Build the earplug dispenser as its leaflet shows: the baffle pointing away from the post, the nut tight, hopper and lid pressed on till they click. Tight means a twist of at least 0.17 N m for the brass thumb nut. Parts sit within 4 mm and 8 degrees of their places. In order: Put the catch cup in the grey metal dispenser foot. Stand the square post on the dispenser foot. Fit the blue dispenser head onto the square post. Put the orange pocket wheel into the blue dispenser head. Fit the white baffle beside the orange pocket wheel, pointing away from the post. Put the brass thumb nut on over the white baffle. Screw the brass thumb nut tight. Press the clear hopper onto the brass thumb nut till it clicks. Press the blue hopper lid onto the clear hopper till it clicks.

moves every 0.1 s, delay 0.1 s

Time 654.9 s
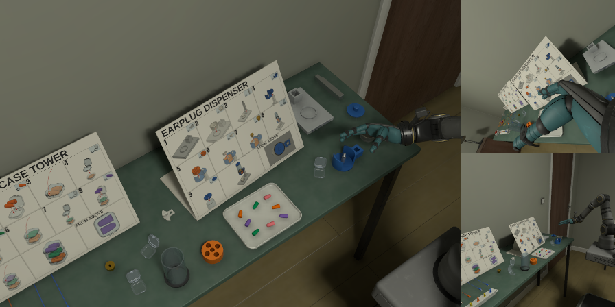C553 R582757448421494439441535572081t513490603i518589604m503590605e647700401

hold
R500500501501500500500
R501503503506499498500
R502508507515498496500
R504515513526495493500
R507522520538492490500
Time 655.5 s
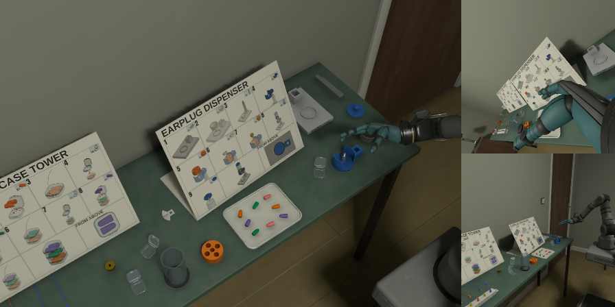C553 R583759449422502437440530575081t513490603i518589604m503590605e647700402

R511529527549489486500
R516534535558485483500e495508515
R521538543564481480500e493509516
R525540549567476477500e492510517
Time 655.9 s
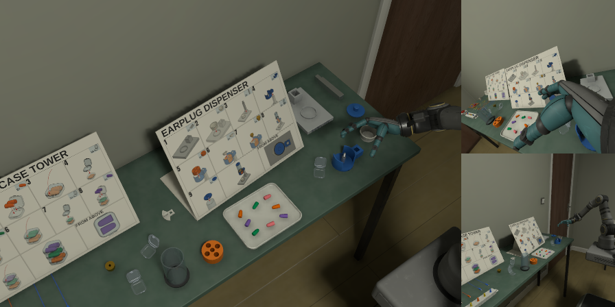C553 R587770458434547442433498574081t513490603i518589604m503590605e646703407

R530539555568473475500e493511517
R533534559566470473500e493511516
R534528560562469472500e492511515
R533521557555469472500e492510513
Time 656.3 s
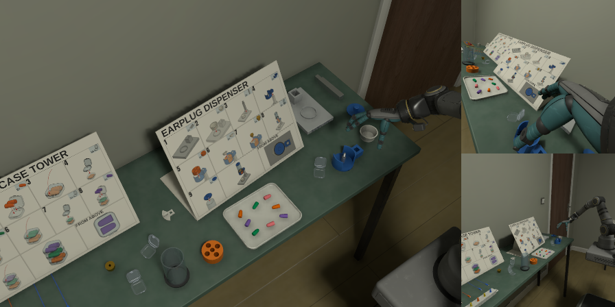C553 R598784477467593482411476538081t513490603i518589604m503590605e644707413

R529514550546472475500e493508511
R524508541536476479500e494506508
R517503530526482484500
R510501519516489490500
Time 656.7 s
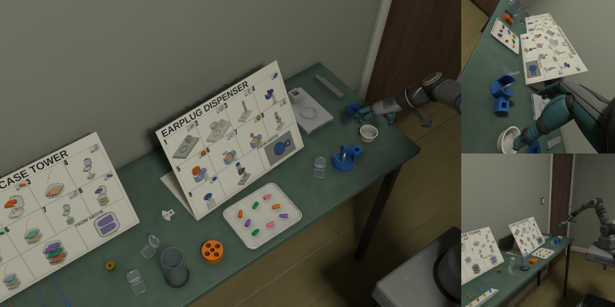C553 R608789494493597525400493499081t513490603i518589604m503590605e642710417

hold
hold
hold
R500500500
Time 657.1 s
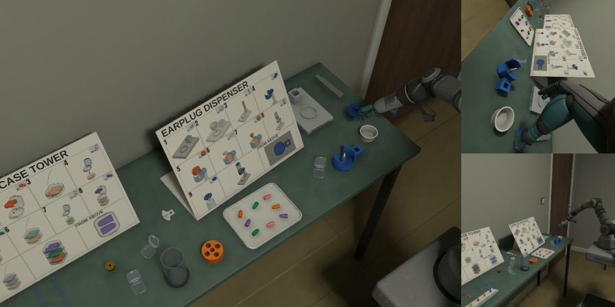C553 R610789498497594534400500492081t513490603i518589604m503590605e642710417

hold
R500501500t500502501i500498501m500498500
R500508500t500507501i500493501m500492500
R500517501t500506501i500494501m500499500
R500529502t500519503i500488502m500492500
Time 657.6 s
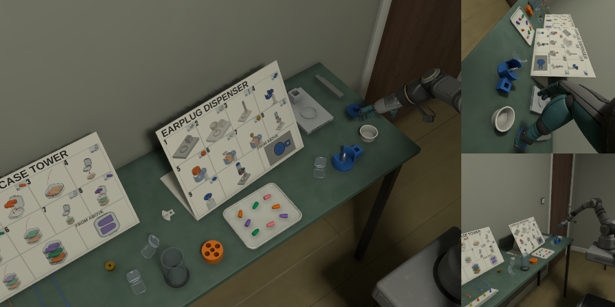C553 R610791498497594534400500492076t513495604i518583606m503585605e642710418

R500537503t500504500i500498500m500497500
R500537503i500498500m500495500
R500531503500501499500t500502500i500498500m500498500
R500519502t501524499i499484500m500491500
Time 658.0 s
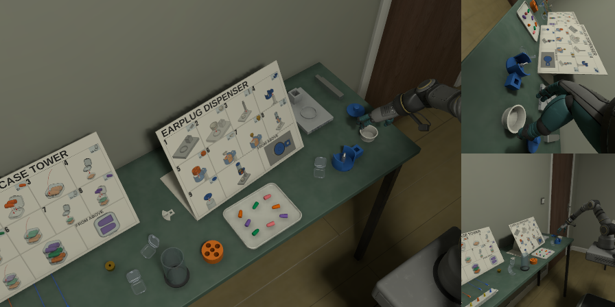C553 R610803499497594534400500492066t513501605i518579606m503581605e642715422

R500510501t500501500i500501500m500499500
Rt500513499i500493500m500494500
Rt499485499i501509499m500503500
Ri500505499
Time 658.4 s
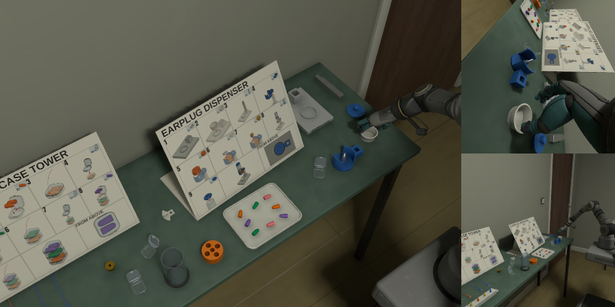C553 R610805499498594534400501493049t513512605i518572606m504576605e642716423

hold
hold
R500499500
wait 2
R500499500
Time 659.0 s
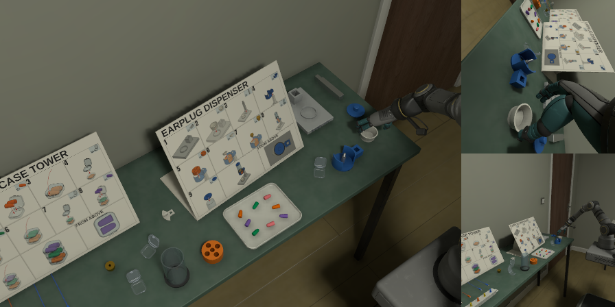C553 R610805499498594534400501493067t512499605i517579606m503579605e642716423

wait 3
R500507503500499501500
R500514506
R500521508
R499524508
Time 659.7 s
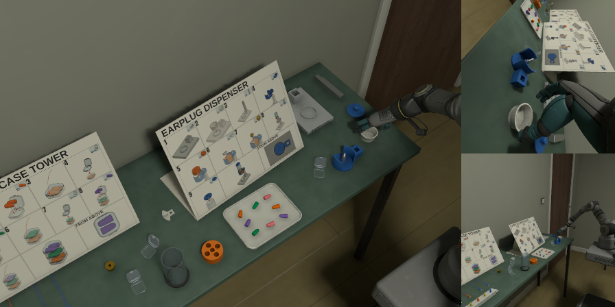C553 R610807500497594534400500492067t512499605i517579606m503579605e643719426

R499522508501500500500
R499518507
R500511504
R500506502
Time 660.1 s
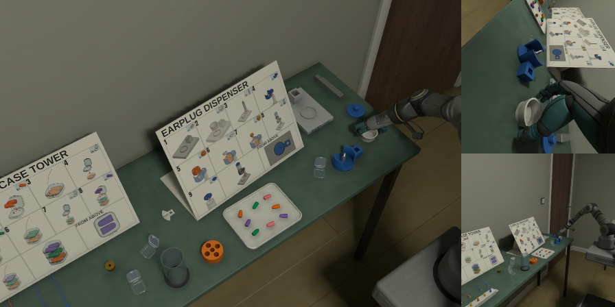C553 R610814502497594534400500492067t512499605i517579606m503579605e643723429

hold
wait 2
Rt500501500i500498500m500497500
Rt500504500i500496500m500495500
hold
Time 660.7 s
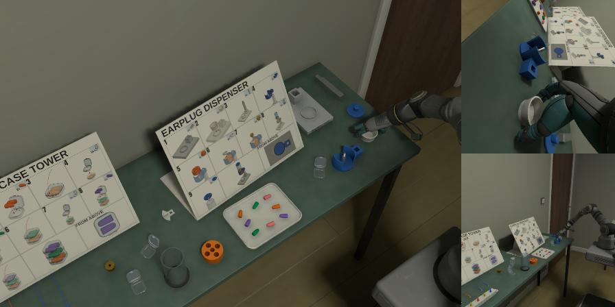C553 R610815503497594535400500492066t512500605i517578605m503578605e643724429

Ri500496500m500495500
Rt500503500i500496500m500495500
Rt500503500i500496500m500495500
Rt500503500i500496500m500495500
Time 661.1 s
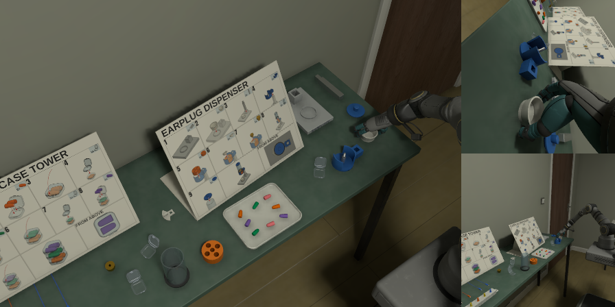C553 R610815503497594535400500492056t513504605i517573605m504572605e643724429

Rt500503500i500496500m500495500
Rt500503500i500496500m500495500
Rt500504500i500495500m500495500
Rt500499500i500495500m500500499
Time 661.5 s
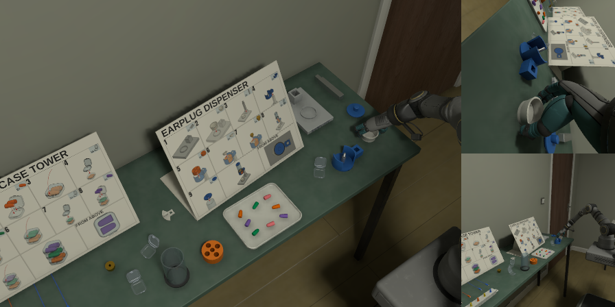C553 R610815503497594535400500492049t513506605i517568605m504567606e643724429

Ri500495500m500501500
Rt500502500i500499500m500498500
Rt500509500i500498500m500496500
R500498500t501513499i500496499m500495499
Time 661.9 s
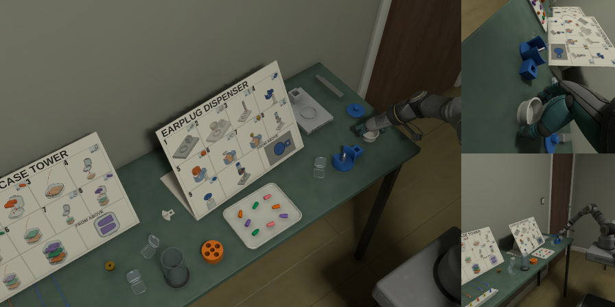C553 R610815503497594535400500492049t513505605i517566606m504567606e643724429

R500490500500499500500t501511499
R498479499t500510499i500493499m500495499
R490467496499496500500
R479460491498492500500
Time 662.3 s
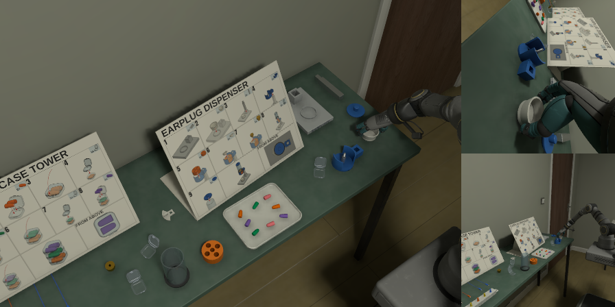C553 R609812503497594535400500491046t513508604i518566605m503566605e642721427

R466461485498489500500i500494499
R456466479498488500500
R449474474498488500500
R446480470498487500500e479489486
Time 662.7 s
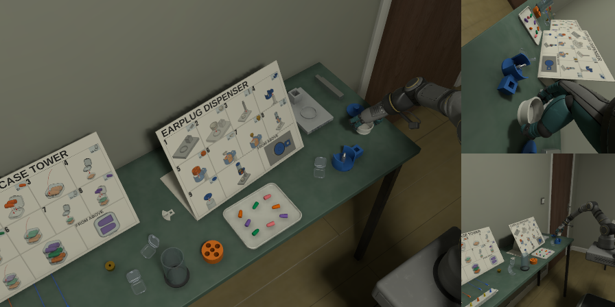C553 R598800498493594532402500480046t513507604i518565605m503566605e638716423

R446486467499487500500
R447492464499487500500
R448498463499487500500
R451502464499488501500
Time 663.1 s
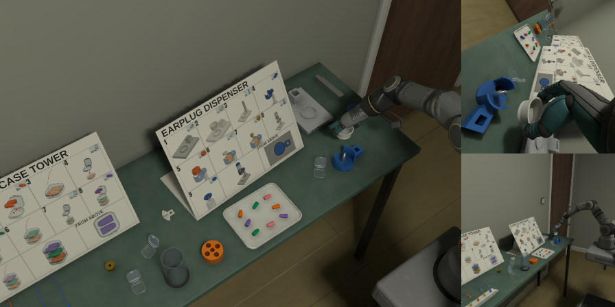C553 R580795487489595530406500466046t513507604i518565605m503566605e631714419

R457504468500490501500
R467504474500492501500
R479503484
hold
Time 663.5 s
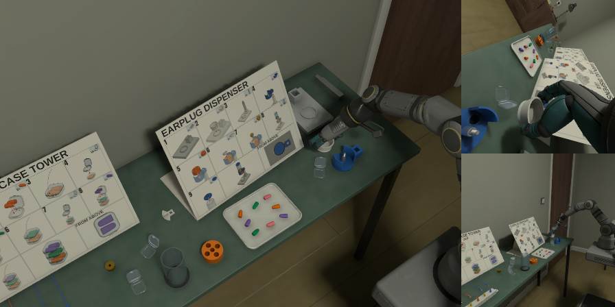C553 R567797477485595528410499456046t513507604i518565605m503566605e628713418

hold
hold
R500499500
hold
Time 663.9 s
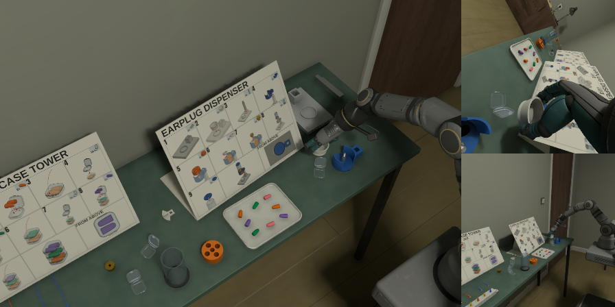C553 R565797476484595528411499455046t513507604i518565605m503566605e627714418

B501498500
B504492500
B509483501
B514473501
B519465501
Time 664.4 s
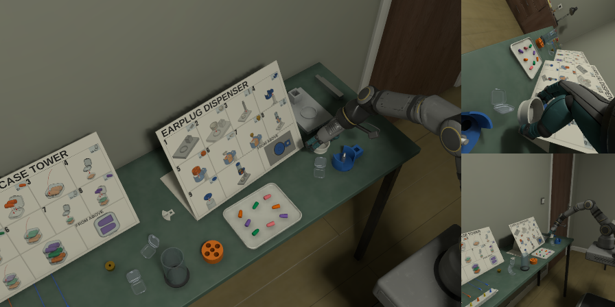C553 R567797480484595528411499455046t513507604i518565605m503566605e631713424

B522457501
B526451502
B529445502
B531441502
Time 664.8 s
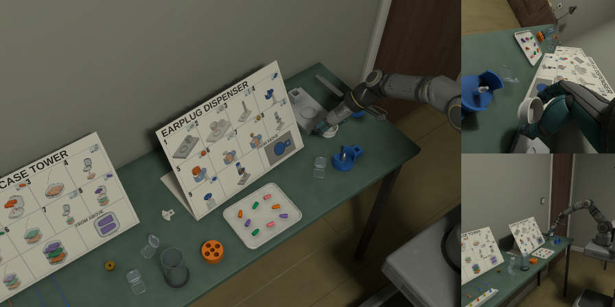C553 R577797498484595528411499454046t513507604i518565605m503566605e641713444

B532438502
B533437502
R500500500 B533438502
B532439502
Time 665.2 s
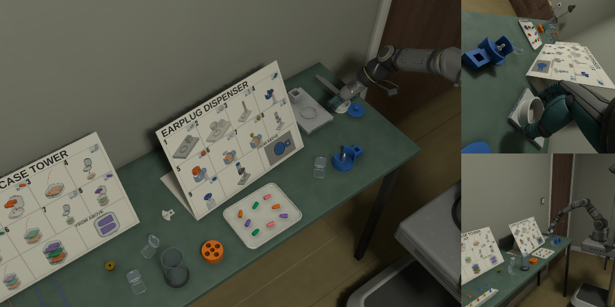C553 R589797524484595527411499454046t513507604i518565605m503566605e654713470

B530442502
B528447502
B525453502
B522459502
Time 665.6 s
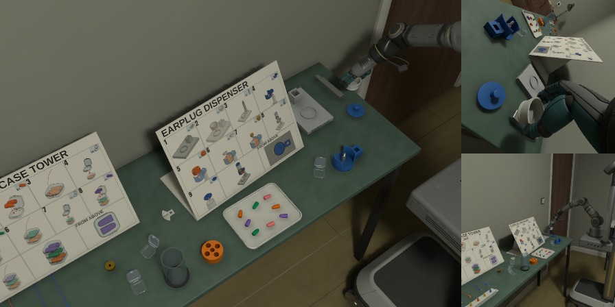C553 R601797547484595527412498453046t513507604i518565605m503566605e665714492

B517467501
B513476500
B508485500
hold
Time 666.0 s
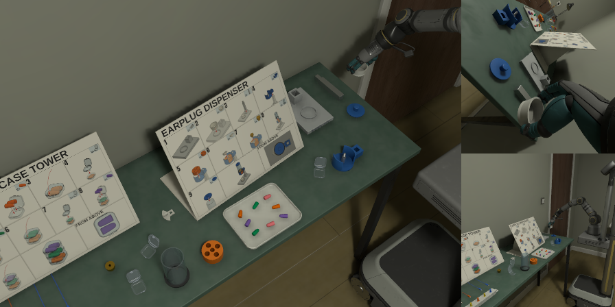C553 R607797559484595527412498453046t513507604i518565605m503566605e671714503

hold
hold
hold
hold
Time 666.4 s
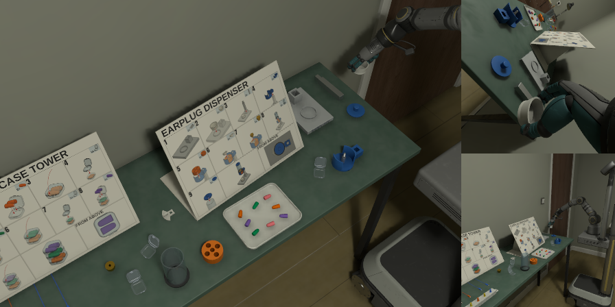C553 R607797560484595527412499453046t513507604i518565605m503566605e671713503

R493500494500498500500
R485500487500496500500
R473501478500494501500
R464502471500492501500
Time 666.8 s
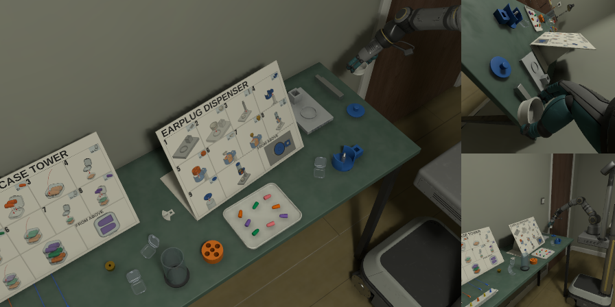C553 R604797557483595527413499451046t513507604i518565605m503566605e669714503

R457503465500490501500
R453504462501489501500
R452504461501488502500
R452504460501488502500
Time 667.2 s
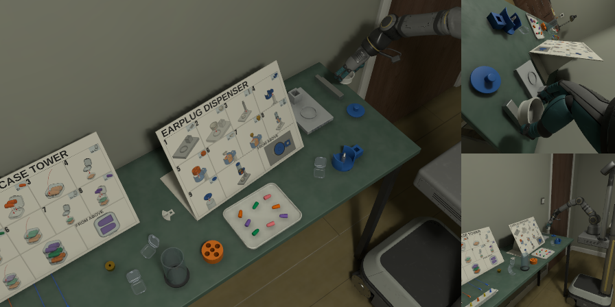C553 R590798546479595525419498441046t513507604i518565605m503566605e664715501

R452504460501488502500
R452506460501488501500
R454510463501489501500
R459514467501489501500
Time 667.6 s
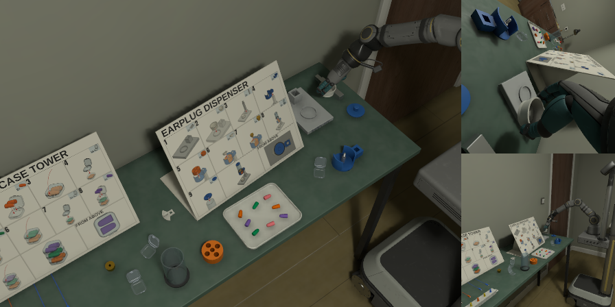C553 R574800533475594523428498431046t513507604i518565605m503566605e656719500

R470517475501491502500
R482517484501492502500
R492513492
hold
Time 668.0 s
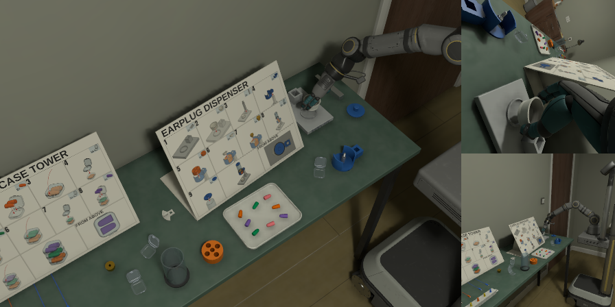C553 R564805525471593521435497424046t513507604i518565605m503566605e651725501

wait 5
R501500501
hold
hold
R501501501
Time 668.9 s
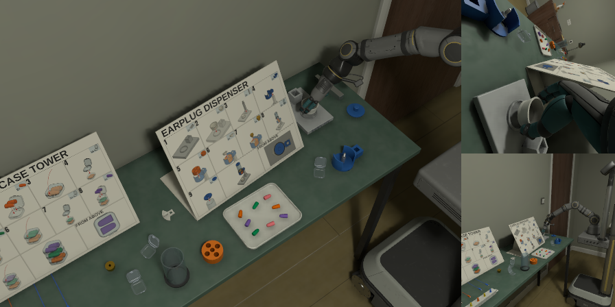C553 R564807525470593521436497423046t513507604i518565605m503566605e651725501

R501503501500500499500
R501505501
R501506501
R500507501501500500500
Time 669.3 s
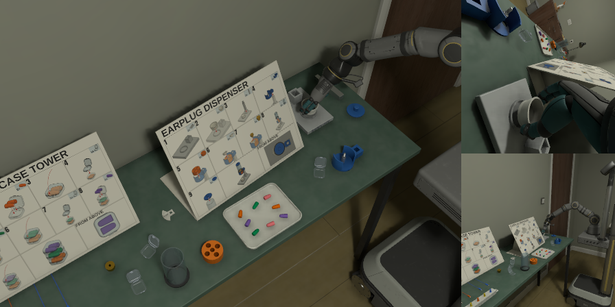C553 R564808525471593521436498423046t513507604i518565605m503566605e650726501

R500507501
R500507501e496503499
R501506501t501510500i499494500m501495499
R501505501
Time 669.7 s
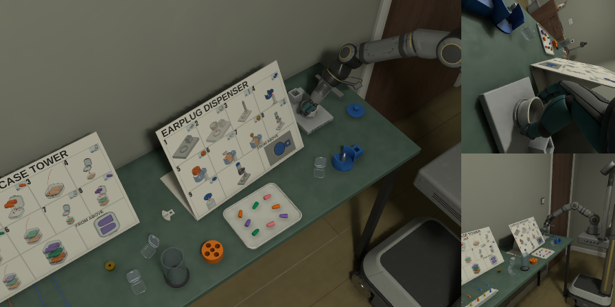C553 R564811525471593522436498423046t513507604i518565605m503566605e649727501

hold
R501503501
R501503501
R501503501
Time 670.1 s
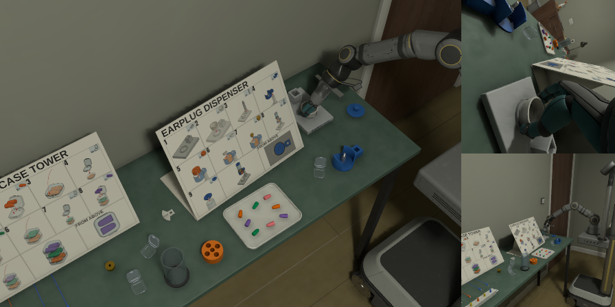C553 R564812525471593522436498423045t513508604i517565606m504566605e649728501

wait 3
Rt500508500i500495499
Rt500504500i500498500m500498500
Rt500499500i500501500m500501500
Rt500499500i500501500
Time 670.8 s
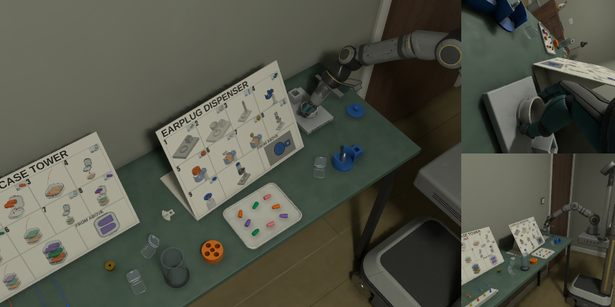C553 R564812525471593522436498423045t513508605i517566606m504566606e649728502

Rt500498500i500502500m500502500
Rt500497500i500502500m500502500
Rt500496500i500504500m500504500
Rt500493500i500511500m500510500
Rt500496500i500509500
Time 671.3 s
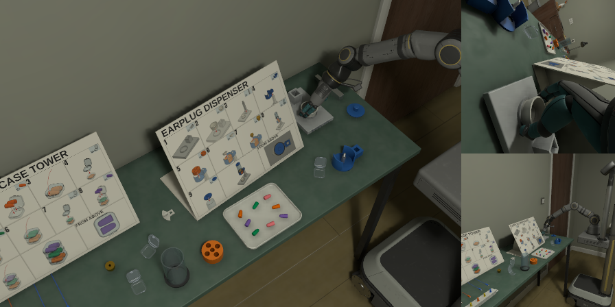C553 R564812526471593522436499423053t513504605i517569606m504570606e649728502

Rt500498500i501506500m500506500
hold
R500498500
R500497500
R502493499
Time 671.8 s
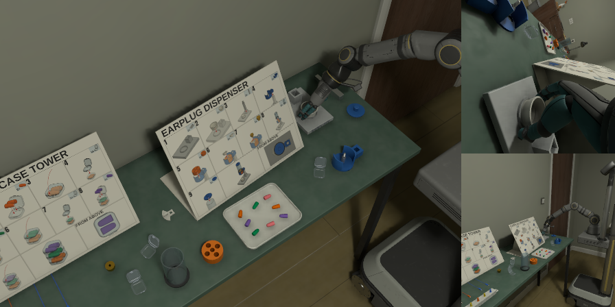C553 R564812525471593522436498423063t513501605i518577606m504577606e649728502

R504488498
R505483497
R505481497
R503484498
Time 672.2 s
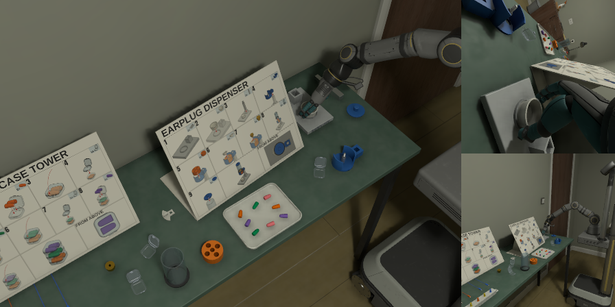C553 R565808525471593522436498423063t513501605i518577606m504577606e651724500

hold
R501496500
hold
hold
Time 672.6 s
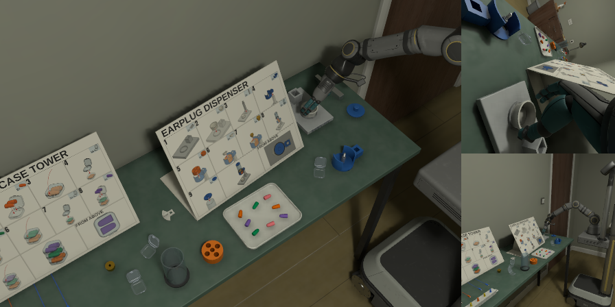C553 R565805524471593522436499423063t513501605i518577606m504577606e651723500

hold
Rt500498500i499503500m499494499
Rt500495500i497507500m500474489
Rt500491499i496510498m501464473
Rt500490499i496508498m502467462
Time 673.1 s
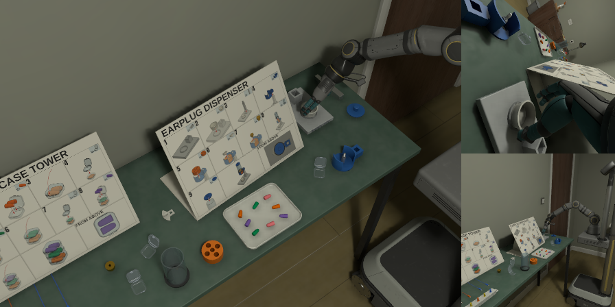C553 R565805524471593522436499423060t513497604i515585606m503554595e651723500

hold
hold
Rm500498494
Rm500500496
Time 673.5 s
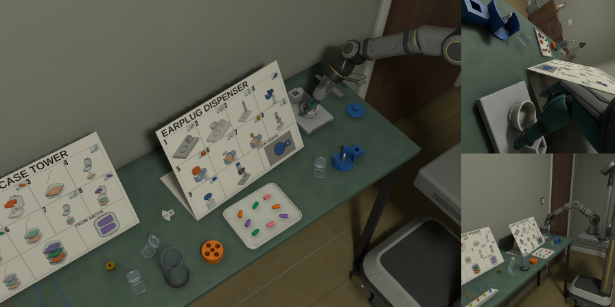C553 R565805524471593522436499423059t513490603i513587605m505536566e651723500

Ri500502499
hold
R501499501t500507501i500498500m500500499
R504495509500502501500t500512501i500493500
R508490519501504501500t500516501i500489500
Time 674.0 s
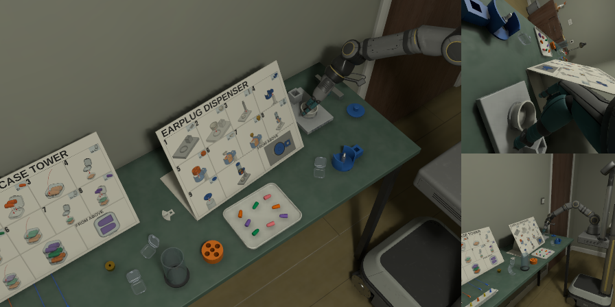C553 R565805524471593522436498423055t513493604i513584606m505536563e652723500

R514488535503507502500t500513500
R520489548504509503500t500512500i500491499
R524495558505510504500t500514500i500488500
R526500563505510504500t500514500i500487500
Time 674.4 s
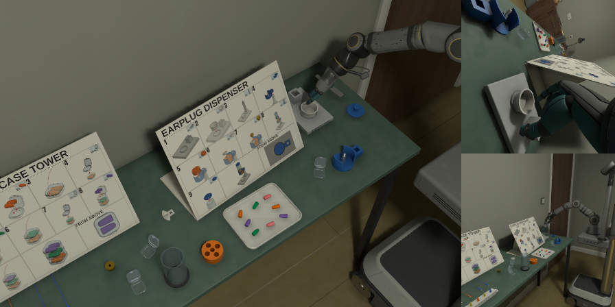C553 R571802538471591528429499429029t513511604i513570605m505536563e656722502

R526506563506510504500i500488500
R524510561506510504500t500502500i500497500m500500499
R518516548505509504500t500498500i500499500m500501500
R511519533504508503500t500499500i499500500m500501500
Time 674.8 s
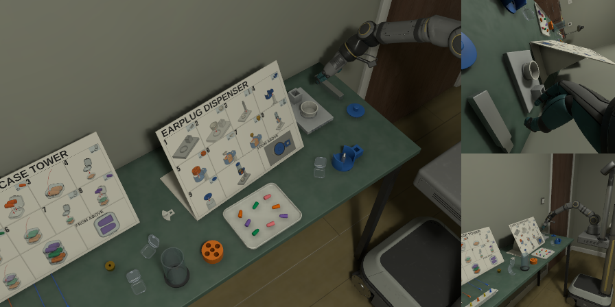C553 R578804556470588536423500436016t513519604i513560605m505536562e660727509

R505515518t500503499i500495499m500500499
Rt500501500i500499500m500499500
Rt500502500i500498500
Rt500505499i500495499m500500499
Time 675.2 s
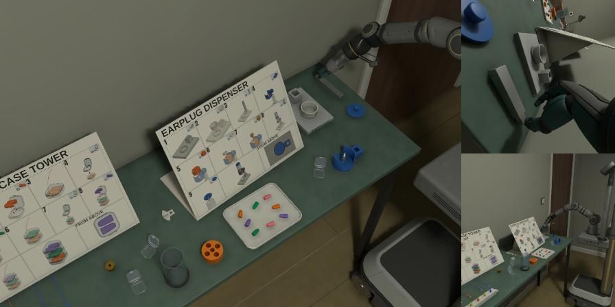C553 R580808563471587540420500440015t513520604i513558605m505536562e660730511

R500500500t500500501i499500500m500501500
Rt500504499i500496499
Rt500499501i500502501m500500501
hold
R500502501
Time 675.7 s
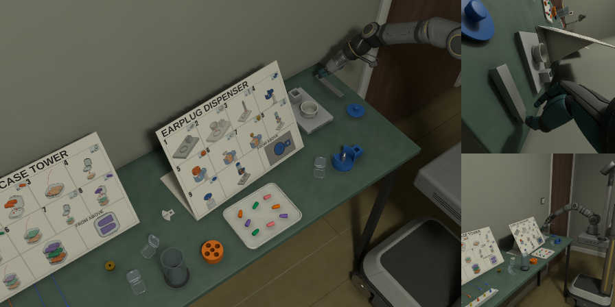C553 R580808563471587540420500441013t513522605i513557605m505537562e660730511

R498508504t500499500
R496514507
R494519509
R493519509
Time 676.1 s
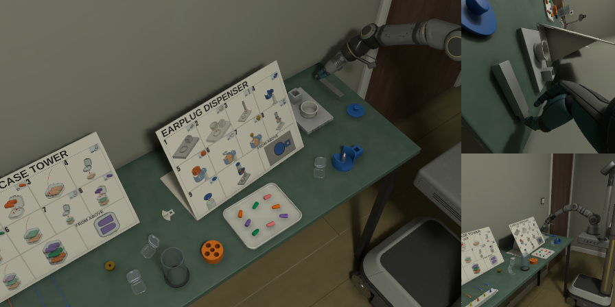C553 R579812564471587540419500441014t513521605i513558606m505537562e659734512

R494518508
R496513506501500501500
hold
hold
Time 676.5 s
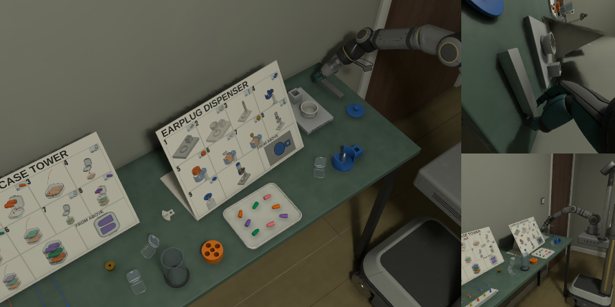C553 R577817567470587540420500441014t513521605i513558606m505537562e657739514

R500500500
R500500500
hold
Rt500503500i500497500
Rt500506500i500494500
hold
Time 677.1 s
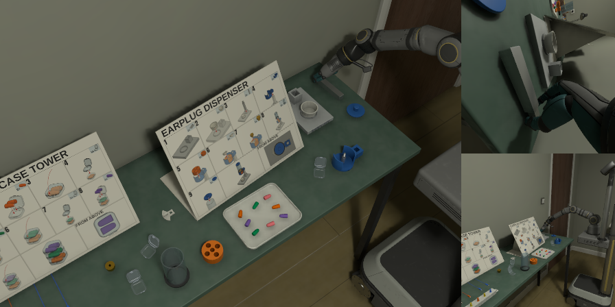C553 R577817567470586541419500441012t513522605i513557606m505536562e657739514

Rt500505500i500494500
Rt500505500i501494500
Rt500505500i501494500
Rt500502499i500497499
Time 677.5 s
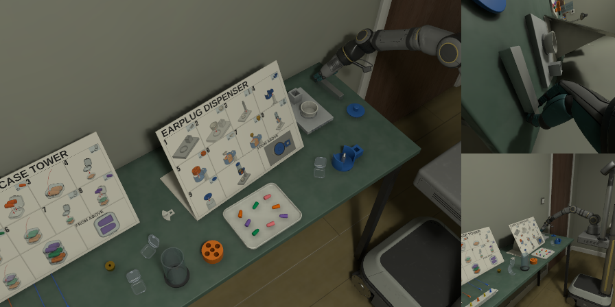C553 R577817567470586541419500441004t513527605i513551606m505536562e657739514

Rt501505498i501493497m500500498
R500499500m500500497
R501490499t500508498i501492498
R503480497m500500497e500484493
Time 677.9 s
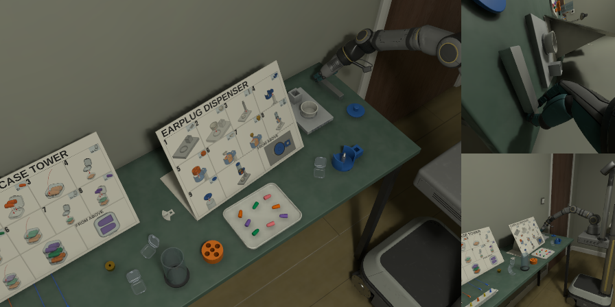C553 R577817567470586541419500441004t513527605i513549605m506537560e657739514

R505470494e503475490
R508465490
R511463486m500500498
R514464483
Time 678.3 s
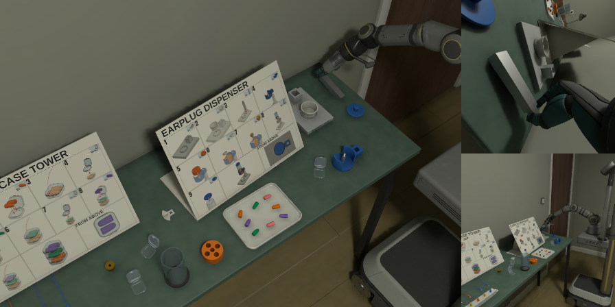C553 R578808564470586541420500441003t513527605i513550606m506537558e659730510

R517467479
R518470476
R521474474
R522478471
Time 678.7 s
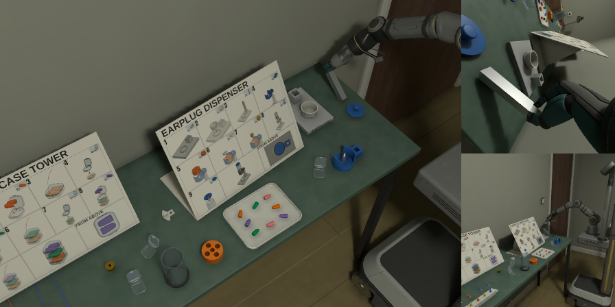C553 R583798558470586541419500441003t513527605i513550606m506537557e665718505

R524483469
R524488468
R523492470
R520496474
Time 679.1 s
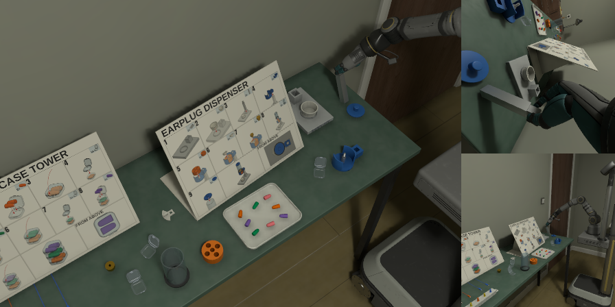C553 R591792548470586541419500441003t512527605i513550606m506537557e672708497

R514499482
hold
R503501497t502507498m500500499
hold
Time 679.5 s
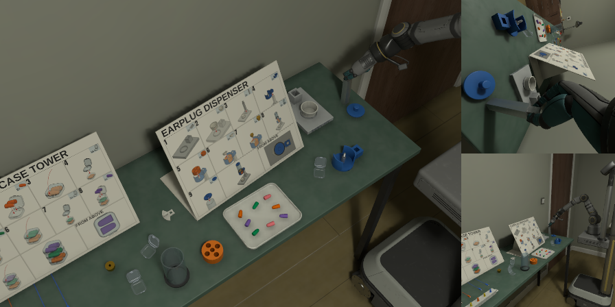C553 R595791542470586541419500441003t512527605i513550606m506537556e674706494

hold
hold
Rt502509498i501491497
R500499501t502514496i502486495
R499490501t503518494i503483493m500501499
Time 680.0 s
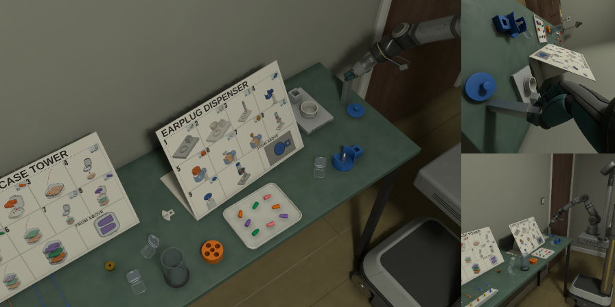C553 R595791541470586541420500441003t513528605i513549606m506537556e674706494

R497478501i503483493m500501498
R485467501501501501500
R472462499502501502500i503483493m500500498
R455465498502501503500
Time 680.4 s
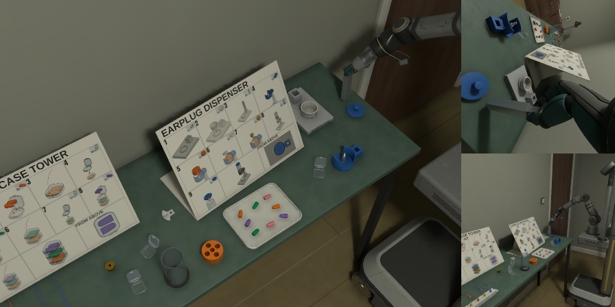C553 R591783542470586542419500441003t513528605i513549606m506538554e674704491

R443471498503501503500
R436477497503501503500
R433481497503502503500
R434486497503502503500
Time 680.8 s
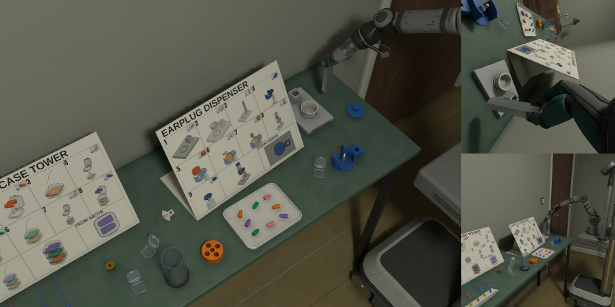C553 R572775541468584544418499442003t513528605i513549606m506538553e665708492

R439492497
R453502497502501502500
R469510498502501502500
R484511500502501501500
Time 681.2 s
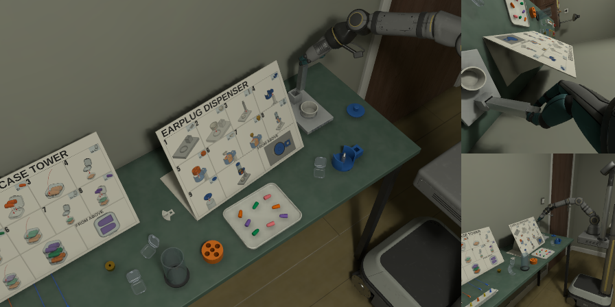C553 R555774540467582546418499443003t514528605i513549606m506538553e654715493

hold
hold
hold
hold
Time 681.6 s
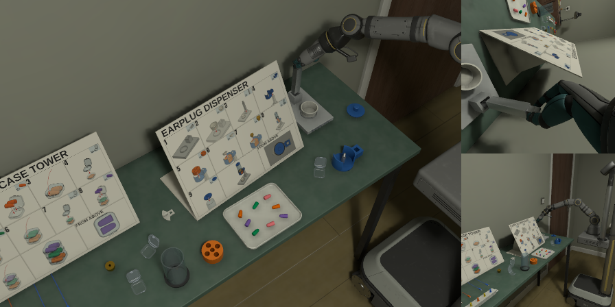C553 R553776540467582548417500444003t514528605i513549606m506538553e653717494

R501500500501499501500
R502502500502497500500
R502505500503496500500
R502506501502496500500
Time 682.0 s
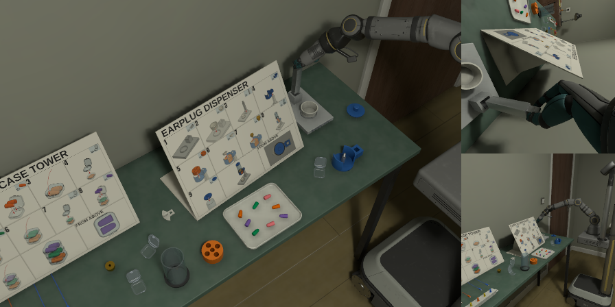C553 R553777540466581548419500442003t514528605i513549606m506538553e653717494

R502507501502497500500
R501507501
R501507500
R501507500
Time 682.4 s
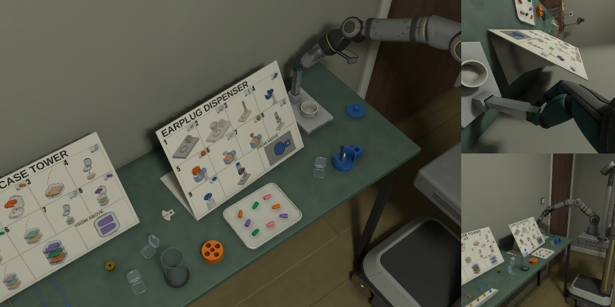C553 R553779540465580549420502440003t514528605i513549606m506538553e653718495

R501507500
R501507500
R501507500
R501506500
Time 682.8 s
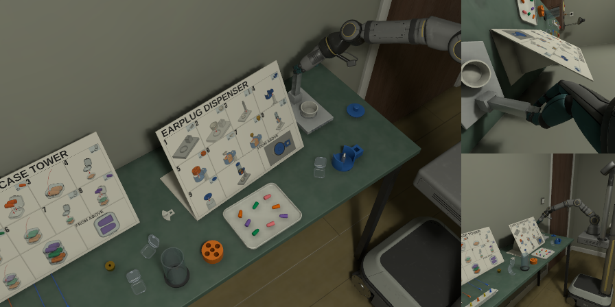C553 R553782540465580549420502440003t514528605i513549606m506538553e653718496

R501506500
R501507501
R501507501
R501507501
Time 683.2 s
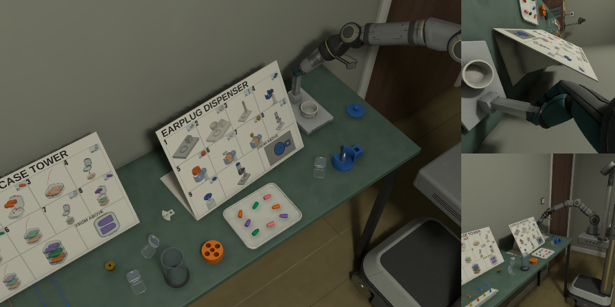C553 R554784540465580549420502440003t514528605i513549606m506538553e653719497

R500507500t501518493e496502499
R500506500
R500505500
R501503500
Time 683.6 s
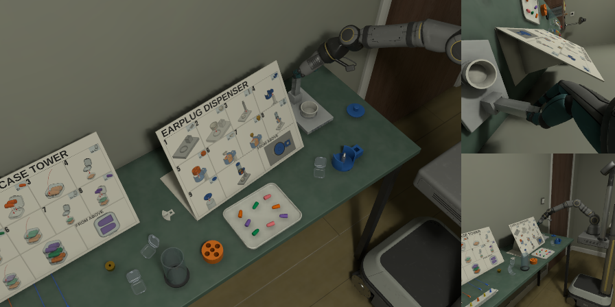C553 R553787540465580549420502440002t513528604i513549606m506538553e652720497

R501503500
R501502500
R501503501
hold
R500499500
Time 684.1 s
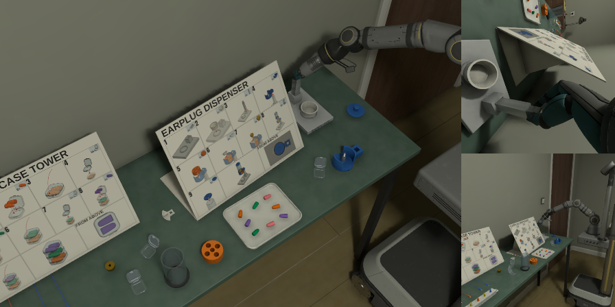C553 R554787540465580549420501440002t513528604i513549606m506538553e652720497

R500499500
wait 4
R501500501t501515495i502485494
Rt501506498i501494498
Rt500499500i500501500
Ri500501500
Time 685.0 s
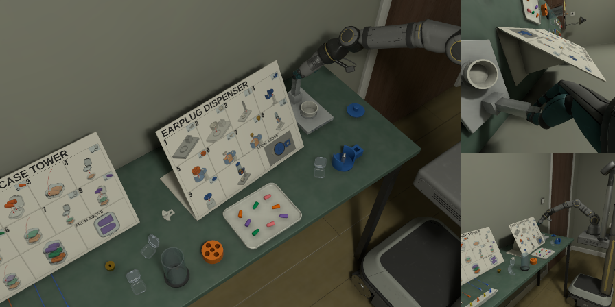C553 R553787540465580549420502440003t513528604i513550606m506538553e652720497

Rt500498500i500501500
Rt500498500i500502500
Rt500496500i500505500m500500501
Rt500495500i500506500m500499504
Rt500497500m500499503
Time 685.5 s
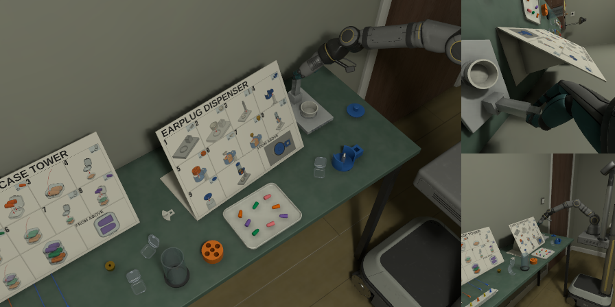C553 R553787540465580549420502440009t513524605i513554606m506538553e652720497

Rm500499506
Ri500500499
Rm500500504
Rm499501503
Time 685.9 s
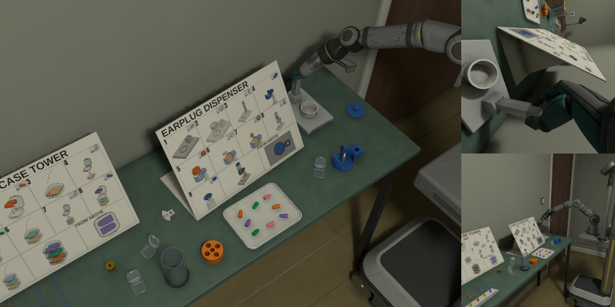C553 R553787540465580549420502440012t513522605i513556605m506536560e652720497

R501498500m499500502
R501496500m500500502
R503492498m500500501
R505488494
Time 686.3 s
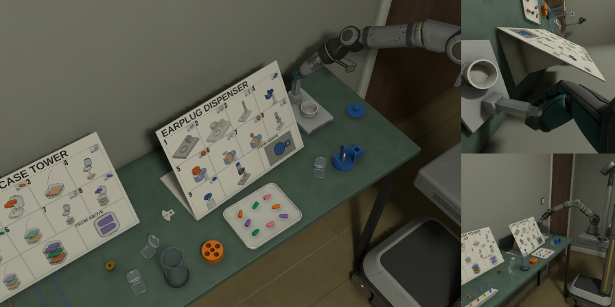C553 R554786540465580549420502440012t513522605i513557605m505536562e652719497

R506485493
R505483494
R503486497
hold
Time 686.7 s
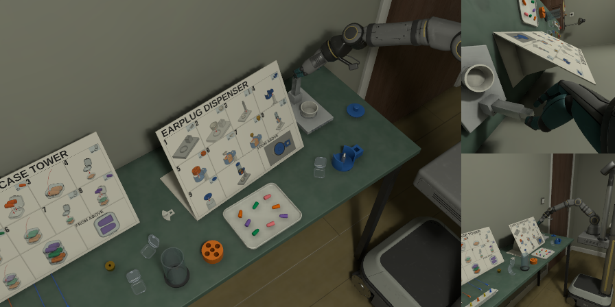C553 R555782538465580549420502440012t513522605i513557605m505536562e654716494

hold
R501499500
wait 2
Ri500501500
Rt500495501i500508502m500500507
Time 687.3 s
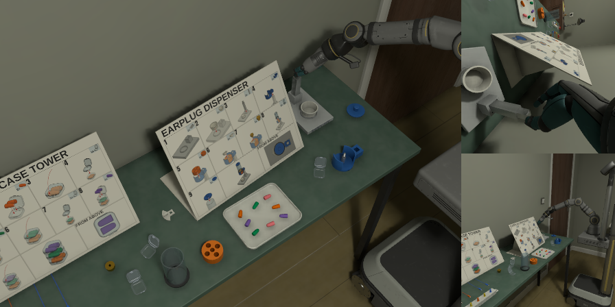C553 R555781538465580549420502440012t513522605i513557605m505536562e654715494

Rt500484502i500519502m499507524
Rt500474500i501527500m498529539
Rt500473498i503523498m498548536
Rt500481497i503515497m499541521
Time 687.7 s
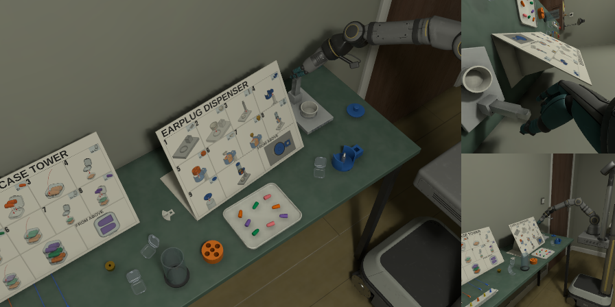C553 R555781538465580549420502440058t512500606i514582606m503559600e654715494

Ri504507498m500530505
Rm500514499
hold
R503498498499501500500t500505501i500495501m500495500
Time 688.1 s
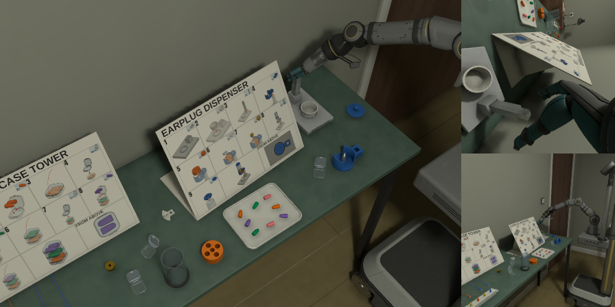C553 R555781538465580549420502440081t512490603i518588605m503588605e654715494

R508496492496504500500t500510501i500490501m500488500
R516493484493508499500t500513501i500489500m500488500
R525490475490513499500t500512500m500489500
R532488468488517498500t500511500i500493499m500488500
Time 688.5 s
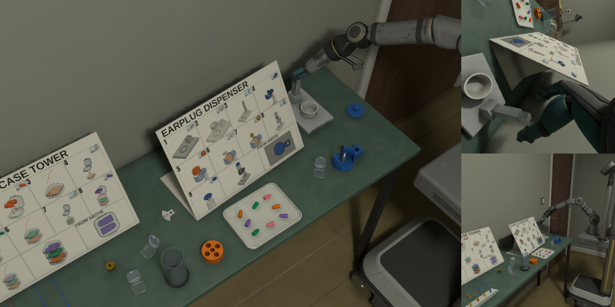C553 R559779533469583546416499446061t513502605i518575606m503576605e657711491

R535487465487520498500t500507500m500497500
R537488464487521497500t500505500m500498500
R536489464487522496500t500501500i500499500m500499500
R536490465488522496500t500503500i500496500m500496500
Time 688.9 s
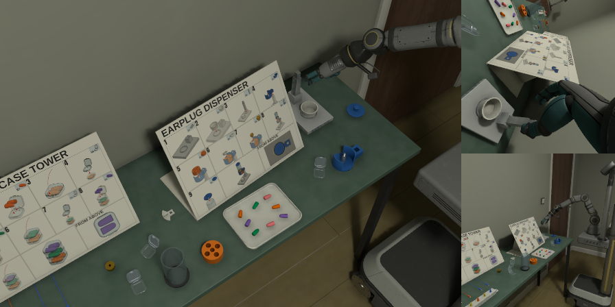C553 R571776521481590540406494467049t513509605i517571605m503571605e666701479

R534492467489523496500t500505500m500498500
R532495469489523496500t500501500i500499500m500499500
R529499470490523495500t500501500i500499500m500499500
R526504470491523495500t500507499i500495499m500496499
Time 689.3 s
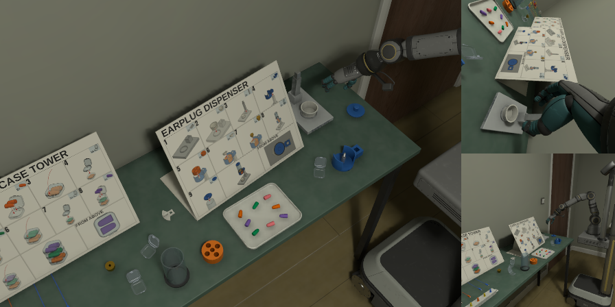C553 R582774510494595532400496492044t513512605i517568605m503568605e674696468

R523508471493524495500t500501500i500499500m500499500
R519512472494525496500t500499500i500499500m500499500
R515516473496526496500
R512520474497526496500
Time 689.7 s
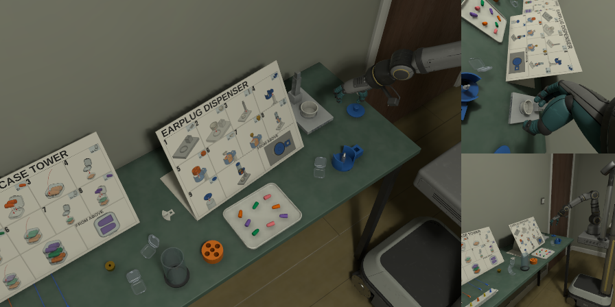C553 R589778500506597525402502519041t512513604i517566605m503567605e678695463

R508524474499526497500
R506526475500526498500
R504528476502526499500
R502529477503525499500
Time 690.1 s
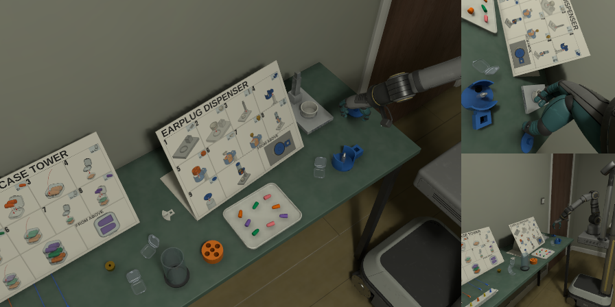C553 R592786491516596521411505546042t512512605i517566605m503566605e673696462

R502530479504525499500
R501531481505525499500
R502531485506524499500
R501528489506522499500
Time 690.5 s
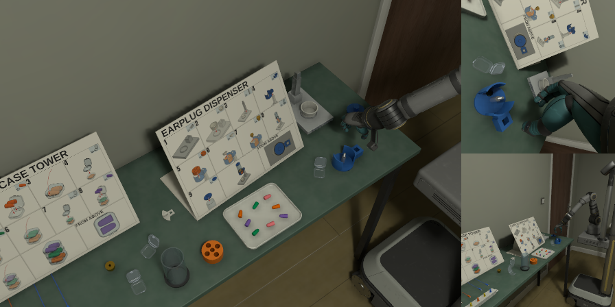C553 R592796485524595520428503569042t512512605i517566605m503566605e663700458

R502523494505518499500
R502517497503513500500
R502509499502507500500
R501504501
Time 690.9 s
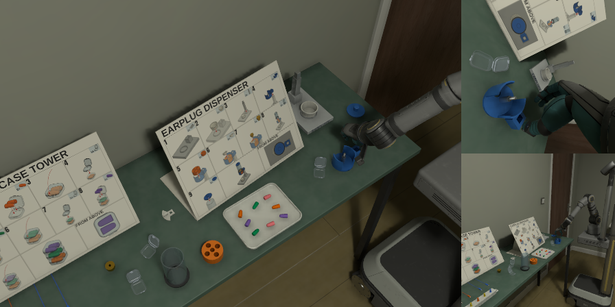C553 R593803483528594520441500581042t512512605i517566605m503566605e655704455

hold
hold
hold
R503509503
R506519505
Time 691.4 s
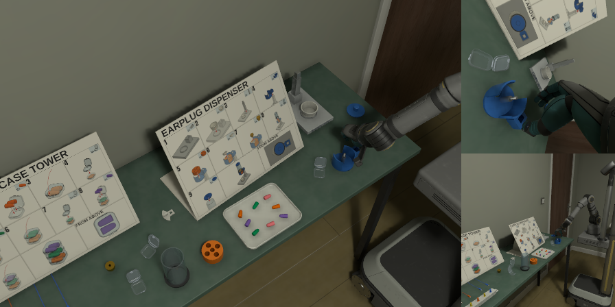C553 R593803483528594520441500581042t512512605i517566605m503566605e654704455

R509528506e488509494
R509529507e487510493
R509527507
R508523506
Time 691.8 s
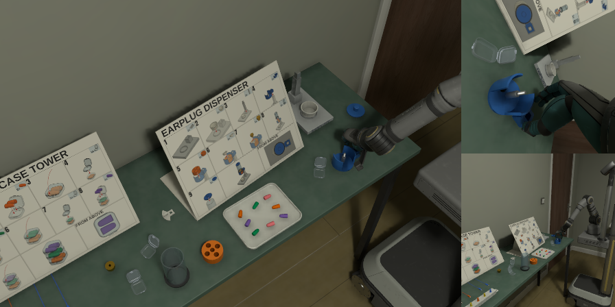C553 R595812484528594520441500581042t512512605i517566605m503566605e650707453

R505515504
hold
hold
hold
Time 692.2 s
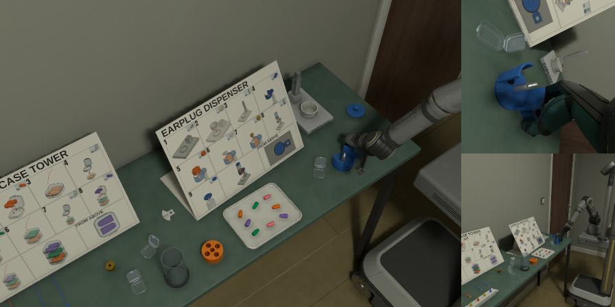C553 R597817486528594520441500581042t512512605i517566605m503566605e648709453

hold
Rt500505500i500495500m500495500
hold
Ri500495500m500495500
Rt500504500i500495500m500495500
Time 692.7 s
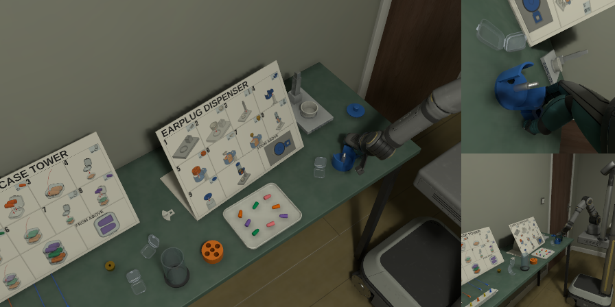C553 R597817486528594520441500581033t513516605i517562605m503562605e648709453

Rt500504500i500495500m500495500
Rt500504500i500495500m500495500
Rt500502500i500495500m500495500
Rt500504499i500497499m500499499
Rt501512497i500494498m500497498
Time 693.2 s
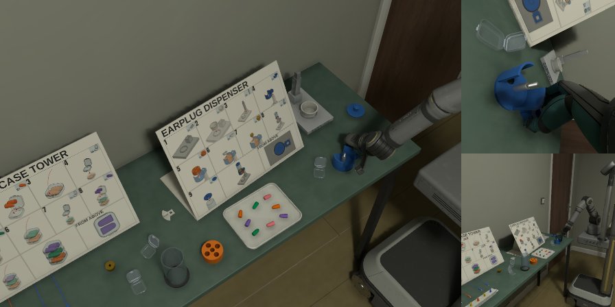C553 R597817486528594520441500581027t513518605i517557606m503557606e648709453

Rt502520495i500490497m500496498
R501494501t502520495i500489497m500494498
R501483502499499500500i500488497
R500471507498494500500m501493498
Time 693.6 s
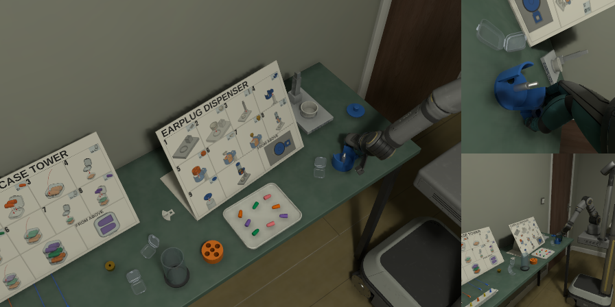C553 R597816486528594520441500581025t513520604i518557605m503558605e649708453

R500461517496487500500t501518495i499487496
R500457527495482500500
R501458537494478500500
R503461542494477500500
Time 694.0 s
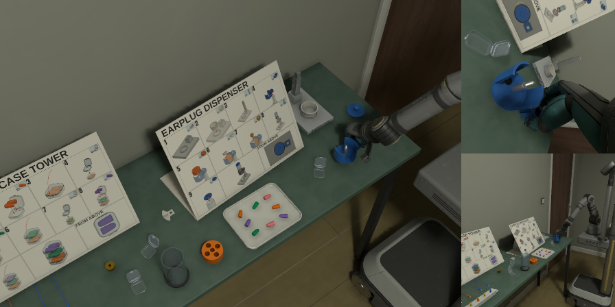C553 R597804491525595520430503572025t513520604i518557605m504557605e661700459

R504463544494476500500
R506464544495476501500
R507465543496476502500
R508468542497476503500
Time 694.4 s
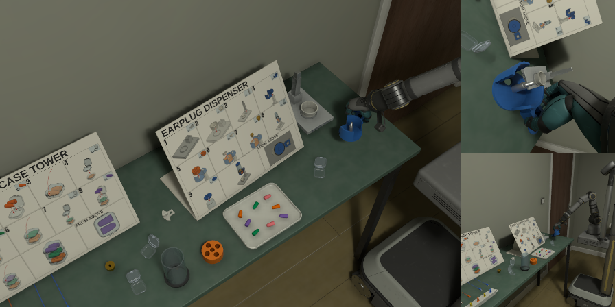C553 R598792505520596519414508551025t513520604i517557605m504557605e672696464

R507472542498477503500
R506476540500478503500
R504482535500481503500
R503487528501485503500
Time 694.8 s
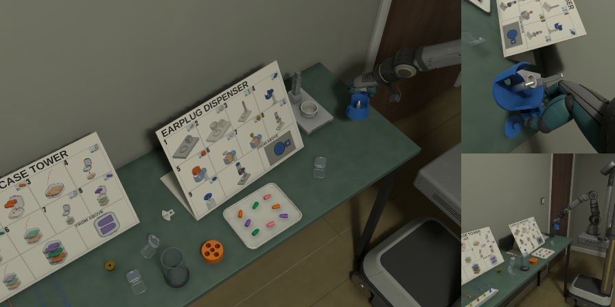C553 R600784518512597521404506528025t513520604i517557605m504557605e677696468

R502493517
R501496508
R500498503500498501500
R500499501
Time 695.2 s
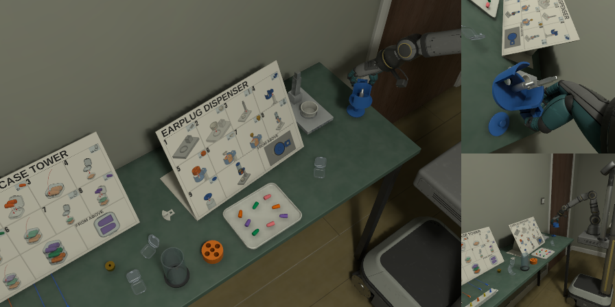C553 R600781523508597523402504518025t513520604i517557605m504557605e677696469

hold
hold
hold
B500506500
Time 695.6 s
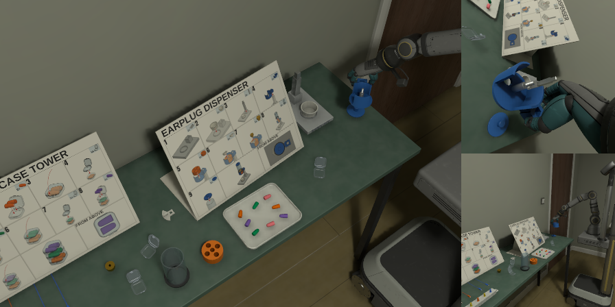C553 R600781523507597523402503517025t513520604i517557605m504557605e677696469

B500517499
B500532498
B500545498
B500555498
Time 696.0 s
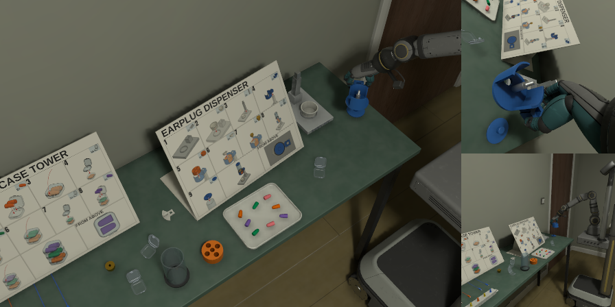C553 R594781519507597523402503517025t513520604i517557605m504557605e668696462

B499560498
B499562497
B500561497
B500555497
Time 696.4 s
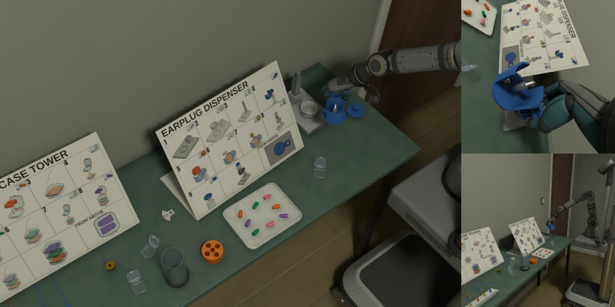C553 R574781504507597523402503518025t513520604i517557605m504557605e647696448

B500545498
B500533499
B500519499
hold
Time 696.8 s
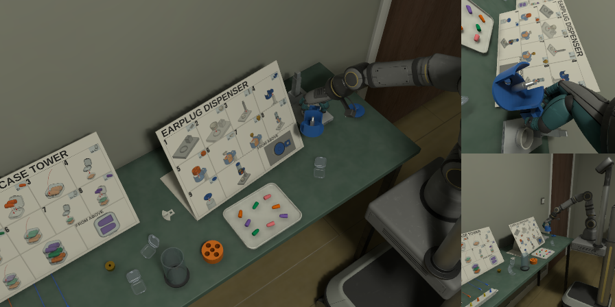C553 R560781495507597523402503519025t513520604i517557605m504557605e636696439

hold
hold
hold
hold
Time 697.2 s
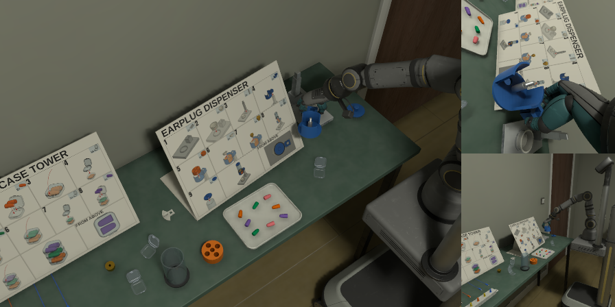C553 R560781495507597523402503519025t513520604i517557605m504557605e635696439

hold
hold
R500497509499496500500
R500494518499492501500
R500490531499486502500
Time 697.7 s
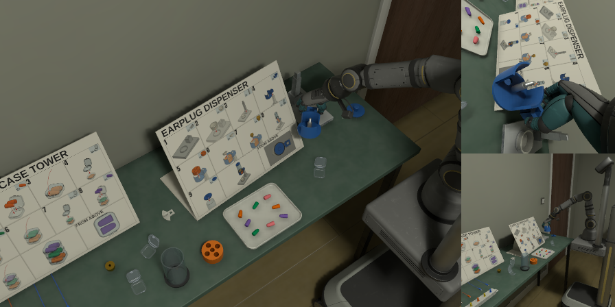C553 R559781496507597523401503517025t513520604i517557605m504557605e635696441

R500487539499481503500
R499485546499477503500
R498485549500476503500
R497487551500475502500
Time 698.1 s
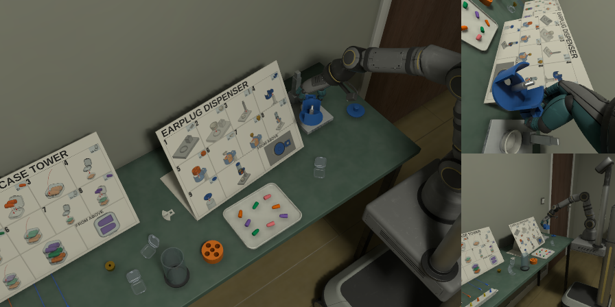C553 R559777508500598522400501496025t513520604i517557605m504557605e632699450

R495489552501475502500
R493491554501475502500
R491493555502475502500
R490498552502476501500
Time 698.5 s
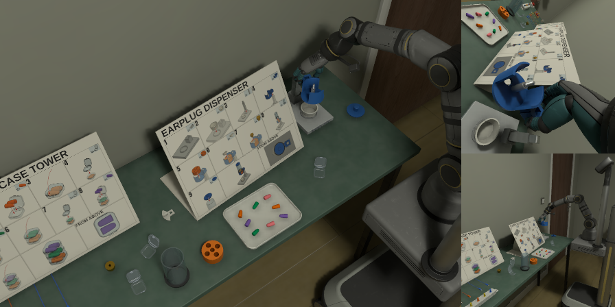C553 R557773525492597521405499468025t513520604i517557605m504557605e626709466

R490503546503477501500
R493510533502481501500
R496512520502486501500
R499510510502492501500
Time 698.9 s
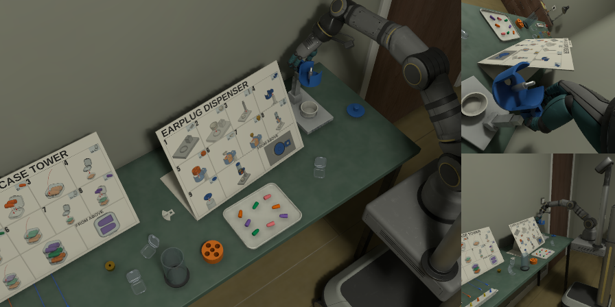C553 R554775539486597521416500445025t513520604i517557605m504557605e620726480

hold
hold
hold
R500499500
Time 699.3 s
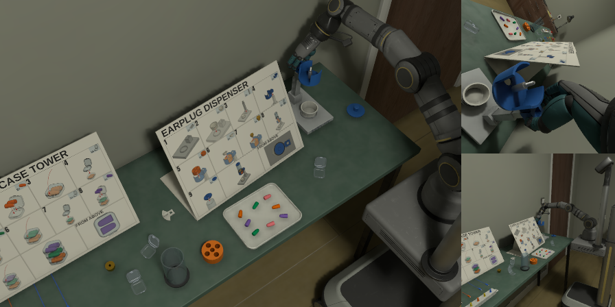C553 R553777541484596521419500441025t513520604i517557605m504557605e620729481

hold
hold
hold
hold
R500499499
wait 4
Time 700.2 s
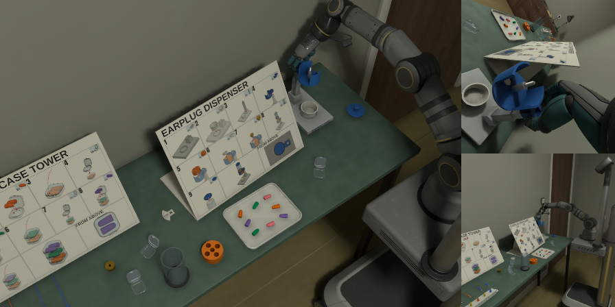C553 R553777541484596521419500441025t513520604i517557605m504557605e620728481

R501500500
R501503500
R501505500
R501507499t502519494m499494498
R501507499
R501507499
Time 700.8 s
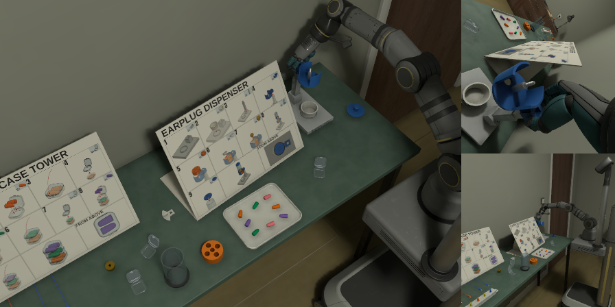C553 R553779540484596521419500441025t513520604i517557605m503557605e620728481

R501506500
R501507500
R501507500
R500507500
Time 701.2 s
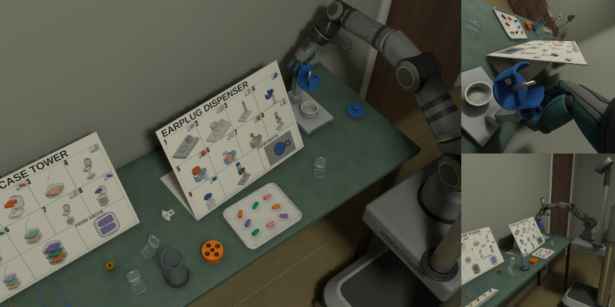C553 R553781540484596521419500441025t513520604i517557605m503557605e620728481

R500507500
R500507500
R501507500
R501506500
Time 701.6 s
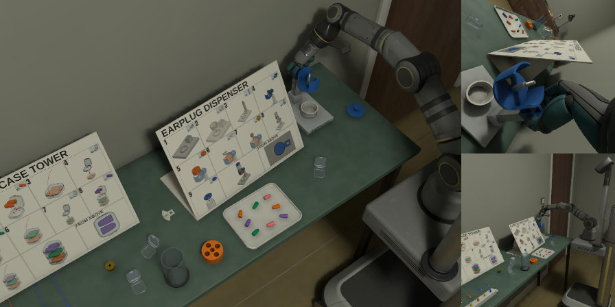C553 R553784540484596521419500441024t513520604i517557605m503557605e620729481

R501506500
R500504500
R500503500
R500503500t501519495m501495499
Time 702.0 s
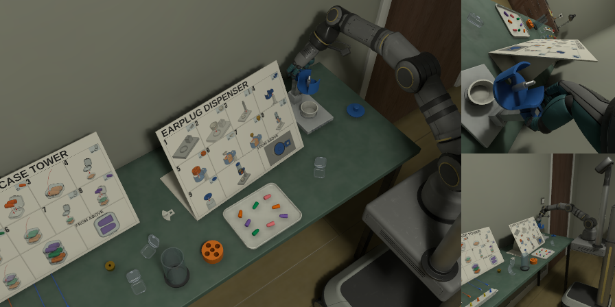C553 R553786540484596521419500441024t513520604i517557605m503557605e620729482

hold
R501502500
hold
R500499500
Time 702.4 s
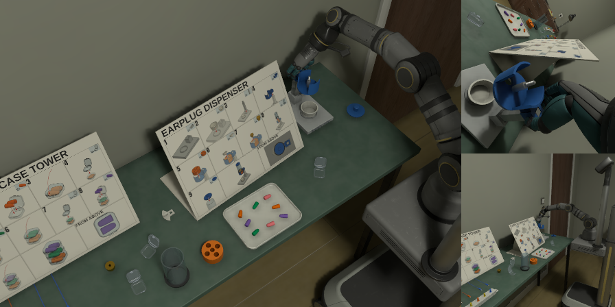C553 R553786540484596522419500441025t513520604i517557605m503557605e620729482

R500499500
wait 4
Rt501517495i500489497
Rt500508499i500495499m500498500
Rt500499500i500501500m500501500
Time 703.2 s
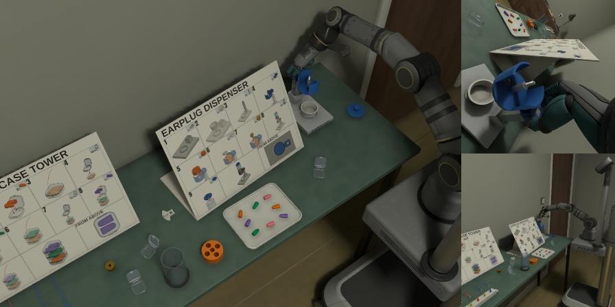C553 R553786540484596521419500441025t513520604i517557605m503557605e620729482

Rt500499500
Rt500499500i500502500m500502500
Rt500498500i500502500m500502500
Rt500496500i500504500m500504500
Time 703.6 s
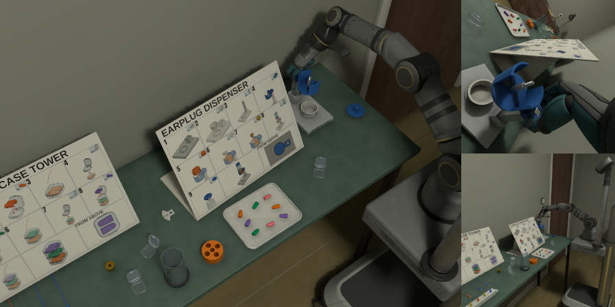C553 R553786540484596521419500441029t512517605i517559605m503559605e620729482

Rt500496500i500505500m500505500
hold
Rt500499500
hold
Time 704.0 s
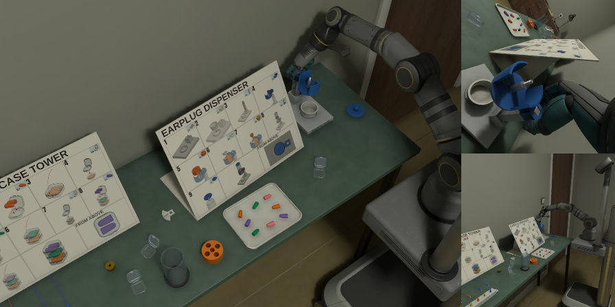C553 R553786540484596521419500441038t512514605i518564605m503564605e620729482

R501499500
R501498500
R501497500
hold
hold
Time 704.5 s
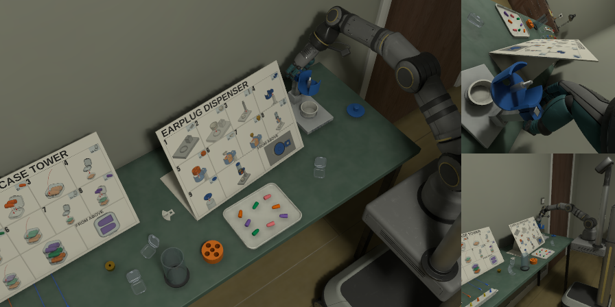C553 R553785540484596521419500441038t512514605i518564605m503564605e620729482

hold
R500488500i500501500m500501500
R501476500499501501500t500494500i500506500m500506500
R502459495498506501500t500489500i500512500m500512500
R505449487496513501500t500485500i500514500m500514500
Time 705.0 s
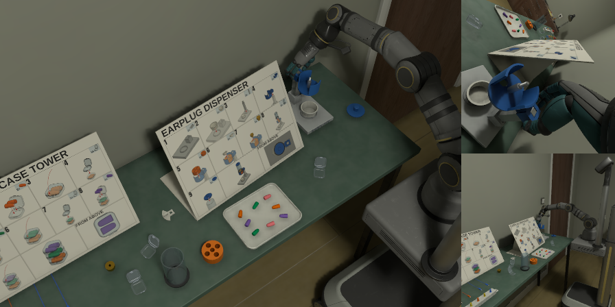C553 R553781540484596521419499442043t512512605i518567605m503567606e621727481

R508448474494519500500
R510454461493522500500
R509466448492523499500i500502500
R507476439492523499500
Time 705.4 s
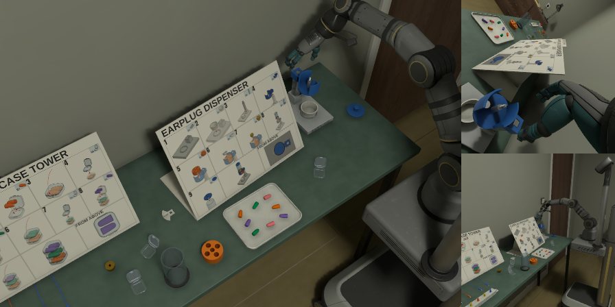C553 R556765531488598518409496460068t512499605i518579605m503579606e626710468

R501485433492522499500
R496492431492521499500
R489498430492520499500
R483503432493518498500
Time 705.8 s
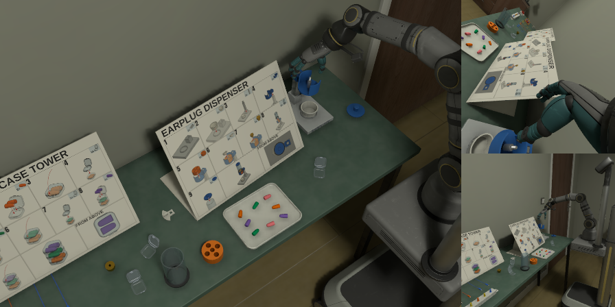C553 R556760510492599512401494484069t512498605i518580606m503580605e633699449

R478506434493517498500
R473509436494516499500
R469511438494515500500
R466512439494514500500
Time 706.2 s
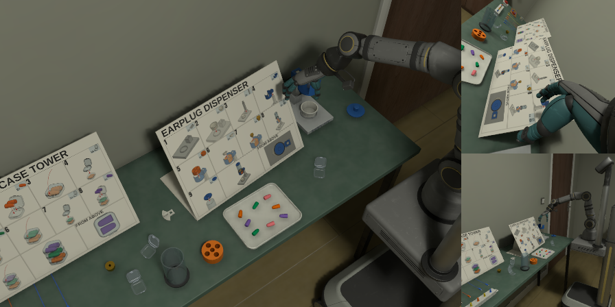C553 R548763488496600506400495504069t512498605i518580606m503580605e636696440

R463513441494513500500
R462514442494512501500
R460515443494512501500
R459516444494512502500
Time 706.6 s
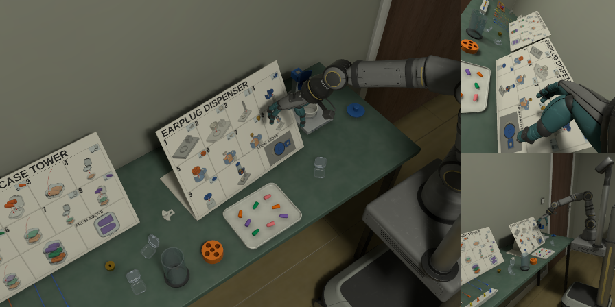C553 R536767468496600501402496519069t512498605i518580606m503580605e632696438

R459517445493512502500
R458518445493512503500
R459519445494512503500
R460520445494512503500
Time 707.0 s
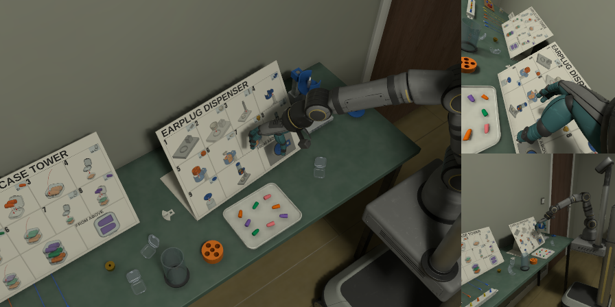C553 R522773450494600494405497532069t512498605i518580606m503580605e622699436

R461521446494512503500
R462523447493512503500
R462525447493512504500
R464528447493512504500
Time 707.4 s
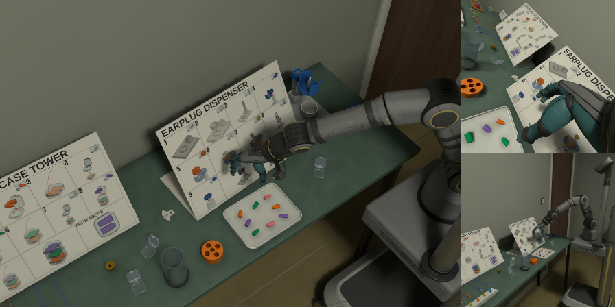C553 R509780432491599488411497545069t512498605i518580606m503580605e609706428

R466531447492513505500
R469534449492514505500
R472538453491515505500
R476541459491515505500
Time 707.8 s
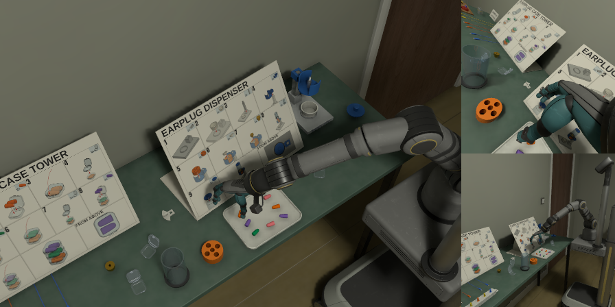C553 R497790414484597482418498557069t512498605i518580606m503580605e599717417

R483539470491513505500
R489533481493510504500
R495521491
R498511498498503502500
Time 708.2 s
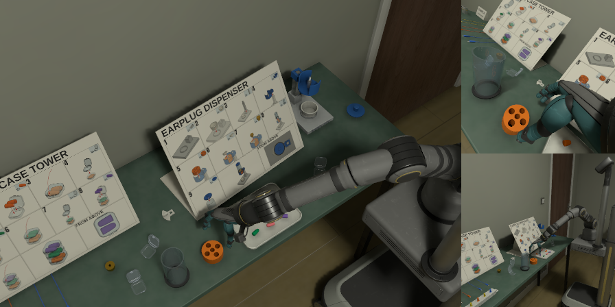C553 R491802404477594476427500568069t512498605i518580606m503580605e594727409

hold
hold
hold
hold
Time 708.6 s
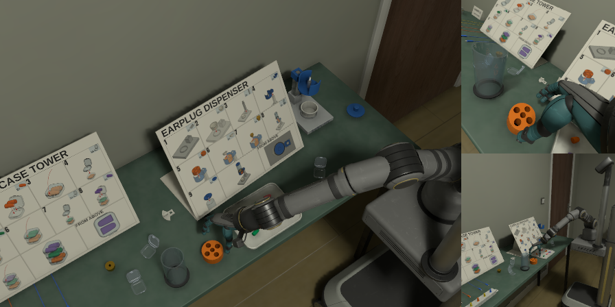C553 R491804404475594475428499570069t512498605i518580606m503580605e594728409

hold
hold
R501499502
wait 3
R498507500
R496515499500501499500
R494522497
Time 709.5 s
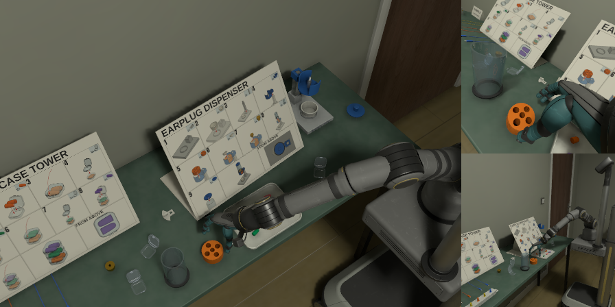C553 R491806404476594475428500570069t512498605i518580606m503580605e593729409

R494525496
R495523495
R496519496
R498512497
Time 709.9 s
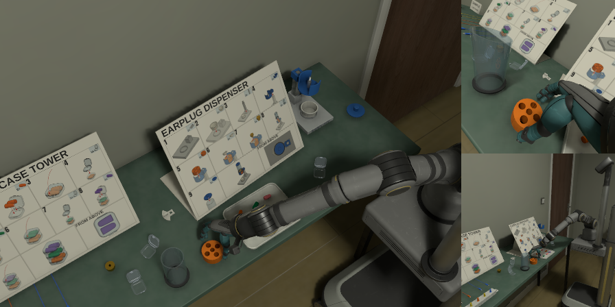C553 R489813402476594476429500570069t512498605i518580606m503580605e590736407

R499505499
hold
hold
R499502500
R498504499500499500500
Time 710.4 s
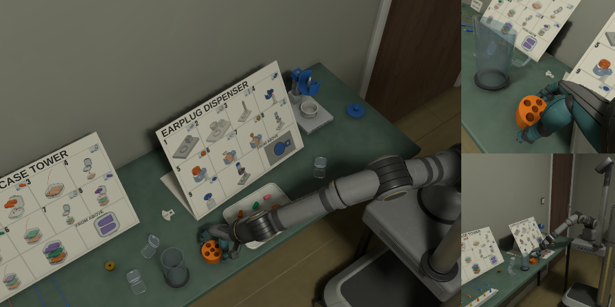C553 R488816402476594476429500570069t512498605i518580606m503580605e590737407

hold
hold
R501500500
hold
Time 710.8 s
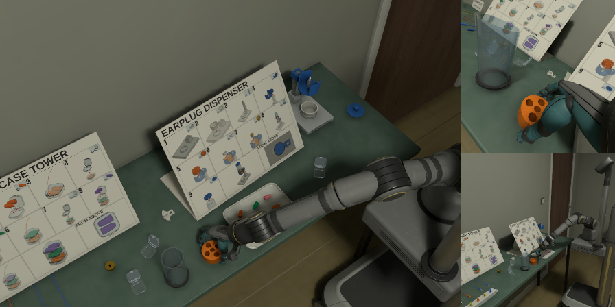C553 R488817401476594475428500570069t512498605i518580606m503580605e589738407

hold
hold
Rt500505500i500496500m500495500
hold
Ri500496500
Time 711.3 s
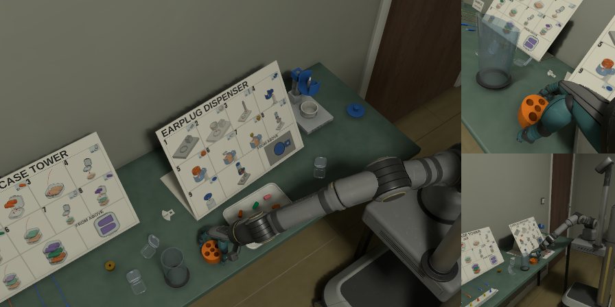C553 R488817401476594475428500570063t512501605i518577606m503576605e589738407

Rt500504500i500496500m500495500
Rt500504500i500496500m500495500
Rt500504500i500496500m500495500
Rt500501500i500496500m500499500
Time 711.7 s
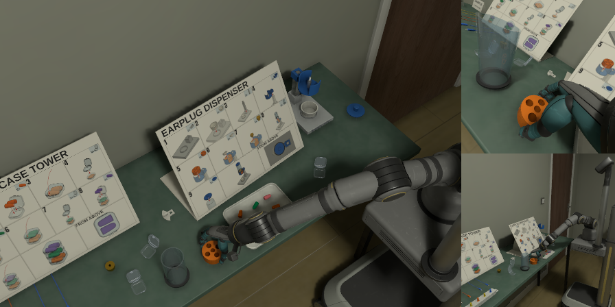C553 R488817401476594475428500570055t513505605i518572606m503572606e589738407

Rt500499500i500496500
Ri500496500
Rt500505500i500499500m500498499
Rt501512500i500496500m500496499
Rt501517499i500494499m500495499
R500495501t501515499i500493499
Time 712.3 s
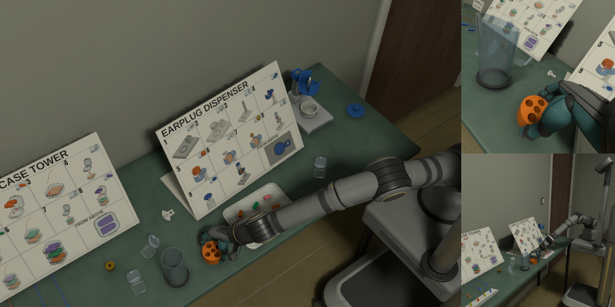C553 R488817401476594475428500570053t513506605i518571605m503571605e589738407

R500487501499501499500t501515499i500491499m500494499
R502478504499504498500
R504473510499510496500t500514499
R510471521499515494500
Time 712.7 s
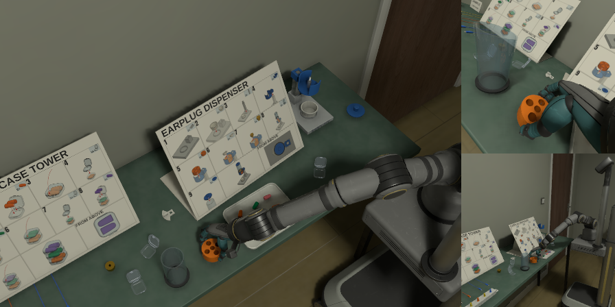C553 R488812402477594476431502572052t513506605i518571605m503571605e590736408

R516470533499519492500
R523470544499520492500
R527471551500520492500
R531473555500520493500
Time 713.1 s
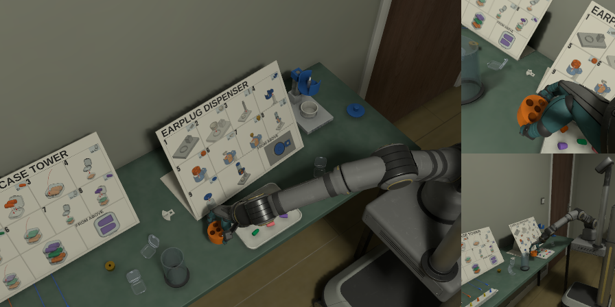C553 R494802414480596479448508585052t513506605i518571605m503571605e593728411

R533474556501519494500
R535475556501518494500
R536476556502518495500
R537477556502518495500
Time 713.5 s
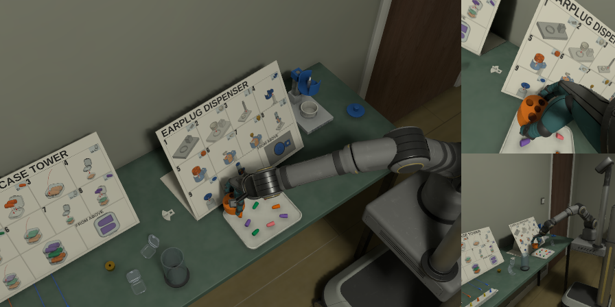C553 R505794432482597484468510594052t513506605i518571605m503571605e598718415

R538478556502517496500
R539478555503517497500
R539478555503517498500
R539478554503517498500
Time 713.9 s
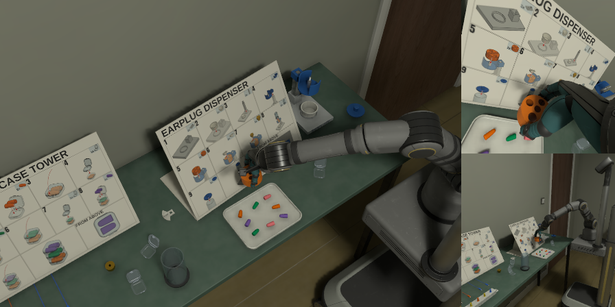C553 R518787450483598490487508599052t513506605i518571605m503571605e605711419

R539479554503517499500
R539479554504516499500
R539480554504516499500
R539480555504517500500
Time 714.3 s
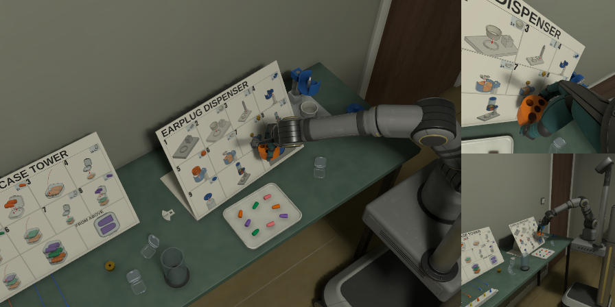C553 R530780467482598497505504600052t513506605i518571605m503571605e611706423

R538481556504517501500
R537481556504518502500e510493507
R536482557504517502500
R535484557504518502500
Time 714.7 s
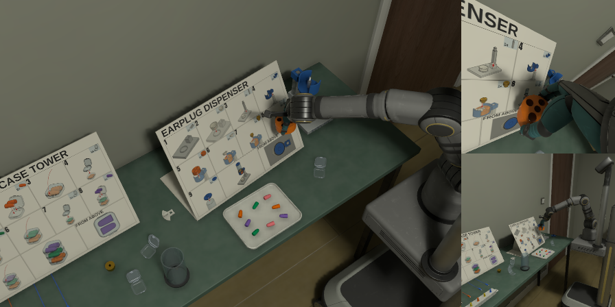C553 R542774485481598504524501597052t513506605i518571605m503571605e615703426

R534485558505518503500
R532486560505519503500
R530488561504520504500
R528491561504521505500
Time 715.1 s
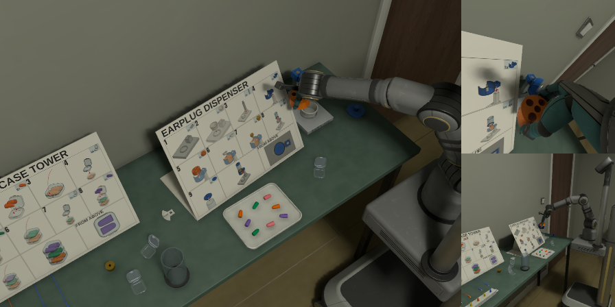C553 R553770505479597513544497590052t513506605i518571605m503571605e614703429

R526494561504521506500
R522499556504521507500
R518504548504521507500
R513507536503519507500
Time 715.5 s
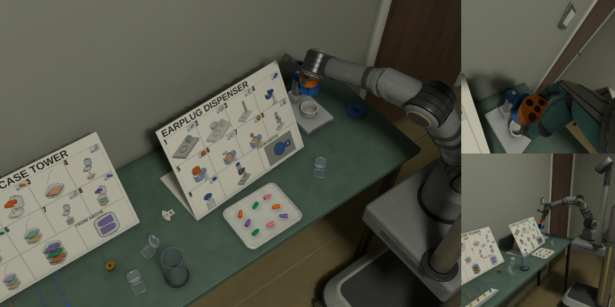C553 R560769523477595522565498576052t513506605i518571605m503571605e608707435

R508509522503515505500
R504507512502510504500
hold
hold
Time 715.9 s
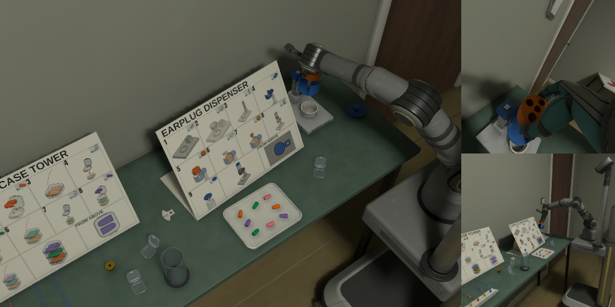C553 R562771529476593528575500566052t513506605i518571605m503571605e604710438

hold
R500500500
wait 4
R501500500
hold
hold
hold
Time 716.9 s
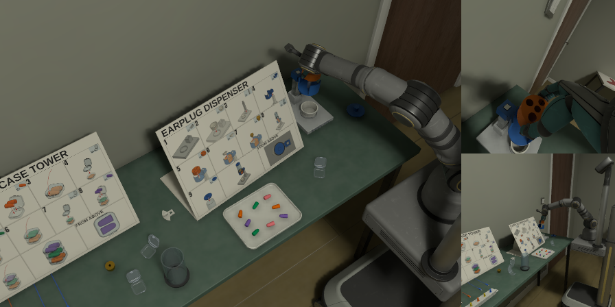C553 R562772529476593528575500566052t513506605i518571605m503571605e604711438

hold
R500502501499499499500
R499504501498498498500t500514499i499491500m501494500
R499506501
R500507501
R501507501
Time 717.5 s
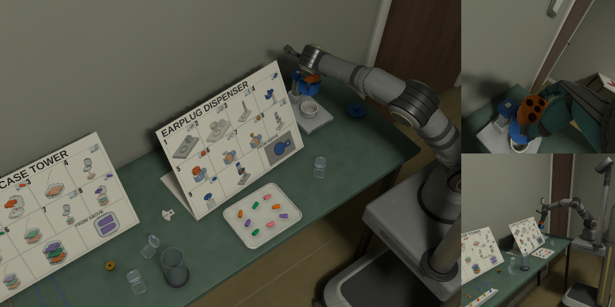C553 R562773529477594526574499568052t512506605i517571605m503571606e603711438

R501507501
R500507501
R500507501
R500508501
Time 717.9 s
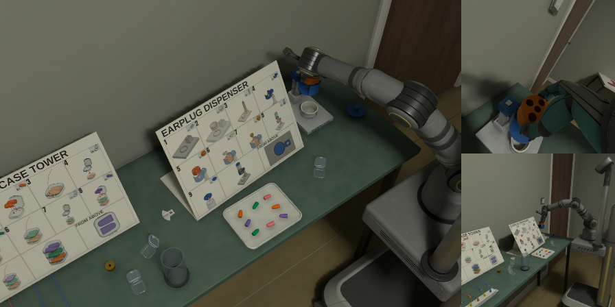C553 R561776529477594526574499568052t512506605i517571605m503571606e603712439

R501507500
R501507500
R501507500
R500508501
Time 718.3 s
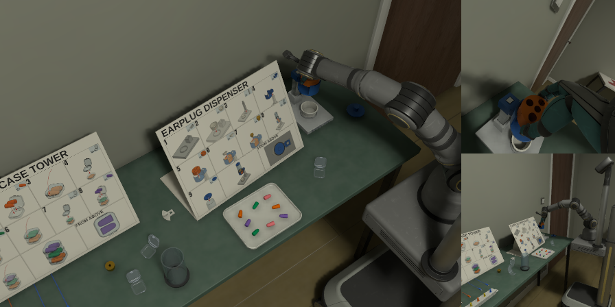C553 R562778529477594526574499568052t512506605i517571605m503571606e602713439

R500508501
R501508501
R501507501
R501507501
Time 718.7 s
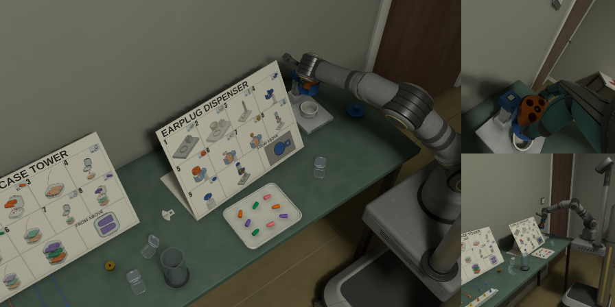C553 R562781529477594526574499567052t512506605i517571605m503571606e601714439

R500507501
R500507501
R500507500
R501507500
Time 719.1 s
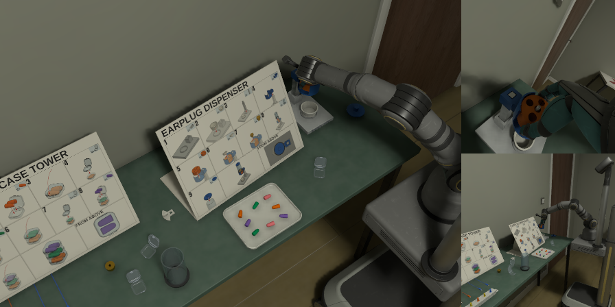C553 R561784529477594526574499567052t512506605i517571605m503571606e600715439

R501505500
R501504501
R500503501
R500503501
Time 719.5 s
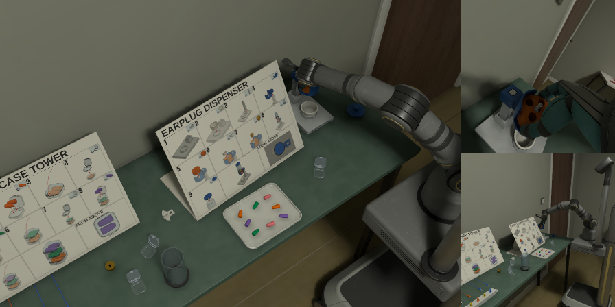C553 R561785529477594526574499567052t512506605i517571605m504571606e600715439

hold
R501502501
hold
hold
hold
R500500501
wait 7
Rt500510500i500494500m500495500
Rt500503500i500498500m500499500
R501501501t500499500i500501500m500501500
Rt500499500i500502500m500502500
Rt500498500i500502500m500502500
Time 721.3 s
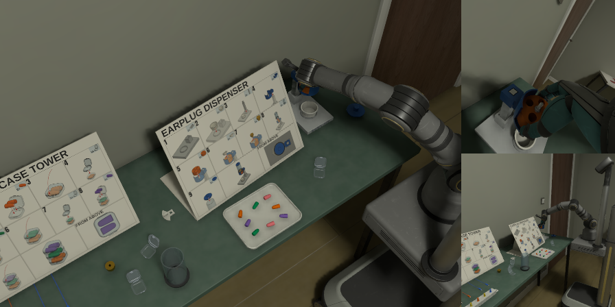C553 R561786529477594526574499568055t512505605i518572605m503572606e599715439

Rt500498500i500503500m500503500
Rt500495500i500505500m500505500
R501500500t500497500
hold
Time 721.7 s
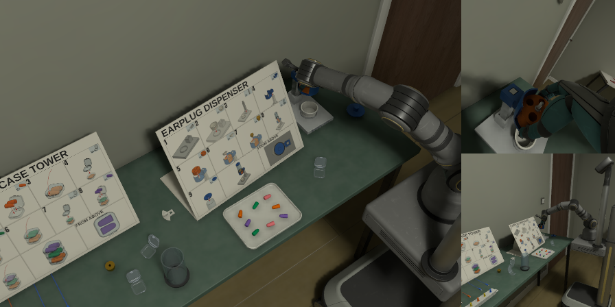C553 R561786529477594526574499568062t512502605i518576606m503576606e599715439

hold
hold
R500498501
R500495501
R500485501
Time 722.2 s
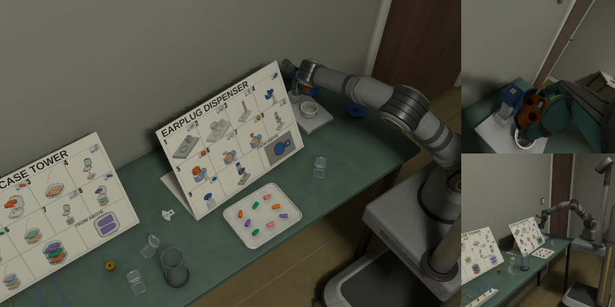C553 R561786529477594526574499567064t512501605i518578606m503578606e599715439

R501475501
R501467500
R501467500
R501476500
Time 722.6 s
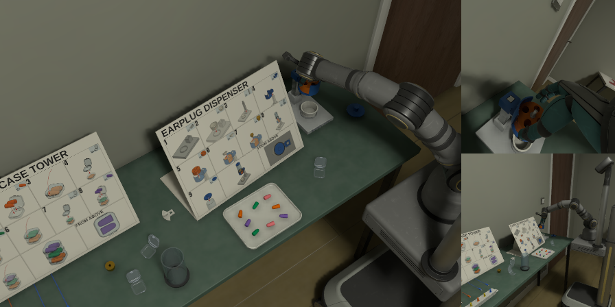C553 R561777529477594526574500568064t512501605i518578606m503578606e602712439

hold
hold
hold
hold
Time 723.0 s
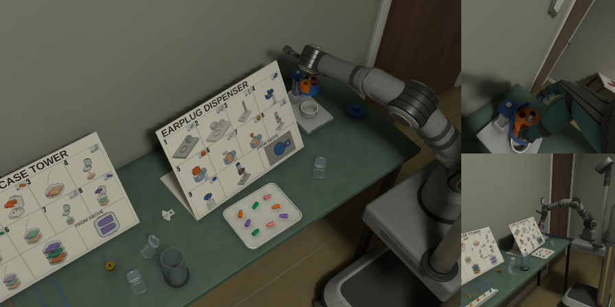C553 R561774529477594526574499568064t512501605i518578606m503578606e603711439

hold
Rt500498500i499503500m500494499
Rt501495500i498506500m500477491
Rt500491499i496509499m501465476
Rt500491499i496508498m502466465
Rt500493499m502480466
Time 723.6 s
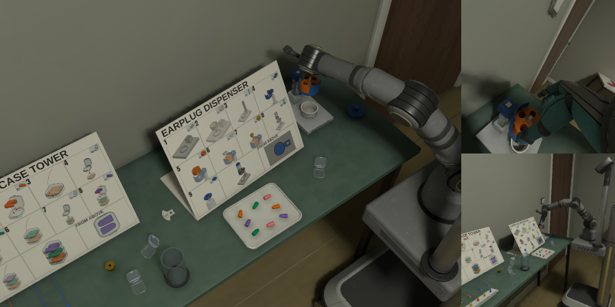C553 R561774529477594526574499568060t512493604i514586605m504544584e603711439

hold
hold
Ri500501500m500500497
hold
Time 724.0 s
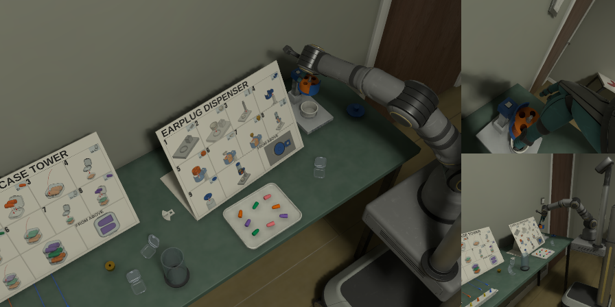C553 R561774529477594526574499568061t513489603i513589604m505537563e603711439

Rm500500499
hold
R500499499500499499500t500508501i500497501
R497497491500496498500t500513501i500491501
R492494481501493496500t500515501i500489501
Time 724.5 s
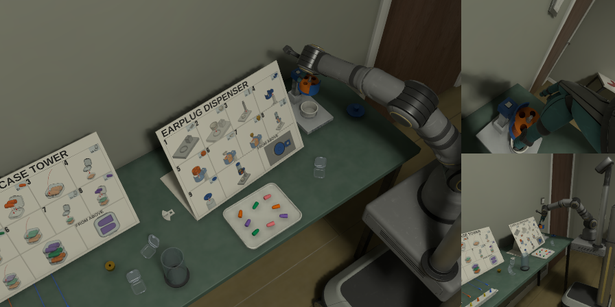C553 R561774529477594526573499568057t513493604i513588604m505537562e603711438

R487491467501488494500t500513500i500488500
R482491455502485491500t500512500i500488500
R479493447502482490500t500514500i500486500
R477498443502481489500t500515500i500486500
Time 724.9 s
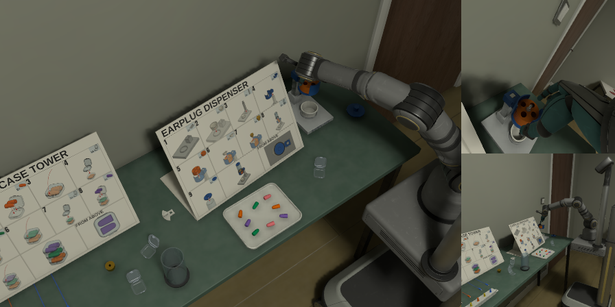C553 R557771518480595525564493577033t513509604i513572605m505537562e607708431

R475503441501480489500i500488500
R475508441501480489500t500508500i500489500
R474512441501479490500t500500499i500497500
R475513441501480490500t500505499i500493499m500500498
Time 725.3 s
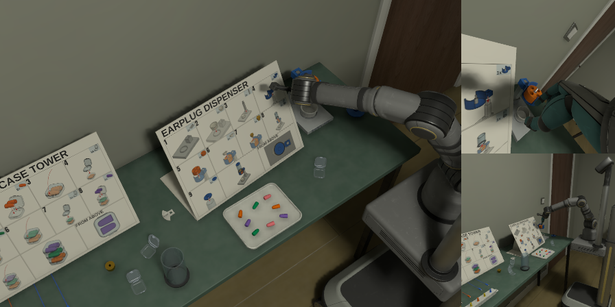C553 R549772499487596523543485589012t513522605i513558605m505537562e609706423

R475513442500480490500t500502500i500497500m499500500
R476511445500481490500t500503500i500496500m499500500
R479509452500483492500t501507498i501493498m500500499
R484506463500487494500t500499500i500499500m500500501
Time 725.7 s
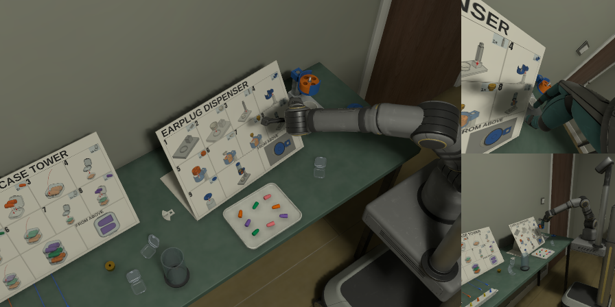C553 R541776480493597522520480596008t513524604i513554605m505537562e610707418

R491503478499492496500t500504499i500496499m501500500
R496501490499496498500t499496501i499505501m500500501
Rt500503500i500498500
R500500500t500498501i500503501
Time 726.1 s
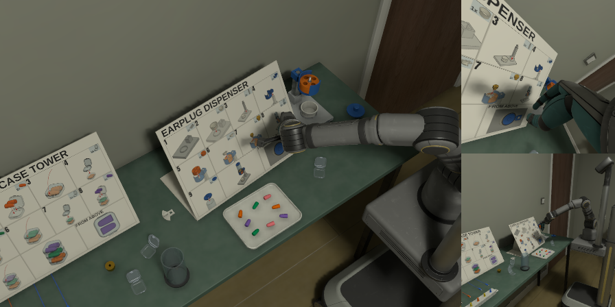C553 R537778472495598521510480597005t513526604i513552604m505537562e610707417

hold
hold
B501504500
B502514500
B504527500
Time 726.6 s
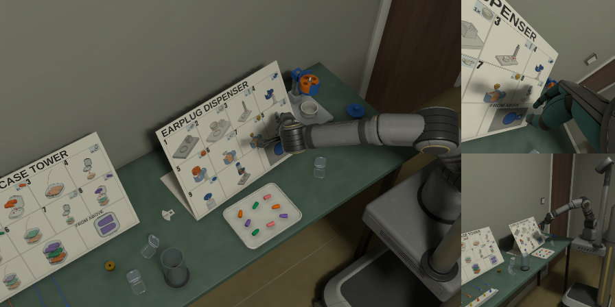C553 R537778472495598520510480597007t513525604i513554605m505537562e607708416

B507540500
B509550500
B510558500
B510563501
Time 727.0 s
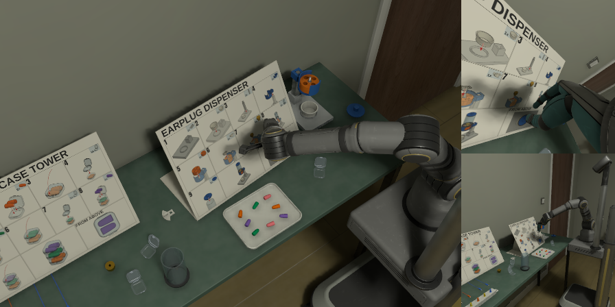C553 R520778464495598520510480597007t513525604i513554605m505537562e589708407

B511564501
B510562500
B509556500
B508547500
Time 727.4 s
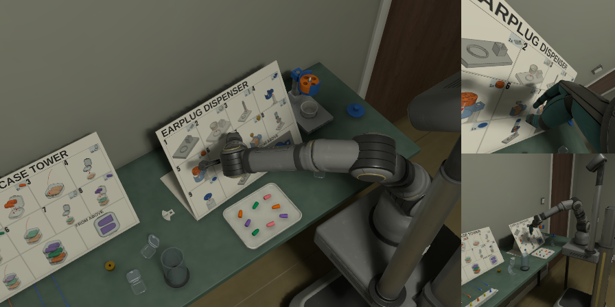C553 R496778453495598521510480597007t513525604i513554605m505537562e566708396

B506536500
B504523500
hold
hold
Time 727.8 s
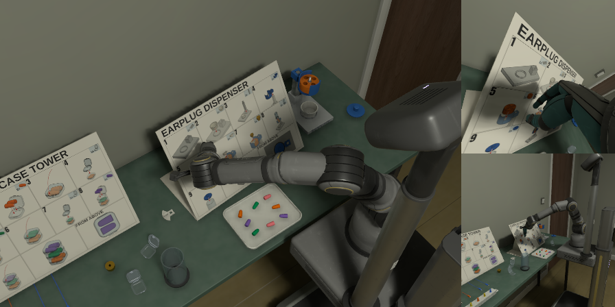C553 R484778447495598521510480597007t513525604i513554605m505537562e556707392

hold
hold
hold
hold
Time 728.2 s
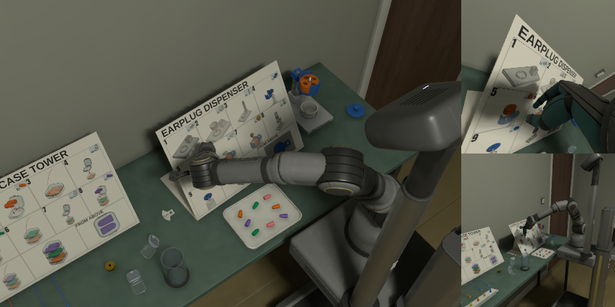C553 R484778447495598521510480597007t513525604i513554605m505537562e557708392

R500500500
R496501492500497499500
R490503482500493497500
R482507469499487494500
R476510460499483492500
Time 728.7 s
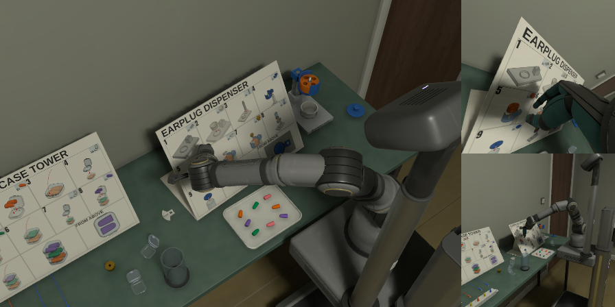C553 R482778444496598520506480598007t513525604i513554605m505537562e556708390

R470515455498480491500
R467519456498479491500
R463524463497478491500
R461528473496478491500
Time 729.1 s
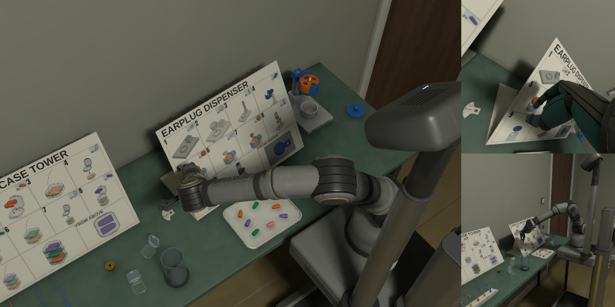C553 R472783429502598519482482597007t513525604i513554605m505537562e551714388

R458533486495478491500
R457538497494478491500
R460541506494479492500
R466541511494480493500
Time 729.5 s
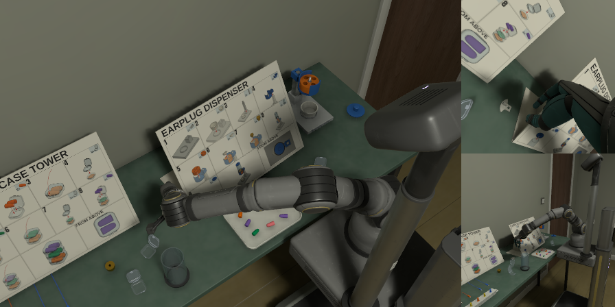C553 R459794424509598515458490590007t513525604i513554605m505537562e541724391

R477536511494484494500
R487528509495488496500
R494517506497493498500
R498508503498496499500
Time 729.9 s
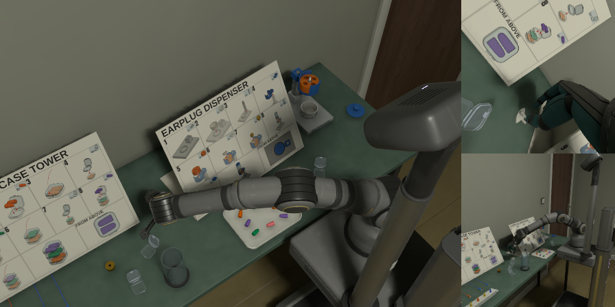C553 R452806427514598511442499582007t513525604i513554605m505537562e536731396

R500503502
hold
hold
hold
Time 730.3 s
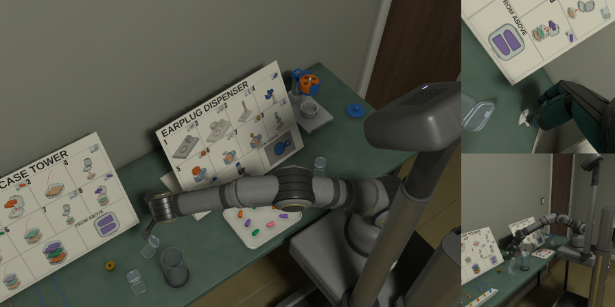C553 R451807427514598510440500580007t513525604i513554605m505537562e535731397

R502505506
R503511511500501501500
R504518513
R504522511
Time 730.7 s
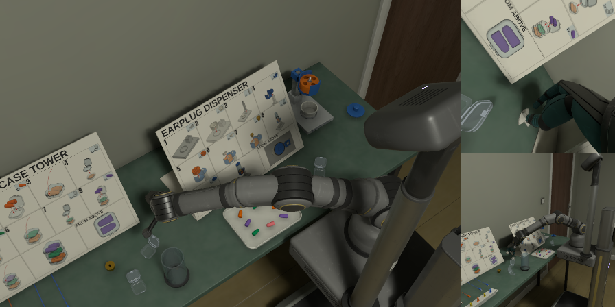C553 R452810429514599510441500581007t513525604i513554605m505537562e535732397

R504521507
R504519505
R503512503500500500500
hold
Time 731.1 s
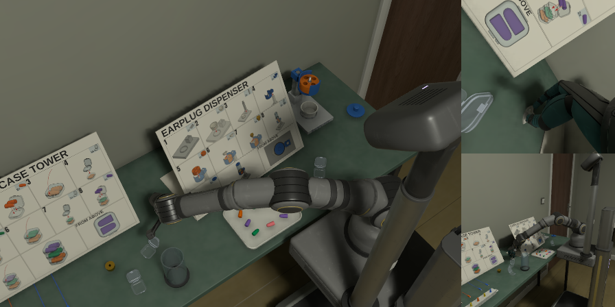C553 R453817431514599510441500581007t513525604i513554605m505537562e534734397

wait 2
Rt500503500i500498500
Rt500505500i500496500
hold
Rt500505500i500495500
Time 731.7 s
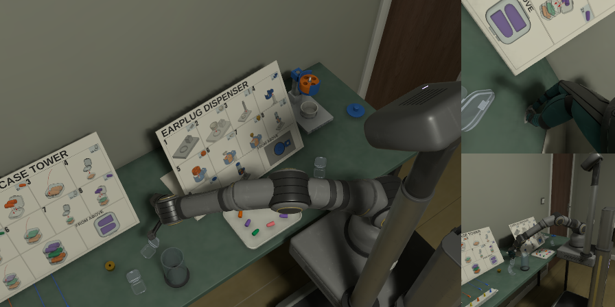C553 R453817431514599510441500581003t513529604i513551605m505537562e534735397

Rt499504500i500495500
Rt500504500i501495500
Rt500504500i501494500
Rt500502500
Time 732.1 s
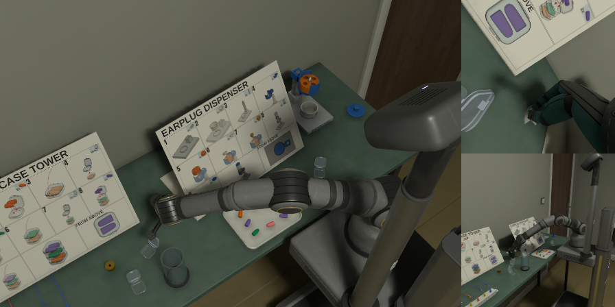C553 R453817431514599510441500581000t513532605i514547606m505537562e534735397

Rt500504498i500495498
Rt501508497i501492496m500500497
R501499501
R500490500499499500500t501510497i501492497
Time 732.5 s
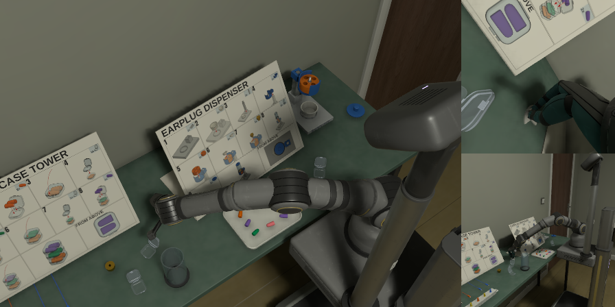C553 R453817431514599510441500581000t513533604i514545605m505537560e534735397

R500478500499497500500m500500497
R501465497496491500500t501508498i501493498
R502456493494485499500t500504499i501495499m500500497
R505451488491481499500
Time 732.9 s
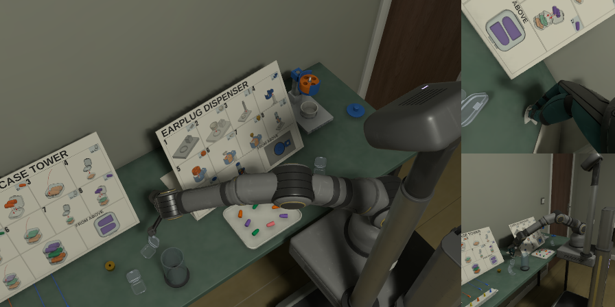C553 R453808430513599508435502576000t513533604i514546606m505537557e537728399

R508450485491479499500
R514451485490478499500i501494498
R521453488491477500500t501506498
R531455495491477500500i501493497
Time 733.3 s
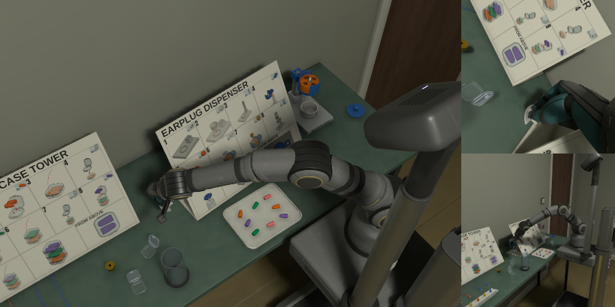C553 R457793425513599501419510557000t512533605i514545606m505537556e547714405

R541457503492477500500t501508497i501492497m500500499
R549461513493479500500m500501498
R554465521494480500500t501509497i501492497
R557471529496483500500m500501498
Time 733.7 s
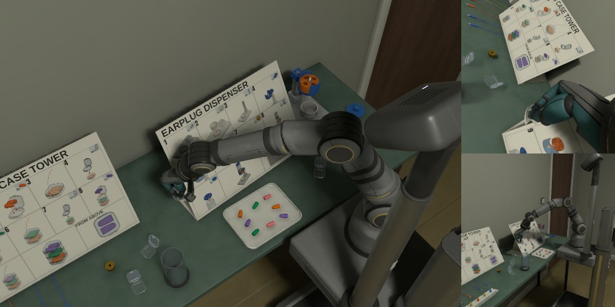C553 R471780427512599497407513535000t512533604i514545606m505538554e563702412

R557476535497484500500
R557480540498486500500
R556483543498487500500
R555486545499489500500
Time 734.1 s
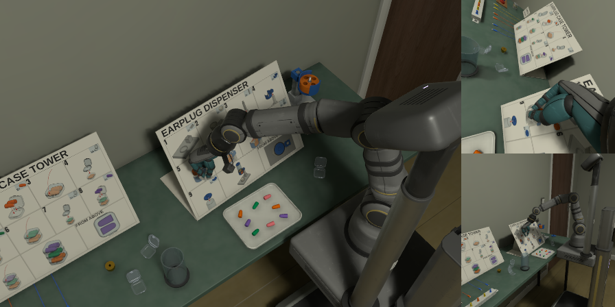C553 R489772439512599497402512518000t512533604i514545606m505538553e579696413

R554488546499490500500
R553490547499490500500
R552491549500490500500
R551492550500490501500
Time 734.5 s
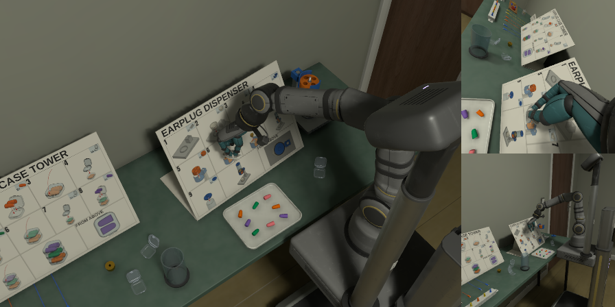C553 R506769454512599498401512507000t512533604i514545605m505538553e586695411

R551493551501490501500
R550494551501491501500
R549495552502491501500
R548496553502491502500t502508498
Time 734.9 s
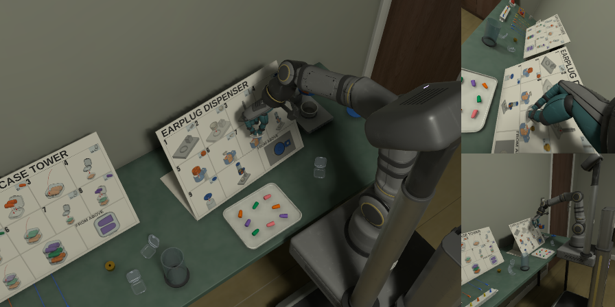C553 R523767470510599500401510496000t512533604i514545605m505538553e588695414

R547496554502490502500t502505498i501495498
R547497554502490502500t502506498i501494498m500499501
R546498555502489502500t501507498i501493498
R545499555503489503500t501508498
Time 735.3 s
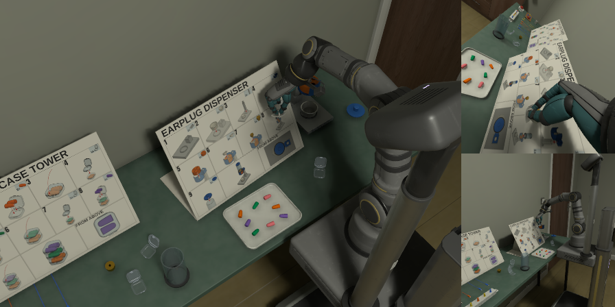C553 R538765488507600503401508485000t513533604i514546606m505537554e586697422

R545500556503488503500t501509497i501491497
R544501556504487504500m500501499
R543503557504486504500
R541506556505484505500
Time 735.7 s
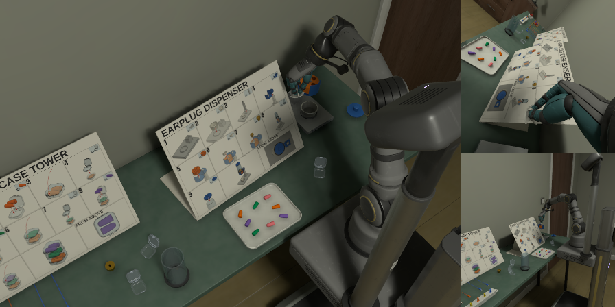C553 R552766506502600508404504471000t513534604i514545606m505538554e585703437

R538508554506482506500
R531511545506480506500
R523513535507480506500
R514514522506483505500
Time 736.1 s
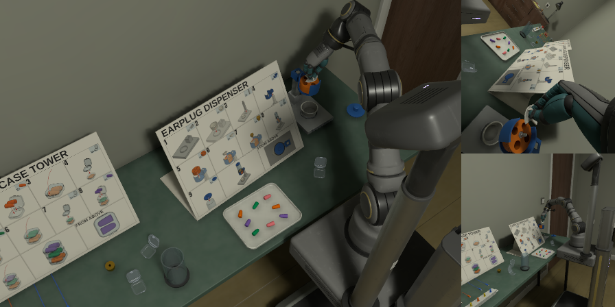C553 R563769522494599513413501452000t513534604i514545606m505538553e588715453

R508512512505488505500
R503508505503493503500
R501503502t501505498i501493497
Rt501504499i501495498m500499501
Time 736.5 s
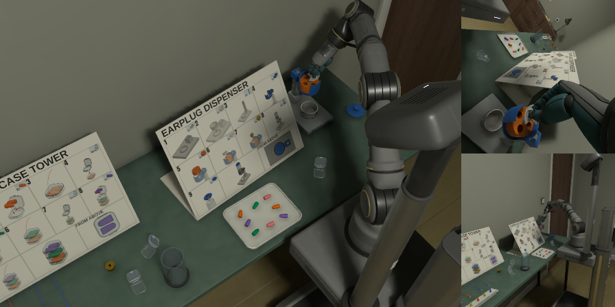C553 R565772525488598516418500442000t513533604i514545606m505538553e589720457

Rm500499502
Rm500499503
hold
hold
R500501501500501500500
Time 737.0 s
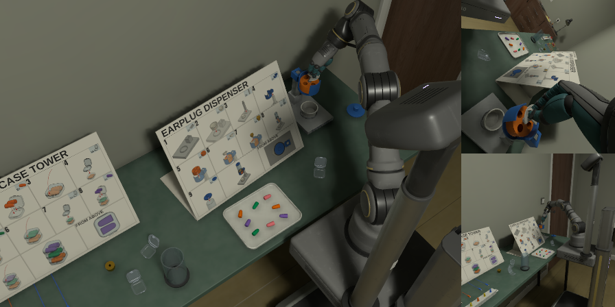C553 R565772525488598517418500442000t513533605i514545605m505537556e589720457

R499503501500503501500
R499506501499505501500e497499499
R499507501499505501500
R499507501
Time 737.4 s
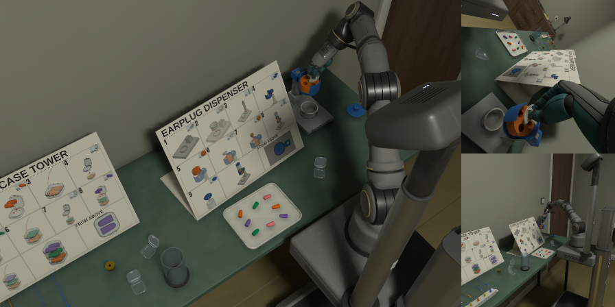C553 R564773525488598517416499446000t513533605i514545605m505537556e589719457

R499507500
R500507500
R500507500
R500507501
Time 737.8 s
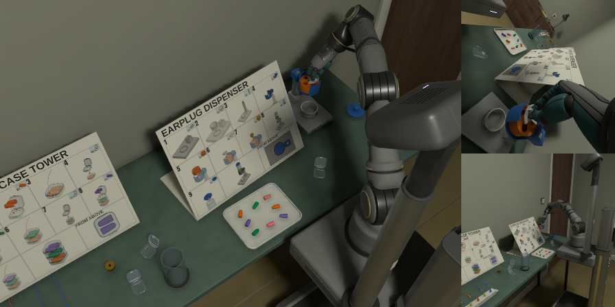C553 R564776525488598516415498447000t513533605i514545605m505537556e589720457

R500507501
R500507501
R500506500
R499506500
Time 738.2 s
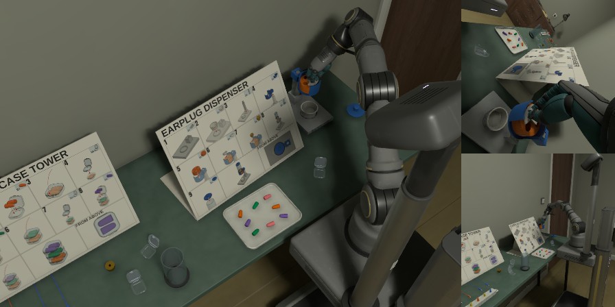C553 R564778526488598516416498446000t513533605i514545605m505537556e589720457

R499504500
R499504500
R500503500
hold
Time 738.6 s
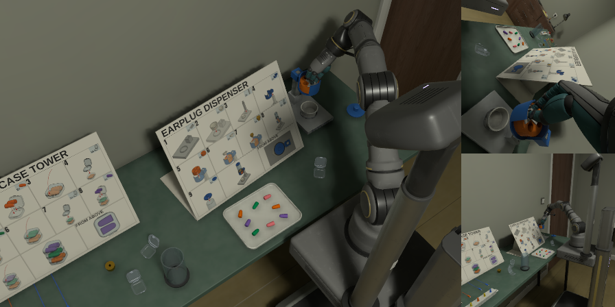C553 R564779525488598516416498447000t513533605i514545605m505537556e588720458

R500503501
R500500501t501507498i501494498
hold
Rm500500499
R500500500
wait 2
Rt501504499i501496499
Rt500501500i500499500
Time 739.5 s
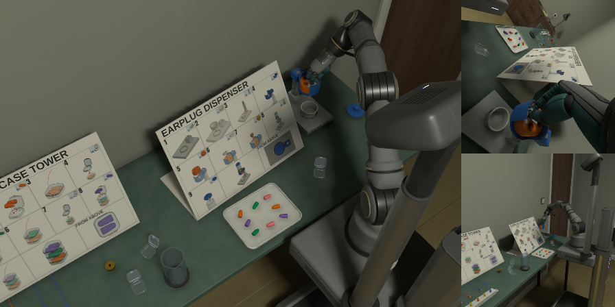C553 R564779525488598516416498447000t513533605i514546606m505537556e589720458

Rt500499500i500501500
Rt500498500i500501500
Rt500498500i500502500
Rt500497500i499503500
Rt500495500i499506500m500500502
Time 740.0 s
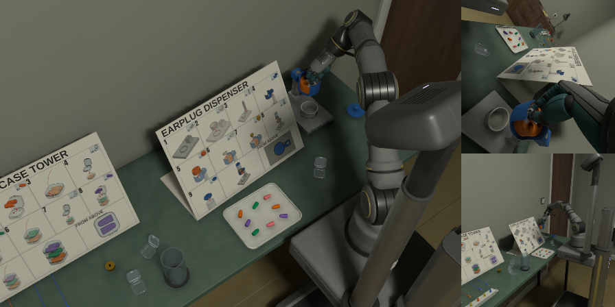C553 R564779525488598516416498447000t513531605i514547606m505537556e589720458

Rt500494499i499506499m500501503
Ri499505499m500501503
Rt500496500m500501503
R500499500t500499500m500499504
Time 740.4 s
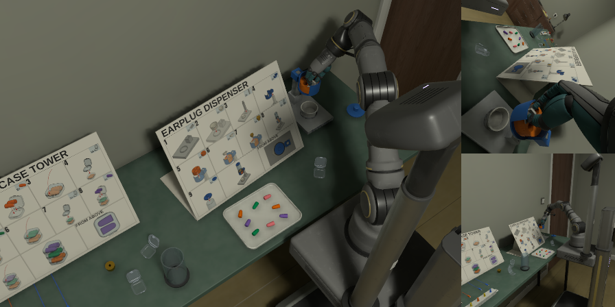C553 R564779525488598516416498447007t513526604i513553605m505538559e589720458

R500498500t500504500i500497500
R500497500t501509498i501493498m500499499
Ri501493498
Rt500498501i500502501m500499500
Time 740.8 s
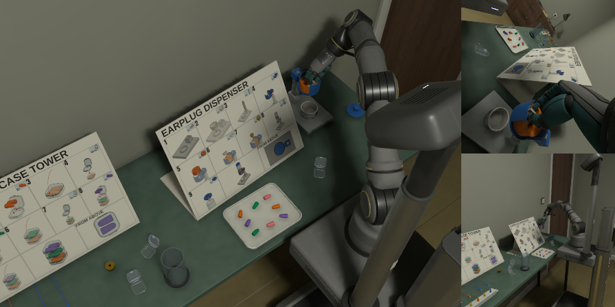C553 R564779525488598516416498447000t513532603i514548603m505537560e589720457

Rt499497501i499504501m500500502
Rt500501500i500499500m500500501
Rt500498501i500501501m500500502
Rt500496501i500503501m500500501
R500492500t500489501i500510501
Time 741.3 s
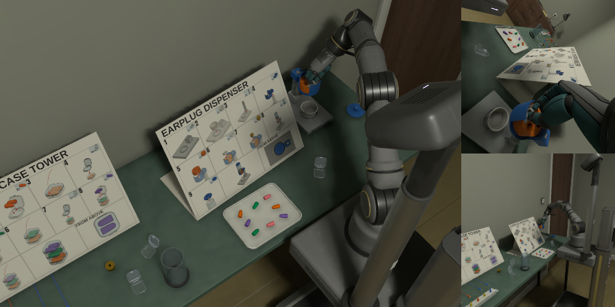C553 R564779525488598516416498447001t513530604i513550605m505536562e589720457

R500482500t500486500i499513500
R495474495t500489500
R489473486499500500500
R479479472498499499500i500502500
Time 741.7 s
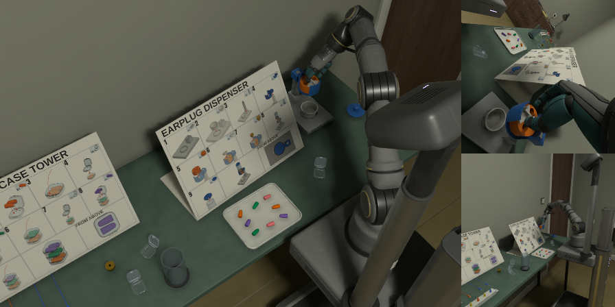C553 R564773525488598516415498447020t513517605i513563605m505536562e588718455

R469488460
R461497452497499498500
R457503448
R455508448497499499500
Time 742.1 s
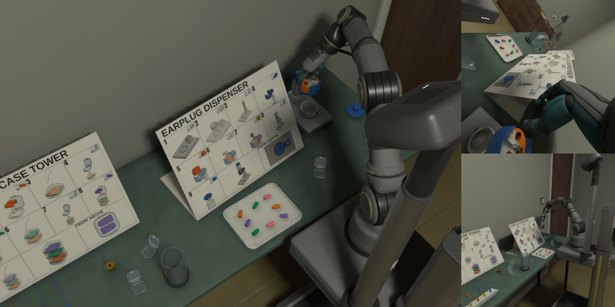C553 R553770512489598514416498446022t513515605i513564605m505536562e585708444

R454510449497499499500
R452511451
R451511452498499498500
R450511452498500498500
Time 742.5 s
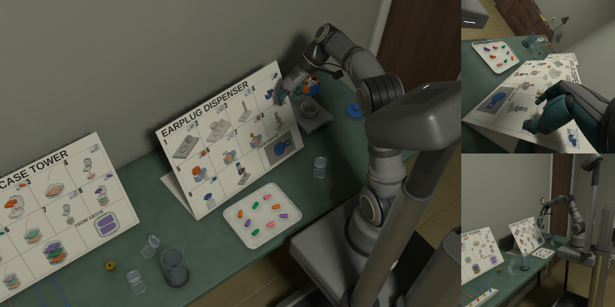C553 R538773496490599512416498445022t513515605i513564605m505536562e582702435

R450512453498500498500
R451512453497500499500
R453512454
R458510458498499500500
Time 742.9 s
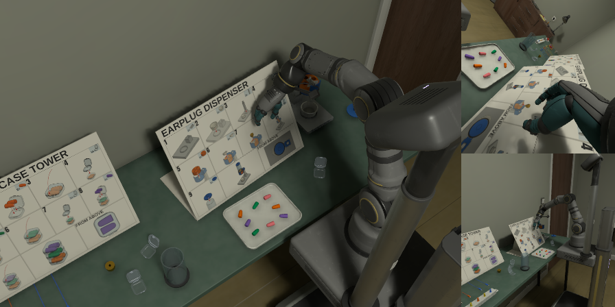C553 R522777480492599509416499445022t513515605i513564605m505536562e580700429

R465509464
R477506476499499499500
R488503488
R496501495
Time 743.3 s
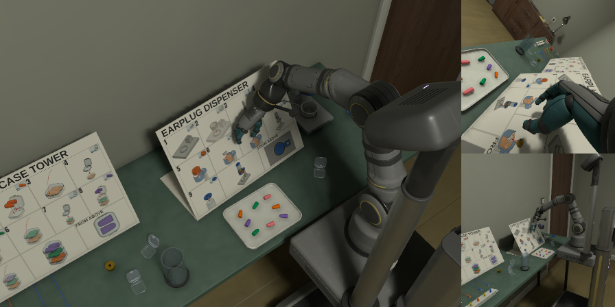C553 R511780469493599508417498445022t513515605i513564605m505536562e578700427

hold
hold
hold
B500502500
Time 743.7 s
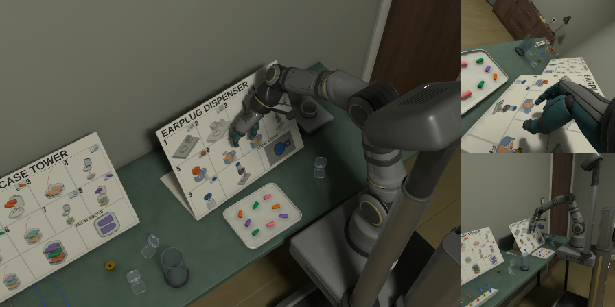C553 R510780468493599508417498445022t513515605i513564605m505536562e578700427

B497510500
B494524500
B490539500
B487550500
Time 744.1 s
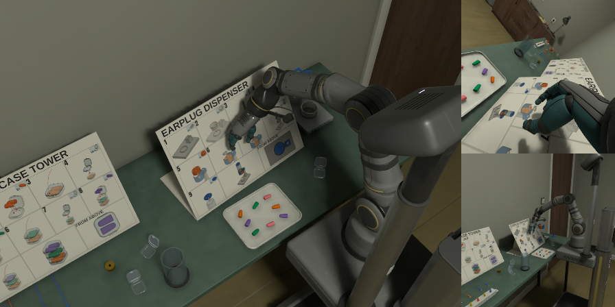C553 R505780462493599507417498445022t513515605i513564605m505536562e572700420

B485555500
B485556500
B487553500
B489545501
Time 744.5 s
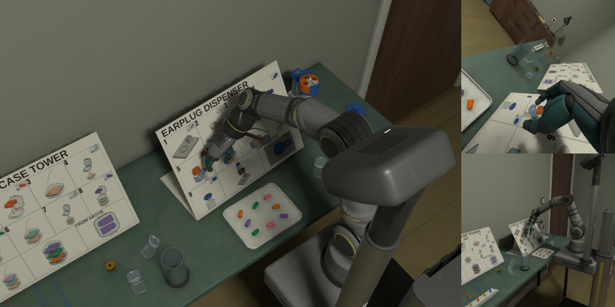C553 R489780443493599508417499445022t513515605i513564605m505536562e556700402

B492532501
B495516500
hold
hold
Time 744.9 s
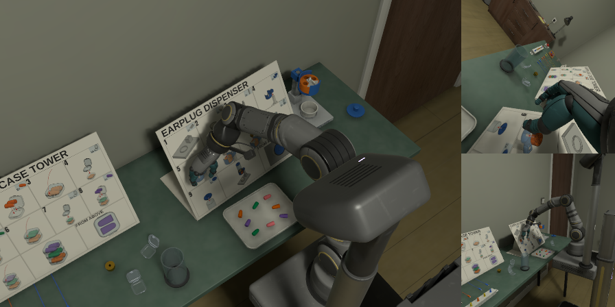C553 R483780437493599508417499445022t513515605i513564605m505536562e551700395

hold
hold
hold
hold
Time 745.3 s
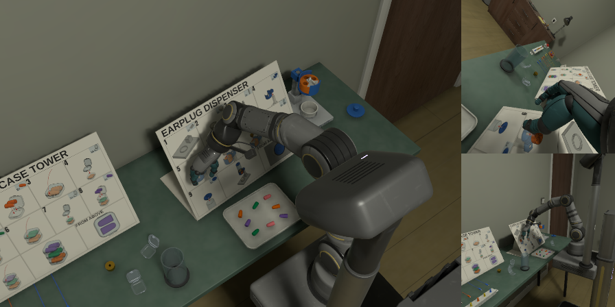C553 R483780437493599508417498445022t513515605i513564605m505536562e551700395

R493502495
R483505488
R470509479499500499500
R460512472
R453514467498500499500
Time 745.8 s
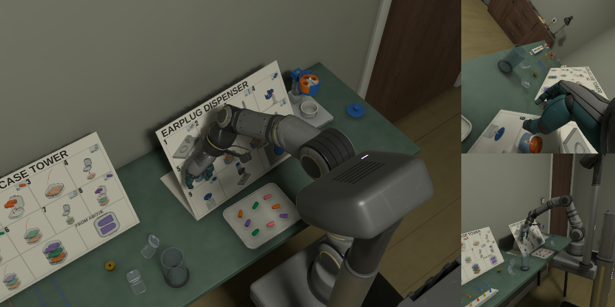C553 R477782433494600507417499445022t513515605i513564605m505536562e548701396

R450516464
R449517463498500499500
R449518463
R448518462498500499500
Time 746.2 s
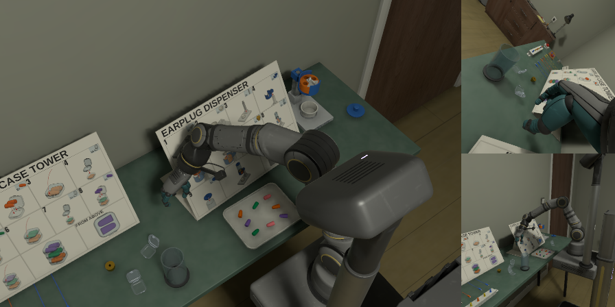C553 R461787421495600505417499444022t513515605i513564605m505536562e539705397

R448518462
R448517462498501499500
R448517462
R448516462499501499500
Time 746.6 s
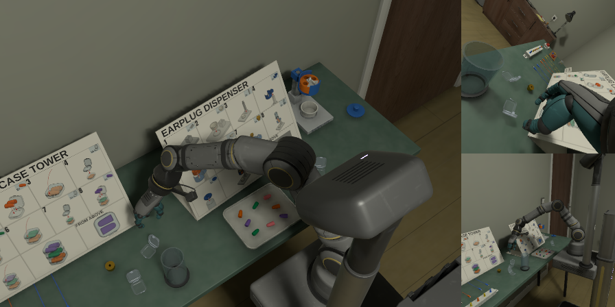C553 R444793409497600503417499445022t513515605i513564605m505536562e528712397

R448517463499500499500
R451519465499500499500
R455521468498500499500
R466522476
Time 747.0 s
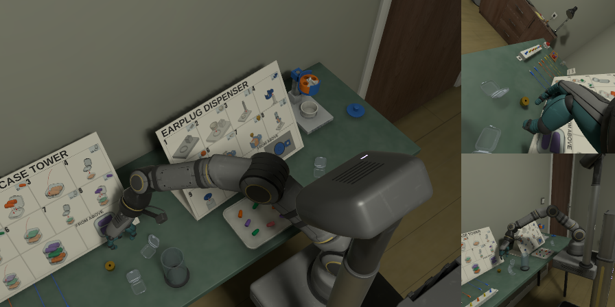C553 R427799397499600502417500445022t513515605i513564605m505536562e516723393

R478521484499501500500
R489515493
hold
R499502500
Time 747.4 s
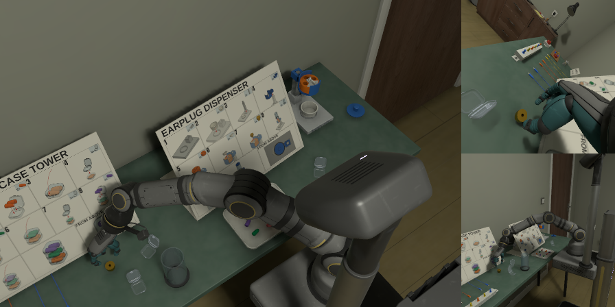C553 R419806391500600500416500445022t513515605i513564605m505536562e511730392

hold
hold
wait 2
R501506501
R501513501499500500500e496507499
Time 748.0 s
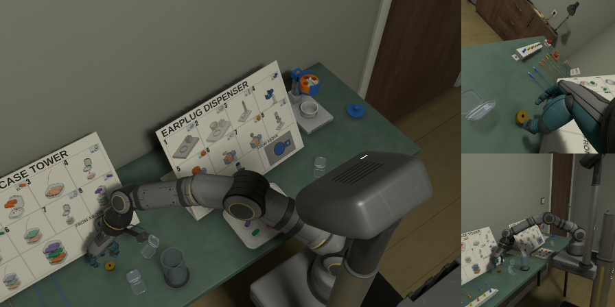C553 R419806391500600500416500445022t513515605i513564605m505536562e511730392

R501519501
R501521501
R501520501
R501517501
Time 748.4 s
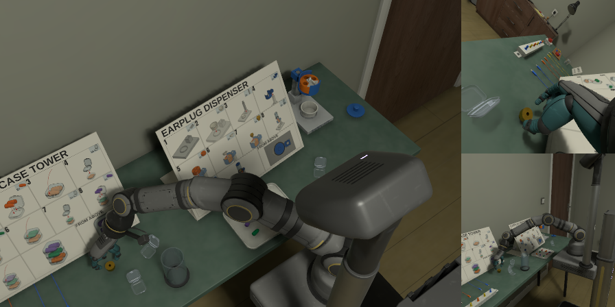C553 R419812391500600500416500445022t513515605i513564605m505536562e509734392

hold
R501505500
hold
hold
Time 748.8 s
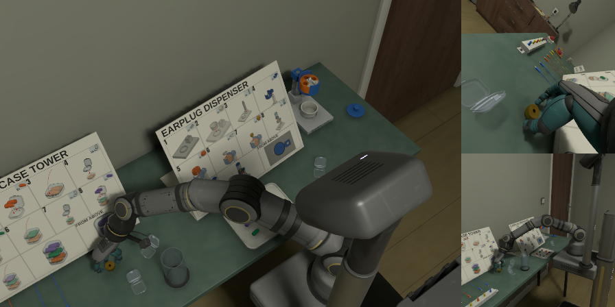C553 R419816391500600500416500446022t513515605i513564605m505536562e509735393

hold
hold
Rt500506500i500495500
hold
Rt500506500i500495500
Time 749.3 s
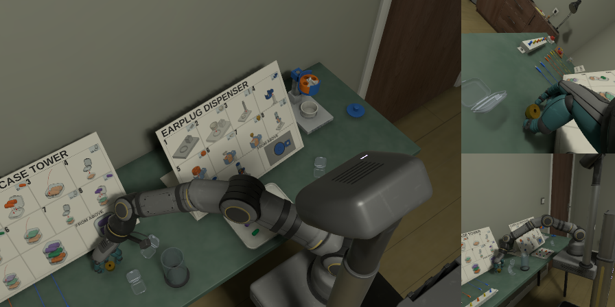C553 R419816391500600500416500446017t513519605i513561605m505536562e509735393

Rt500506500i500495500
Rt500505500i500495500
Rt500505500i500495500
Rt500502499i500498499
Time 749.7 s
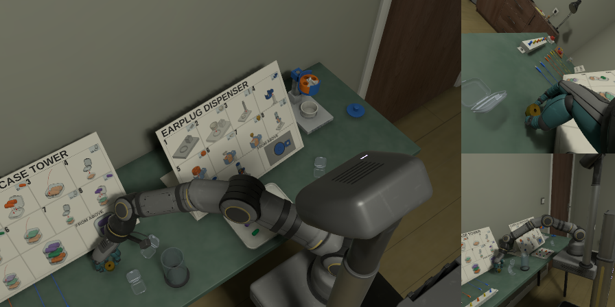C553 R419816391500600500416500446012t513522605i513557606m505536562e509735393

Rt500506498i501494498m500500499
Rt501510497i502490497m500500497
Rt501511497
R501494501t501511497i501490497m500500497
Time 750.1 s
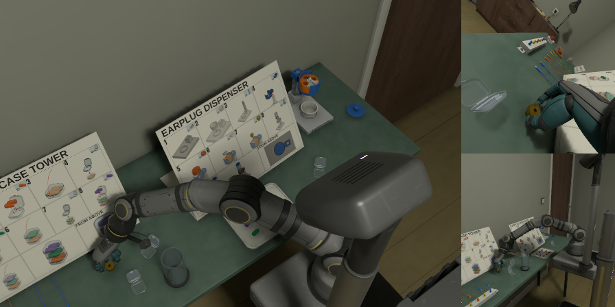C553 R419816391500600500416500446010t513523604i514556605m505536560e509735393

R501486501m500500497
R503477503500504501500
R508472507500510502500m500500497
R516469514499516503500
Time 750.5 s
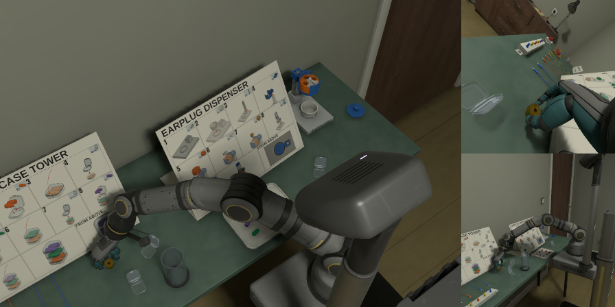C553 R420810392499600500414499449010t513524604i513556605m505537557e511731392

R527470521498519504500
R536471528498521505500m500500498
R544474534498522505500
R548475536498523504500
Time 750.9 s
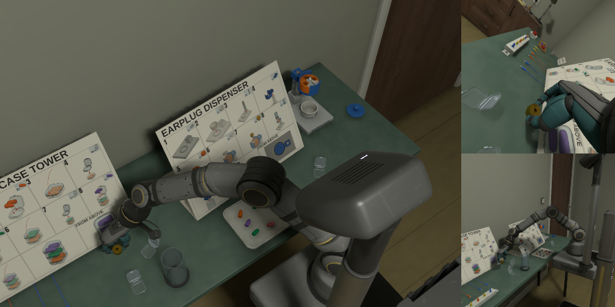C553 R430801400493600499405493469010t513524604i513556605m506537555e522716394

R551477538497523504500m500501498
R553477538497522503500
R553478538497522503500
R553478537497522502500
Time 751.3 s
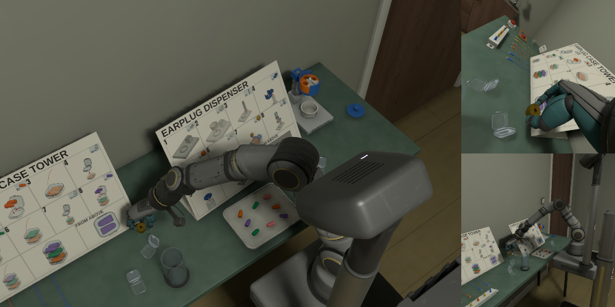C553 R446793412488599498401488495010t513524604i513556605m506538553e538705395

R551478537496523502500
R549479536496523501500
R546479535496523501500
R543480534497523500500
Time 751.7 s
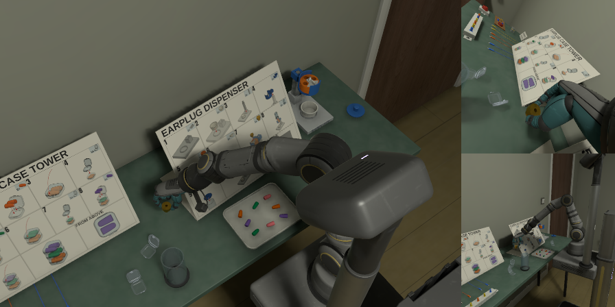C553 R464786424485599497404486524010t513524604i513556605m506538553e550698390

R541480534497523499500
R538481534497523499500
R536482534497523498500
R531484531498521498500
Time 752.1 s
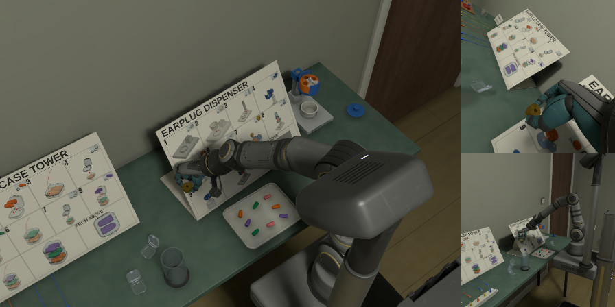C553 R475780434485599498412488546010t513524604i513556605m506538553e557696383

R526487526498518498500
R518491519499513499500
R510495511
hold
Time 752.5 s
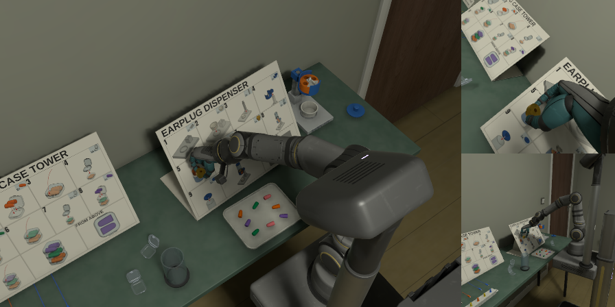C553 R482777441486599499421490560010t513524604i513556605m506538553e560695381

hold
hold
hold
B500496500
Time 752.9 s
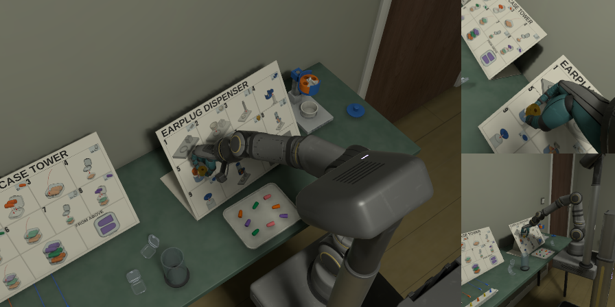C553 R482777441487599499421490561010t513524604i513556605m506538553e560695381

B500485500
B500470500
B499456500
B499446500
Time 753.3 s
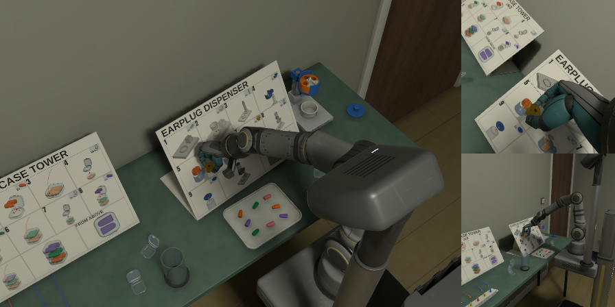C553 R491777447487599499421490561010t513524604i513556605m506538553e569695387

B499442501
B500443501
B500450500
B500462500
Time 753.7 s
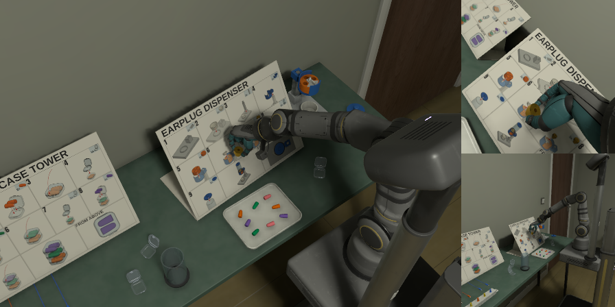C553 R511777460486599499421490560010t513524604i513556605m506538553e588695400

R499500500 B499478500
hold
hold
hold
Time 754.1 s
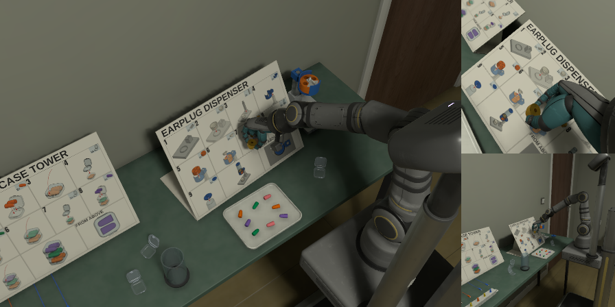C553 R515777463487599499421490560010t513524604i513556605m506538553e593695403

hold
hold
hold
R506498506500504500500
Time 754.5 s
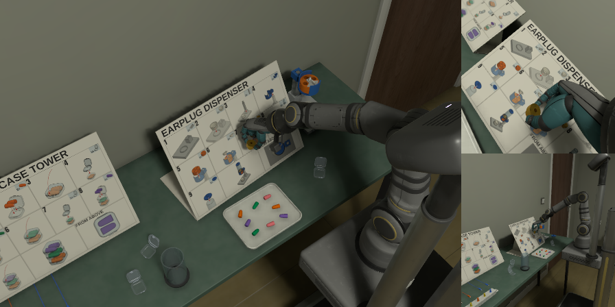C553 R515777463487599499421490560010t513524604i513556605m506538553e593695403

R513496513500508500500
R523493522500514499500
R529491528500519499500
R534490533500522499500
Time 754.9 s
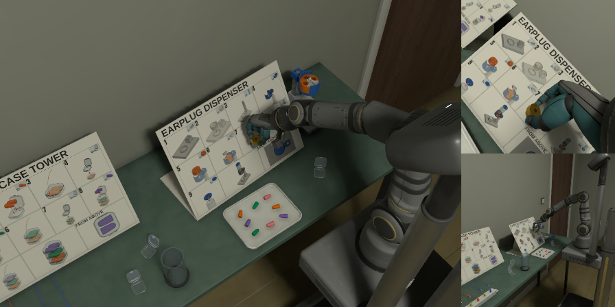C553 R521775469487599500429491570010t513524604i513556605m506538553e594695401

R535491536501524499500
R535491538501525498500
R534491539500525498500
R533492540500525498500
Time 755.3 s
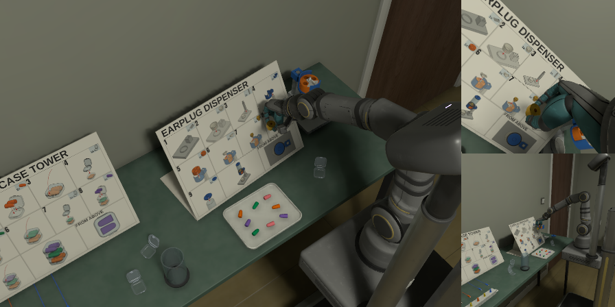C553 R532772480489599504450491586010t513524604i513556605m506538553e595695401

R532492542500525499500
R531493544500525499500
R530492546499525499500
R529492549499525498500
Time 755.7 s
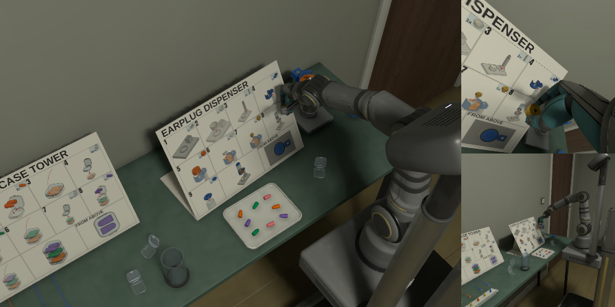C553 R542770494492600505476493597010t513524604i513556605m506538553e594695406

R529492550499525498500
R529493552499525498500
R529494552499524499500
R528495552499524499500
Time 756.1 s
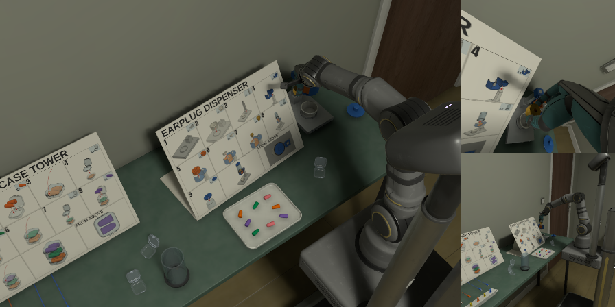C553 R552768510495600505504495600010t513524604i513556605m506538553e590698415

R526498549499524499500
R523502543499524499500
R519507536499523499500
R513510525499519499500
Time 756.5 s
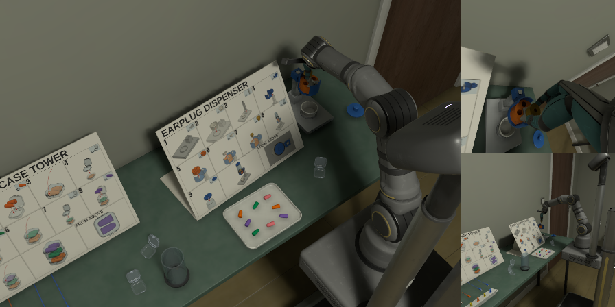C553 R560768525497600504530497595010t513524604i513556605m506538553e585704427

R508510515500514500500
R504507506500508500500
hold
hold
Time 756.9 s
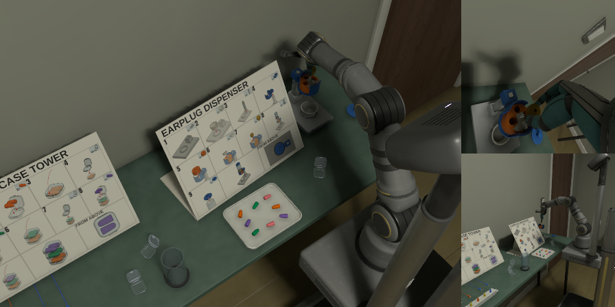C553 R562771529498600504542497591010t513524604i513556605m506538553e582707431

R500500500
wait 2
R500501501
R500503501
R499505500
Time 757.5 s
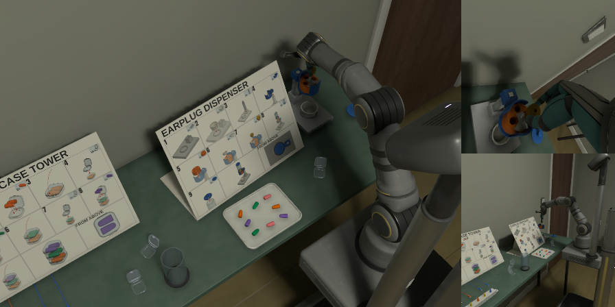C553 R562771529498600504542497591010t513524604i513556605m506538553e582707431

R499507500500500499500
R499507500
R500507501
R500506501
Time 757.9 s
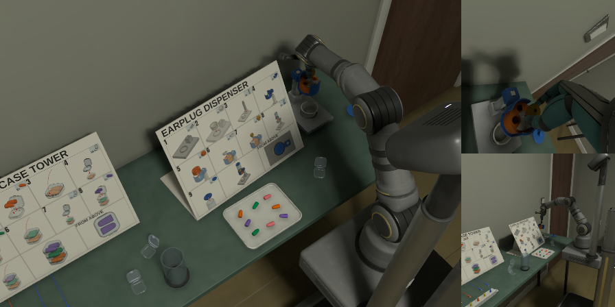C553 R562773529499600504542497591010t513524604i513556605m506538553e581708431

R500506500
R500506500
R500506500
R501505501
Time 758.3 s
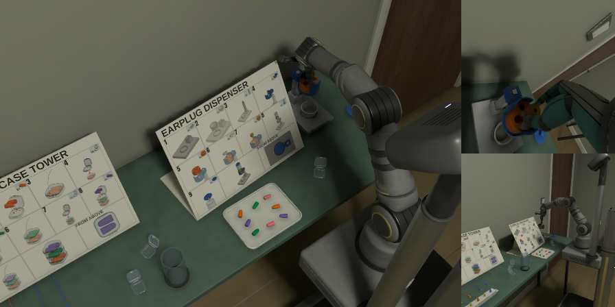C553 R562775529499600504542497591010t513524604i513556605m506538553e581708432

R500504501
hold
R500502500
R500503500
hold
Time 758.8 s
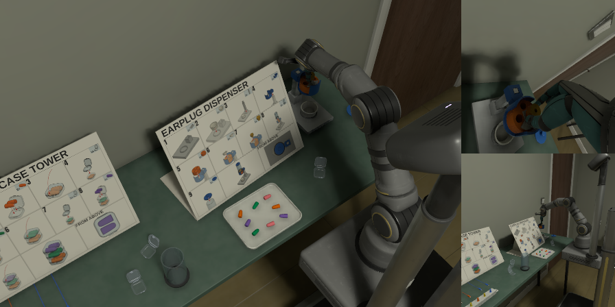C553 R562777529499600504542497591010t512524604i513556605m506538553e581708432

R500500501
R500499501
hold
hold
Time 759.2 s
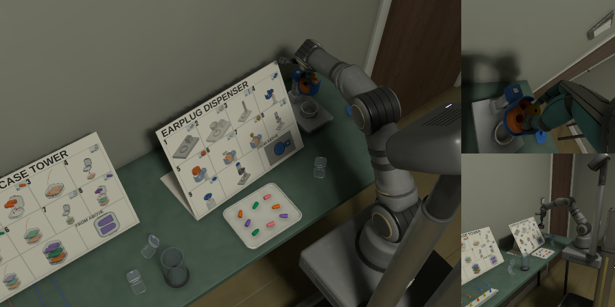C553 R562776529499600504542497591010t512524604i513556605m506538553e581708432

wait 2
Rt501507498i501493498m500500501
Rt500498500i500502500
Rt500495500i501505500m500500502
Rt496496500i504504500m500500502
Rt490500500i509500500m500500502
Rt486505500i513496500m500500502
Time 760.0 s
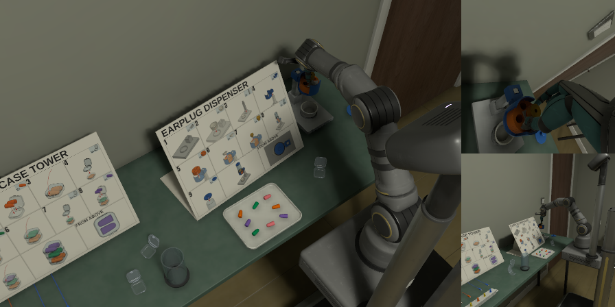C553 R562776529499600504542497591016t511520604i515560605m505538555e581708432

Rt487507500i512493500
Rt495508500i506493500m500500502
Rt503510500i499491499
Rt508511499i494490498
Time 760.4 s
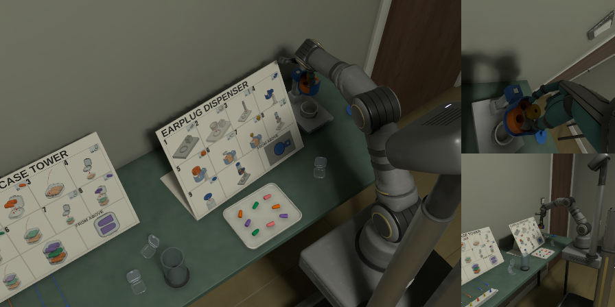C553 R562776529499600504542497591006t498526605i528553605m505537557e581708432

Rt509507500i494492498
hold
Rt508505499i495494497m500500501
Rt509505498i495494497
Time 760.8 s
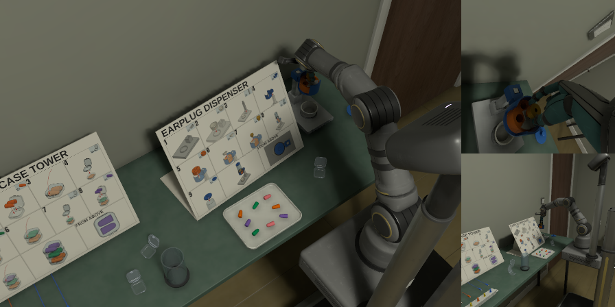C553 R562776529499600504542497591003t501528605i524551605m505537557e581708432

Rt510506498i494495497
Rt511506498i494494498
Rt511507498i494494498
Rt510509497i494493497
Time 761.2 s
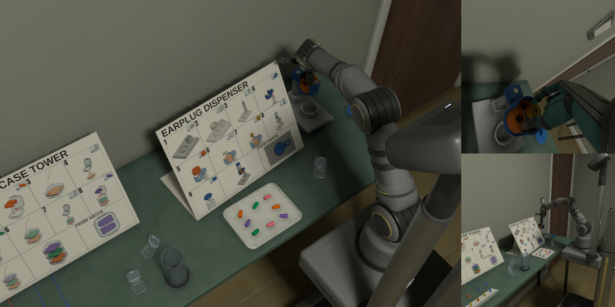C553 R562777529499600504542497591008t506525605i518554605m505537558e581708432

Rt508510497i496492497
Rt504500500i497501500
Rt503498499i499503500
Rt502496499i500505500
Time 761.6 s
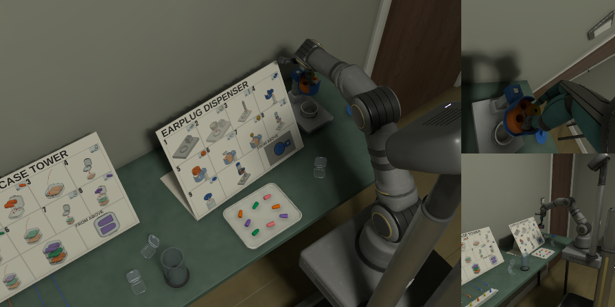C553 R562777529499600504542497591012t512523605i512556605m505537558e581708432

Rt499497500i501504500
Rt492499500i507501500
Rt486503500i512497500
Rt485507500i514493500
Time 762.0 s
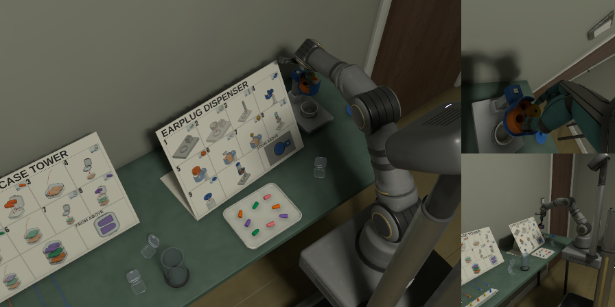C553 R562776529499600504542497591016t509520604i516560605m505537558e581708432

Rt491508500i509493500
Rt499509500i502492499
Rt506510499i496490498
Rt508510499i494490497
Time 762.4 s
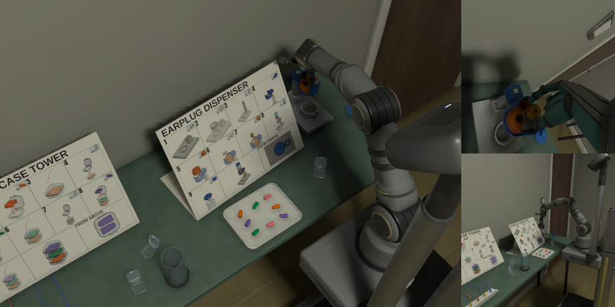C553 R562776529499600504542497591004t499528605i527552605m505537558e581708432

Rt508506499i495493498
Rt508505500i495494498
Rt509504499i495495498
Rt510505499i494495498
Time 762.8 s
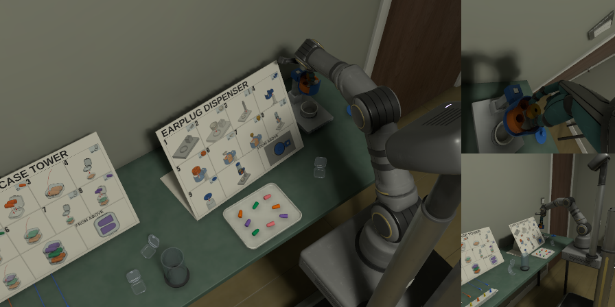C553 R562776529499600504542497591003t501528605i524551605m505537558e581708432

Rt511506498i494495497
Rt511507497i494494497
Rt510508497i494493497
Rt509509497
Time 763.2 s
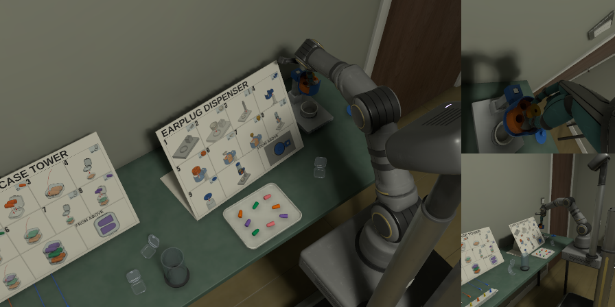C553 R562777529499600504542497591009t508524605i517555605m505537558e581708432

hold
Rt503499500i498502500
Rt502496500i499505501
R500500500t500496500i499505500
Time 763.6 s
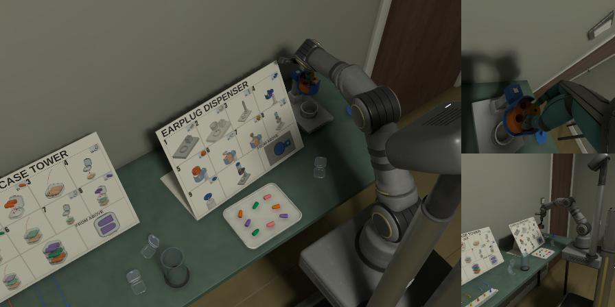C553 R562777529499600504542497591012t513522605i513556605m505537558e581708432

Rt495498500i504503500
Rt488501500i510499500
Rt485505500i514495500
Rt488508500i512493500
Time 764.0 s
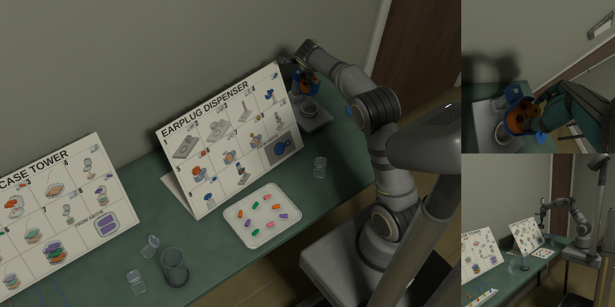C553 R562777529499600504542497591016t506520605i519559605m505537558e581708432

Rt495509499i505492499
Rt503510499i498491498
Rt508511499i494489498
Rt509506500i495493499
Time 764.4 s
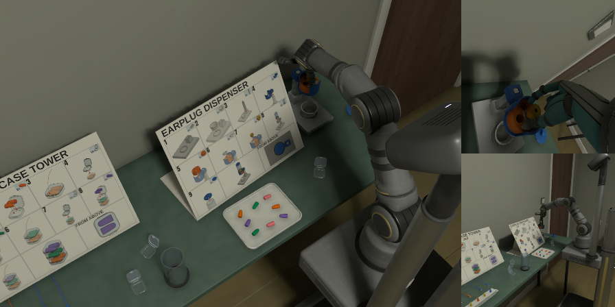C553 R562777529499600504542497591002t499529604i526550604m505537558e581708432

hold
Rt509505499i495495497
Rt509505499i494495497
Rt510506498i494495497
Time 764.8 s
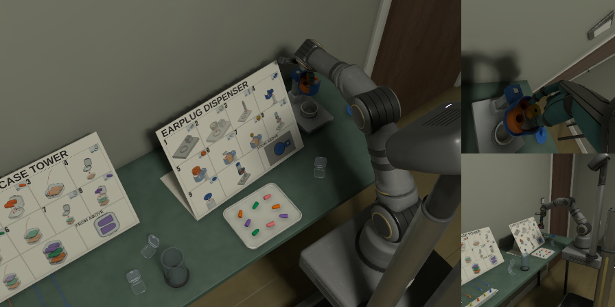C553 R562777529499600504542497591004t502528605i523551605m505537558e581708432

Rt511507498i494494498
Rt511508497i495493497
Rt510509497i495492497
Ri497492498
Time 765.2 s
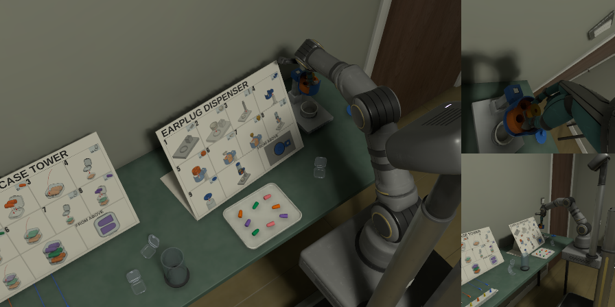C553 R562777529499600504542497591010t509524605i516555605m505537558e581708432

Rt504500500i497501500
Rt502497500i498504500
Rt502495500i499505500
Rt498497500i502503500
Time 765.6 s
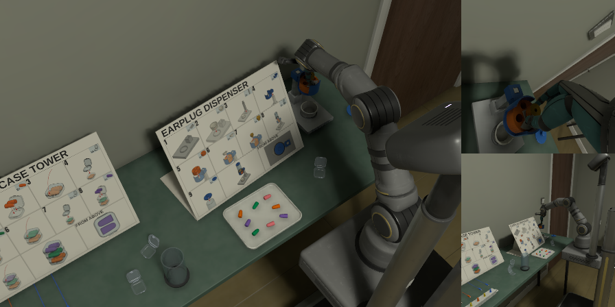C553 R562777529499600504542497591013t513522605i512558605m505537558e581708432

Rt491499500i508500500
Rt485504500i513496500
Rt485507500i513493500
Rt492508499i508493499
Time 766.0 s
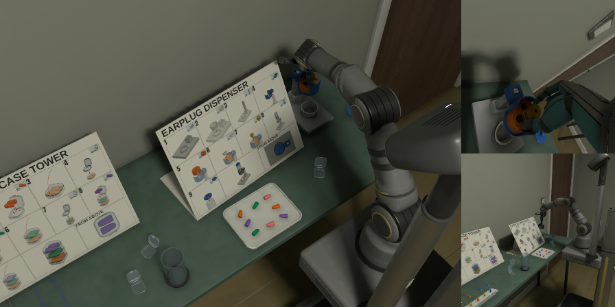C553 R562777529499600504542497591014t503521605i522558605m505537558e581708432

Rt501510499i500491499
Rt507511499i495490498
Rt508510499i494490498
Rt509506500i496494498
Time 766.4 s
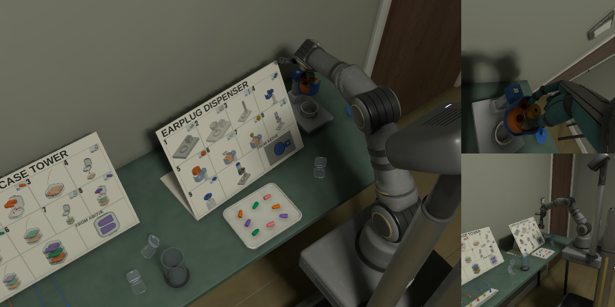C553 R562777529499600504542497591002t499529604i525550605m505537558e581708432

Rt509505500i495494498
Rt510505499i495495497
Rt510505498i494495497
Rt511506498i494494497
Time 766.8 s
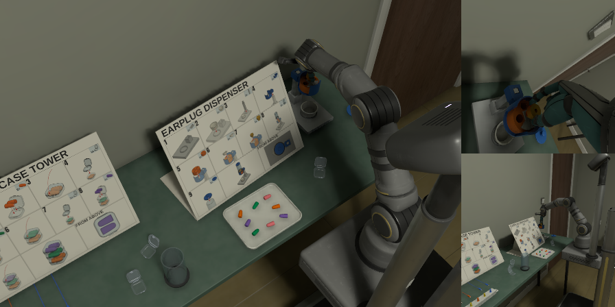C553 R562777529499600504542497591005t502527605i522552605m505537558e581708432

Rt511507497i494493497
Rt510509498i494493498
Rt509510497
hold
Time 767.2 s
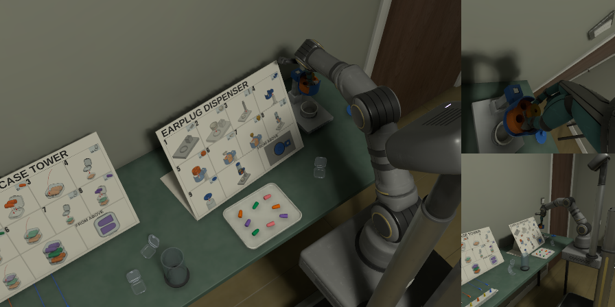C553 R562777529499600504542497591010t510523605i514555605m505537558e581708432

Rt503498500i499502500
Rt501495500i499505500
Rt499496500i500505500
Rt494498500i506502500
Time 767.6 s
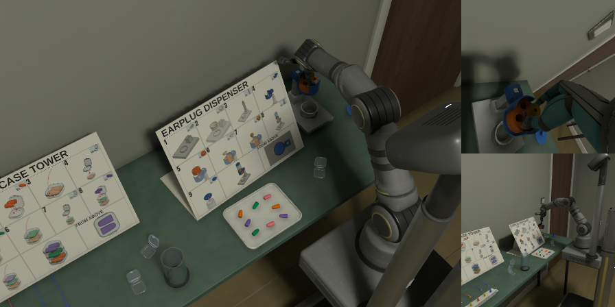C553 R562777529499600504542497591014t513521605i512559605m505537558e581708432

Rt488502500i512498500
Rt485506500i514494500
Rt489508499i510493499
Rt497509499i503492499
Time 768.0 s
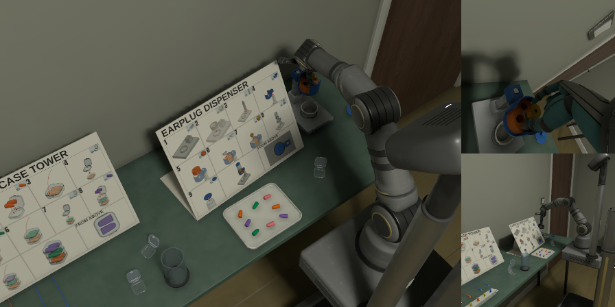C553 R562777529499600504542497591012t500522605i525557605m505537558e581708432

Rt505510499i497490498
Rt508510499i494489498
Rt508506500i495493498
Rt508505500i495494498
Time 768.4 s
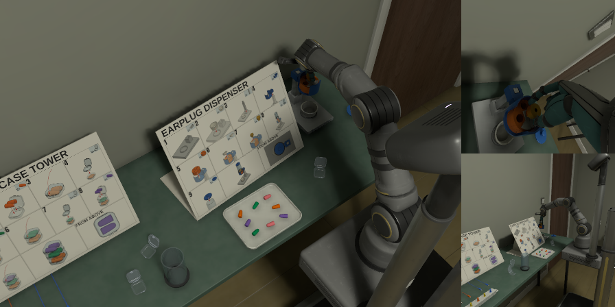C553 R562777529499600504542497591002t500529604i525550605m505537558e581708432

Rt509505499
Rt510506499i495495498
Rt511506498i494495497
Rt511507498i493494497
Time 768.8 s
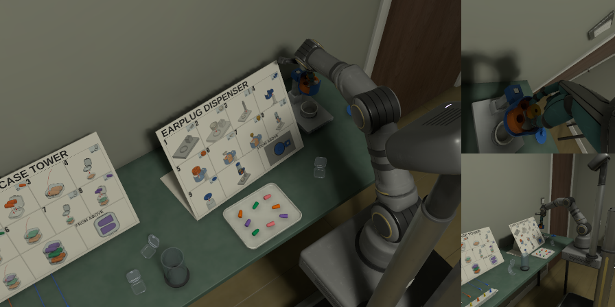C553 R562777529499600504542497591006t503526605i522552605m505537558e581708432

Rt510508497i493493497
Rt509509497
Rt508510497
Rt504500500i498501500
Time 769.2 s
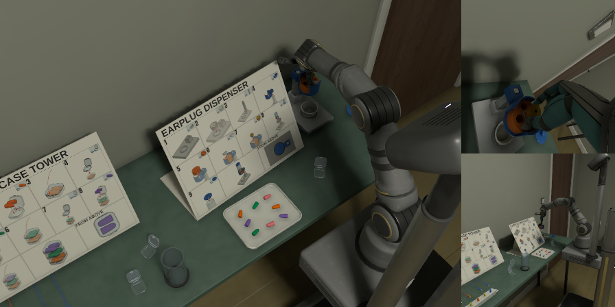C553 R562777529499600504542497591010t511523605i514555605m505537558e581708432

Rt502497500i498505500
Rt501496500i499505500
Rt496497500i503503500
Rt489500500i509500500
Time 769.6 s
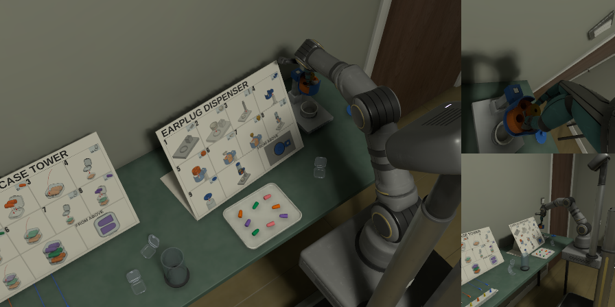C553 R562777529499600504542497591016t514520605i512559605m505537558e581708432

Rt485505500i514495500
Rt486507500i513493500
Rt494509499i506492499
Rt502510499i499491499
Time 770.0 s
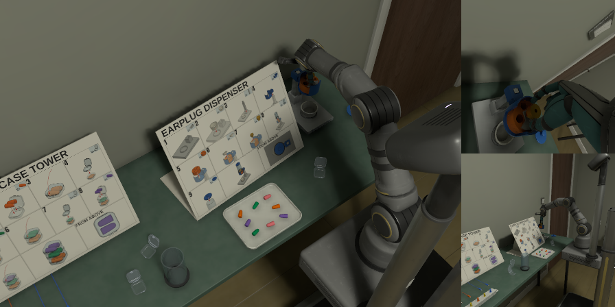C553 R562777529499600504542497591010t498523605i527555605m505537558e581708432

Rt508511499i494490498
Rt509507500
Ri495494498
Rt509505499
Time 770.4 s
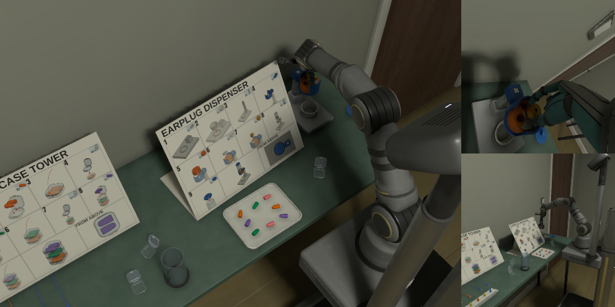C553 R562777529499600504542497591002t500529605i525550605m505537558e581708432

Rt510505498i495494497
Rt510506498i494494497
Rt510506498i493494497
Rt510508498i493494498
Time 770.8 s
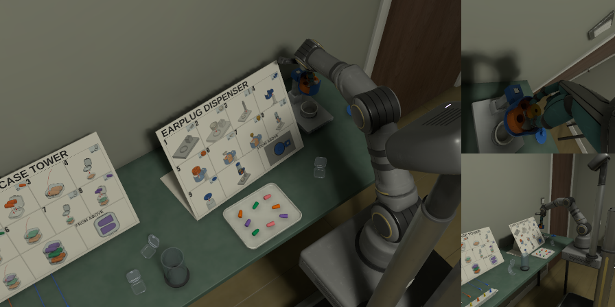C553 R561777529499600504542497591007t504526604i521553605m505537558e581708432

R501500500t510509497i494492497
Rt509510497
Rt505500500i498500500
Rt502498500i499503500
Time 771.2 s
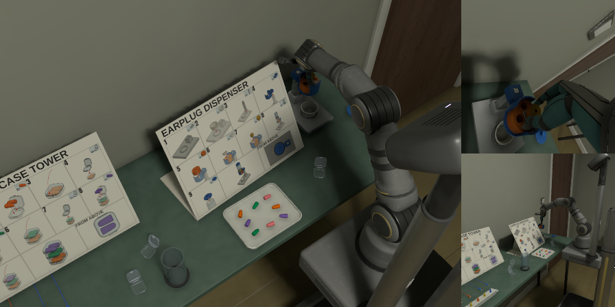C553 R562777529499600504542497591010t513523605i512555605m505537558e581708432

Rt501496500i499505500
Rt498497499i501504499
Rt492499500i507501500
Rt487503500i513497500
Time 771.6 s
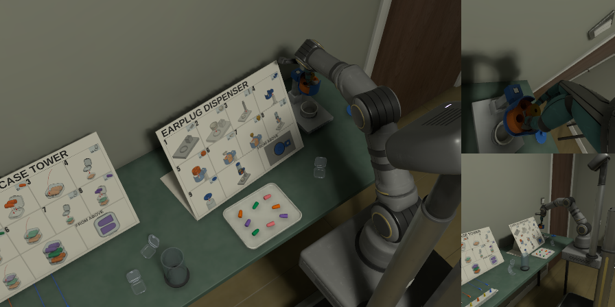C553 R562777529499600504542497591016t513520604i513560604m505537558e581708432

Rt485507500i514494500
Rt491508500i509493500
Rt499509499i502492499
Rt506511499i496490498
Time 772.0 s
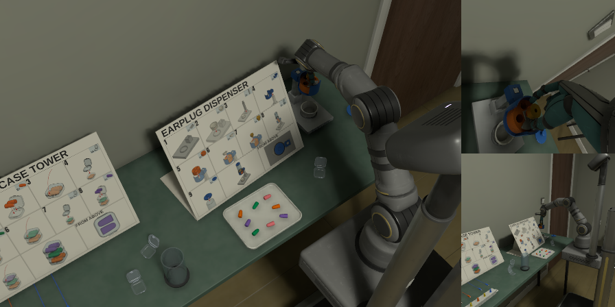C553 R562777529499600504542497591008t498525605i527554605m505537558e581708432

Rt508510499i494490498
Rt508506499i495493498
Rt508505499i495494498
Rt509505499i495494498
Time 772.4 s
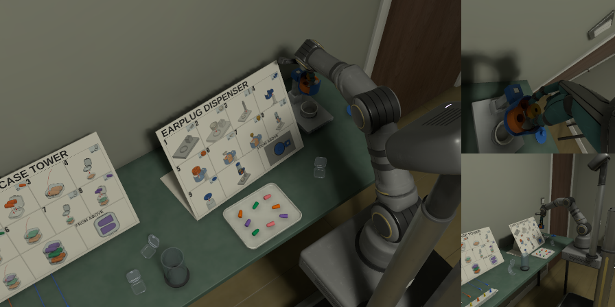C553 R562777529499600504542497591003t501529604i525551605m505537558e581708432

Rt510505498i494494497
Rt511506498i494494497
Rt511507498i493494497
Rt511509498
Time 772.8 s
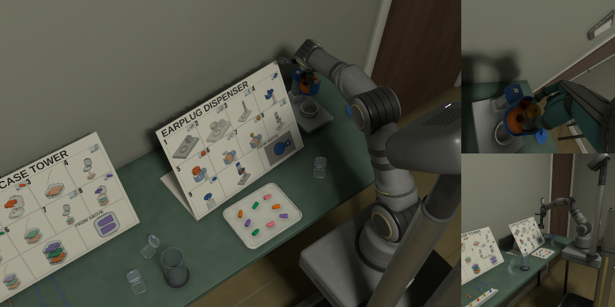C553 R562777529499600504542497591008t505525604i519554605m505537558e581708432

Ri496492497
Rt508510497i498491498
Rt504499499i498502500
Rt502496499i498505500
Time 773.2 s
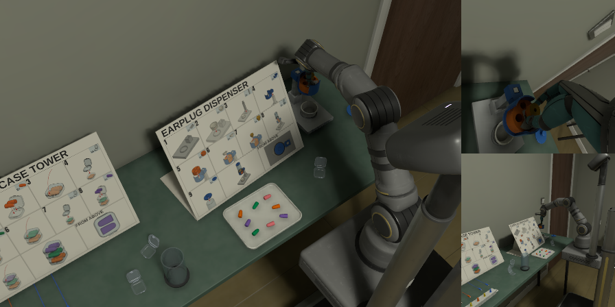C553 R562777529499600504542497591010t512524605i513556605m505537558e581708432

Rt500496500
Rt495497500i504503500
Rt489501500i511499500
Rt485505500i514494500
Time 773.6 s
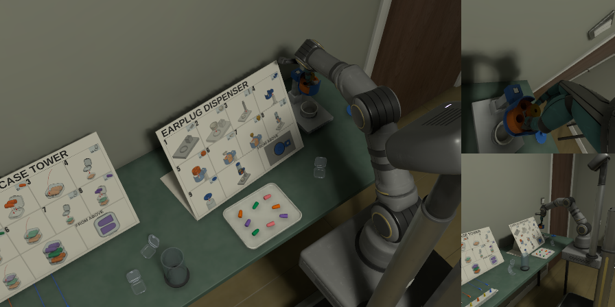C553 R562777529499600504542497591017t511519604i514560605m505537558e581708432

Rt488508500i512492500
Rt495509500i504492499
Rt503510499i497491498
Rt508511499i494490498
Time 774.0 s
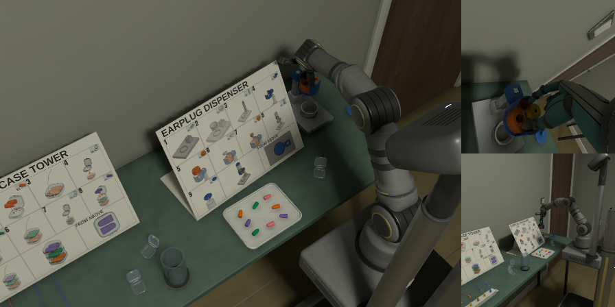C553 R562777529499600504542497591005t498527605i527552605m505537558e581708432

Rt509506500
Ri496494498
Rt508505499i495494497
Rt509505498i494495497
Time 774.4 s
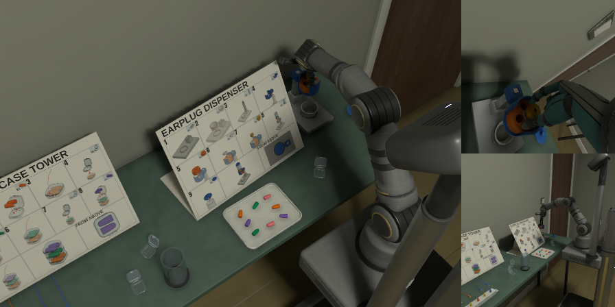C553 R562777529499600504542497591003t501528605i524551605m505537558e581708432

Rt510506498i494495497
Rt511507498i494494498
Rt511508498i495493498
Rt510509497i495493498
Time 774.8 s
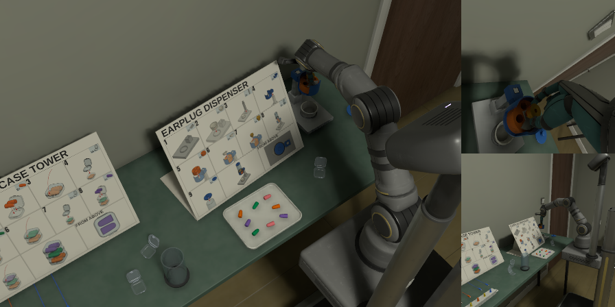C553 R562777529499600504542497591009t506525605i518554605m505537558e581708432

Rt509510497
Rt504500500i497501500
Rt503497500i499504500
Rt502496500i499505500
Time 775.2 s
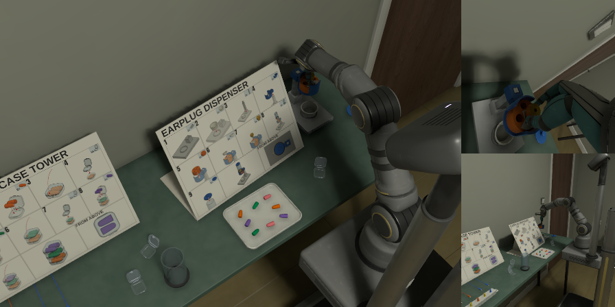C553 R562777529499600504542497591012t512523605i513557605m505537558e581708432

Rt498497499i502503499
Rt491500500i508500500
Rt485504500i513496500
Rt485507500i513493500
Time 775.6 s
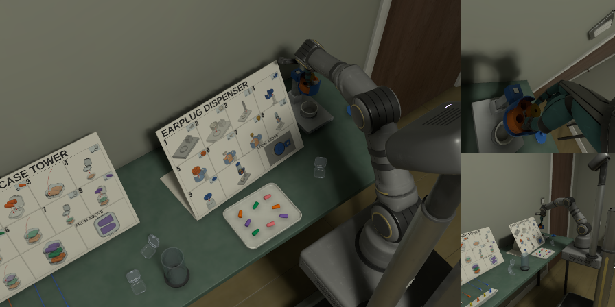C553 R562777529499600504542497591016t509520605i517560605m505537558e581708432

Rt492508499i508493499
Rt501510499i500491499
Rt507511499i495490498
Rt508510499i494490498
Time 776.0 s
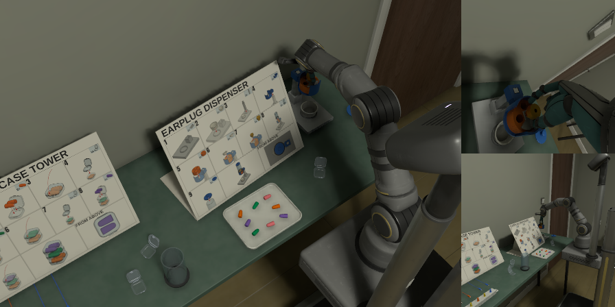C553 R562777529499600504542497591003t499529604i526551604m505537558e581708432

Rt508505500i495494498
Rt509505500
Rt510504499i495495497
Rt510505498i494495497
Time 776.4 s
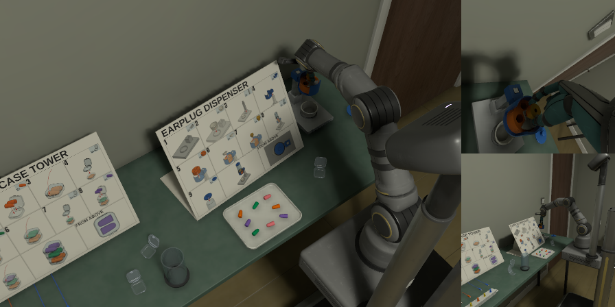C553 R562777529499600504542497591003t501528605i524551605m505537558e581708432

Rt510506498i493494498
Rt511507498i494494498
Rt510508498i494493498
Rt509509497
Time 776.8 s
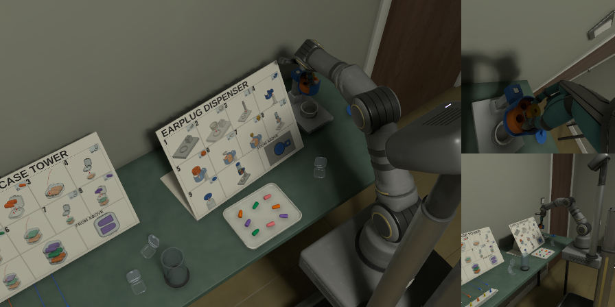C553 R562777529499600504542497591009t508524605i517555605m505537558e581708432

Rt507510497
Rt503499500i499503500
Rt502496500i500505500
Rt499496500
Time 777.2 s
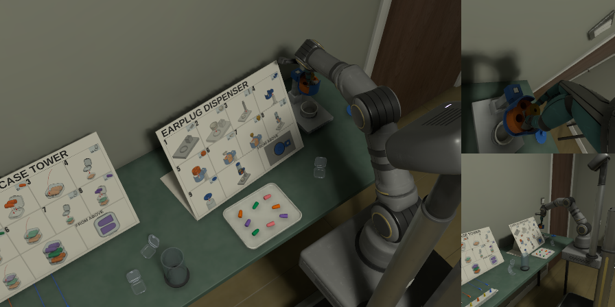C553 R562777529499600504542497591012t513522605i512557605m505538558e581708432

Rt494498500i506502500
Rt487502500i511498500
Rt485506500i514494500
Rt489508499i510493499
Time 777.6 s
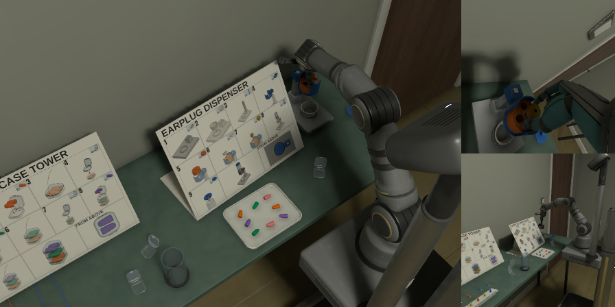C553 R562777529499600504542497591015t505520605i520559605m505537558e581708432

Rt497509499i503492499
Rt505510499i497491498
Rt508510499i494490498
Rt509506500i495493499
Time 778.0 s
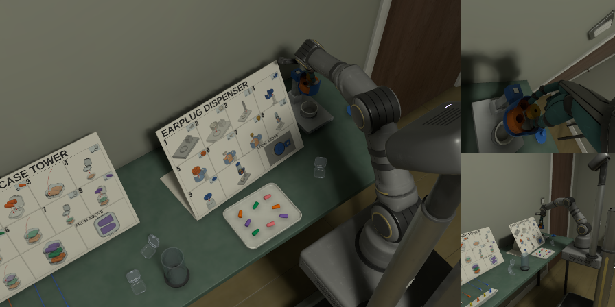C553 R562777529499600504542497591002t500529604i526550604m505537558e581708432

Ri495494498
Rt509505499
Rt509505498i494494497
Rt510506498i494494497
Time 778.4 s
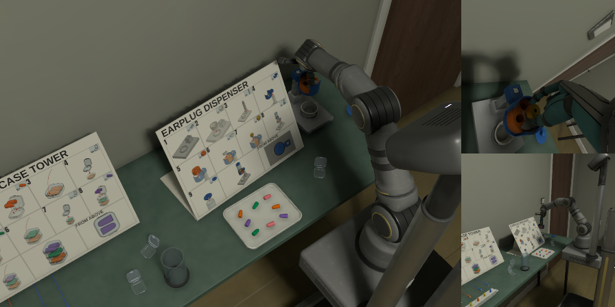C553 R562777529499600504542497591004t502527605i523551605m505537558e581708432

Rt511507498i494494497
R500500500t510508497i494493497
Rt510509497
Ri497492498
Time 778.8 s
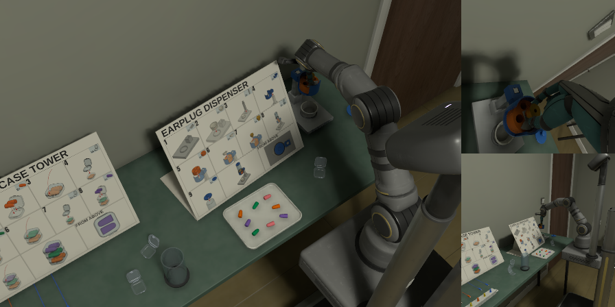C553 R562777529499600504542497591010t509524605i515555605m505537558e581708432

Rt504500500i498502500
Rt502497500i498505500
Rt501496500i499505500
Rt496497500i503503500
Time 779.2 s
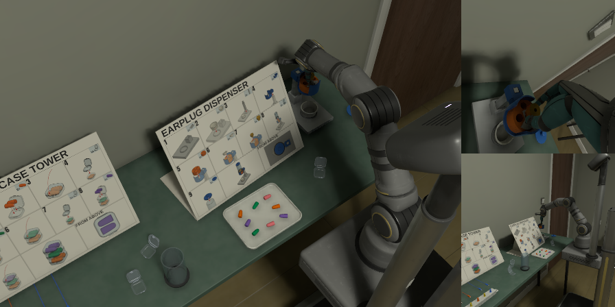C553 R562777529499600504542497591013t513522605i512558605m505537558e581708432

Rt490500500i510499500
Rt485504500i514495500
Rt487507500i513493500
Rt494508500i506492500
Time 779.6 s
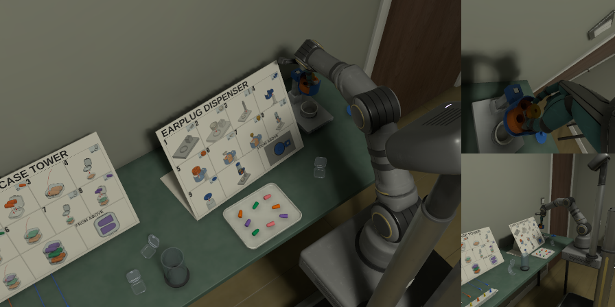C553 R562777529499600504542497591013t502521605i523557605m505537558e581708432

Rt502510499i499491498
Rt507511499i494490498
Rt509507500
Ri495494498
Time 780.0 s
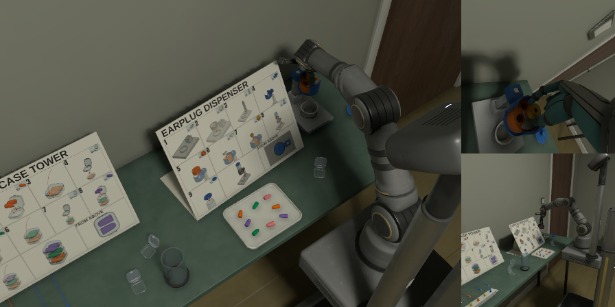C553 R562777529499600504542497591002t500530604i525550605m505537558e581708432

Rt509505499
Rt509505498i495495497
Rt510506498i494495497
Rt510507498i493494498
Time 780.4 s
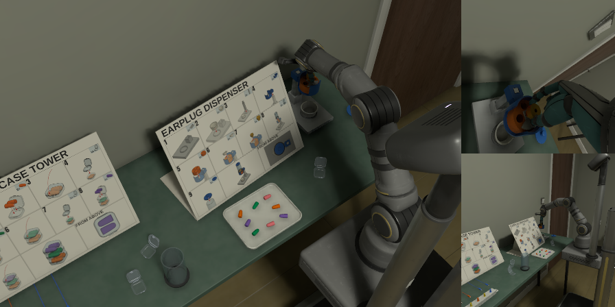C553 R562777529499600504542497591005t503527605i522552605m505537558e581708432

Rt510508498i493493498
Rt510509497
Ri497491497
Rt505500499i498500499
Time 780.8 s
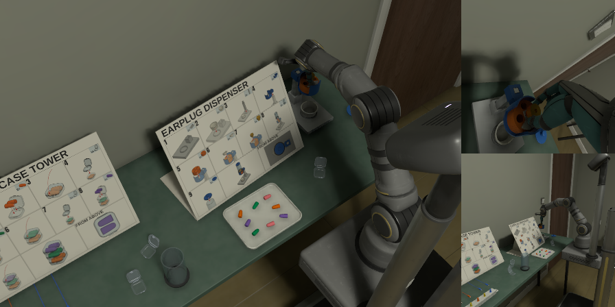C553 R562777529499600504542497591010t510524605i514555605m505537558e581708432

Rt502498500i498503500
Rt502496500i499505500
Rt499497500i501504500
Rt493499500i507501500
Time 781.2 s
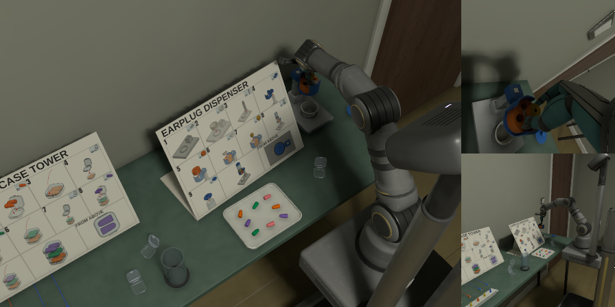C553 R562777529499600504542497591015t514521605i512559605m505537558e581708432

Rt486503500i512497500
Rt485506500i514494500
Rt490508499i509493499
Rt499509499i502492499
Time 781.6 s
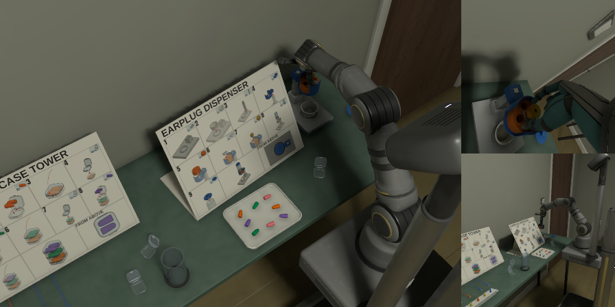C553 R562777529499600504542497591011t500523605i525556605m505537558e581708432

Rt506511499i496490498
Rt508510499i494490498
Rt508506500i495493498
Rt509505500i495494498
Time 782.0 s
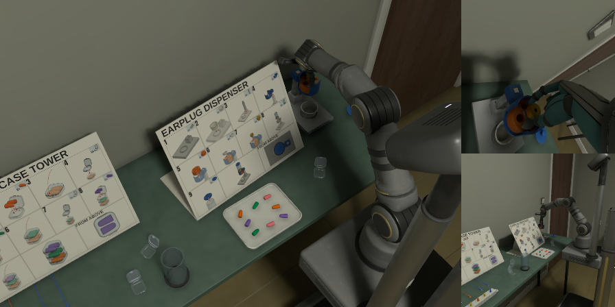C553 R562777529499600504542497591002t500530604i525550605m505537558e581708432

Rt510505499
Rt510505498i494495497
Rt511506498i494494497
Rt511507497i493494497
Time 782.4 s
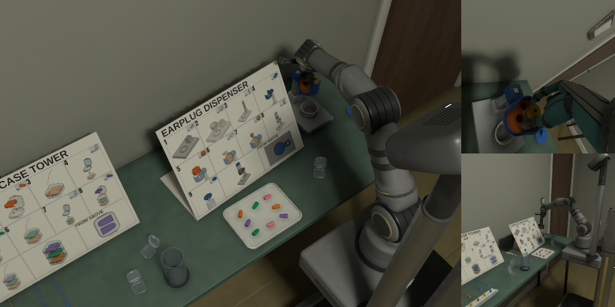C553 R562777529499600504542497591006t503526604i521553605m505537558e581708432

Rt510508498i494493498
Rt509510498
Rt507510497
Rt503499500i498502500
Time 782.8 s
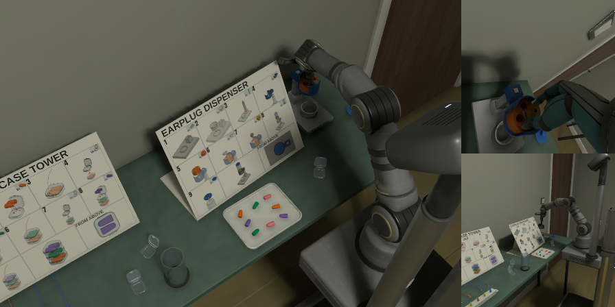C553 R562777529499600504542497591010t512524605i514555605m505537558e581708432

Rt502496500i498505500
Rt500496500
Rt495497500i504503500
Rt489501500i511499500
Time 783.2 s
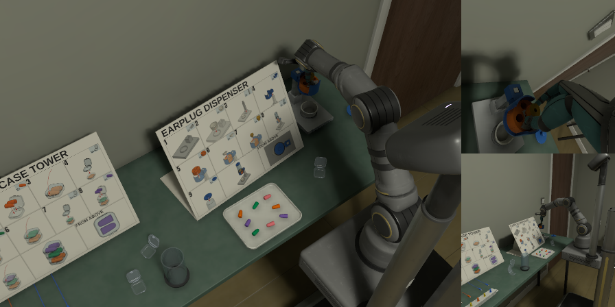C553 R562777529499600504542497591016t513520605i512560605m505537558e581708432

Rt485505500i514494500
Rt488508499i512492499
Rt495509499i505492499
Rt503510499i498491498
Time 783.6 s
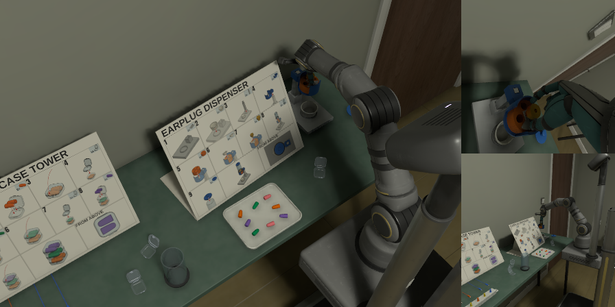C553 R562777529499600504542497591009t498525605i527554605m505537558e581708432

Rt508510499i494490498
Rt509506500
Ri495494498
Rt509505500i495494498
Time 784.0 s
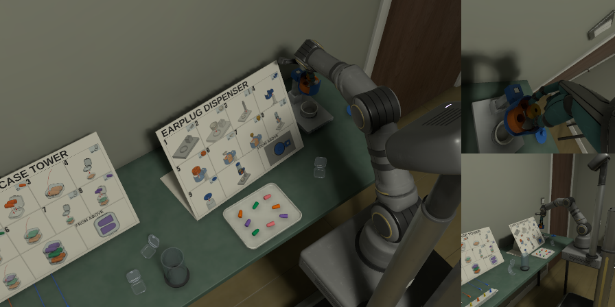C553 R562777529499600504542497591002t501529604i525550605m505537558e581708432

Rt509506499i494495498
Rt510506498i494495497
Rt511507497i494494497
Rt511508497i494493497
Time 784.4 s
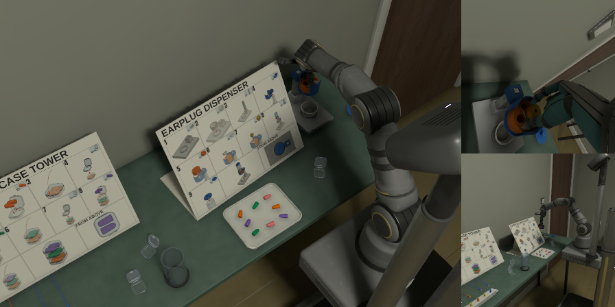C553 R562777529499600504542497591007t504525605i520554605m505537558e581708432

Rt510509497i495492497
Rt508510497
Rt504500500i498501500
Rt502497500i499504500
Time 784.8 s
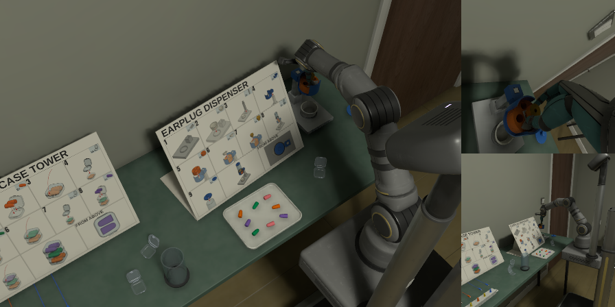C553 R562777529499600504542497591010t513523605i513556605m505537558e581708432

Rt501496500i499505500
Rt497497500i501503500
Rt491499500i508500500
Rt486504500i513496500
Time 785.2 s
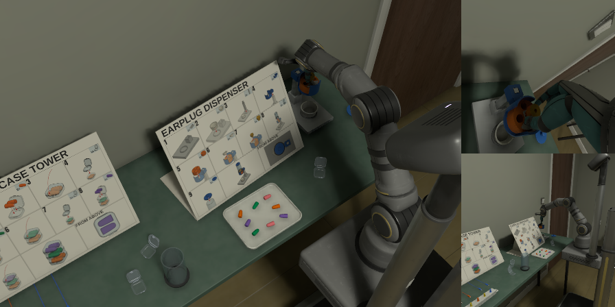C553 R562777529499600504542497591016t513520605i513560605m505537558e581708432

Rt486507500i514493500
Rt492508500i508493500
Rt500510499i500491499
Rt507511499i495490498
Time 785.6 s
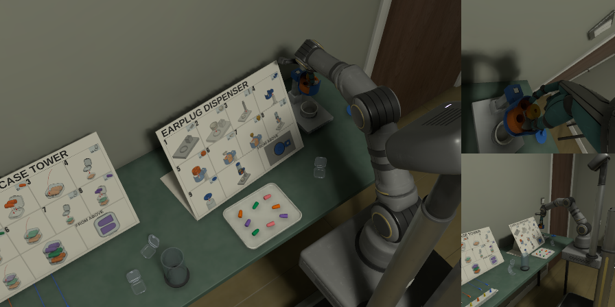C553 R562777529499600504542497591007t498526605i528553605m505537558e581708432

Rt508510498i494490497
Rt508505500i495494498
Rt509505499i495494498
Ri494495498
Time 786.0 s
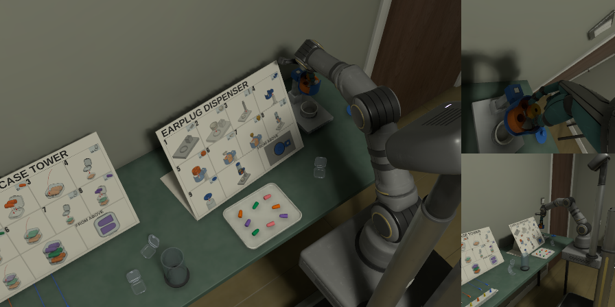C553 R562777529499600504542497591002t501529604i525551605m505537558e581708432

Rt510505498i494495497
Rt510506498i493494497
R501500500t511507497i494493497
Rt510509497i494492497
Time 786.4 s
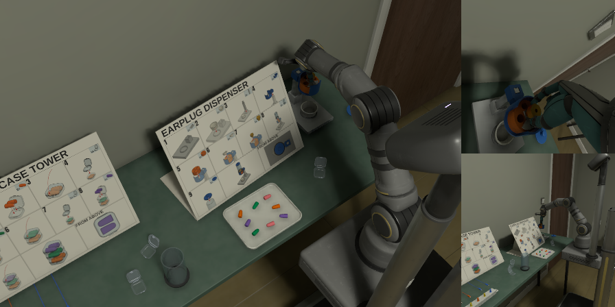C553 R562777529499600504542497591009t506525605i518555605m505538558e581708432

Rt509510497
Ri498491498
Rt502498500i499502500
Rt501496500i500505500
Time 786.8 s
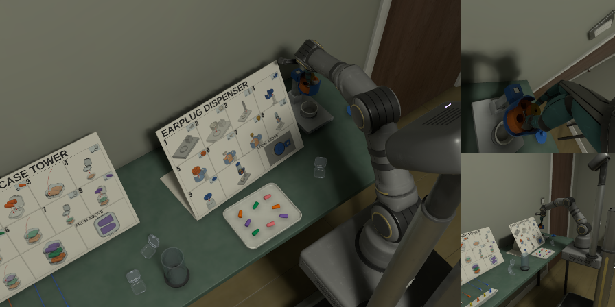C553 R562777529499600504542497591010t514524605i512556605m505537558e581708432

Rt498496500
Rt493498500i505502500
Rt487502500i511498500
Rt485506500i514494500
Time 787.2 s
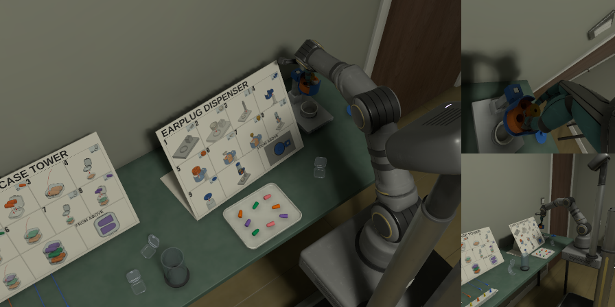C553 R562777529499600504542497591016t510520605i515560605m505537558e581708432

Rt490508500i511493500
Rt497509499i503492499
Rt505510499i497490498
Rt508510499i494490498
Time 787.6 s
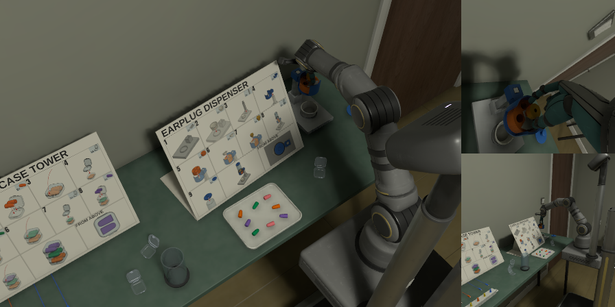C553 R562777529499600504542497591004t498528605i527552604m505537558e581708432

Rt509506500
Ri495494498
Rt509505499i495494497
Rt509505498i494494497
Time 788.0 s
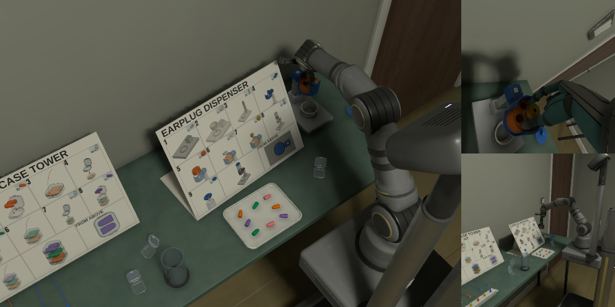C553 R562777529499600504542497591003t501528605i524551605m505537558e581708432

Rt511506498i494494497
Rt511507498i494494498
R500500500t511508498i494493498
Rt510509497
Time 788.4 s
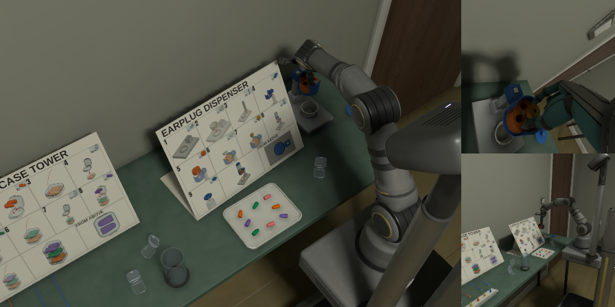C553 R562777529499600504542497591009t506525605i518554605m505537558e581708432

hold
Rt504499500i498501500
Rt503496500i498504500
Rt502495500i499505500
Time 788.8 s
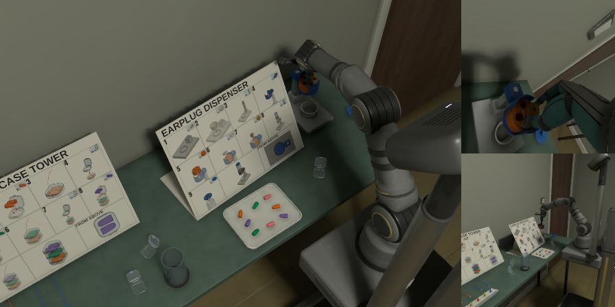C553 R562777529499600504542497591011t512523605i513556605m505537558e581708432

Rt497497499i503503499
Rt490500500i509500500
Rt485505500i513496500
Rt486507500i513494500
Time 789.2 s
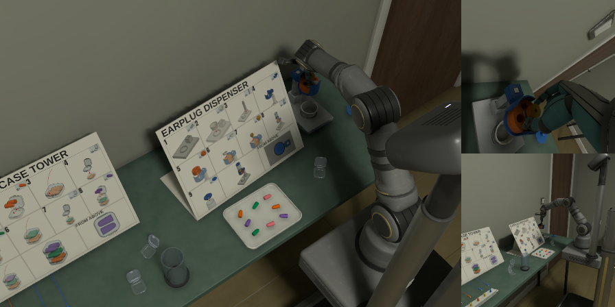C553 R562777529499600504542497591016t508520604i518559605m505537558e581708432

Rt493508500i506492499
Rt502510499i499491498
Rt508511499i494489498
Rt510507500
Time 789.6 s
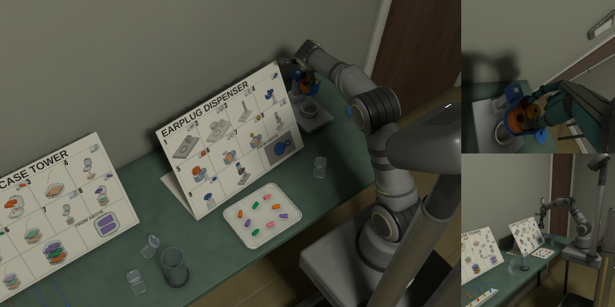C553 R562777529499600504542497591002t499529604i526551604m505537558e581708432

Rt508505500i495494499
Rt508505500i495494498
Rt509505498i495494497
Rt510506498i495494497
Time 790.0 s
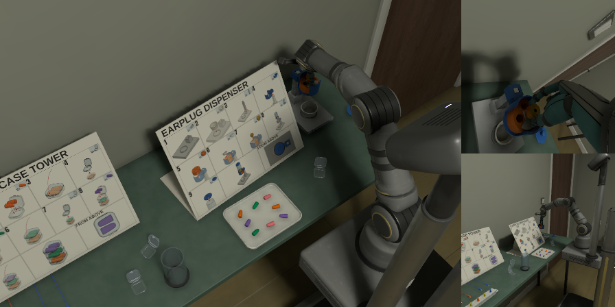C553 R562777529499600504542497591004t502528605i523552605m505537558e581708432

Rt511507498i494494497
Rt511508497i494494497
Rt510509497i494493497
Rt509510497
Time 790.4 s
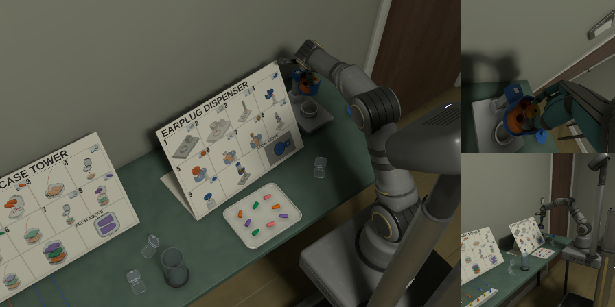C553 R562777529499600504542497591009t508524605i516555605m505537558e581708432

Rt504500500i497501500
Rt503498499i499503500
Rt502496499i499505500
R500500501t499497500i501503500
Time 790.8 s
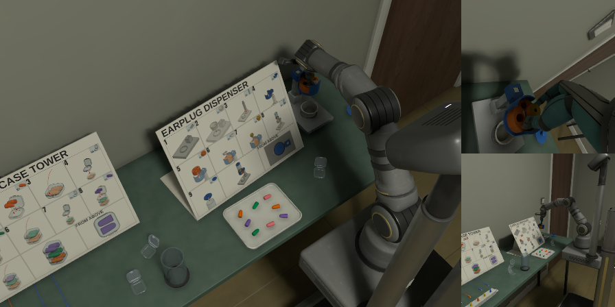C553 R562777529499600504542497591013t513522604i512558605m505537558e581708432

Rt492498500i507501500
Rt486503500i512497500
Rt485507500i514494500
Rt491508500i509493500
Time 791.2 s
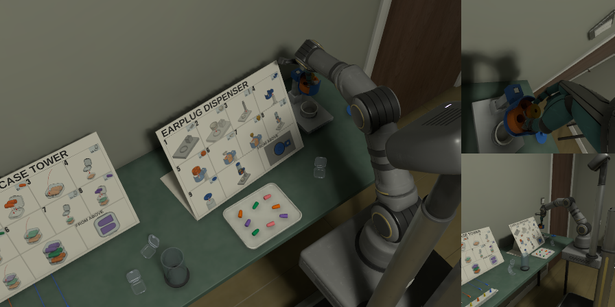C553 R562777529499600504542497591015t504521604i521559605m505537558e581708432

Rt499509500i502491499
Rt506510499i496490498
Rt508510499i494490497
Rt508506499i495494498
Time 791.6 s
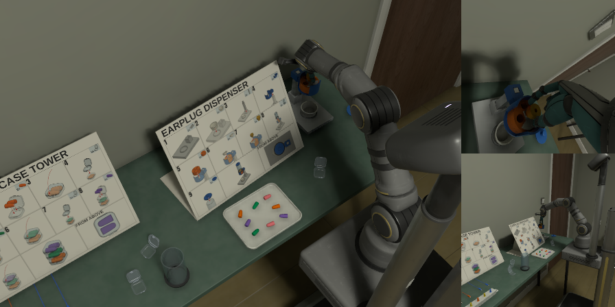C553 R562777529499600504542497591002t500529604i525550604m505537558e581708432

Rt508505500
Rt509505499i495495498
Rt510505499i495495498
Rt511506498i494494497
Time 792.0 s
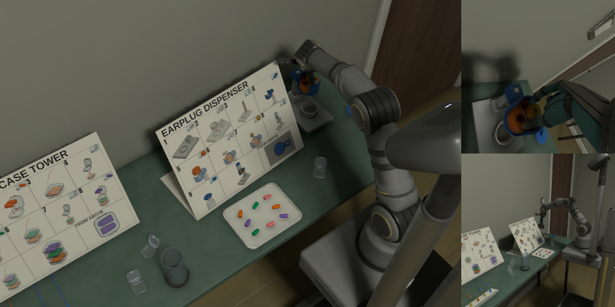C553 R562777529499600504542497591004t502528605i523552605m505537558e581708432

Rt511507498i494494498
Rt510508497i494493497
Rt509509497i495492498
Rt508510497
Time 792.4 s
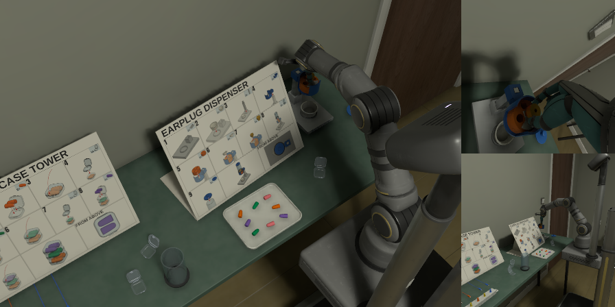C553 R562777529499600504542497591010t509524605i515555605m505537558e581708432

Rt504499500i498502500
Rt502496500i499505500
Rt500496500
Rt495497500i505503500
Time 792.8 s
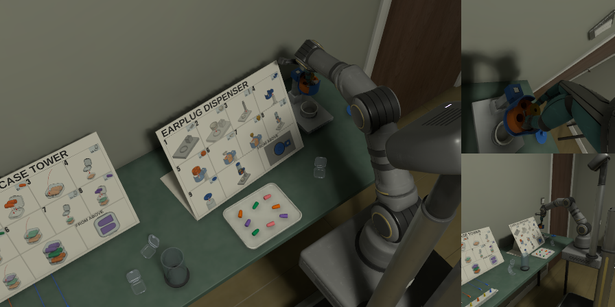C553 R562777529499600504542497591014t514521605i512558605m505537558e581708432

Rt488501500i510499500
Rt485505500i514495500
Rt488508499i511493499
Rt495509499i505492499
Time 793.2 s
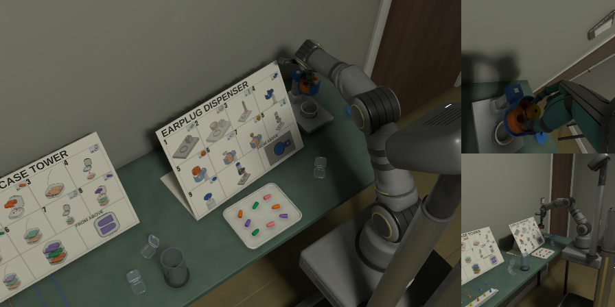C553 R562777529499600504542497591013t501522605i524557605m505537558e581708432

Rt503510499i498490498
Rt507510499i494489498
Rt509506500i495493498
hold
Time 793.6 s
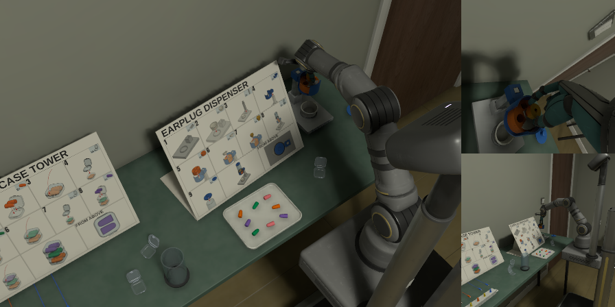C553 R562777529499600504542497591002t500529604i525550604m505537558e581708432

Rt509505500i495495498
Rt509506499
Rt510506498i494495497
Rt511507497i494494497
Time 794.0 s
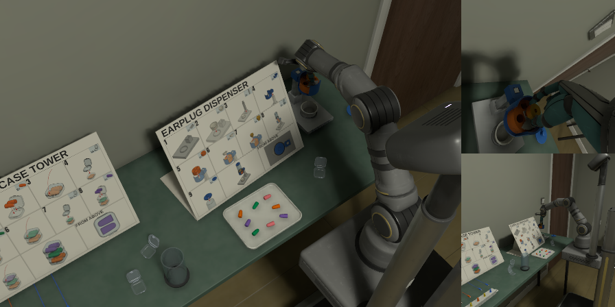C553 R562777529499600504542497591005t503527605i522552605m505537558e581708432

Rt511507497i493494497
Rt510509498
Rt509510497i497492498
Rt504500500i498501500
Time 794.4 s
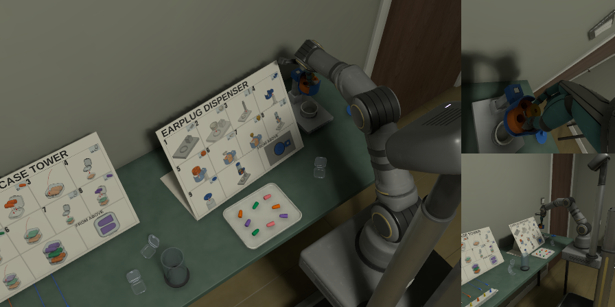C553 R562777529499600504542497591010t511523605i514555604m505537558e581708432

Rt503497499i499504500
Rt501496500i499505500
Rt498497500i502503500
Rt491499500i508501500
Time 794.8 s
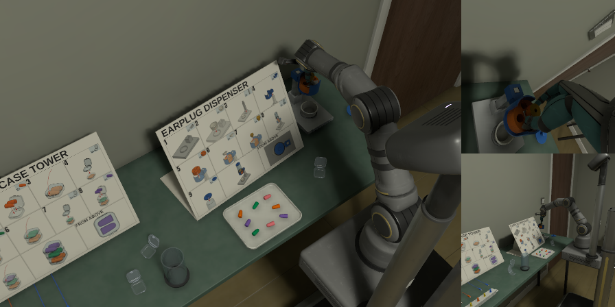C553 R562777529499600504542497591015t514521604i513559605m505537558e581708432

Rt486504500i513496500
Rt485507500i513493500
Rt491508500i507492500
Rt500510500i500491499
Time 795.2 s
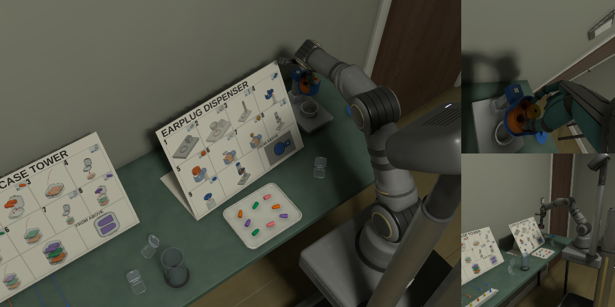C553 R562777529499600504542497591011t499523605i526556605m505537558e581708432

Rt507511499i495490498
Rt508510499i494491498
Rt509505499i496494498
Ri495494498
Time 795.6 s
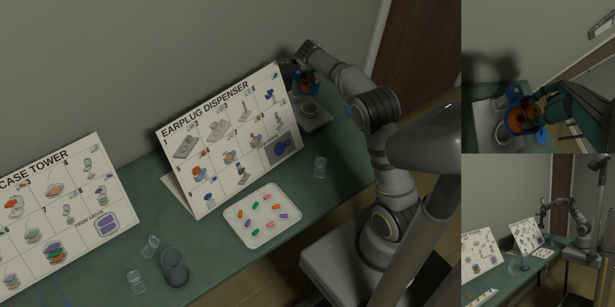C553 R562777529499600504542497591001t499530604i524550605m505537558e581708432

Rt510504499i495495497
Rt510505498i494495497
Rt510506498i494494497
Rt511507498i494494498
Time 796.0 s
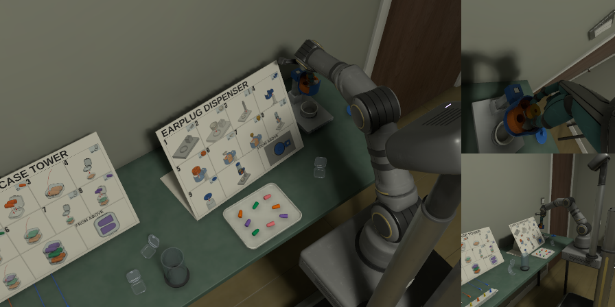C553 R562777529499600504542497591007t504526604i521553605m505537558e581708432

Ri495493498
Rt509510497i496492498
hold
Rt503498500i498503500
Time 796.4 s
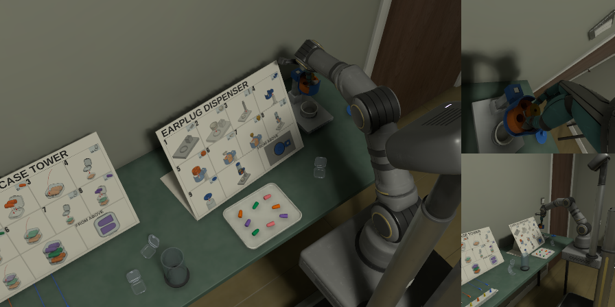C553 R562777529499600504542497591010t512524605i514555605m505537558e581708432

Rt502495500i499505500
Rt499496500i500505500
Rt494498500i506502500
Rt487502500i511498500
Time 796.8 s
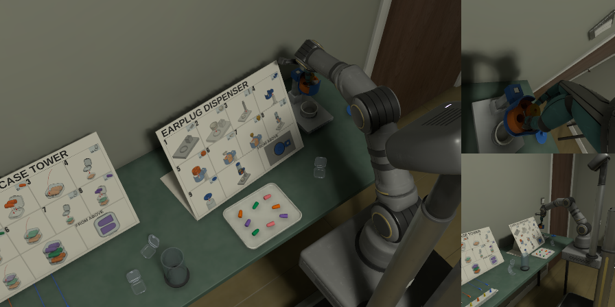C553 R562777529499600504542497591016t513520605i513560605m505538558e581708432

Rt485506500i514494500
Rt489508499i510493499
Rt497509499i503492499
Rt505510499i497490498
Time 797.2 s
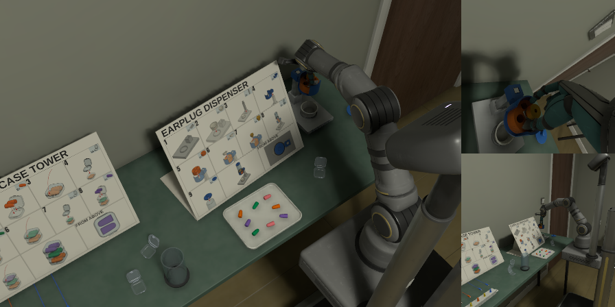C553 R562777529499600504542497591008t498525605i527554605m505537558e581708432

Rt508510499i494490498
Rt508506500i495493498
R500500500t508505500
Rt509505500i495494498
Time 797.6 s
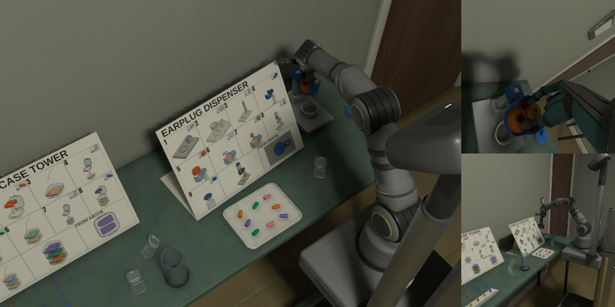C553 R562777529499600504542497591003t500529604i524551605m505537558e581708432

Rt510506499i495495498
Rt511506498i494495497
Rt511507497i494494497
Rt511508497i494493497
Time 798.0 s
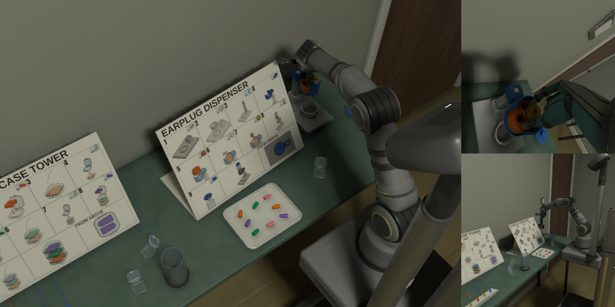C553 R562777529499600504542497591007t505525605i520554605m505537558e581708432

Rt510509497i495492497
Ri497492498
Rt504500500i498502500
Rt502496500i499504500
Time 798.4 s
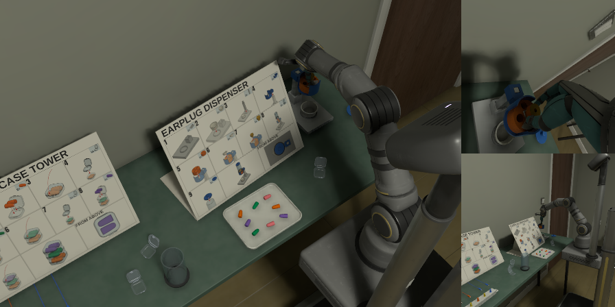C553 R562777529499600504542497591010t513524605i513556605m505537558e581708432

Ri499505500
Rt496497500i503503500
Rt489500500i509500500
Rt485504500i514495500
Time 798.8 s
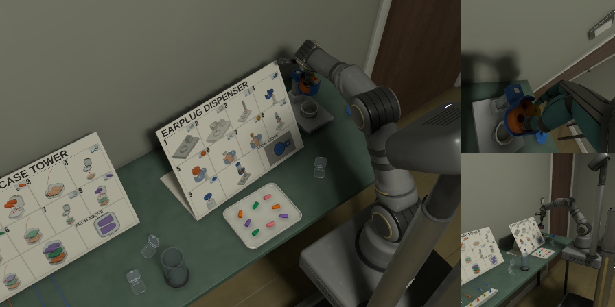C553 R562777529499600504542497591016t512520605i514560605m505537558e581708432

Rt486507500i513493500
Rt493508499i506492499
Rt502510499i499491498
Rt508511499i494490498
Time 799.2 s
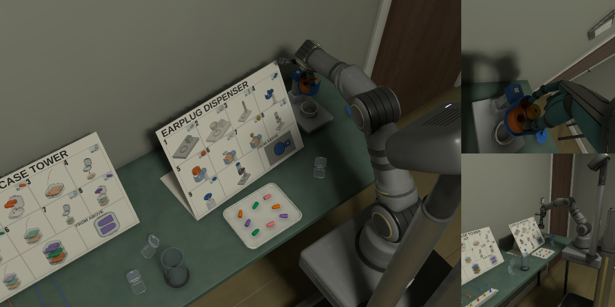C553 R562777529499600504542497591006t497526605i527553605m505537558e581708432

Rt509507500
Rt508505500
Rt509505500i495494498
Rt509505499
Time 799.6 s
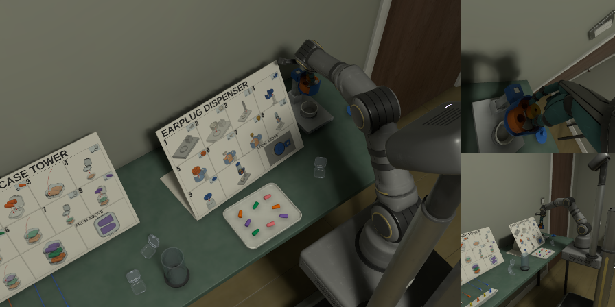C553 R562777529499600504542497591003t501528605i524551605m505537558e581708432

Rt510506498i494495497
Rt511507497i494494497
Rt511508497i493494497
Rt510509497i494493497
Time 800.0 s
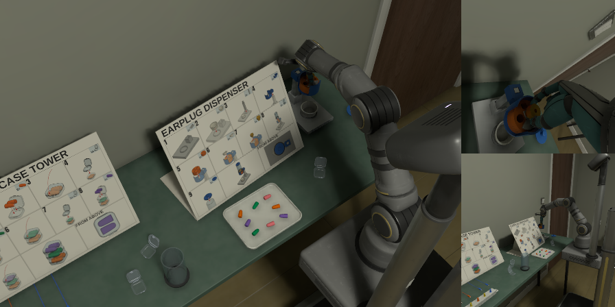C553 R562777529499600504542497591008t506525605i519554605m505537558e581708432

Rt509510497
Rt504500500i497501500
Rt503497500i499503500
Rt501496500i499505500
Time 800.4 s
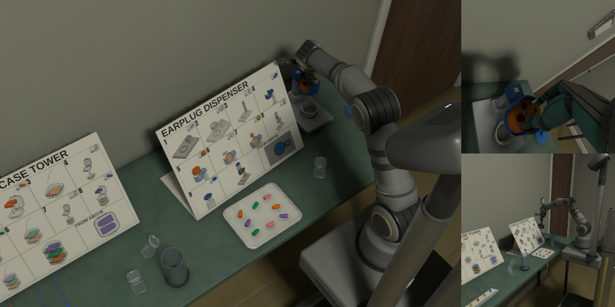C553 R562777529499600504542497591011t513523605i512556605m505538558e581708432

Rt499497500i501503500
Rt492499500i507501500
Rt486503500i512497500
Rt485506500i514494500
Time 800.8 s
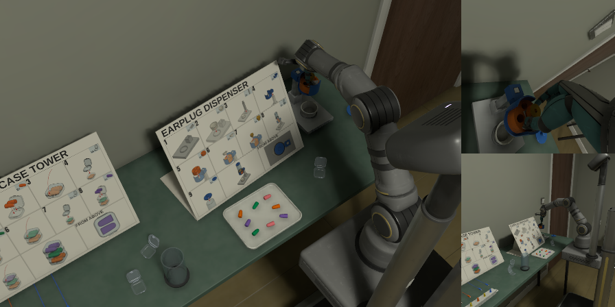C553 R562777529499600504542497591016t510520605i516560605m505537558e581708432

Rt490508500i509493500
Rt499509499i502492499
Rt506511499i496490498
Rt509511499i494490498
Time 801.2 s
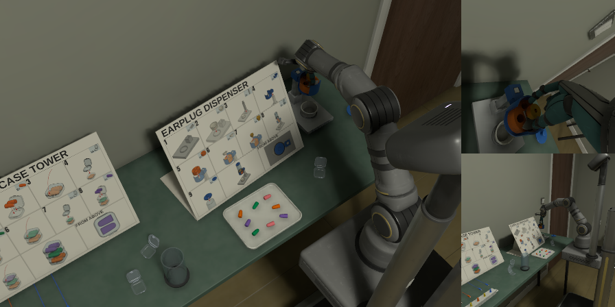C553 R562777529499600504542497591004t498528605i526552604m505537558e581708432

Rt508505499i495493498
Rt509505499i495494498
Rt510505499i495494497
Rt510506499i494495498
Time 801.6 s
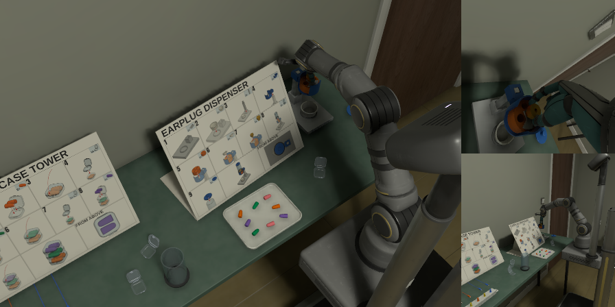C553 R562777529499600504542497591004t501528604i523551605m505537558e581708432

Rt510506498i494494497
Rt511507497i494494497
Rt510508497i494493497
Rt509509497
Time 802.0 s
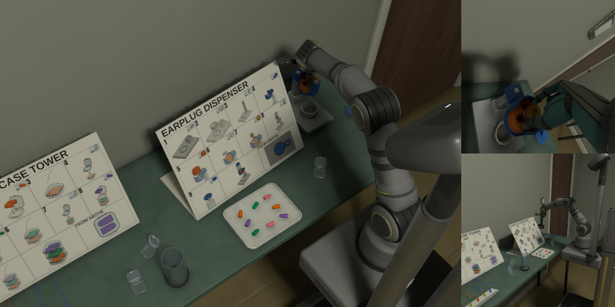C553 R562777529499600504542497591009t508524604i517555605m505537558e581708432

Rt507510497
Rt503499500i499502500
Rt502496500i499505500
Rt500496500
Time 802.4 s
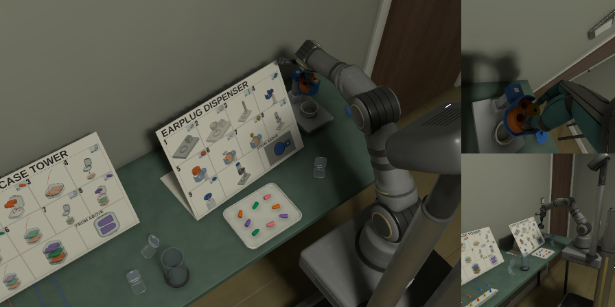C553 R562777529499600504542497591012t513523604i513557605m505537558e581708432

Rt495497500i504503500
Rt488501500i510499500
Rt484505500i514495500
Rt488508500i512493500
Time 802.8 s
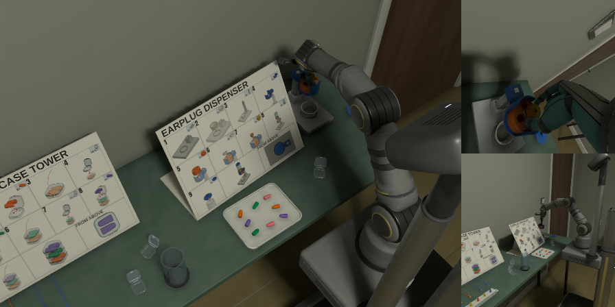C553 R562777529499600504542497591016t507520605i519559605m505537558e581708432

Rt495509500i505492500
Rt504510499i498490499
Rt508511499i494489498
Rt509507499i495493498
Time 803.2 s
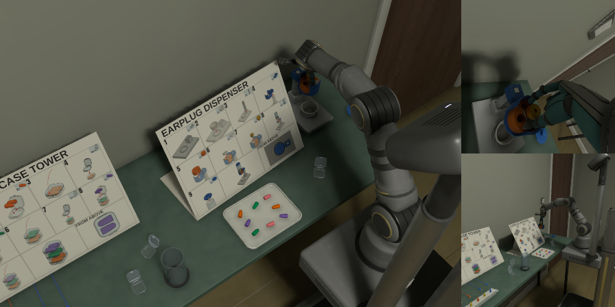C553 R562777529499600504542497591002t499529605i526550605m505537558e581708432

Ri495494498
Rt509505499
Rt509505499i494495498
Rt510506498i494495497
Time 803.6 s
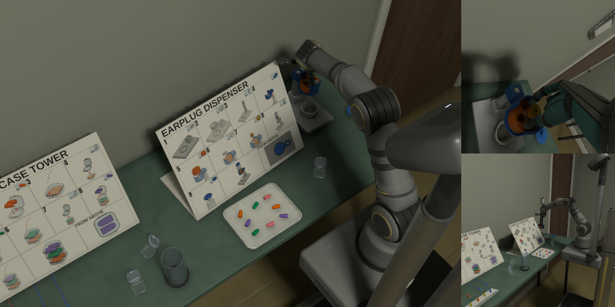C553 R562777529499600504542497591004t502527605i523551605m505537558e581708432

Rt510507498i493494497
R501500500t511508497i494493497
Rt510509497i495492497
hold
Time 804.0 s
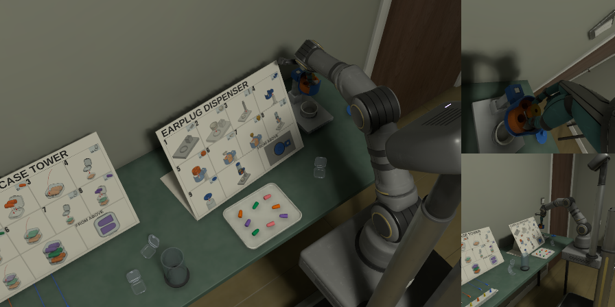C553 R562777529499600504542497591010t509524605i516555605m505537558e581708432

Rt504500500i498501500
Rt502497500i499504500
Rt501496500i499505500
Rt497497500i502503500
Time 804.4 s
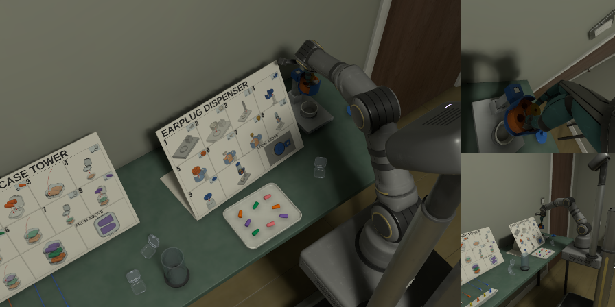C553 R562777529499600504542497591013t514522605i513558605m505537558e581708432

Rt491499500i508500500
Rt486504500i513496500
Rt485507500i513493500
Rt492508499i508492499
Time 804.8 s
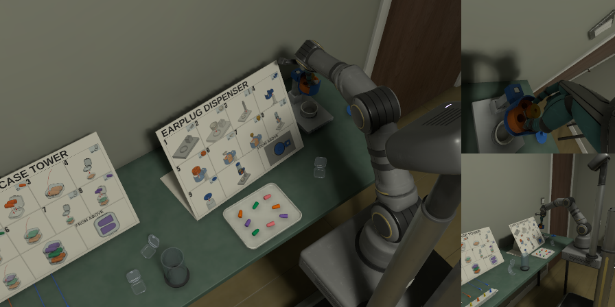C553 R562777529499600504542497591014t504521605i522558605m505537558e581708432

Rt500509499i500491499
Rt507511499i495490498
Rt508510499i494491498
Rt508506500i495494498
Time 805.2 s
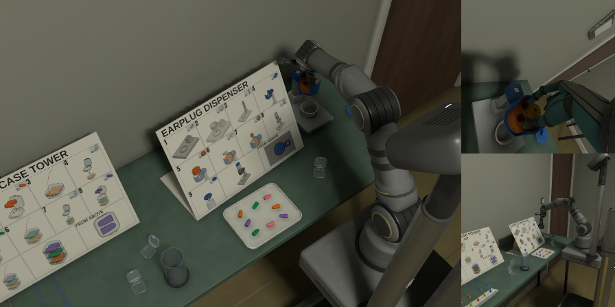C553 R562777529499600504542497591002t500529604i525550605m505537558e581708432

Rt509505500
Rt510505499i495495498
Rt510505498i494494497
Rt511506498i493494497
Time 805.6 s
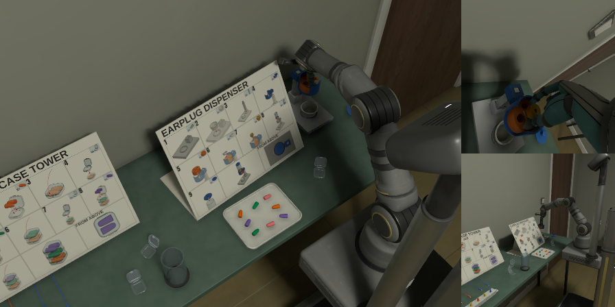C553 R562777529499600504542497591006t503527605i522553605m505537558e581708432

Rt511507498i493493497
Rt511508497
Ri497491497
Rt507510497
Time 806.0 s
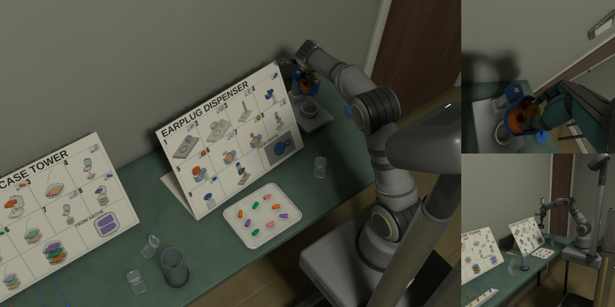C553 R562777529499600504542497591010t511523605i514555605m505537558e581708432

Rt503499500i498503500
Rt501496500i498505500
Rt499496500i499505500
Rt493498500i505502500
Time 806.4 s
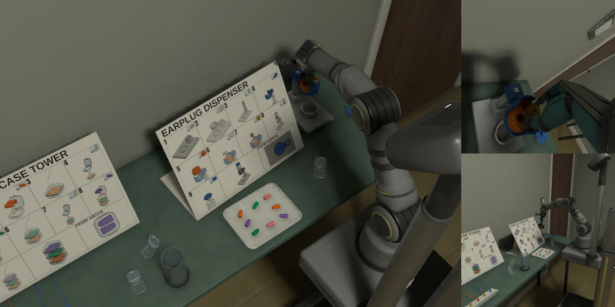C553 R562777529499600504542497591015t513520605i512559605m505537558e581708432

Rt488502500i512498500
Rt485506500i514494500
Rt489508500i510493500
Rt497509499i503492499
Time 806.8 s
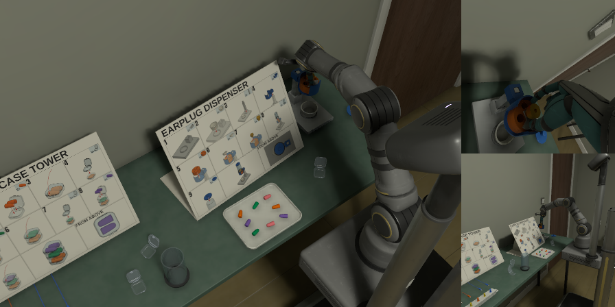C553 R562777529499600504542497591010t499523605i526555605m505537558e581708432

Rt505511499i497490498
Rt508511499i494490498
Rt509506500i495493498
hold
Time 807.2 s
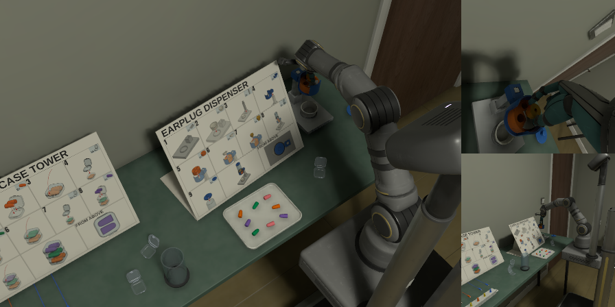C553 R562777529499600504542497591003t500529605i524551605m505537558e581708432

Rt509505499i496494498
Rt510505498i495494497
Rt510506498i493495497
Rt511507498i493494497
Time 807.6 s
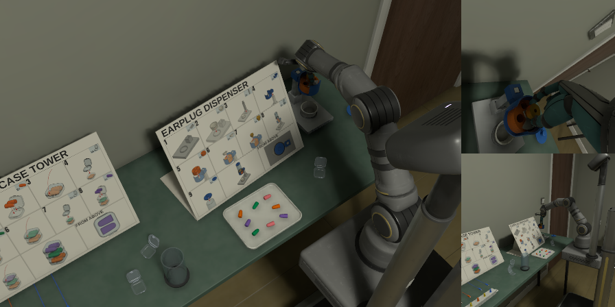C553 R562777529499600504542497591007t504526604i521553605m505537558e581708432

Rt511508497i494493497
Rt510509497i495492497
Rt509510497i498491498
Rt504500500i498501500
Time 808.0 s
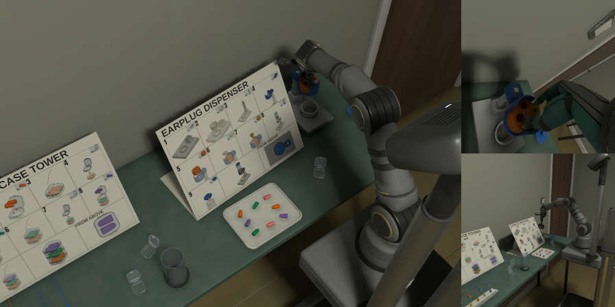C553 R562777529499600504542497591010t512523604i513555605m505537558e581708432

Rt502497500i499504500
Rt501496500i499505500
Rt496497500i503503500
Rt490500500i509500500
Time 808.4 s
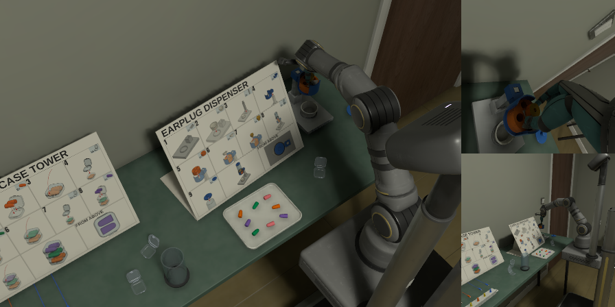C553 R562777529499600504542497591016t513520605i513560605m505537558e581708432

Rt485504500i514495500
Rt486507500i513493500
Rt493508499i506492499
Rt502510499i499491498
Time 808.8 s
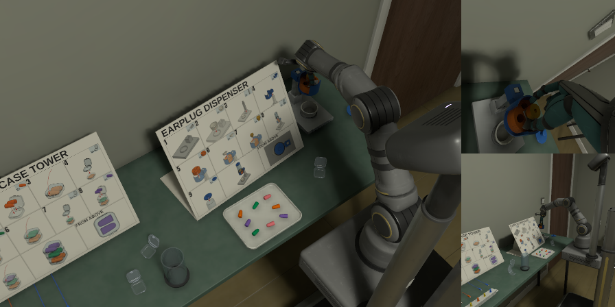C553 R562777529499600504542497591008t497525605i527554605m505537558e581708432

Rt508511499i494490498
Rt509507500
Rt508505500i495494499
Rt508505499i495494498
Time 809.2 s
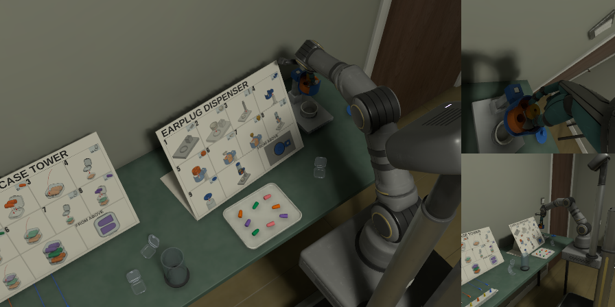C553 R562777529499600504542497591003t501529605i524551605m505537558e581708432

R500501501t509505499i495495498
Rt510506498i494495497
Rt511506498i494494497
Rt511507497i494494497
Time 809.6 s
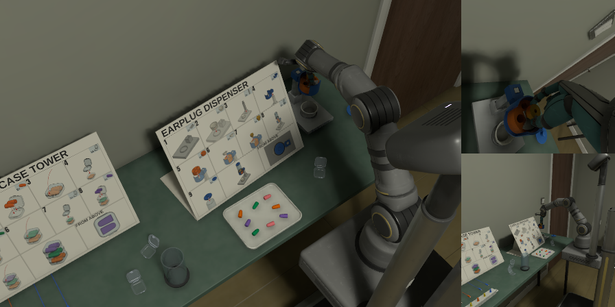C553 R562777529499600504542497591007t504525604i519553605m505538558e581708432

Rt511509498i495493498
Rt510510498
Rt506510498
R500500500t505505499i499496499
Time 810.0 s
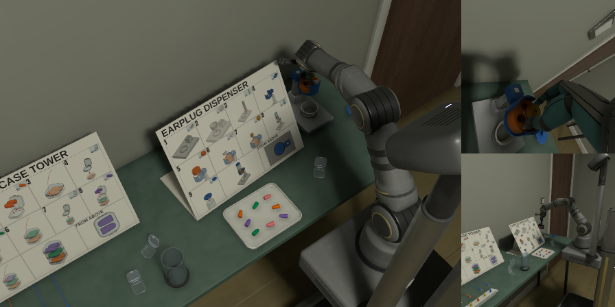C553 R562777529499600504542497591010t510523605i514555605m505537558e581708432

Rt505498499i499503499
Rt505496500i499505500
Rt503496500
Ri499503500
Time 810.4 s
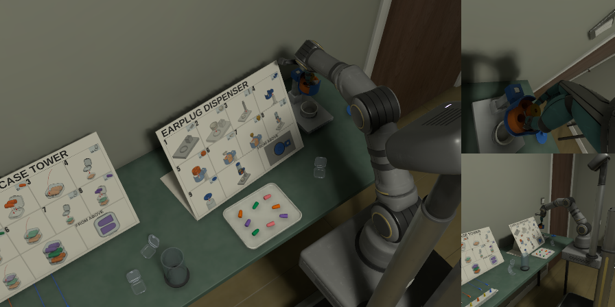C553 R562777529499600504542497591015t514520604i513559605m505537558e581708432

Rt499499500
Ri500501500
Ri501500500
Rt500499500i501500501m500500502
Rm500499504
Rt500499500
R501499500499500501500
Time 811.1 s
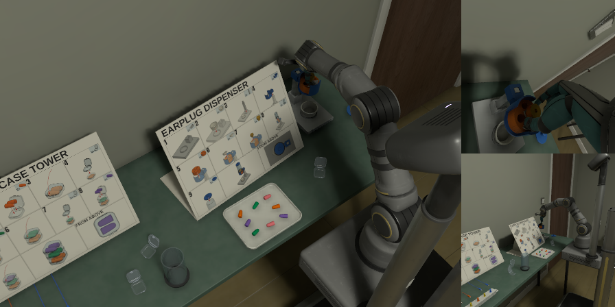C553 R562777529499600504542497591017t513519604i513561606m505537562e581708432

R502499501
hold
R501499501500500501500
hold
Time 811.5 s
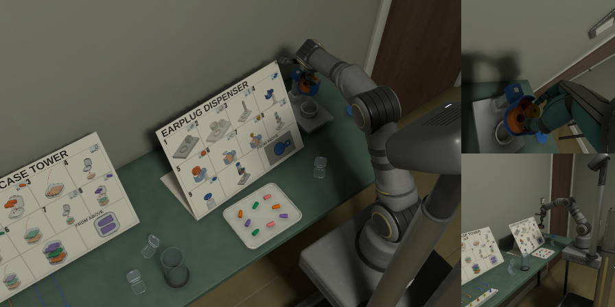C553 R562777529498600503542498591017t513518604i513561606m505536562e581708432

hold
hold
Rt500504500i500495500
Rt500505500i500494500
Ri500494500
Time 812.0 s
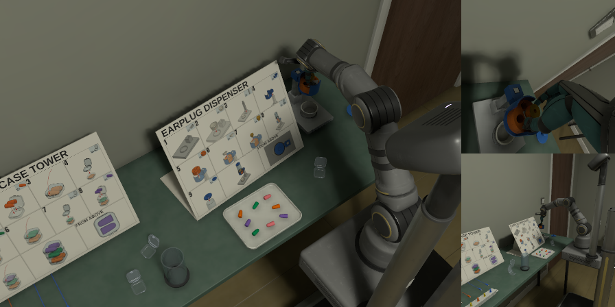C553 R562777529497600503542498591013t513521604i513557606m506536562e581708432

Rt500504500i500494500
Rt500510498i501488497
Rt502527490i504473488m500500498
Rt505540478i508462475m500500497
Rt506542476i508461474
Rt506543475i507461473m500500497
Rt507542475m500500497
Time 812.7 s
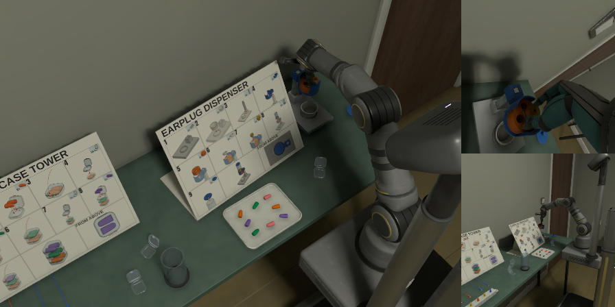C553 R562777529497600503542498591008t512524604i514553605m506537559e581708432

hold
Ri508460473m500500497
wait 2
R501500500499503500500t507540476m500500498
R501500500499506500500
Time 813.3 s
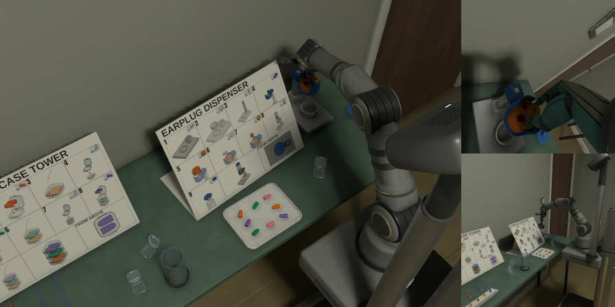C553 R562777529498600503542498591008t512525604i513555605m506537555e581708432

R500499500500509500500
R500499500500509500500i509459473m500501499
R500500500500509500500
R501500500500509501500
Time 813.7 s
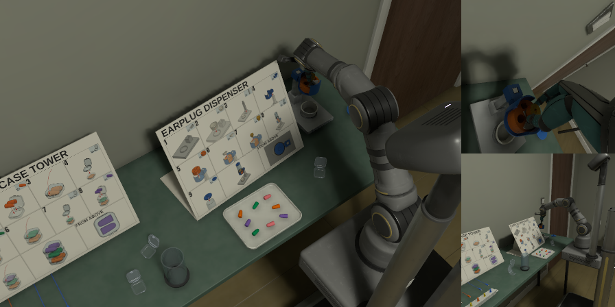C553 R562777529498600503550498587008t511525604i513555605m506537553e579710433

R501500500500510501500
R501499500499509500500
R501499500499507500500
hold
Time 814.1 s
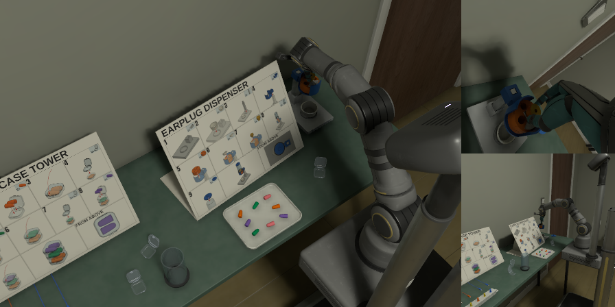C553 R562777529497600503558499581008t511525604i513555605m506538553e578711434

hold
hold
R501499500500503500500
R501499500500506500500t510540476m500500499
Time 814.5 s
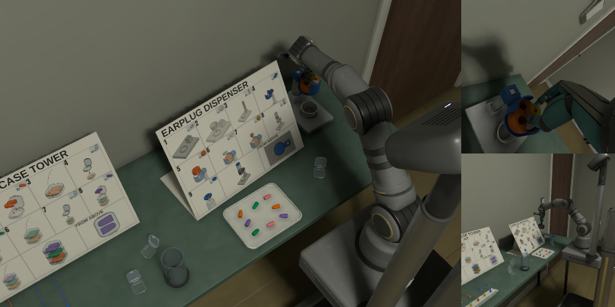C553 R562777529497600503560499580008t511525604i513555605m506538553e578711434

R500500499500508500500
R501500499500509500500
R501499500500509500500
R501500500500510500500
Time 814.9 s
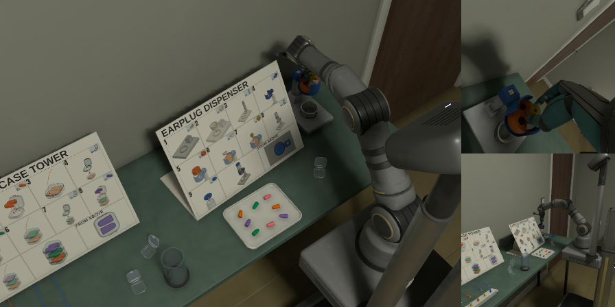C553 R562777529498600503567499575008t512525604i513555605m506538552e576713435

R500499500500510501500
R500500500500509501500
R501500500500507500500
R501500500
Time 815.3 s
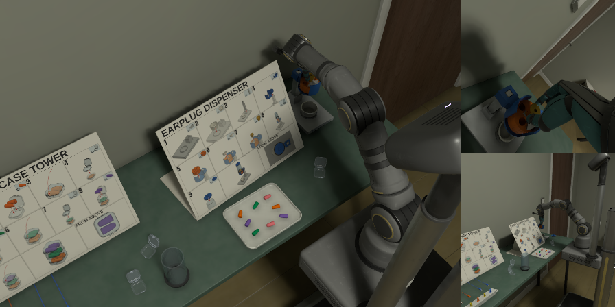C553 R562777529497600503574500567008t512525604i513555605m506538552e575715437

hold
hold
hold
R501500500499503500500
R501500500499506501500
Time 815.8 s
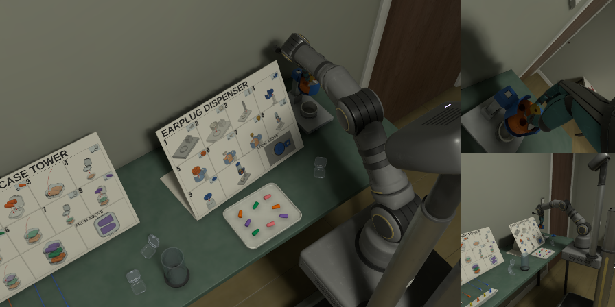C553 R562777529498600503576500565008t512525604i513555605m506538552e574715437

R501500500500508501500
R501500499500509501500
R501500499500510500500
R501499500500510500500
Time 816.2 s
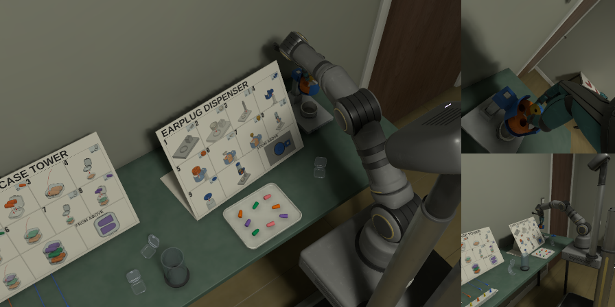C553 R562777529497600503581501558008t511525604i513555605m506538552e573717438

hold
hold
Rt511540475
R501500499
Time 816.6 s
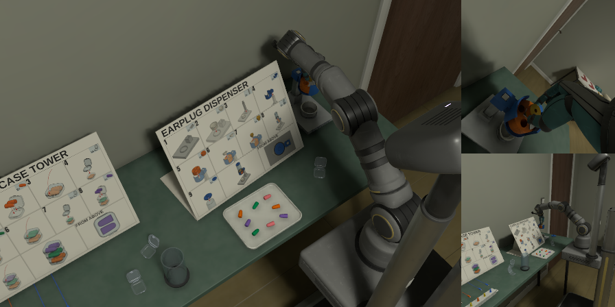C553 R562777529497600503584500554008t511525604i513555605m506538552e573719439

hold
hold
Rt506523491i504476490
Rt499500500i500499500
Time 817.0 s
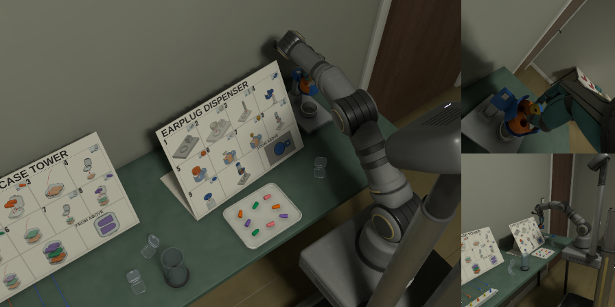C553 R562777529497600504584500554009t512524604i513554605m506538552e573719439

Rt499500500i500501500
Rt500499500i501502500
Ri500502500
Rt500498500i500502500
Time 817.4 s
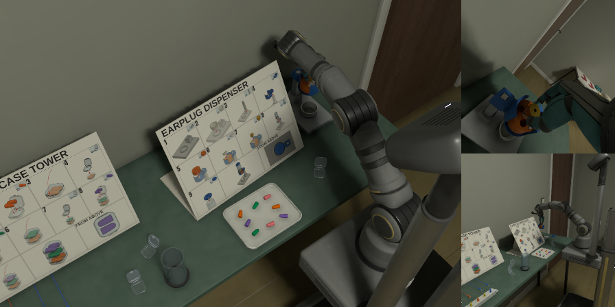C553 R562777529497600503585500553013t511522604i513558606m506538552e573719439

Rt500492500i500507500m500499504
Rt501493500i500507500m500499505
Rt501495500i500504500m500501506
Rt501499500i500499500m500500505
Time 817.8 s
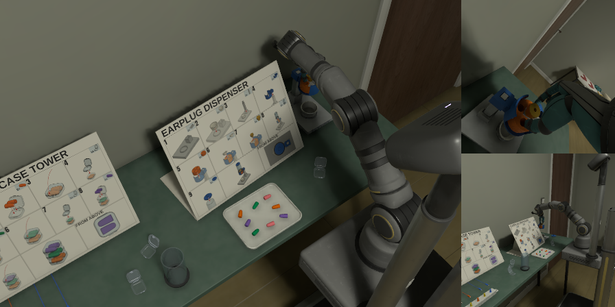C553 R562777529497600503585500553022t512516604i513564606m506537557e572719439

Rm500500505
hold
hold
R501499501499493500500
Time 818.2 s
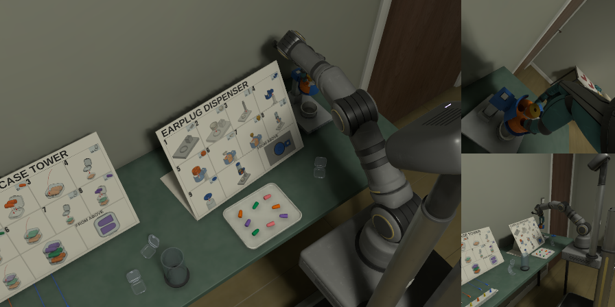C553 R562777529497600503585500553021t512516604i513562606m506537562e572719439

R501499501499485500500
R502499501500479500500
R502499501500479500500
R501499501500485500500
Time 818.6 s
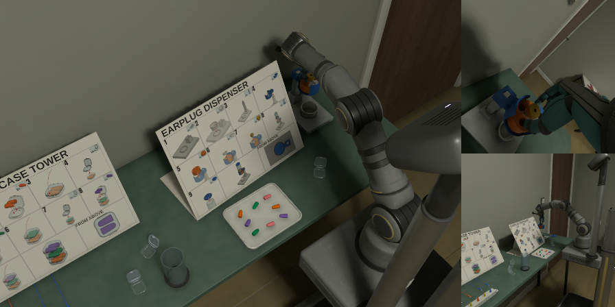C553 R562777529497600502573501568021t512516604i513562606m506537562e575715437

hold
hold
hold
hold
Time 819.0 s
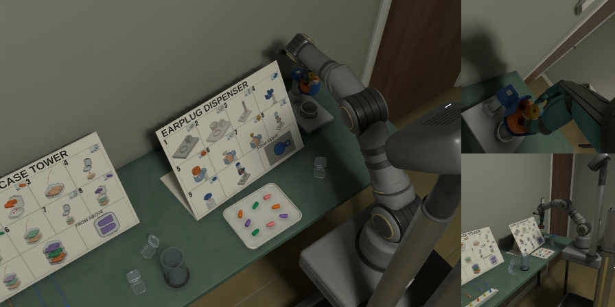C553 R562777529497600502568501573021t512516604i513562606m506537562e576713436

Rt501505500i500494499
hold
Ri500494500
Rt500504500i500496500
Rt500504500i500496500
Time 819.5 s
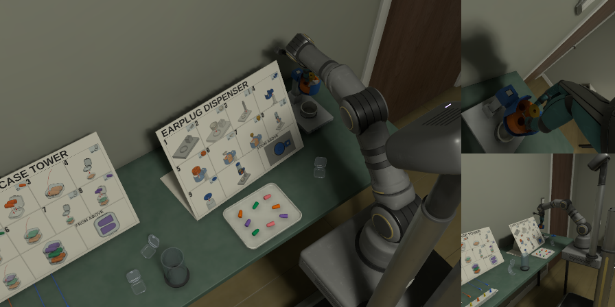C553 R562777529497600502568501573013t513521604i513556605m506537562e576713436

Ri499500500
Rt501515496i502484495
Rt503530487i505470485m500500497
Rt506541477i509460474
hold
Rt505540477i508460474m500500497
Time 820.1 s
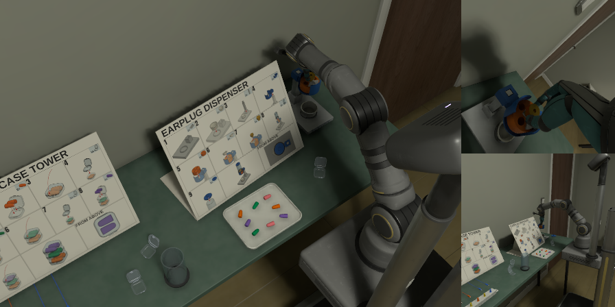C553 R562777529497600502568501573008t513524604i513554605m506537559e576713436

hold
Rm500500497
hold
Ri509460473m500500498
hold
Rm500500498
R501500500500502500500
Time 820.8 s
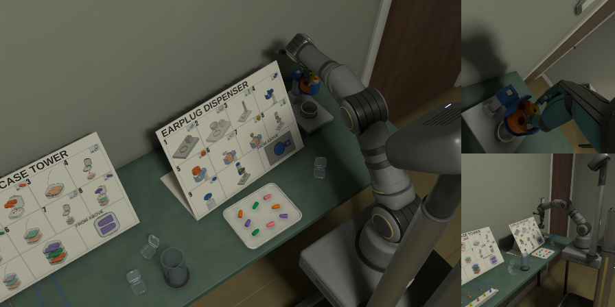C553 R562777529497600502568501573008t513525604i513554605m506537555e576713436

R501500500500505501500
R501500500500508501500m500501499
R500500500500509500500
R500500500500509500500
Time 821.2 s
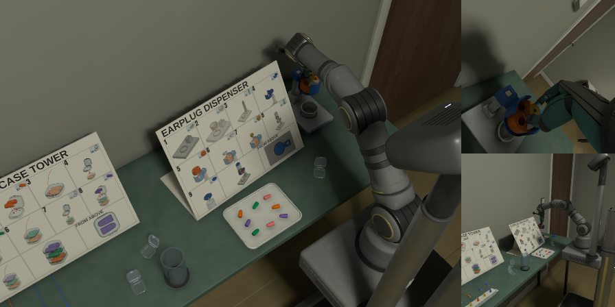C553 R562777529496600502573501568009t512525604i513554605m506538553e575715437

R501500500500510500500
R501500500499510500500
R501500500499509500500
hold
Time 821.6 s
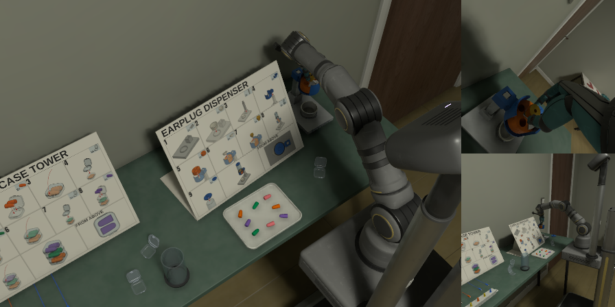C553 R562777529497600502580501560008t509525604i513554605m506538553e574717439

R501500500500503500500
hold
R501499500500501500500t511539477
hold
hold
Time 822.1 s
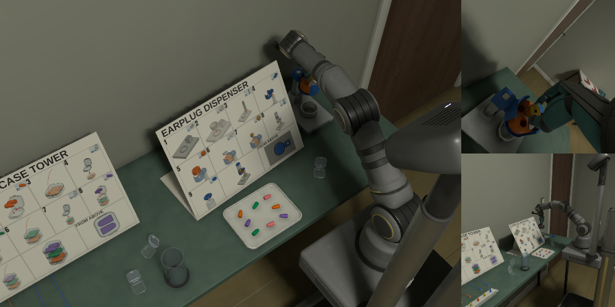C553 R562777529497600502582501558008t509525604i513554605m506538553e573718439

hold
R501500500500503500500
R501500499500506500500
R501500499500508500500
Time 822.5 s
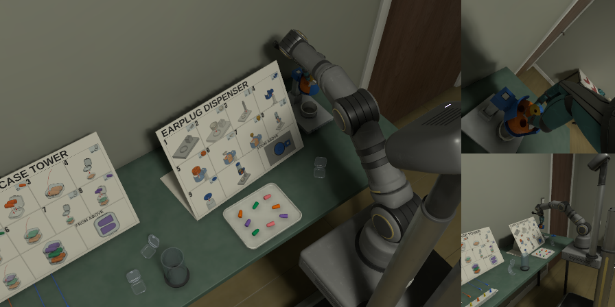C553 R562777529497600502583501556008t510525604i514554605m506538553e573718439

R501500500500509500500
R501500500499510500500t512539476i509460474
R501499500499509501500
R501500499499507501500
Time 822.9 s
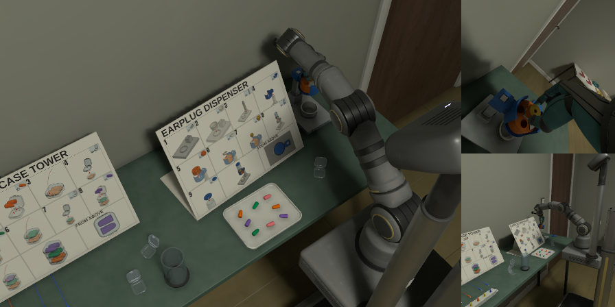C553 R562777529497600502588502547008t508525604i514554605m506538553e572721441

hold
R501500499500502500500
hold
hold
Rt511532484i505468483
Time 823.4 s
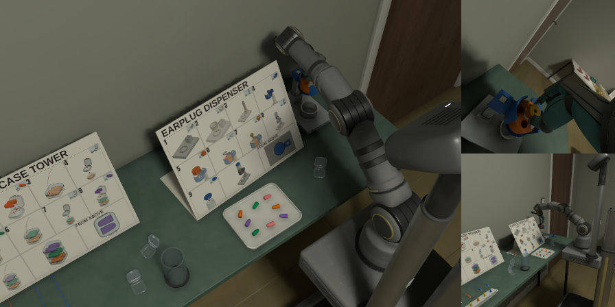C553 R562777529497600502590502544008t509525603i514554605m506538553e572722442

Rt504512497i501488496
Rt500499500i500501500
Rt500499500i500502500
Rt501499500i500502500
Rt501499500i500502500
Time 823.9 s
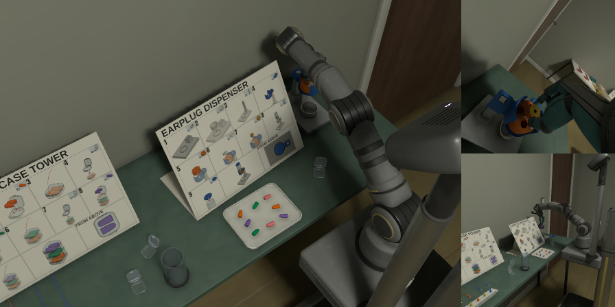C553 R562777529497600502590502544012t508522604i514556605m506538553e572722442

Rt501494500i500505500m500500501
Rt503492500i499508500m500499505
Rt503494500i499505500m500500505
Rt503498501i499501500m499500505
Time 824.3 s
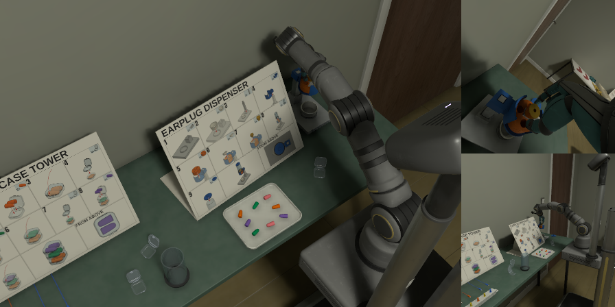C553 R562777529497600502590502544022t511516604i513563605m506537557e572722442

Rm499500505
hold
Rm500499503
hold
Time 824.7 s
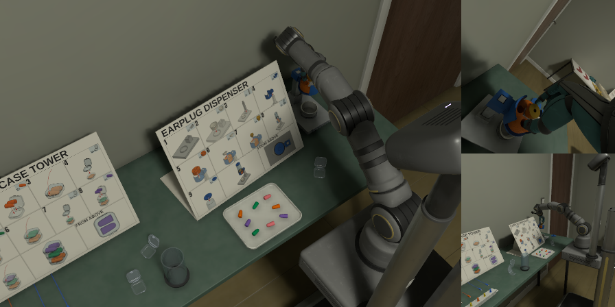C553 R562777529497600502590502544021t512516605i513562605m505536562e572722442

hold
R501499500
R501497501
R501491501
R501485501
R500481500
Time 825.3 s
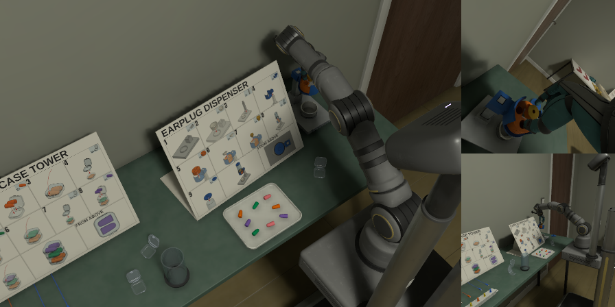C553 R562775529496600502590502544021t512516605i513562605m505536562e572722442

R500480499
R500485500
R501491500
hold
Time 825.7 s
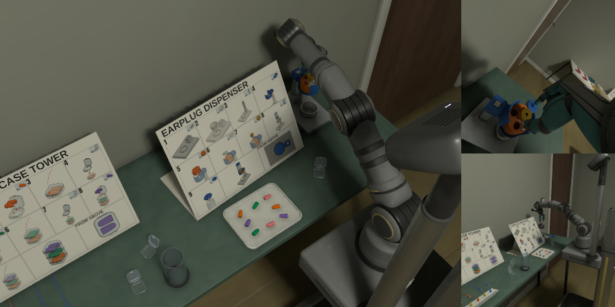C553 R562770529496600502590502544021t512516605i513562605m505536562e572722442

hold
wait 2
Rt500498500i500504501m500500504
Rt500490501i501513501m499504519
Rt500480500i501518500m498524537
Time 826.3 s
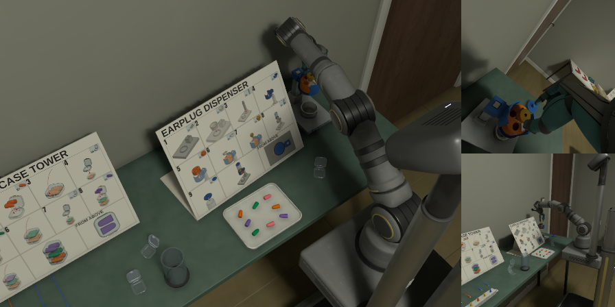C553 R563770529497600502590502544022t512515605i513564606m505536564e572722442

Rt501477499i504521499m498544538
Rt501482498i503515498m499545525
Ri503510498m500533508
Ri502504499m500518500
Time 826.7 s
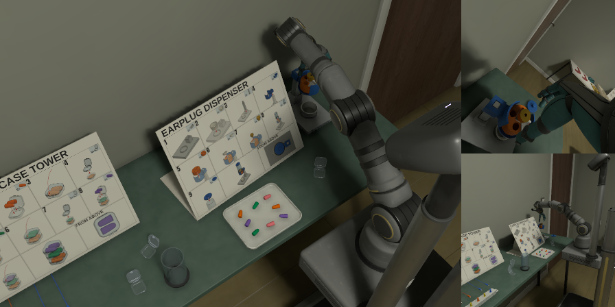C553 R563770529497600502590502544077t513492604i516587605m503577606e572722442

hold
hold
R495497491500499500500t500506501i500497501m500497500
R490493480500497500500t500508501i500495501m500494500
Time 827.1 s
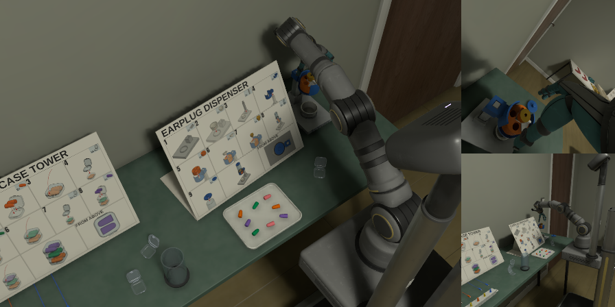C553 R563770529497600502590502544081t513490603i518589604m503589605e572721441

R482488466501495501500
R477485455501493501500i500494500m500495500
R473485447501492502500t500505501i500496501m500498501
R470485442501491501500t500515501i500490502m500495501
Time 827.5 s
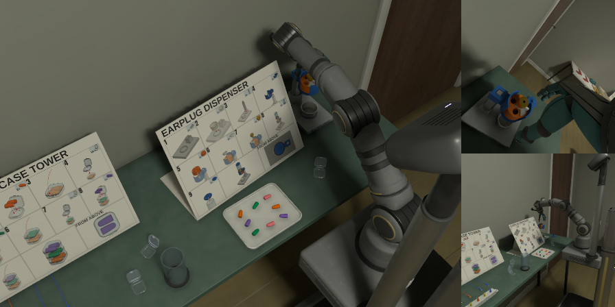C553 R556766518496600503587502549072t513498604i518582605m503583605e573710430

R468487441501491502500t500499500i500499500m500498500
R467488440501490501500
R466491440500490502500
R466493441500490502500t500496499
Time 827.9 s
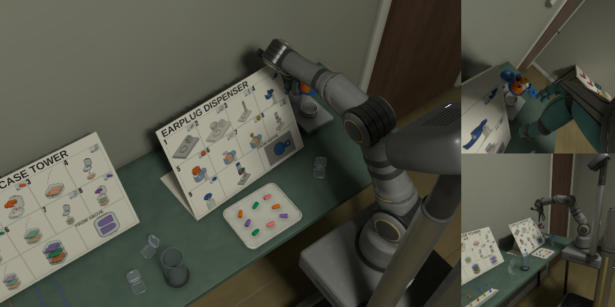C553 R546762499493600505581503558067t513500605i518579606m503580605e577702416

R465497441500491502500
R464500442501491502500
R463503443501490502500
R463505443501490503500
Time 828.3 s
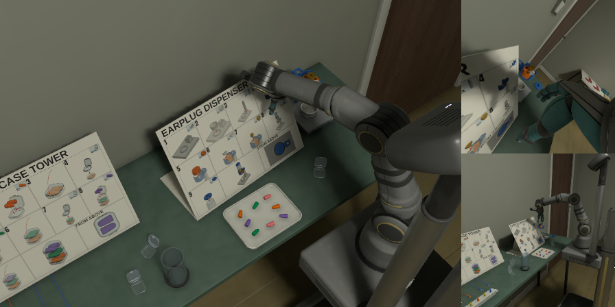C553 R534761480491599505574504567070t513498604i518581605m503580605e580698408

R462508444500490503500
R462510444500490503500
R462512445500491503500
R462513446501491503500
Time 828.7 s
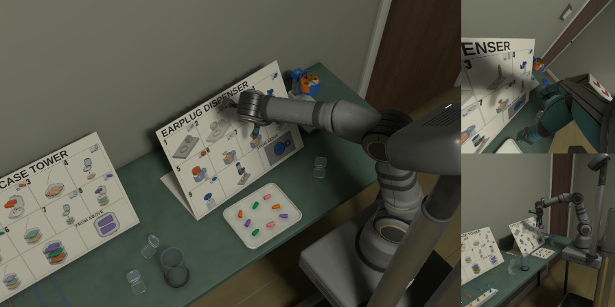C553 R521764461487599505566505575070t513498604i518581605m503580605e580698404

R462514446501491503500
R462515446501490503500
R462515446501490503500
R462515445501491504500
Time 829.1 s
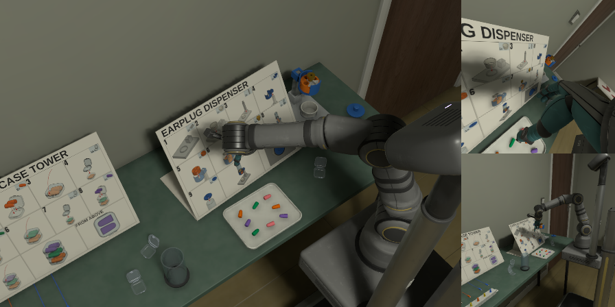C553 R508768444483598505558506581070t513498604i518581605m503580605e576699401

R462514445501491504500
R462514445501491504500
R463513445502490504500
R463513444502490504500
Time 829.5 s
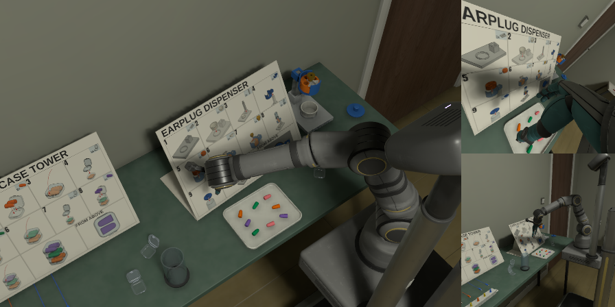C553 R495773425479598505549506587070t513498604i518581605m503580605e568702398

R463512444502490504500
R464511444503490504500
R464510444503490504500e472521484
R465510443504489504500e473524482
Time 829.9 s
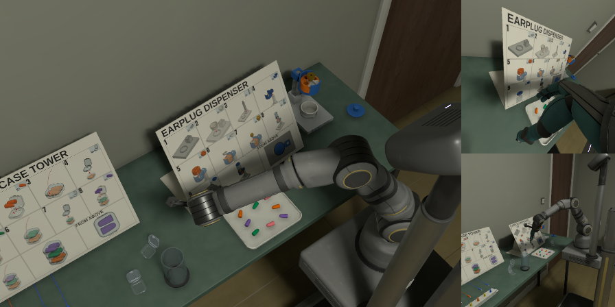C553 R483777407475597505539505592070t513498604i518581605m503580605e559708393

R466511445504488505500
R468513449504487505500
R475514461504488505500
R483514475504490504500
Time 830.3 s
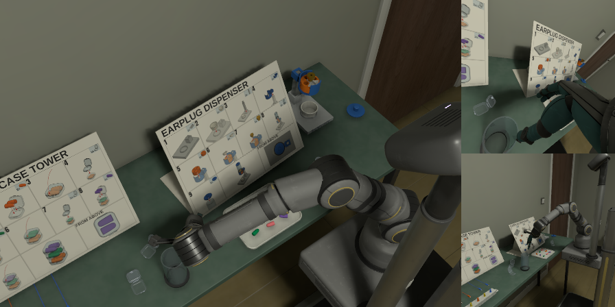C553 R471781389470595506526502597070t513498604i518581605m503580605e551716387

R492510488
hold
hold
R500500501500499501500
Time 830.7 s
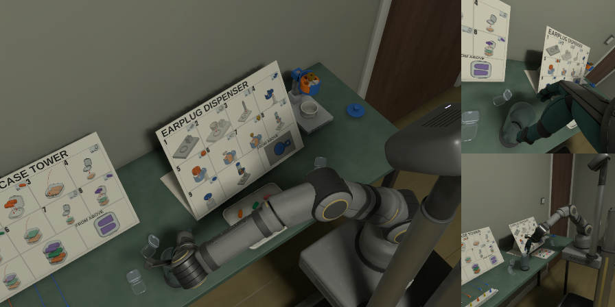C553 R468784384467594507519499598070t513498604i518581605m503580605e550718385

hold
hold
hold
hold
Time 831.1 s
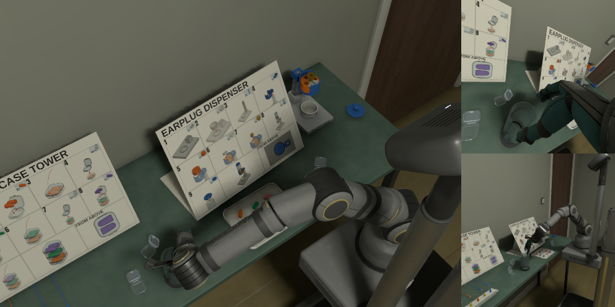C553 R468784384466594507518500598070t513498604i518581605m503580605e550718385

hold
hold
R501499502
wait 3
R498507502
R496514502499500500500
R494520502
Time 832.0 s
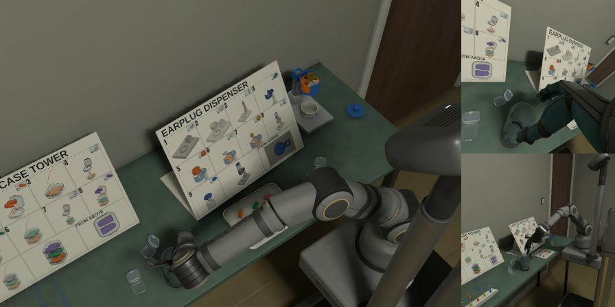C553 R468785385466594507518500598070t513498604i518581605m503580605e550719385

R493522502
R493520502
R495517502
R497510502
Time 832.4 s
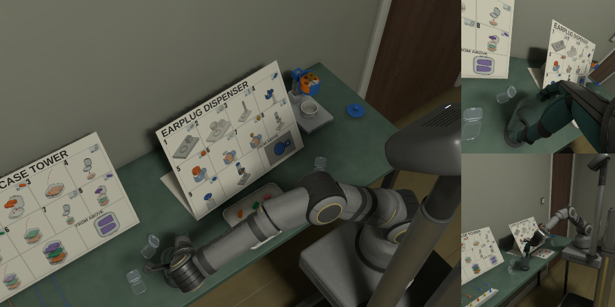C553 R465792385466594506519500598070t513498604i518581605m503580605e547722384

hold
hold
R500500501
hold
hold
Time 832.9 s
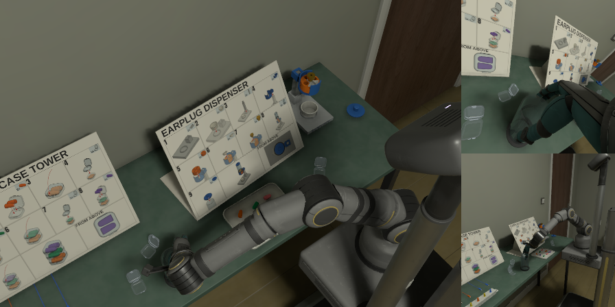C553 R465794385466594506518500598070t513498604i518581605m503580605e546723384

Rt500506500i500495500m500495500
hold
Rt500506500m500495500
Rt500506500i500495500m500495500
Rt500506500i500495500m500495500
Rt499506500m500495500
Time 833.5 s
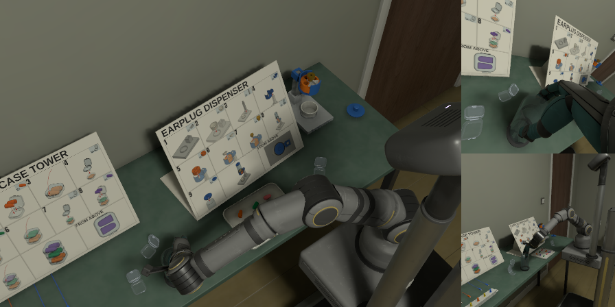C553 R465794385466594506518500598056t513505604i518574605m503574605e546723384

Rt499500500i500499500m500498500
Rt500509500i500495500m500498500
Rt501517499i500490500m500495500
Rt502525497i500486499m500493499
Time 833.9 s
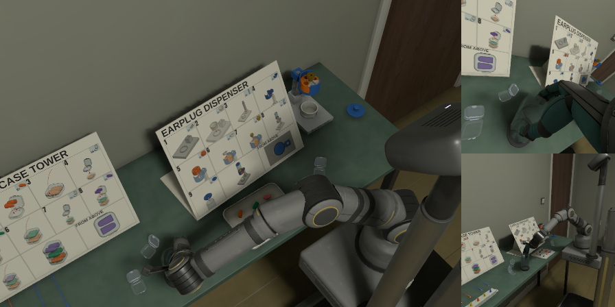C553 R465794385466594506518500598052t513507604i518572605m503572605e546723384

R501494501m500492499
R501484502500502499500i499485498m500491498
R505473509499504499500
R512466520498509498500
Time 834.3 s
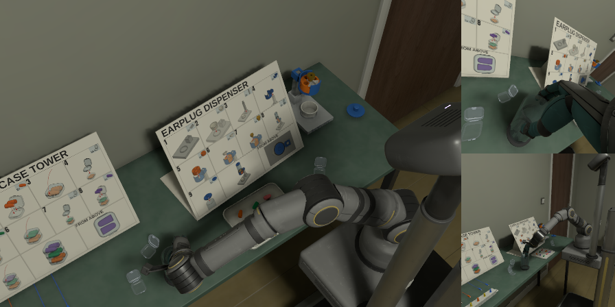C553 R465790386467594506520500598051t513508605i518571605m503572605e547722384

R521465533498511497500t501523496
R528468544499513497500
R533471551499512497500
R536475554499512497500
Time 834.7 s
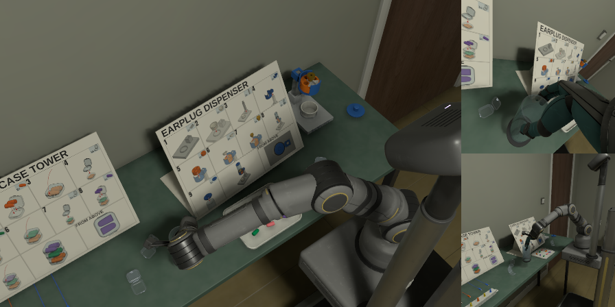C553 R474779400471595509534501594051t513508604i517571605m503572605e553714390

R538477555499511497500
R539479555500511497500
R540479555500510497500
R540480555501510497500
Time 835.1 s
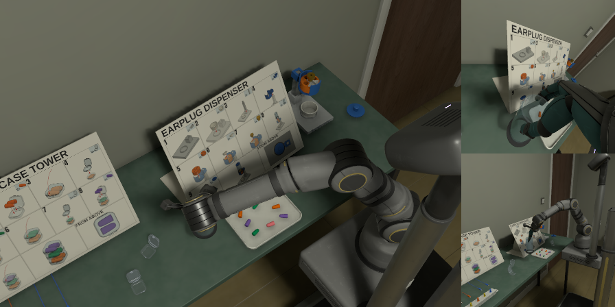C553 R485773416474596511544501590051t513508604i517571605m503572605e563705396

R541480554501510497500
R541481554501510497500
R541480553501509497500
R542480554501509497500
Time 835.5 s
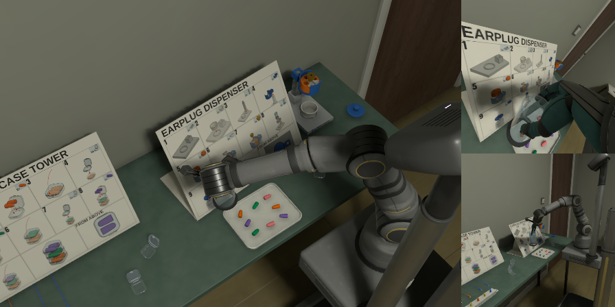C553 R499767433478597515553499585051t513508604i517571605m503572605e572700399

R542480553501509497500
R542480553501510498500
R542480553502510498500
R542480553502510498500
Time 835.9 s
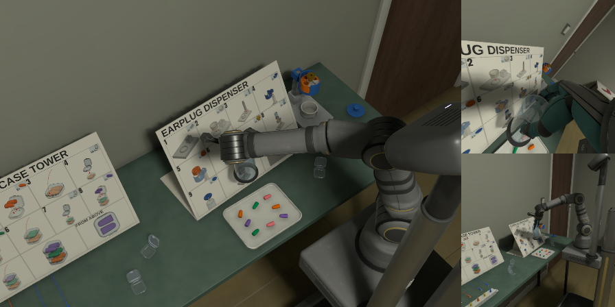C553 R512760450483597518562497579051t513508604i517571605m503572605e580697401

R542480553502509498500
R542481553502509499500
R541482554502509499500
R541482554502510500500
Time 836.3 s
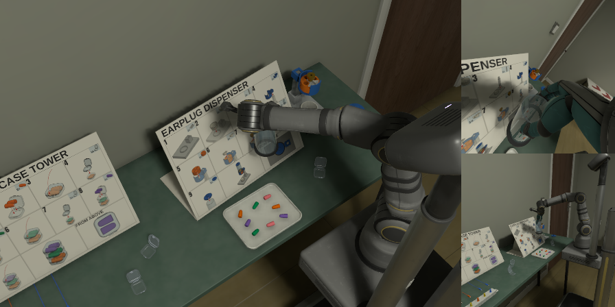C553 R526754467486597522569494572051t513508604i517571605m503572605e585696402

R540482555503510500500
R540483555503510500500
R539484556503510501500
R538485557502510501500
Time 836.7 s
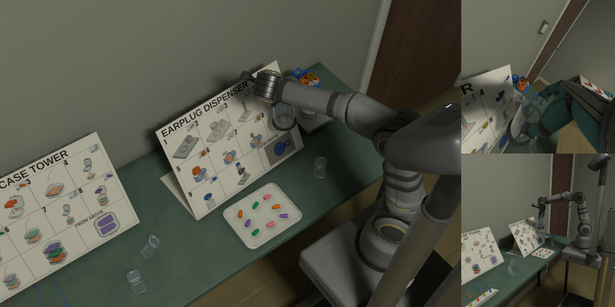C553 R539749485488596525577493563051t513508604i517571605m503572605e586696405

R537487558502510502500
R536488559503510503500
R535491560503511504500
R535493561503511504500
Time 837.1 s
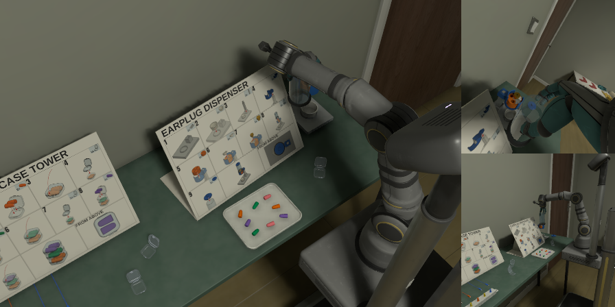C553 R551745504489595529584494554051t513508604i517571605m503572605e583698412

R533498561502512505500
R531503559502513506500
R525508550502513507500
R517512536502512507500
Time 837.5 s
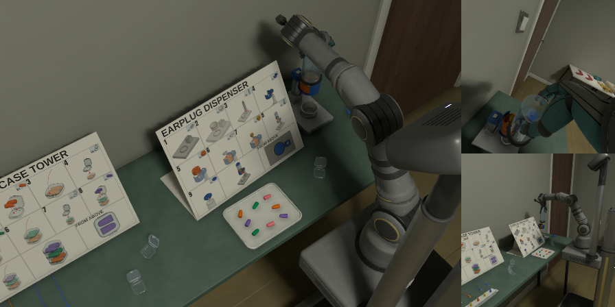C553 R561745523488594532591498541051t513508604i517571605m503572605e578705424

R509512521502508505500
R504508509501505503500
hold
hold
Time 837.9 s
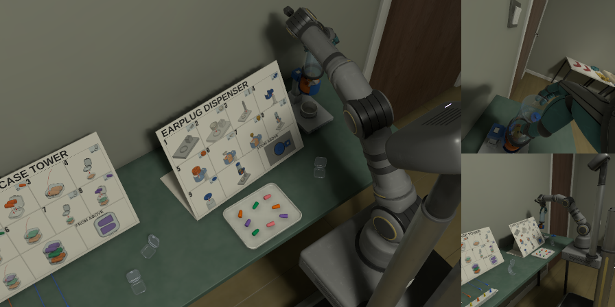C553 R563748528486593534594502534051t513508604i517571605m503572605e576708429

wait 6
R500501500
R499503500
R499505500
R499506500
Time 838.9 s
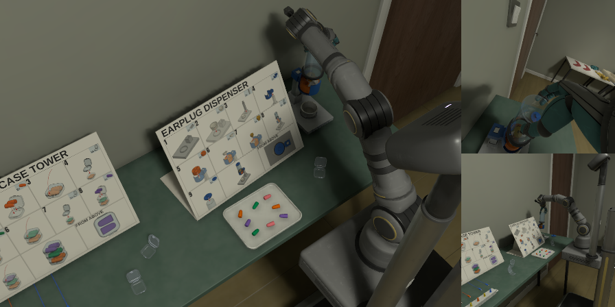C553 R563749528486593534594502534051t513508604i517571605m503572605e576708429

R499507501
R499507501
R499507501
R500507501500500501500
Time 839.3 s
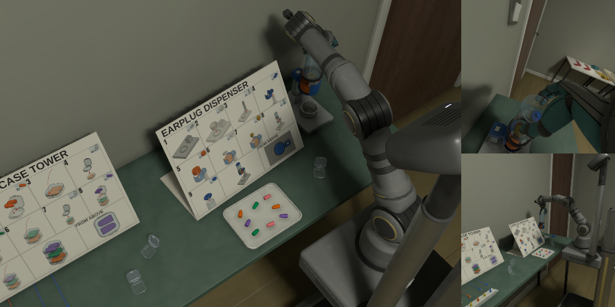C553 R563751529486593534594502534051t513508604i517571605m503572605e576708429

R500506500
R500506500
R500505500
R500504500
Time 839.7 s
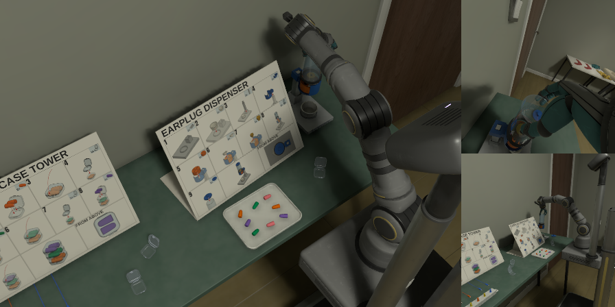C553 R563753529485593534594503534051t513508604i517571605m503572605e576708429

R501504501
R501503500
R501503500
R500502500
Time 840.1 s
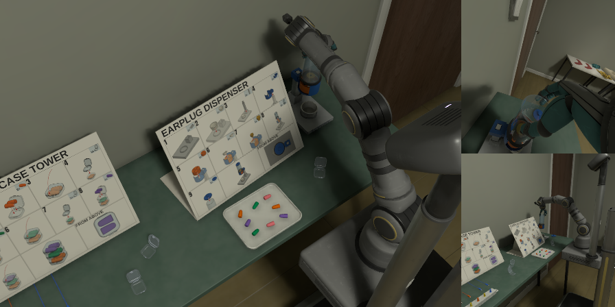C553 R563754529485593534594503534051t513508604i517571605m503572605e576708429

R500502501
R500502501
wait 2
R500502501t500524496m501492499
R500504501
R500506501
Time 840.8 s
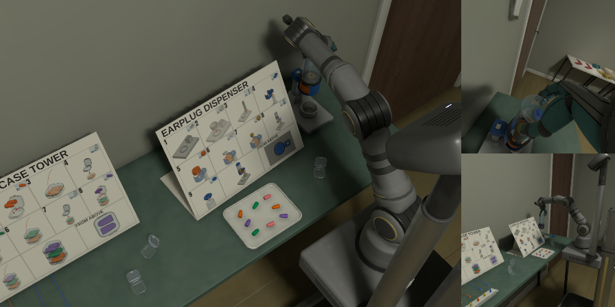C553 R563755529485593534594503534051t513508604i517571605m503571605e576708429

R500507501
R499509501
R499510502
R499512502
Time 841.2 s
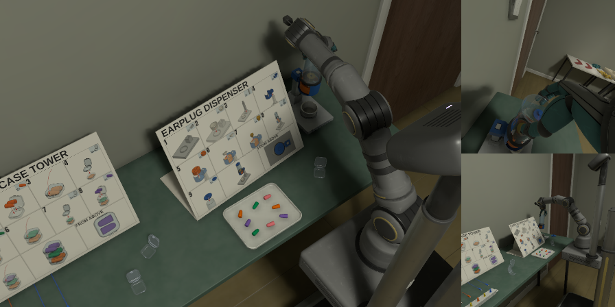C553 R563755528485592535594503534051t513508604i518571605m503572605e576708429

R499513502
R499514502
hold
hold
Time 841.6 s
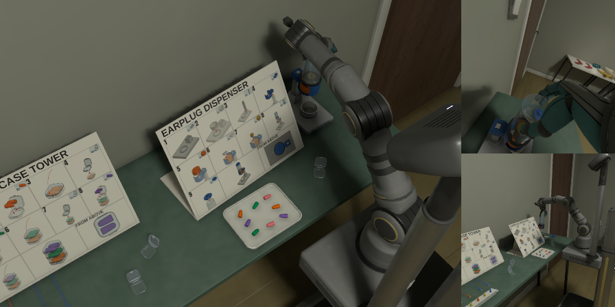C553 R563756528485592535594502534050t513508604i518571605m504571605e576708428

R498510503
R498507503
R498504503
R498502503
R499502503t501523496
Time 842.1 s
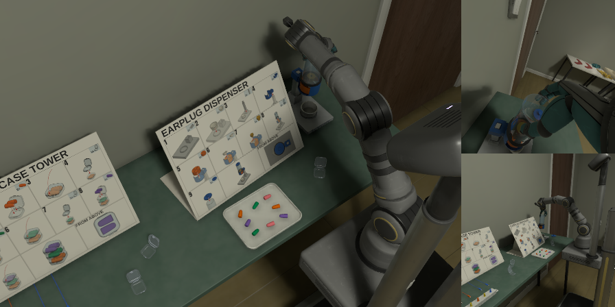C553 R563756528485593535594502534050t513508604i518571605m504572605e575708429

R499502502
hold
hold
R500500501500500500500
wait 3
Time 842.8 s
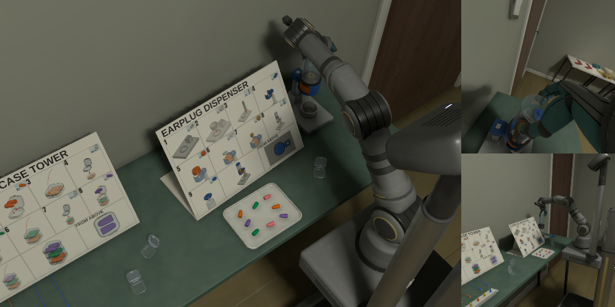C553 R563755529485593535594502534051t513508604i518571605m503572605e575708429

R500500501
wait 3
Rt501522497i500487499m500492499
R500501500t500511500i500494500m500496500
R500503500t500499500i499500500m501500500
R500504500i500501500m500501500
Rt500499500i500502500m500502500
R500503501499500500500t500499500i500502500m500502500
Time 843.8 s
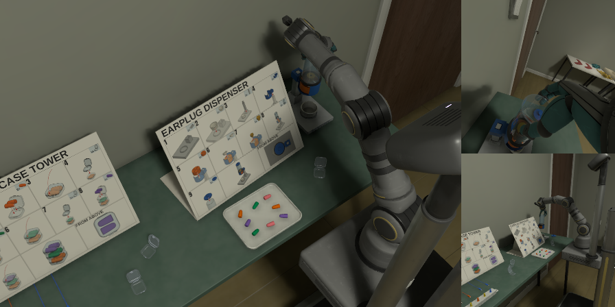C553 R563756529485593535594502534054t513506604i518572605m504573605e575708429

Rt500497500i500503500m500504500
R501500501t500491500i500508500m500508500
Rt500493500i500506500m500506500
Rt500496500m500503500
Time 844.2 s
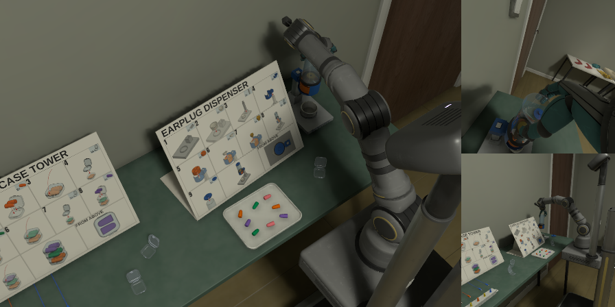C553 R562756529485593534594503534065t513500604i518578605m504579605e575709429

hold
R500499500
R500497500
R500492500
R500485500
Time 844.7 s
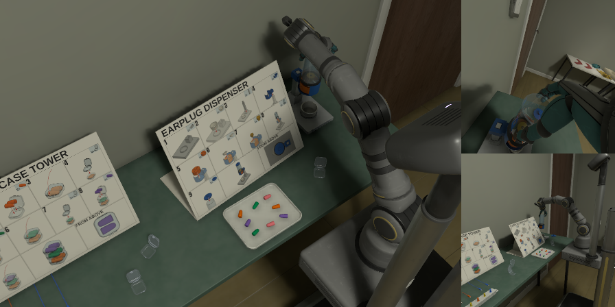C553 R562756529485593534594503534069t513498604i518580605m504580605e575709429

R501480501
R501477500
R501481500
R500488500
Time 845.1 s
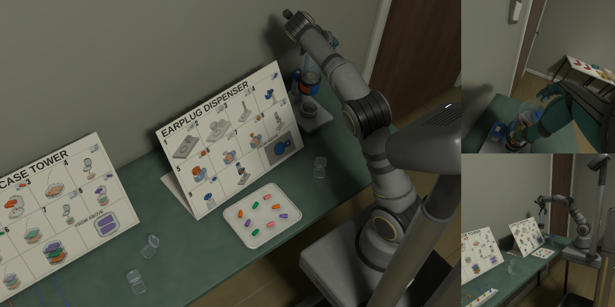C553 R563748529485593534594503534069t513498604i518580605m504580605e576708429

hold
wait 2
R502499500t500501500i500498500m500499500
R510497498t500507500i500493500m500493500
R521495496501499500500t500512500i500487500m500488500
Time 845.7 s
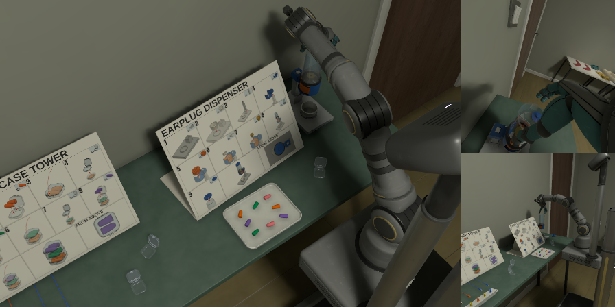C553 R563748529485593534594503534068t513499604i518579605m504580605e576708429

R536495493t499513500i500487500m500488500
R548498489502499500500t499512500i500487500m500488500
R554510487503500500500t500511500i500495500m500489500
R553524486504500500500t500508500i500495500m500495500
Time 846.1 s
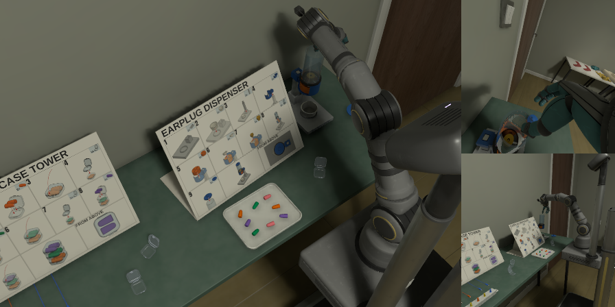C553 R574747526485592535594502535039t512513604i518564605m504565605e583702422

R546540488504500499500t500503500i500496500m500496500
R539550490503499499500i500499500m500501500
R532557493502500499500t500504499i500497500m500497500
R528559495502500499500t500501500i500499500m500498500
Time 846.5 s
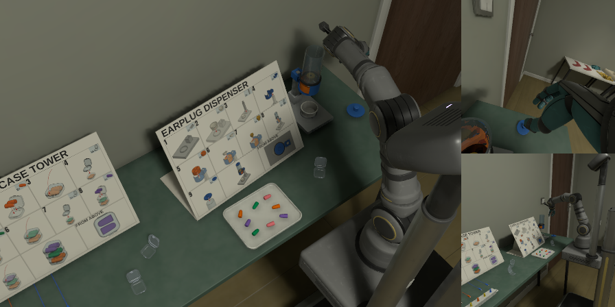C553 R589759522485591540594500535030t513518605i518560605m504561605e587699418

R525561498t501506499i500496499
R524562501t501513497i500491498m500496499
R523562504499501499500t500499500i500501500m500501500
R523562507i500503501m500501500
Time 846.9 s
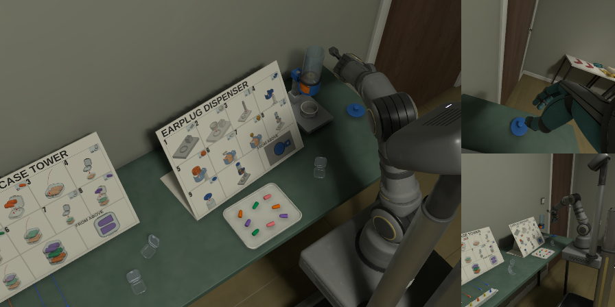C553 R597779522486590541594498535017t513526603i518554604m504557605e584702423

R520559510498501500500
R517556511497501500500
R511546510497501500500
R506536507
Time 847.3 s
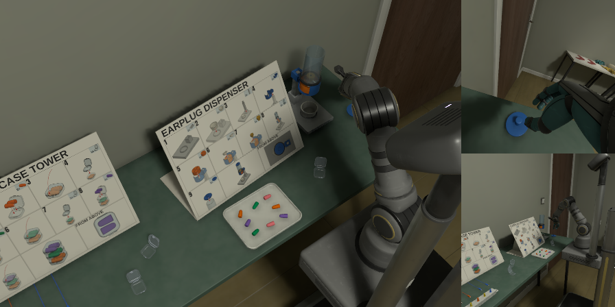C553 R604798525487591538594499534027t513520604i518559605m504559605e579711435

R502521504499501500500
R501510502
hold
hold
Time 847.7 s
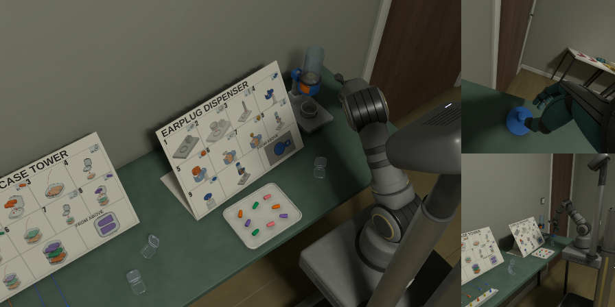C553 R605806526488592537594499533027t513519604i518559605m504559605e578714438

hold
R499506503500500501500
R498513506
R497520509
R497523510
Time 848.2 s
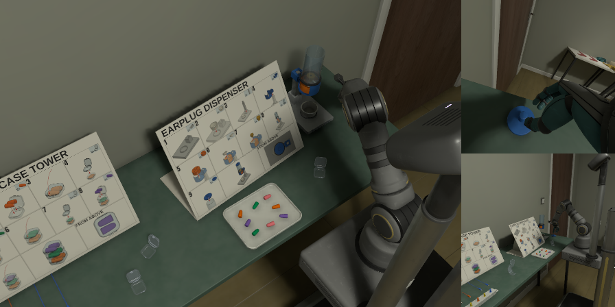C553 R605808527487592537595500533027t513519604i518559605m504559605e577717440

R497521509
R497518507
R498511504
hold
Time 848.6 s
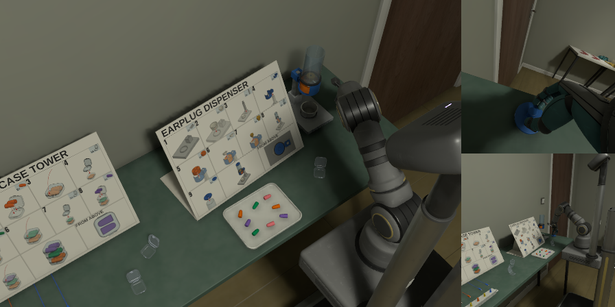C553 R604815530487592537595500533027t513519604i518559605m504559605e575722443

Rm500501501
hold
R500503500499499501500
Rm499502502
hold
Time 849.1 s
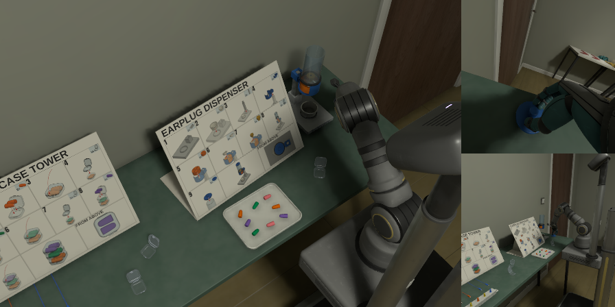C553 R604815530487592537594500533027t513519604i518559605m504558604e575722444

hold
R499503500m499503503
hold
Rm499504503
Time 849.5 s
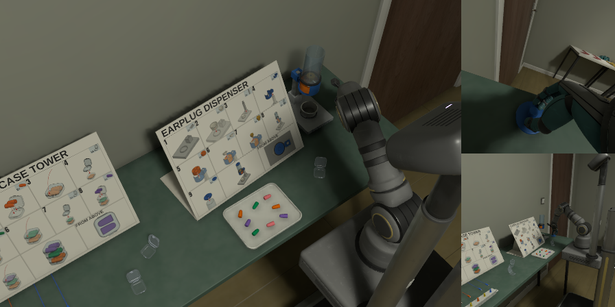C553 R604815530486592537594501533026t513519604i518559605m503557605e576721444

hold
Rt500501500i500498500m500501502
Rt500504500i500495500m500496501
Ri500495500m500495500
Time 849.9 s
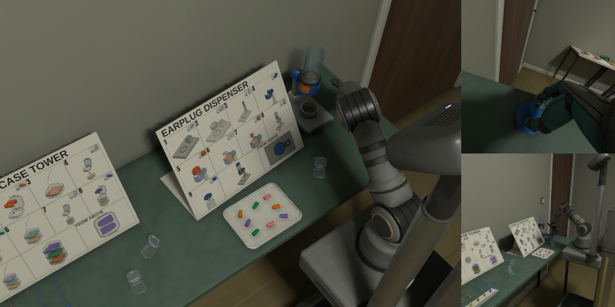C553 R604815530487592537594500533025t513519604i518558605m503557605e576721444

Rt500504500i500495500m500495500
Rt500499500i500495500m500496500
Ri500495500m500496501
Ri500495500
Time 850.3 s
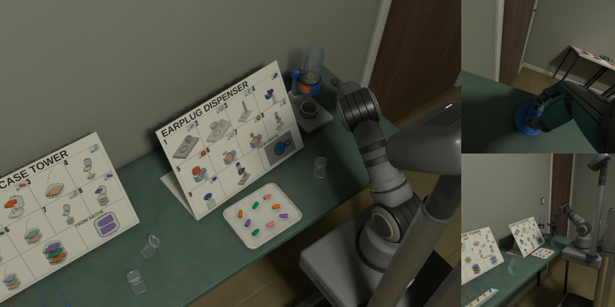C553 R604815530486592537594501533018t513521604i518552605m504551604e576722444

R499503500500500500500i500494500m500497501
Ri500494500m500497501
Ri500494500m500496501
Ri500497500
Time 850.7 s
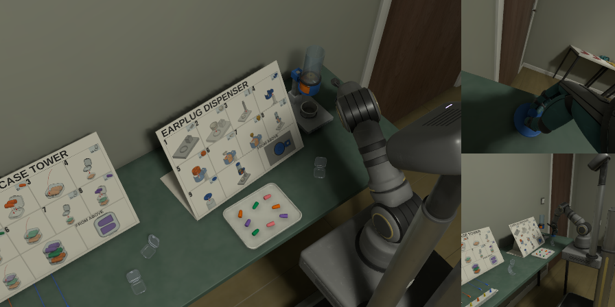C553 R604815530487592537594500533014t513520604i518546606m504546604e575722444

Ri500499499m499497501
Rt500505500i500495499m500502501
Rt501511498i499494498m500501500
Rt501517496i499492496m500500499
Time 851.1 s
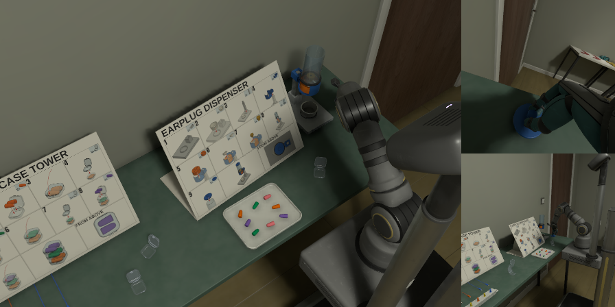C553 R604815530486592537594500533012t512519605i518543606m504544604e575722444

Rt501517496i499491496m500498499
R500502500i499490496m500496499
R500494500e507494498
R500482500500500501500
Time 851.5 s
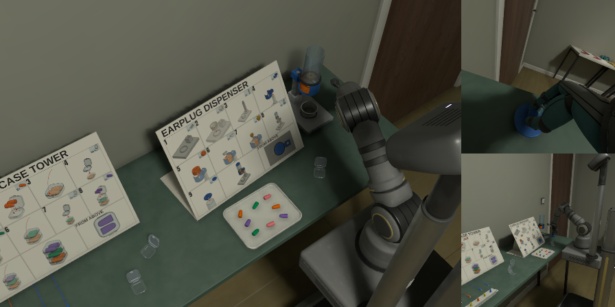C553 R603815530486592537594501533010t512521604i518544606m504544604e576721444

R499464499500500503500t502514497m500497499
R498448499500499505500t502511498i499491497
R496437498500499506500
R494433497500499507500
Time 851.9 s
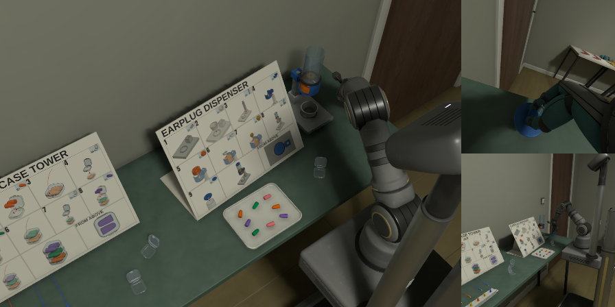C553 R603804530483591537594504534010t512521605i518544606m503544604e583712438

R492431496500499506500t501513497m500498499
R491431495500499505500t502515496i499491496m500498499
R488431495t502516496i498490496m500497499
R486431496
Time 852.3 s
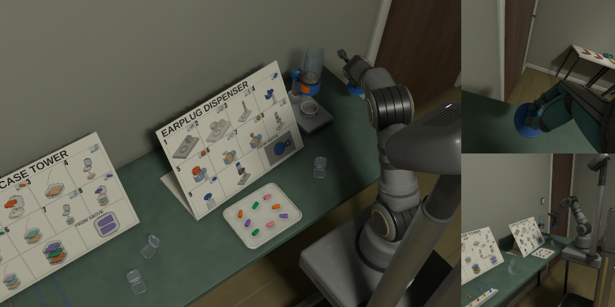C553 R600781529477590537593509535010t512521605i519543606m503544604e590703428

R481432496i498489496
R478433497500500499500
R471436497m501496498
R465440498501500498500
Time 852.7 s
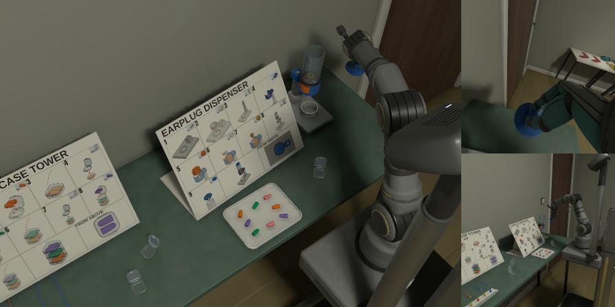C553 R593756527477590537593509535010t512521605i517543606m503544605e591700422

R457447499501500497500
R449455500501500496500
R443469501501500496500
R440484502501500496500t502514496i499491496m500497498
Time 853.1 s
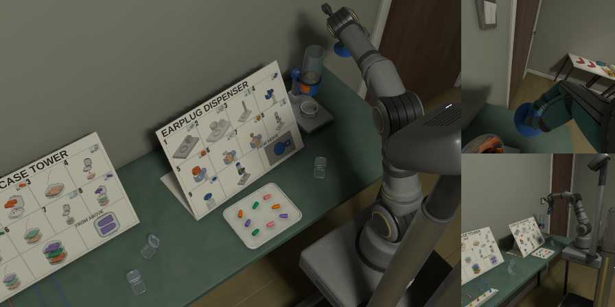C553 R580742527480590538593506535010t512521605i517543606m504544604e586702423

R450500502501500497500t502515496i499490496
R463511502501500498500t502516495
R480512501m500498499
Rt502514497i501494498m500499500
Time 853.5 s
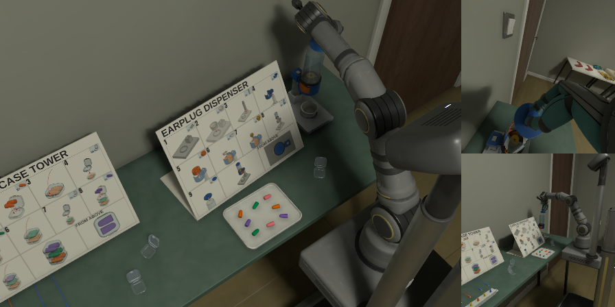C553 R564741528483591539594503535010t512520605i517542605m504543604e580705427

R497504500t502513497
hold
hold
hold
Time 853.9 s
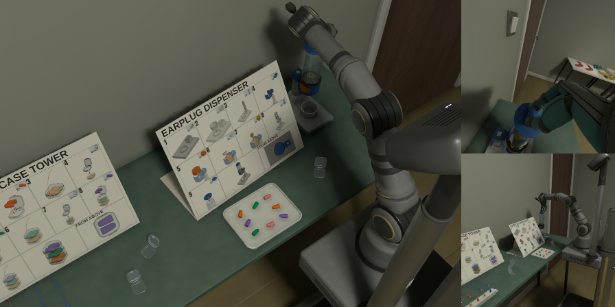C553 R563743528483590539594502535010t512520605i519542606m503544604e580705427

hold
R503501501499500503500
R504503502497500507500
R506505503496500511500
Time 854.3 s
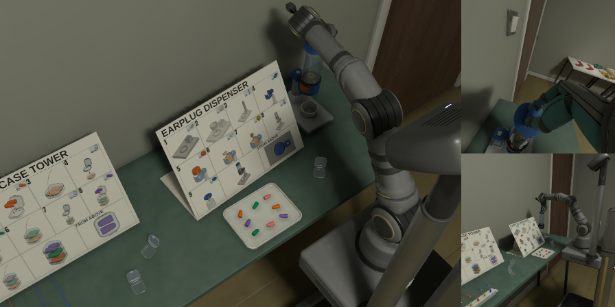C553 R563743528481590538594505535010t512520605i519542606m503544604e581705427

R506505503495500512500
R507506503495500513500
R505506502496500510500
R503507501
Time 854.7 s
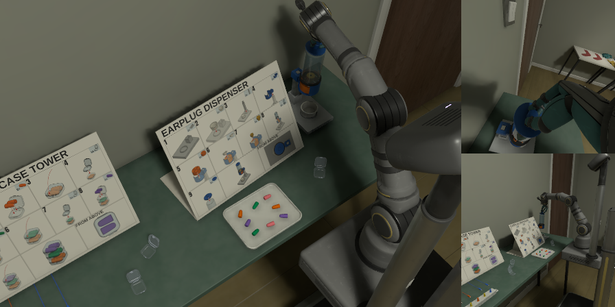C553 R565745529468589534592520534010t512520605i519542606m503544604e583705428

R501507501
R501506501
R500505501
R500504500
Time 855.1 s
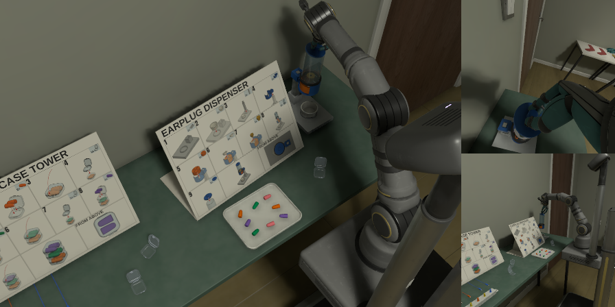C553 R565747529467588533591522534010t512520605i519542605m503543604e584705428

R500504500
R500504501t503515496m500498499
R500500501t503517496i498493497
hold
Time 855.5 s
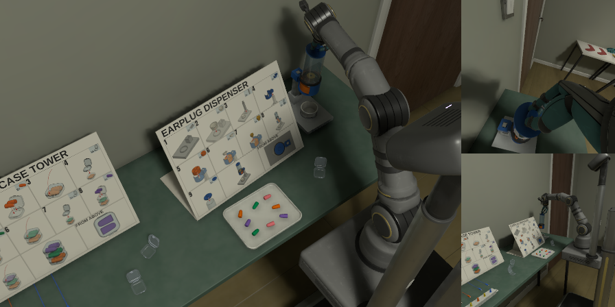C553 R565748529467588533591522534010t512520605i518542605m503543604e584705428

hold
hold
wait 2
Rt504514497i500496499m500499500
R500501500
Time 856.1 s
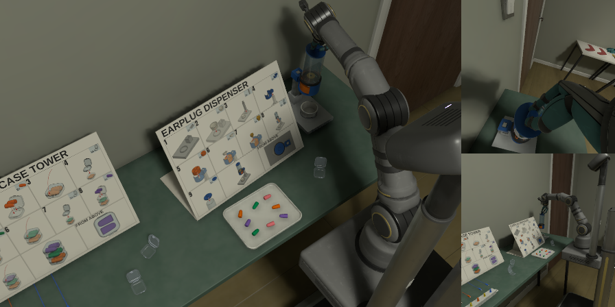C553 R565747529467588533591522534010t512520605i518542605m503543604e584705428

R500503501
R500504501t503515496i499494497m500498499
R500506501t503516496i499493497
R500507501t503518495i499492497m500497499
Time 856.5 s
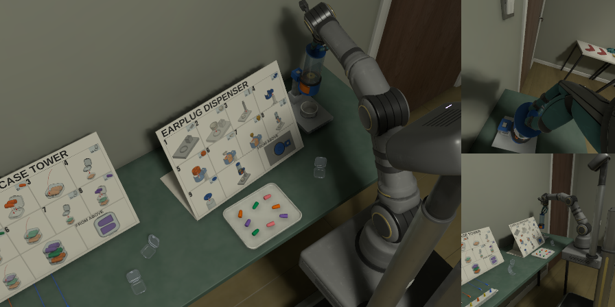C553 R565748529467588533591522534010t512520605i518542605m503543603e584705428

R500507501t504518495
R499507502m501498500
R499507502i499494497
R498507502i499495498m500499501
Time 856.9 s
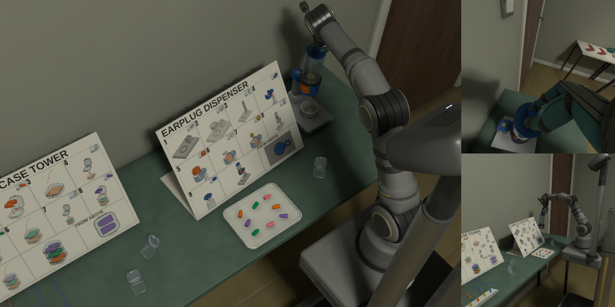C553 R565749528467588533591522534010t513519605i518541605m504542602e584705428

R498506502
R498504502
R498501502
R498500502
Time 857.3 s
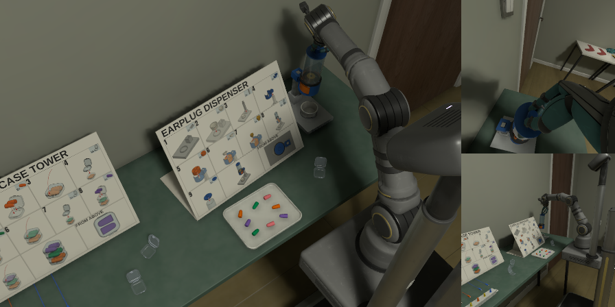C553 R565749528467589533592521534010t512519605i518541605m503543603e584705428

R498499502
hold
hold
R499500501
hold
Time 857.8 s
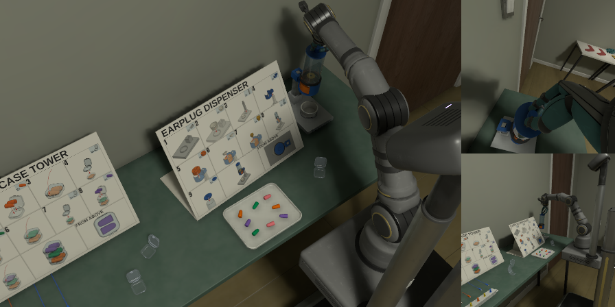C553 R565748529467589533592521534011t512519605i518542605m503543603e584705428

hold
Rt502513497i499496498m500499500
R500500501t500503500i500499500
Rt500499500i500501500m500501500
Rt500499500i500501500m500502500
Rt500498499i500502500m500503500
Rt501498500i500503500m500504501
Rt501495500i500510500m500512502
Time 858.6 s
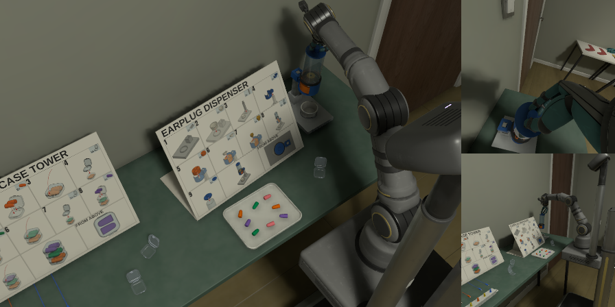C553 R565748529467588533591522534015t512517605i518545606m503545602e584705428

Rt501492500i500519499m500517502
Rt500488500i500522500m500525502
Rt500486500i500522500m501531501
Rt500484500i499520500m501536499
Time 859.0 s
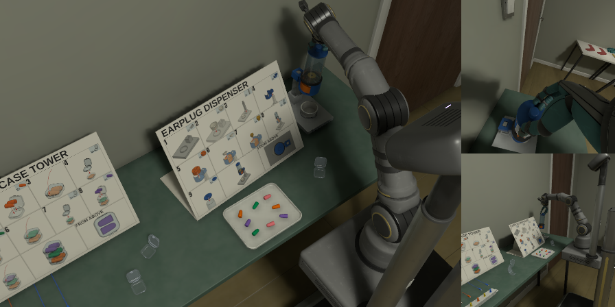C553 R565748529467588533591522534046t512506605i518566606m504561603e584705428

Rt500484498i499519499m502542495
Ri500516498m501543491
Ri500511498m499519497
Ri500505499m498494504
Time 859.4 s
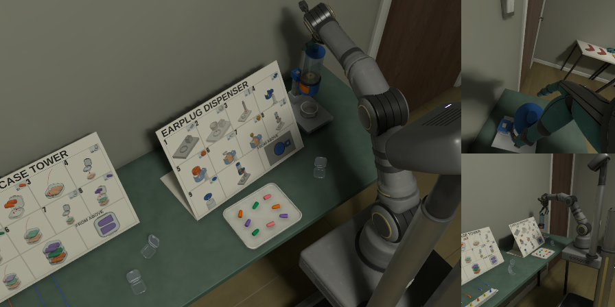C553 R565748529467588533591522534081t512491603i518587604m505607597e584705428

Ri500502500m498484508
Rm499486506
hold
hold
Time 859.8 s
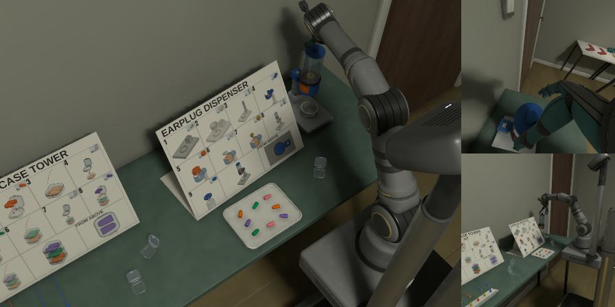C553 R565748529467588533591522534081t512489603i518589604m503591605e584705428

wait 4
R500498500
R500495499
R501487497
R503482490
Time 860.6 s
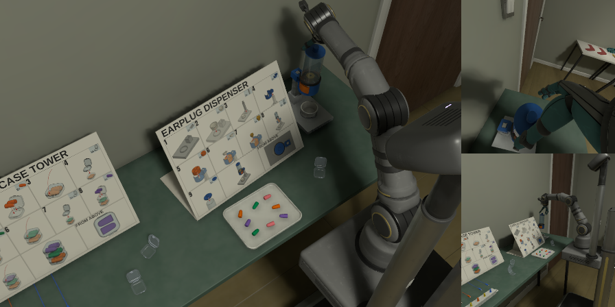C553 R565747529467588533591522534081t512490603i518589604m503590605e584705428

R507479477
R511480462
R514481450
R516481443
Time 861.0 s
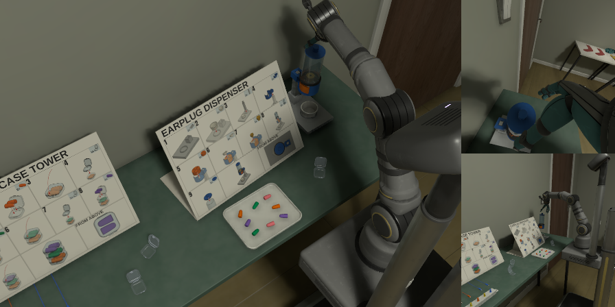C553 R567741521467588533591522534081t512490603i518589604m503590605e588699418

R516482442
R515483445
R513487453
R510490465
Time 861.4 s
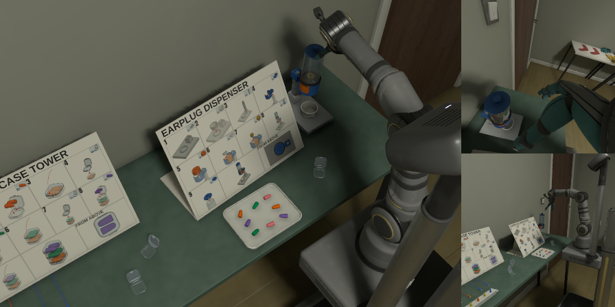C553 R572735502466588534591522534081t512490603i518589604m503590605e597695402

R506494479
hold
hold
hold
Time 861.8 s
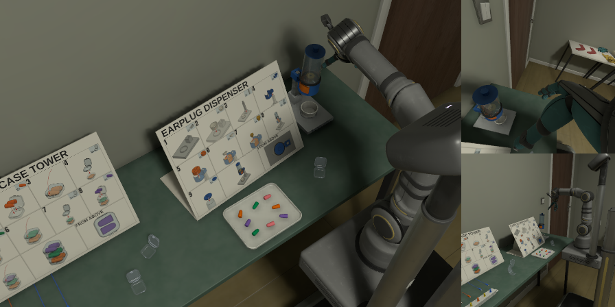C553 R574733495467588533591522534081t512490603i518589604m503590605e600694398

hold
hold
hold
hold
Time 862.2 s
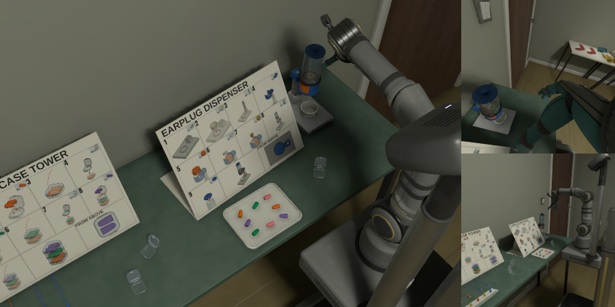C553 R574733495467588533591522534081t512490603i518589604m503590605e600694398

hold
hold
hold
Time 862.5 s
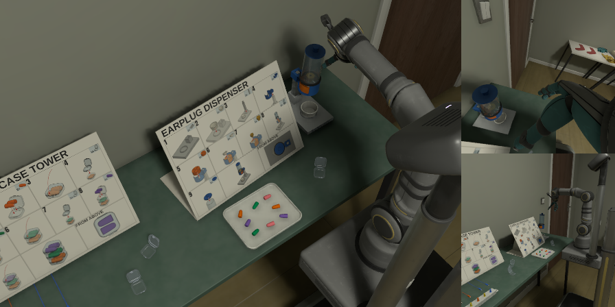C553 R574733495467588533591522534081t512490603i518589604m503590605e600694398

hold
hold
hold
hold
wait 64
done
